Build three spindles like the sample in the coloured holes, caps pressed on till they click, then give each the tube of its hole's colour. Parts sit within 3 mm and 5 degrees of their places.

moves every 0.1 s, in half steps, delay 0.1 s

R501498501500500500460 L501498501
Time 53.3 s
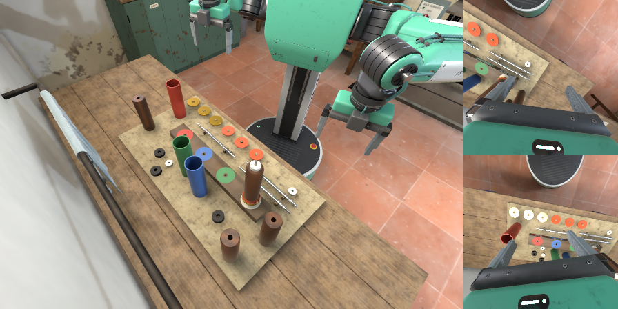C553 R486598432500600501588500453110e432557506 L570610339500600500588500453110e659567365

R500498500499510501460 L498496489493500504500
R500500497497524503460 L494492470481500509500
R500500492494542503460 L488480440461502517500
R498500486493560504463 L480462406443506527500
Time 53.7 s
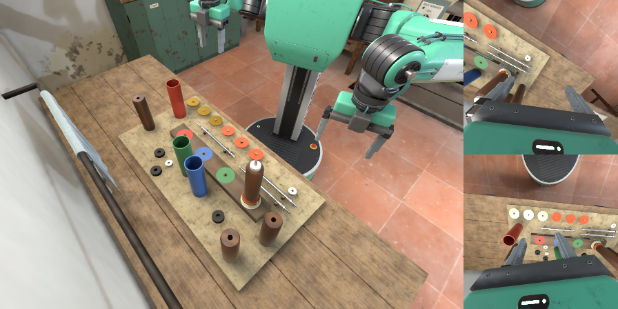C553 R486598431499600499581500442052e432557506 L569609334495599490588499453110e660568366

R495500486493570507500e510478493 L475434389427510530500e531496509
R495500486494574508500e513472490 L474406385416516533500e535494514
R495500489495574510500e515474483 L473376399409524531500e541500514
R495500489495572510500e515476478 L476352421404532527500e541506514
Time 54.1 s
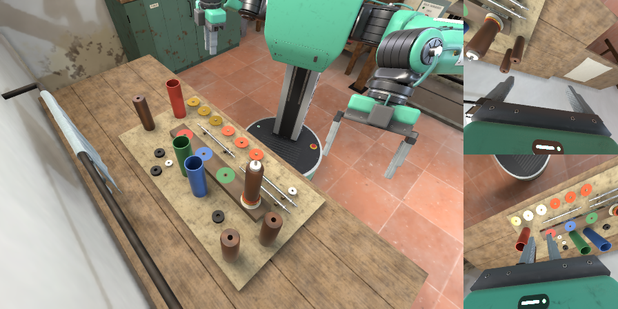C553 R484598428492600497541500409025e434552505 L564593310471576441584490447110e666567368

R493500487497572511500e516474474 L476338454402536518500e541508514
R495500489498574510500e518474469 L476334489402540513500e539512515
R495502489501574510500e521474470 L474342527405544507500e539518513
R496500490501574510500e524474467 L474356563407548500500e538520514
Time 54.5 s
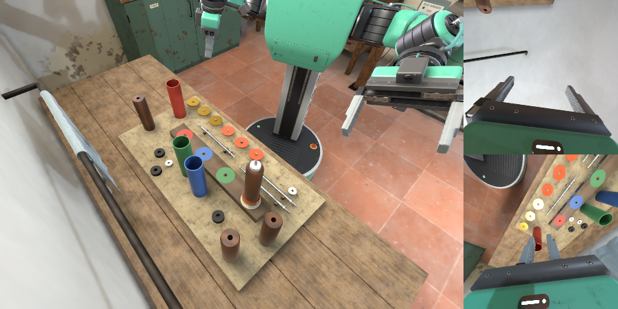C553 R483599424483598504480501402025e438545499 L557555304441511420568454443110e678569372

R497500491504574510500e522476465 L474386595417552496500e539520515
R497500491504572510500e522478465 L474420621434558494500
R497500491505572509500e522480465 L476452641451564494500
R497500491507574507500e521484467 L483476657465570495500
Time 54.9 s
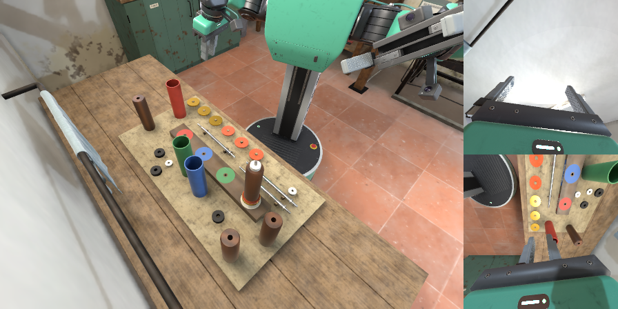C553 R482599422482597518431501428025e443540492 L552537328413480455543425450110e686571376

R499500493508574506500e519486471 L496492665472572493500
R499502493508572506500 L513504672473574492500
R500500492508572503500 L530520666468570486500
R502500490510572502500 L545540656455562482500
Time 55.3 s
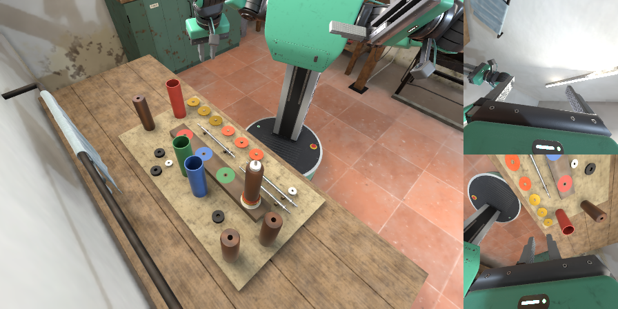C553 R482599420492594532403500475025e447538486 L554538363402483509511412454110e695566384

R502500490510574502500e510496482 L554568636441554476500
R503500489510574499500e509496489 L560598611429544468500
R505500487509572497500e504500493 L567622577418536462500
R505500487510572496500e497504497 L574636546415530456500
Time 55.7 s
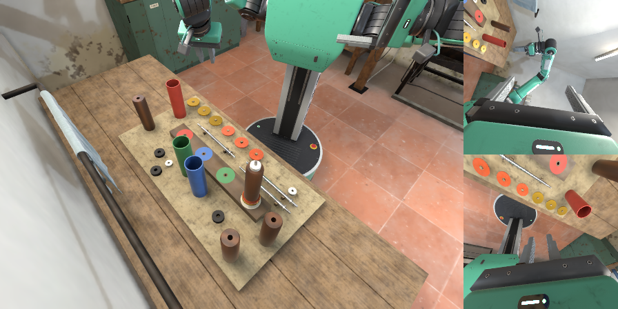C553 R483600417510592539403500524025e448537484 L565555385409512539485401496110e701565389

R503500486509574495500e494504503 L584642514415524451500
R503500483507574493500 L595640484415520445500
R503500483507572493500 L606624458421512442500
R503500483506572492500e472528520 L612606438427504440500e521528516
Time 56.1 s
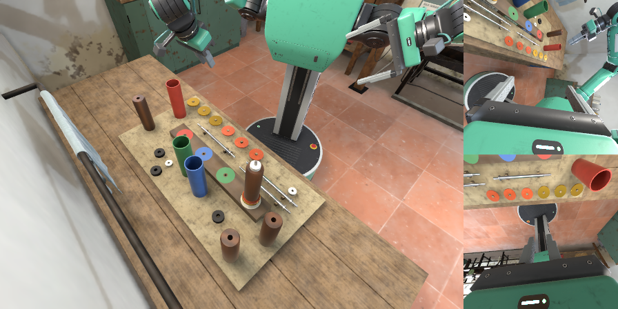C553 R484600413534588533430500572025e447538486 L584585385430565528457430557110e709567396

R503500480505574490500e459546530 L612582430434498441500
R501500480503574489500e465540536 L604554430444494446500
R499500479503572489500 L587530443456492456500
R501498477500574489500e476520545 L572516457466492466500
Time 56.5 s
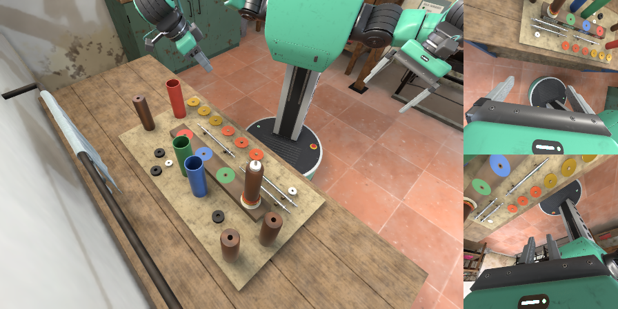C553 R484600408553584511479500598025e440544493 L607601370462592490437482576110e714573400

R501498477499570490500e475524546 L547506475478494480500e501516501
R498500480499564490500 L520502489
R495500483497550491500
R498498489497536494500
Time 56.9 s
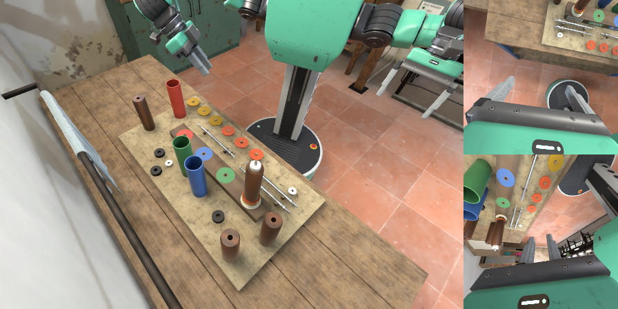C553 R484601403557580483528500596025e436548503 L615602365474594477434500575110e715577401

R499498496499520496500
R500498500499508499500
hold
hold
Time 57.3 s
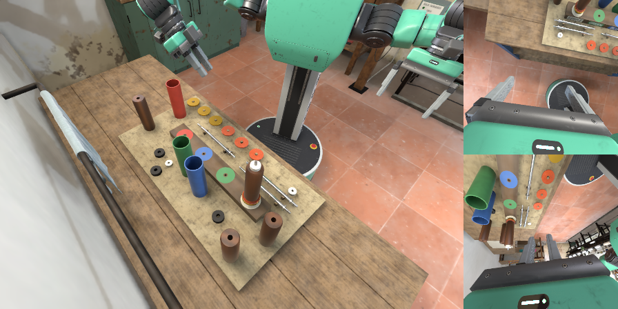C553 R483601402556579475541500591025e435548507 L615602365474594477434500575110e715577401

hold
hold
L501498504
R500496506 L500496506
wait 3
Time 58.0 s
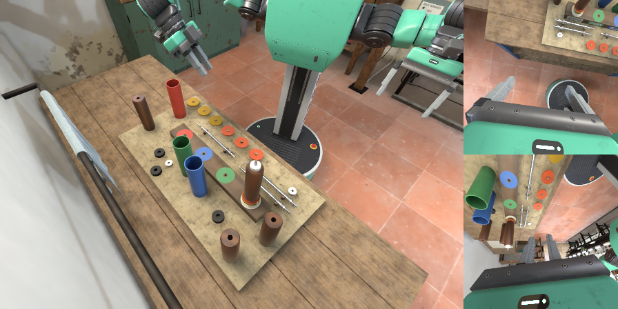C553 R483600402556579475541500591025e435548508 L615602366474594477434500575110e715577401

B500501499
B502508493
B506519483
B511531472
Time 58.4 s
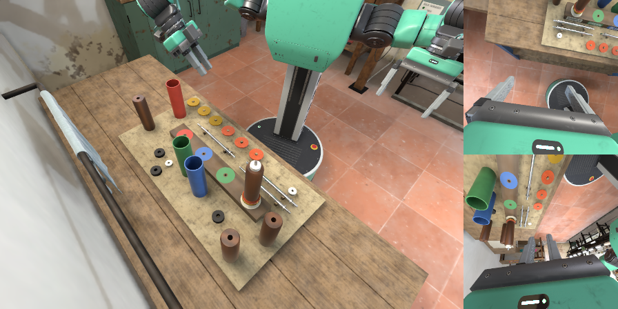C553 R483600403556578474542500591025e436548508 L614602365474594477435500576110e715577399

R507500493501500501500 B515542463
B518551455
R504498498 B519556450
L503498503 B520558447
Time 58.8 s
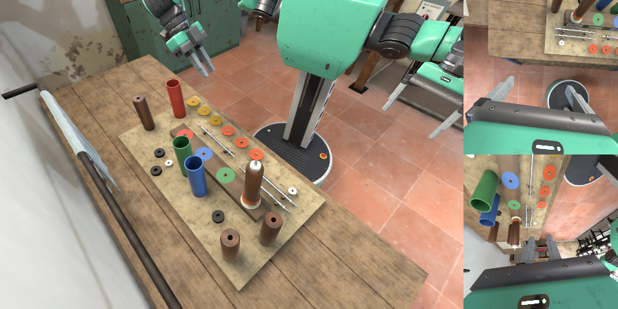C553 R485601399552579468553500585025e450548510 L611602346471594481444500583110e715577373

R501498506 B521558447
B520555450
B518550455
B514541463
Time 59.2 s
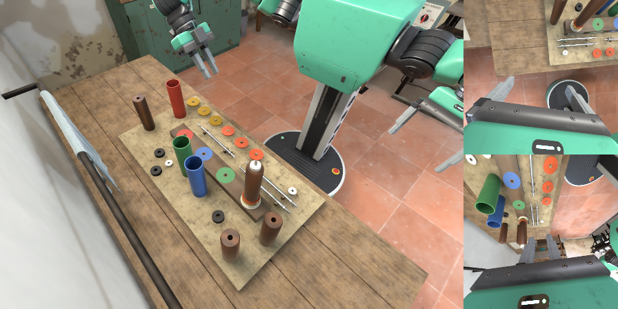C553 R488600397547579460565500576025e470548512 L603602324469594486458500591110e710577334

B510530472
B506518483
hold
hold
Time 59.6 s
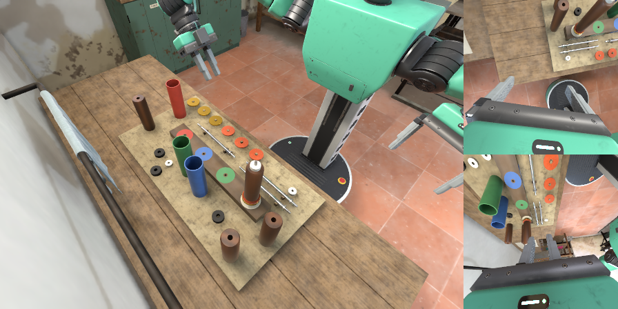C553 R488600395543579457571500571025e481548512 L598602315468594488465500594110e704577313

L500498504
hold
hold
hold
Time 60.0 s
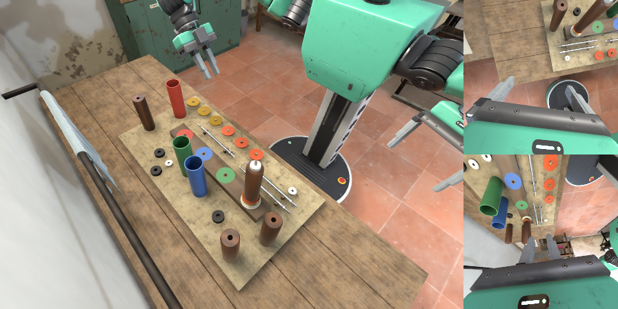C553 R488600396544579457571500571025e481548511 L598602316468594488465500594110e704577313

hold
hold
R501524503
R499556502500502500500e480540499
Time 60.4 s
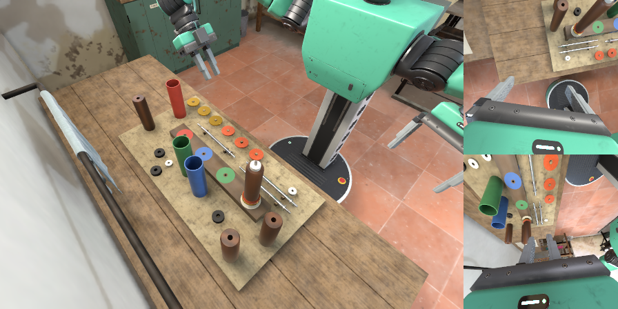C553 R488601396544579456571500571025e481548511 L598602315468594488465500594110e704577313

R497590501500504500500
R496612503500506500500
R498624504
R499624502500504500500e476568490
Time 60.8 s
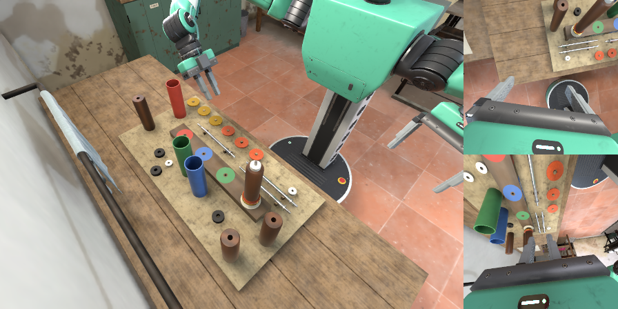C553 R488622396542579456573500569025e476557511 L598602315468594488465500594110e704577313

R499624502500506500500e478568487
R498624504498506499500
R498612504499504502500
R499596502499504502500
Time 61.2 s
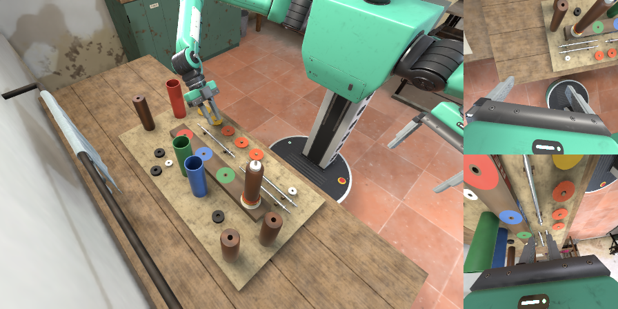C553 R487650396541579454575499566025e472570508 L598602315468594488465500594110e704577313

R500568500
R501544503
R501520503
R501506503
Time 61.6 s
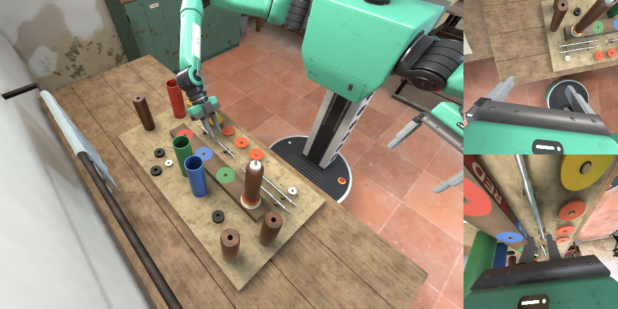C553 R487663396540579453576500565025e470577505 L598602315468594488465500594110e704577313

hold
hold
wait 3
R503522499501500498500
R504542497502500496500
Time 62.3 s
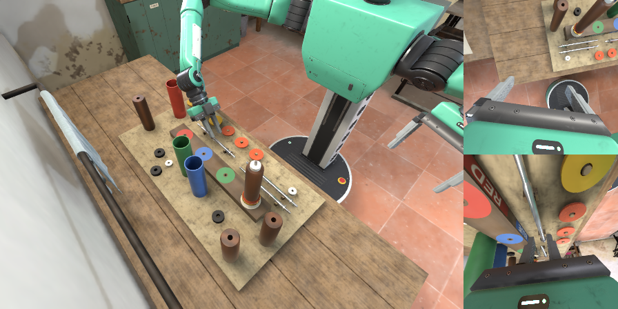C553 R487664396540579453576500565025e470578505 L598602315468594488465500594110e704577313

R502546496
R501536498
R501522503
hold
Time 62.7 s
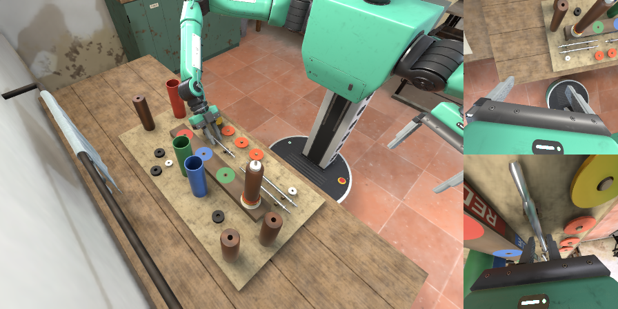C553 R488674395542578454576498565025e469583501 L598602315468594488465500594110e704577313

R501500503
hold
hold
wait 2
R502498501500500500475
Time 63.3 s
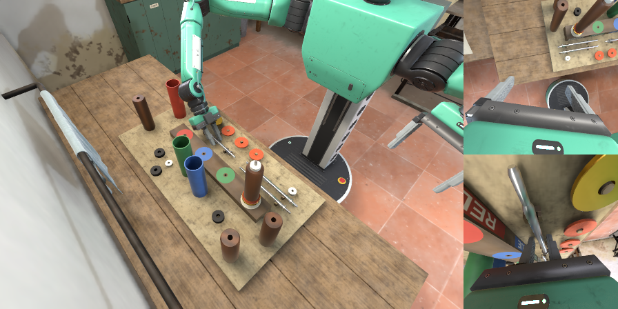C553 R488674395541579454576498565025e469583501 L598602315468594488465500594110e704577313

hold
hold
hold
R499486502
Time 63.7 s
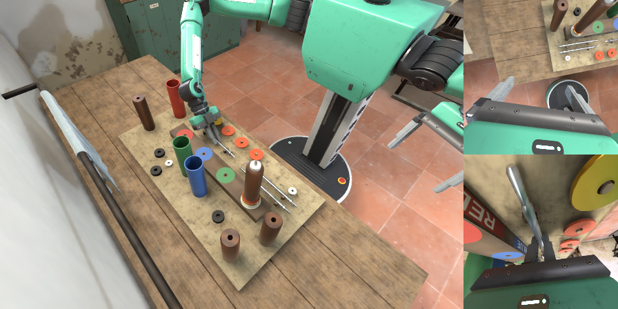C553 R488674395542579454576498566011e469583501 L598602315468594488465500594110e704577313

R499462502501498503500
R499444497507492508500
R497440492518484518500e503452466
R494442486528476529500e505448440
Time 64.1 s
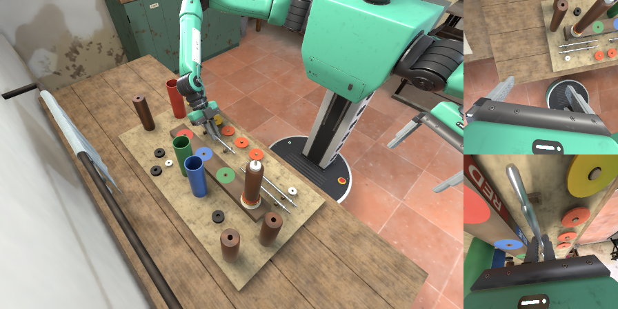C553 R487666395540582459573499569011e469578501 L598602316468594488465500594110e704577313

R489446481535470542500e510438416
R487450480536466549500e520426396
R485450480533464552500e525432399
R483452480532466553500e529442408
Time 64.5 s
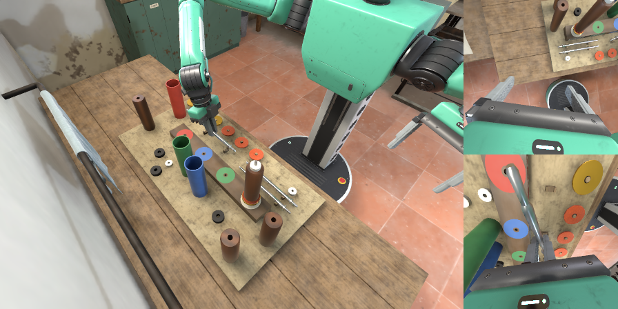C553 R484654390513599492552500585011e473561480 L598602315468594488465500594110e704577313

R481456480528468556500e536446408
R481458480526466557500e536456417
R481460480520466559500e536464426
R479464479518466560500e530480434
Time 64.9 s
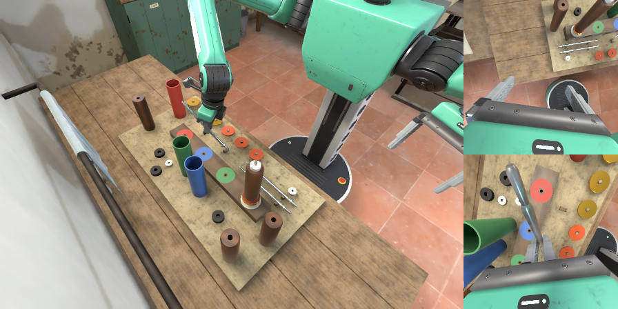C553 R479645385470595509529500596011e481551463 L598602315468594488465500594110e704577313

R480466477515468561500e527490440
R481470475510468558500e524496447
R484474479506472552500e515506460
R490484484502478541500
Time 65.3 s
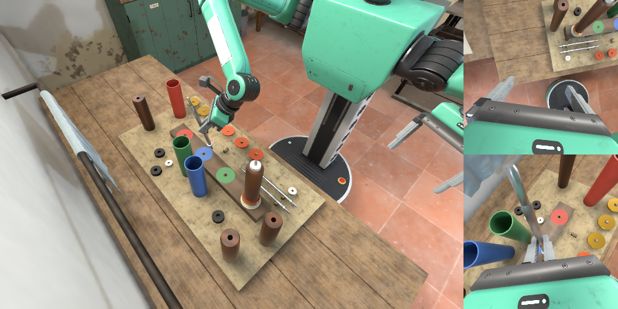C553 R475639380435576506508500600011e485549454 L598602315468594488465500594110e704577313

R494496490499486529500e506512474
R495504496499492515500e495522487
R498508499499496506500e488528497
R499504502e492520498
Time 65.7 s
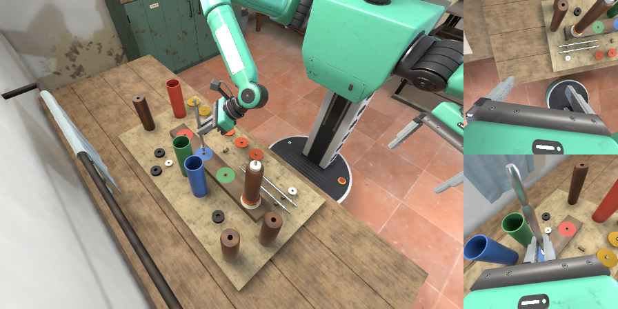C553 R474639378422563499499500600011e485553450 L598602315468594488465500594110e704577313

Re496510498
R501498503
hold
R501498503
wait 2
R501498503
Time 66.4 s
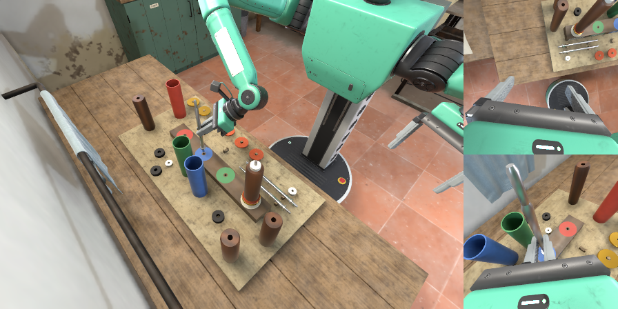C553 R474640378422563499498500600011e485554450 L598602315468594488465500594110e704577313

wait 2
R501500503501500503500
R501504503
R501508503
R500510504
R500510504
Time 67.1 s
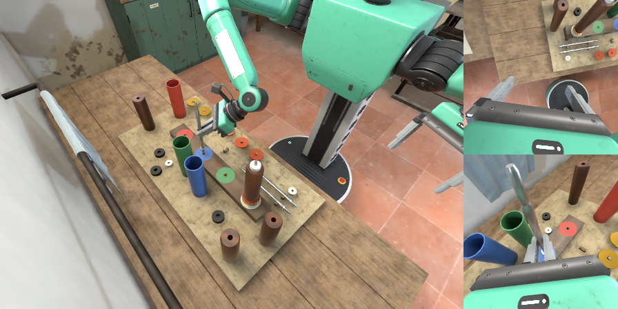C553 R474641378421562499498499600011e485555449 L598602315468594488465500594110e704577313

R501508503
R501508503
R501508503
R499508502
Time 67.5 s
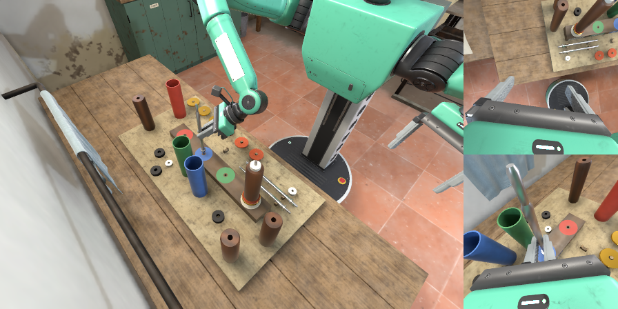C553 R474644378421562499498499600011e484557448 L598602315468594488465500594110e704577313

R499508502
R501508503500500500500
R501510503
R501510503e491522500
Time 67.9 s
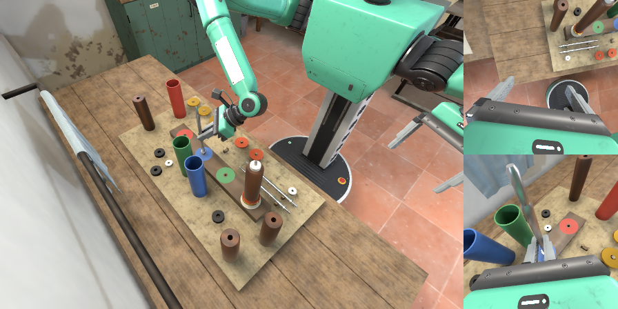C553 R474646378422562499498499600011e484559447 L598602315468594488465500594110e704577313

R500510504e487530505
R498508504e489526504
R501508503e493520501
R501508503
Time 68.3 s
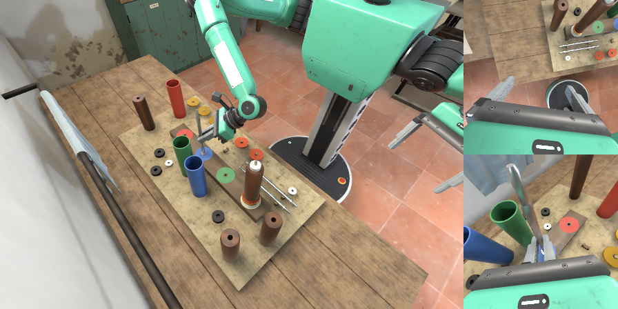C553 R474649378422562499498499600011e482563448 L598602315468594488465500594110e704577313

hold
R501498503
hold
hold
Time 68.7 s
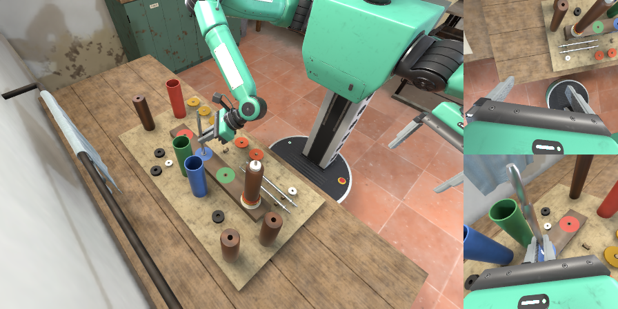C553 R474649378421562499498499600011e482564448 L598602315468594488465500594110e704577313

hold
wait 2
R499498502500500500540
R499498502500500500540
R501498503500500500527
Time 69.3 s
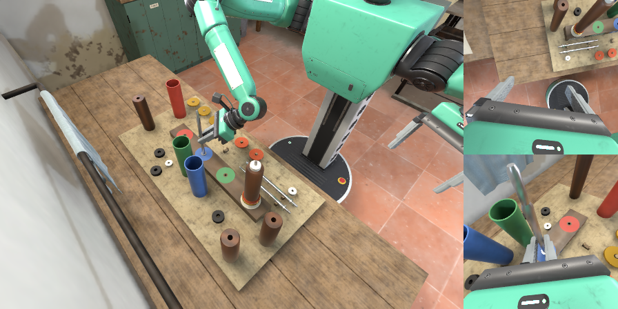C553 R474649378421562499498499600036e482564448 L598602315468594488465500594110e704577313

hold
R507494504
R524480505
R540470513498498499500
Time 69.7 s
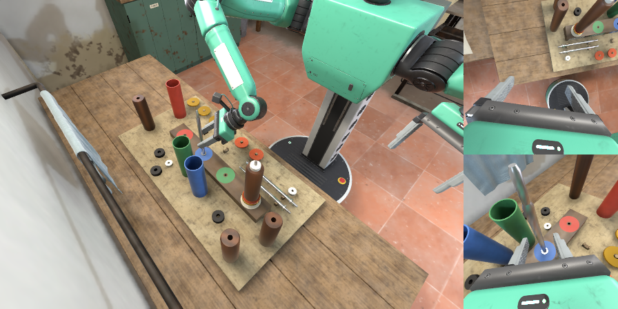C553 R475649378422562499498499600052e482563448 L598602315468594488465500594110e704577313

R543476530499492497500
R527492549500488496500
R499508566498484495500e477490566
R469518569496482494500e470494588
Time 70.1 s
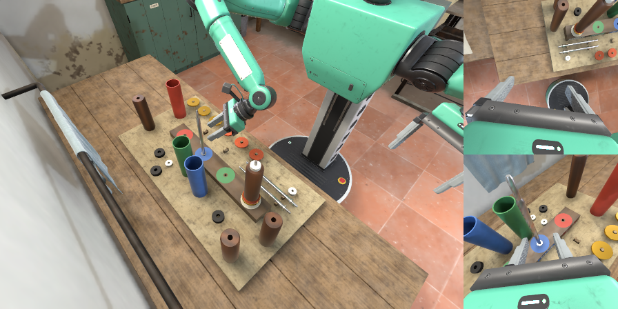C553 R482645385423564493491500600052e480560457 L598602315468594488465500594110e704577313

R433522556497480492500e458524613
R401524534499480493500e457546619
R381526511499482493500e469558601
R376524491501484494500e479552574
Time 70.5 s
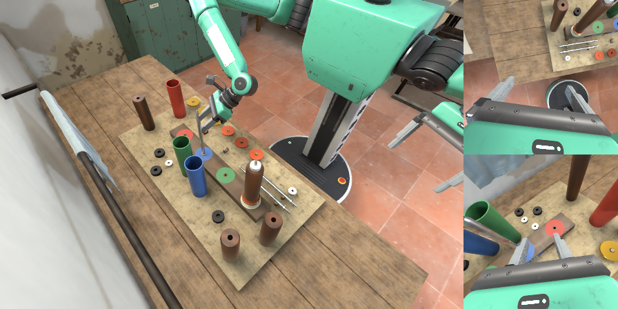C553 R469650395428567483479502598052e473564475 L598602315468594488465500594110e704577313

R376524471502484496500e490538531
R383524456504486497500e495528493
R398528453504490497500e498522468
R421534457504492497500e500524455
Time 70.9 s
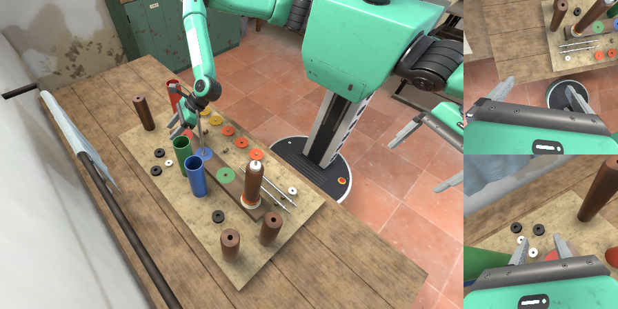C553 R439657388434571476467501594052e470574482 L598602315468594488465500593110e704577313

R453534473
R482530487
R495516496
R501504498e497520501
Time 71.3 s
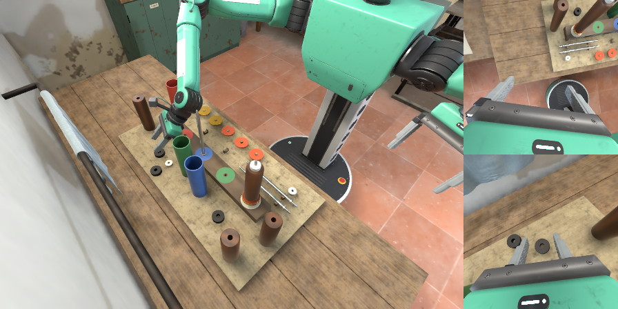C553 R430664383435572475464500593052e470578478 L598602315468594488465500594110e704577313

R503500499500500500500e496522507
Re497520505
R499498502
hold
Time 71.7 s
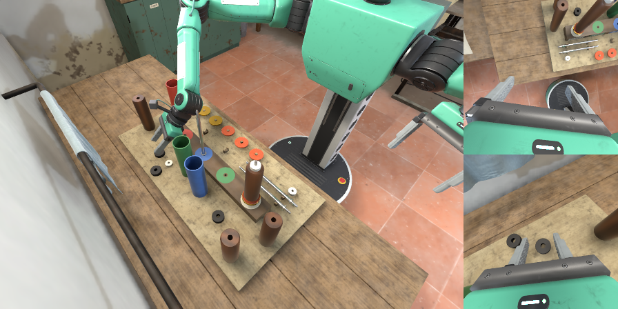C553 R430664383435572475464500593052e469581479 L598602315468594488465500594110e704577313

hold
hold
R501520503
R503542504
R503546504
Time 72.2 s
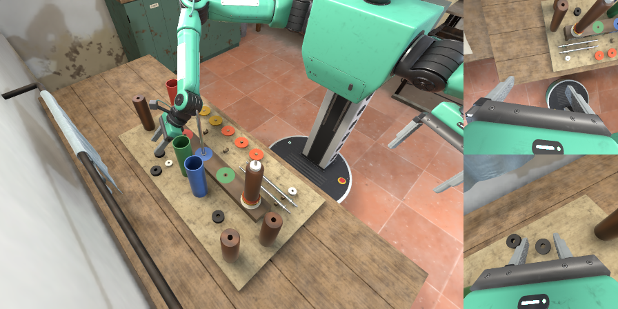C553 R430666383435572475464500593052e469583479 L598602315468594488465500594110e704577313

R502534501e501518485
R502518501
R502506501
hold
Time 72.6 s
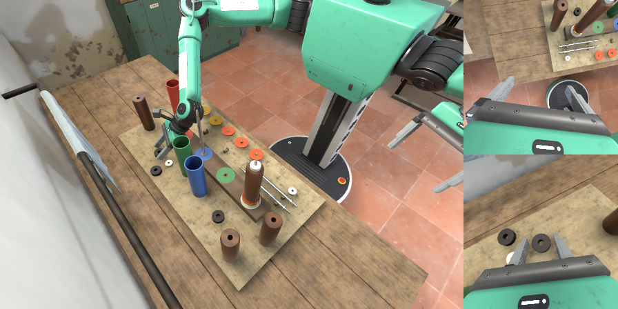C553 R431674383435572475464500593052e469587477 L598602315468594488465500594110e704577313

hold
R499498502502500501480
hold
hold
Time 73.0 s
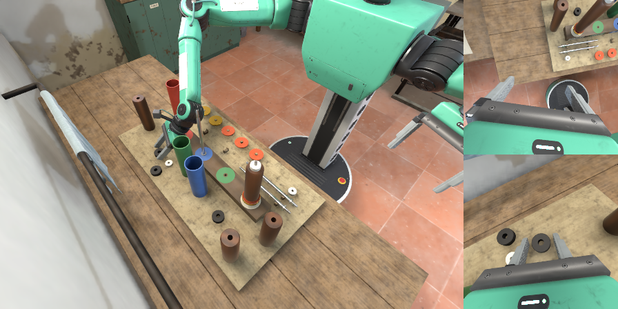C553 R430674383435572476464499593039e469587476 L598602315468594488465500594110e704577313

R501498503
R501494503
R501474503
R504448502498500499500
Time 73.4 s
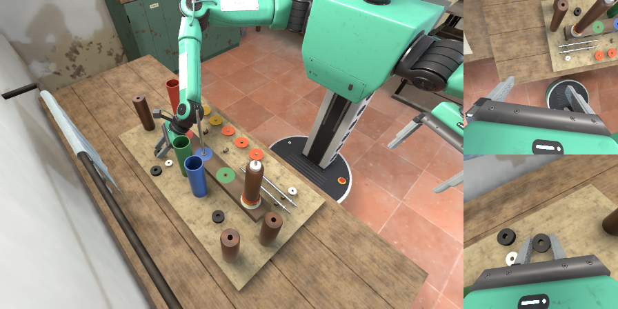C553 R431673383435572476464499593037e469587477 L598602315468594488465500594110e704577313

R513418506497504496500e502454519
R524398510497506492500e504442524
R533386509496510489500e507440523
R541386507497512492500e509444513
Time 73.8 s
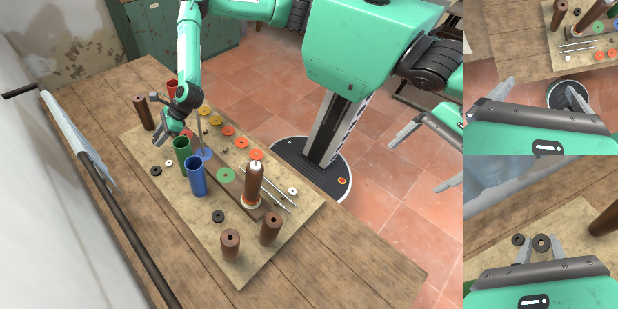C553 R435652384437574477468503595037e470574483 L598602315468594488465500594110e704577313

R549390504499514493500e512446503
R555394500500514496500e514446494
R564398496501516498500e517446479
R573404491502518501500e520446463
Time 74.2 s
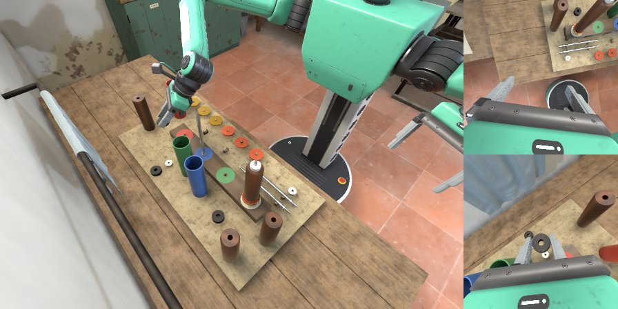C553 R447629384437576483479504598037e473562483 L598602315468594488465500594110e704577313

R584414488505518504500e525446448
R588424483505520507500e529448436
R585442481504518506500e530458434
R577458484504514506500e528466438
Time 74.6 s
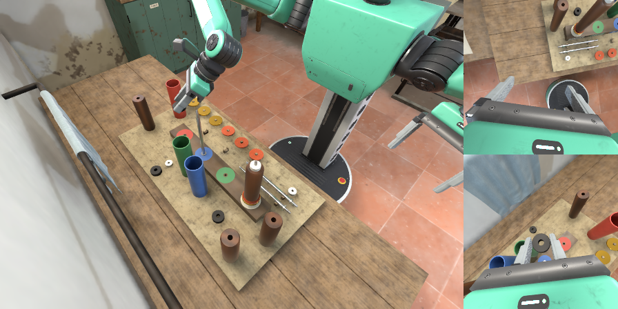C553 R463613380433574493491501600037e477553475 L598602315468594488465500594110e704577313

R556480490502510505500
R537496493501508503500
R516506499502504501500
R504506502
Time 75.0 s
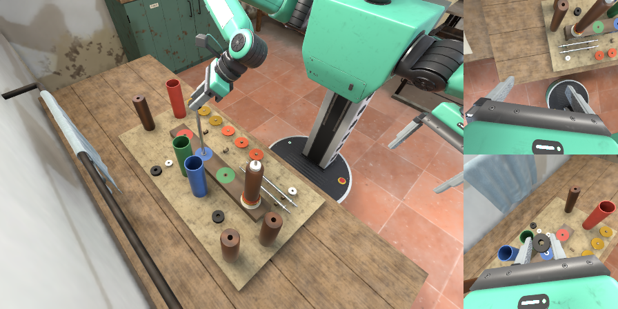C553 R474610378430572500498499600037e482548464 L598602315468594488465500594110e704577313

R501504503
hold
hold
hold
hold
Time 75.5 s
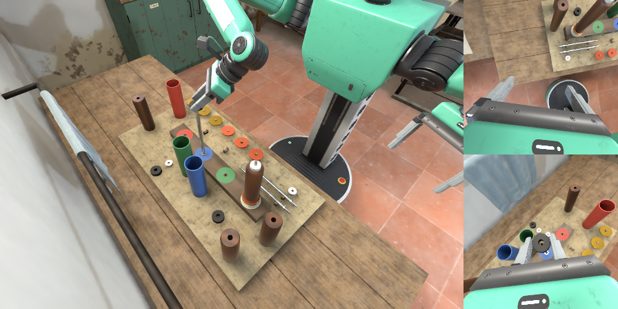C553 R474611377430572500498499600037e482548463 L598602315468594488465500594110e704577313

R498512504
R498526504497500501500
R498540504
R500554504
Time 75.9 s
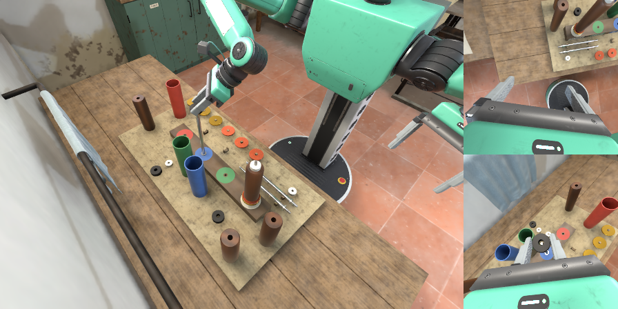C553 R473615378430571499498500600037e481550463 L598602315468594488465500594110e704577313

R501576503
R501592503e493544474
R501604507e493546472
R497604505
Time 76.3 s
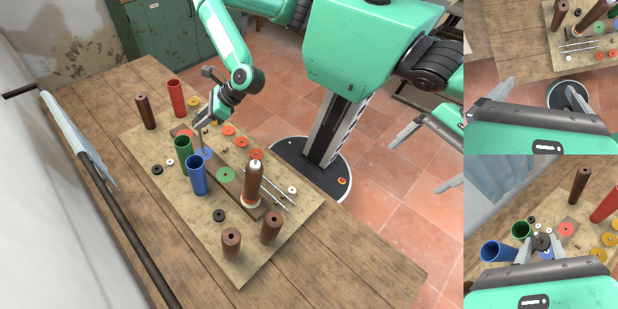C553 R474635378430571499498500600038e479560458 L598602315468594488465500594110e704577313

R498602504
R501600503500500500500
R502592501
R502578501e501546476
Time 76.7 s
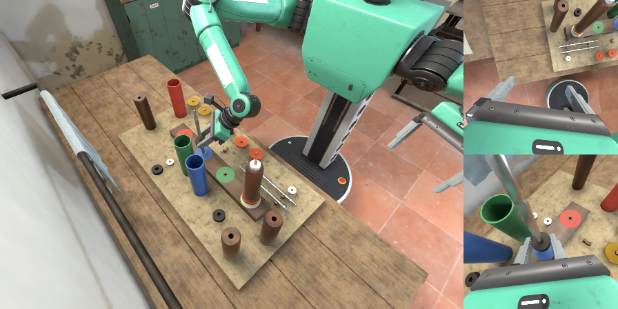C553 R474657378430571499498499600038e477573453 L598602315468594488465500594110e704577313

R499556502
R497534501
R497514501
R497504501
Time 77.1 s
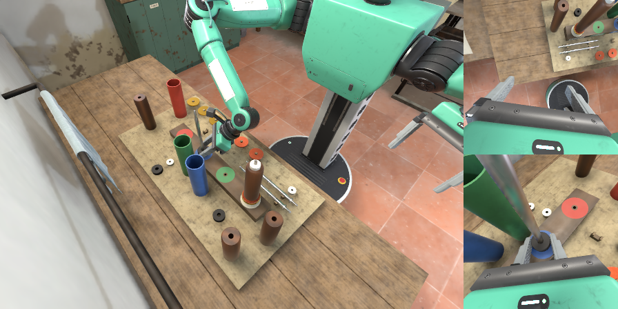C553 R474666378430571499498499600038e477578450 L598602315468594488465500594110e704577313

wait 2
R499498502
hold
R499498502
hold
R501498503
hold
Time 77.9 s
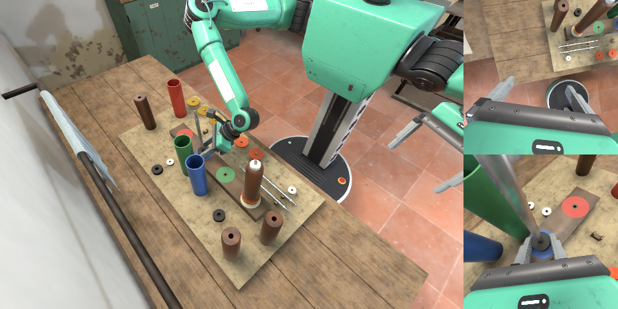C553 R474666378430571499498499600038e477578450 L598602315468594488465500594110e704577313

hold
hold
R499498502500500500534
hold
hold
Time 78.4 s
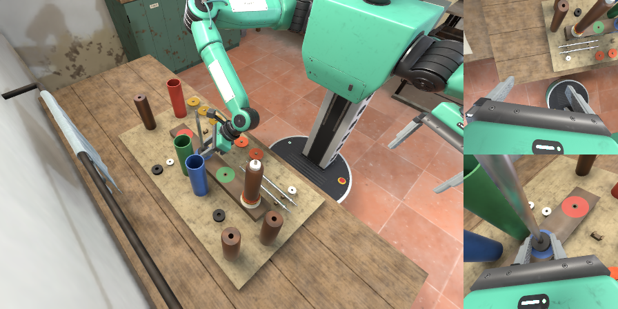C553 R474666378430571499498499600046e477578450 L598602315468594488465500594110e704577313

hold
R501498503
R510486503
R525470503
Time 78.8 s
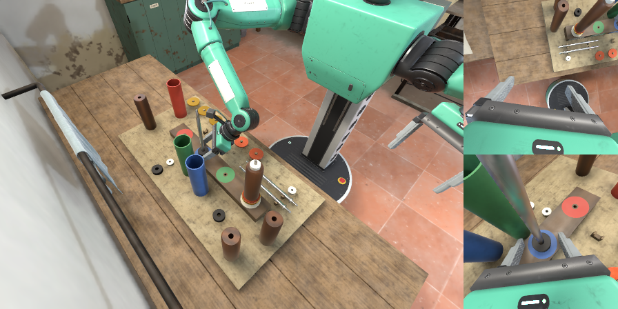C553 R474666378430571499498499600072e477578450 L598602315468594488465500594110e704577313

R537464516500502500500
R543470534500506500500
R536480564500512500500e495484520
R521490595501518498500
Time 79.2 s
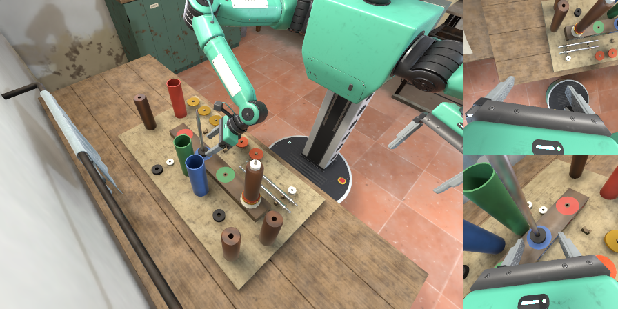C553 R481660381430571500500499600072e478575451 L598602315468594488465500594110e704577313

R502496614500524500500
R483498625500528500500
R469498627500530500500e477496589
R463496627501530503500e481494593
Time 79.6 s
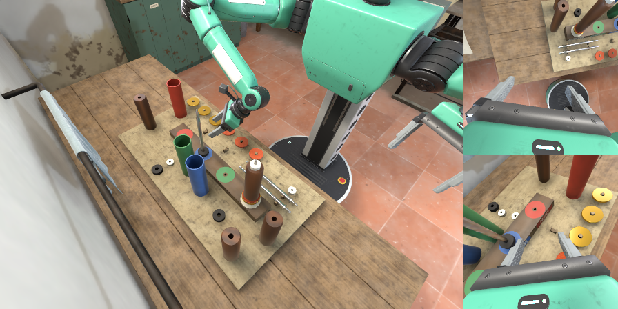C553 R481659407432572513519500598072e472573469 L598602315468594488465500594110e704577313

R460496623501530503500e486500598
R460498618502530501500e489502599
R464500605502528501500e495504589
R473510583502522501500e497510565
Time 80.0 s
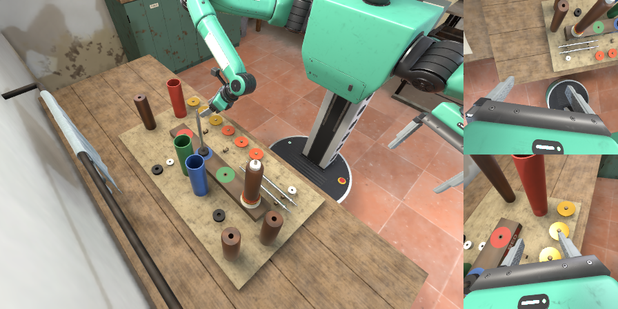C553 R474658430434571527537500593072e470573486 L598602315468594488465500594110e704577313

R480520555501514503500
R489526528501508503500
R498524513
R501510503
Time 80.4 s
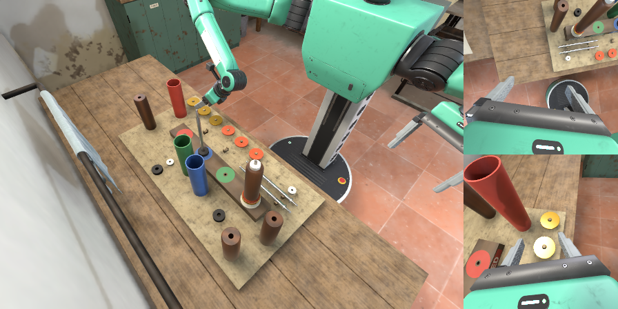C553 R469662443437570535548499588072e469576496 L598602316468594488465500594110e704577313

R502502501
hold
hold
R499502502
R502522501
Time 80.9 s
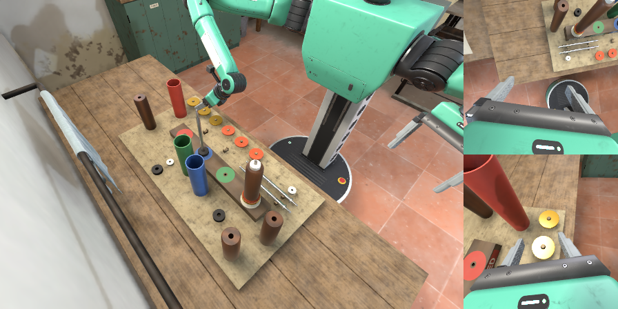C553 R470664443437570535548499588072e469577495 L598602315468594488465500594110e704577313

R504540502501500498500e495536493
R504544502e495548497
R502536501
R501522503
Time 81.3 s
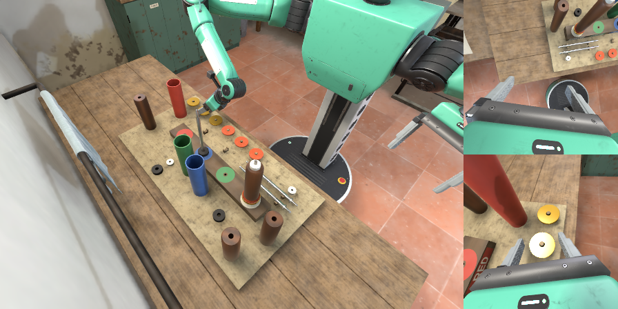C553 R470672443438570536548498587072e468585494 L598602315468594488465500594110e704577313

hold
R502500501
hold
hold
hold
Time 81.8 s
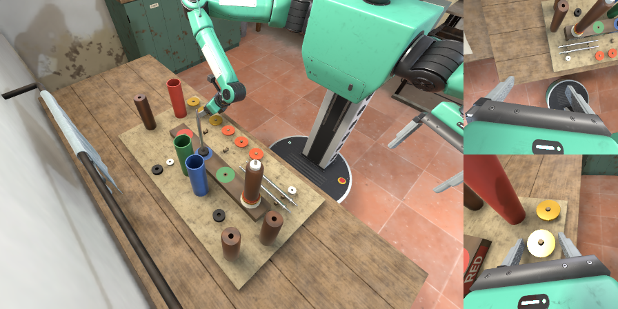C553 R470674443438570535548499588072e468585494 L598602315468594488465500594110e704577313

R501500503498500499474
hold
R501498503
hold
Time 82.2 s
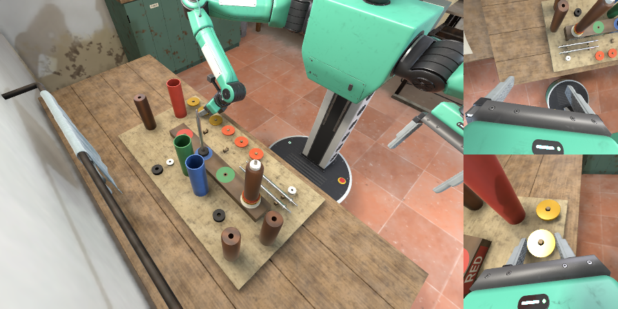C553 R470674443438570535548499588058e468585494 L598602315468594488465500594110e704577313

R500482500
R502456496
R502426481499494502500
R501404456499484502500e506446492
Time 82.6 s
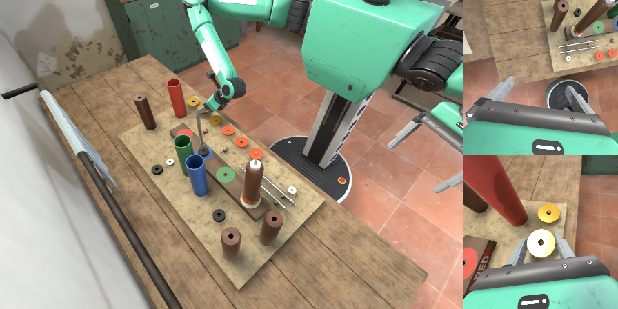C553 R470668442438571534548499588058e468583495 L598602315468594488465500594110e704577313

R504392433499476502500e509436478
R505390422498474504500e511438472
R505392418498472504500e513444469
R504392415498470504500e515442469
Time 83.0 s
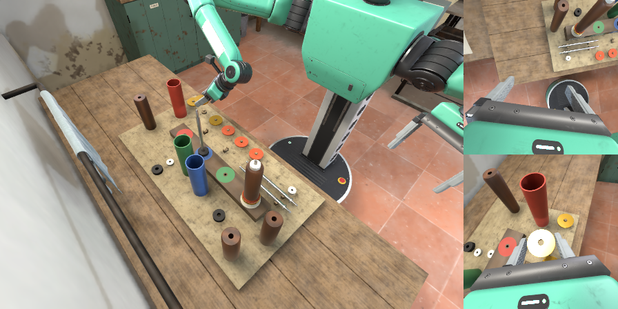C553 R471645427432570522532501595058e470571492 L598602315468594488465500593110e704577313

R505394411496470503500e517442470
R506396410496470503500e518446471
R506400405497470501500e518452467
R507410399500468500500e517462460
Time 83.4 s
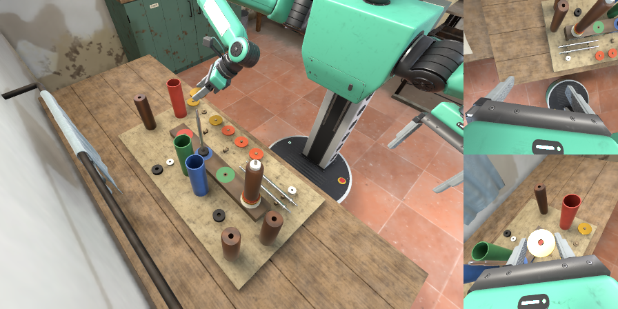C553 R471622407428569505509503600058e474558486 L598602315468594488465500594110e704577313

R507430394502468501500e517470451
R508458397503468499500e516482443
R507484412503474499500e510494447
R505506444503484499500
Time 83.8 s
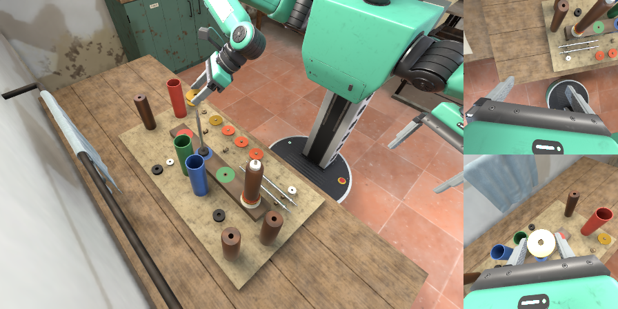C553 R473610384429570490486500599058e478551476 L598602315468594488465500594110e704577313

R502516472500492500500
R500514491500496500500
hold
R500502504
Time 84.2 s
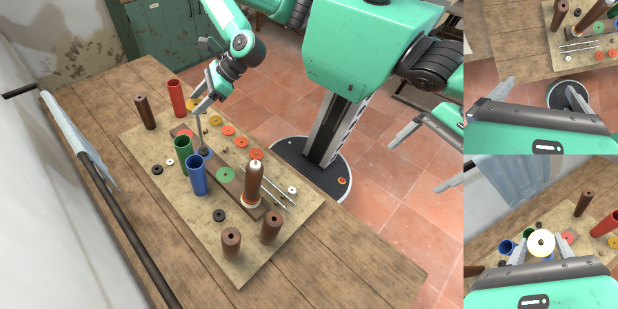C553 R473613378430570486480499598058e478552470 L598602315468594488465500594110e704577313

hold
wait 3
R501498503
R501500503
R500510504
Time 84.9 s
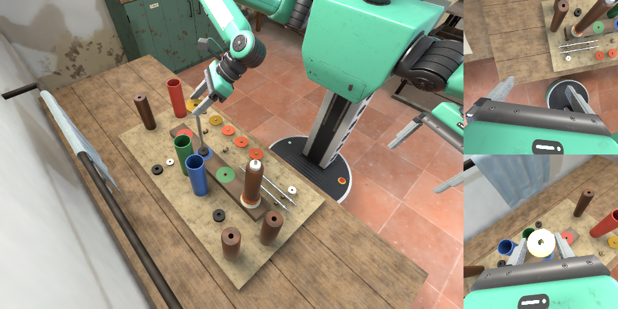C553 R473613378430570487481499598058e478553470 L598602315468594488465500594110e704577313

R500524504
R500534504
R501544503
R501566503
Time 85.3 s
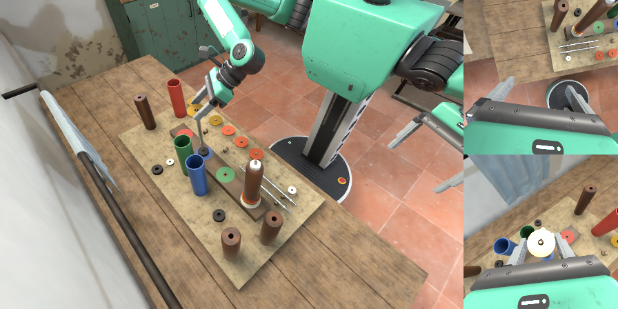C553 R473619378430570487481499598058e477555469 L598602315468594488465500594110e704577313

R501586503e491540478
R501594503e493544474
R501596503e493550474
R501596503e493556474
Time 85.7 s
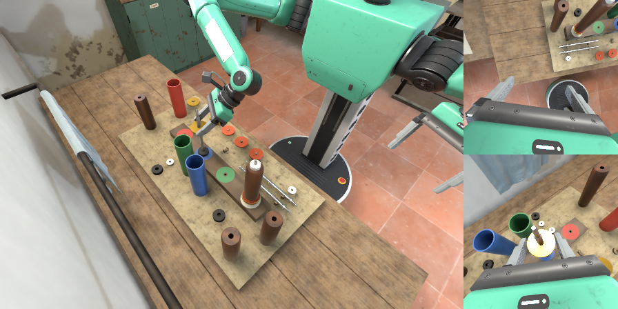C553 R473638378430570487481499598058e476563465 L598602315468594488465500594110e704577313

R501594503e494556475
R500586504e498550477
R500572504
R501550503
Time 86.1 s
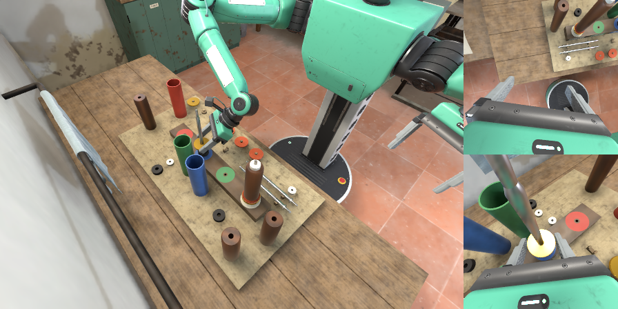C553 R473660378430570487480499598058e474577459 L598602315468594488465500594110e704578313

R501530503
R501514503
hold
hold
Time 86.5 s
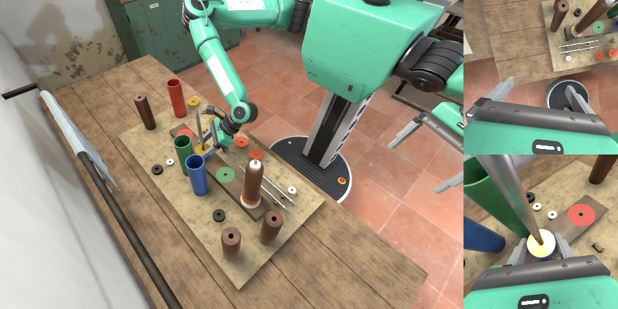C553 R474665378430570487480499598058e474580458 L598602315468594488465500594110e704577313

hold
R501498503500500500511
hold
hold
hold
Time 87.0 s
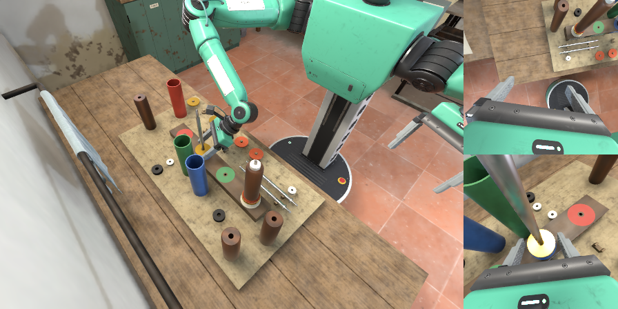C553 R474665378430570487480499598069e474580458 L598602315468594488465500594110e704577313

R509490504
R525474508
R542466514499502502500
R556470523499506502500e507482486
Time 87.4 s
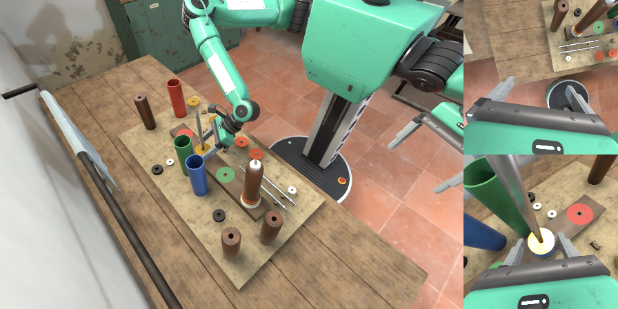C553 R477661379430570487481499598069e475578457 L598602315468594488465500594110e704577313

R570480534500510500500e508492479
R589492546501514498500e510504469
R596502554501516498500e515512460
R591500551500516500500
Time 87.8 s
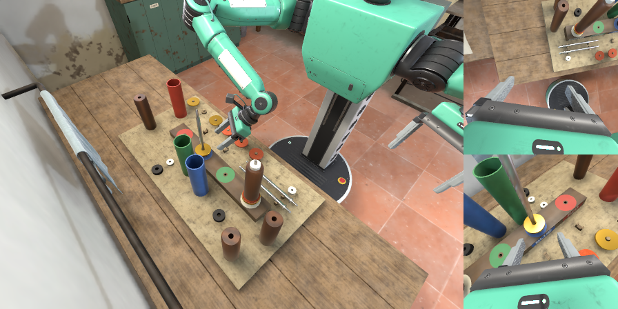C553 R491658385429570491487500599069e476577453 L598602315468594488465500594110e704577313

R576500541500514500500
R556508532500510500500
R534518521500506500500
R516526512
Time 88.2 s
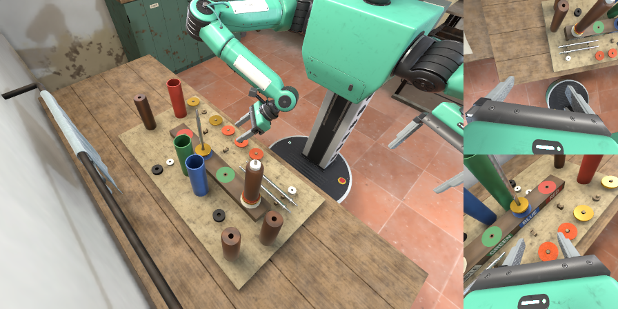C553 R508658394429570498496500600069e479581446 L598602315468594488465500594110e704577313

R506524505
R503512504
R501504503
hold
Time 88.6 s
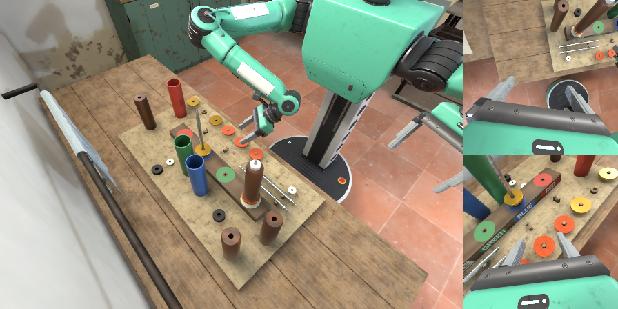C553 R510663395429570499498500600069e480585443 L598602315468594488465500594110e704577313

hold
hold
R497522505
R497542505e504524491
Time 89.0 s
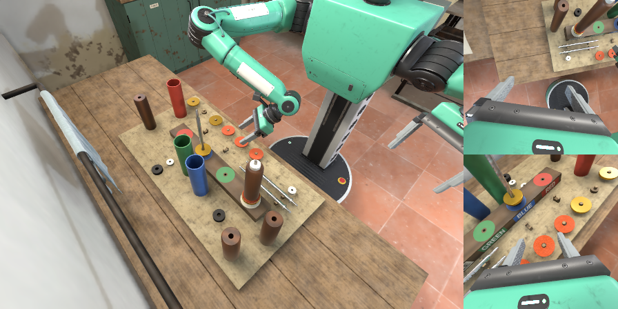C553 R510664395429570499498500600069e480585443 L598602315468594488465500594110e704577313

R499546506e505526489
R501536503500500500500e504524491
R501522503e503516495
hold
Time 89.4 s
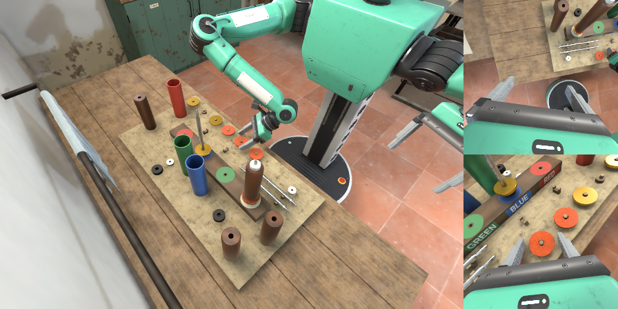C553 R510673396428570499498499600069e480590442 L598602315468594488465500594110e704577313

hold
hold
R499498502500500500475
hold
hold
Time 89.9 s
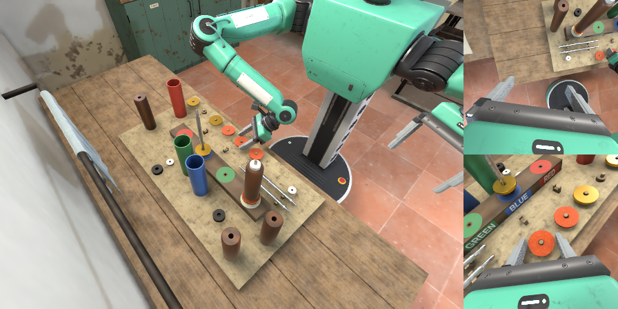C553 R510673396428570499498499600055e481591442 L598602315468594488465500594110e704577313

hold
R501484503
R499456502
R489422495500498500500
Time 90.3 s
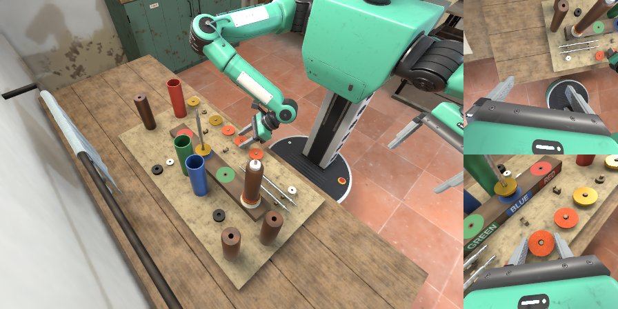C553 R510669396429570499498499600055e480588443 L598602315468594488465500594110e704577313

R471392486499496502500e491422533
R460378478498494504500e490410544
R455376474498492504500e500396545
R451376472498490504500e510386547
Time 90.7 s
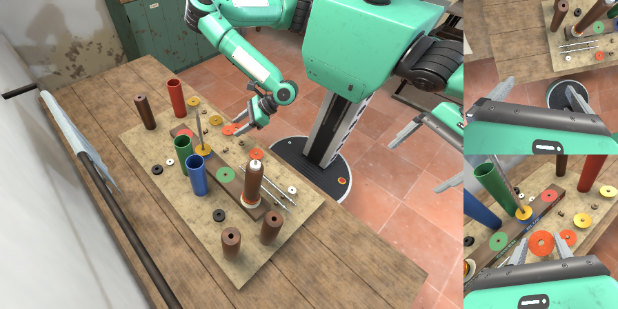C553 R503648392428569496494500600055e479575449 L598602315468594488465500594110e704577313

R451374472499490502500e509404554
R447378472499490502500e506430556
R439384470499490502500e502450555
R430404470500492500500e501464547
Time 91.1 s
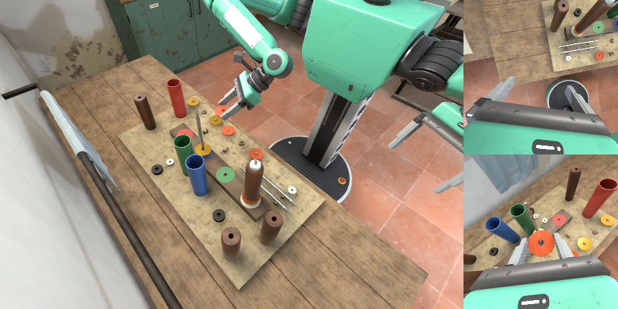C553 R491621385427568490486500599055e480554460 L598602315468594488465500594110e704577313

R425436472501492498500
R431470477501494498500
R449500486499496497500
R471514495
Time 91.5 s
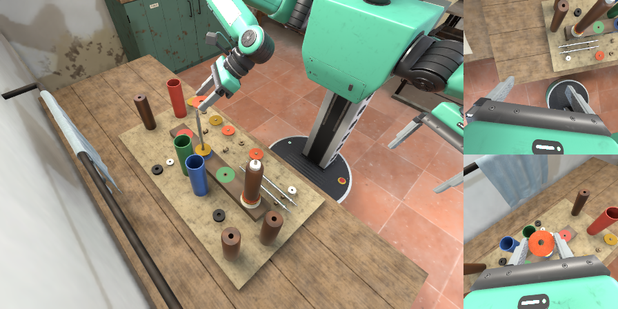C553 R476610378429569487482499598055e480550469 L598602315468594488465500594110e704577313

R488510501500498500500
R499506502
hold
hold
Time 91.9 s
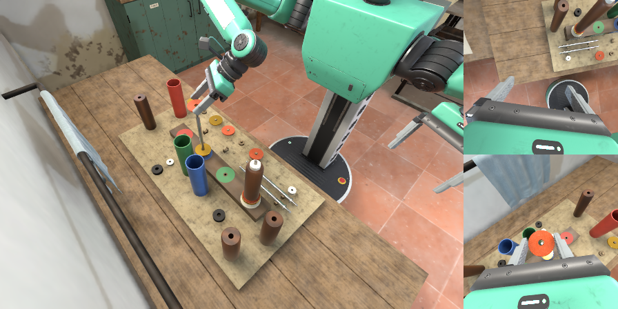C553 R474612378430570486480499598055e479552470 L598602315468594488465500594110e704577313

hold
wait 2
R498512504
R496524503
R496534503
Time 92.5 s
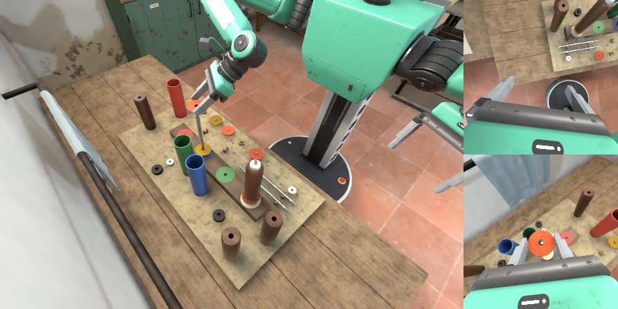C553 R474614378430570486480499598055e478553469 L598602315468594488465500594110e704577313

R498542504
R500564504e493528483
R501582503e493536477
R501594503e493544474
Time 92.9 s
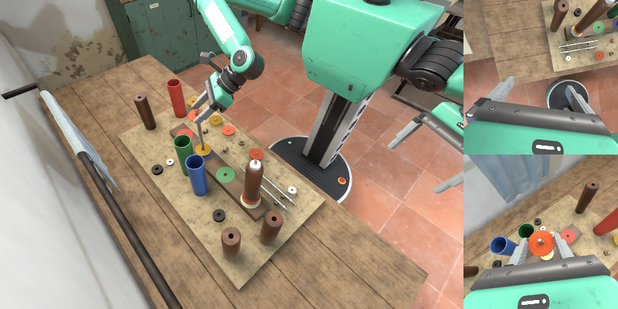C553 R473624378430570486480499598055e477558467 L598602315468594488465500594110e704577313

R501596503
R501594503
R501592503
R499582502
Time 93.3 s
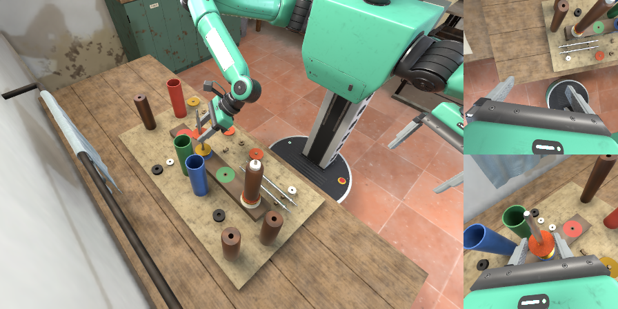C553 R474648378430570486480499598055e475572461 L598602315468594488465500594110e704577313

R499568502e499540479
R501548503e501524485
R501526503500500500500
R500512504
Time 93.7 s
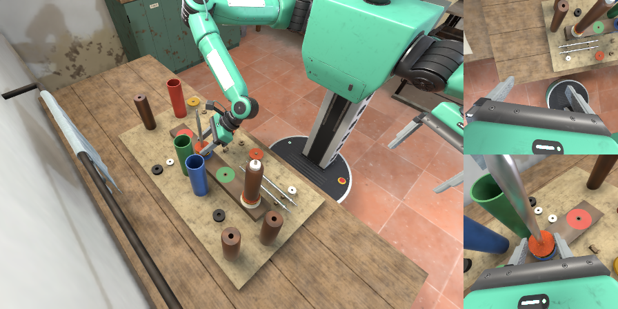C553 R474660378430570486480499598055e474577458 L598602315468594488465500594110e704577313

hold
hold
R501500503501500498511
hold
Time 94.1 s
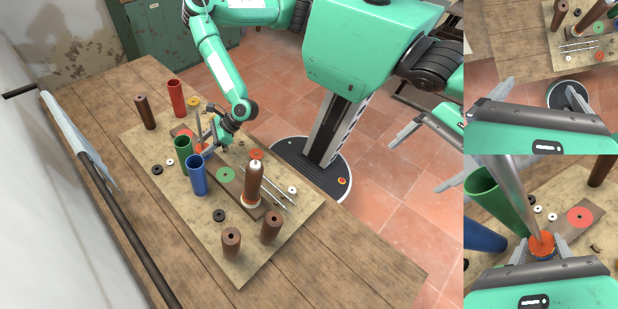C553 R474662378430570486480499598055e474578458 L598602315468594488465500594110e704577313

hold
hold
R503494504
R515480505
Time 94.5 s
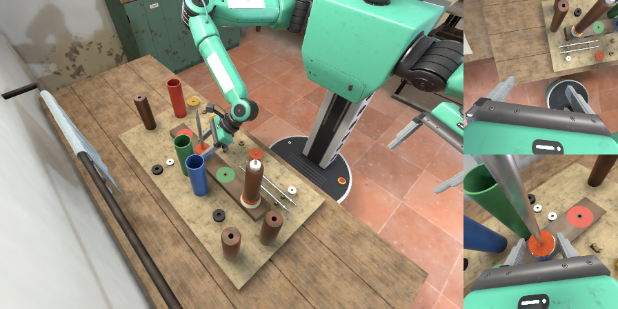C553 R474662378430570487480499598066e474578458 L598602315468594488465500594110e704577313

R530468508
R533466509
R527472509
R515484505
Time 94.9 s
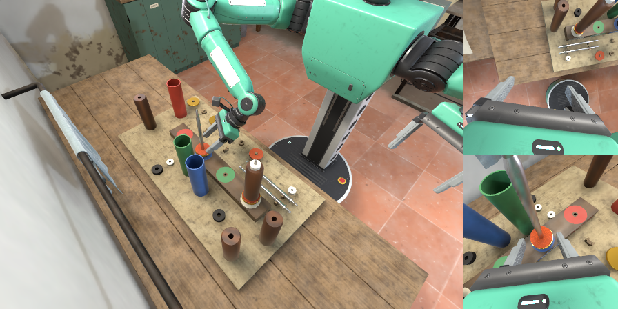C553 R480656379430570487480499598066e475575458 L598602315468594488465500594110e704577313

hold
hold
hold
R513492495501508489460
R530488488502518477500
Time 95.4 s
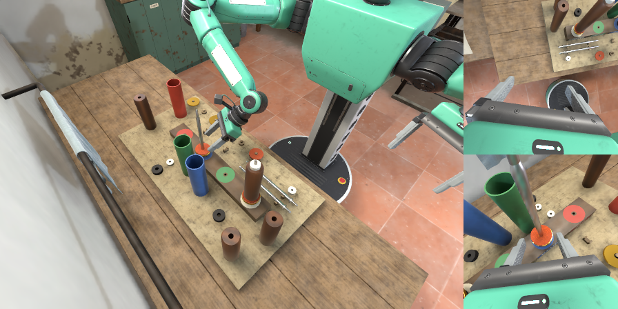C553 R481655379430570487480499598066e475574458 L598602315468594488465500594110e704577313

R552496476503528462500e511508468
R568510466502538445500
R578514458498542439500
R582512455495544437500
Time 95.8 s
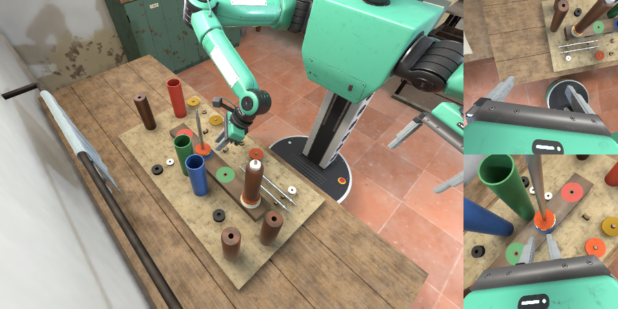C553 R493655373456590503505500600026e477580450 L598602315468594488465500594110e704577313

R580510454488544438500
R579508452481544438500
R577506446478544440500
R575504443472544444500
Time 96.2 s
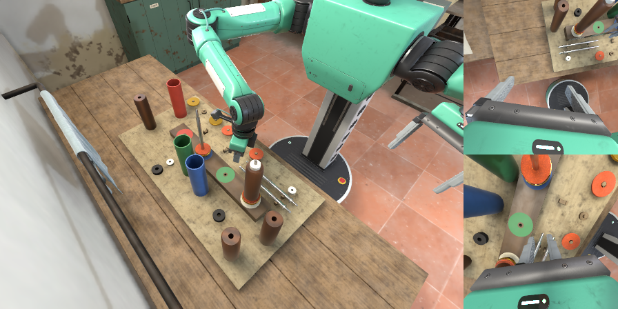C553 R509657363497600502534499594026e477589448 L598602315468594488465500594110e704577313

R571502437466544446500
R563502435464544451500
R552508439465538458500
R539514448468532469500e503556517
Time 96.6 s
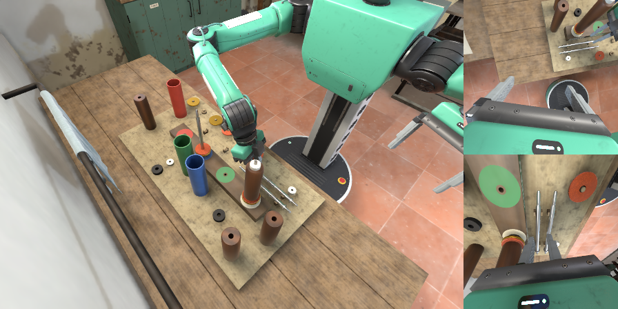C553 R526658347535589471566499576026e477608452 L598602315468594488465500594110e704577313

R525524468478522481500
R511528486486510491500
R504520495493504496500
R502508501
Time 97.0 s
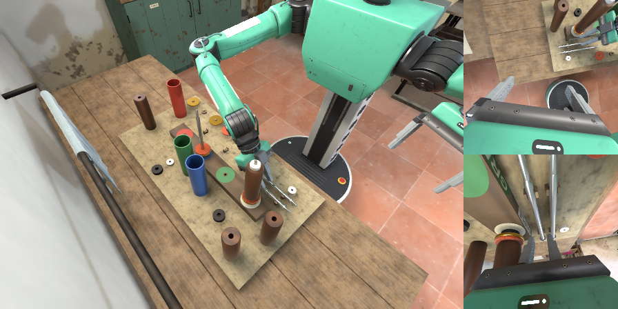C553 R530663341541580455575499566026e478614454 L598602315468594488465500594110e704577313

hold
hold
hold
hold
hold
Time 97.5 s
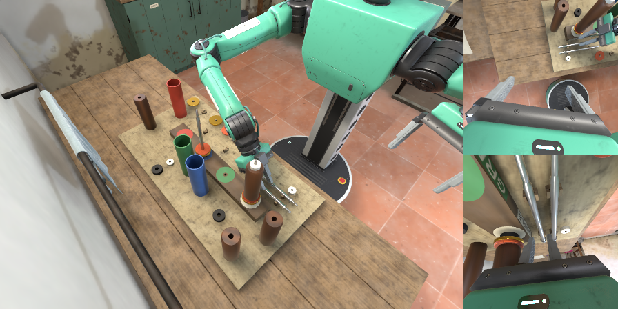C553 R530664341541579454575499566026e478615454 L598602315468594488465500594110e704577313

R502520501
R504540502
R504544502
R499534502
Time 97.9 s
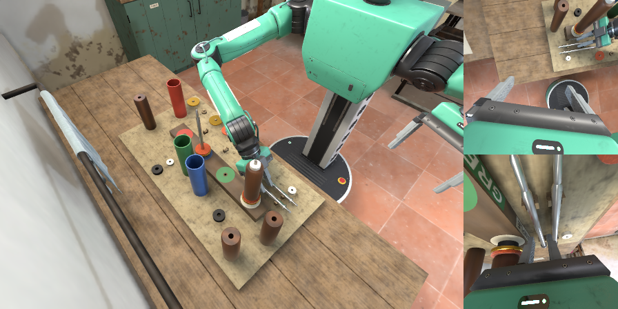C553 R531670340541579454575499566026e478617454 L598602315468594488465500594110e704577313

R499520502
R501506503
R501500503
hold
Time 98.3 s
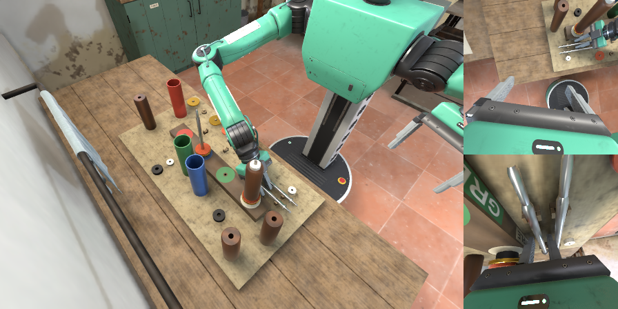C553 R531674340541579454575499566026e479620454 L598602315468594488465500594110e704577313

hold
hold
hold
R501498503499500502474
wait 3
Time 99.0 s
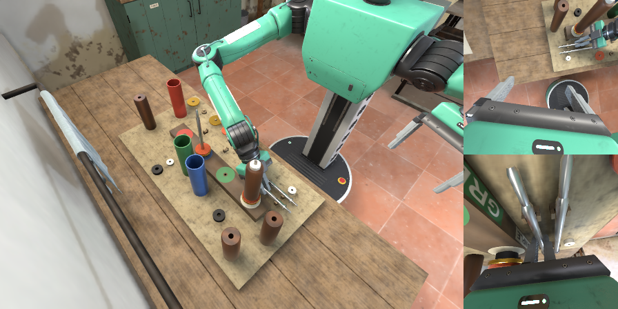C553 R531674340540579454575500566011e479620454 L598602315468594488465500594110e704577313

R498484504
R499460506502498501500
R495440520507492508500
R485434544517480520500
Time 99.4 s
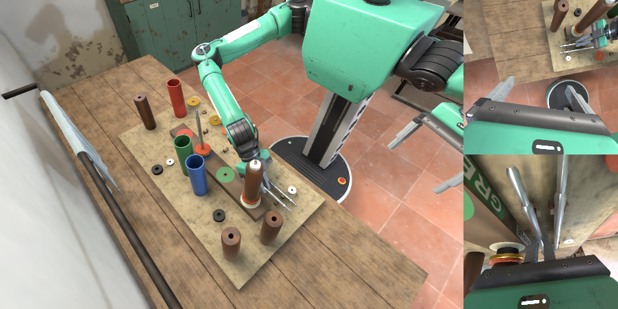C553 R530669341540580455574500567011e478615454 L598602315468594488465500594110e704577313

R474434558526470533500
R465440559533464543500
R460446550534462550500
R454450540532460553500
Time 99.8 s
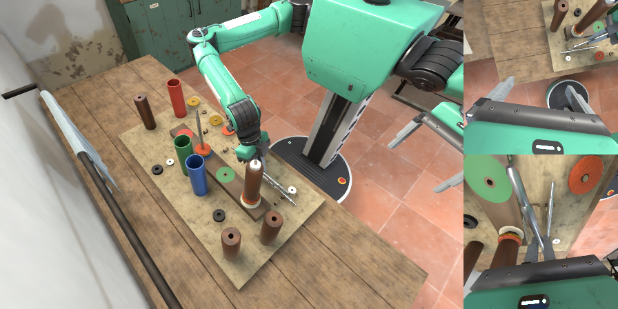C553 R524656352524595481557502582011e477596448 L598602315468594488465500594110e704577313

R450454529527460555500
R447456523524460556500
R446460516520462559500
R447462508517462562500
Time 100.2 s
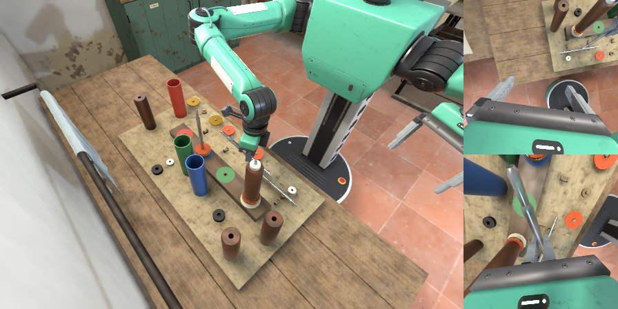C553 R514648357491600500532503595011e481583442 L598602315468594488465500593110e704577313

R449464500512462562500e534434467
R448468492508462562500
R452472490505464558500
R457476488501468554500
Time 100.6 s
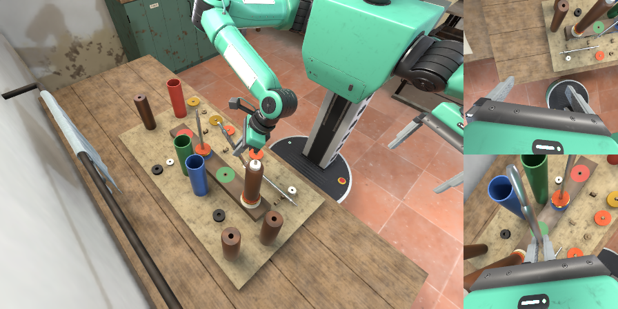C553 R503641357448585500503502600011e487569436 L598602315468594488465500594110e704577313

R468486489498474541500
R478498494498482528500
R487504498498490517500
R496506500500496509500
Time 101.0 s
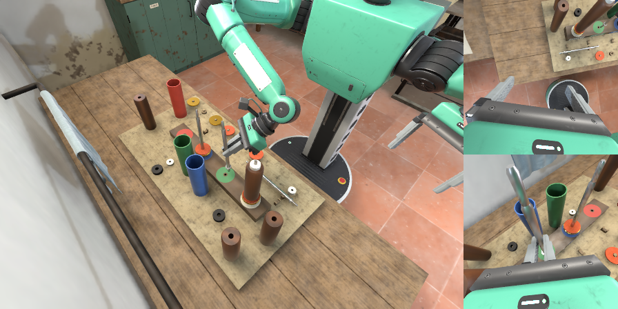C553 R495639354424564486482500598011e491564433 L598602315468594488465500594110e704577313

hold
R501500503
R501500503
hold
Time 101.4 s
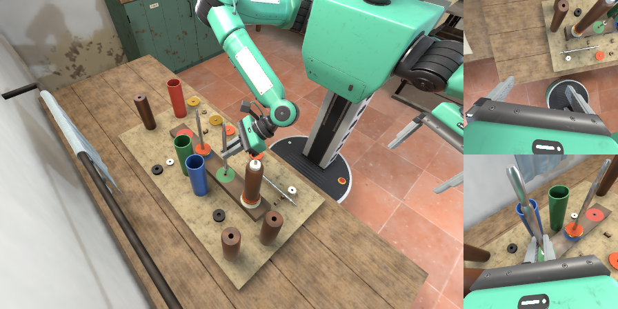C553 R494640354423562486481499598011e491564432 L598602315468594488465500594110e704577313

hold
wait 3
R500500504
R500504504499498502500
R499508506
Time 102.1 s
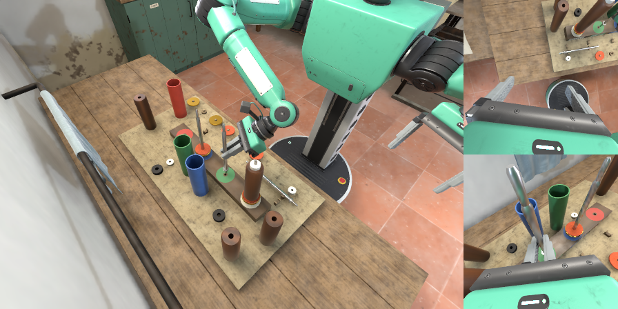C553 R494641354423562486481499598011e491565432 L598602315468594488465500594110e704577313

R499508506
R498508504
R499510502
R501510503
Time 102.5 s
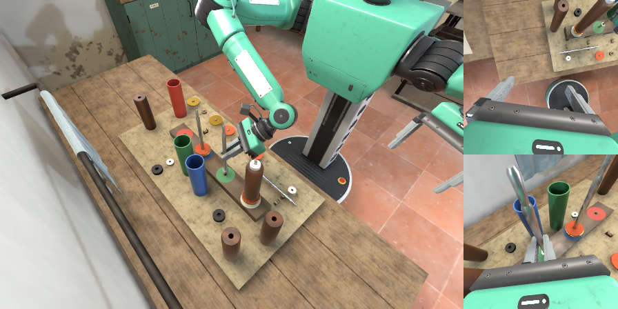C553 R494643354423562485480499598011e491566432 L598602315468594488465500594110e704577313

R501508503
R501508503
R501508503
R501508503
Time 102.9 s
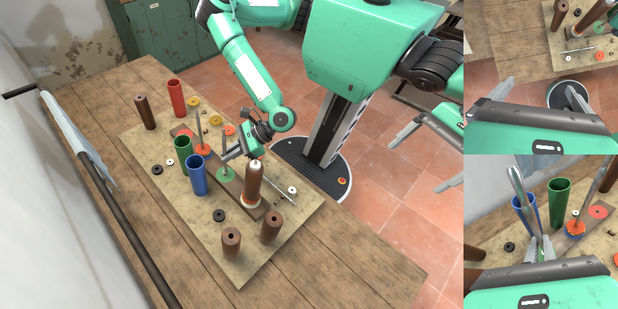C553 R494646354423562485481499598011e491568431 L598602315468594488465500594110e704577313

R501508503
R501508503
R501508503
R501508503
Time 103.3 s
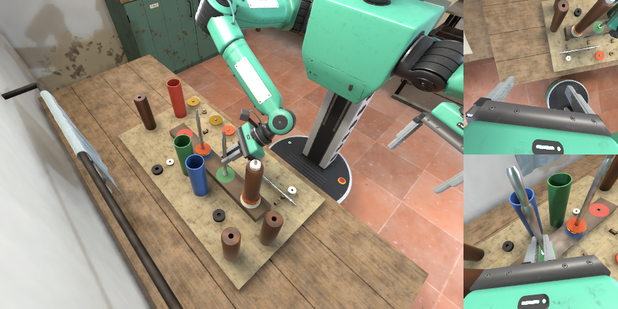C553 R494648354423562485481499598011e491569431 L598602315468594488465500594110e704577313

R501508503
R501508503e503506495
R501498503e501502498
hold
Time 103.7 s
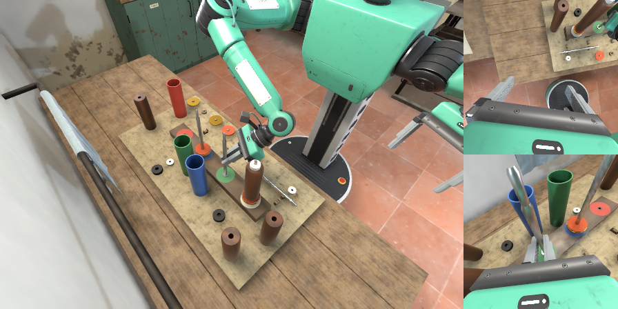C553 R494649354422561485480499598011e491570430 L598602315468594488465500594110e704577313

hold
hold
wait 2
R501498503500500500540
R501498503500500500540
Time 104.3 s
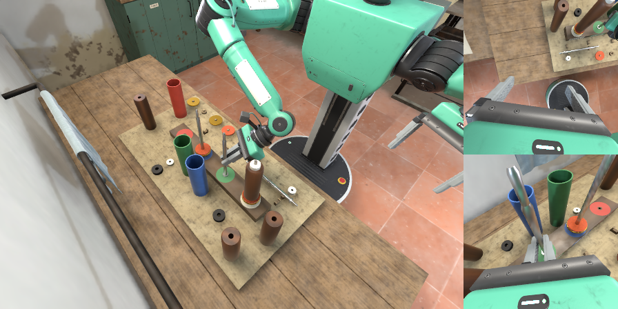C553 R494649354423562485480499598011e491570430 L598602315468594488465500594110e704577313

R500498504500500500530
hold
hold
R513488506
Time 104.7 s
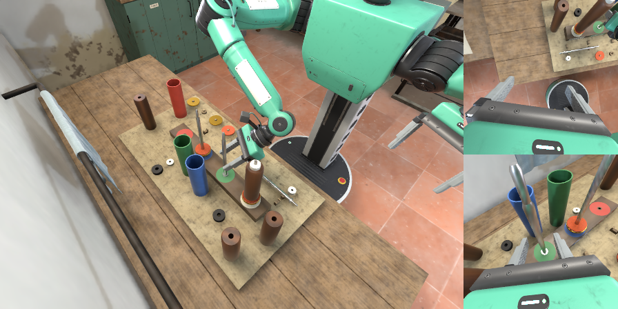C553 R494649355423562485480499598053e491570430 L598602315468594488465500594110e704577313

R532474511
R541472526499492497500
R534480545497480496500
R503494572498468495500
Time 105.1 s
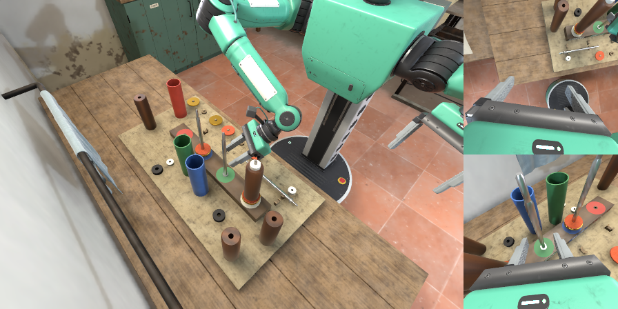C553 R501645358424562481476500597053e489566434 L598602315468594488465500594110e704577313

R471508595499460493500e437478621
R445516604499458493500e433484652
R429518601499460493500e442496670
R414516589501462494500e454504680
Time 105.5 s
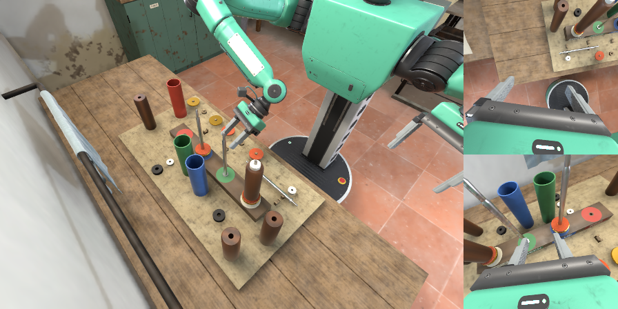C553 R495646375434565463452502588053e479563456 L598602315468594488465500594110e704577313

R401516574502464496500
R391518549502466496500e480550668
R380520522503468495500e488574643
R378518490502470496500e494574581
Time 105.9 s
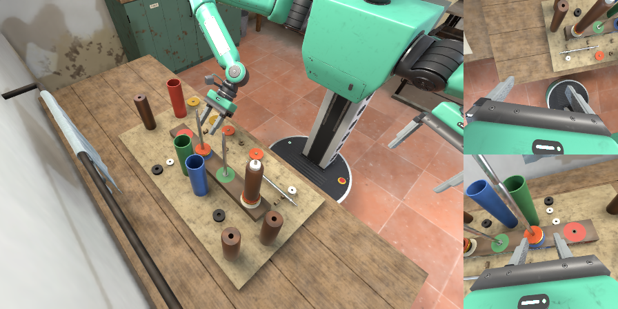C553 R472651391451568445428504569053e471572502 L598602315467594488465500594110e704577313

R382516460503474499500e493554514
R394518430504478500500e491526455
R406516410504482500500e492500412
R422518404504486502500
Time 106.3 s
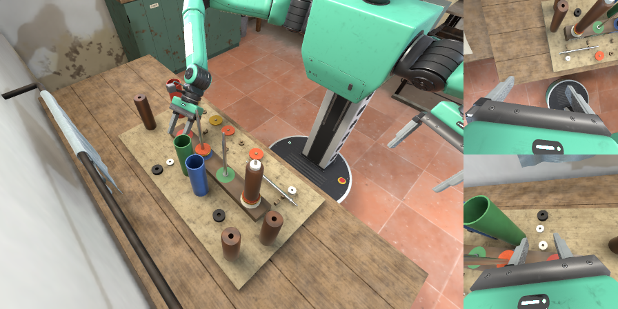C553 R449655383462570440417504556053e469579502 L598602316468594488465500593110e704577313

R436522409503490504500e497522396
R458528431504494502500e500532418
R480532459502496501500e502524441
R494524479e502516468
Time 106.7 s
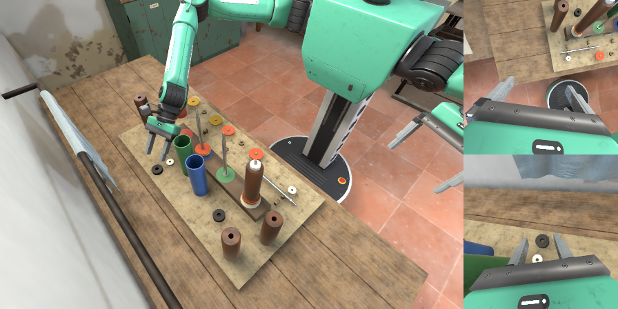C553 R433662364467572439413501549053e469582480 L598602315468594488465500594110e704577313

R501510494
R503502499
hold
hold
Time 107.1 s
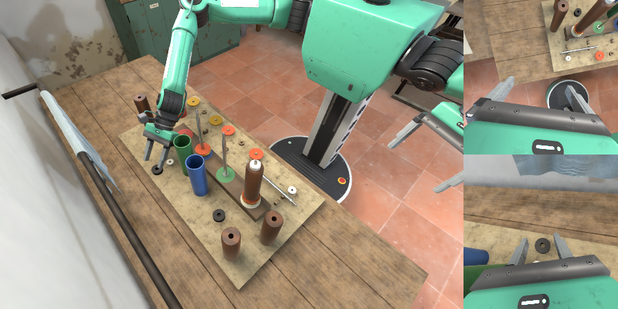C553 R433665363467572439412501548053e469583479 L598602315468594488465500594110e704577313

hold
R502520501
R503542499502500501500
R500546500
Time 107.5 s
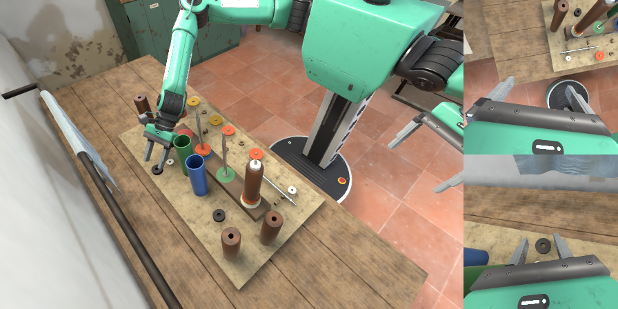C553 R433668362467572439412500548053e469587477 L598602315468594488465500594110e704577313

R500534500
R502518501
R501506503
hold
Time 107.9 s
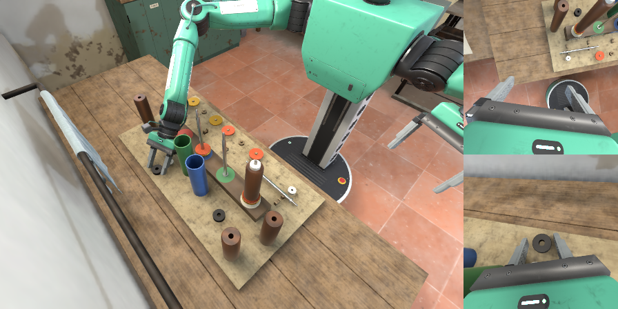C553 R433675362467572439412500548053e469590476 L598602315468594488465500594110e704577313

hold
hold
R501498503500500500479
hold
hold
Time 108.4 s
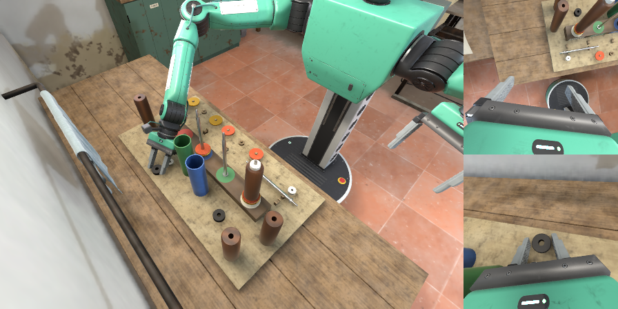C553 R433675362467572439412500548038e469590476 L598602315468594488465500594110e704577313

hold
R501484503
R501458503e501472503
R496426507500504496500e502450510
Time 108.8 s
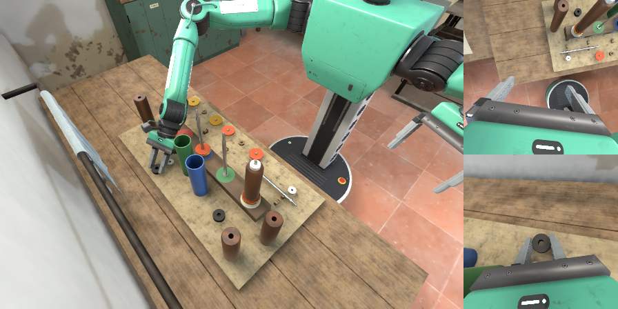C553 R433672362467572439412500548036e469590476 L598602315468594488465500594110e704577313

R493398514501508489500e503438517
R502386510502516487500e506434514
R523386498503522490500e511434501
R547394485504530493500e515434478
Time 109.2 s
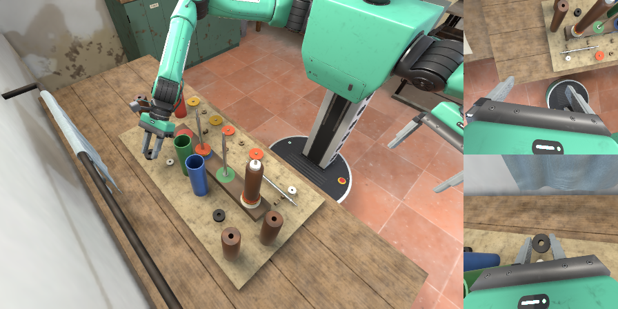C553 R433651364466575443417506556036e470577480 L598602316468594488465500594110e704577313

R568402475504534495500e521432461
R583410471504536500500e528432447
R593418474504538502500e534432439
R599426479503538504500
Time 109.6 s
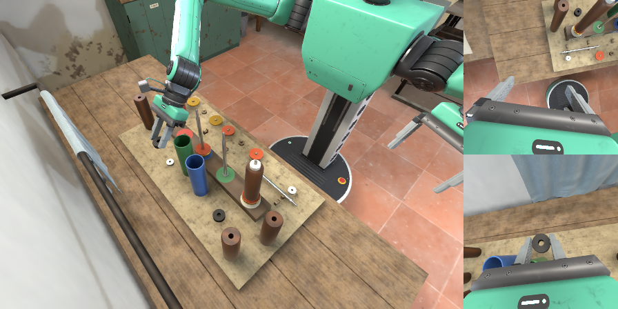C553 R450628357453577457437505578036e476558471 L598602315468594488465500593110e704577313

R605434485503538504500
R612442490502538505500
R614448493501536507500e557446423
R610456498501534507500e561450425
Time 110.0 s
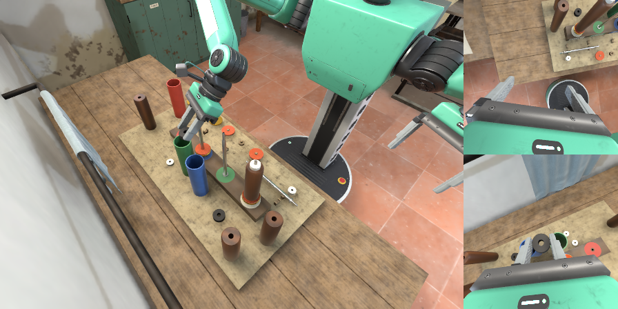C553 R471616355441575471458502591036e483548460 L598602315468594488465500594110e704577313

R602464501501530507500
R581478502501524507500
R556494505500518504500
R531504504499510502500
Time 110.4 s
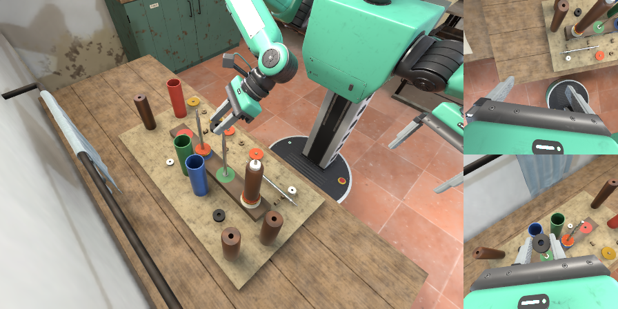C553 R491610354432572485478499598036e496539446 L598602315468594488465500594110e704577313

R512506503
R503504504
hold
R501500503
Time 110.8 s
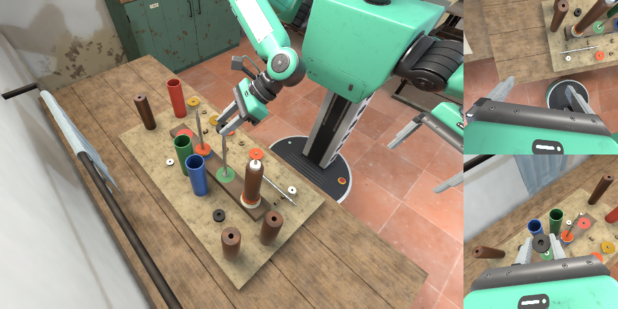C553 R494611354431571487481499598036e498539442 L598602315468594488465500594110e704577313

hold
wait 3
R499510502
R499524502
R499536502
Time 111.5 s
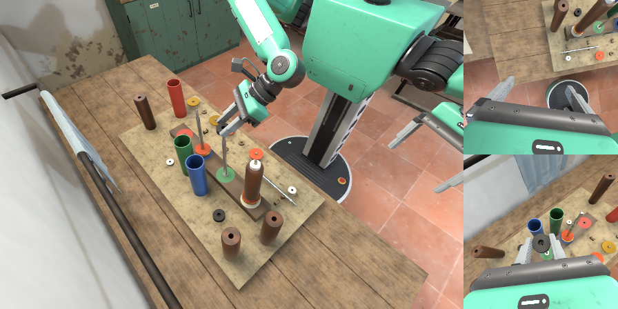C553 R494613354431571487481499598036e498540442 L598602315468594488465500594110e704577313

R500544504
R500554504
R501562503e499530475
R499566502
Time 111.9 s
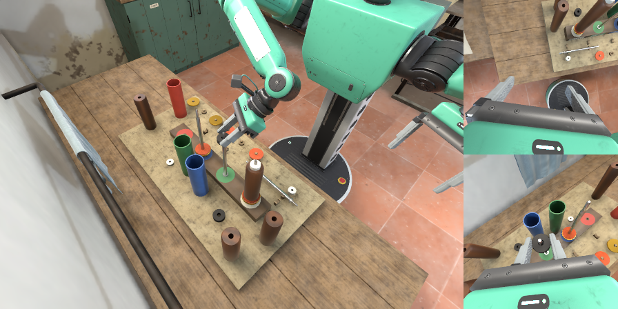C553 R494626354431571487481499598037e496546438 L598602315468594488465500594110e704577313

R499566502
R501564503
R500564504
R500564504
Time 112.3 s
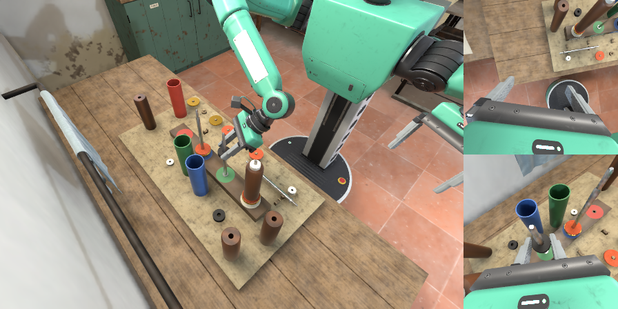C553 R494639354431571487481499598038e495552434 L598602315468594488465500594110e704577313

R499566502e502538474
R499566502
R501564503
R501562503500500500500
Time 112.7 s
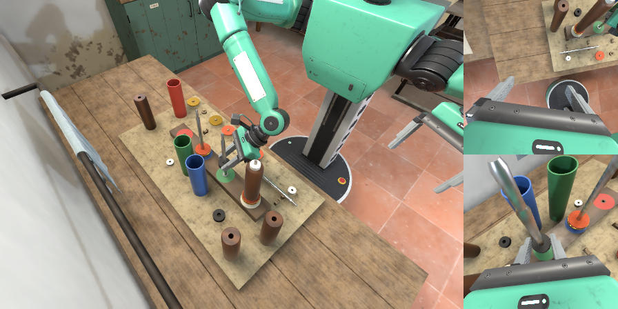C553 R493654354431571487481499598038e495560430 L598602315468594488465500594110e704577313

R501558503
R501544503
R501528503
hold
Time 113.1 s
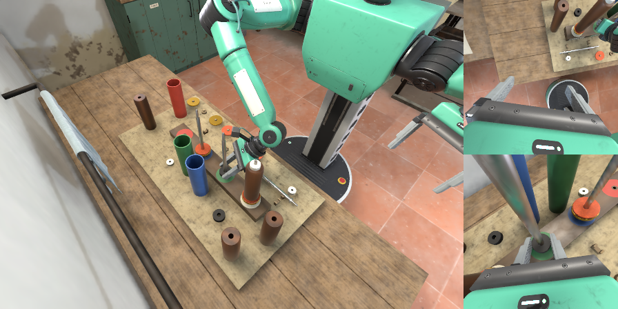C553 R494666354431571487481499598038e494570426 L598602315468594488465500594110e704577313

R499502502
hold
hold
R499498502500500500534
hold
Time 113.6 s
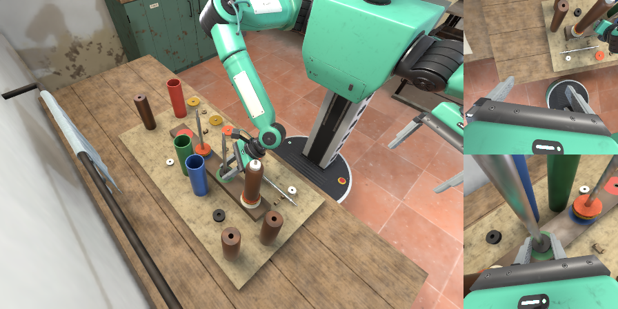C553 R494666354431571487481499598038e494570426 L598602315468594488465500594110e704577313

hold
hold
hold
hold
R511488505
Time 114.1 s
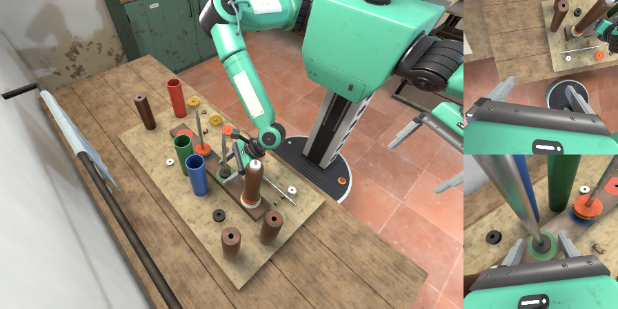C553 R494666354431571487481499598072e494570426 L598602315468594488465500594110e704577313

R528472511e511478496
R539464526500502500500e512470499
R542468547500506500500
R528478576498512499500
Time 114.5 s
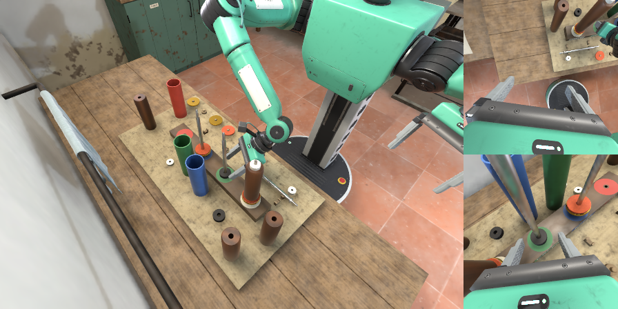C553 R500661358431571488482499598072e496566426 L598602315468594488465500594110e704577313

R505488605498518499500
R483496625500524500500e452504561
R467498633502528501500e444516575
R458498633501530503500
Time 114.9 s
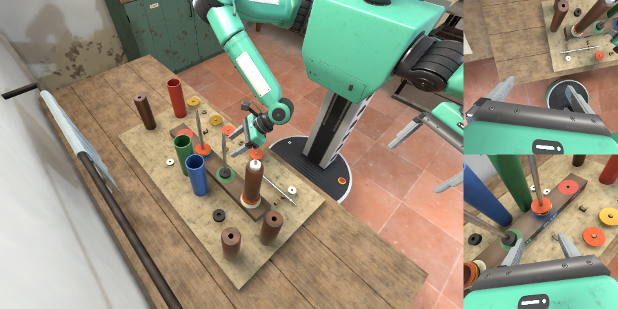C553 R500659381430571497496500600072e490563435 L598602315468594488465500594110e704577313

R454498631501530503500
R452496630501530503500e450516598
R451496628502530501500e452524608
R455502616502526501500
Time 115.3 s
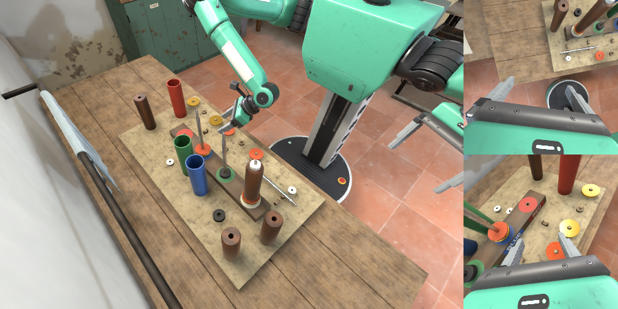C553 R490658408430570513517500598072e479565455 L598602315467594488465500594110e704577313

R463508598501522503500
R476516568499516502500
R487526536500510500500
R495526515e492534507
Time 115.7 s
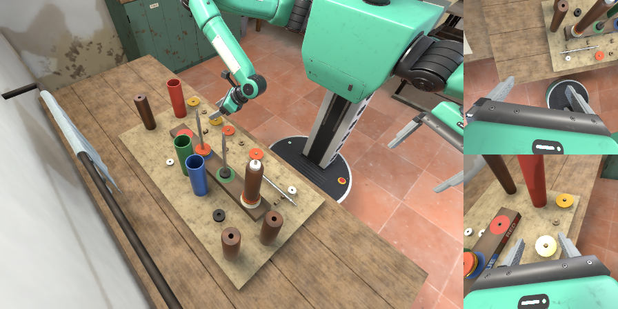C553 R483661426432570522531500595072e473568473 L598602315468594488465500594110e704577313

R499514506e491536509
R500504504e493522510
Re499510502
hold
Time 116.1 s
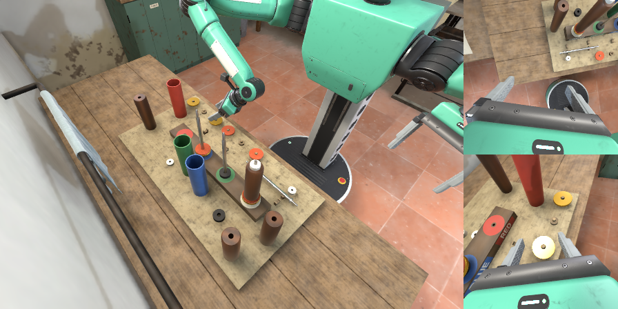C553 R483663427432570523532499595072e471574475 L598602315468594488465500594110e704577313

hold
hold
hold
R502522501
R502544501
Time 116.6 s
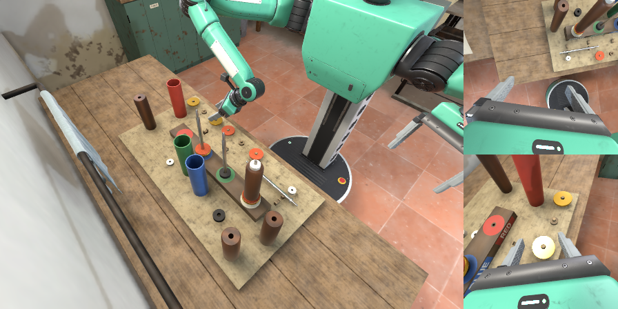C553 R483663427432570524532499595072e471574475 L598602315468594488465500594110e704577313

R502546501
R501536503e495534497
R501520503e494532508
R501506503e497528510
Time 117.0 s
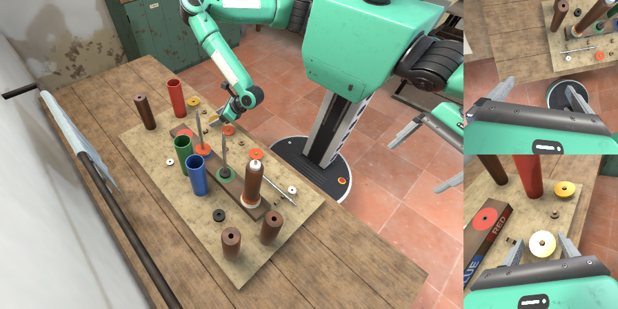C553 R483673427432570524532499595072e470583473 L598602315468594488465500594110e704577313

R501500503
hold
hold
hold
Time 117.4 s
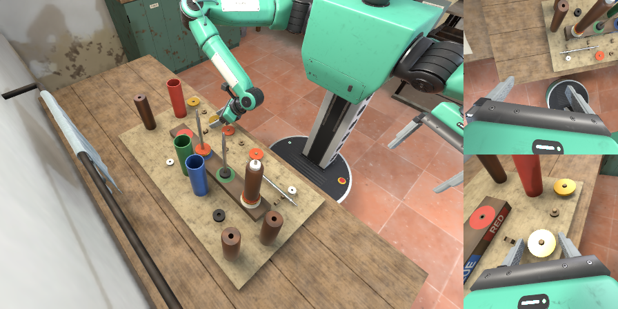C553 R483673427432570523532499595072e470585474 L598602315468594488465500594110e704578313

R501500503500500500475
hold
hold
hold
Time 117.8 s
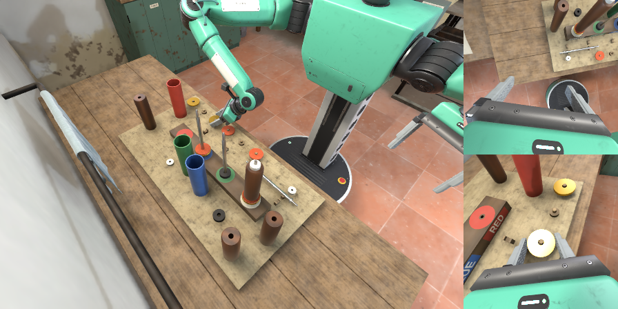C553 R483674427432570523532499595058e470585474 L598602315468594488465500594110e704578313

R500494500
R500474500
R501448494500498500500
R505424471498492499500
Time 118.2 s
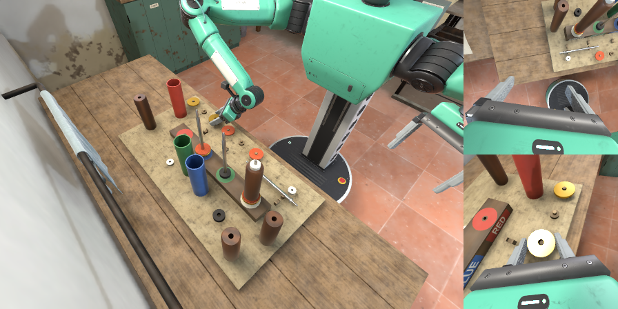C553 R483670427433570524532499595058e470584475 L598602315468594488465500594110e704578313

R508408446497488501500e512442479
R511404427499486502500
R511404418499482502500
R511406414498482504500
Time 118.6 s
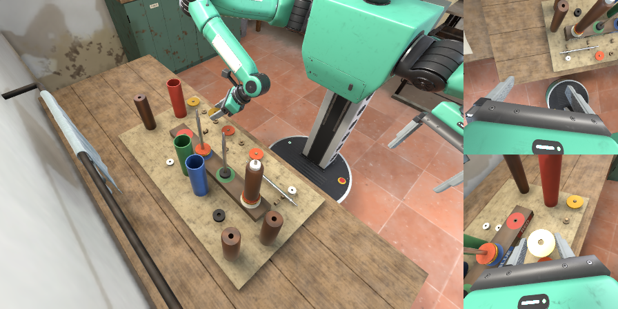C553 R485651414431570516523500597058e472572472 L598602315468594488465500593110e704577313

R511406414496482503500e526444461
R511406414497480501500
R513408415497480501500
R512412410497480501500
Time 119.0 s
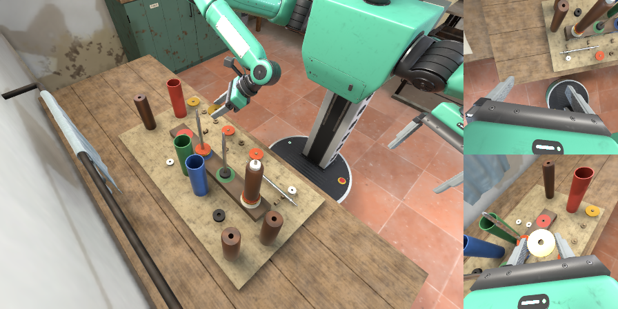C553 R487631394428569505509501600058e477560464 L598602315468594488465500594110e704577313

R514416407497480501500
R515424401499478502500e533466451
R518434400502478501500e535472446
R520456403503478499500e533488442
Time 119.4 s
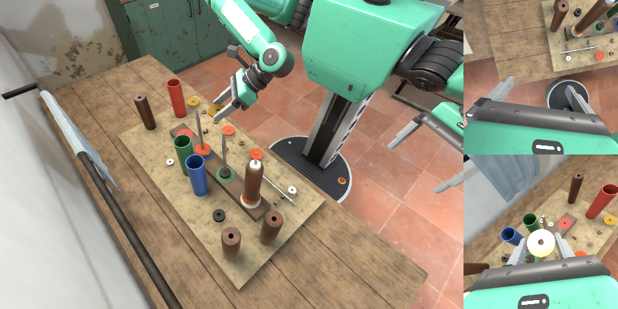C553 R490614373428569494493502600058e483552455 L598602315468594488465500594110e704577313

R519480411503480499500e528504442
R513502437503486499500e520510454
R508514466e512512470
R503514488500496500500
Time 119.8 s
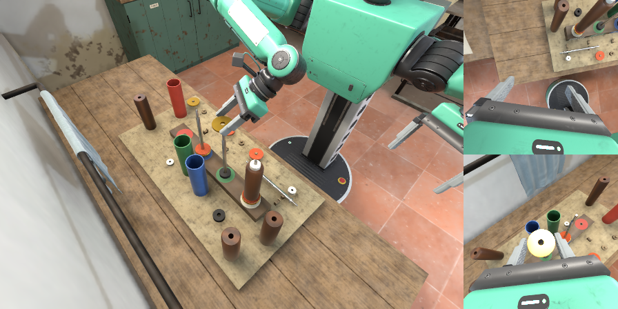C553 R494611355430570487481499598058e490551443 L598602315468594488465500594110e704577313

R501508498
R501504503
hold
hold
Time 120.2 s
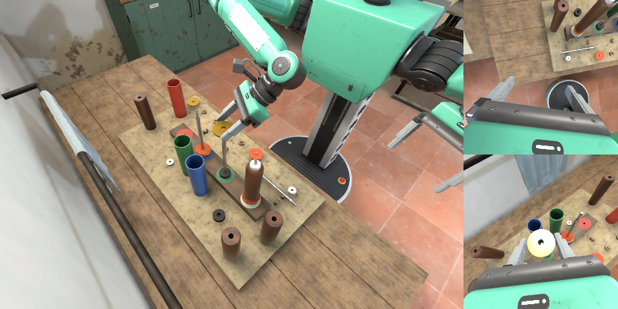C553 R494613354430570486480499598058e490552442 L598602315468594488465500594110e704577313

hold
R500498504
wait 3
R501510503
R501524503
R501536503499500502500
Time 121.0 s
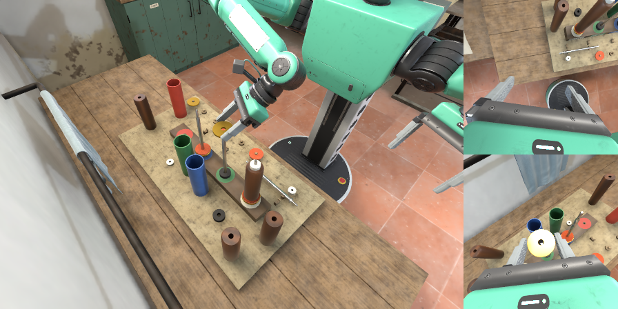C553 R494614354430570487480499598058e490553442 L598602315468594488465500594110e704577313

R500546504
R500566504
R501586503
R501596503e496550476
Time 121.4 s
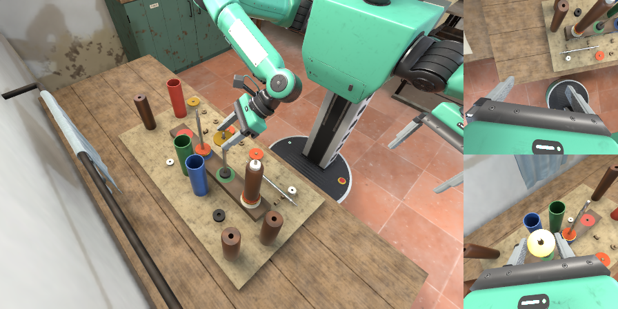C553 R494625354430570486480499598058e489559439 L598602315468594488465500594110e704577313

R501594503e498550477
R501594503e497556479
R501594503e500558478
R500584504e503550479
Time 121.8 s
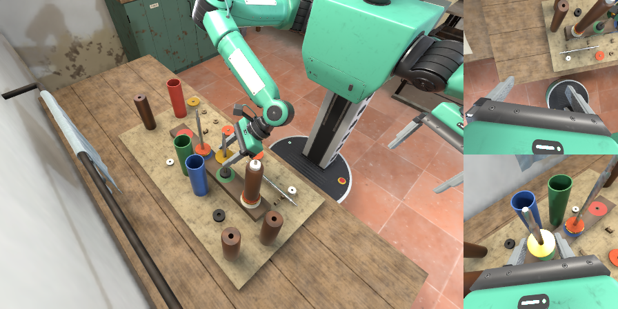C553 R494646354430570486480499598058e488570435 L598602315468594488465500594110e704577313

R500572504
R501550503
R499528502
R501512503
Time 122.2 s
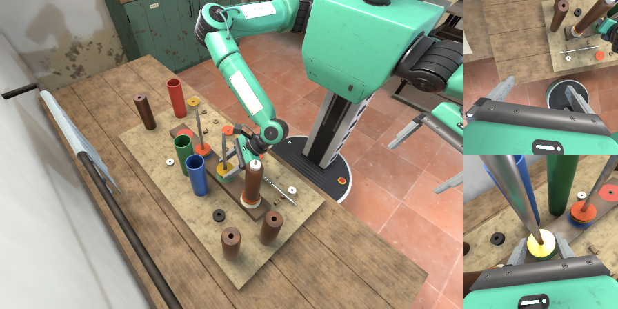C553 R494663355430570486480499598058e488579431 L598602315468594488465500594110e704577313

hold
hold
R501498503500500500511
hold
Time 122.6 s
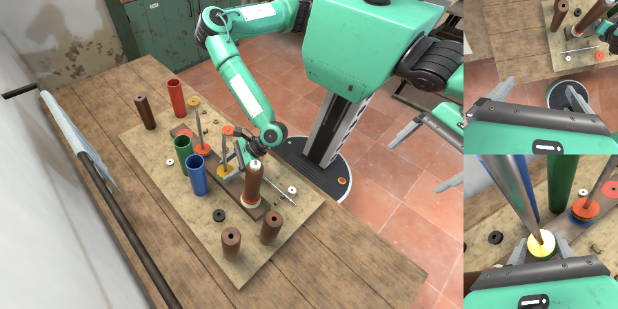C553 R494664355430570486480499598058e488581431 L598602315468594488465500594110e704577313

hold
hold
R503496504
R516482508
R532468511
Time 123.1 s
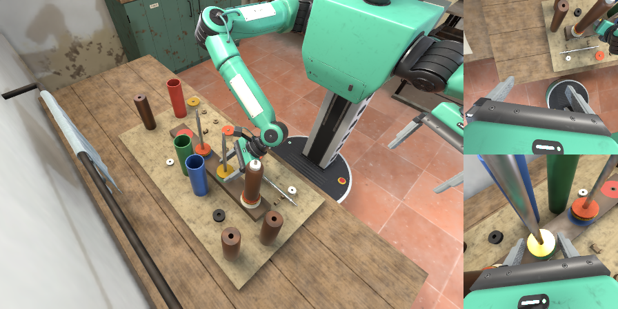C553 R495664355430570486480499598069e488581431 L598602315468594488465500594110e704577313

R543466521
R552474534
R563488557e503488499
R571498574e500494500
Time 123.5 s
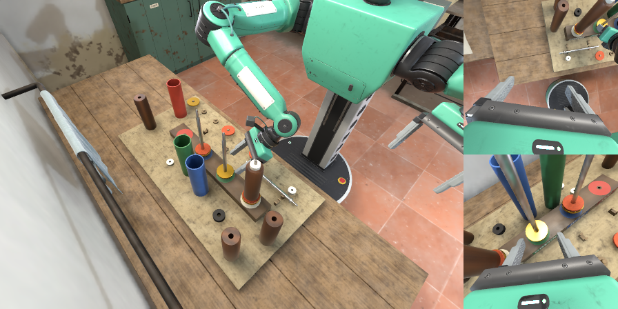C553 R505658360430570486480499598069e489577431 L598602315468594488465500594110e704577313

R571500579500502500500e502502496
R565500572e507504490
R552504557
R536512540
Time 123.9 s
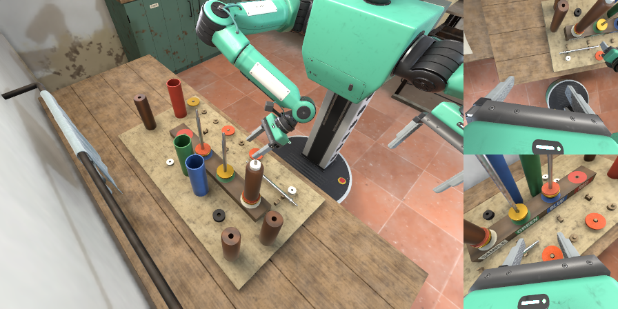C553 R519658376430570486480499598069e490576430 L598602315468594488465500594110e704577313

R520522523
R508526511
R502518505
R500508504
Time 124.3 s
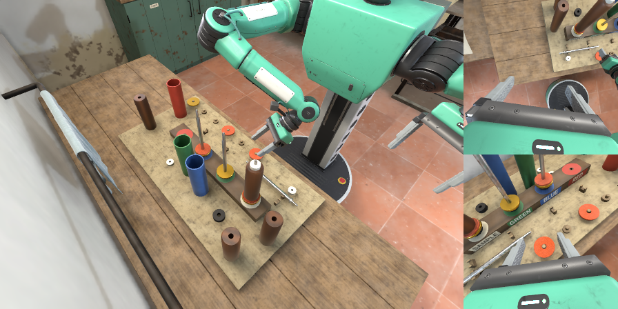C553 R523663380430570487481499598069e491580428 L598602315468594488465500594110e704577313

hold
hold
hold
R500522504
R499542506
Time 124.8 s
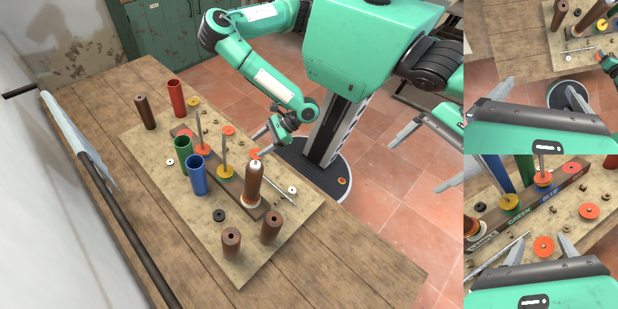C553 R523664380430570487481499598069e491582427 L598602315468594488465500594110e704577313

R498546504
R499536502
R501520503
R501506503
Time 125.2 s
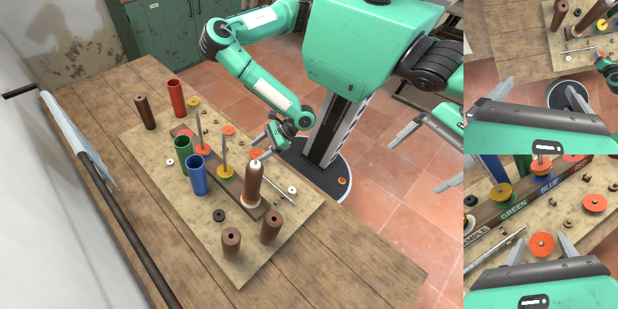C553 R523672380430570487481499598069e491587426 L598602315468594488465500594110e704577313

R501500503
hold
hold
R501498503500500500475
hold
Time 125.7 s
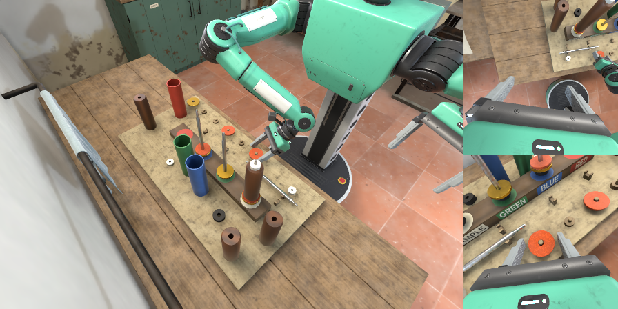C553 R523673380430570487481499598068e491588426 L598602315468594488465500594110e704577313

hold
hold
R499484502e499486502
R497456501e496466507
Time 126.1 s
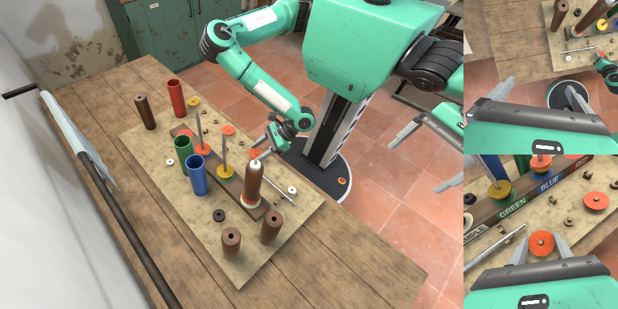C553 R523673380430570487481499598054e491588426 L598602315468594488465500594110e704577313

R489422495e491444518
R477392482499502502500e490428526
R467378473e491420533
R460374467498500504500e493420537
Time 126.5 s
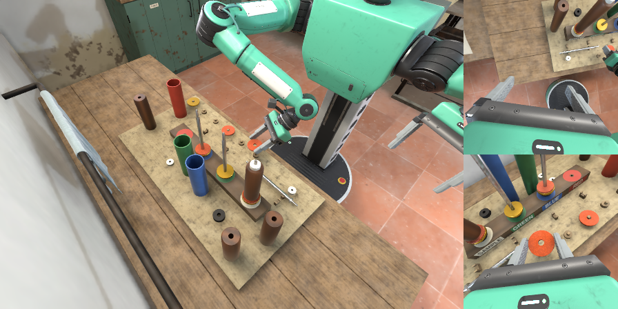C553 R519651376429569487481499598054e489572432 L598602315468594488465500594110e704577313

R459374466e497424538
R459374466498500504500e499430538
R456378463e503436535
R449384459
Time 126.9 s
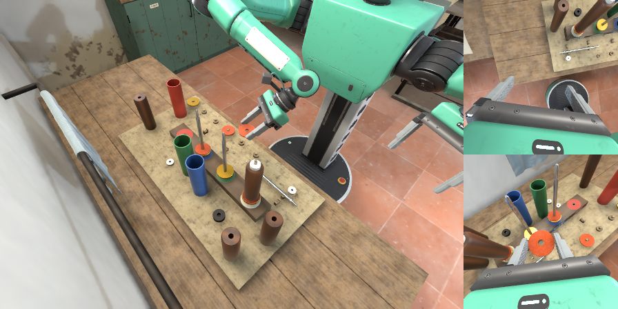C553 R511628369428568487481499598054e489560438 L598602315468594488465500594110e704577313

R443404452498500499500
R440436449499500497500
R445470453501500498500
R460500467501498498500
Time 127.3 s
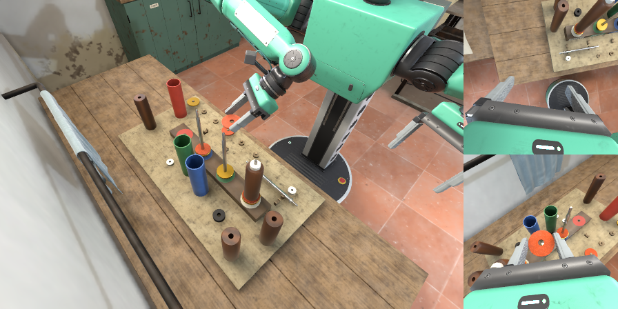C553 R497610357429569487482499598054e490552443 L598602315468594488465500594110e704577313

R479514483
R491512496
R500506500
R501502503
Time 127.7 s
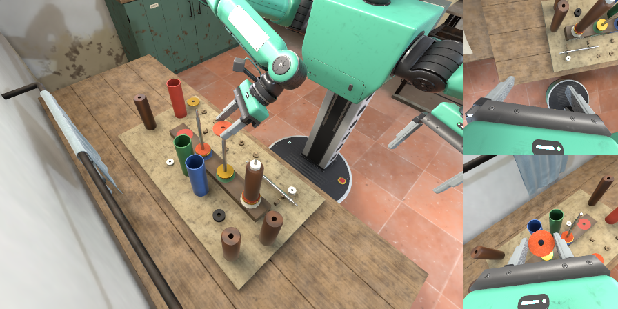C553 R494612354429570487481499598054e489554442 L598602315468594488465500594110e704577313

R501502503
hold
hold
hold
R500510504
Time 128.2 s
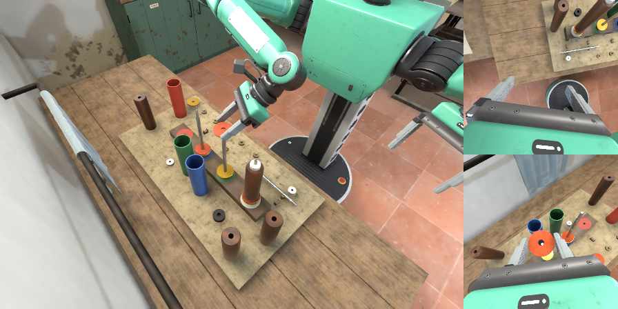C553 R494613354429570487481499598054e489554442 L598602315468594488465500594110e704577313

R501522503
R499534502
R499544502
R500566504e496532485
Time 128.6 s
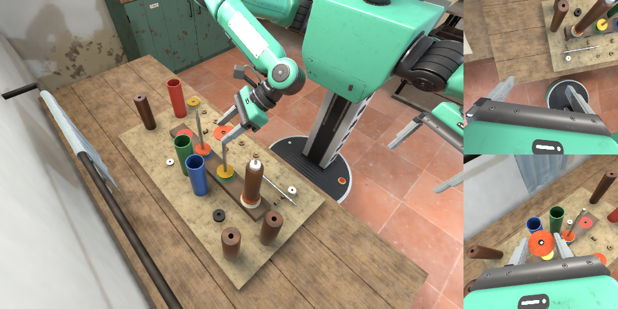C553 R494617354429570487481499598054e489557441 L598602315468594488465500594110e704577313

R500584504e496540480
R501592503e494552479
R501594503e498554477
R499596502
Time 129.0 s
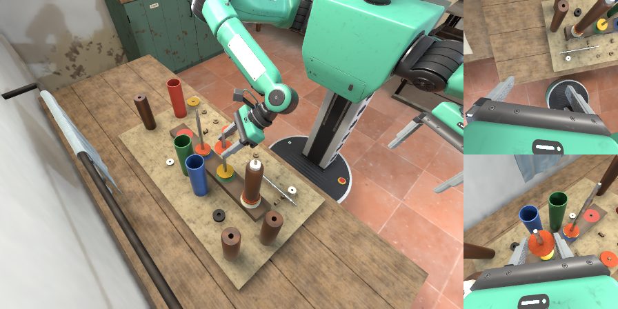C553 R494635354429569487481499598054e487565437 L598602315468594488465500594110e704577313

R499592502
R501582503
R501566503
R501546503
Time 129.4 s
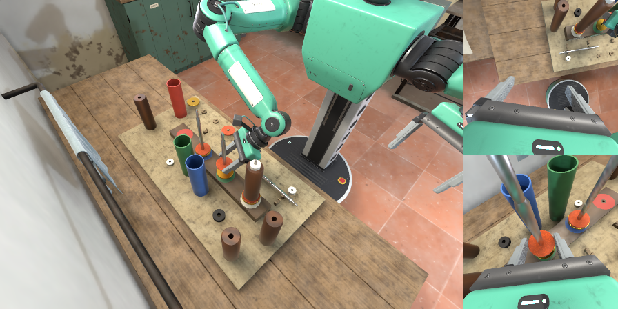C553 R494655354429570487481499598054e487577433 L598602315468594488465500594110e704577313

R501528503
R499510502
hold
hold
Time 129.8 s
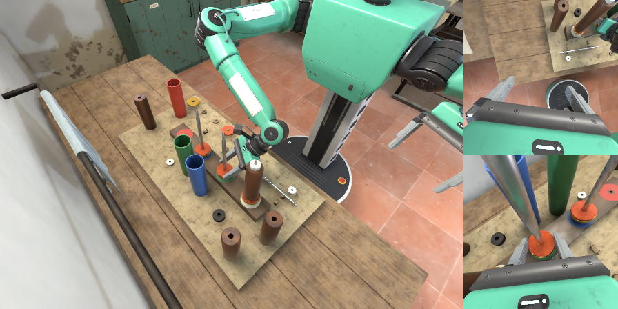C553 R494662354429569486481499598054e487582432 L598602315468594488465500594110e704577313

R499502502501500498511
hold
hold
R500496504
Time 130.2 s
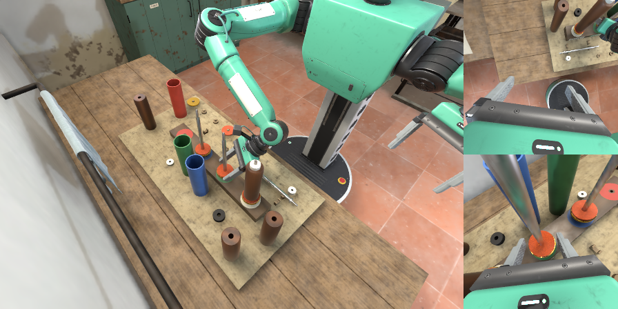C553 R494663354430570487481499598065e487582432 L598602315468594488465500594110e704577313

R505492504
R522478506e508482493
R546462507498498499500
R581450504500488496500
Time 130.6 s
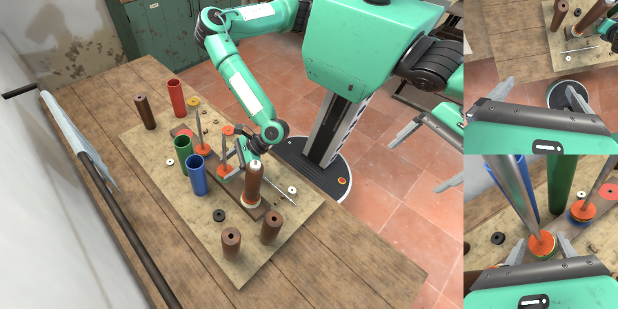C553 R496661355430570487481499598065e488580431 L598602315468594488465500594110e704577313

R607448494502480492500
R614450471503474488500
R609452444503468488500
R595454419503466488500e544484455
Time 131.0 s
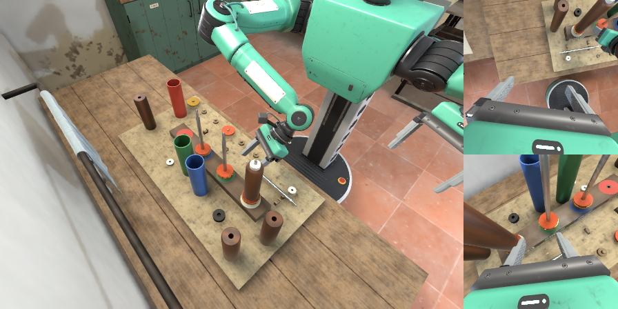C553 R516650352436574478467500595065e492574427 L598602315468594488465500594110e704577313

R577454402503466488500e550484453
R552452389503468490500
R529452381503466490500
R498454381504466493500
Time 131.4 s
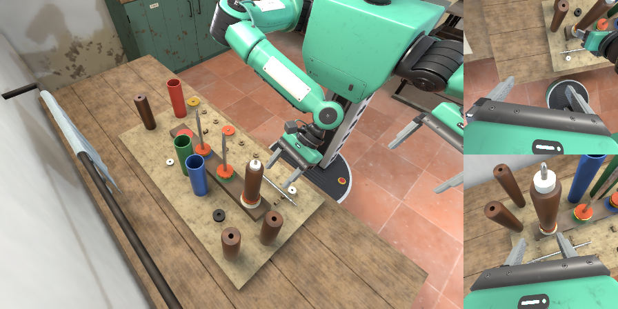C553 R533640331449579466445500584065e503571417 L598602315468594488465500593110e704577313

R471456386504466497500
R458466404503472499500
R457482428500478500500
R468504456499484502500
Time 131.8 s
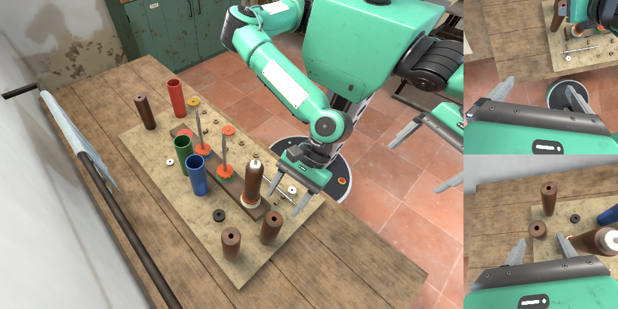C553 R530632306461583459427500568065e509573411 L598602315468594488465500594110e704577313

R479518479
R490516493
R496506500498500499500
hold
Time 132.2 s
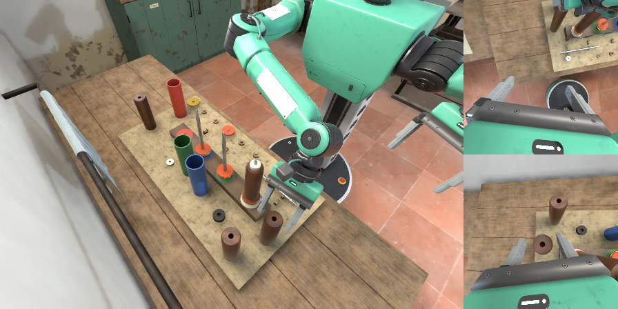C553 R526634299464582457422499563065e511577409 L598602315468594488465500594110e704577313

hold
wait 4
R500498504
hold
R498498504
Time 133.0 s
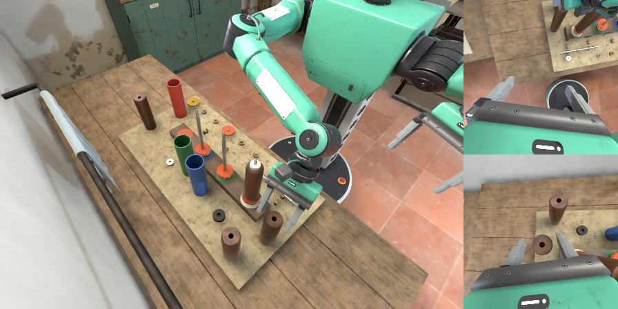C553 R525635300464582456422500563065e510577410 L598602315468594488465500594110e704577313

hold
hold
R501516503500500500496
R501534503
R501546503
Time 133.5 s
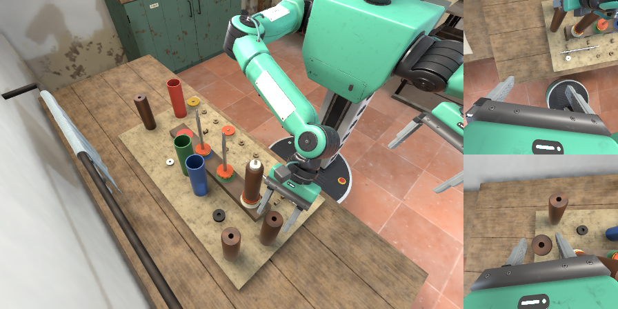C553 R525637300464583456422500563061e510578410 L598602315468594488465500594110e704577313

R500546504499500502500
R502540505
R501526503
R501514503
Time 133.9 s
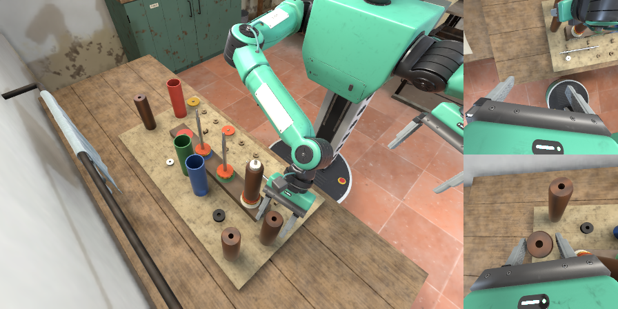C553 R525647300464582456422499563061e510583409 L598602315468594488465500594110e704577313

R501504503
hold
hold
R501498503500500500475
hold
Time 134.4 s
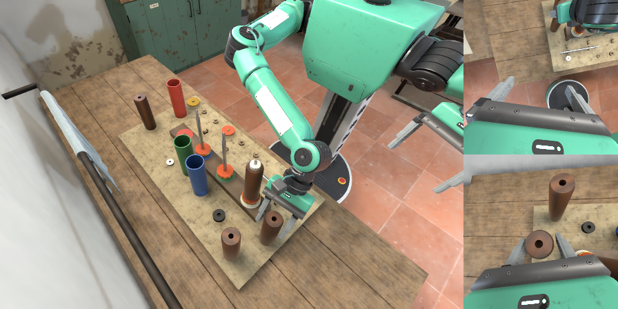C553 R525648300464582456422499563060e511584409 L598602315468594488465500594110e704577313

hold
hold
R498482504
R497454505
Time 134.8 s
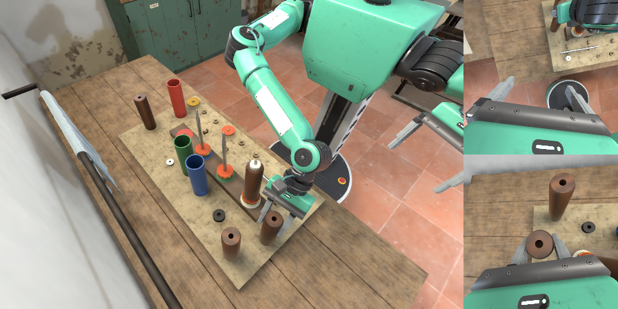C553 R526648300464582456422499563048e511584409 L598602315468594488465500594110e704577313

R484424514497502501500
R462402528494504504500
R440390540492506507500e464434542
R431392551492508507500
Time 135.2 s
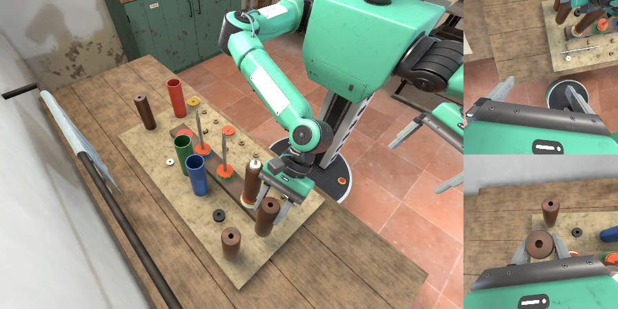C553 R520631303461580455424499564048e507576413 L598602315468594488465500594110e704577313

R434396559493508505500
R437396565495508506500
R442396574496508505500
R450402580497508501500
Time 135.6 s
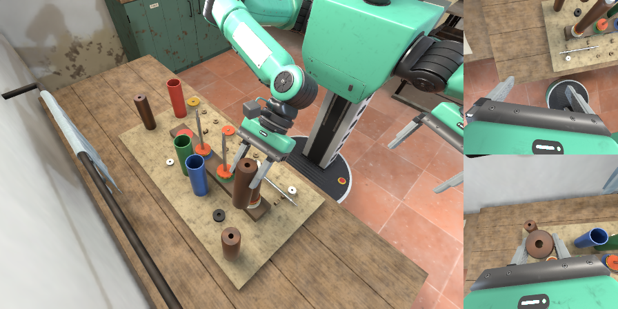C553 R505609316455576453428499569048e497562426 L598602315468594488465500594110e704577313

R458408591502508496500
R464414601504508495500
R473426605505506494500e470462583
R480446604507506490500e475470579
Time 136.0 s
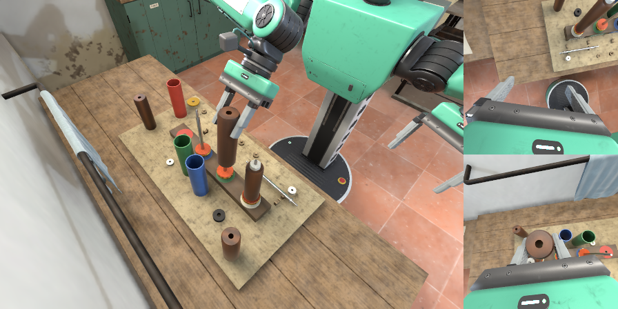C553 R496590336454577457432500573048e489552444 L598602315468594488465500594110e704577313

R488466590509506491500
R494490564507504495500
R496504536
R498508517
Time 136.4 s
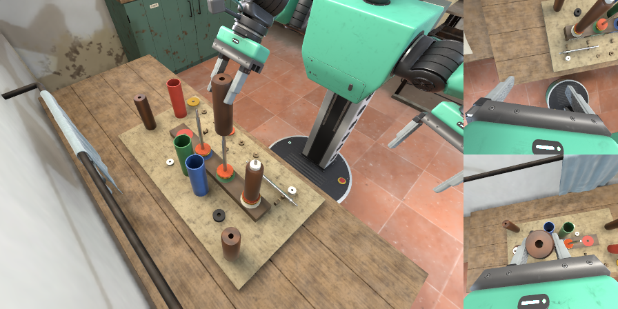C553 R494584352457582462434500575048e484548459 L598602315468594488465500594110e704577313

R501506507501500498500
hold
R500498504
hold
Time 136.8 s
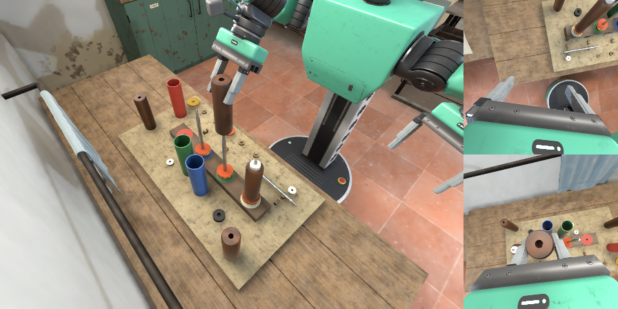C553 R494585353457582462434500575048e483548460 L598602315468594488465500594110e704577313

hold
hold
R499510502
R496522503502500501500
R496534503
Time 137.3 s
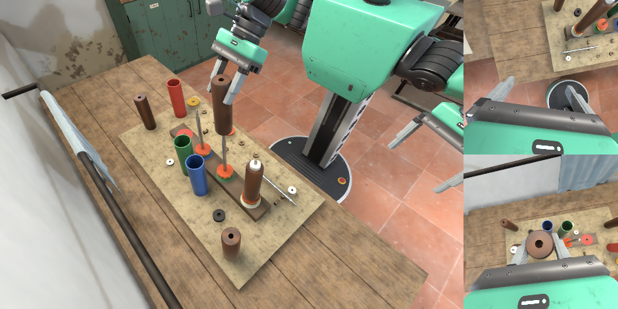C553 R494586353457582462434500575048e483549460 L598602315468594488465500594110e704577313

R499544502
R501562503
R500580504
R498590504
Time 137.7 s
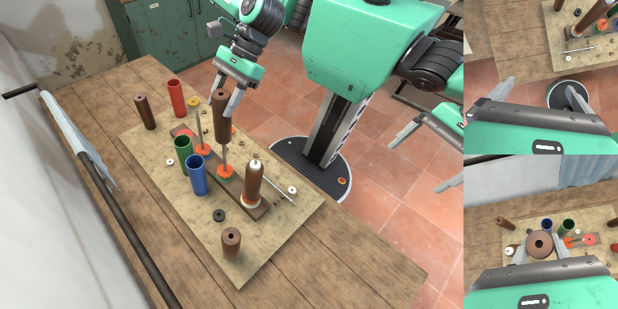C553 R493597353457582463434499575048e481553459 L598602315468594488465500594110e704577313

R500594504e487542489
R501592503e490540488
R501588503e490544488
R501580503e492540489
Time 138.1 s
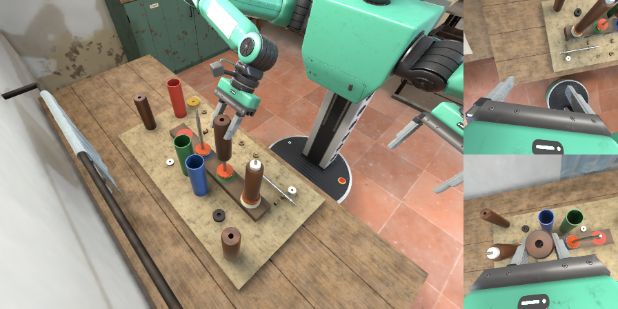C553 R493618353457582463434499575048e478562458 L598602315468594488465500594110e704577313

R500564504e495530491
R502544505
R501524503
R501510503
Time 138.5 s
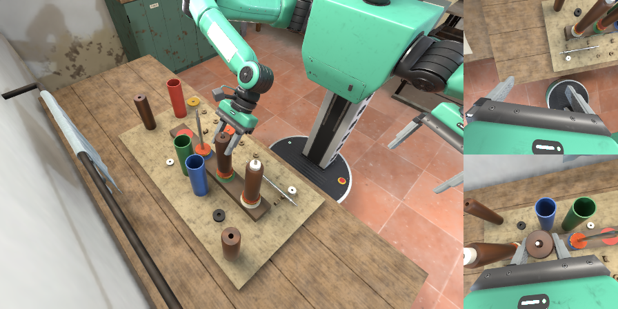C553 R493632353457582463434500575048e477569456 L598602315468594488465500594110e704577313

hold
hold
R500498504500500500511
hold
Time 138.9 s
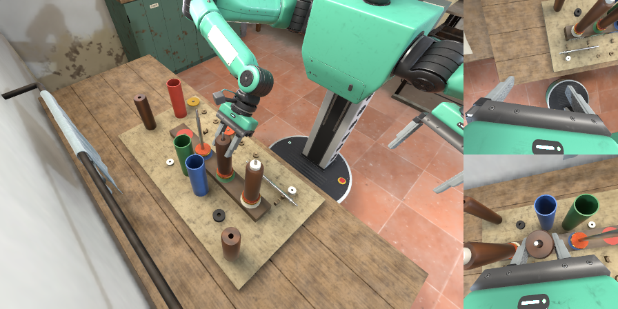C553 R493634353457582463434499575048e477570456 L598602315468594488465500594110e704577313

hold
hold
R503492504
R514472513
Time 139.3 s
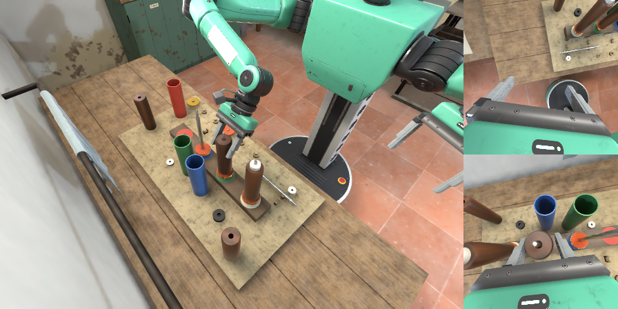C553 R493634353457582463434499575059e477570456 L598602315468594488465500594110e704577313

R526450524
R528446529
R524454525
R514474513
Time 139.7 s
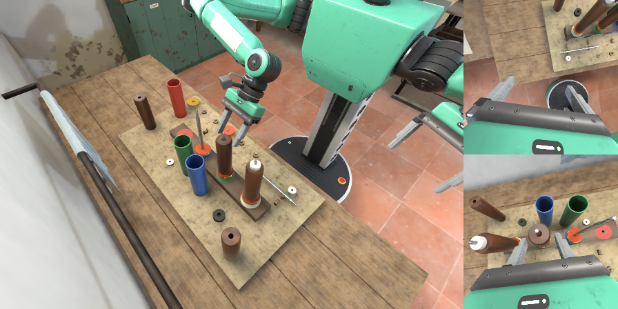C553 R498625358457582463434499575059e477566458 L598602315468594488465500594110e704577313

R505492504
hold
hold
R498492521499498497482
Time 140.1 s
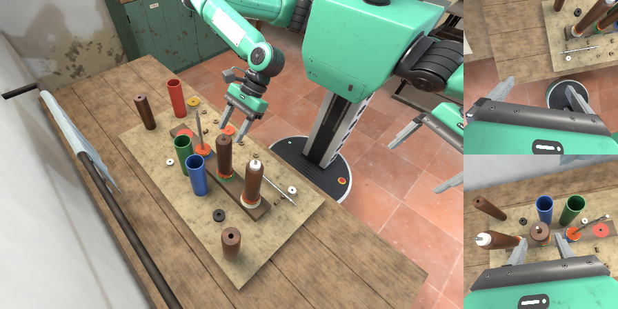C553 R499623358457582463434499575059e477564459 L598602315468594488465500594110e704577313

R494490544501494494500
R483506572503492490500e477508575
R469530592505488489500e472522600
R449546595506488487500e474534612
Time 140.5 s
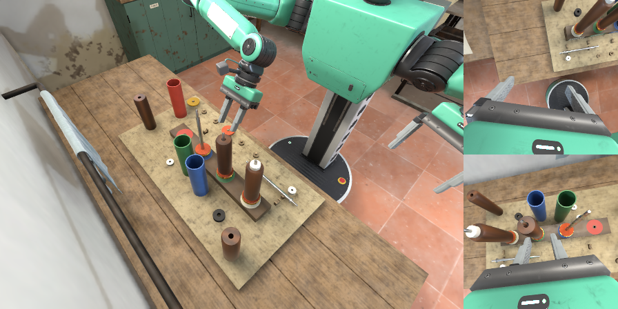C553 R497623369463585462430502572041e474565469 L598602315467594488465500594110e704577313

R433554587508488488500
R422558573507490490500
R417562560507492490500
R411564546509492491500
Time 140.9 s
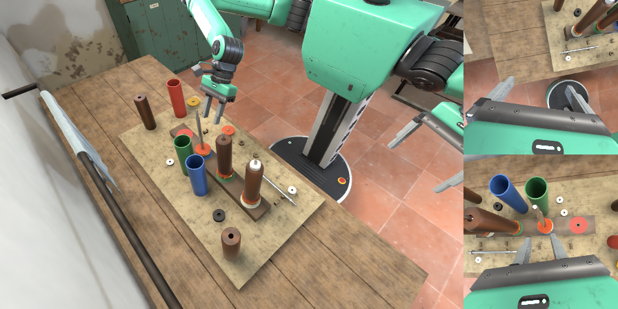C553 R482636386474590464425504566041e470574492 L598602315468594488465500594110e704577313

R404566529508492493500e499530530
R403568504509496495500
R409566480510498498500
R428564465509498500500
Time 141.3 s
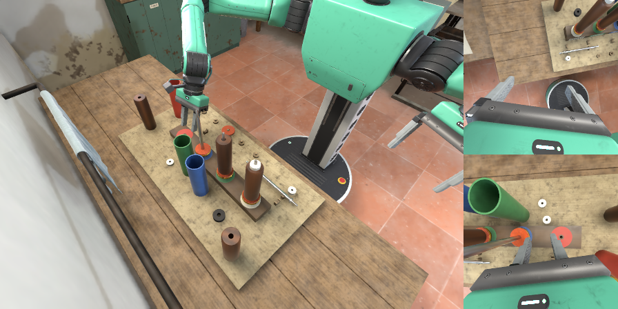C553 R461651390480593469422504563041e469581500 L598602316468594488465500593110e704577313

R450562462507500504500
R473548473
R490534488501500503500
R499518497
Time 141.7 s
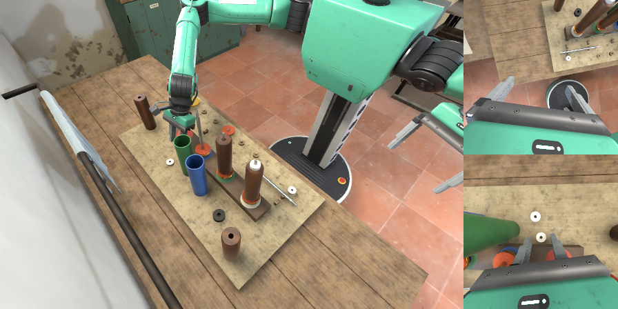C553 R451663384479594474422500562041e468587489 L598602315468594488465500594110e704577313

R501506498
hold
R502500501
hold
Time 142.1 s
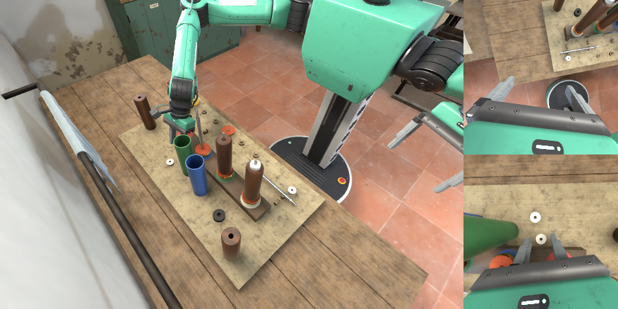C553 R451665383479594474422500562041e468589488 L598602315468594488465500594110e704577313

R501498503
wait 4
R502498501
hold
R502498501
hold
hold
R504520502
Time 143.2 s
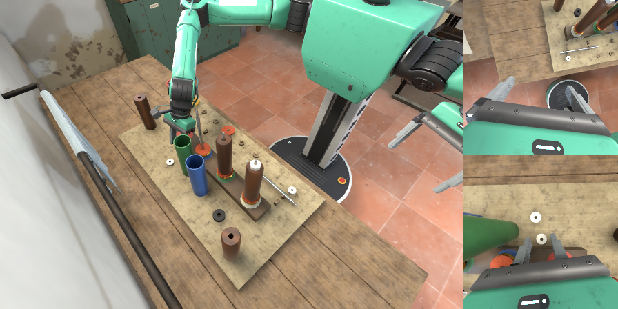C553 R451665383479594474422500562041e468589488 L598602315468594488465500594110e704577313

R504542502e500516487
R503546504
R501534503
R501520503
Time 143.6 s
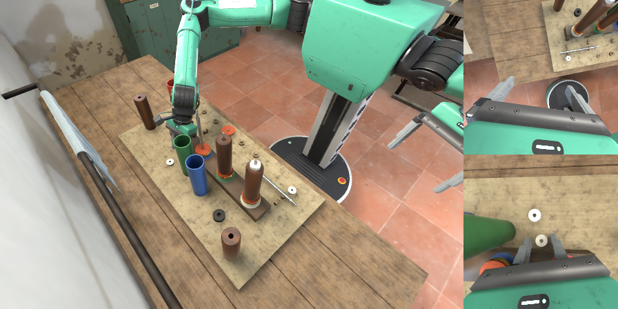C553 R452673383479594474422500562041e468591486 L598602315468594488465500594110e704577313

R502506501
R502500501
hold
hold
R501498503502500501475
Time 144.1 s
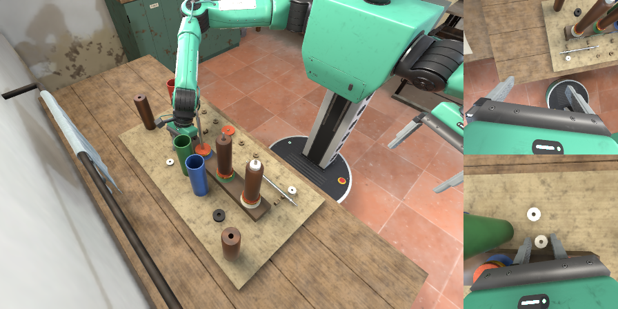C553 R452675383479594474422500562041e468593486 L598602315468594488465500594110e704577313

hold
hold
hold
R499482502
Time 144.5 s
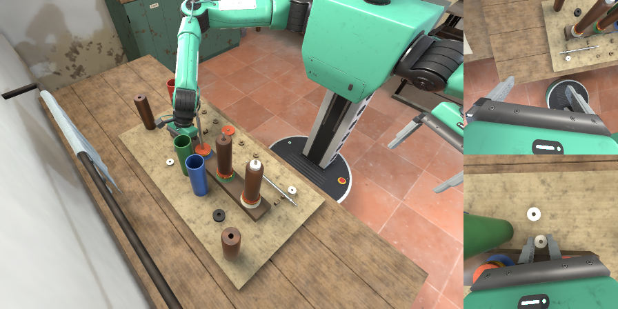C553 R452675383479594474422499562027e468593486 L598602315468594488465500594110e704577313

R499454502498502499500
R496418498497502496500
R490388493499504493500e502456505
R492370489498506490500e504446497
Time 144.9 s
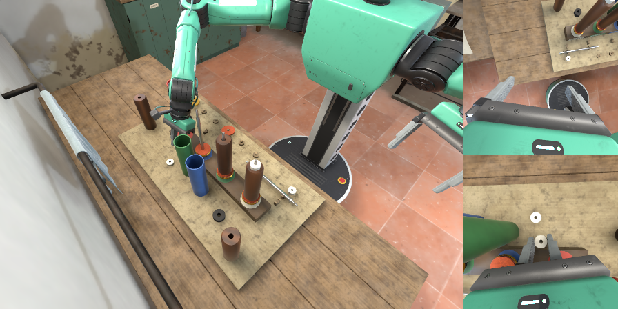C553 R451663383480594474422501563027e468589487 L598602315468594488465500594110e704577313

R506366483497506492500e505446494
R527372476498506495500e507450481
R552384465500508496500e510446465
R575400456501508498500
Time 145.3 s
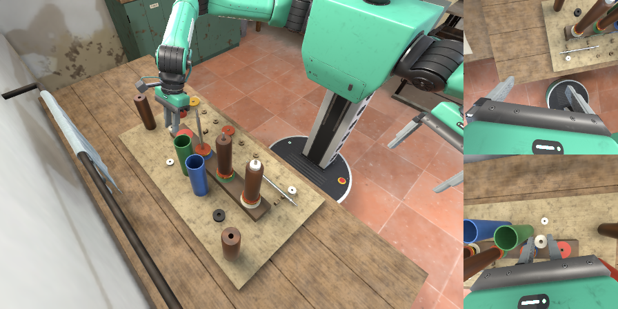C553 R455632377484595473427507568027e470574484 L598602316468594488465500594110e704577313

R592414449501508503500
R601432444502508505500
R607442441502508505500
R606450443502508505500
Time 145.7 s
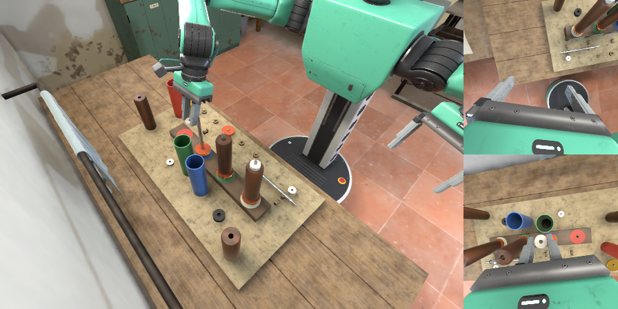C553 R473617366480595475430504572027e473566474 L598602315468594488465500593110e704577313

R598458450501506507500e536456422
R577474460502504505500e533466436
R553490474501504503500
R528502487
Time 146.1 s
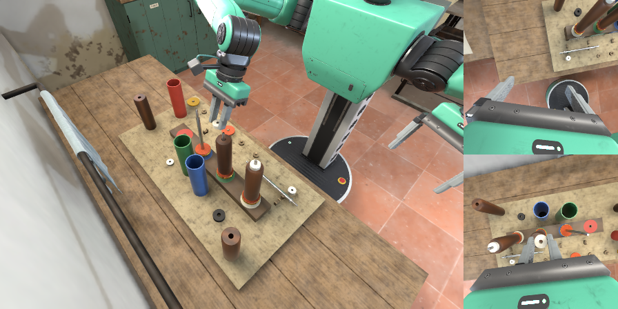C553 R493610355475594478433499575027e480556458 L598602315468594488465500594110e704577313

R512504497
R504504502
R501502503
hold
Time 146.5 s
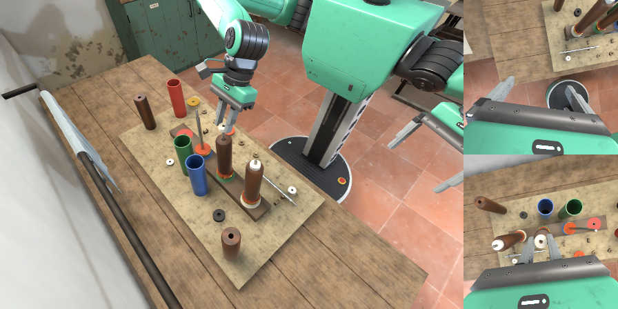C553 R495611354475594478434500575027e481556455 L598602315468594488465500594110e704577313

R501500503
hold
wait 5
R498502504
R498508504
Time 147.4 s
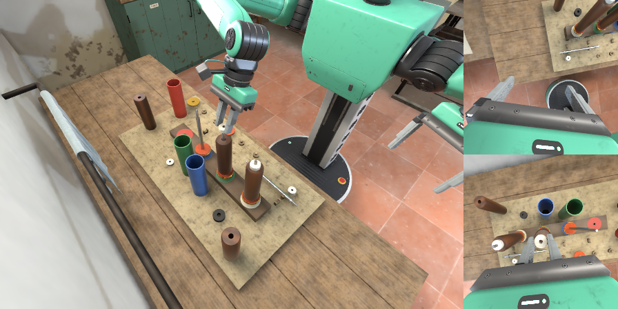C553 R495612354475594478434500575027e481556455 L598602315468594488465500594110e704577313

R497510505
R499508506
R500508504
R501508503
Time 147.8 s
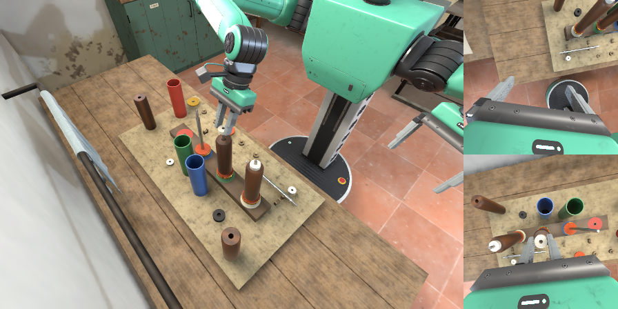C553 R495614354475594478434500575027e481557455 L598602315468594488465500594110e704577313

R499508502
R499508502
R501508503
R501508503
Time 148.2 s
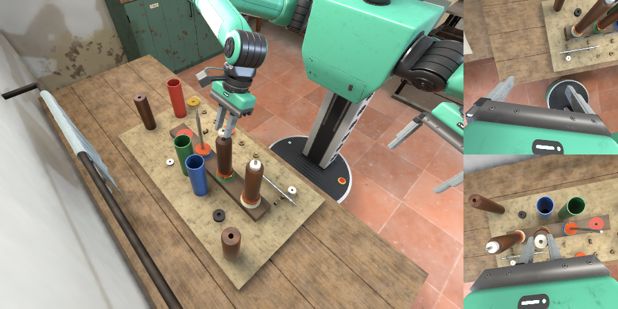C553 R495616354475594478434500575027e481559455 L598602315468594488465500594110e704577313

R501508503
R501508503
R500508504
R500510504
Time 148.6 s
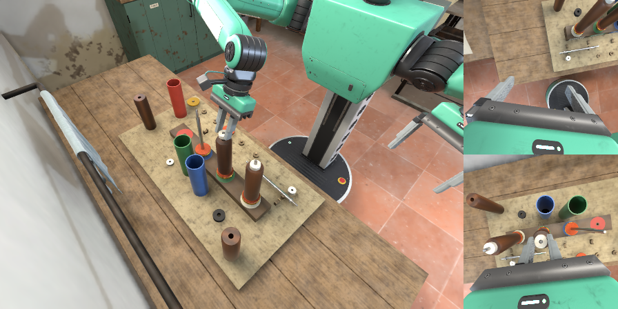C553 R495618354475594478434500575027e480560455 L598602315468594488465500594110e704577313

R501510503
R501508503
R501508503
R500508504
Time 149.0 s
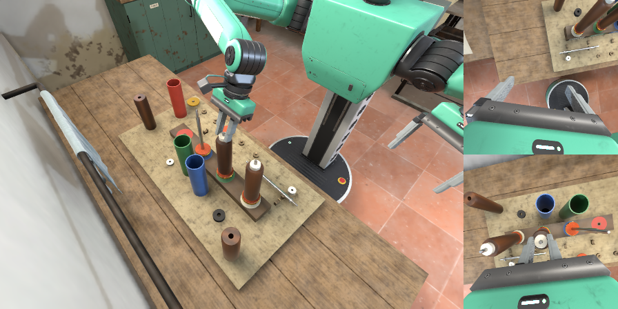C553 R495621354475594478434500575027e480561454 L598602315468594488465500594110e704577313

R500508504
R501506503
R501498503
hold
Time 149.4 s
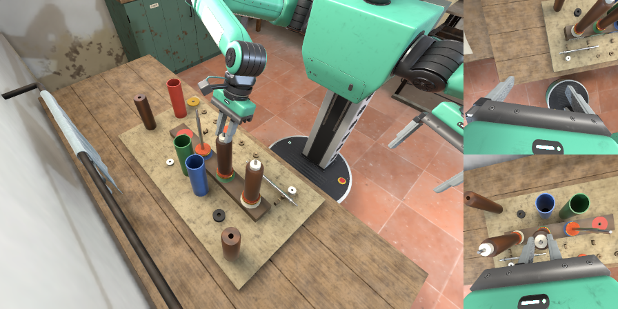C553 R495621354474594478434500575027e480561454 L598602315468594488465500594110e704577313

hold
hold
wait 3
R499504502
R498508504
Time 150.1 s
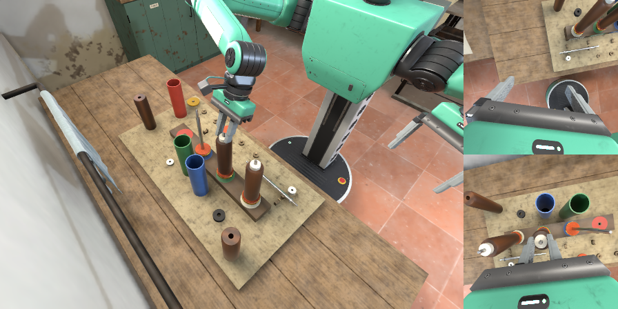C553 R495621354474594478434500575027e480561454 L598602315468594488465500594110e704577313

R500512504
R501518503
R499522502
R499528502
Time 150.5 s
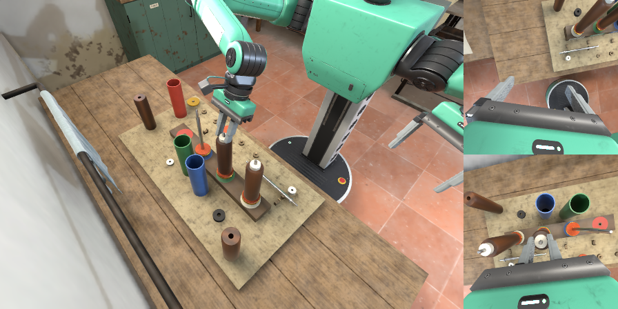C553 R495622354474594477434500575027e480562454 L598602316467594488465500594110e704577313

R499530502
R498534504
R498536504
R498538504
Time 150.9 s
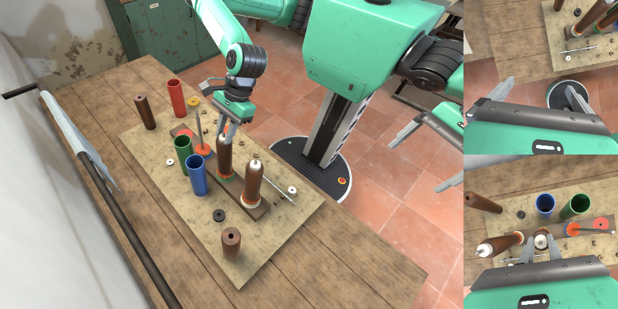C553 R495623354473594477434500575027e479562454 L598602316467594488465500594110e704577313

R498544504
R498548504
R497502501501500498500
hold
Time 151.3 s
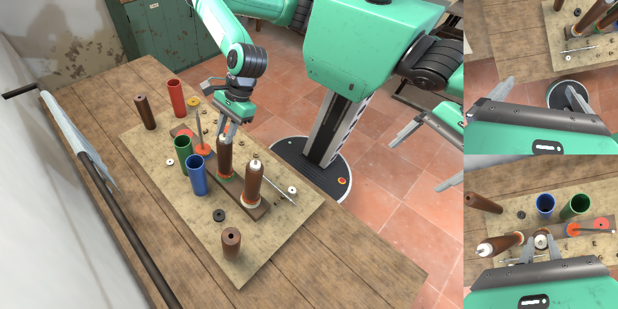C553 R495623354473593476434500575027e479562454 L599602316467594488465500594110e704577313

R496502500501500498500 L499498502
hold
hold
hold
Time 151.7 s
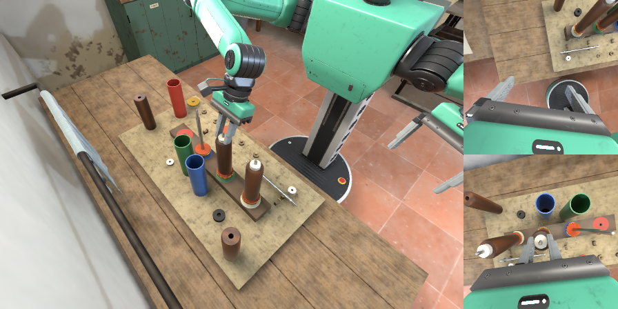C553 R495623354474594477434500575027e479562455 L598602315468594488465500594110e704577313

R500498504503500499500
R500494504
R501492503
hold
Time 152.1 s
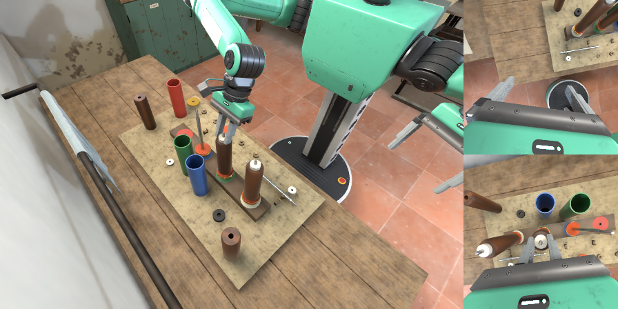C553 R495623354475594478434500575027e479562454 L598602315468594488465500594110e704577313

hold
R500492504
hold
hold
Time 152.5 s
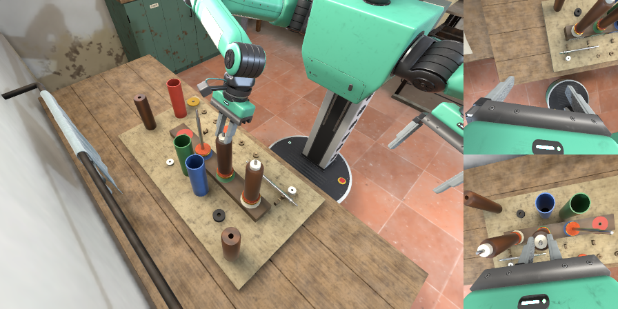C553 R495622354475594478434500575027e480562454 L598602315468594488465500594110e704577313

R501498503500500500500
hold
hold
hold
R500496504500500500534
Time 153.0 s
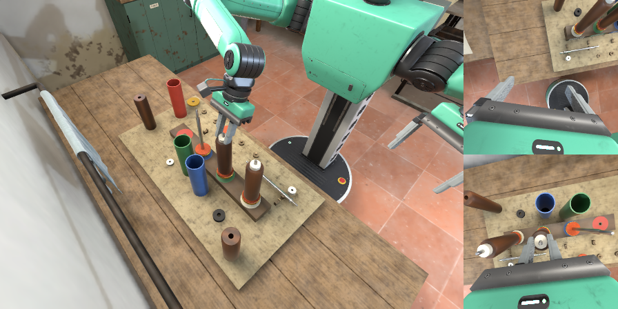C553 R495622354475594479434500575027e480562454 L598602315468594488465500594110e704577313

hold
hold
hold
R501498503
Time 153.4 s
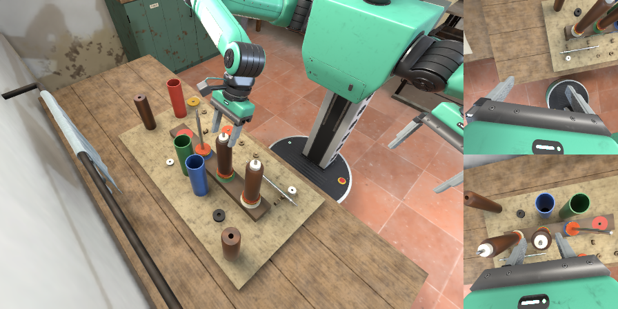C553 R495622354475594479434500575061e480562454 L598602315468594488465500594110e704577313

R505480507499500502500
R511456510
R509450500498494504500
R503458479498486504500
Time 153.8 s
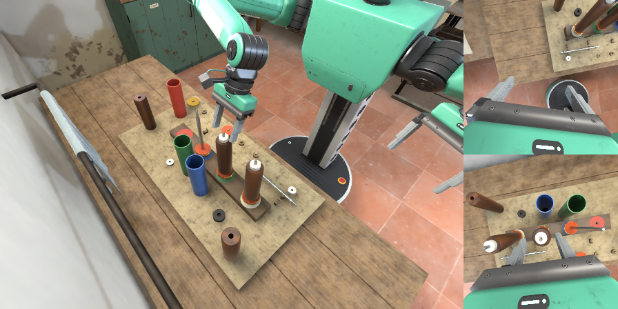C553 R496616355474594478433499575061e480560455 L598602315468594488465500594110e704577313

R496476445496476507500
R491496409493464510500
R497516387489456508500
R504528377488454507500
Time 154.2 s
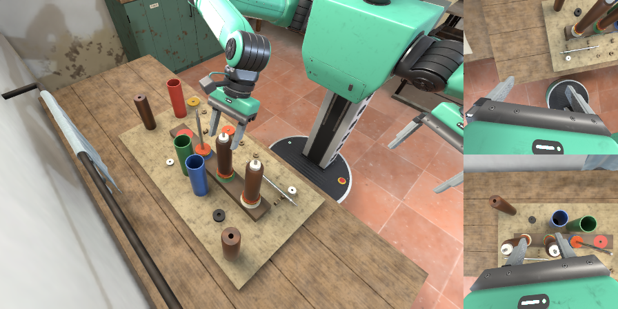C553 R495613340475592469419498559061e483560448 L598602315468594488465500593110e704577313

R509534376486454506500
R513536377484454506500
R513536377483454503500
R515536378484454501500
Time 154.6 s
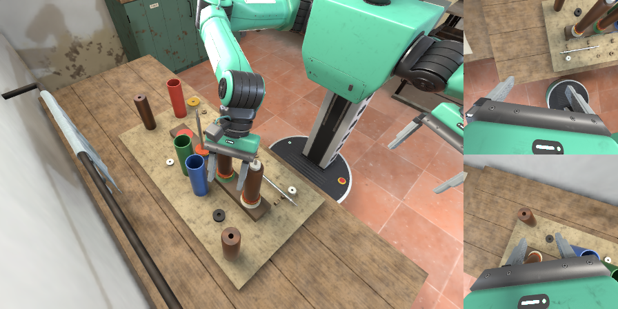C553 R497620312485587454404499528061e489571432 L598602315468594488465500593110e704577313

R514540393486458502500
R513544415488466501500
R508540448491480500500
R502536477494490499500
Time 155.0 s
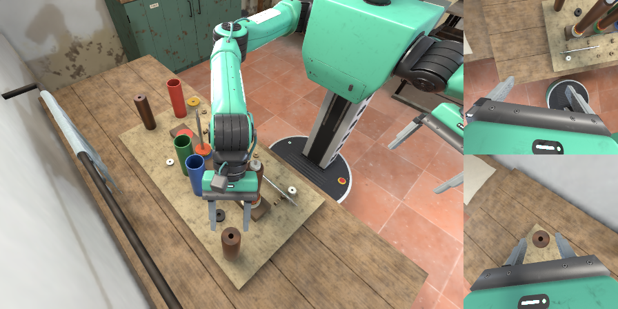C553 R500630290500583444400500500061e503586415 L598603315468594488465500593110e704577313

R500524496
R502510501
hold
hold
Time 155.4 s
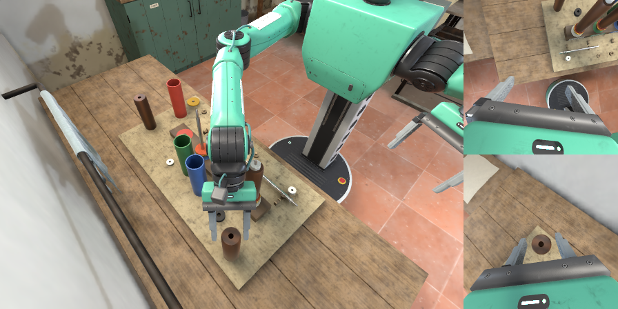C553 R500634289501582443400500498061e504589414 L598602315468594488465500594110e704577313

hold
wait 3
R500498504
R499498506
hold
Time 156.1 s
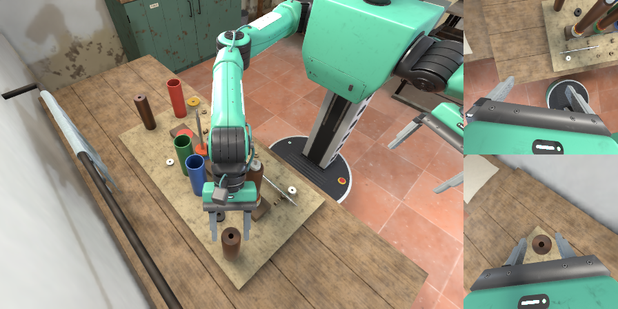C553 R500634289501582443400500498061e504589414 L598602315468594488465500594110e704577313

R500496504
hold
hold
R503516504
R504534502
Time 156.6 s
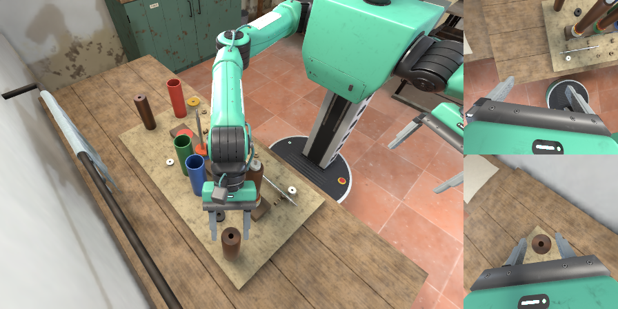C553 R500634289501582443400500498061e503590414 L598602315468594488465500594110e704577313

R501548503
R501548503
R501542503
R501526503
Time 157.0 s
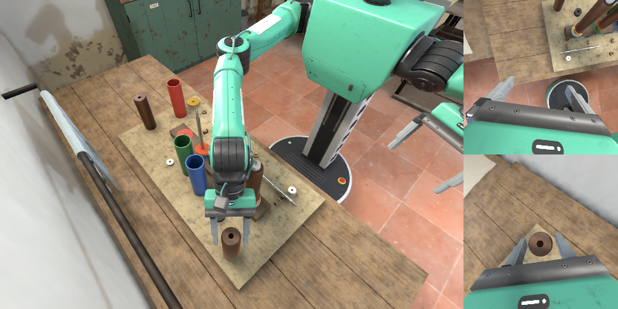C553 R500644289501582443400500498061e504594414 L598602315468594488465500594110e704577313

R502514505
hold
R500498504
hold
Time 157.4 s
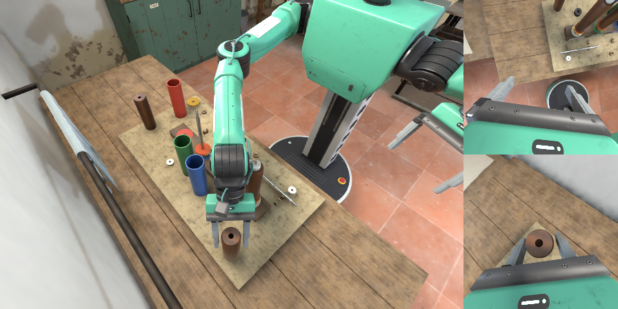C553 R501648289501582443400500498061e504596414 L598602315468594488465500594110e704577313

hold
R501498503500500500475
hold
hold
hold
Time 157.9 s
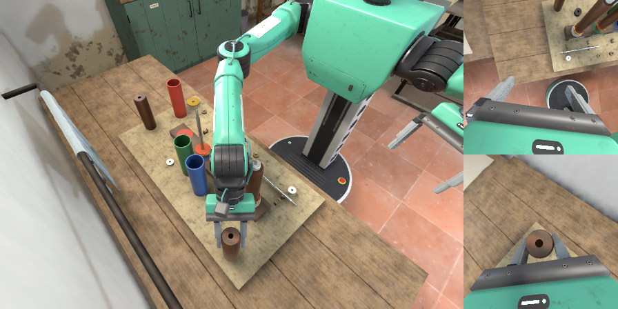C553 R501648289501582443400500498047e504596414 L598602315468594488465500594110e704577313

R500492504
R499472506
R498446513500502500500
R490426535497508501500
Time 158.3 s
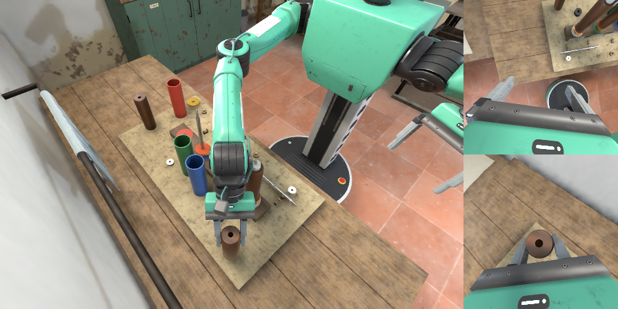C553 R500643290501582443400500499047e503593415 L598603315468594488465500594110e704577313

R480416559496514500500
R470412579496520498500
R468414589496522498500e442434578
R467416595496522500500
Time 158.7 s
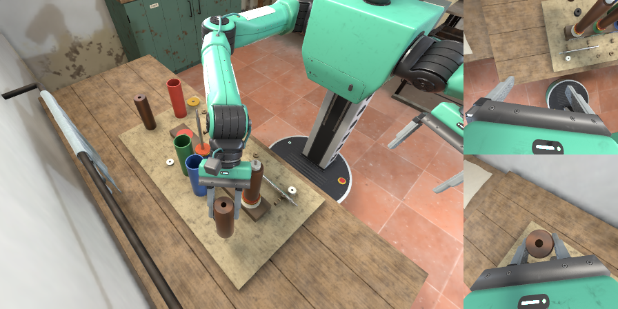C553 R495627302494581441401500510047e492584425 L598602315468594488465500594110e704577313

R466418597496524500500
R465420599497524501500
R465422599497524501500
R466422601498524499500
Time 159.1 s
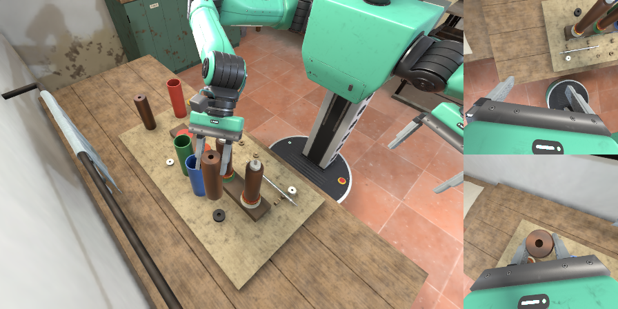C553 R488610323483579441404500528047e482570445 L598602315468594488465500594110e704577313

R467426604498524499500
R467430609500524500500
R468434611503524499500e489460586
R469440614504524497500e494464586
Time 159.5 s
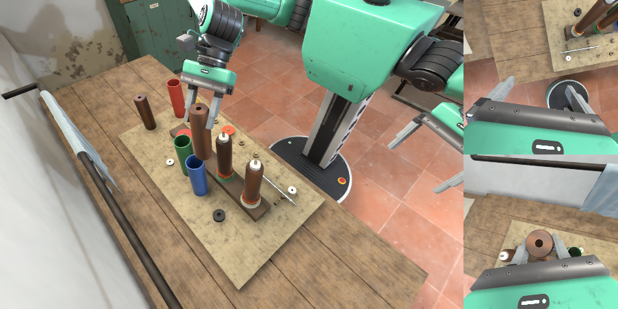C553 R481595345473579444410501544047e477561464 L598602315468594488465500594110e704577313

R473446616505522498500e496472585
R478458609505520498500e498482577
R482470596506518496500e499488566
R487486572504514495500
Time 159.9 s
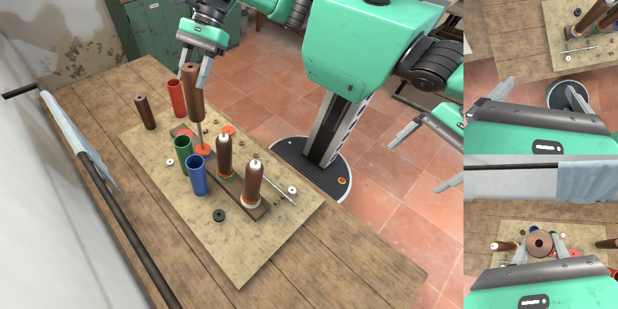C553 R475585368466581452419500558047e476555483 L598602315468594488465500594110e704578313

R491500547504510497500
R495506524
R499504511
R500502504
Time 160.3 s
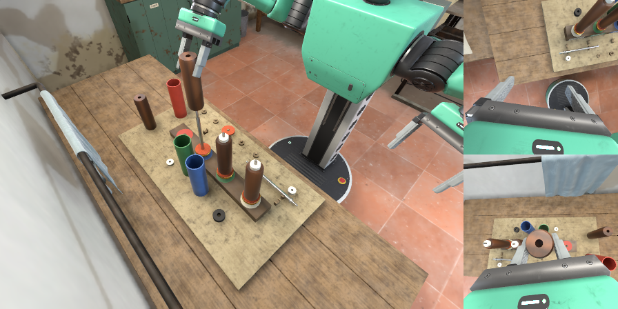C553 R474585376465582456422500563047e475554491 L598602315468594488465500594110e704577313

hold
hold
R501498503
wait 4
R502510501
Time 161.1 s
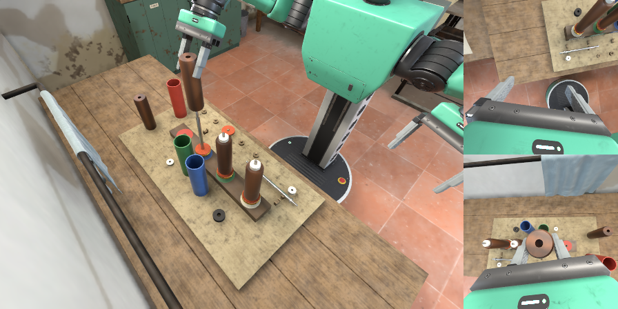C553 R474585376465582456422500563047e475555491 L598602315468594488465500594110e704577313

R501522498501500503500
R500532500
R501540503
R500562504
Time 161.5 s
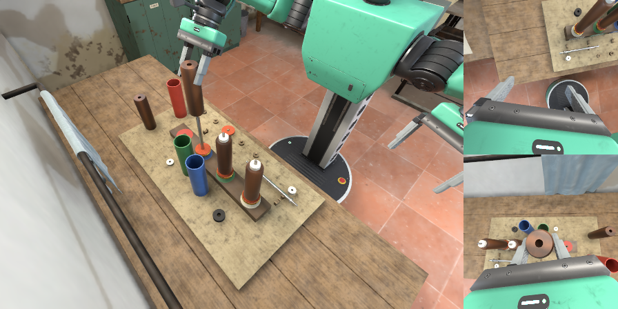C553 R474592376464582456422499563047e474557491 L598602315468594488465500594110e704577313

R500582504e488534501
R501592503e489534499
R499592502e488538497
R501594503e488540497
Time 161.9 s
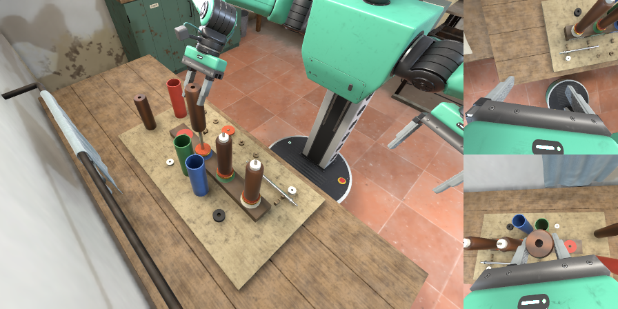C553 R474612376464582456422499563047e472565491 L598602315468594488465500594110e704577313

R500592504e489542495
R500580504e491538496
R501564503e494528495
R501544503
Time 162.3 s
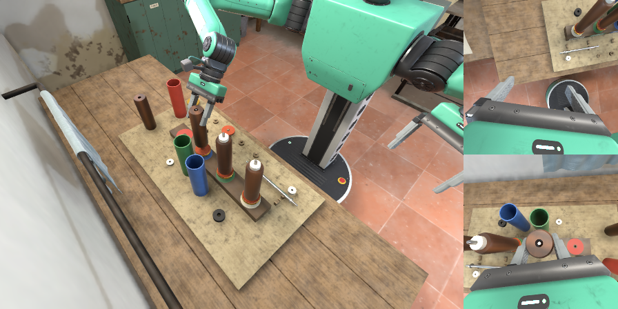C553 R474628376464582456422500563047e470572490 L598602315468594488465500594110e704577313

R501526503500500500500
R501510503
R501502503
hold
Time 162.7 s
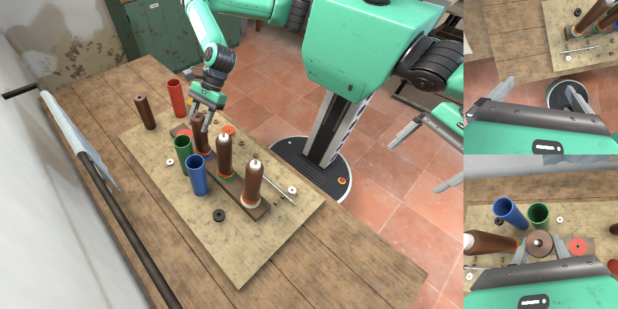C553 R474634376464582456422500563047e469575490 L598602315468594488465500594110e704577313

hold
R501500503500500500511
hold
hold
hold
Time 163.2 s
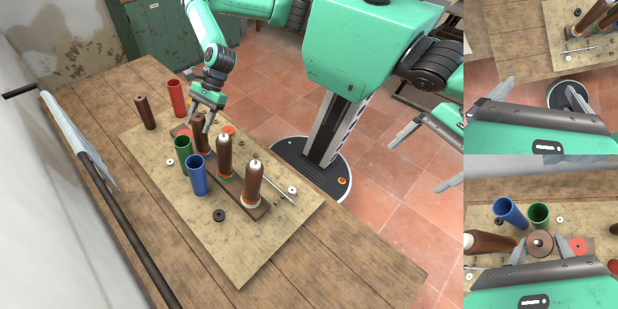C553 R474634376464582456422499563058e469575490 L598602315468594488465500594110e704577313

R506486510
R516468521
R531466542501498498500
R548480566504494497500
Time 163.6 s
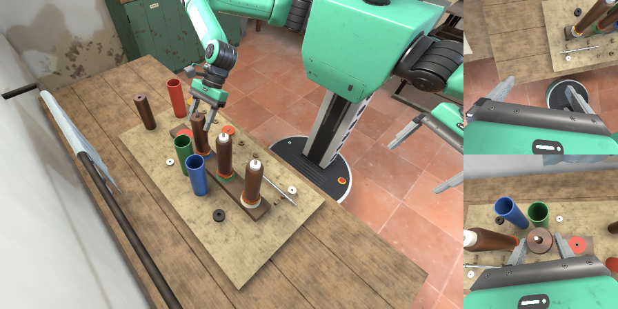C553 R475631378464582456422500563058e470574491 L598602315468594488465500594110e704577313

R548500579504490497500e505500563
R539518579504488497500e505508572
R513532564503488499500e505518567
R477538542500488500500
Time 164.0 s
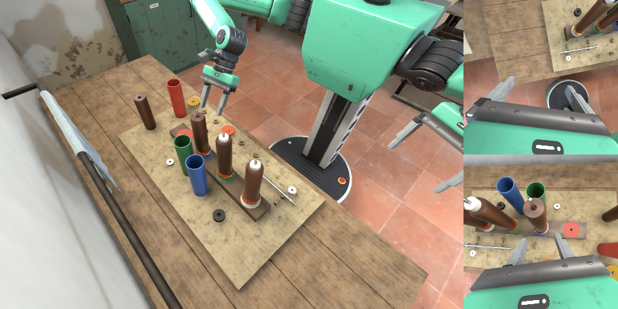C553 R485631395469584455417500556058e471575508 L598602316468594488465500594110e704577313

R438542517499488502500
R407548495498488504500
R391550473496486505500e496528498
R389550459494486504500e493522479
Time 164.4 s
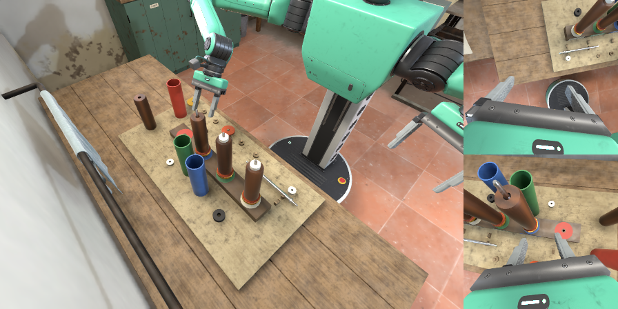C553 R470641397472583452412499548058e471582514 L598602315468594488465500594110e704577313

R396550440494486504500e488522456
R408548424491486505500e486526433
R430550415491486505500e487530422
R454552415492486503500e489536417
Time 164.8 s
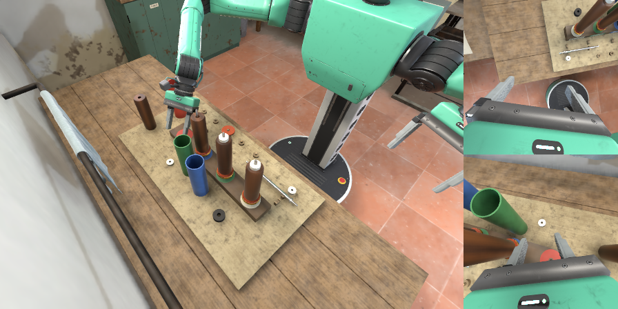C553 R448653383476580444408499538058e469587501 L598602315468594488465500593110e704577313

R475548432493490501500e495532433
R490542462496494500500e498524454
R499528484497498501500
R500512496
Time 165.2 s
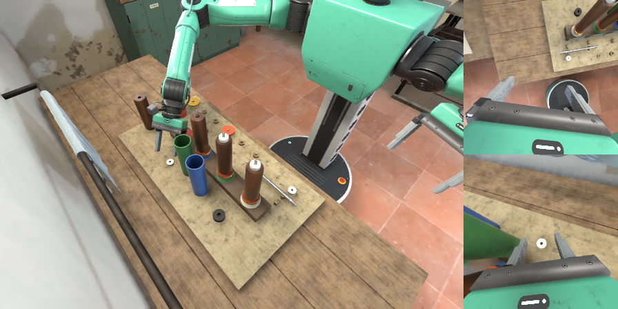C553 R443663371479578440405500532058e468592492 L598603315468594488465500594110e704578313

hold
hold
R502498501
hold
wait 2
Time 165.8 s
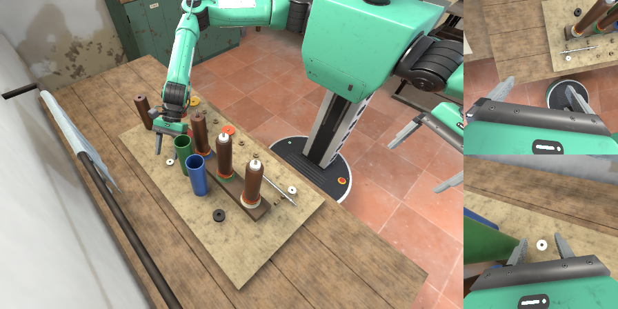C553 R443664370479577440405500532058e468593491 L598602315468594488465500594110e704577313

hold
hold
R502500501
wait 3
R504520502500500500483
R504542502498500499500
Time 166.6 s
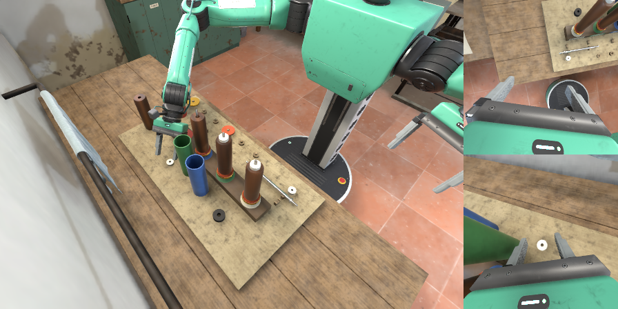C553 R443665370479577440405499532058e468593491 L598602315468594488465500594110e704577313

R504548502
R501536503
R503520504
R502506501
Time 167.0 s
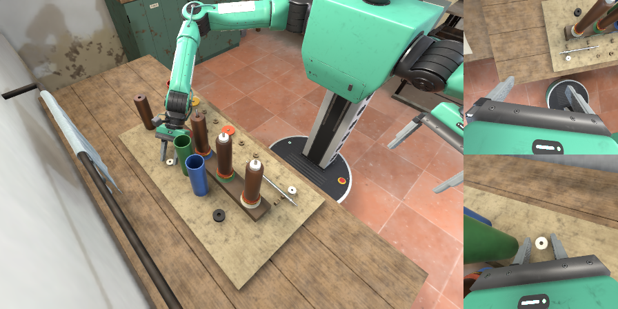C553 R444674370479577439405500532041e468598490 L598602315468594488465500594110e704577313

hold
hold
hold
R501498503500500500475
hold
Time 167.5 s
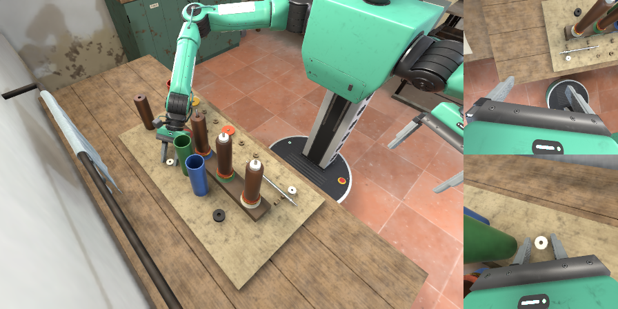C553 R444675370479577439405500532041e468598490 L598602315468594488465500594110e704577313

hold
hold
R502484501
R503456504
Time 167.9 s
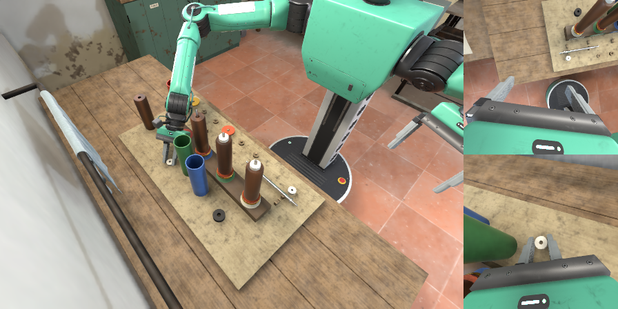C553 R444675370479577439405500532027e468598490 L598602315468594488465500594110e704577313

R505422509499502497500e498460517
R506392519498504495500e500450531
R513378524496508494500e502448537
R521374526496510494500e505448540
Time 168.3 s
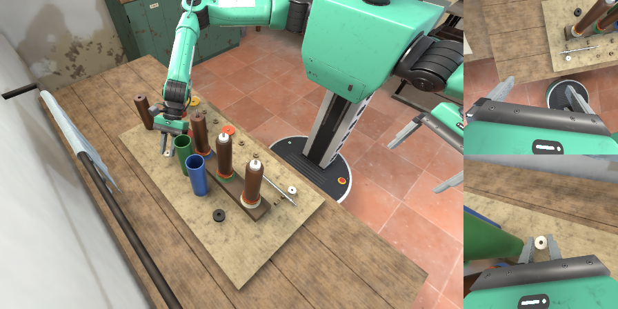C553 R444660372480577439406502534027e468591494 L598602315468594488465500594110e704577313

R532376520498514495500e507448528
R546378511499518497500e507446512
R559382502499522502500e507446495
R571390497500524504500e508442479
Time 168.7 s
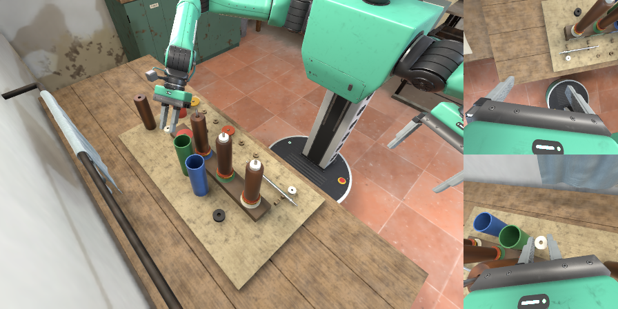C553 R452630376474576440411506545027e470576501 L598602315468594488465500594110e704577313

R577406497503522504500e509442473
R579426503505520504500
R569454509505516504500
R551480509505512503500
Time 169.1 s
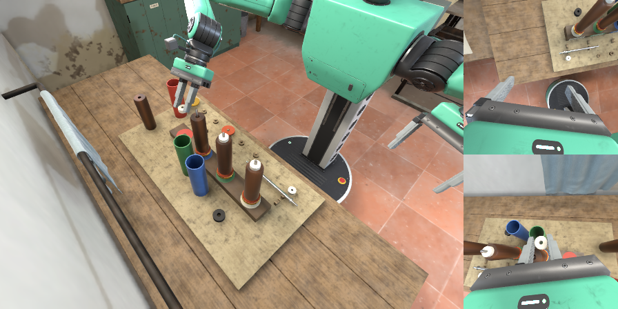C553 R467612375464576446419502558027e471567497 L598602315468594488465500594110e704577313

R530498508
R513504504
R505504504
R501502503
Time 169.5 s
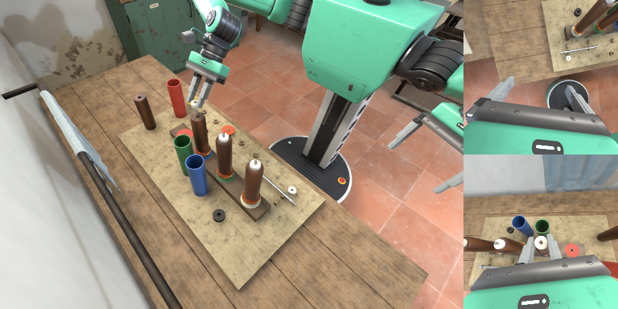C553 R474610377460577450422500563027e472564494 L598602315468594488465500594110e704577313

R501502503
hold
hold
hold
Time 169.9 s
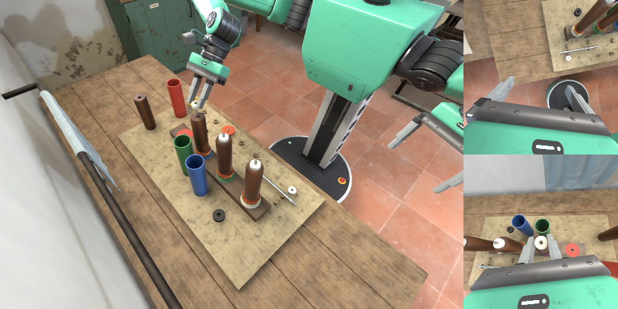C553 R474611377460577450422500562027e472564494 L598602315468594488465500594110e704577313

R501498503500502500500
hold
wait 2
R501500503
R500506504
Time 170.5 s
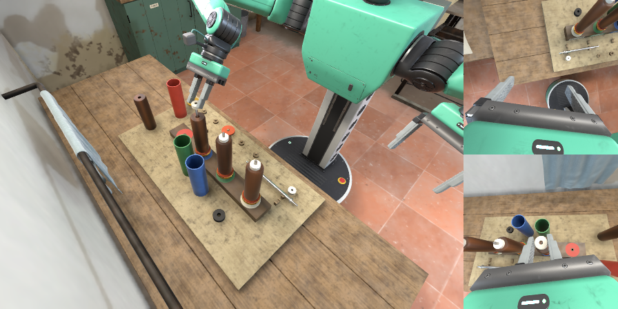C553 R474611377460577451422500563027e472564494 L598602315468594488465500594110e704577313

R498510504
R499510502
R501508503
R501508503
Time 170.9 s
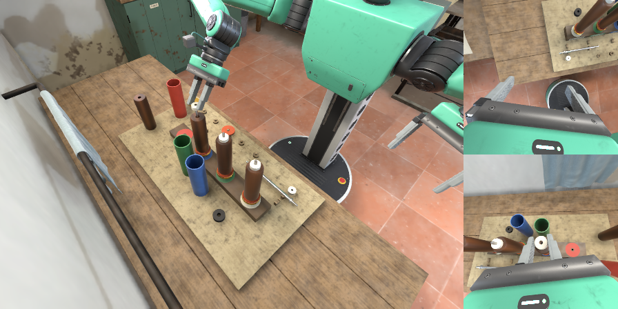C553 R474613377460577451422500563027e472565494 L598602315468594488465500594110e704577313

R501510503
R501510503
R501508503
R501508503
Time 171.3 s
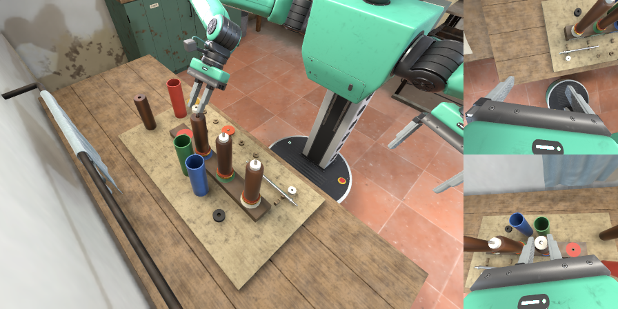C553 R474615377460577451422500563027e471566493 L598602315468594488465500594110e704577313

R501508503
R500508504
R500508504e501498498
R501510503
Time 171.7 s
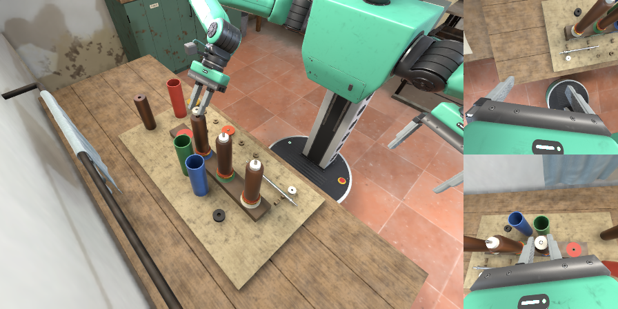C553 R474618377460577451422500563027e471567493 L598602315468594488465500594110e704577313

R502508501
R501508503
R501508503
R499510502
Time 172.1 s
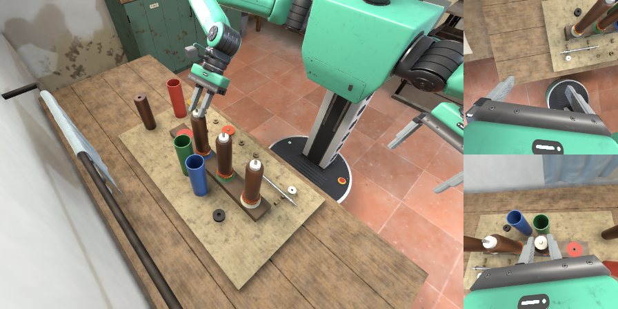C553 R474620377460577451422500563027e471567493 L598602315468594488465500594110e704577313

R501510503
hold
R501498503
hold
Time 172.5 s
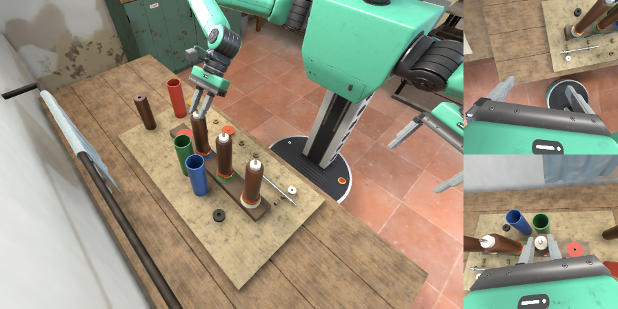C553 R474621377459577450422500563027e471568493 L598602315468594488465500594110e704577313

hold
hold
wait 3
R501502503
R501508503
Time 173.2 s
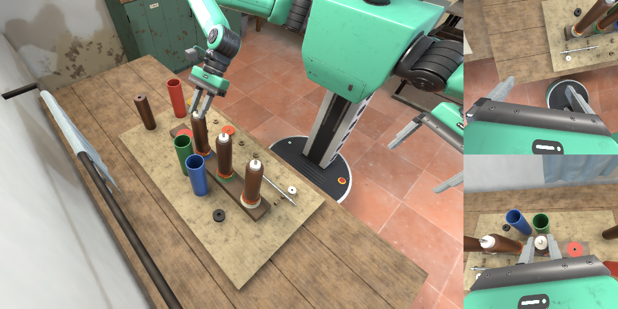C553 R474621377460577451422500563027e471568493 L598602315468594488465500594110e704577313

R501512503
R500516504
R498522504
R499526502
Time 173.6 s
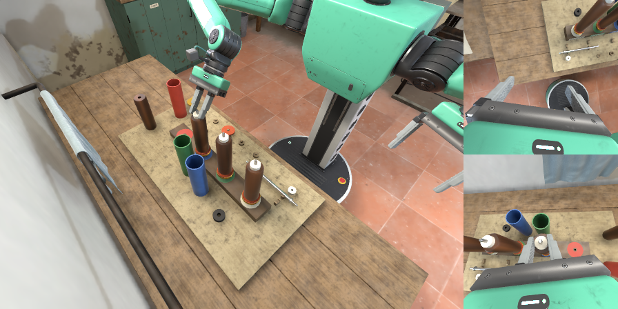C553 R475621377459576450422500563027e471569493 L598602316467594488465500594110e704577313

R499530502
R500534504
R498536504
R498542504
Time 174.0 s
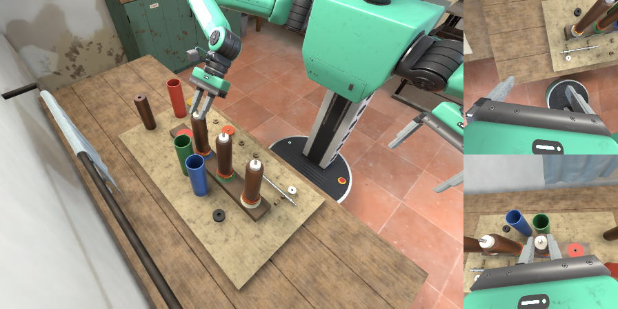C553 R474622377458575449422500563027e471569493 L598602316467594488465500594110e704577313

R498546504
R497502501500500500500
hold
hold
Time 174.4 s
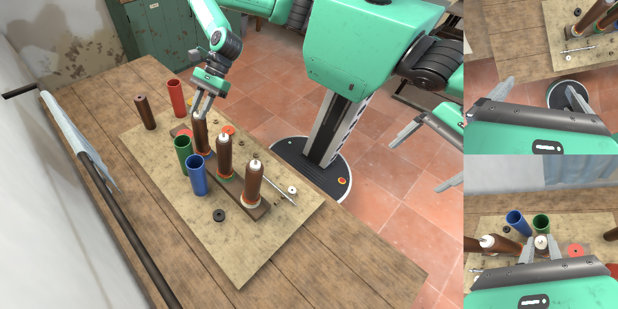C553 R474622377458574448422500563027e470570494 L598603315468594488465500594110e704577313

hold
hold
hold
R499498502
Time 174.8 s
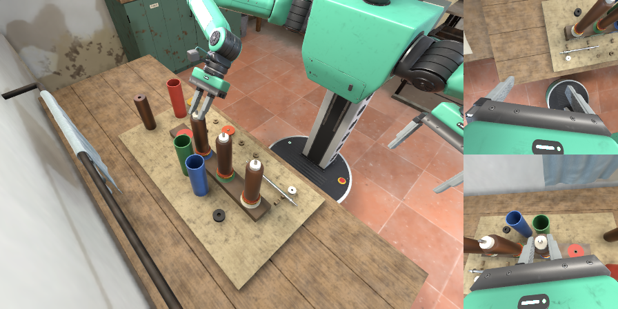C553 R474622376458574448422500563027e470570494 L598602315468594488465500594110e704577313

R499494502
R501492503 L501500503
hold
hold
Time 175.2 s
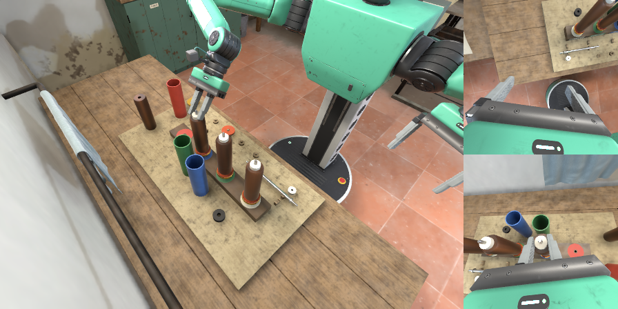C553 R474622376458575449422500563027e471570493 L598603315468594488465500594110e704578313

R501492503
hold
hold
R501498503500500500500
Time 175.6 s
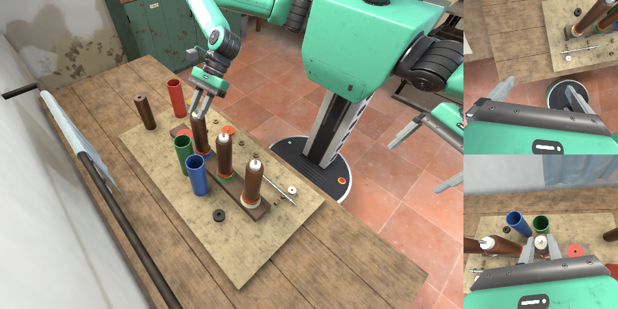C553 R474621376458575449422500563027e471570493 L598602315468594488465500594110e704578313

hold
hold
hold
R501496503499500502511
hold
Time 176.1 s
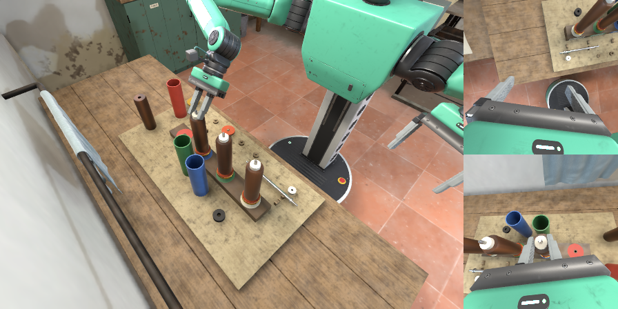C553 R474622376458575449422500563027e470570493 L598603315468594488465500594110e704578313

R503496504500500500500
hold
hold
R509484513
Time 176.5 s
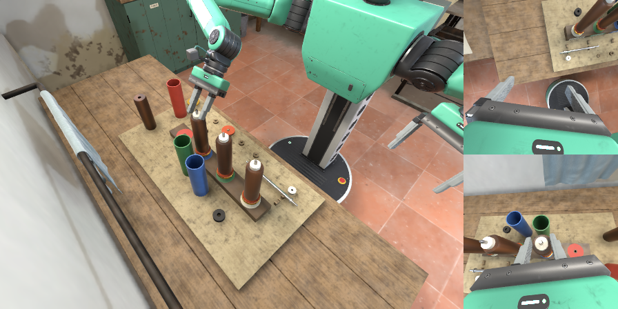C553 R474621376458575449422500563038e471570493 L598603315468594488465500594110e704578313

R523466527501504498500
R537470529506514492500
R546490520513528486500
R556518505519542476500e509474418
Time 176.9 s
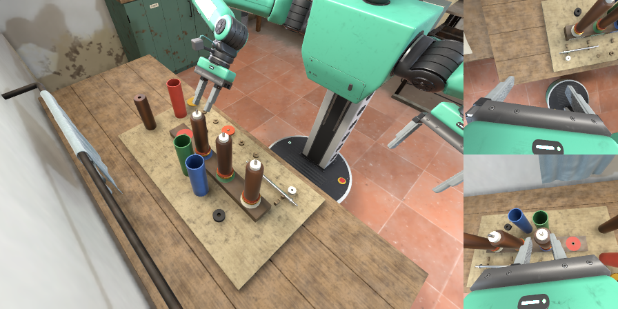C553 R481616381457579457430501571038e472566491 L598602316468594488465500594110e704577313

R565540490521554466500e511482394
R573552482520560459500e512502388
R578556478517562455500e511520399
R579558474512560452500e509538413
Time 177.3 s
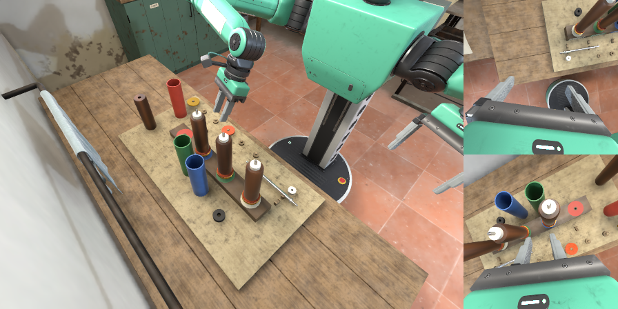C553 R496627377471595486467503594038e474565469 L598603315468594488465500594110e704577313

R580558468504560451500e506546432
R579558465499558453500e501556452
R578556463494558453500e498564468
R574556458488558452500
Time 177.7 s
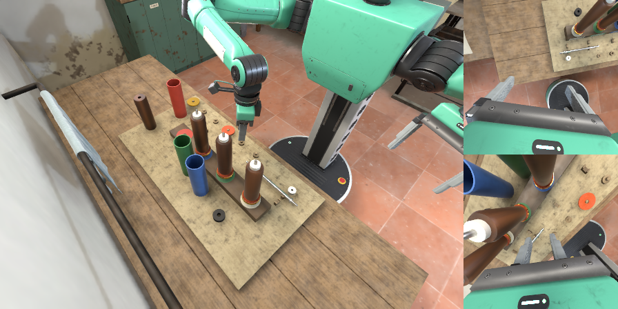C553 R512638370498600494508506600038e475573459 L598603315468594488465500594110e704577313

R569556454483558452500
R560552449479556452500
R549552446474556452500
R533554445473552456500
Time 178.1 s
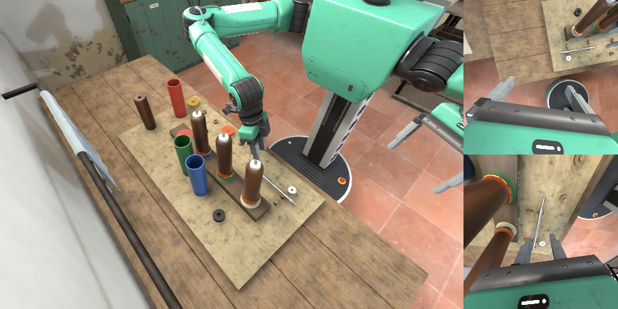C553 R527652358530591473556506583038e473593458 L598603315468594488465500594110e704578313

R520558450472544462500
R509552464479530474500
R501542480488516488500
R499524493493506496500
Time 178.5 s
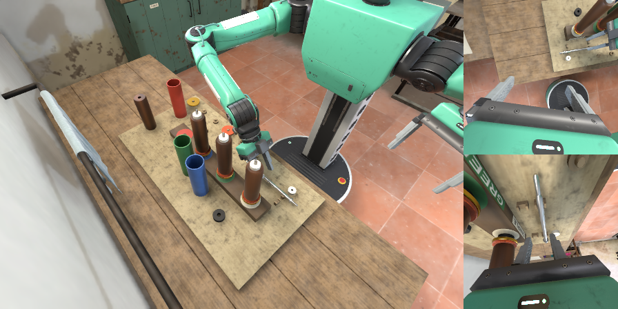C553 R530662350539580454574502567038e473606460 L598603315468594488465500594110e704578313

R500510500
R498502504
hold
hold
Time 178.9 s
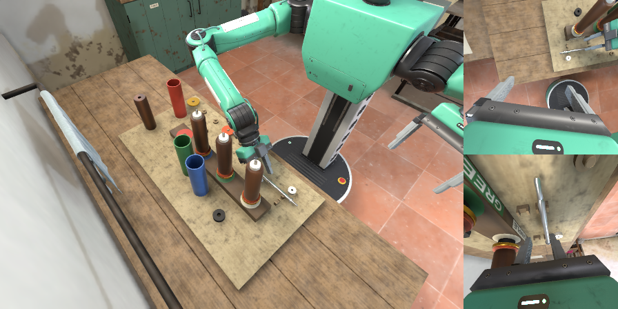C553 R530665349539578452575503566038e474609461 L598603315468594488465500594110e704578313

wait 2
R508516511504500497487
R516536517506500496500
R513542515
R505534507
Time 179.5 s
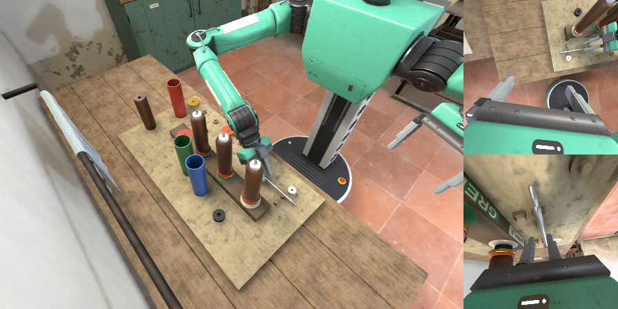C553 R532670351540579454575500566025e474612461 L598603315468594488465500594110e704578313

R501520503e504510497
Re502500496
R501500503
hold
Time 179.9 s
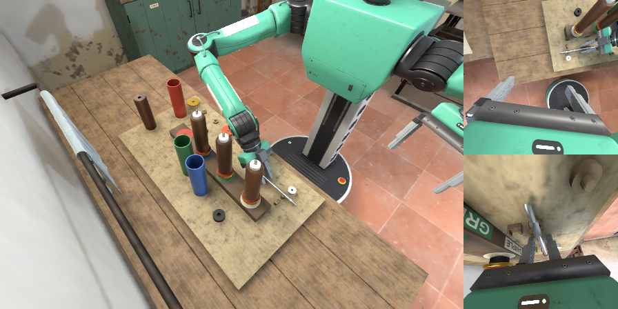C553 R532674351540579454575500566025e475613461 L598603315468594488465500594110e704577313

hold
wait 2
R499498502500500500475
hold
hold
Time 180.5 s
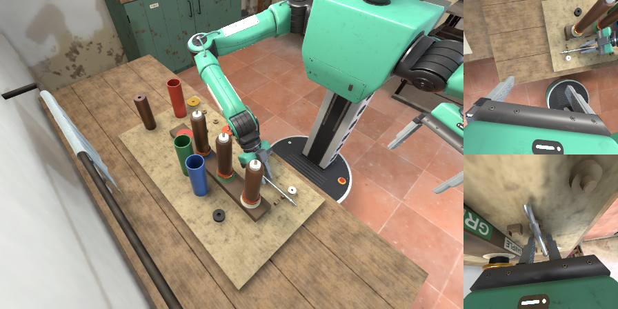C553 R532674351540579454575500566017e475613461 L598603315468594488465500594110e704577313

hold
R500484504500498500500
R498460508502496501500
R491440527506488510500
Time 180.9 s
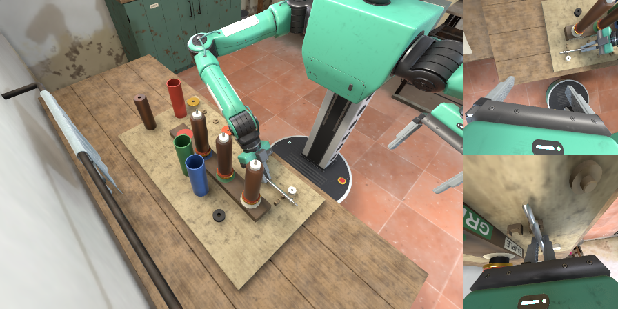C553 R532673351541579454575500566011e475613461 L598603315468594488465500594110e704577313

R481432557514472522500
R464434583517458533500
R450442594521448539500
R438448595519444543500e491420522 Le498498499
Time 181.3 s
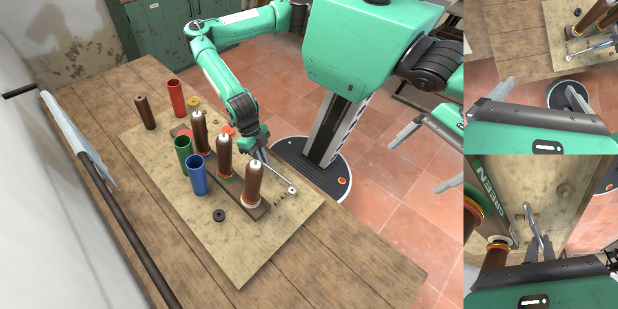C553 R528660362535588469561504580011e472600464 L598603315468594488465500594110e704577313

R428452588516442545500
R421454580513442546500
R417454575510442547500
R412456566504440546500
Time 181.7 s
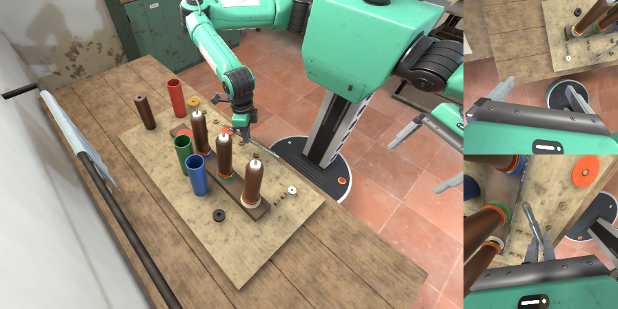C553 R510649382508599492514507599011e470581473 L598603315468594488465500594110e704577313

R410460556498442546500
R408462551493442546500e499466575
R410462543489440546500e501476585
R410464534485440544500e502494597
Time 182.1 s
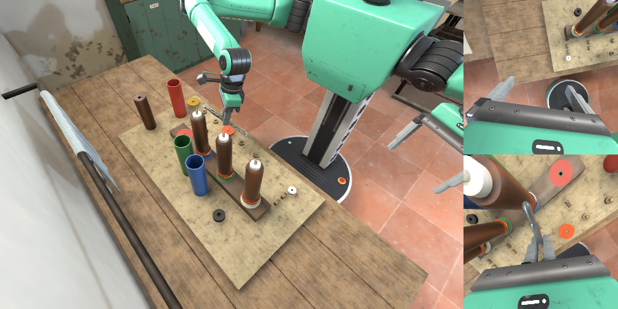C553 R493642393481597488473506596011e469576485 L598603315468594488465500594110e704577313

R411468528481440540500e507510610
R412470521475440537500e513522620
R412470515472438535500e520532623
R419474512470442530500e525538617
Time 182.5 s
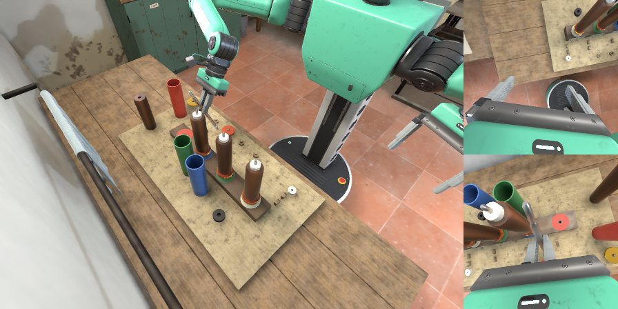C553 R471634398464583457427504569011e472578516 L598602315468594488465500594110e705577313

R429482510470446525500e528538594
R442488505473456518500e523526567
R461498503481470511500
R479504503488482507500
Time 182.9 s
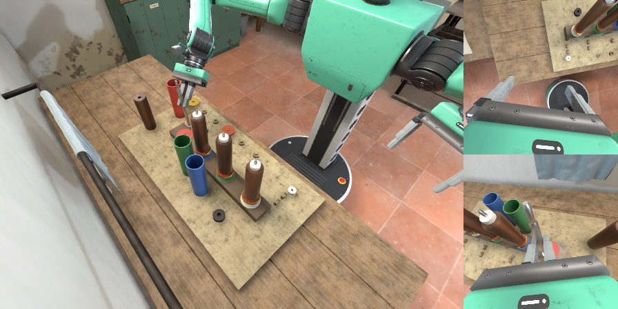C553 R457631400472566430407501538011e477584531 L598602316468594488465500594110e704577313

R492506503
R499502502497498501500
R502500501
R502500501
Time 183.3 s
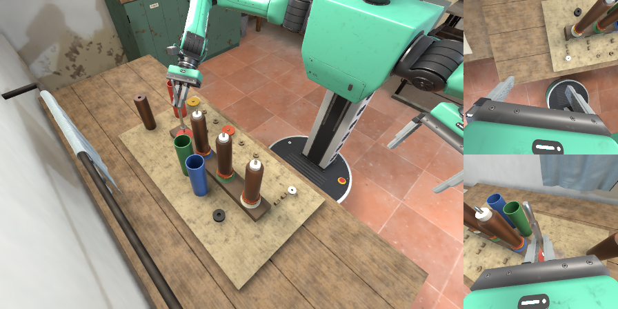C553 R455633400475562426405500532011e478585533 L598603316468594488465500594110e704577313

hold
hold
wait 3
R501500503
R499504502
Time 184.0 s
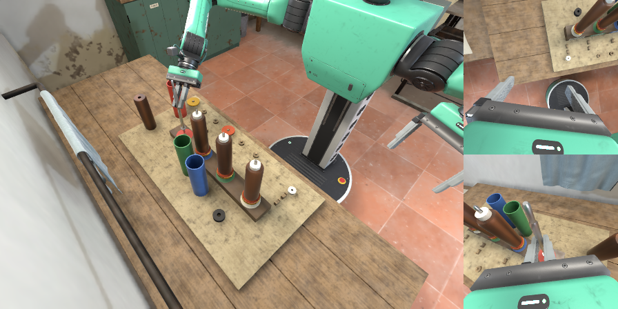C553 R455633400475562426405500532011e478586533 L598602315468594488465500594110e704577313

R498508504
R499508502
R501508503
R502508501
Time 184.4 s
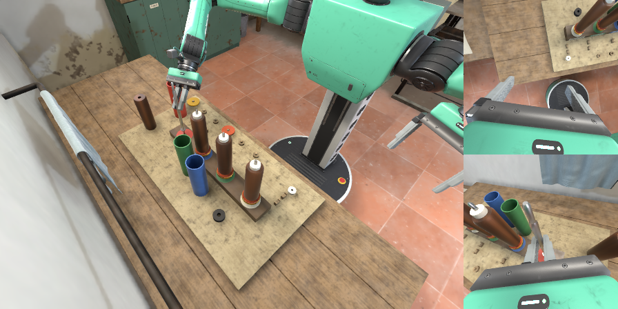C553 R454635400475562426405500532011e478586533 L598602316468594488465500594110e704577313

R502508501
R502508501
R502498501
hold
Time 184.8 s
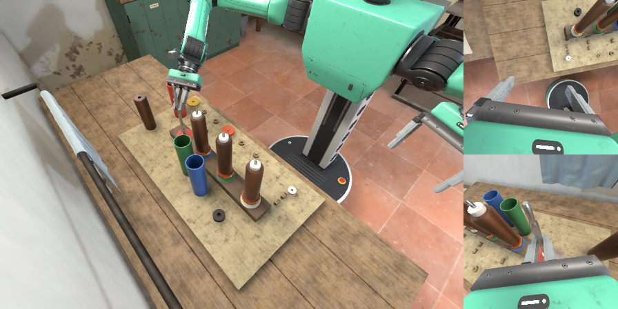C553 R454636400474561425405500532011e477587532 L598602316468594488465500594110e704577313

hold
hold
R503496504
hold
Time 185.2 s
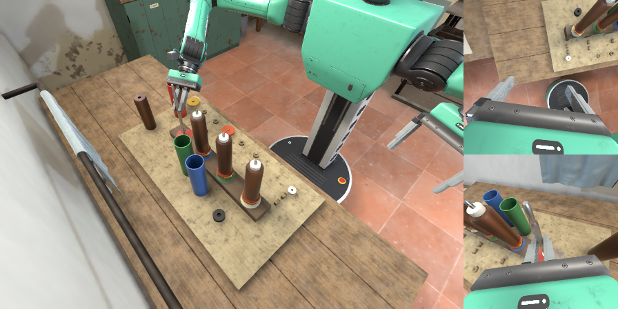C553 R454637400475562426405500532011e477587532 L598603315468594488465500594110e704577313

hold
R501494503
R501492503
R503494504
R505496503
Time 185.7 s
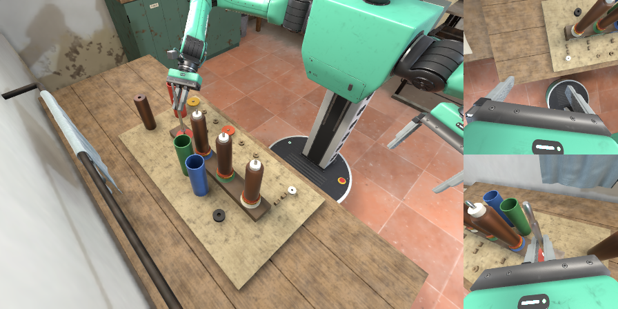C553 R454636400475562426405500532011e478587533 L598603315468594488465500594110e704577313

R505500503
R503506504
R501510503
R502498501
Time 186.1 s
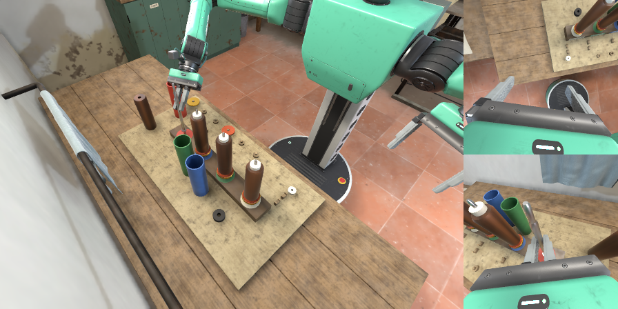C553 R455636400475562426405500532011e478587533 L598602315468594488465500594110e704577313

hold
R500498500
hold
hold
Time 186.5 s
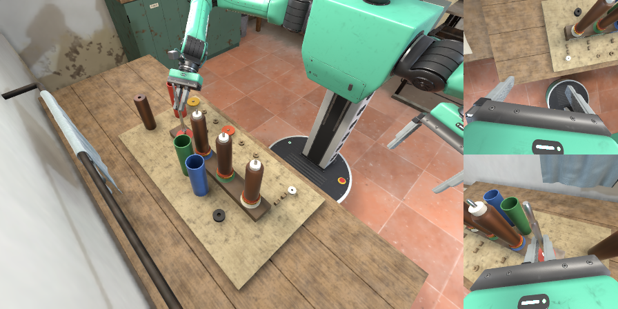C553 R455636400475562426405500532011e478587533 L598603315468594488465500594110e704577313

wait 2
R501496503
R501494503
R500492500
R501494498499500502500
R502500501
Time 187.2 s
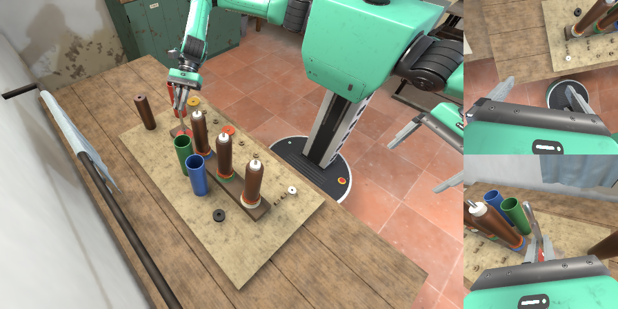C553 R455636400475562426405500532011e478587533 L598603316468594488465500594110e704577313

R502504501
R502506501
R502508501
R502498501
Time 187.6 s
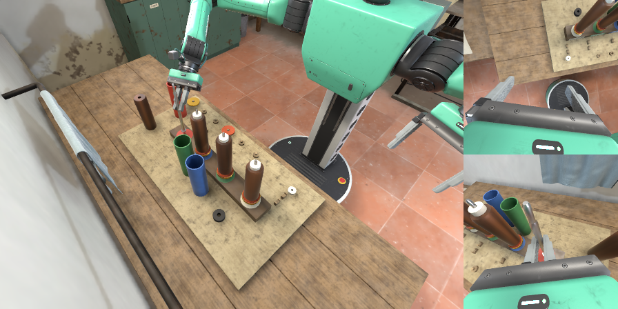C553 R455636400474561425405499532011e478587533 L598602316468594488465500594110e704577313

hold
hold
R501498503
hold
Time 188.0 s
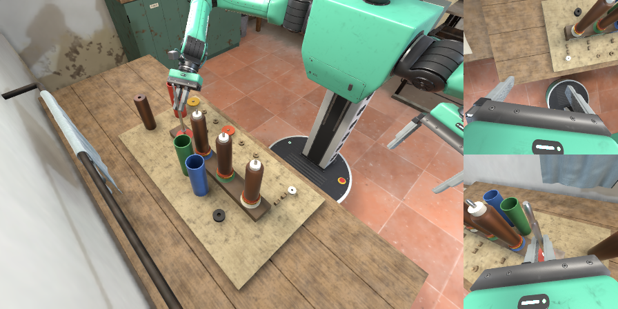C553 R455636400474562426405500532011e477587533 L598603315468594488465500594110e704577313

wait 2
R502496501
R502494501
hold
R501494498
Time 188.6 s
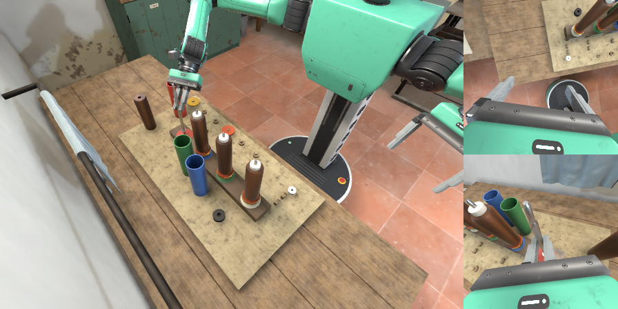C553 R455636400474562426405500532011e478587533 L598603315468594488465500594110e704577313

R501500498
R502504501
R501506503
R501508503
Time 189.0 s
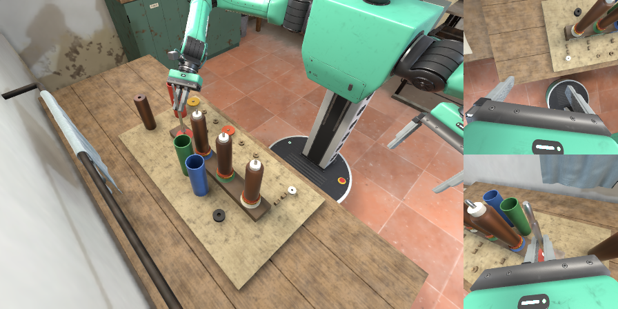C553 R455637400474562426405500532011e477588532 L598603315468594488465500594110e704577313

R501508503
R502508501
R502508501
R502508501
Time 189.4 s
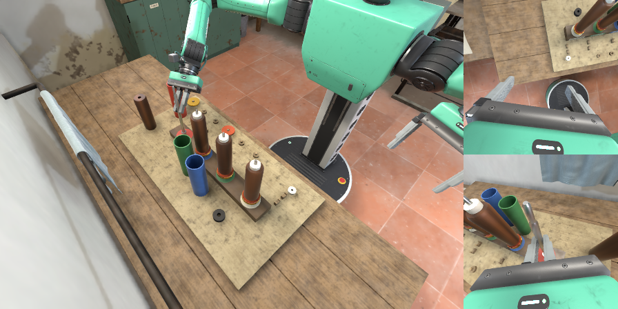C553 R455639400475562425405500532011e477589532 L598602315468594488465500594110e704577313

R501506503
R501506503
R501508503
R502508501
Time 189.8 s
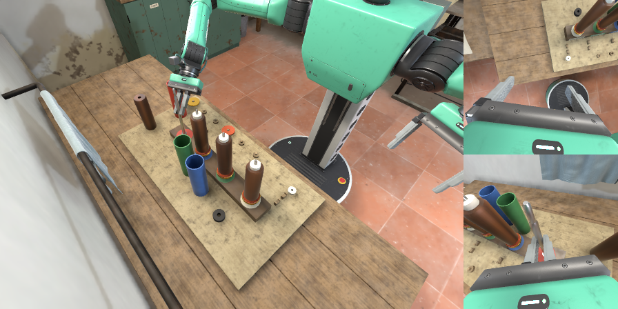C553 R455641400475561425405500532011e477589532 L598603315468594488465500594110e704577313

R502506501
R502506501
hold
R502498501
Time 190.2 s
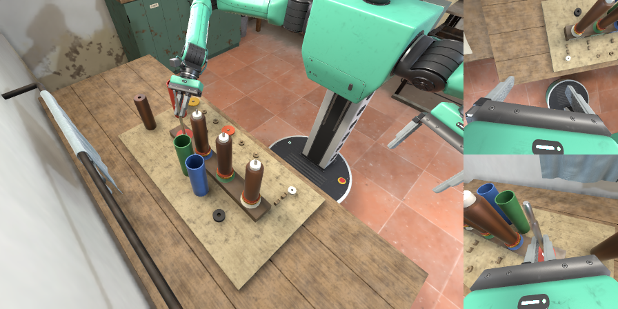C553 R455642400474561425405500532011e477590532 L598602316468594488465500594110e704577313

hold
hold
hold
R501498503
hold
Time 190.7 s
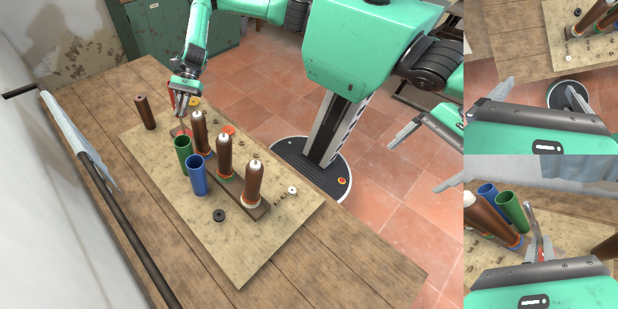C553 R455642400474561425405500532011e477590532 L598603316468594488465500594110e704577313

R501498503500500500511 L491502500499502502460
L467514499500510504460
R503494508 L435530497499518506460
R509482522 L405544494499526511464
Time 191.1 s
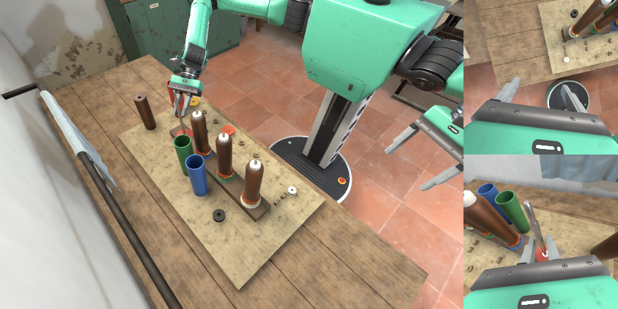C553 R455642400474562425405500532022e477590532 L593605315465593490469499595078e703576312

R517466544503500499500 L385554493499532515500
R527452569509502495500 L378556494501534516500e413464469
R535442584516506494500 L377556496501536516500e404468469
R541438589522508491500 L376556495501536516500e395482469
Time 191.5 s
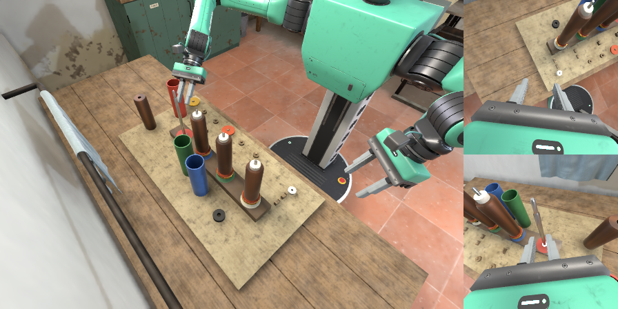C553 R459634411475565429406500533022e482588541 L568617313456590500493497600053e688568306

R543438585528508489500 L376558493503534517500e392502470
R546436580530508488500 L376558493505534518500e386516473
R546434578530510488500 L378556494506534516500
R547432581529510485500 L379556497506534516500
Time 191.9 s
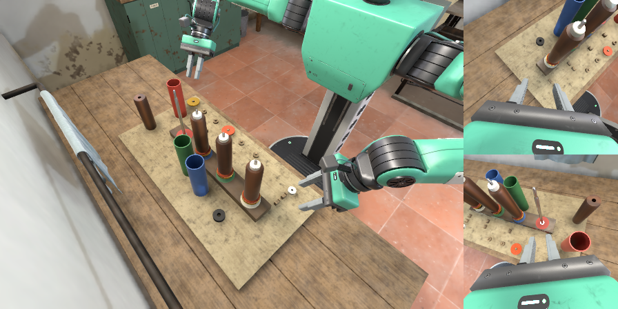C553 R469619431476582447409500541022e490586552 L538631312448583517523495597053e658569299

R546432580529510485500 L380556499506532516500
R543438572527508486500 L381558502506532516500
R539446561523506489500 L380560508504532515500
R529460545518506491500 L381560520504532515500
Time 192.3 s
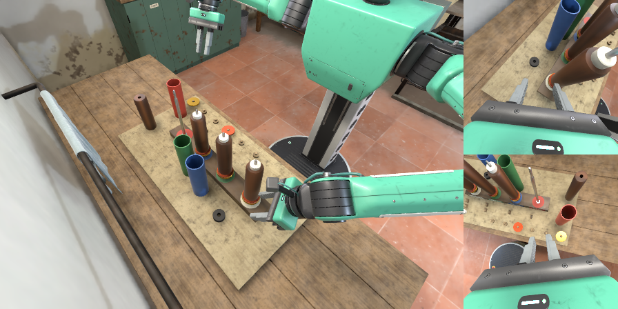C553 R477607445481591463411500546022e492584554 L514643312446578532544494590053e639580297

R517474528512504493500 L393560532504528515500
R509486513 L410562543501522516500e405568531
L435558542498516513500
L466546528498508508500
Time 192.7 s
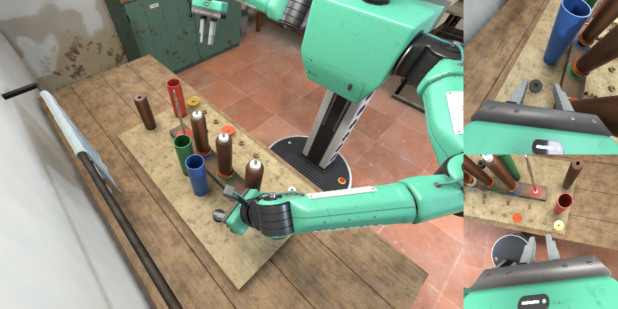C553 R480602451484594470412500547022e492583554 L493657319446572544561498579053e615596302

L488534512
L499516502499500502500
L503504499
hold
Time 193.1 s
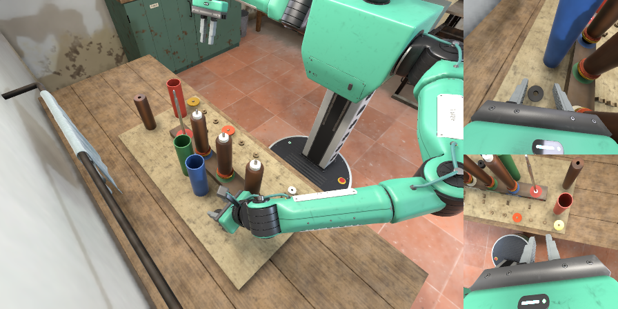C553 R480602451484594470412500548022e492583554 L489663322445571545563500578053e610602305

hold
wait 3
R505498498 L505498498
hold
R504498497
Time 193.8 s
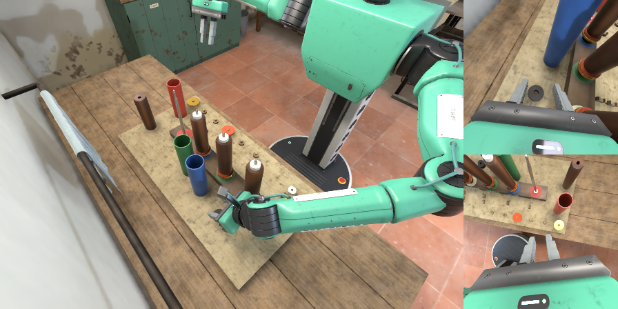C553 R480603450484594470412500548022e492583554 L490663321445571544563500578053e610602305

hold
hold
L504516497
L505534494
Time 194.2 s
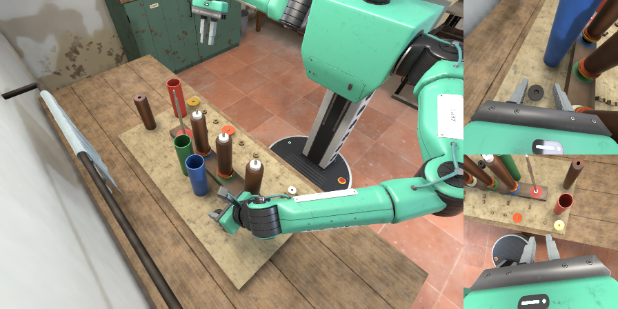C553 R480603450484594470412500548022e491582554 L490664321445571544563500578053e610602305

L504536495
L502526496
L502516501
L502506501
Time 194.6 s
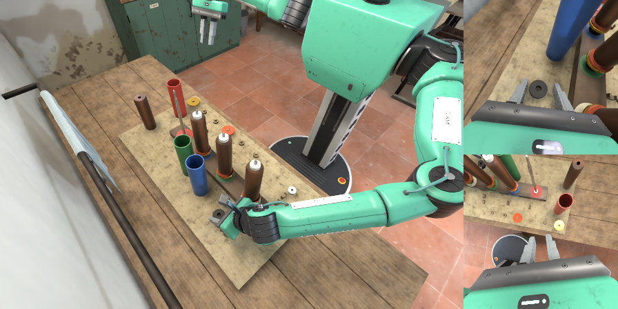C553 R480603450484594470412500548022e491582554 L490671320445571545563500578053e609607306

hold
hold
L503498499500500500479
hold
hold
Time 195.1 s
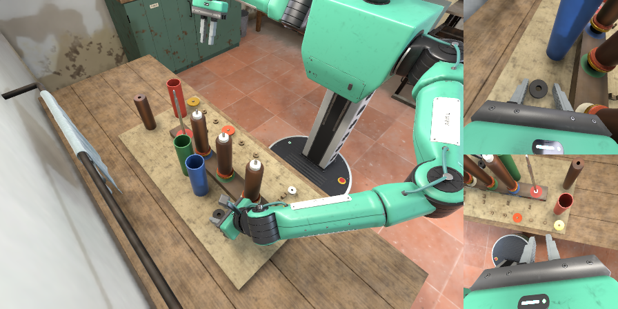C553 R480603450484594470412500548022e491582554 L490672320445571545563500578041e609608306

hold
L502492501
L502468501
L498440499502498501500
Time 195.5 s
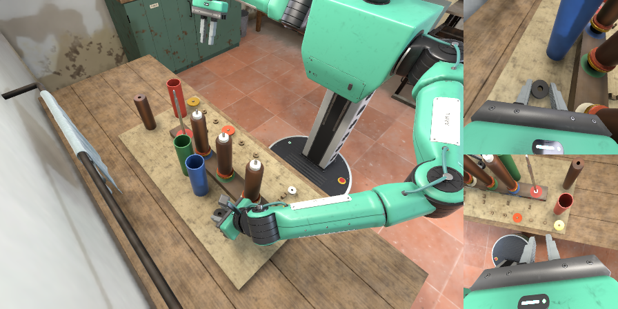C553 R480603450484594470412500548022e491582554 L490671320445571545563500578036e609607306

L486410497504494500500
L472390498505488498500
L463382507504482500500e480428504
Re499496497 L461384521504478500500
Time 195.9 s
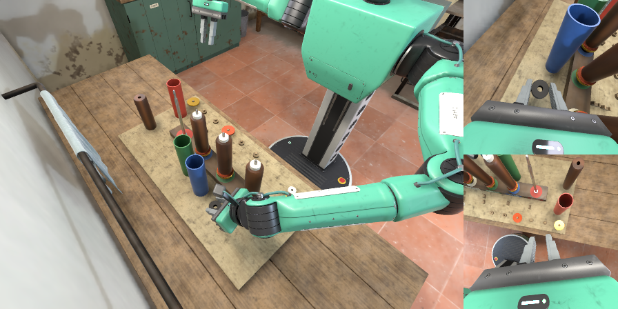C553 R480603450484594470412500548022e491583554 L485650320443570543558497582036e608594305

L463390540502474501500
L466398557501472503500
L468412575500472500500
L468424589500472500500
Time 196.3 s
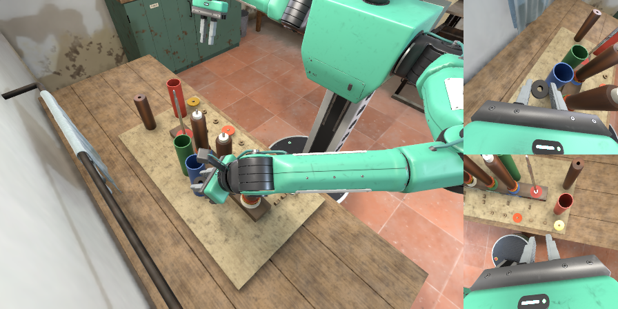C553 R480603450484594470412500548022e492582554 L477630328436569533543496590036e605579307

L467438600498470499500
L468450602498470499500
L468456607498472499500
L470464608498474499500
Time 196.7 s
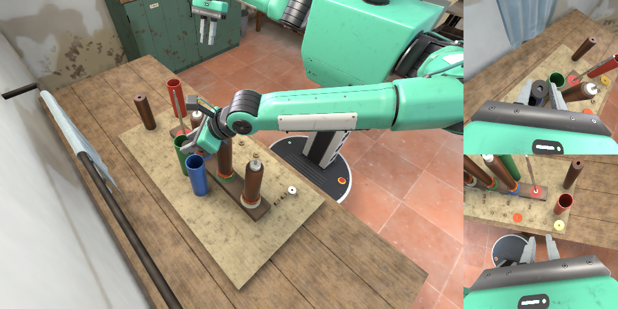C553 R480603450484594470412500548022e491582554 L469616349430569518522497597036e596554321

L471470610498474499500
L472472613498474499500
L473476614498474499500e448452639
L473480611498474499500e452492599
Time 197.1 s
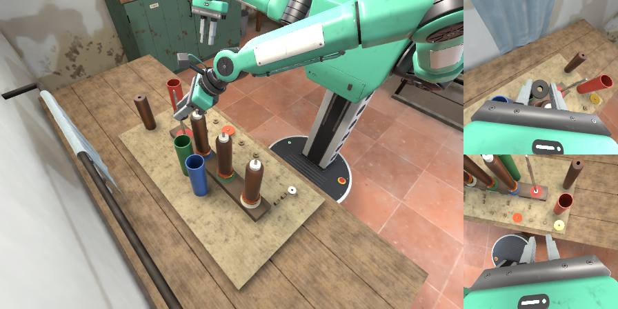C553 R480603450484594470412500548022e491582554 L462610373429570503503499600036e584531351

L474484603500476500500e452520566
L479492590500480500500e456534545
L485498568500486500500e462536528
L492504543500490500500e470532512
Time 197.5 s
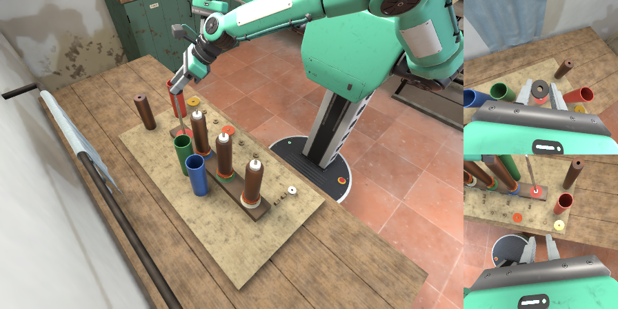C553 R480603450484594470412500548022e491582554 L456607395430570490486500599036e575532368

L498506521e480526499
L501506507e488522492
L502502501e493520488
Le493518488
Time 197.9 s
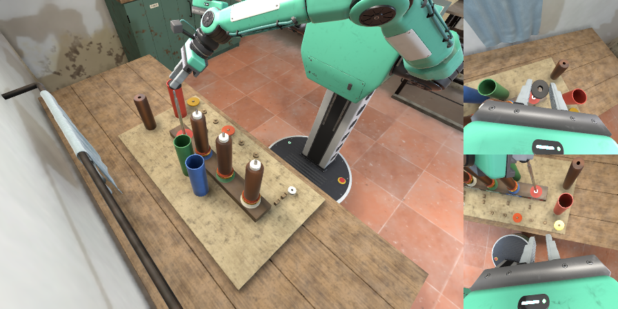C553 R480603450484594470412500548022e491582554 L454608402430570487481500598036e571537369

Le493518488
hold
hold
Le494510495
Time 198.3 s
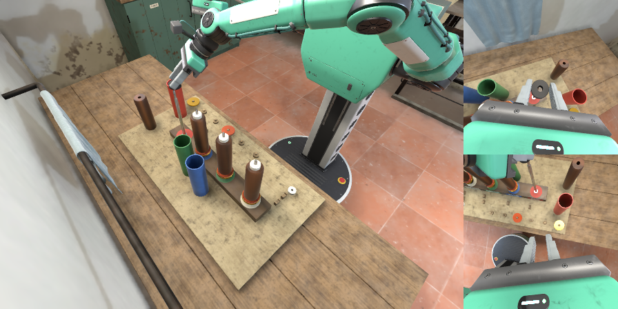C553 R480603450484594470412500548022e491582554 L454608402430571487482500598036e570539367

hold
hold
L498498495
L494498490
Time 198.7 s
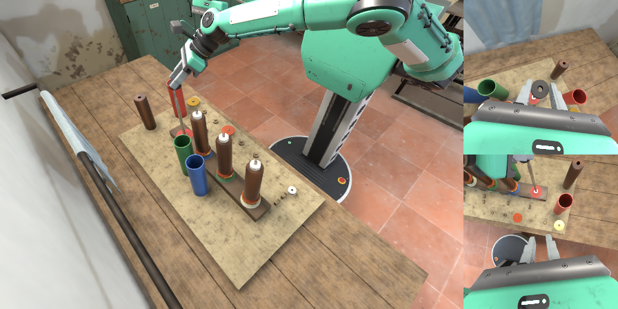C553 R480603450484594470412500548022e491582554 L454608402430571487481500598036e570540366

L495498493
hold
hold
hold
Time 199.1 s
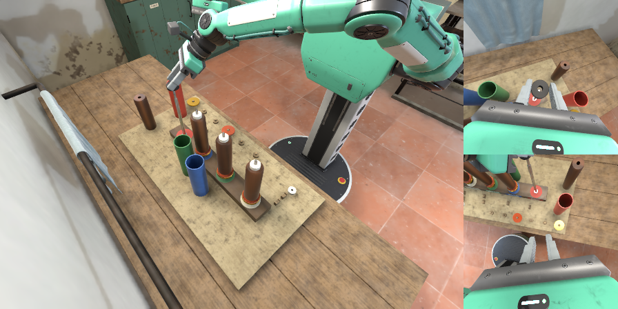C553 R480603450484594470412500548022e491582554 L452609400430571487482500598036e569541365

hold
hold
hold
L504510500499500502500e493518492
L504524500e488532483
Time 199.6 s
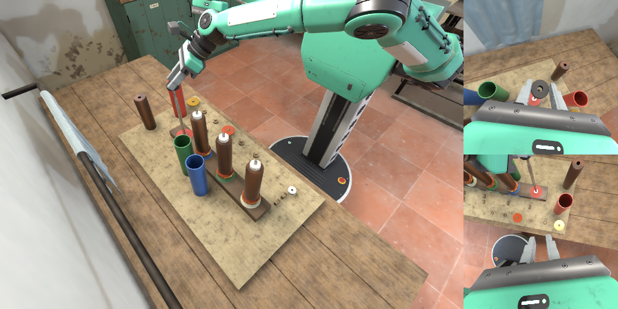C553 R480603450484594470412500548022e491582554 L453609400430570486482501598036e569542365

L503536499e486534489
L503542499e485530495
L504554502e482546487
L502560501e478554485
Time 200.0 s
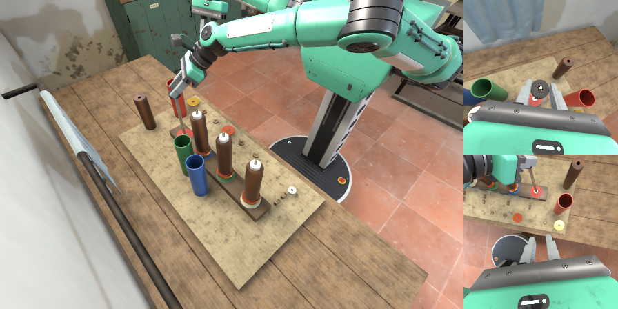C553 R480603450484594470412500548022e491582554 L453619400430570486482501598037e566549362

L503566499e479556488
L503566499e481562484
L503566499e482562487
L503564499e484564488
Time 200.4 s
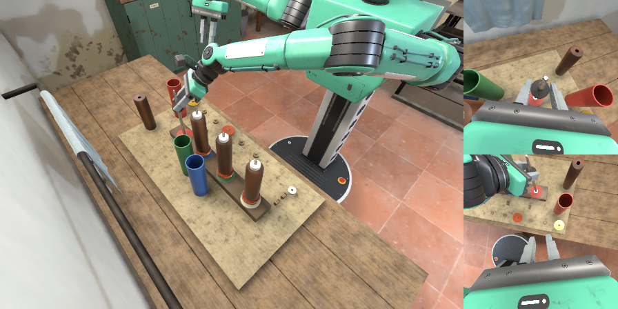C553 R480603450484594470412500548022e491582554 L452634400430570486482501598038e562561358

L504564502e486568489
L502564501
L503564499e487558498
L504564500e491570491
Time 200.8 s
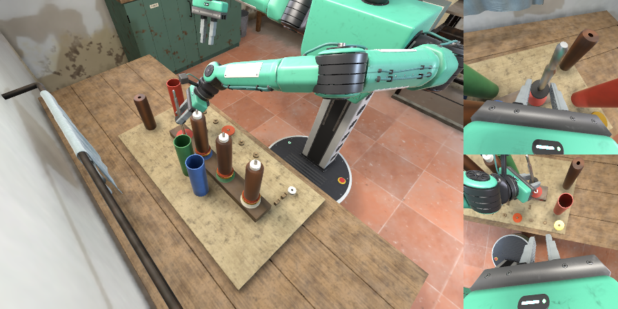C553 R480603450484594470412500548022e491582554 L452647400430570486482501598038e560571357

L503562499e492572494
L503558499e491554505
L502544501e494534508
L504528502e497522505
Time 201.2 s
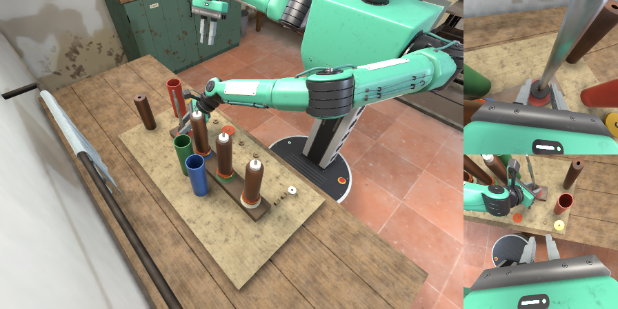C553 R480603450484594470412500548022e491582554 L452662400430570486482501598038e558586356

L504512500e498512504
hold
hold
hold
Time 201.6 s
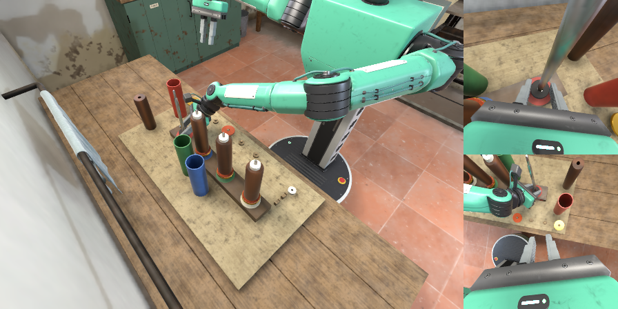C553 R480603450484594470412500548022e491582554 L452664400430570486482501598038e558587356

R494524504494496504540 L503496499502500501511
R479554506488490505540 L504494500
R467584508482486509540 L521480503
R460604509477482511523 L544462506
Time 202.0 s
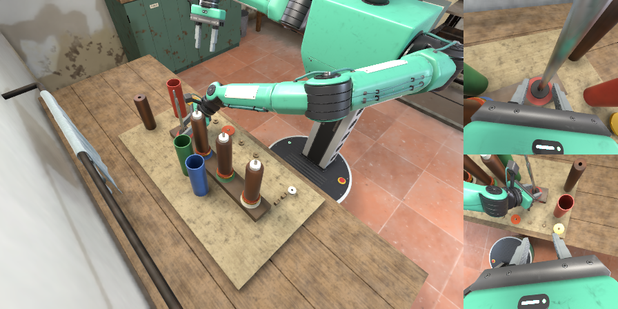C553 R476611451483592464410501543060e494586558 L453663400430570487482500598049e559587356

R457614510474478512500 L574450498499498497500
R454616511472478511500 L599448488501498494500e538440445
R454616511473480509500 L608454475502500492500e548436439
R454616511473480509500 L611458463503498490500e554446435
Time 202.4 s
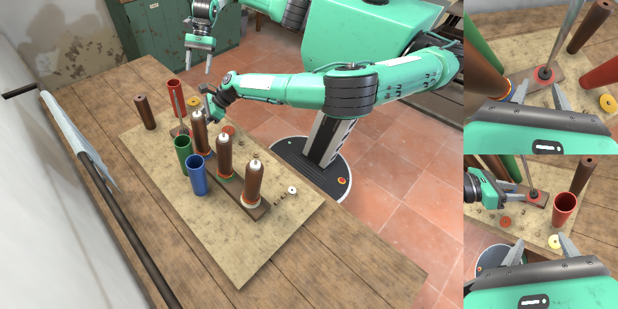C553 R467636453484582444404501528072e507595569 L470653399432572487481500598049e564577347

R460610509474482507500e512510508 L609460455503498488500e562450432
R469596509479486506500 L605460449503498490500e570448434
R481570506488492503500 L602460441503496490500e575452438
R494546504 L601460438503496490500e580456441
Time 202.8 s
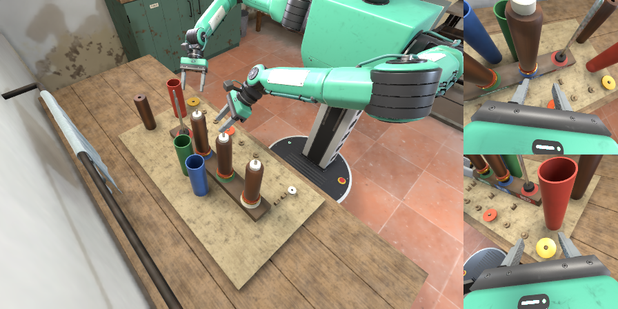C553 R458660455489570429401501516072e510597572 L495643388437577487479499598049e582562329

R500522500 L600460435503496490500e584460445
R503508499 L601462434501496489500e592460447
L599460433501496489500e600464451
L597460434503496490500e607468454
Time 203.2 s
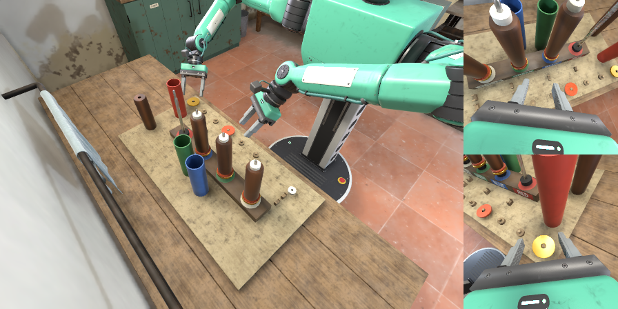C553 R458664455489570429401501516072e509597571 L514636375442581487477499597049e597555319

L598462432503496490500e613474459
L597462429503496490500e619480465
L597460429502496492500e626488470
L596460431502496492500e629494476
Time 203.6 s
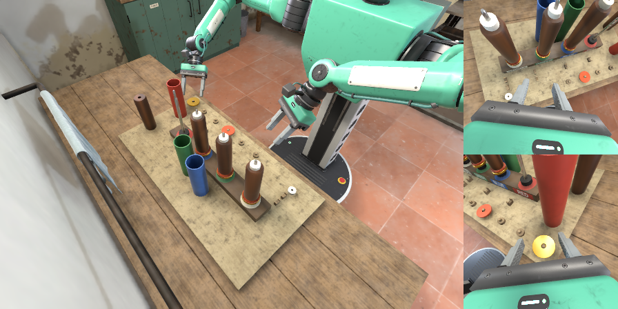C553 R458664455489570429401501516072e509597571 L537626359449585487473499596049e630548308

L599462430503496490500e635502483
L596462431503496490500
L597460429501494489500
L597460429501494489500
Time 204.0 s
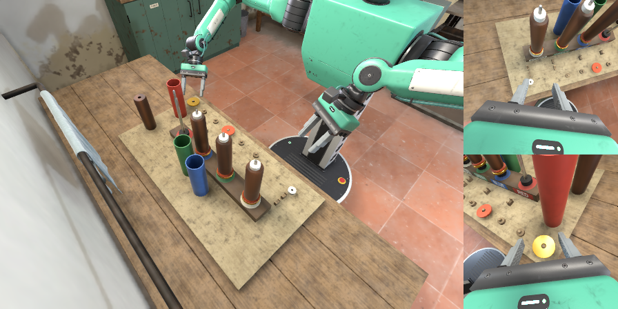C553 R458664455489570429401501516072e509597571 L555619346454588487471499596049e653550305

L597460429503496490500e630544508
L597462429503496490500e622548515
L597460429503496490500e613556519
L594462430502496492500e598562523
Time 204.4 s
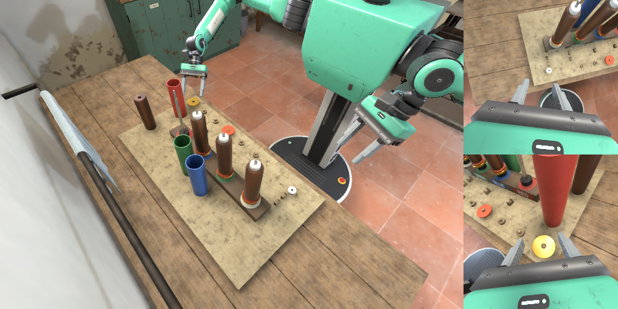C553 R458664455489570429401501516072e509597571 L578610329461591487467500595049e687562308

L590464435502494492500
L583466440502496492500
L563474453502498492500
L542482469
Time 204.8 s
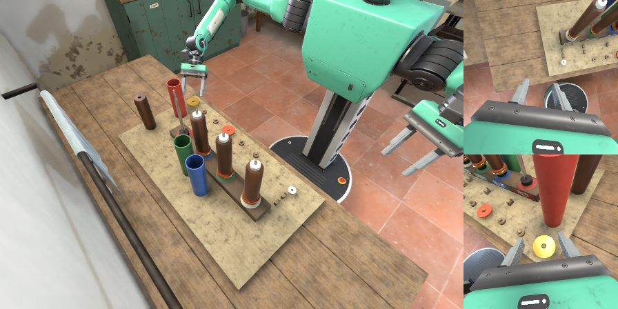C553 R458664455489570429401501516072e509597571 L593603318465593487465500594049e700573311

L521490484501498498500
L509496495
hold
hold
hold
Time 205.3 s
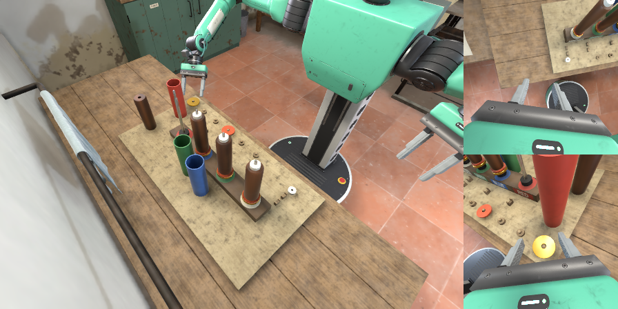C553 R458664455489570429401501516072e509597571 L597602315467593487464500593049e704577313

hold
R499498502
hold
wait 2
R499522502
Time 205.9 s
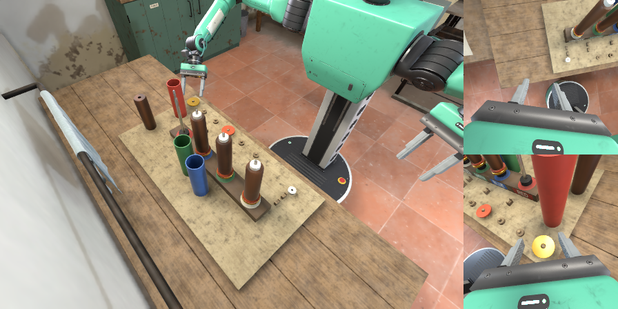C553 R458664455489570429401501516072e509597571 L597602315467593487464500593049e704577313

R499542502
R499546502500498500500 L499500502
R499538502
R502522501 L502498501
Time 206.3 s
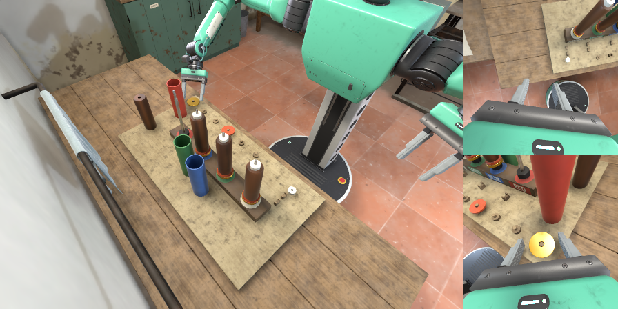C553 R458671456490570429401501516072e506596569 L597602315467593487464500593049e704577313

R502506501
hold
hold
hold
R502498501499500502474
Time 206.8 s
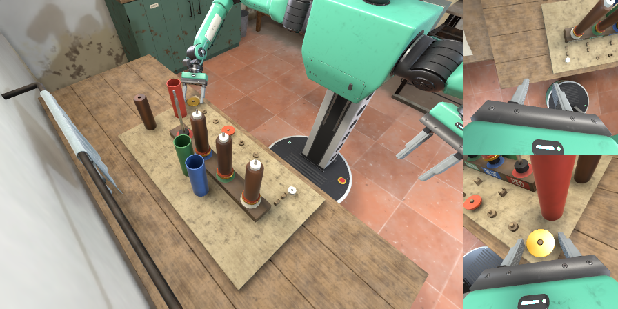C553 R457674456490570429401501515072e505596568 L597602315467593487464500593049e704577313

hold
hold
hold
R503484499
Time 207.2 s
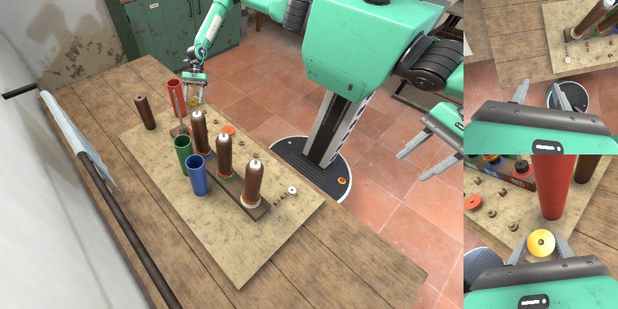C553 R458674456489570429401500515058e505596568 L597602315467593487464500593049e704577313

R504458497
R515428487500502500500
R535406468501504498500
R544396450499504497500
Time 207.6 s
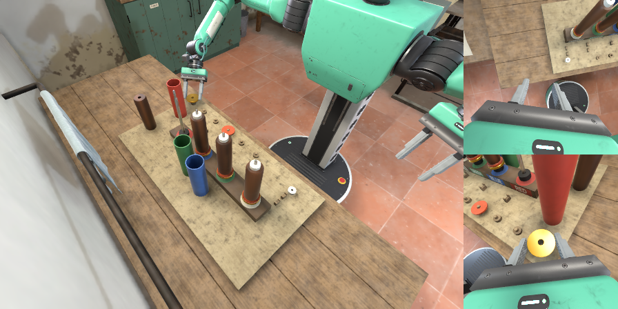C553 R460663453489570429401501516058e508596570 L597602315467593487464500593049e704577313

R541394438498506499500
R532394429497506501500
R517392424497508501500
R499394420497508501500
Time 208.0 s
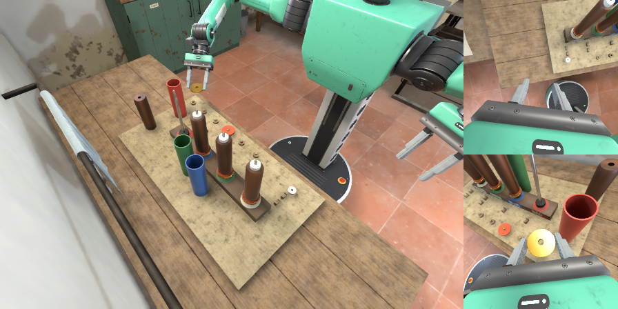C553 R467643441486570429402501520058e504594568 L597602315467593487464500593049e704577313

R485398417497508501500
R476404413497508501500
R467410408497508501500e433450409
R463428406500508500500
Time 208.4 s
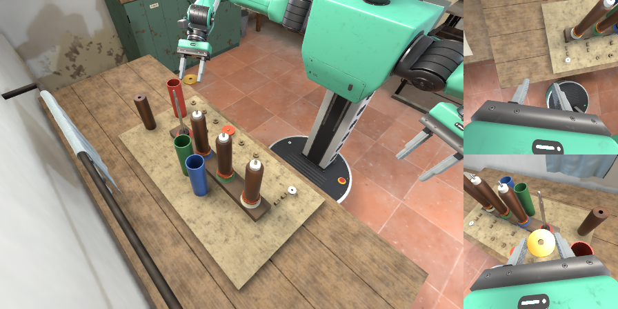C553 R464622423482569430403501526058e490588553 L597602315467593487464500593049e704577313

R464450409502508501500
R471478423502506501500
R480500450502504501500
R490510475
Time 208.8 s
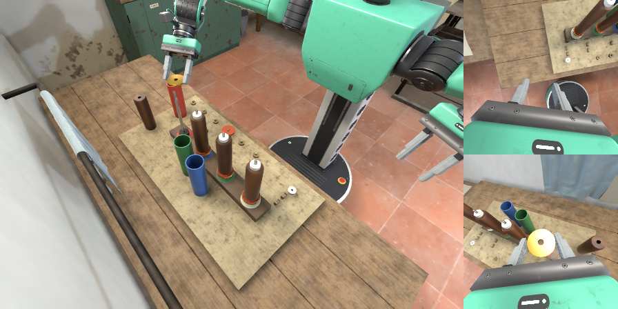C553 R456611403478570432405500531058e479579533 L597602315467593487464500593049e704577313

R496510494
hold
R501502503
hold
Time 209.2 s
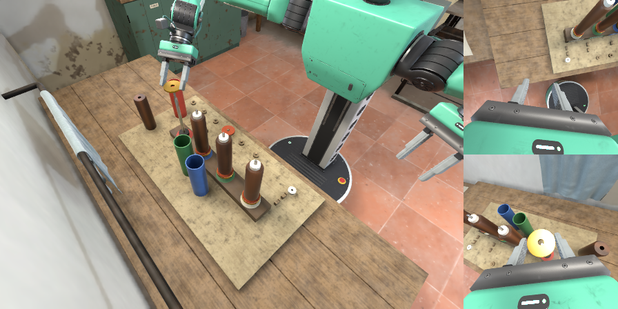C553 R454613400477570432405500532058e477578530 L597602315467593487464500593049e704577313

hold
hold
hold
R502510501
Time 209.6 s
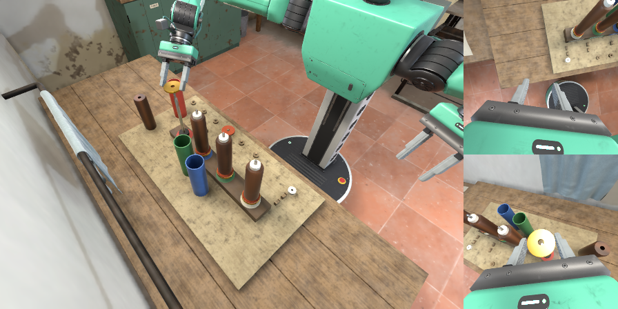C553 R454613400477570432405500532058e477578529 L597602315467593487464500593049e704577313

R502524501
R502536501e499502497
R502546501
R504566502
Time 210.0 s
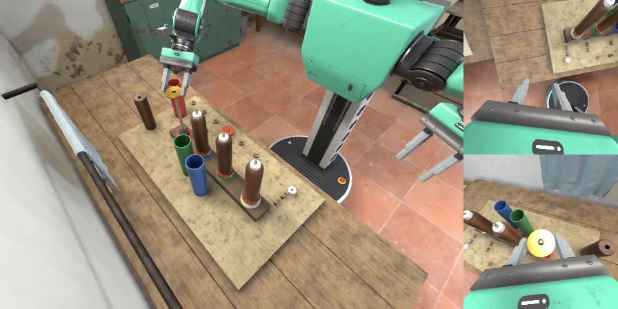C553 R454621399477570432405500532058e477580529 L597602315467593487464500593049e704577313

R503586504
R501594503
R502596501
R502594501e493526488
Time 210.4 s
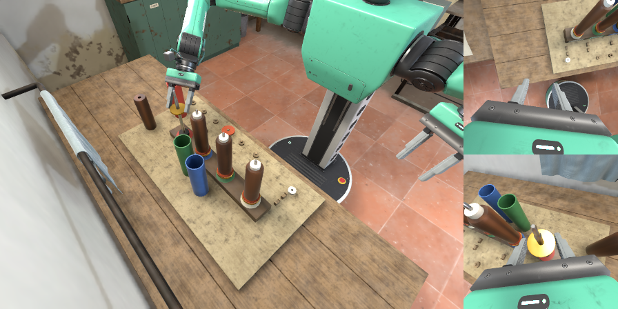C553 R454639400477570432405500532058e476585529 L597602315467593487464500593049e704577313

R501592503e492524480
R501584503
R502572501
R502550501
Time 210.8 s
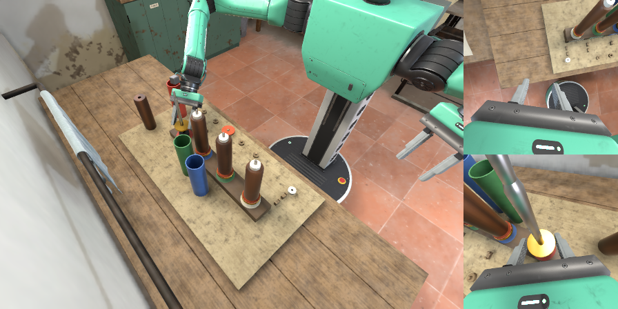C553 R455659400477570432405500532058e475591526 L597602315467593487464500593049e704577313

R501528503
R501512503
hold
hold
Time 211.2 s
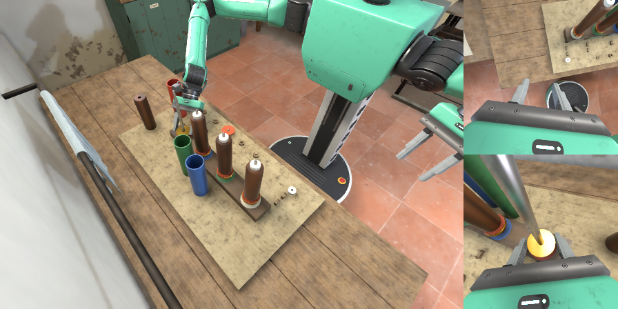C553 R455665400477570432405500532058e474595525 L597602315467593487464500593049e704577313

hold
R502498501500500500511
hold
hold
hold
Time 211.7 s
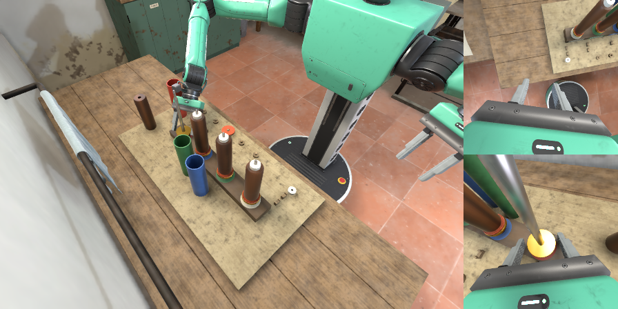C553 R455665400477570432405500532069e474595524 L597602315467593487464500593049e704577313

R506490510
R513476524
R532468531503502504500
R555470529508504506500e507488521
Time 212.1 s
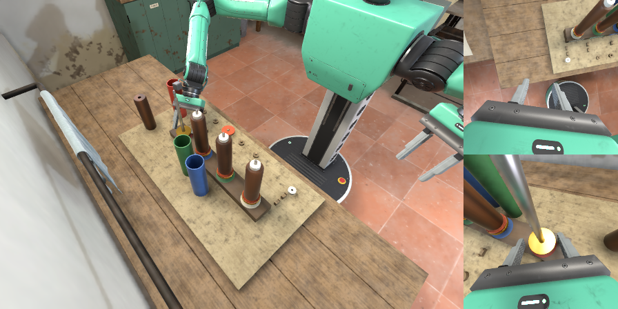C553 R456662403477570433405500532069e476594529 L597602315467593487464500593049e704577313

R579480521512504508500e504494502
R599490511513504511500e494500486
R606498505513498511500
R603500503510490507500
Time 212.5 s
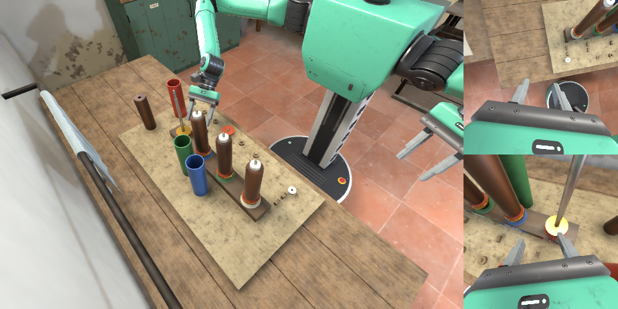C553 R475658406470574439406490534069e475593528 L597602315467593487464500593049e704577313

R587502504504480502500
R568500506497466496500
R551500509494456490500
R541500511491450487500e517478539 Le498498499
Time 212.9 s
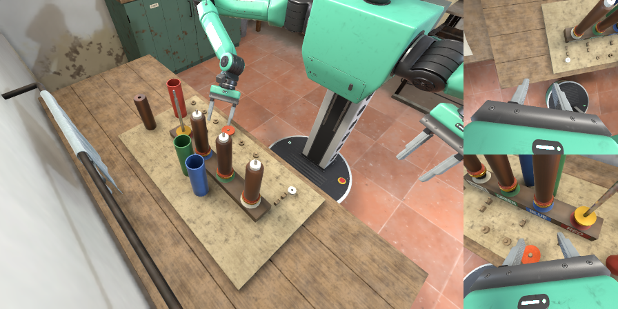C553 R491658407479575437403489519069e475594528 L597602315467593488464500593049e704577313

R531500510491452487500
R521502508493462488500
R513512504495476491500
R507524504495486496500
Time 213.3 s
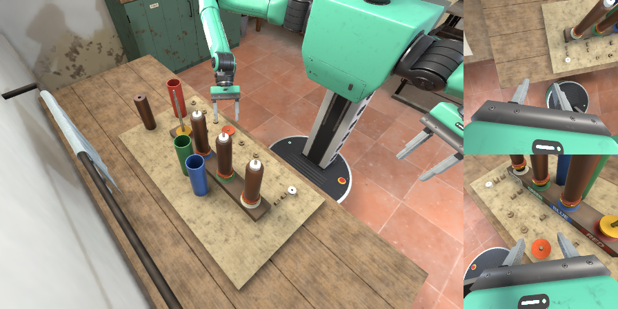C553 R498659409508571430401498487069e478590534 L597602315467593487464500593049e704577313

R505526503
R504514502
R502504501
hold
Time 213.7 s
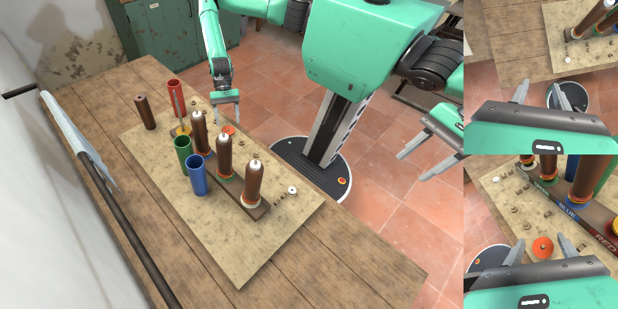C553 R499663409514570430402500481069e478591534 L597602315467593487464500593049e704577313

hold
hold
R503520504
R503540504
R501544503
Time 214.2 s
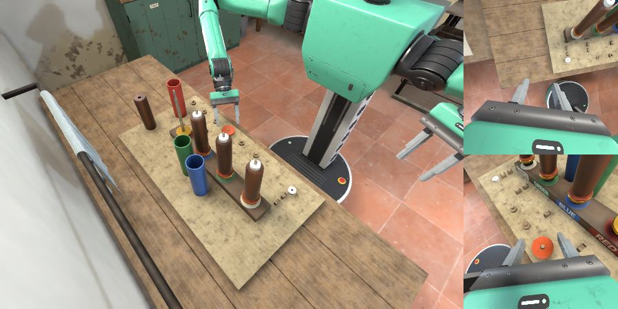C553 R499667410514570430402500481069e477593533 L597602315467593487464500593049e704577313

R501536503e494510486
R501520503
hold
R502500501
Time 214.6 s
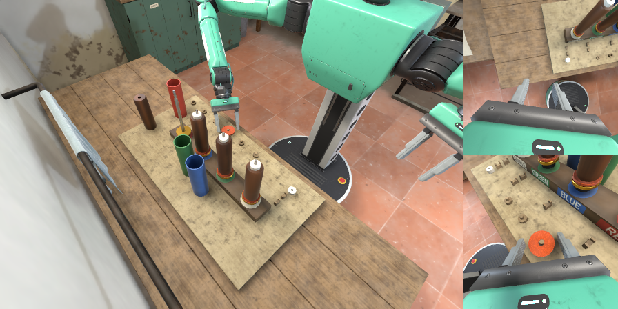C553 R499673410514570430402500481069e477594531 L597602315467593487464500593049e704577313

hold
hold
hold
R501498503500500500475
hold
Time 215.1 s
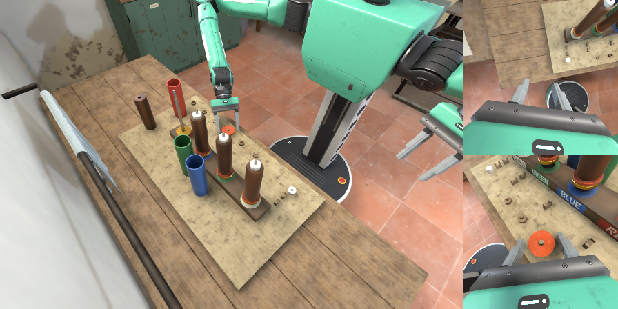C553 R499673410514570430402500481069e477595531 L597602315467593487464500593049e704577313

R502498501
hold
R500482500
R497454501
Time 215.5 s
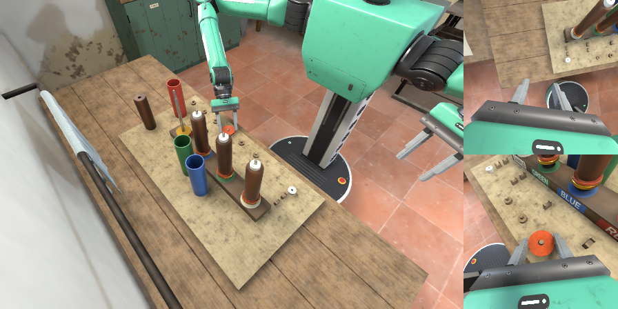C553 R499673410514570430402500481054e477595531 L597602315467593487464500593049e704577313

R487422500500506500500
R467394495500514500500e513466524
R449380491499522502500e512462521
R441374489497524501500e512468517
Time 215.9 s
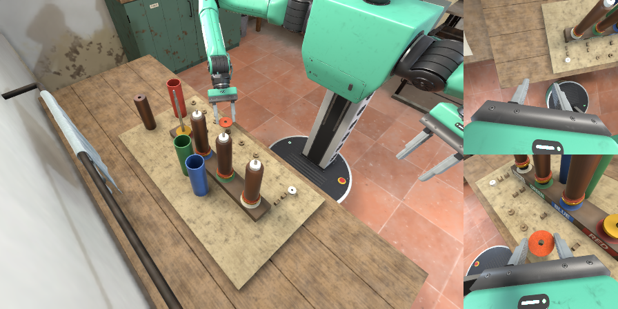C553 R495658409510570429401500486054e479589536 L597602315467593487464500593049e704577313

R436376489497526501500e508470511
R434378490497526501500e504470500
R430380488499528502500e499466493
R425386486499528502500e495464482
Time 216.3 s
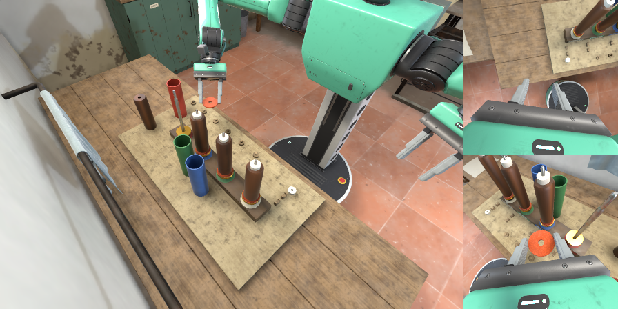C553 R481631406496569428400499505054e481582539 L597602315467593487464500593049e704577313

R420406481500528500500e491464473
R413434478501526498500e487470467
R423468480501522498500
R447498485500514500500
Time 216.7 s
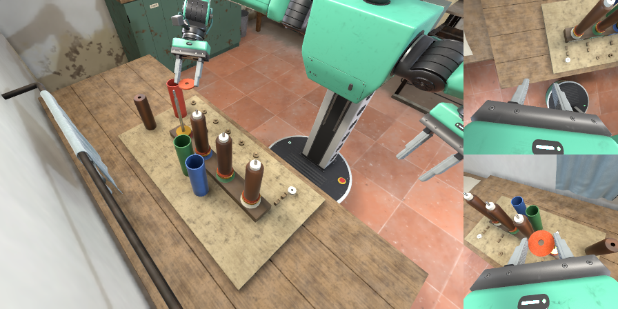C553 R463611402482570430403500525054e479575533 L597602315467593487464500593049e704577313

R470512492499508502500
R489510499
R499504502500500500500
R501502503
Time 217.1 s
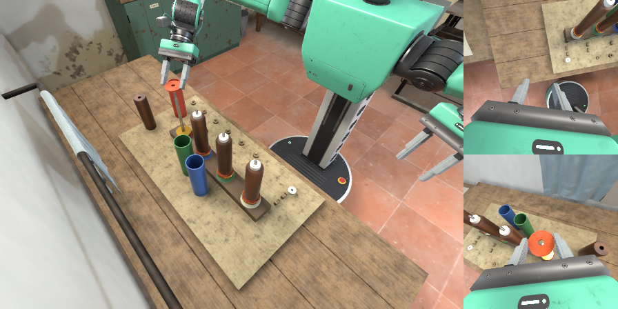C553 R455612400477570432405500532054e478574530 L597602315467593487464500593049e704577313

hold
R502500501
hold
hold
hold
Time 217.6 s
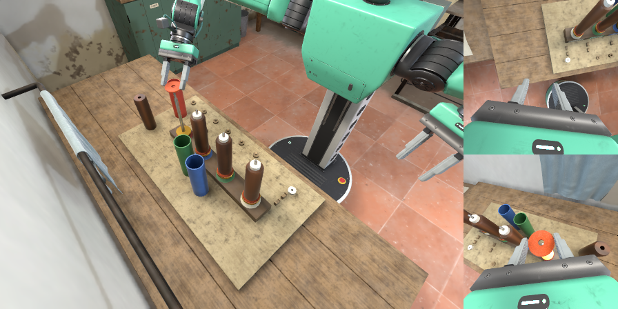C553 R455613400477570432405500532054e478575530 L597602315467593487464500593049e704577313

R499510502
R498524499
R500534500
R502542501
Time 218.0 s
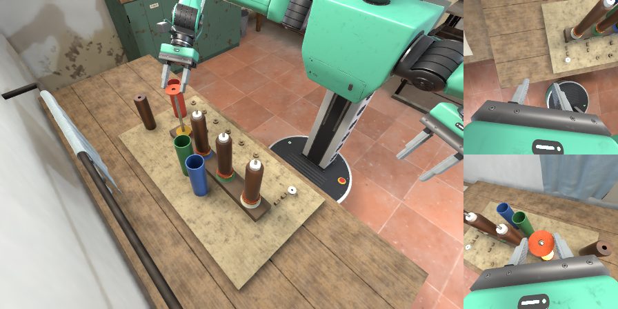C553 R455616399477570432405500532054e477575530 L597602315467593487464500593049e704577313

R501562503e495512491
R501584503
R501592503
R501596503
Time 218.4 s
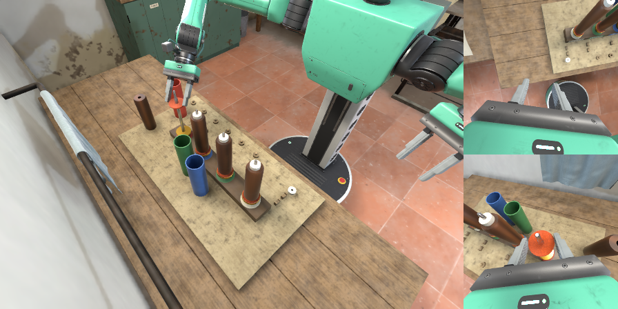C553 R455632400477570432405500532054e477579529 L597602315467593487464500593049e704577313

R501596503e491528482
R502594501
R502582501
R501568503
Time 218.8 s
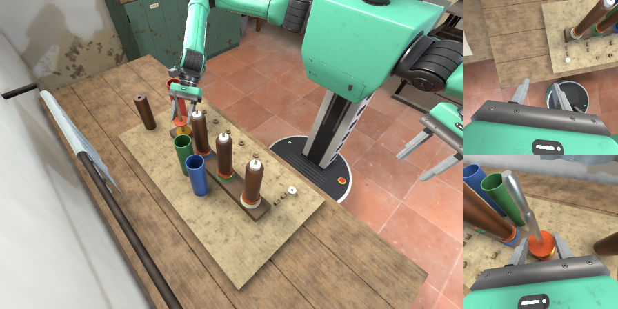C553 R455653400477570432405500532054e475586526 L597602315467593487464500593049e704577313

R501546503
R502526501
R502510501
hold
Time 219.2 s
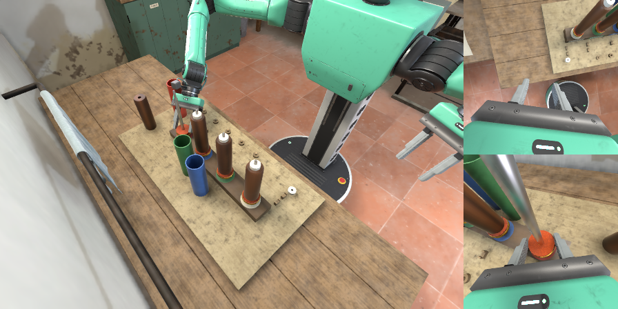C553 R455662400477570432405500532054e474591525 L597602315467593487464500593049e704577313

hold
R499500502502500501511
hold
R502500501
hold
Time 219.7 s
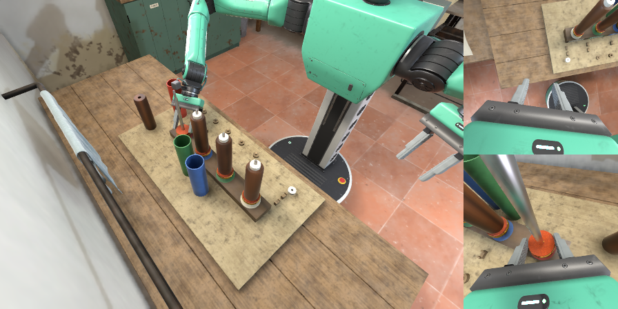C553 R455662400477570432405500532054e474591524 L597602315467593487464500593049e704577313

hold
hold
hold
hold
R503490508e502490505
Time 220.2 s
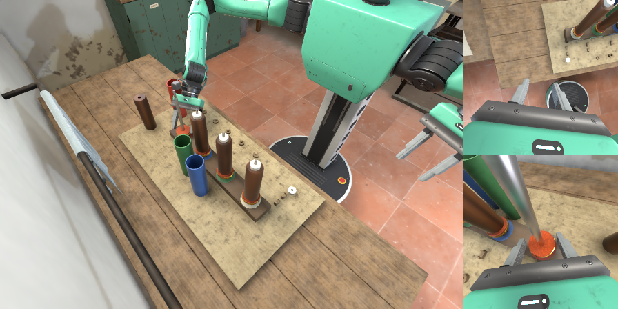C553 R455662400477570433405500532065e474591524 L597602315467593487464500593049e704577313

R511474523500502500500e508488520
R523460531507508504500e509484522
R541456526521518508500
R549456519531528509500
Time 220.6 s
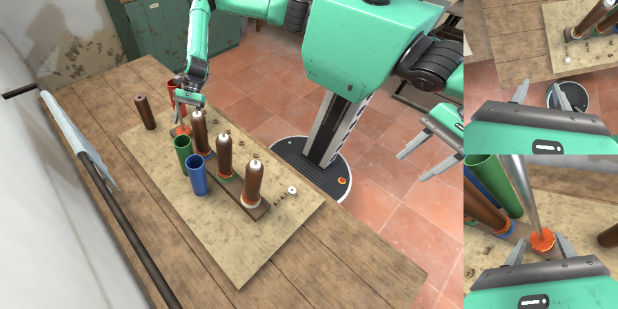C553 R458656405473573437407497536065e475587527 L597602315467593487464500593049e704576313

R545462513536534509500
R527464513538532505500
R496462522531524500500e491458451
R461460534521516493500e503466495
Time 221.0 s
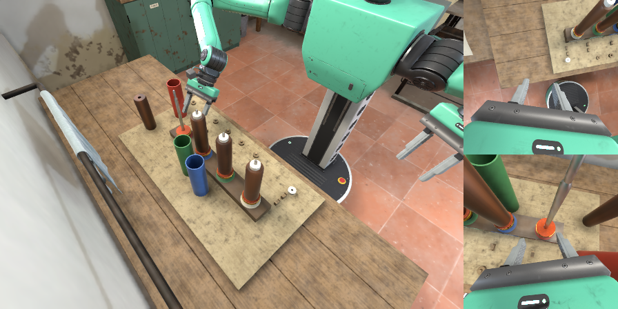C553 R465648408458584465417481553065e472580516 L597602315467593488464500593049e704577313

R425456544513506486500e511480523
R401454543509500482500e512488535
R389456535504496482500e508494524
R387458523500494482500
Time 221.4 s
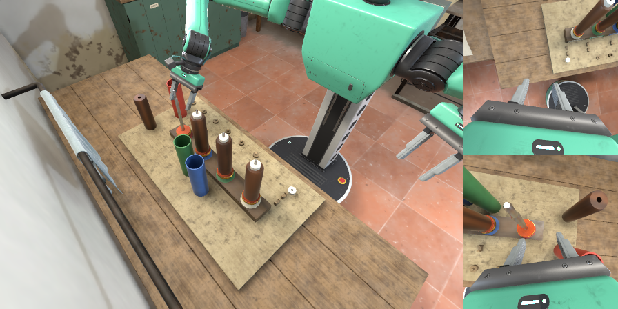C553 R447639416466591475417484554065e474577522 L597602315466593487464500593049e704577313

R385458513497492483500
R392464507498492486500
R411480504497494488500
R434496503498496490500
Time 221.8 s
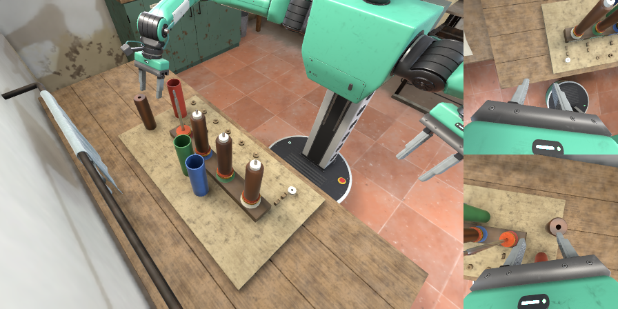C553 R423631418479594472413496550065e473577518 L597602315467593487464500593049e704577313

R459512502
R482520500500498500500
R496514500
hold
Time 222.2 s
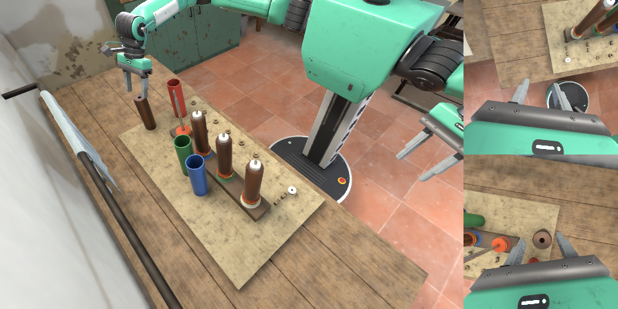C553 R415634418484594471412499548065e472579515 L597602315467593487464500593049e704577313

R502500501
hold
hold
hold
R503516504500500500496
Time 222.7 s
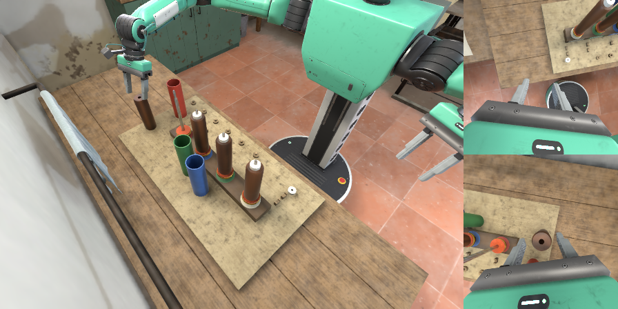C553 R415635418483594471412499548065e472579515 L597602315467593487464500593049e704577313

R503536504
R503548504e496512494
R501550503498500499500e496514494
R502542501e495514491
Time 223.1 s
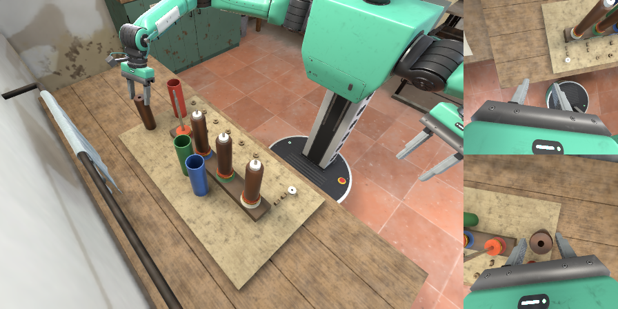C553 R415643419484594471412499548061e472581515 L597602315467593487464500593049e704577313

R501530503
R502514501
R502504501
hold
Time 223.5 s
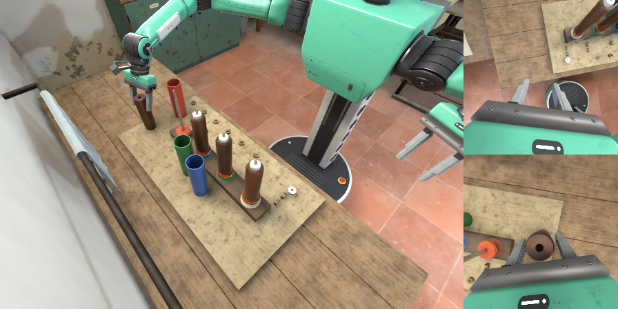C553 R415649419484594471412500548061e471583514 L597602315467593487464500593049e704577313

hold
R502498501500500500475
hold
hold
hold
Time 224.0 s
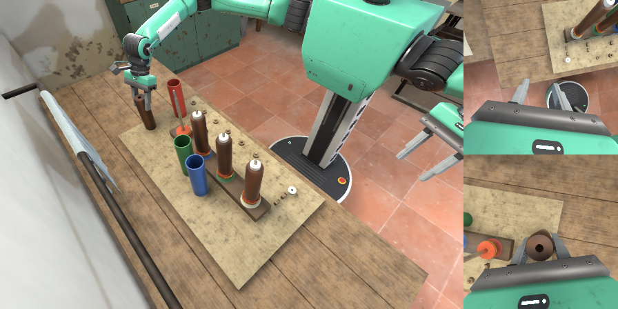C553 R415649419484594471412500548047e471583514 L597602315467593487464500593049e704577313

R502482501
R504454502
R517420497501502503500
R537394489503506504500
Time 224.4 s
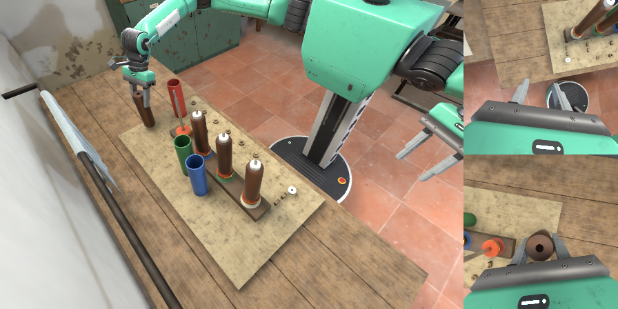C553 R416643419484594471412500548048e471582515 L597602315467593487464500593049e704577313

R551378482503508504500
R557376479503508504500e507446490
R560378478503508504500e508442484
R562378477503508504500e508446479
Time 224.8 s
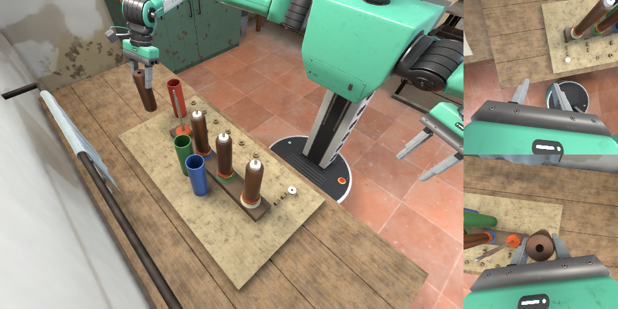C553 R426618414479594474415496553048e473572515 L597602315467593487464500593049e704577313

R566382474503510504500e509446473
R570386470502510501500e509444467
R575402465499508497500e510450465
R579424461495508496500
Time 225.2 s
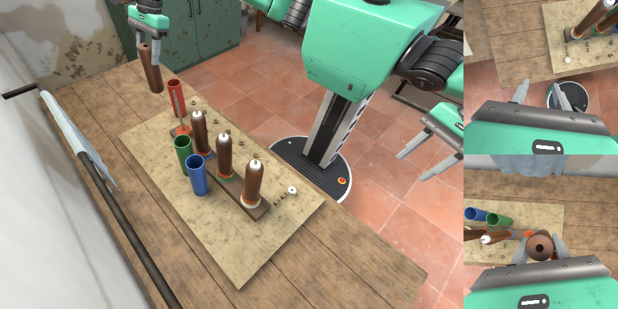C553 R440593408476594477419494559048e475560511 L597602315467593487464500593049e704577313

R569452463495506496500
R549482473495504496500
R529502485495502496500
R513508495
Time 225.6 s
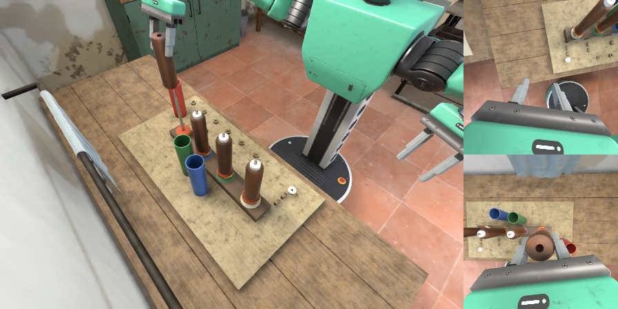C553 R453585401478594475422498562048e477554505 L597602315467593487464500593049e704577313

hold
R501500503
R501500503
hold
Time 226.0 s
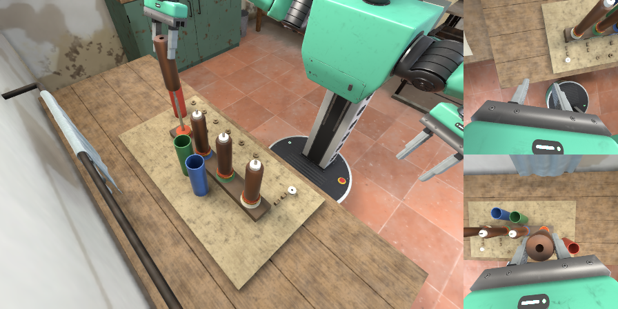C553 R454586400479594474422499563048e476554505 L597602315467593487464500593049e704577313

hold
hold
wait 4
R498508504
R496522503
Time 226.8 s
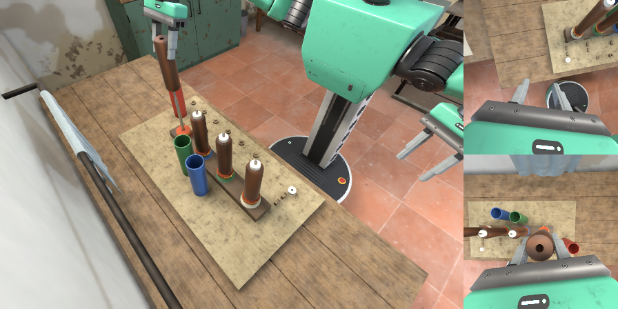C553 R454586400479594474422499562048e476554505 L597602315467593487464500593049e704577313

R498534504
R501544503
R501562503e493520505
R501580503e492526507
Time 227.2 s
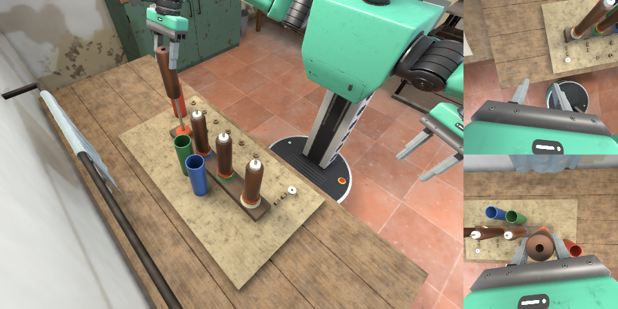C553 R453595400479594475422499562048e475558506 L597602315467593487464500593049e704577313

R501590503e490534506
R502592501e489536504
R501592503e489534499
R501590503e490534497
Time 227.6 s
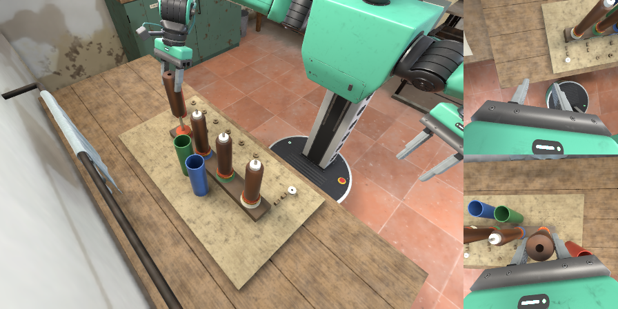C553 R454616400479594474422500562048e473564507 L597602315467593487464500593049e704577313

R501578503e492530498
R501564503e494524495
R503544504
R503526504
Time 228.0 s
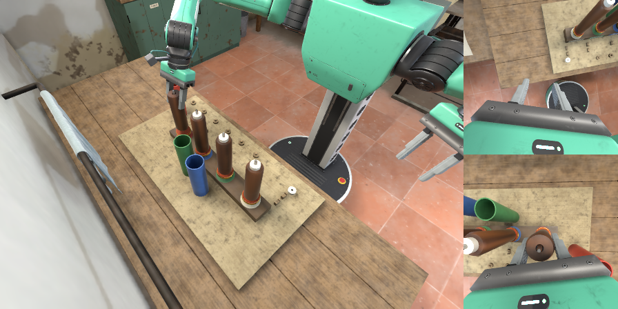C553 R454633401479594474422500562048e472572507 L597602315467593487464500593049e704577313

R502510501
hold
hold
R501496503
hold
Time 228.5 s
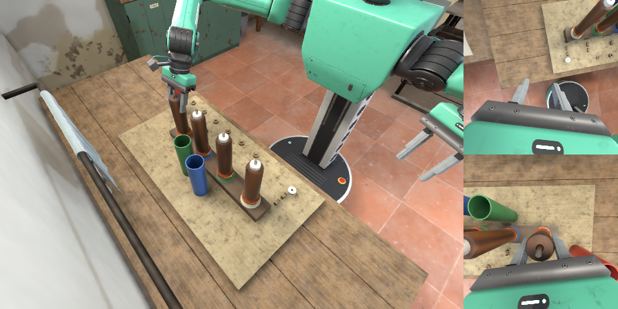C553 R454635401479594475422499562048e471572507 L597602315467593487464500593049e704577313

hold
hold
R501496503
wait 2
R499496502500500500511
hold
R502498501
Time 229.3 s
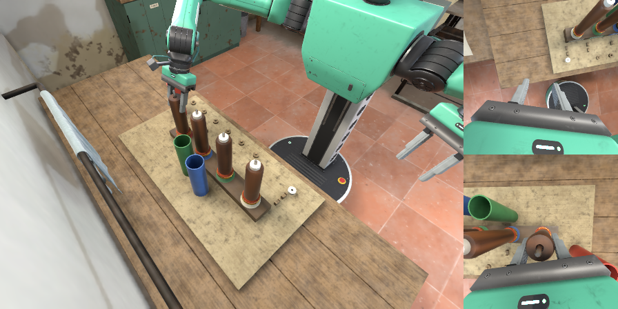C553 R454634401479594474422500562049e471572507 L597602315467593487464500593049e704577313

hold
R503496504
R508478511
R518460522
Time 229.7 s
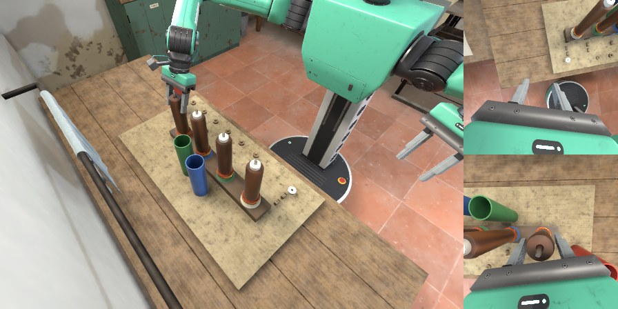C553 R454634401479594474422500562059e471572507 L597602315467593487464500593049e704577313

R537460543503502499500
R556474563504504500500
R575492574505506498500e516496554
R591506573508506497500e515496547
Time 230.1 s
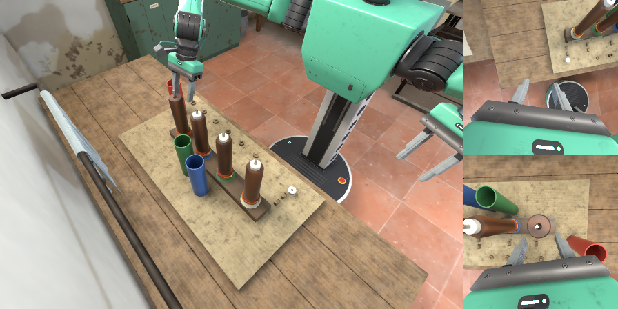C553 R461627409479595476423499563059e474570515 L597602315467593488464500593049e704577313

R598518550507504499500e507498521
R598524514505504498500e496494485
R598530477e486486438
R601534447e479482401
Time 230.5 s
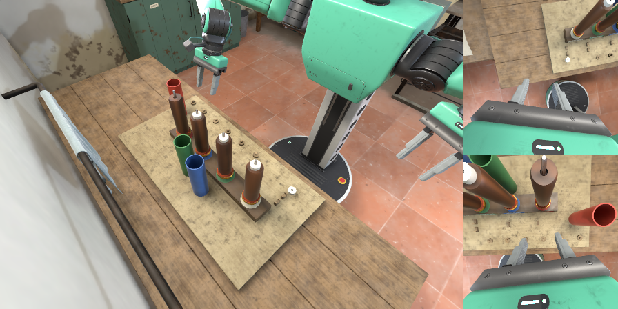C553 R481630419479596481425497566059e475569520 L597602315467593487464500593049e704577313

R598534427e480482377
R591532418498498499500e489486363
R585532412497498501500e495496360
R582530409497498501500e505500358
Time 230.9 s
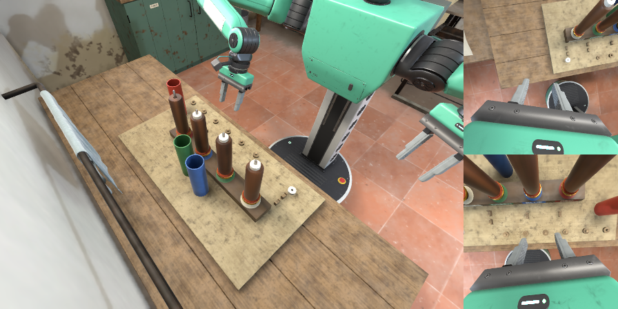C553 R502638404479596481425496566059e472565496 L597602315467593487464500593049e704577313

R580530408496498500500e517502359
R579530407
R577530406496498500500
R575530405496496500500
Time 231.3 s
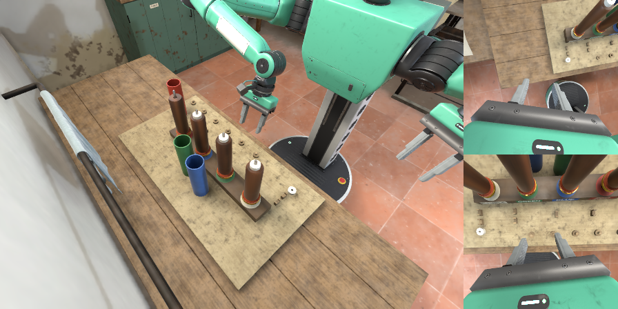C553 R521646381478595479424497565059e477567457 L597602315467593487464500593049e704577313

R573530404e549522381
R573530404496498500500
R573532404496498500500
R570534407496498500500
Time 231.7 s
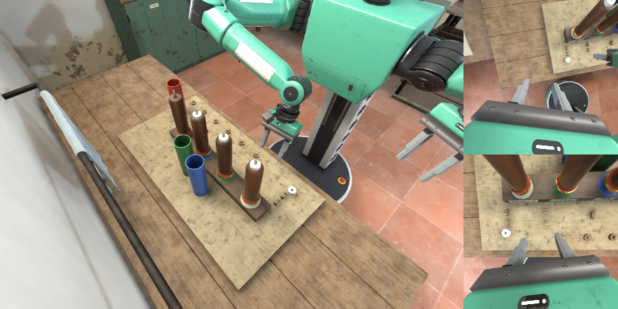C553 R536652362478595477423498564059e485571438 L597602315467593487464500593049e704577313

R561538416496498500500
R549540432e554532435
R529536459497498501500
R513530482
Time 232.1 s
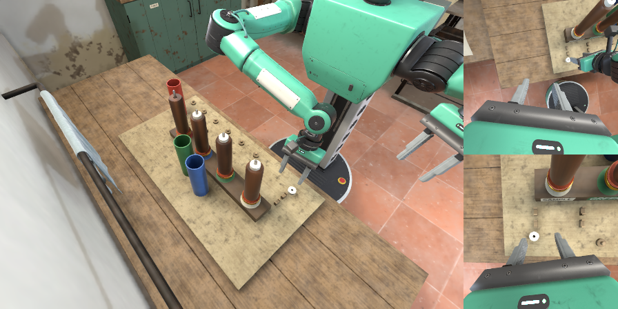C553 R550661344479595476423499563059e498579420 L597602315467593487464500593049e704577313

R503518495
R498506499
hold
hold
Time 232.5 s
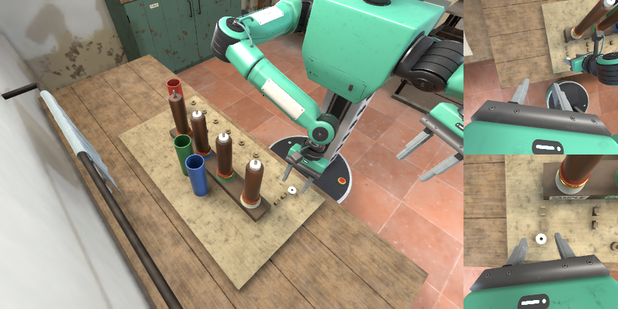C553 R552665341479594475422499563059e501582417 L597602315467593487464500593049e704577313

hold
hold
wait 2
R503520504500500500482
R503542504
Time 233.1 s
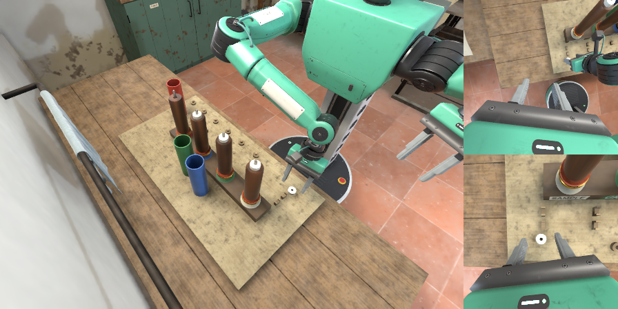C553 R551665341479594475422499563059e501582417 L597602315466593488464500593049e704577313

R503544504
R501534503
R499520502
hold
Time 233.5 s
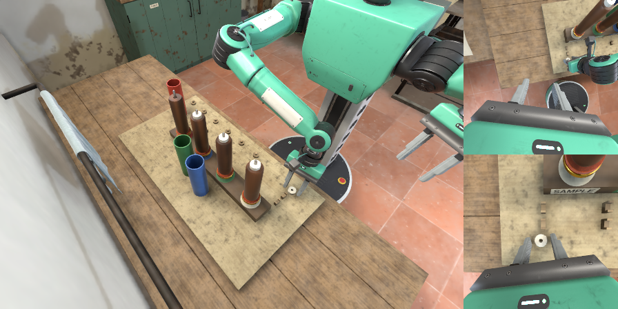C553 R552674341479594475422499563041e502587415 L597602315467593488464500593049e704577313

R501498503
hold
hold
hold
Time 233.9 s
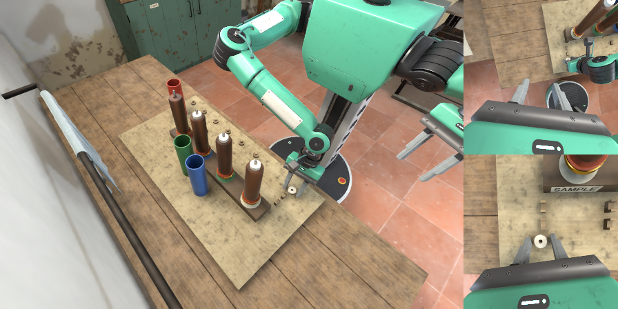C553 R552675341479594475422499563041e502588415 L597602315466593487464500593049e704577313

R499498502500500500475
hold
hold
hold
R500484504
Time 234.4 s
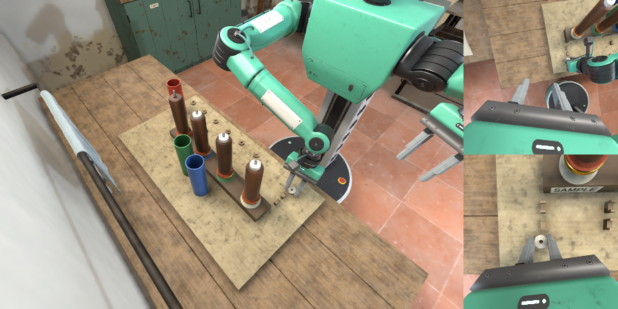C553 R552675341479594475422499563026e502588415 L597602315466593488464500593049e704577313

R496460507
R480440519
R457432539500502500500
R433430554500504500500e446450565
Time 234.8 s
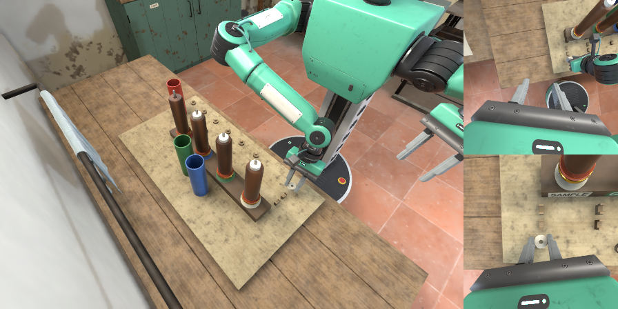C553 R549666343478594475422499563026e497581421 L597602315466593488464500593049e704577313

R418432567501506498500e440448582
R410434574501506498500
R408436575
R406436574502504501500
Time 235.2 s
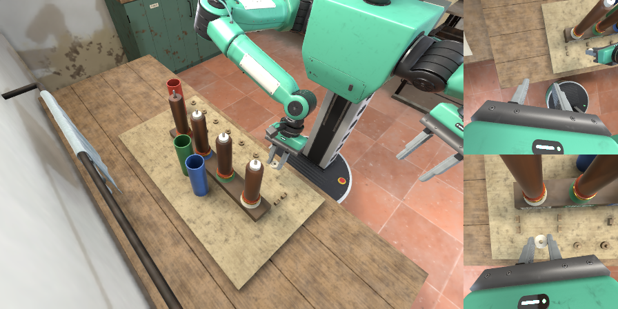C553 R533653356478594475425500566026e486573436 L597602315466593488464500593049e704577313

R409436573503506499500e460464605
R408436571503506499500
R406438570502506501500
R404440569500506500500
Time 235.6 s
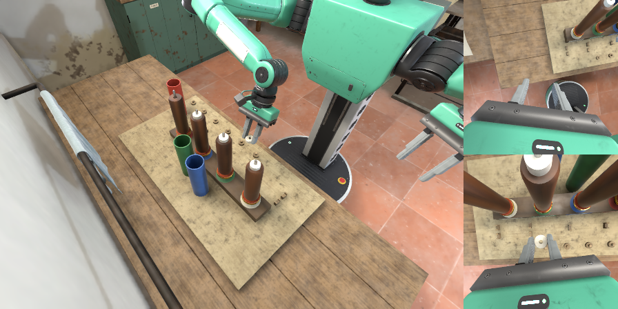C553 R513639371478595477427500568026e476565460 L597602315466593488464500593049e704577313

R402438568500506500500e486484607
R400438565500506500500e493486601
R397440561502506501500e496496591
R395442556e498502581
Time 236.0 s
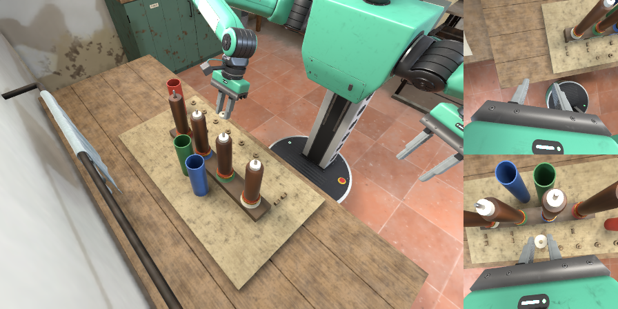C553 R491626385477595478430500571026e473562485 L597602315466593488464500593049e704577313

R392442552499504502500e503500572
R395448547497506501500e504500560
R402454541499506502500
R423468531499504502500
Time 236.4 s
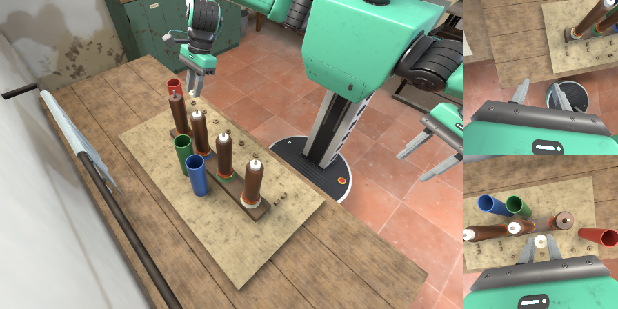C553 R468614396476595478432500574026e473562501 L597602315466593487464500593049e704577313

R446484520
R467498513499502502500
R484502506
R496504503
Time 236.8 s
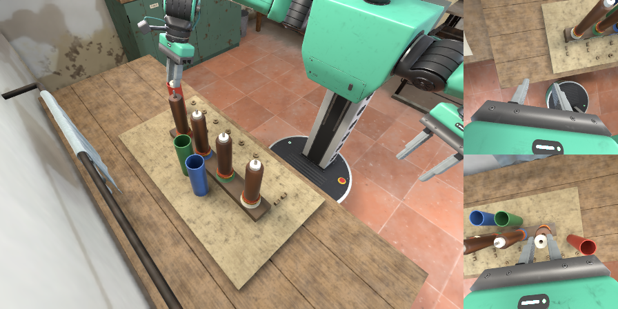C553 R455610401475594478434500575026e473563506 L597602315467593487464500593049e704577313

hold
hold
R502500501
hold
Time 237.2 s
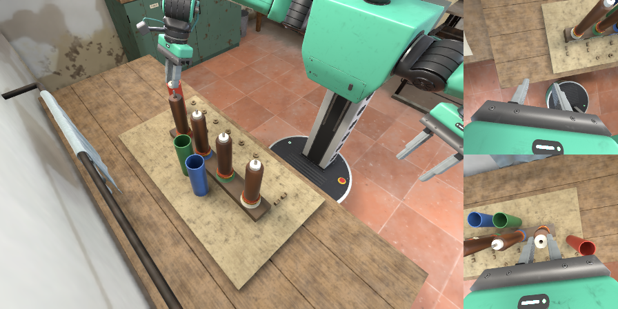C553 R454611401475594478434500575026e473564506 L597602315467593487464500593049e704577313

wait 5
R502500501
hold
hold
hold
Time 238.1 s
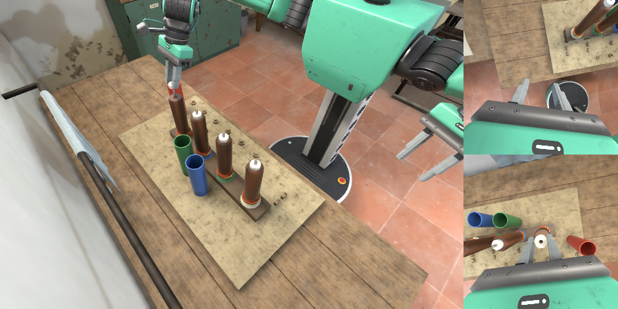C553 R454611401475594478434500575026e473564506 L597602315467593487464500593049e704577313

R501500503
R501506503
R501510503
R499510502
R499508502
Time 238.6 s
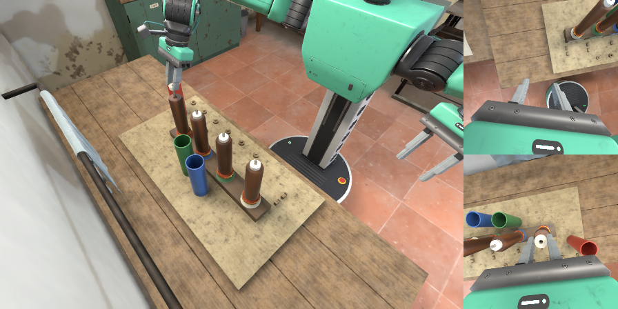C553 R454613401475594478434500575026e473565506 L597602315467593487464500593049e704577313

R501508503
R501508503
R501508503
R501508503
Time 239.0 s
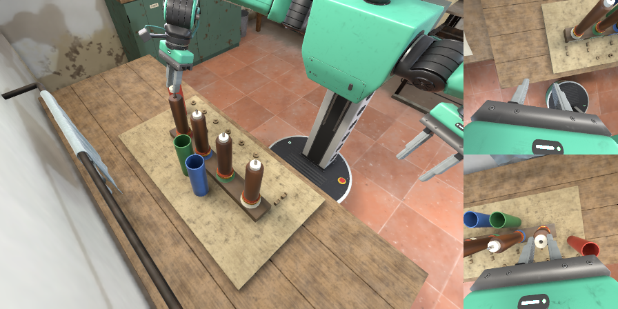C553 R454615401475594478434500575026e473565506 L597602315467593487464500593049e704577313

R501510503
R501510503
R501508503
R501508503
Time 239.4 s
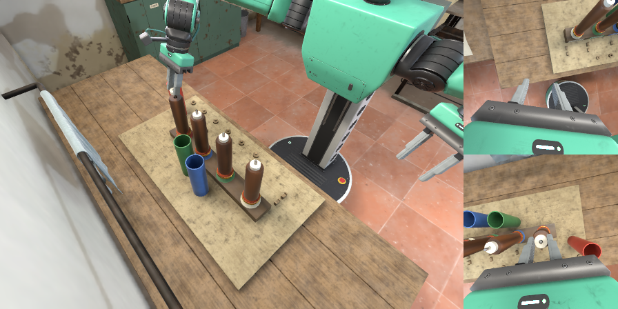C553 R454618401475594478434500575026e472567506 L597602315467593487464500593049e704577313

R501508503
R502508501
R502508501
R501508503
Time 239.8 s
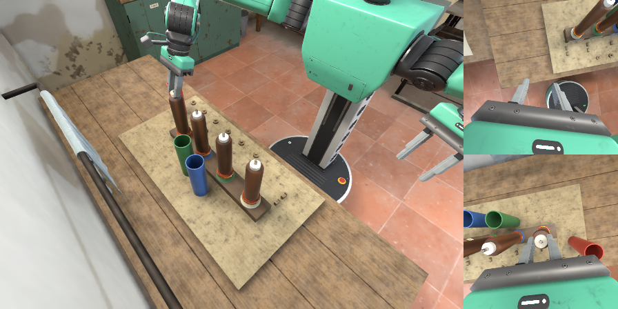C553 R454620401475594478434500575026e472567506 L597602315467593487464500593049e704577313

R501508503
R501510503
R501510503
R501498503
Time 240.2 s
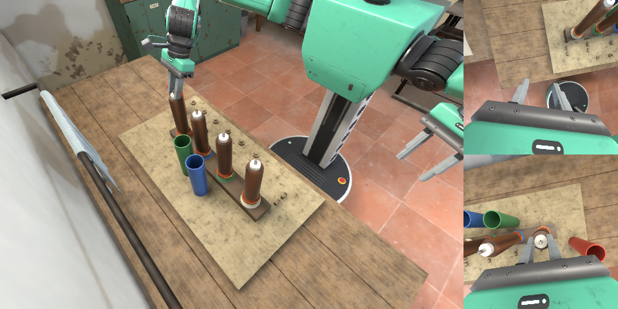C553 R454622401475594478434500575026e472568506 L597602315466593487464500593049e704577313

hold
hold
hold
hold
hold
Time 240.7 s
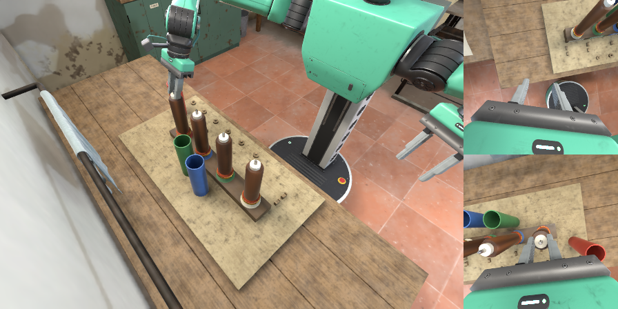C553 R454621401475594478434500575026e472568506 L597602315467593487464500593049e704577313

hold
R502502501
R502508501
R503512504
R501516503
R499522502
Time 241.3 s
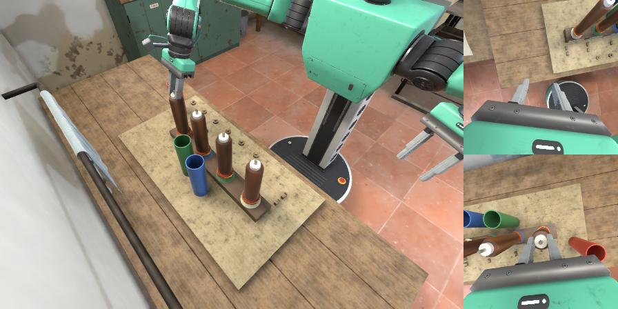C553 R454622401474594478434500575026e472569506 L597602315466593487464500593049e704577313

R499526502
R501532503
R500536504
R498536504
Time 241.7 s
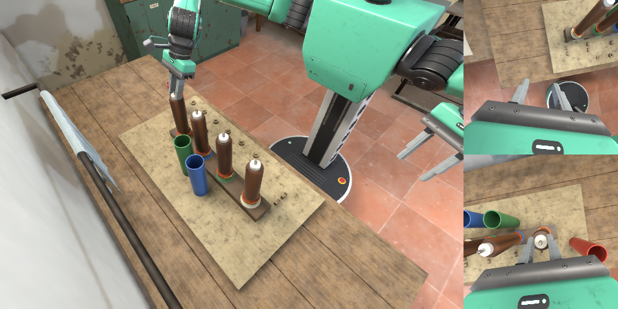C553 R454623401474594477434500575027e472569506 L597602315466593487464500593049e704577313

R498538504
R498544504
R498548504
R496502503501500498500
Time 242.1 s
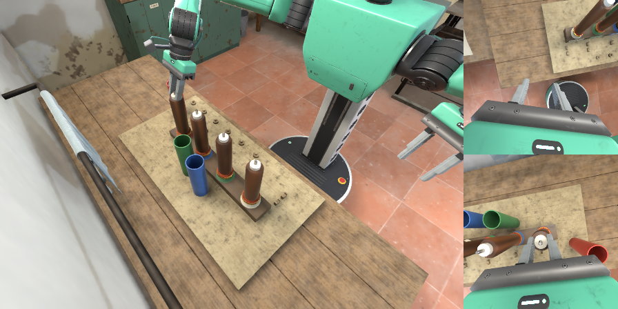C553 R454623401473593477434499575026e472569506 L598602315466593487464500593049e704576313

R496502503502500496500
hold
hold
hold
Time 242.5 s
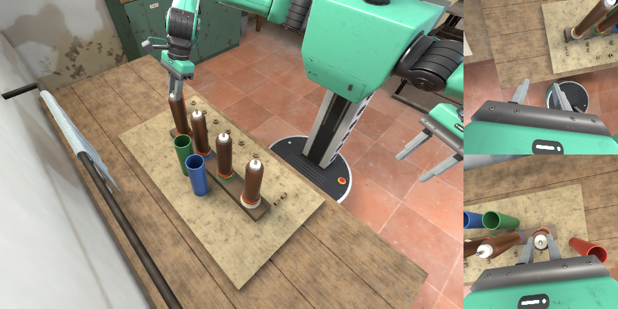C553 R454623401474594478434500575026e472569506 L597602315467593488464500593049e704577313

hold
R501498503503500499500
R503494504
R501492503
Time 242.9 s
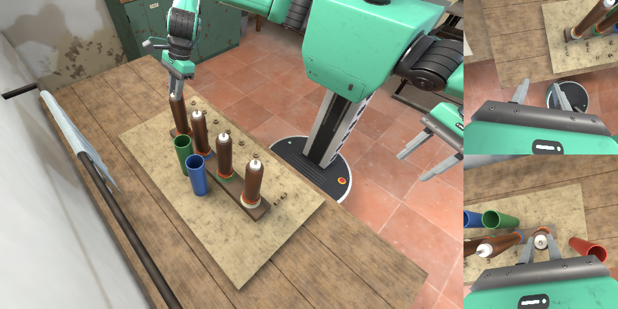C553 R454623401475594478434499575026e472569506 L597602315467593487464500593049e704577313

hold
hold
hold
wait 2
R501498503500500500500
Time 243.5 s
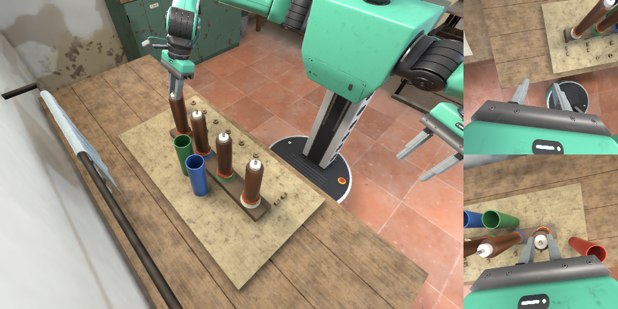C553 R454622401475594479434500575026e472569506 L597602315467593487464500593049e704577313

hold
hold
hold
R504496502500500500540
R504496502500500500540
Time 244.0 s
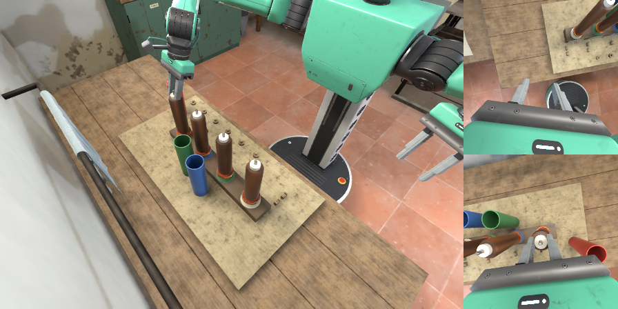C553 R454623401475594478434500575026e472569506 L597602315467593487464500593049e704577313

R501496503500500500540
R501500503500500500519
R501498503
R507480508
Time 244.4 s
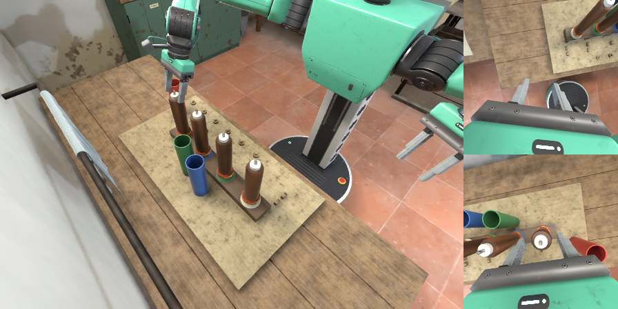C553 R454622401475594478434500575068e472569506 L597602315467593487464500593049e704577313

R513456515
R513452528
R508466544
R493492570
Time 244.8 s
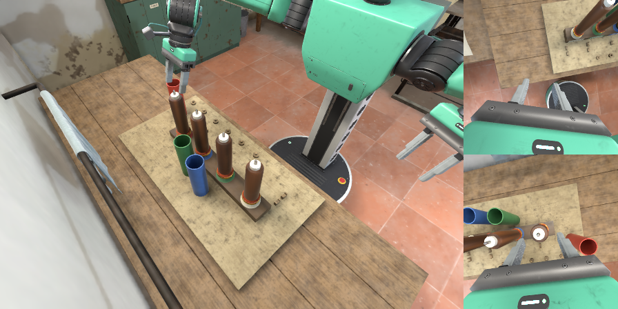C553 R456614405475594478434500575068e473567509 L597602315467593488464500593049e704577313

R478518596500498500500
R465536608e524538596
R456544608500500500500e529540592
R461544590500502500500e527536573
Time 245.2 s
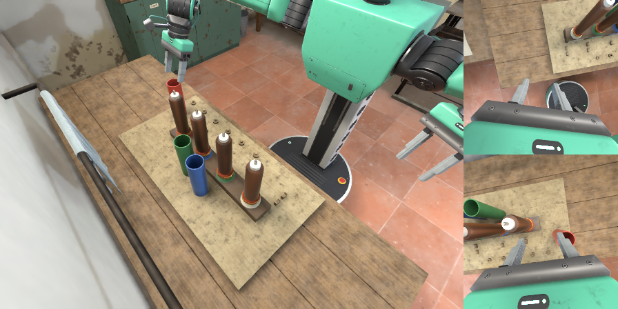C553 R450619425475594478433500575068e477573527 L597602315466593487464500593049e704577313

R471542568
R482540542
R492536521
R499524506 L502500501
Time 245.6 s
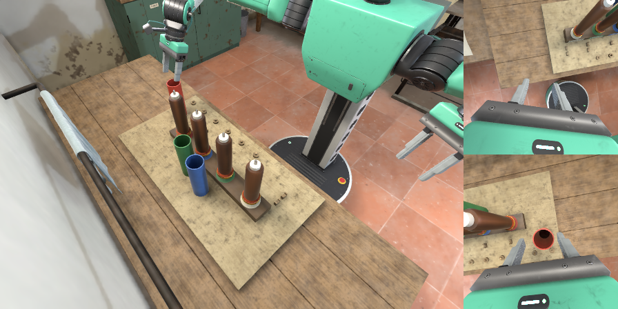C553 R444628438475594478434500575068e482580540 L597602315467593487464500593049e704577313

R499510502
hold
R502498501
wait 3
R502516501
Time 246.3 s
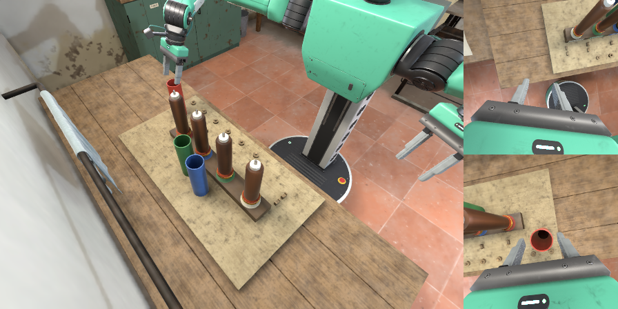C553 R444631438475594478434500575068e482581541 L597602315467593487464500593049e704577313

R502536501501500503500
R502548501
R502550501
R501544503
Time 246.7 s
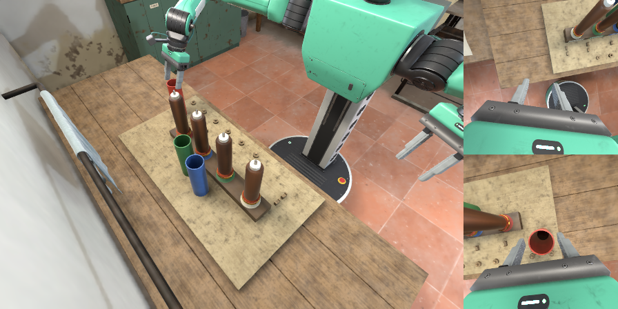C553 R444637438474594478434499575068e482583540 L597602315467593487464500593049e704577313

R502530501
R502514501
R502504501
hold
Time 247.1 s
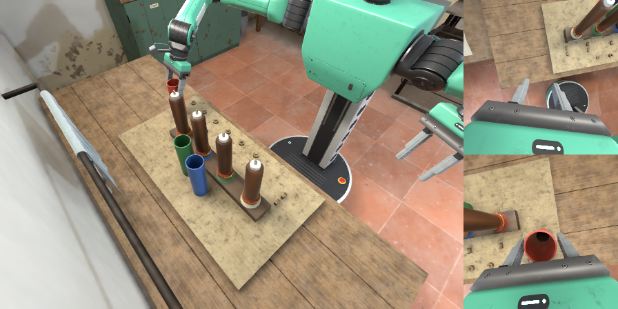C553 R444645438474594478434499575068e482585540 L597602315467593487464500593049e704577313

hold
hold
R502498501500500500483
hold
hold
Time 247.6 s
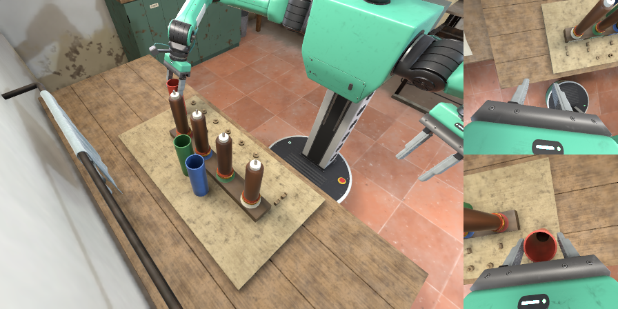C553 R444645438474594478434499575062e482585540 L597602315467593487464500593049e704577313

hold
R502484501
R503456499e500482496
R503424488
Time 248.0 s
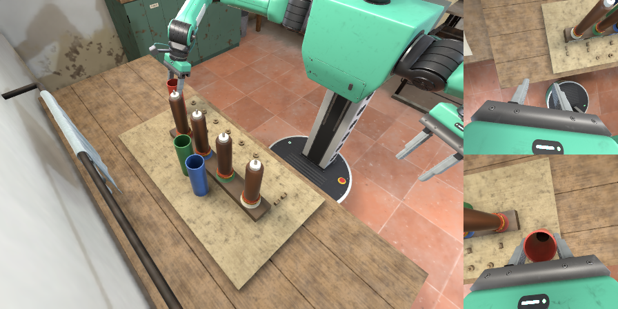C553 R444643438474594479434499575054e482583540 L597602315467593487464500593049e704577313

R507394472504500502500
R509380458505500504500
R509376449505502504500
R511376445505502504500e481440433
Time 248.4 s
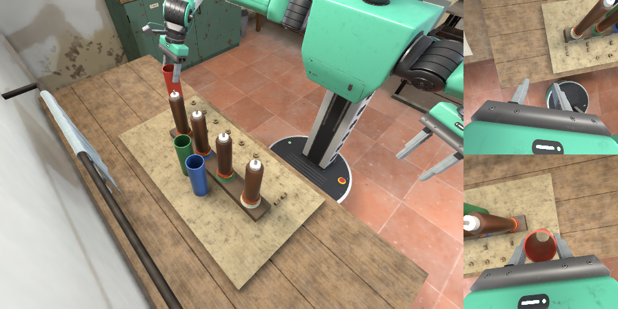C553 R445624433473594480434497575054e480577535 L597602315467593487464500593049e704577313

R512378444e487434431
R513380442504500502500e491434427
R516384439e496438422
R523400431498500499500e498444421
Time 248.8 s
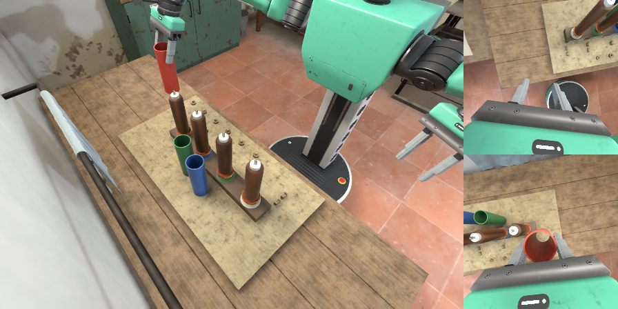C553 R447594418471594484435493575054e476560515 L597602315467593487464500593049e704577313

R529426423495498497500
R527460431493498496500
R519492451493500496500
R510506474495500497500
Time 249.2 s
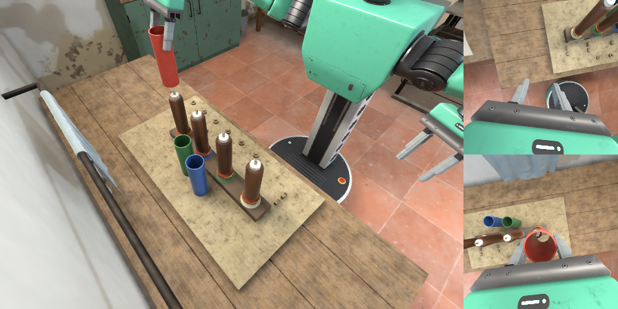C553 R452581404473594481434496575054e476554504 L597602315467593487464500593049e704577313

R504508491496500498500
R502504501
R503502504
hold
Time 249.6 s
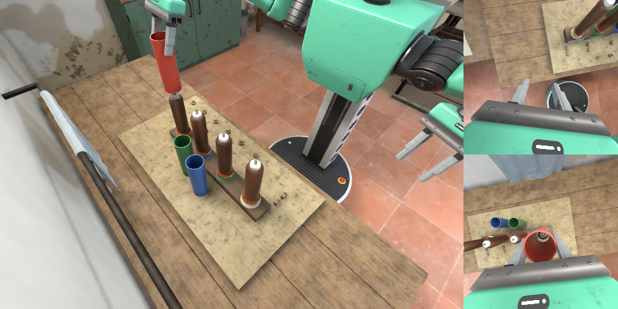C553 R453583400474594479434499575054e476555502 L597602315467593487464500593049e704577313

hold
hold
hold
R499512502
R497528501
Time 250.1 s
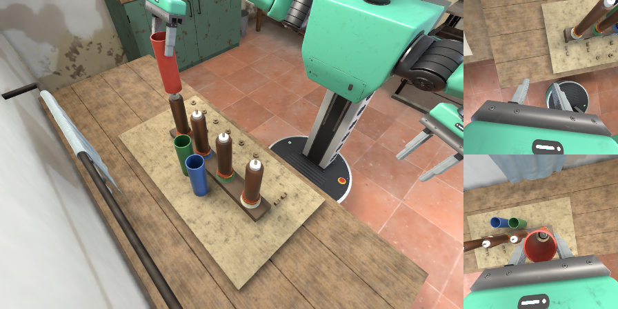C553 R453584400474594478434499575054e476555502 L597602315466593487464500593049e704577313

R498550504
R500570504
R501588503498500499500e490532511
R501600503e491534509
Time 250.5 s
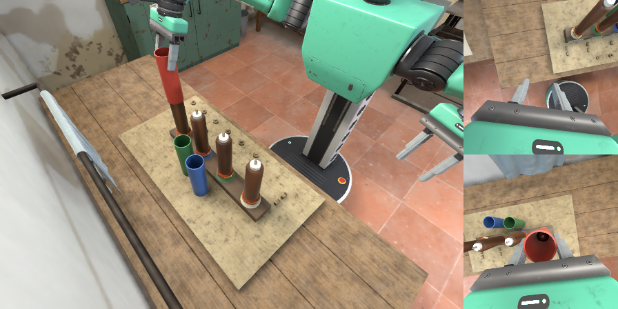C553 R453599400474594478434500575054e474561504 L597602315467593487464500593049e704577313

R501604503e489540508
R501604503e488542501
R502596501e491534500
R502584501
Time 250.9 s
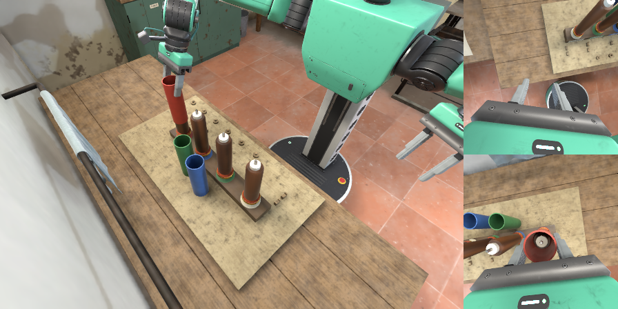C553 R453622400475594478434500575054e472569506 L597602315467593487464500593049e704577313

R501558503
R503534504
R501514503
hold
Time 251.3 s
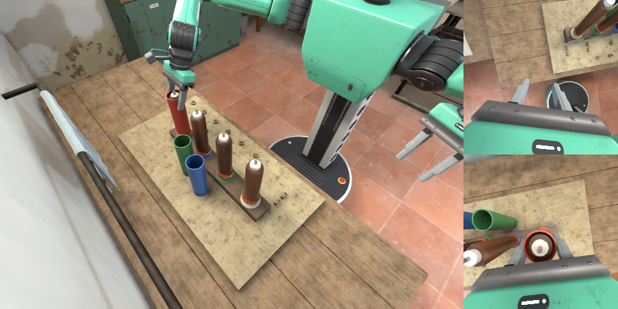C553 R453631400475594478434500575054e471573506 L597602315467593487464500593049e704577313

hold
hold
hold
R501500503500500500514
hold
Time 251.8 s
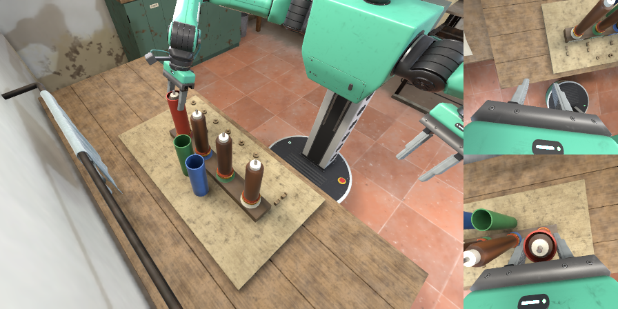C553 R453631400475594478434500575054e471573506 L597602315467593487464500593049e704577313

hold
hold
R502494501
R506474505
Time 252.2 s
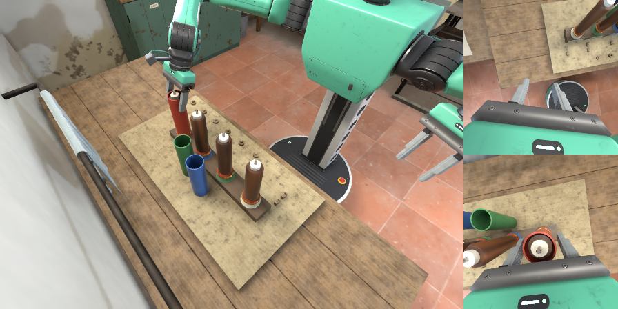C553 R453631401475594478434500575068e471573506 L597602315467593487464500593049e704577313

R511448510502498501500
R508414506504492502500
R503388495504484500500
R498392481507478499500e507454468
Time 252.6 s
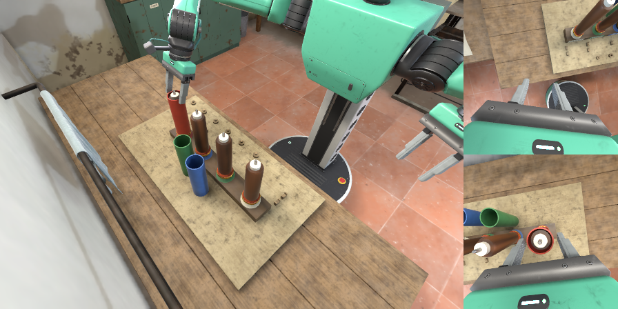C553 R455620401475594478432499573068e472569507 L597602315467593487464500593049e704577313

R496412471510476498500
R500446455511472496500
R507484441510466494500
R514522422513460491500
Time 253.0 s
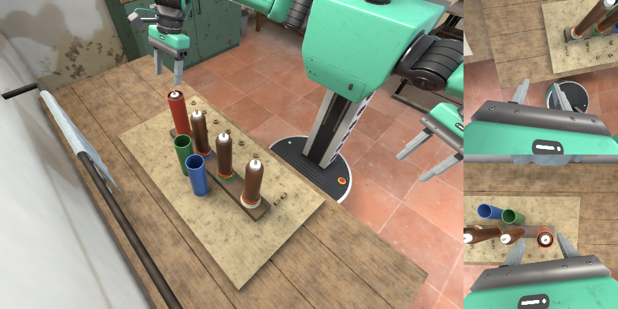C553 R454602395481596481420496559068e473561498 L597602315467593487464500593049e704577313

R519550407516454490500
R525568403519450489500
R529576409520448490500
R527580431521452494500
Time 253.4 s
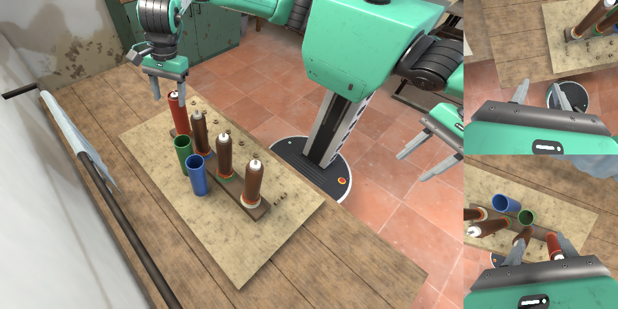C553 R458613373496599490403498524068e474567467 L597602315467593487464500593049e704577313

R525580454517460497500
R515564478510476498500
R506544496504490500500
R501524503500496500500
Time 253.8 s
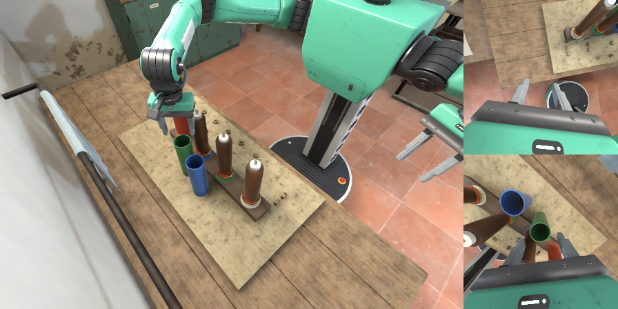C553 R463628363500600501400500500068e476572456 L597602315466593488464500593049e704577313

R501508503
hold
hold
hold
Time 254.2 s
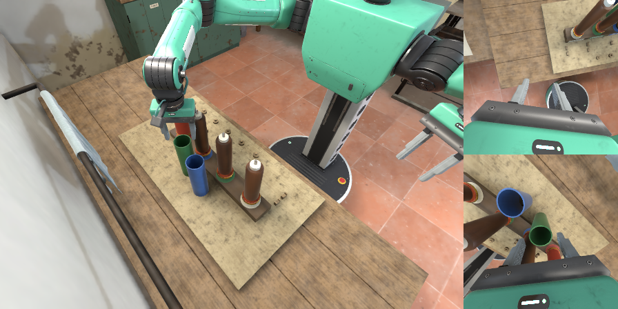C553 R463631363500600501400500498068e476574456 L597602315466593487464500593049e704577313

hold
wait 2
R498498504
hold
hold
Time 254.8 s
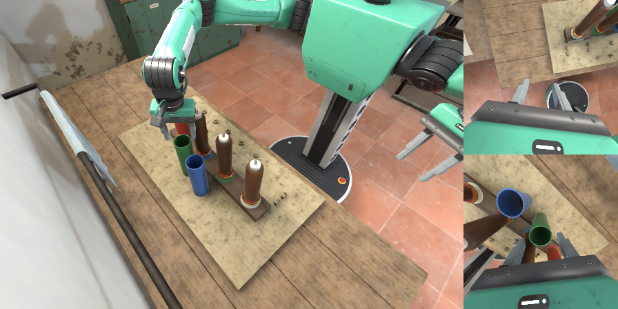C553 R463631363500600501400500498068e476574456 L597602315466593488464500593049e704577313

hold
R502518505e501504498
R503536508
R501546507
R500550504
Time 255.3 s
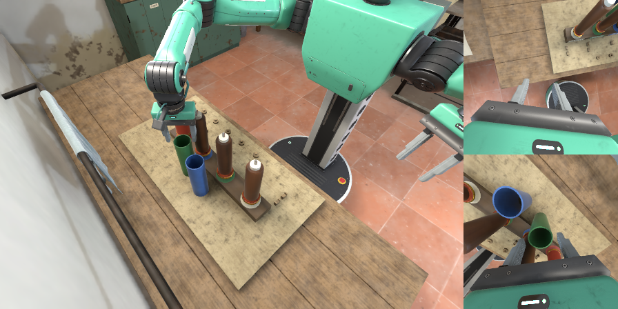C553 R463636364500600501400500498068e475576457 L597602315466593488464500593049e704577313

R500542504
R501528503
R501516503
hold
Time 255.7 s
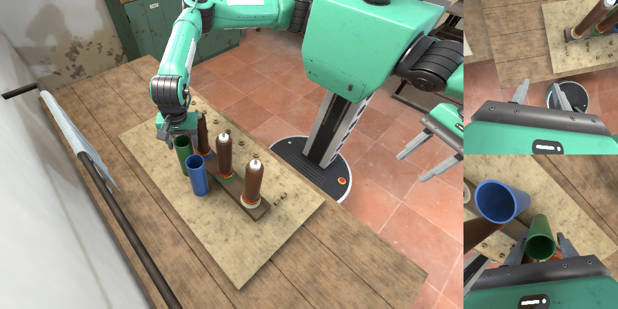C553 R463645364500600501400500498068e475580456 L597602315467593488464500593049e704577313

hold
hold
R499498502500500500483
hold
hold
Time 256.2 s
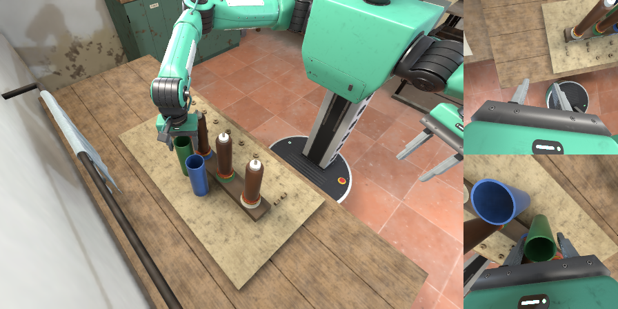C553 R463645364500600501400500498055e475580456 L597602315466593487464500593049e704577313

hold
R501484503
R501458503500502500500
R502422496497510505500
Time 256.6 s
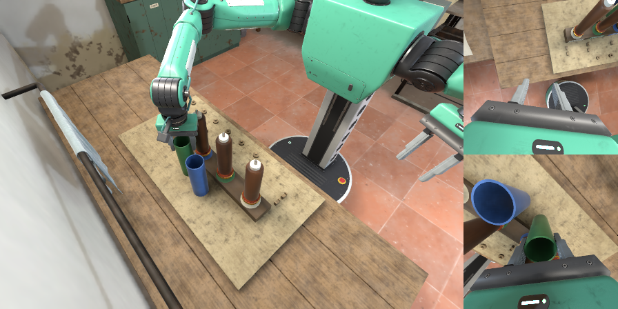C553 R463645364500600501400500498055e475580456 L597602315467593488464500593049e704577313

R502390487496520513500
R511374486497530516500
R525370490499536515500
R538374496501538512500e533424478
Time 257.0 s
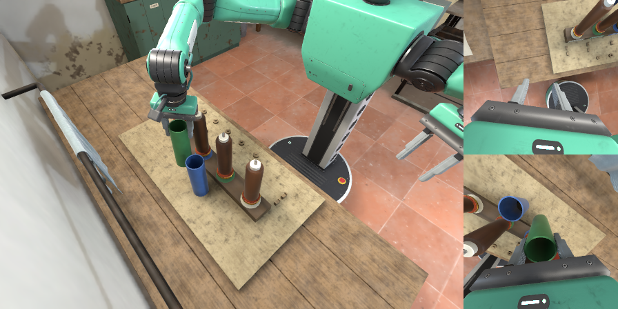C553 R464623362492600499401492512055e477568455 L597602315467593487464500593049e704577313

R550378498502538505500
R563382495501538498500
R573390491499536493500
R582406487496534489500
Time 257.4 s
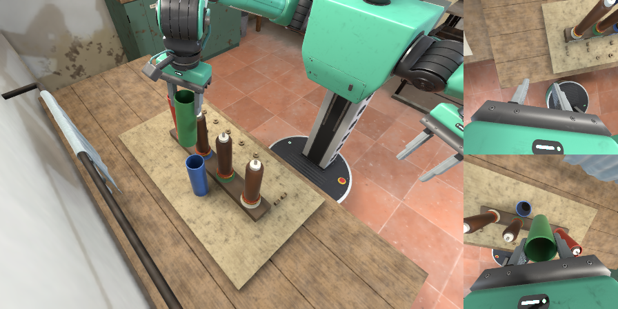C553 R476594359489599504410488543055e487550450 L597602315467593487464500593049e704577313

R587432487495530487500
R575460488495524487500
R554490491496516489500
R529506494496508494500
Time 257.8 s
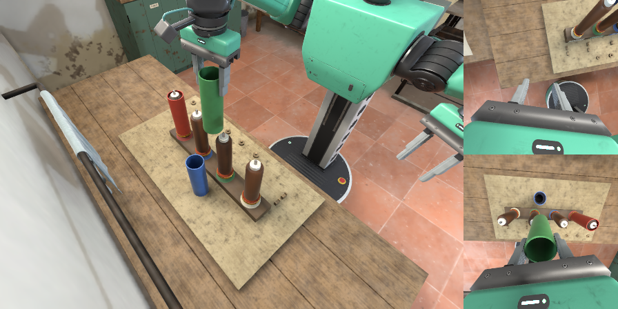C553 R493581356498600502421497561055e491546446 L597602315466593487464500593049e704577313

R513508500497502496500
R503504504
R500502504
hold
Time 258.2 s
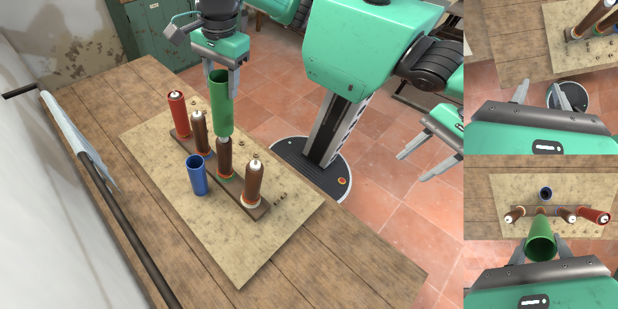C553 R495583355501600501422500563055e490547446 L597602315467593488464500593049e704577313

hold
hold
hold
R500510500
R501522498502500501500
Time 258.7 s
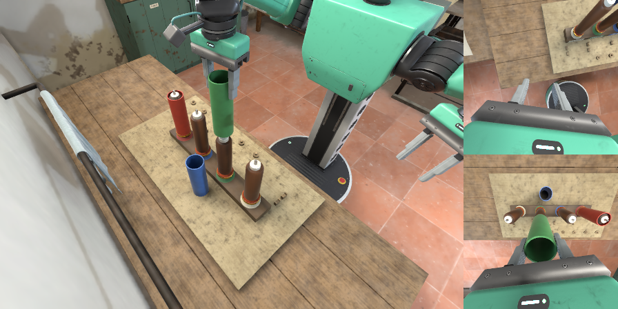C553 R495584355501600501422500563055e490547446 L597602315466593487464500593049e704577313

R500534500
R501542503
R500562504
R500580504
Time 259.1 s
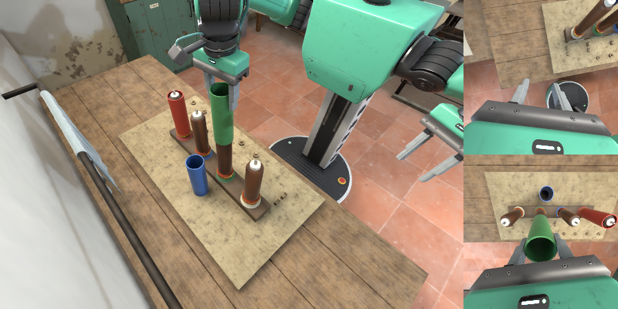C553 R496592354500600502422499562055e489550446 L597602315466593488464500593049e704577313

R500590504e482536500
R501594503
R501594503
R500592504
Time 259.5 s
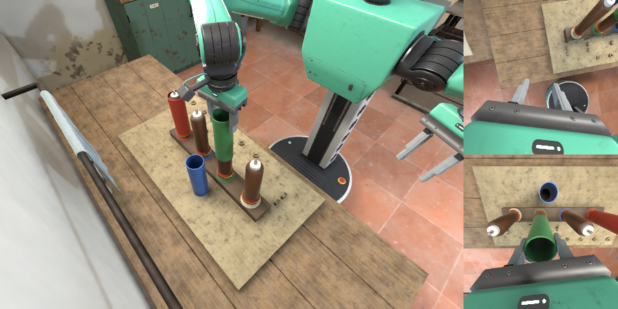C553 R496613355500600502422499563055e485558447 L597602315466593487464500593049e704577313

R500580504
R501566503
R501544503
R501526503
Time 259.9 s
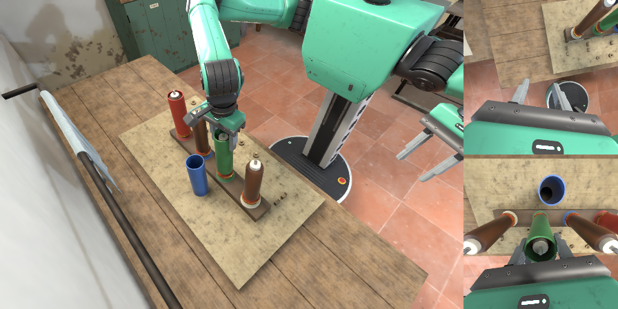C553 R496630355500600502422499563055e482566446 L597602315467593488464500593049e704577313

hold
R500502504
hold
hold
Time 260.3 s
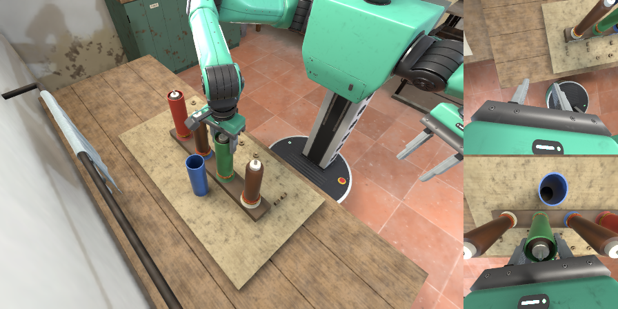C553 R496631355500600501422499562055e481568446 L597602315466593487464500593049e704577313

R499498502500500500500
hold
hold
hold
R501498503500500500513
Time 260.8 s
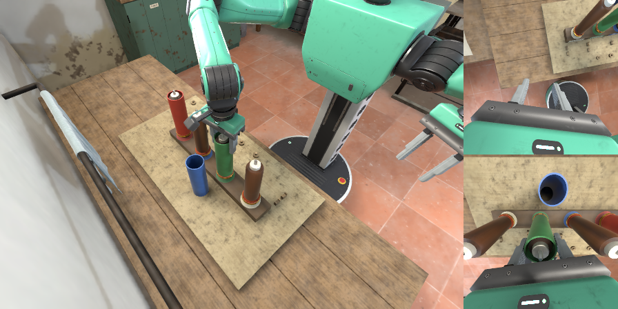C553 R496631355500600501422499562055e481568446 L597602315467593488464500593049e704577313

hold
hold
hold
hold
R500480504
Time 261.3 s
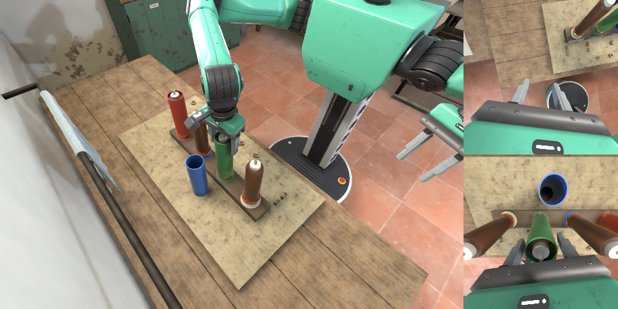C553 R496631355500600502422499563068e481568446 L597602315467593488464500593049e704577313

R501456503
R496424498500498500500
R493398492
R488400488502496501500
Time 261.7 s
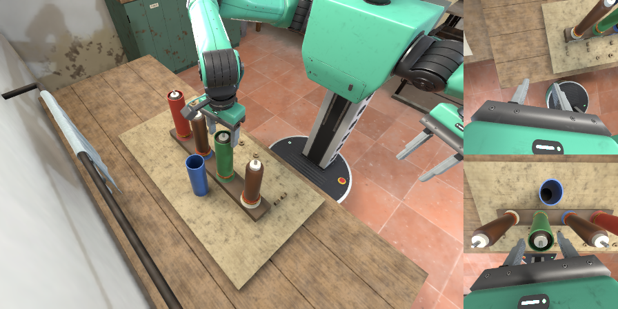C553 R495619354500600502421499562068e483564446 L597602315467593487464500593049e704577313

R485422486503494499500
R476460486500492500500
R467500486498492499500
R452542483500490500500
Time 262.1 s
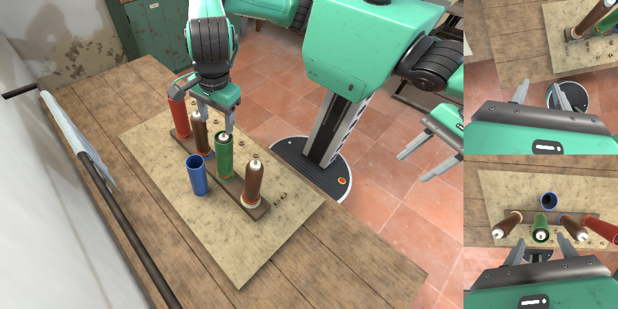C553 R490607350501600502418499557068e487559442 L597602315466593487464500593049e704577313

R437574478500488500500
R435586477497488501500
R444584482497490501500
R465568490497492501500
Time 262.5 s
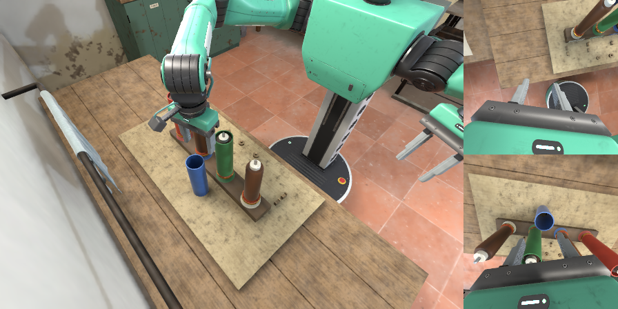C553 R478622345501600502414500551068e486567438 L597602315467593488464500593049e704577313

R484550497
R495528502
R498510504
R501502503
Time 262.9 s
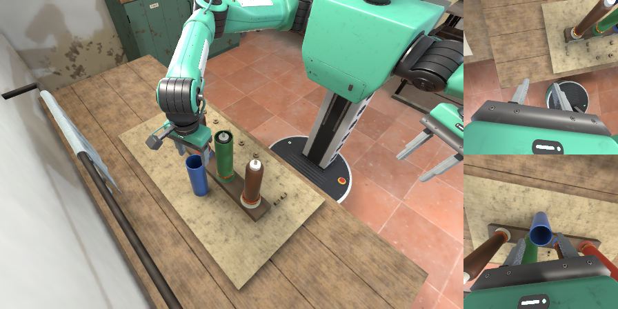C553 R474632344501600501413500549068e486574436 L597602315466593487464500593049e704577313

hold
hold
hold
R500514504
R502534505
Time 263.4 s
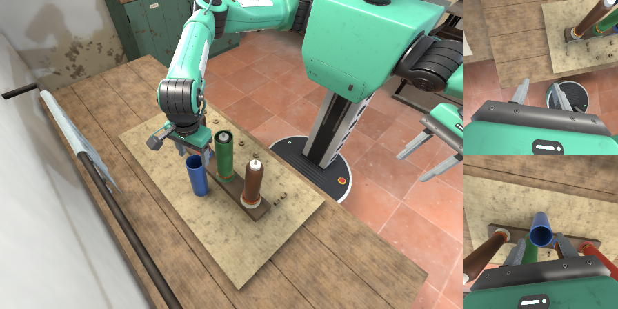C553 R475632344500600501413500549068e486574436 L597602315466593488464500593049e704577313

R503546504
R501548503
R501540503
R501528503
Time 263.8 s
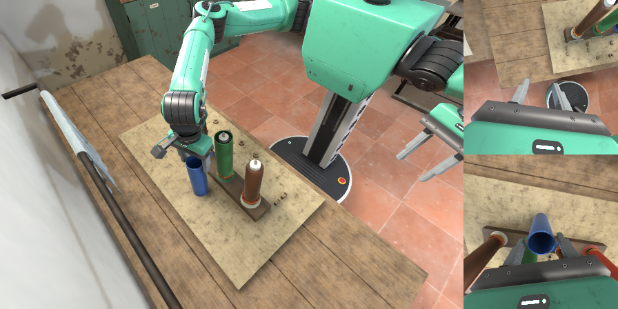C553 R475641344500600501413500549068e485579436 L597602315467593488464500593049e704577313

R501514503
hold
R501498503
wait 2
R500498504499498502483
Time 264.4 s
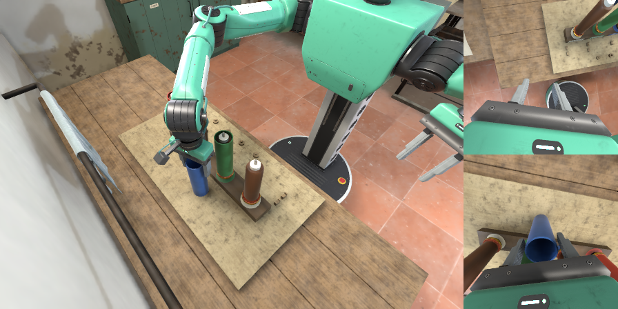C553 R475646344500600501413500549068e485581436 L597602315466593487464500593049e704577313

hold
R501498503498500499500
hold
R500482504
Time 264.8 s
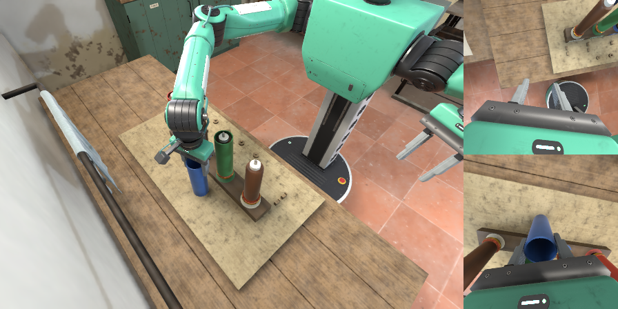C553 R475646344500600501412500548054e484581437 L597602315466593488464500593049e704577313

R500456504
R498422513499502502500e503456508
R495394529496506503500
R493378541495508502500
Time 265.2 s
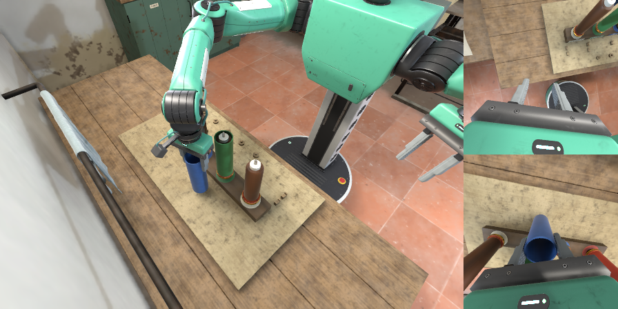C553 R475637345500600500413500548055e484576438 L597602315467593488464500593049e704577313

R492376547495508502500
R492376552495508502500
R492376552495508502500
R495378556497508501500
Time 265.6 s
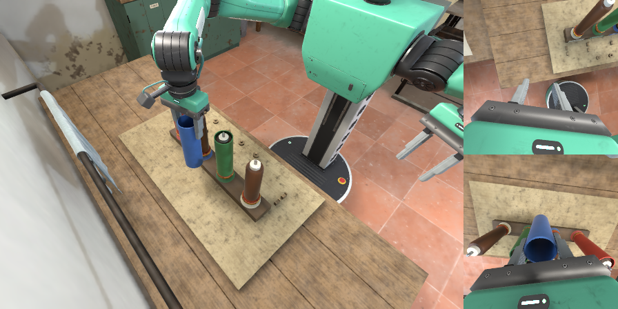C553 R473607355497600495416500555055e481559452 L597602315467593488464500593049e704577313

R499382562499508502500
R502400568503510499500
R509428578507510495500e501464547
R511462572510506494500
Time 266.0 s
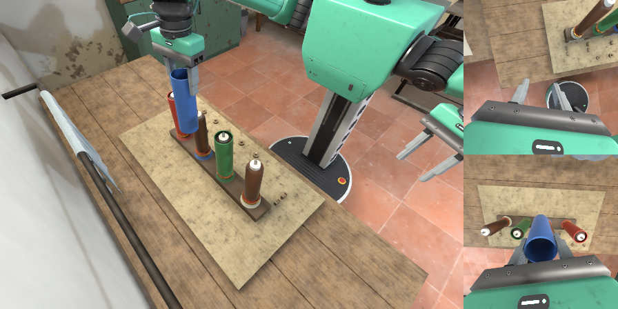C553 R472586366497600495420500559055e482551460 L597602315466593488464500593049e704577313

R511492554507504495500
R507510530504502495500
R504512515504502497500
R502506505
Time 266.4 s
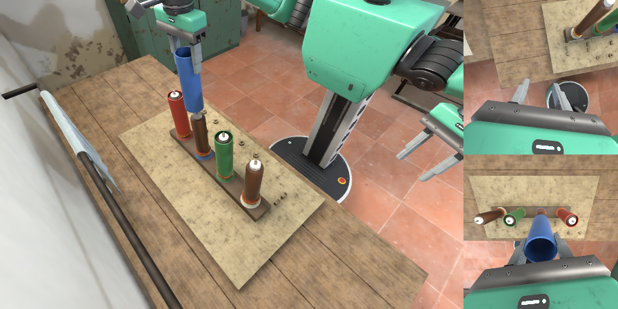C553 R474582378500600500422500562055e480548469 L597602315466593487464500593049e704577313

R501502503
hold
hold
hold
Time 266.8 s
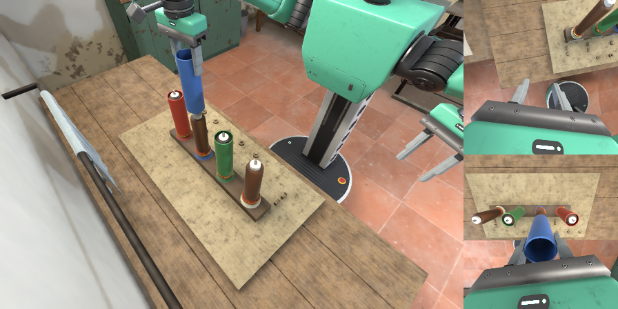C553 R475583378501600501422500563055e480549469 L597602315466593487464500593049e704577313

hold
R501512503
R502528501
R501550503
R500568504
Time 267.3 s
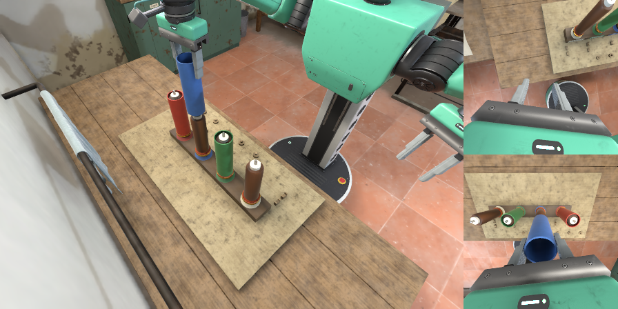C553 R475587378501600501422500563055e479550469 L597602315466593487464500593049e704577313

R498588504
R499600502
R501606503e483546503
R501604503e486542502
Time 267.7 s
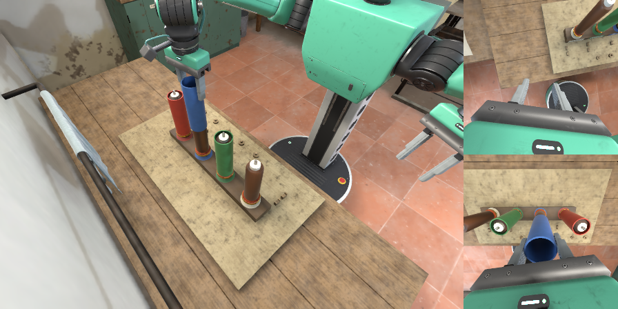C553 R475608378501600501422500563055e475561471 L597602315467593488464500593049e704577313

R501596503e488540501
R501584503
R500558504
R500534504
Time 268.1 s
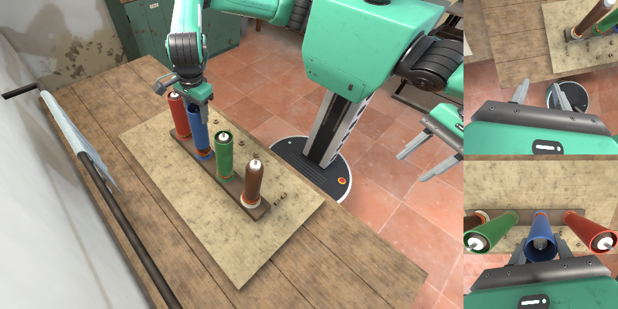C553 R475627378501600501422500563055e473567471 L597602315467593488464500593049e704577313

R501514503
hold
hold
hold
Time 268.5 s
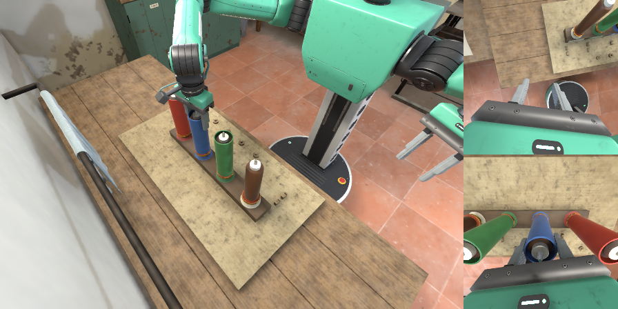C553 R475631378501600501422500563055e472569471 L597602315466593487464500593049e704577313

R501498503500500500530
hold
hold
hold
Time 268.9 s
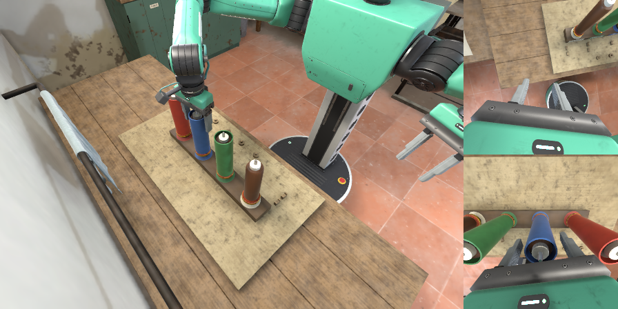C553 R475631378501600501422500563085e472569471 L597602315467593488464500593049e704577313

R500486504
R500462504
R508432511
R523404522
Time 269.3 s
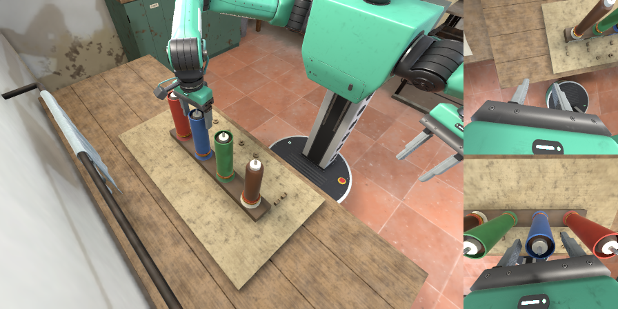C553 R475626379501600501422500563085e473568471 L597602315467593488464500593049e704577313

R537394534499500502500
R548398543e512448535
R557420552
R564450560
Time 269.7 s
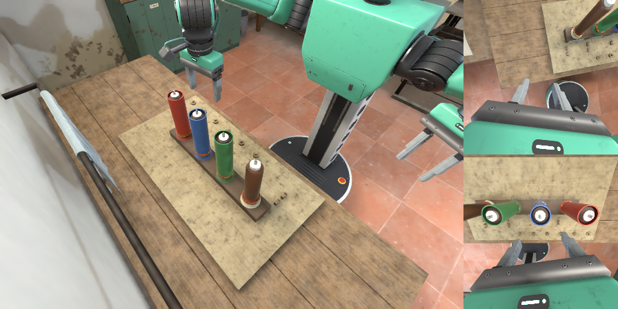C553 R483605386500600501422499563085e475558477 L597602315466593488464500593049e704577313

R570480563
R570500565
R560508556501500498500
R543508539
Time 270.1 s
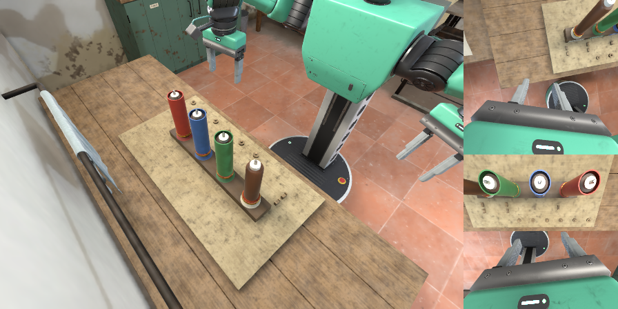C553 R498601399500600501422499563085e475554487 L597602315466593488464500593049e704577313

R527506522
R513504511
R504500506
hold
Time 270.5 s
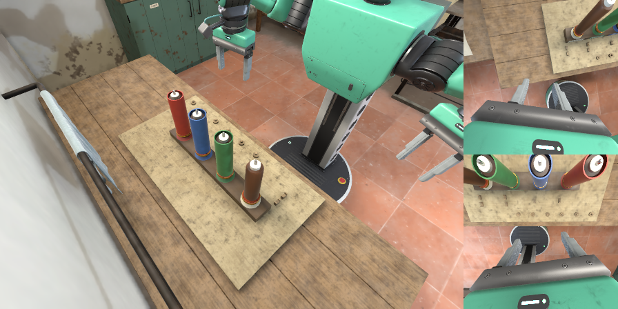C553 R503602403501600501422500563085e475555491 L597602315467593488464500593049e704577313

hold
hold
hold
hold
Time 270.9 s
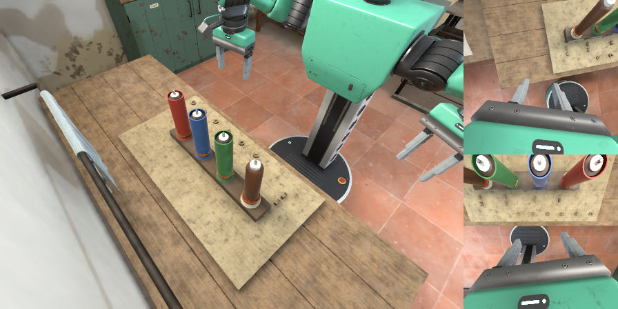C553 R503602403501600501422500563085e475555491 L597602315467593487464500593049e704577313

hold
hold
hold
hold
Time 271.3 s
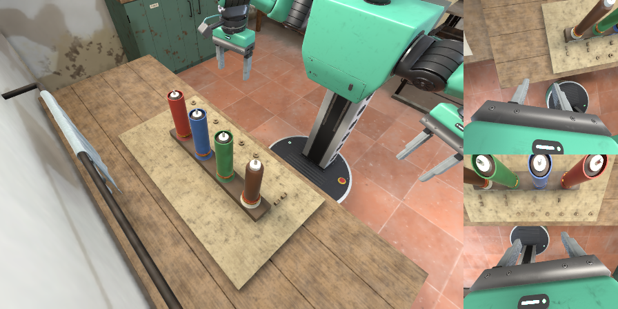C553 R503602403501600501422500563085e475555491 L597602315467593487464500593049e704577313

done
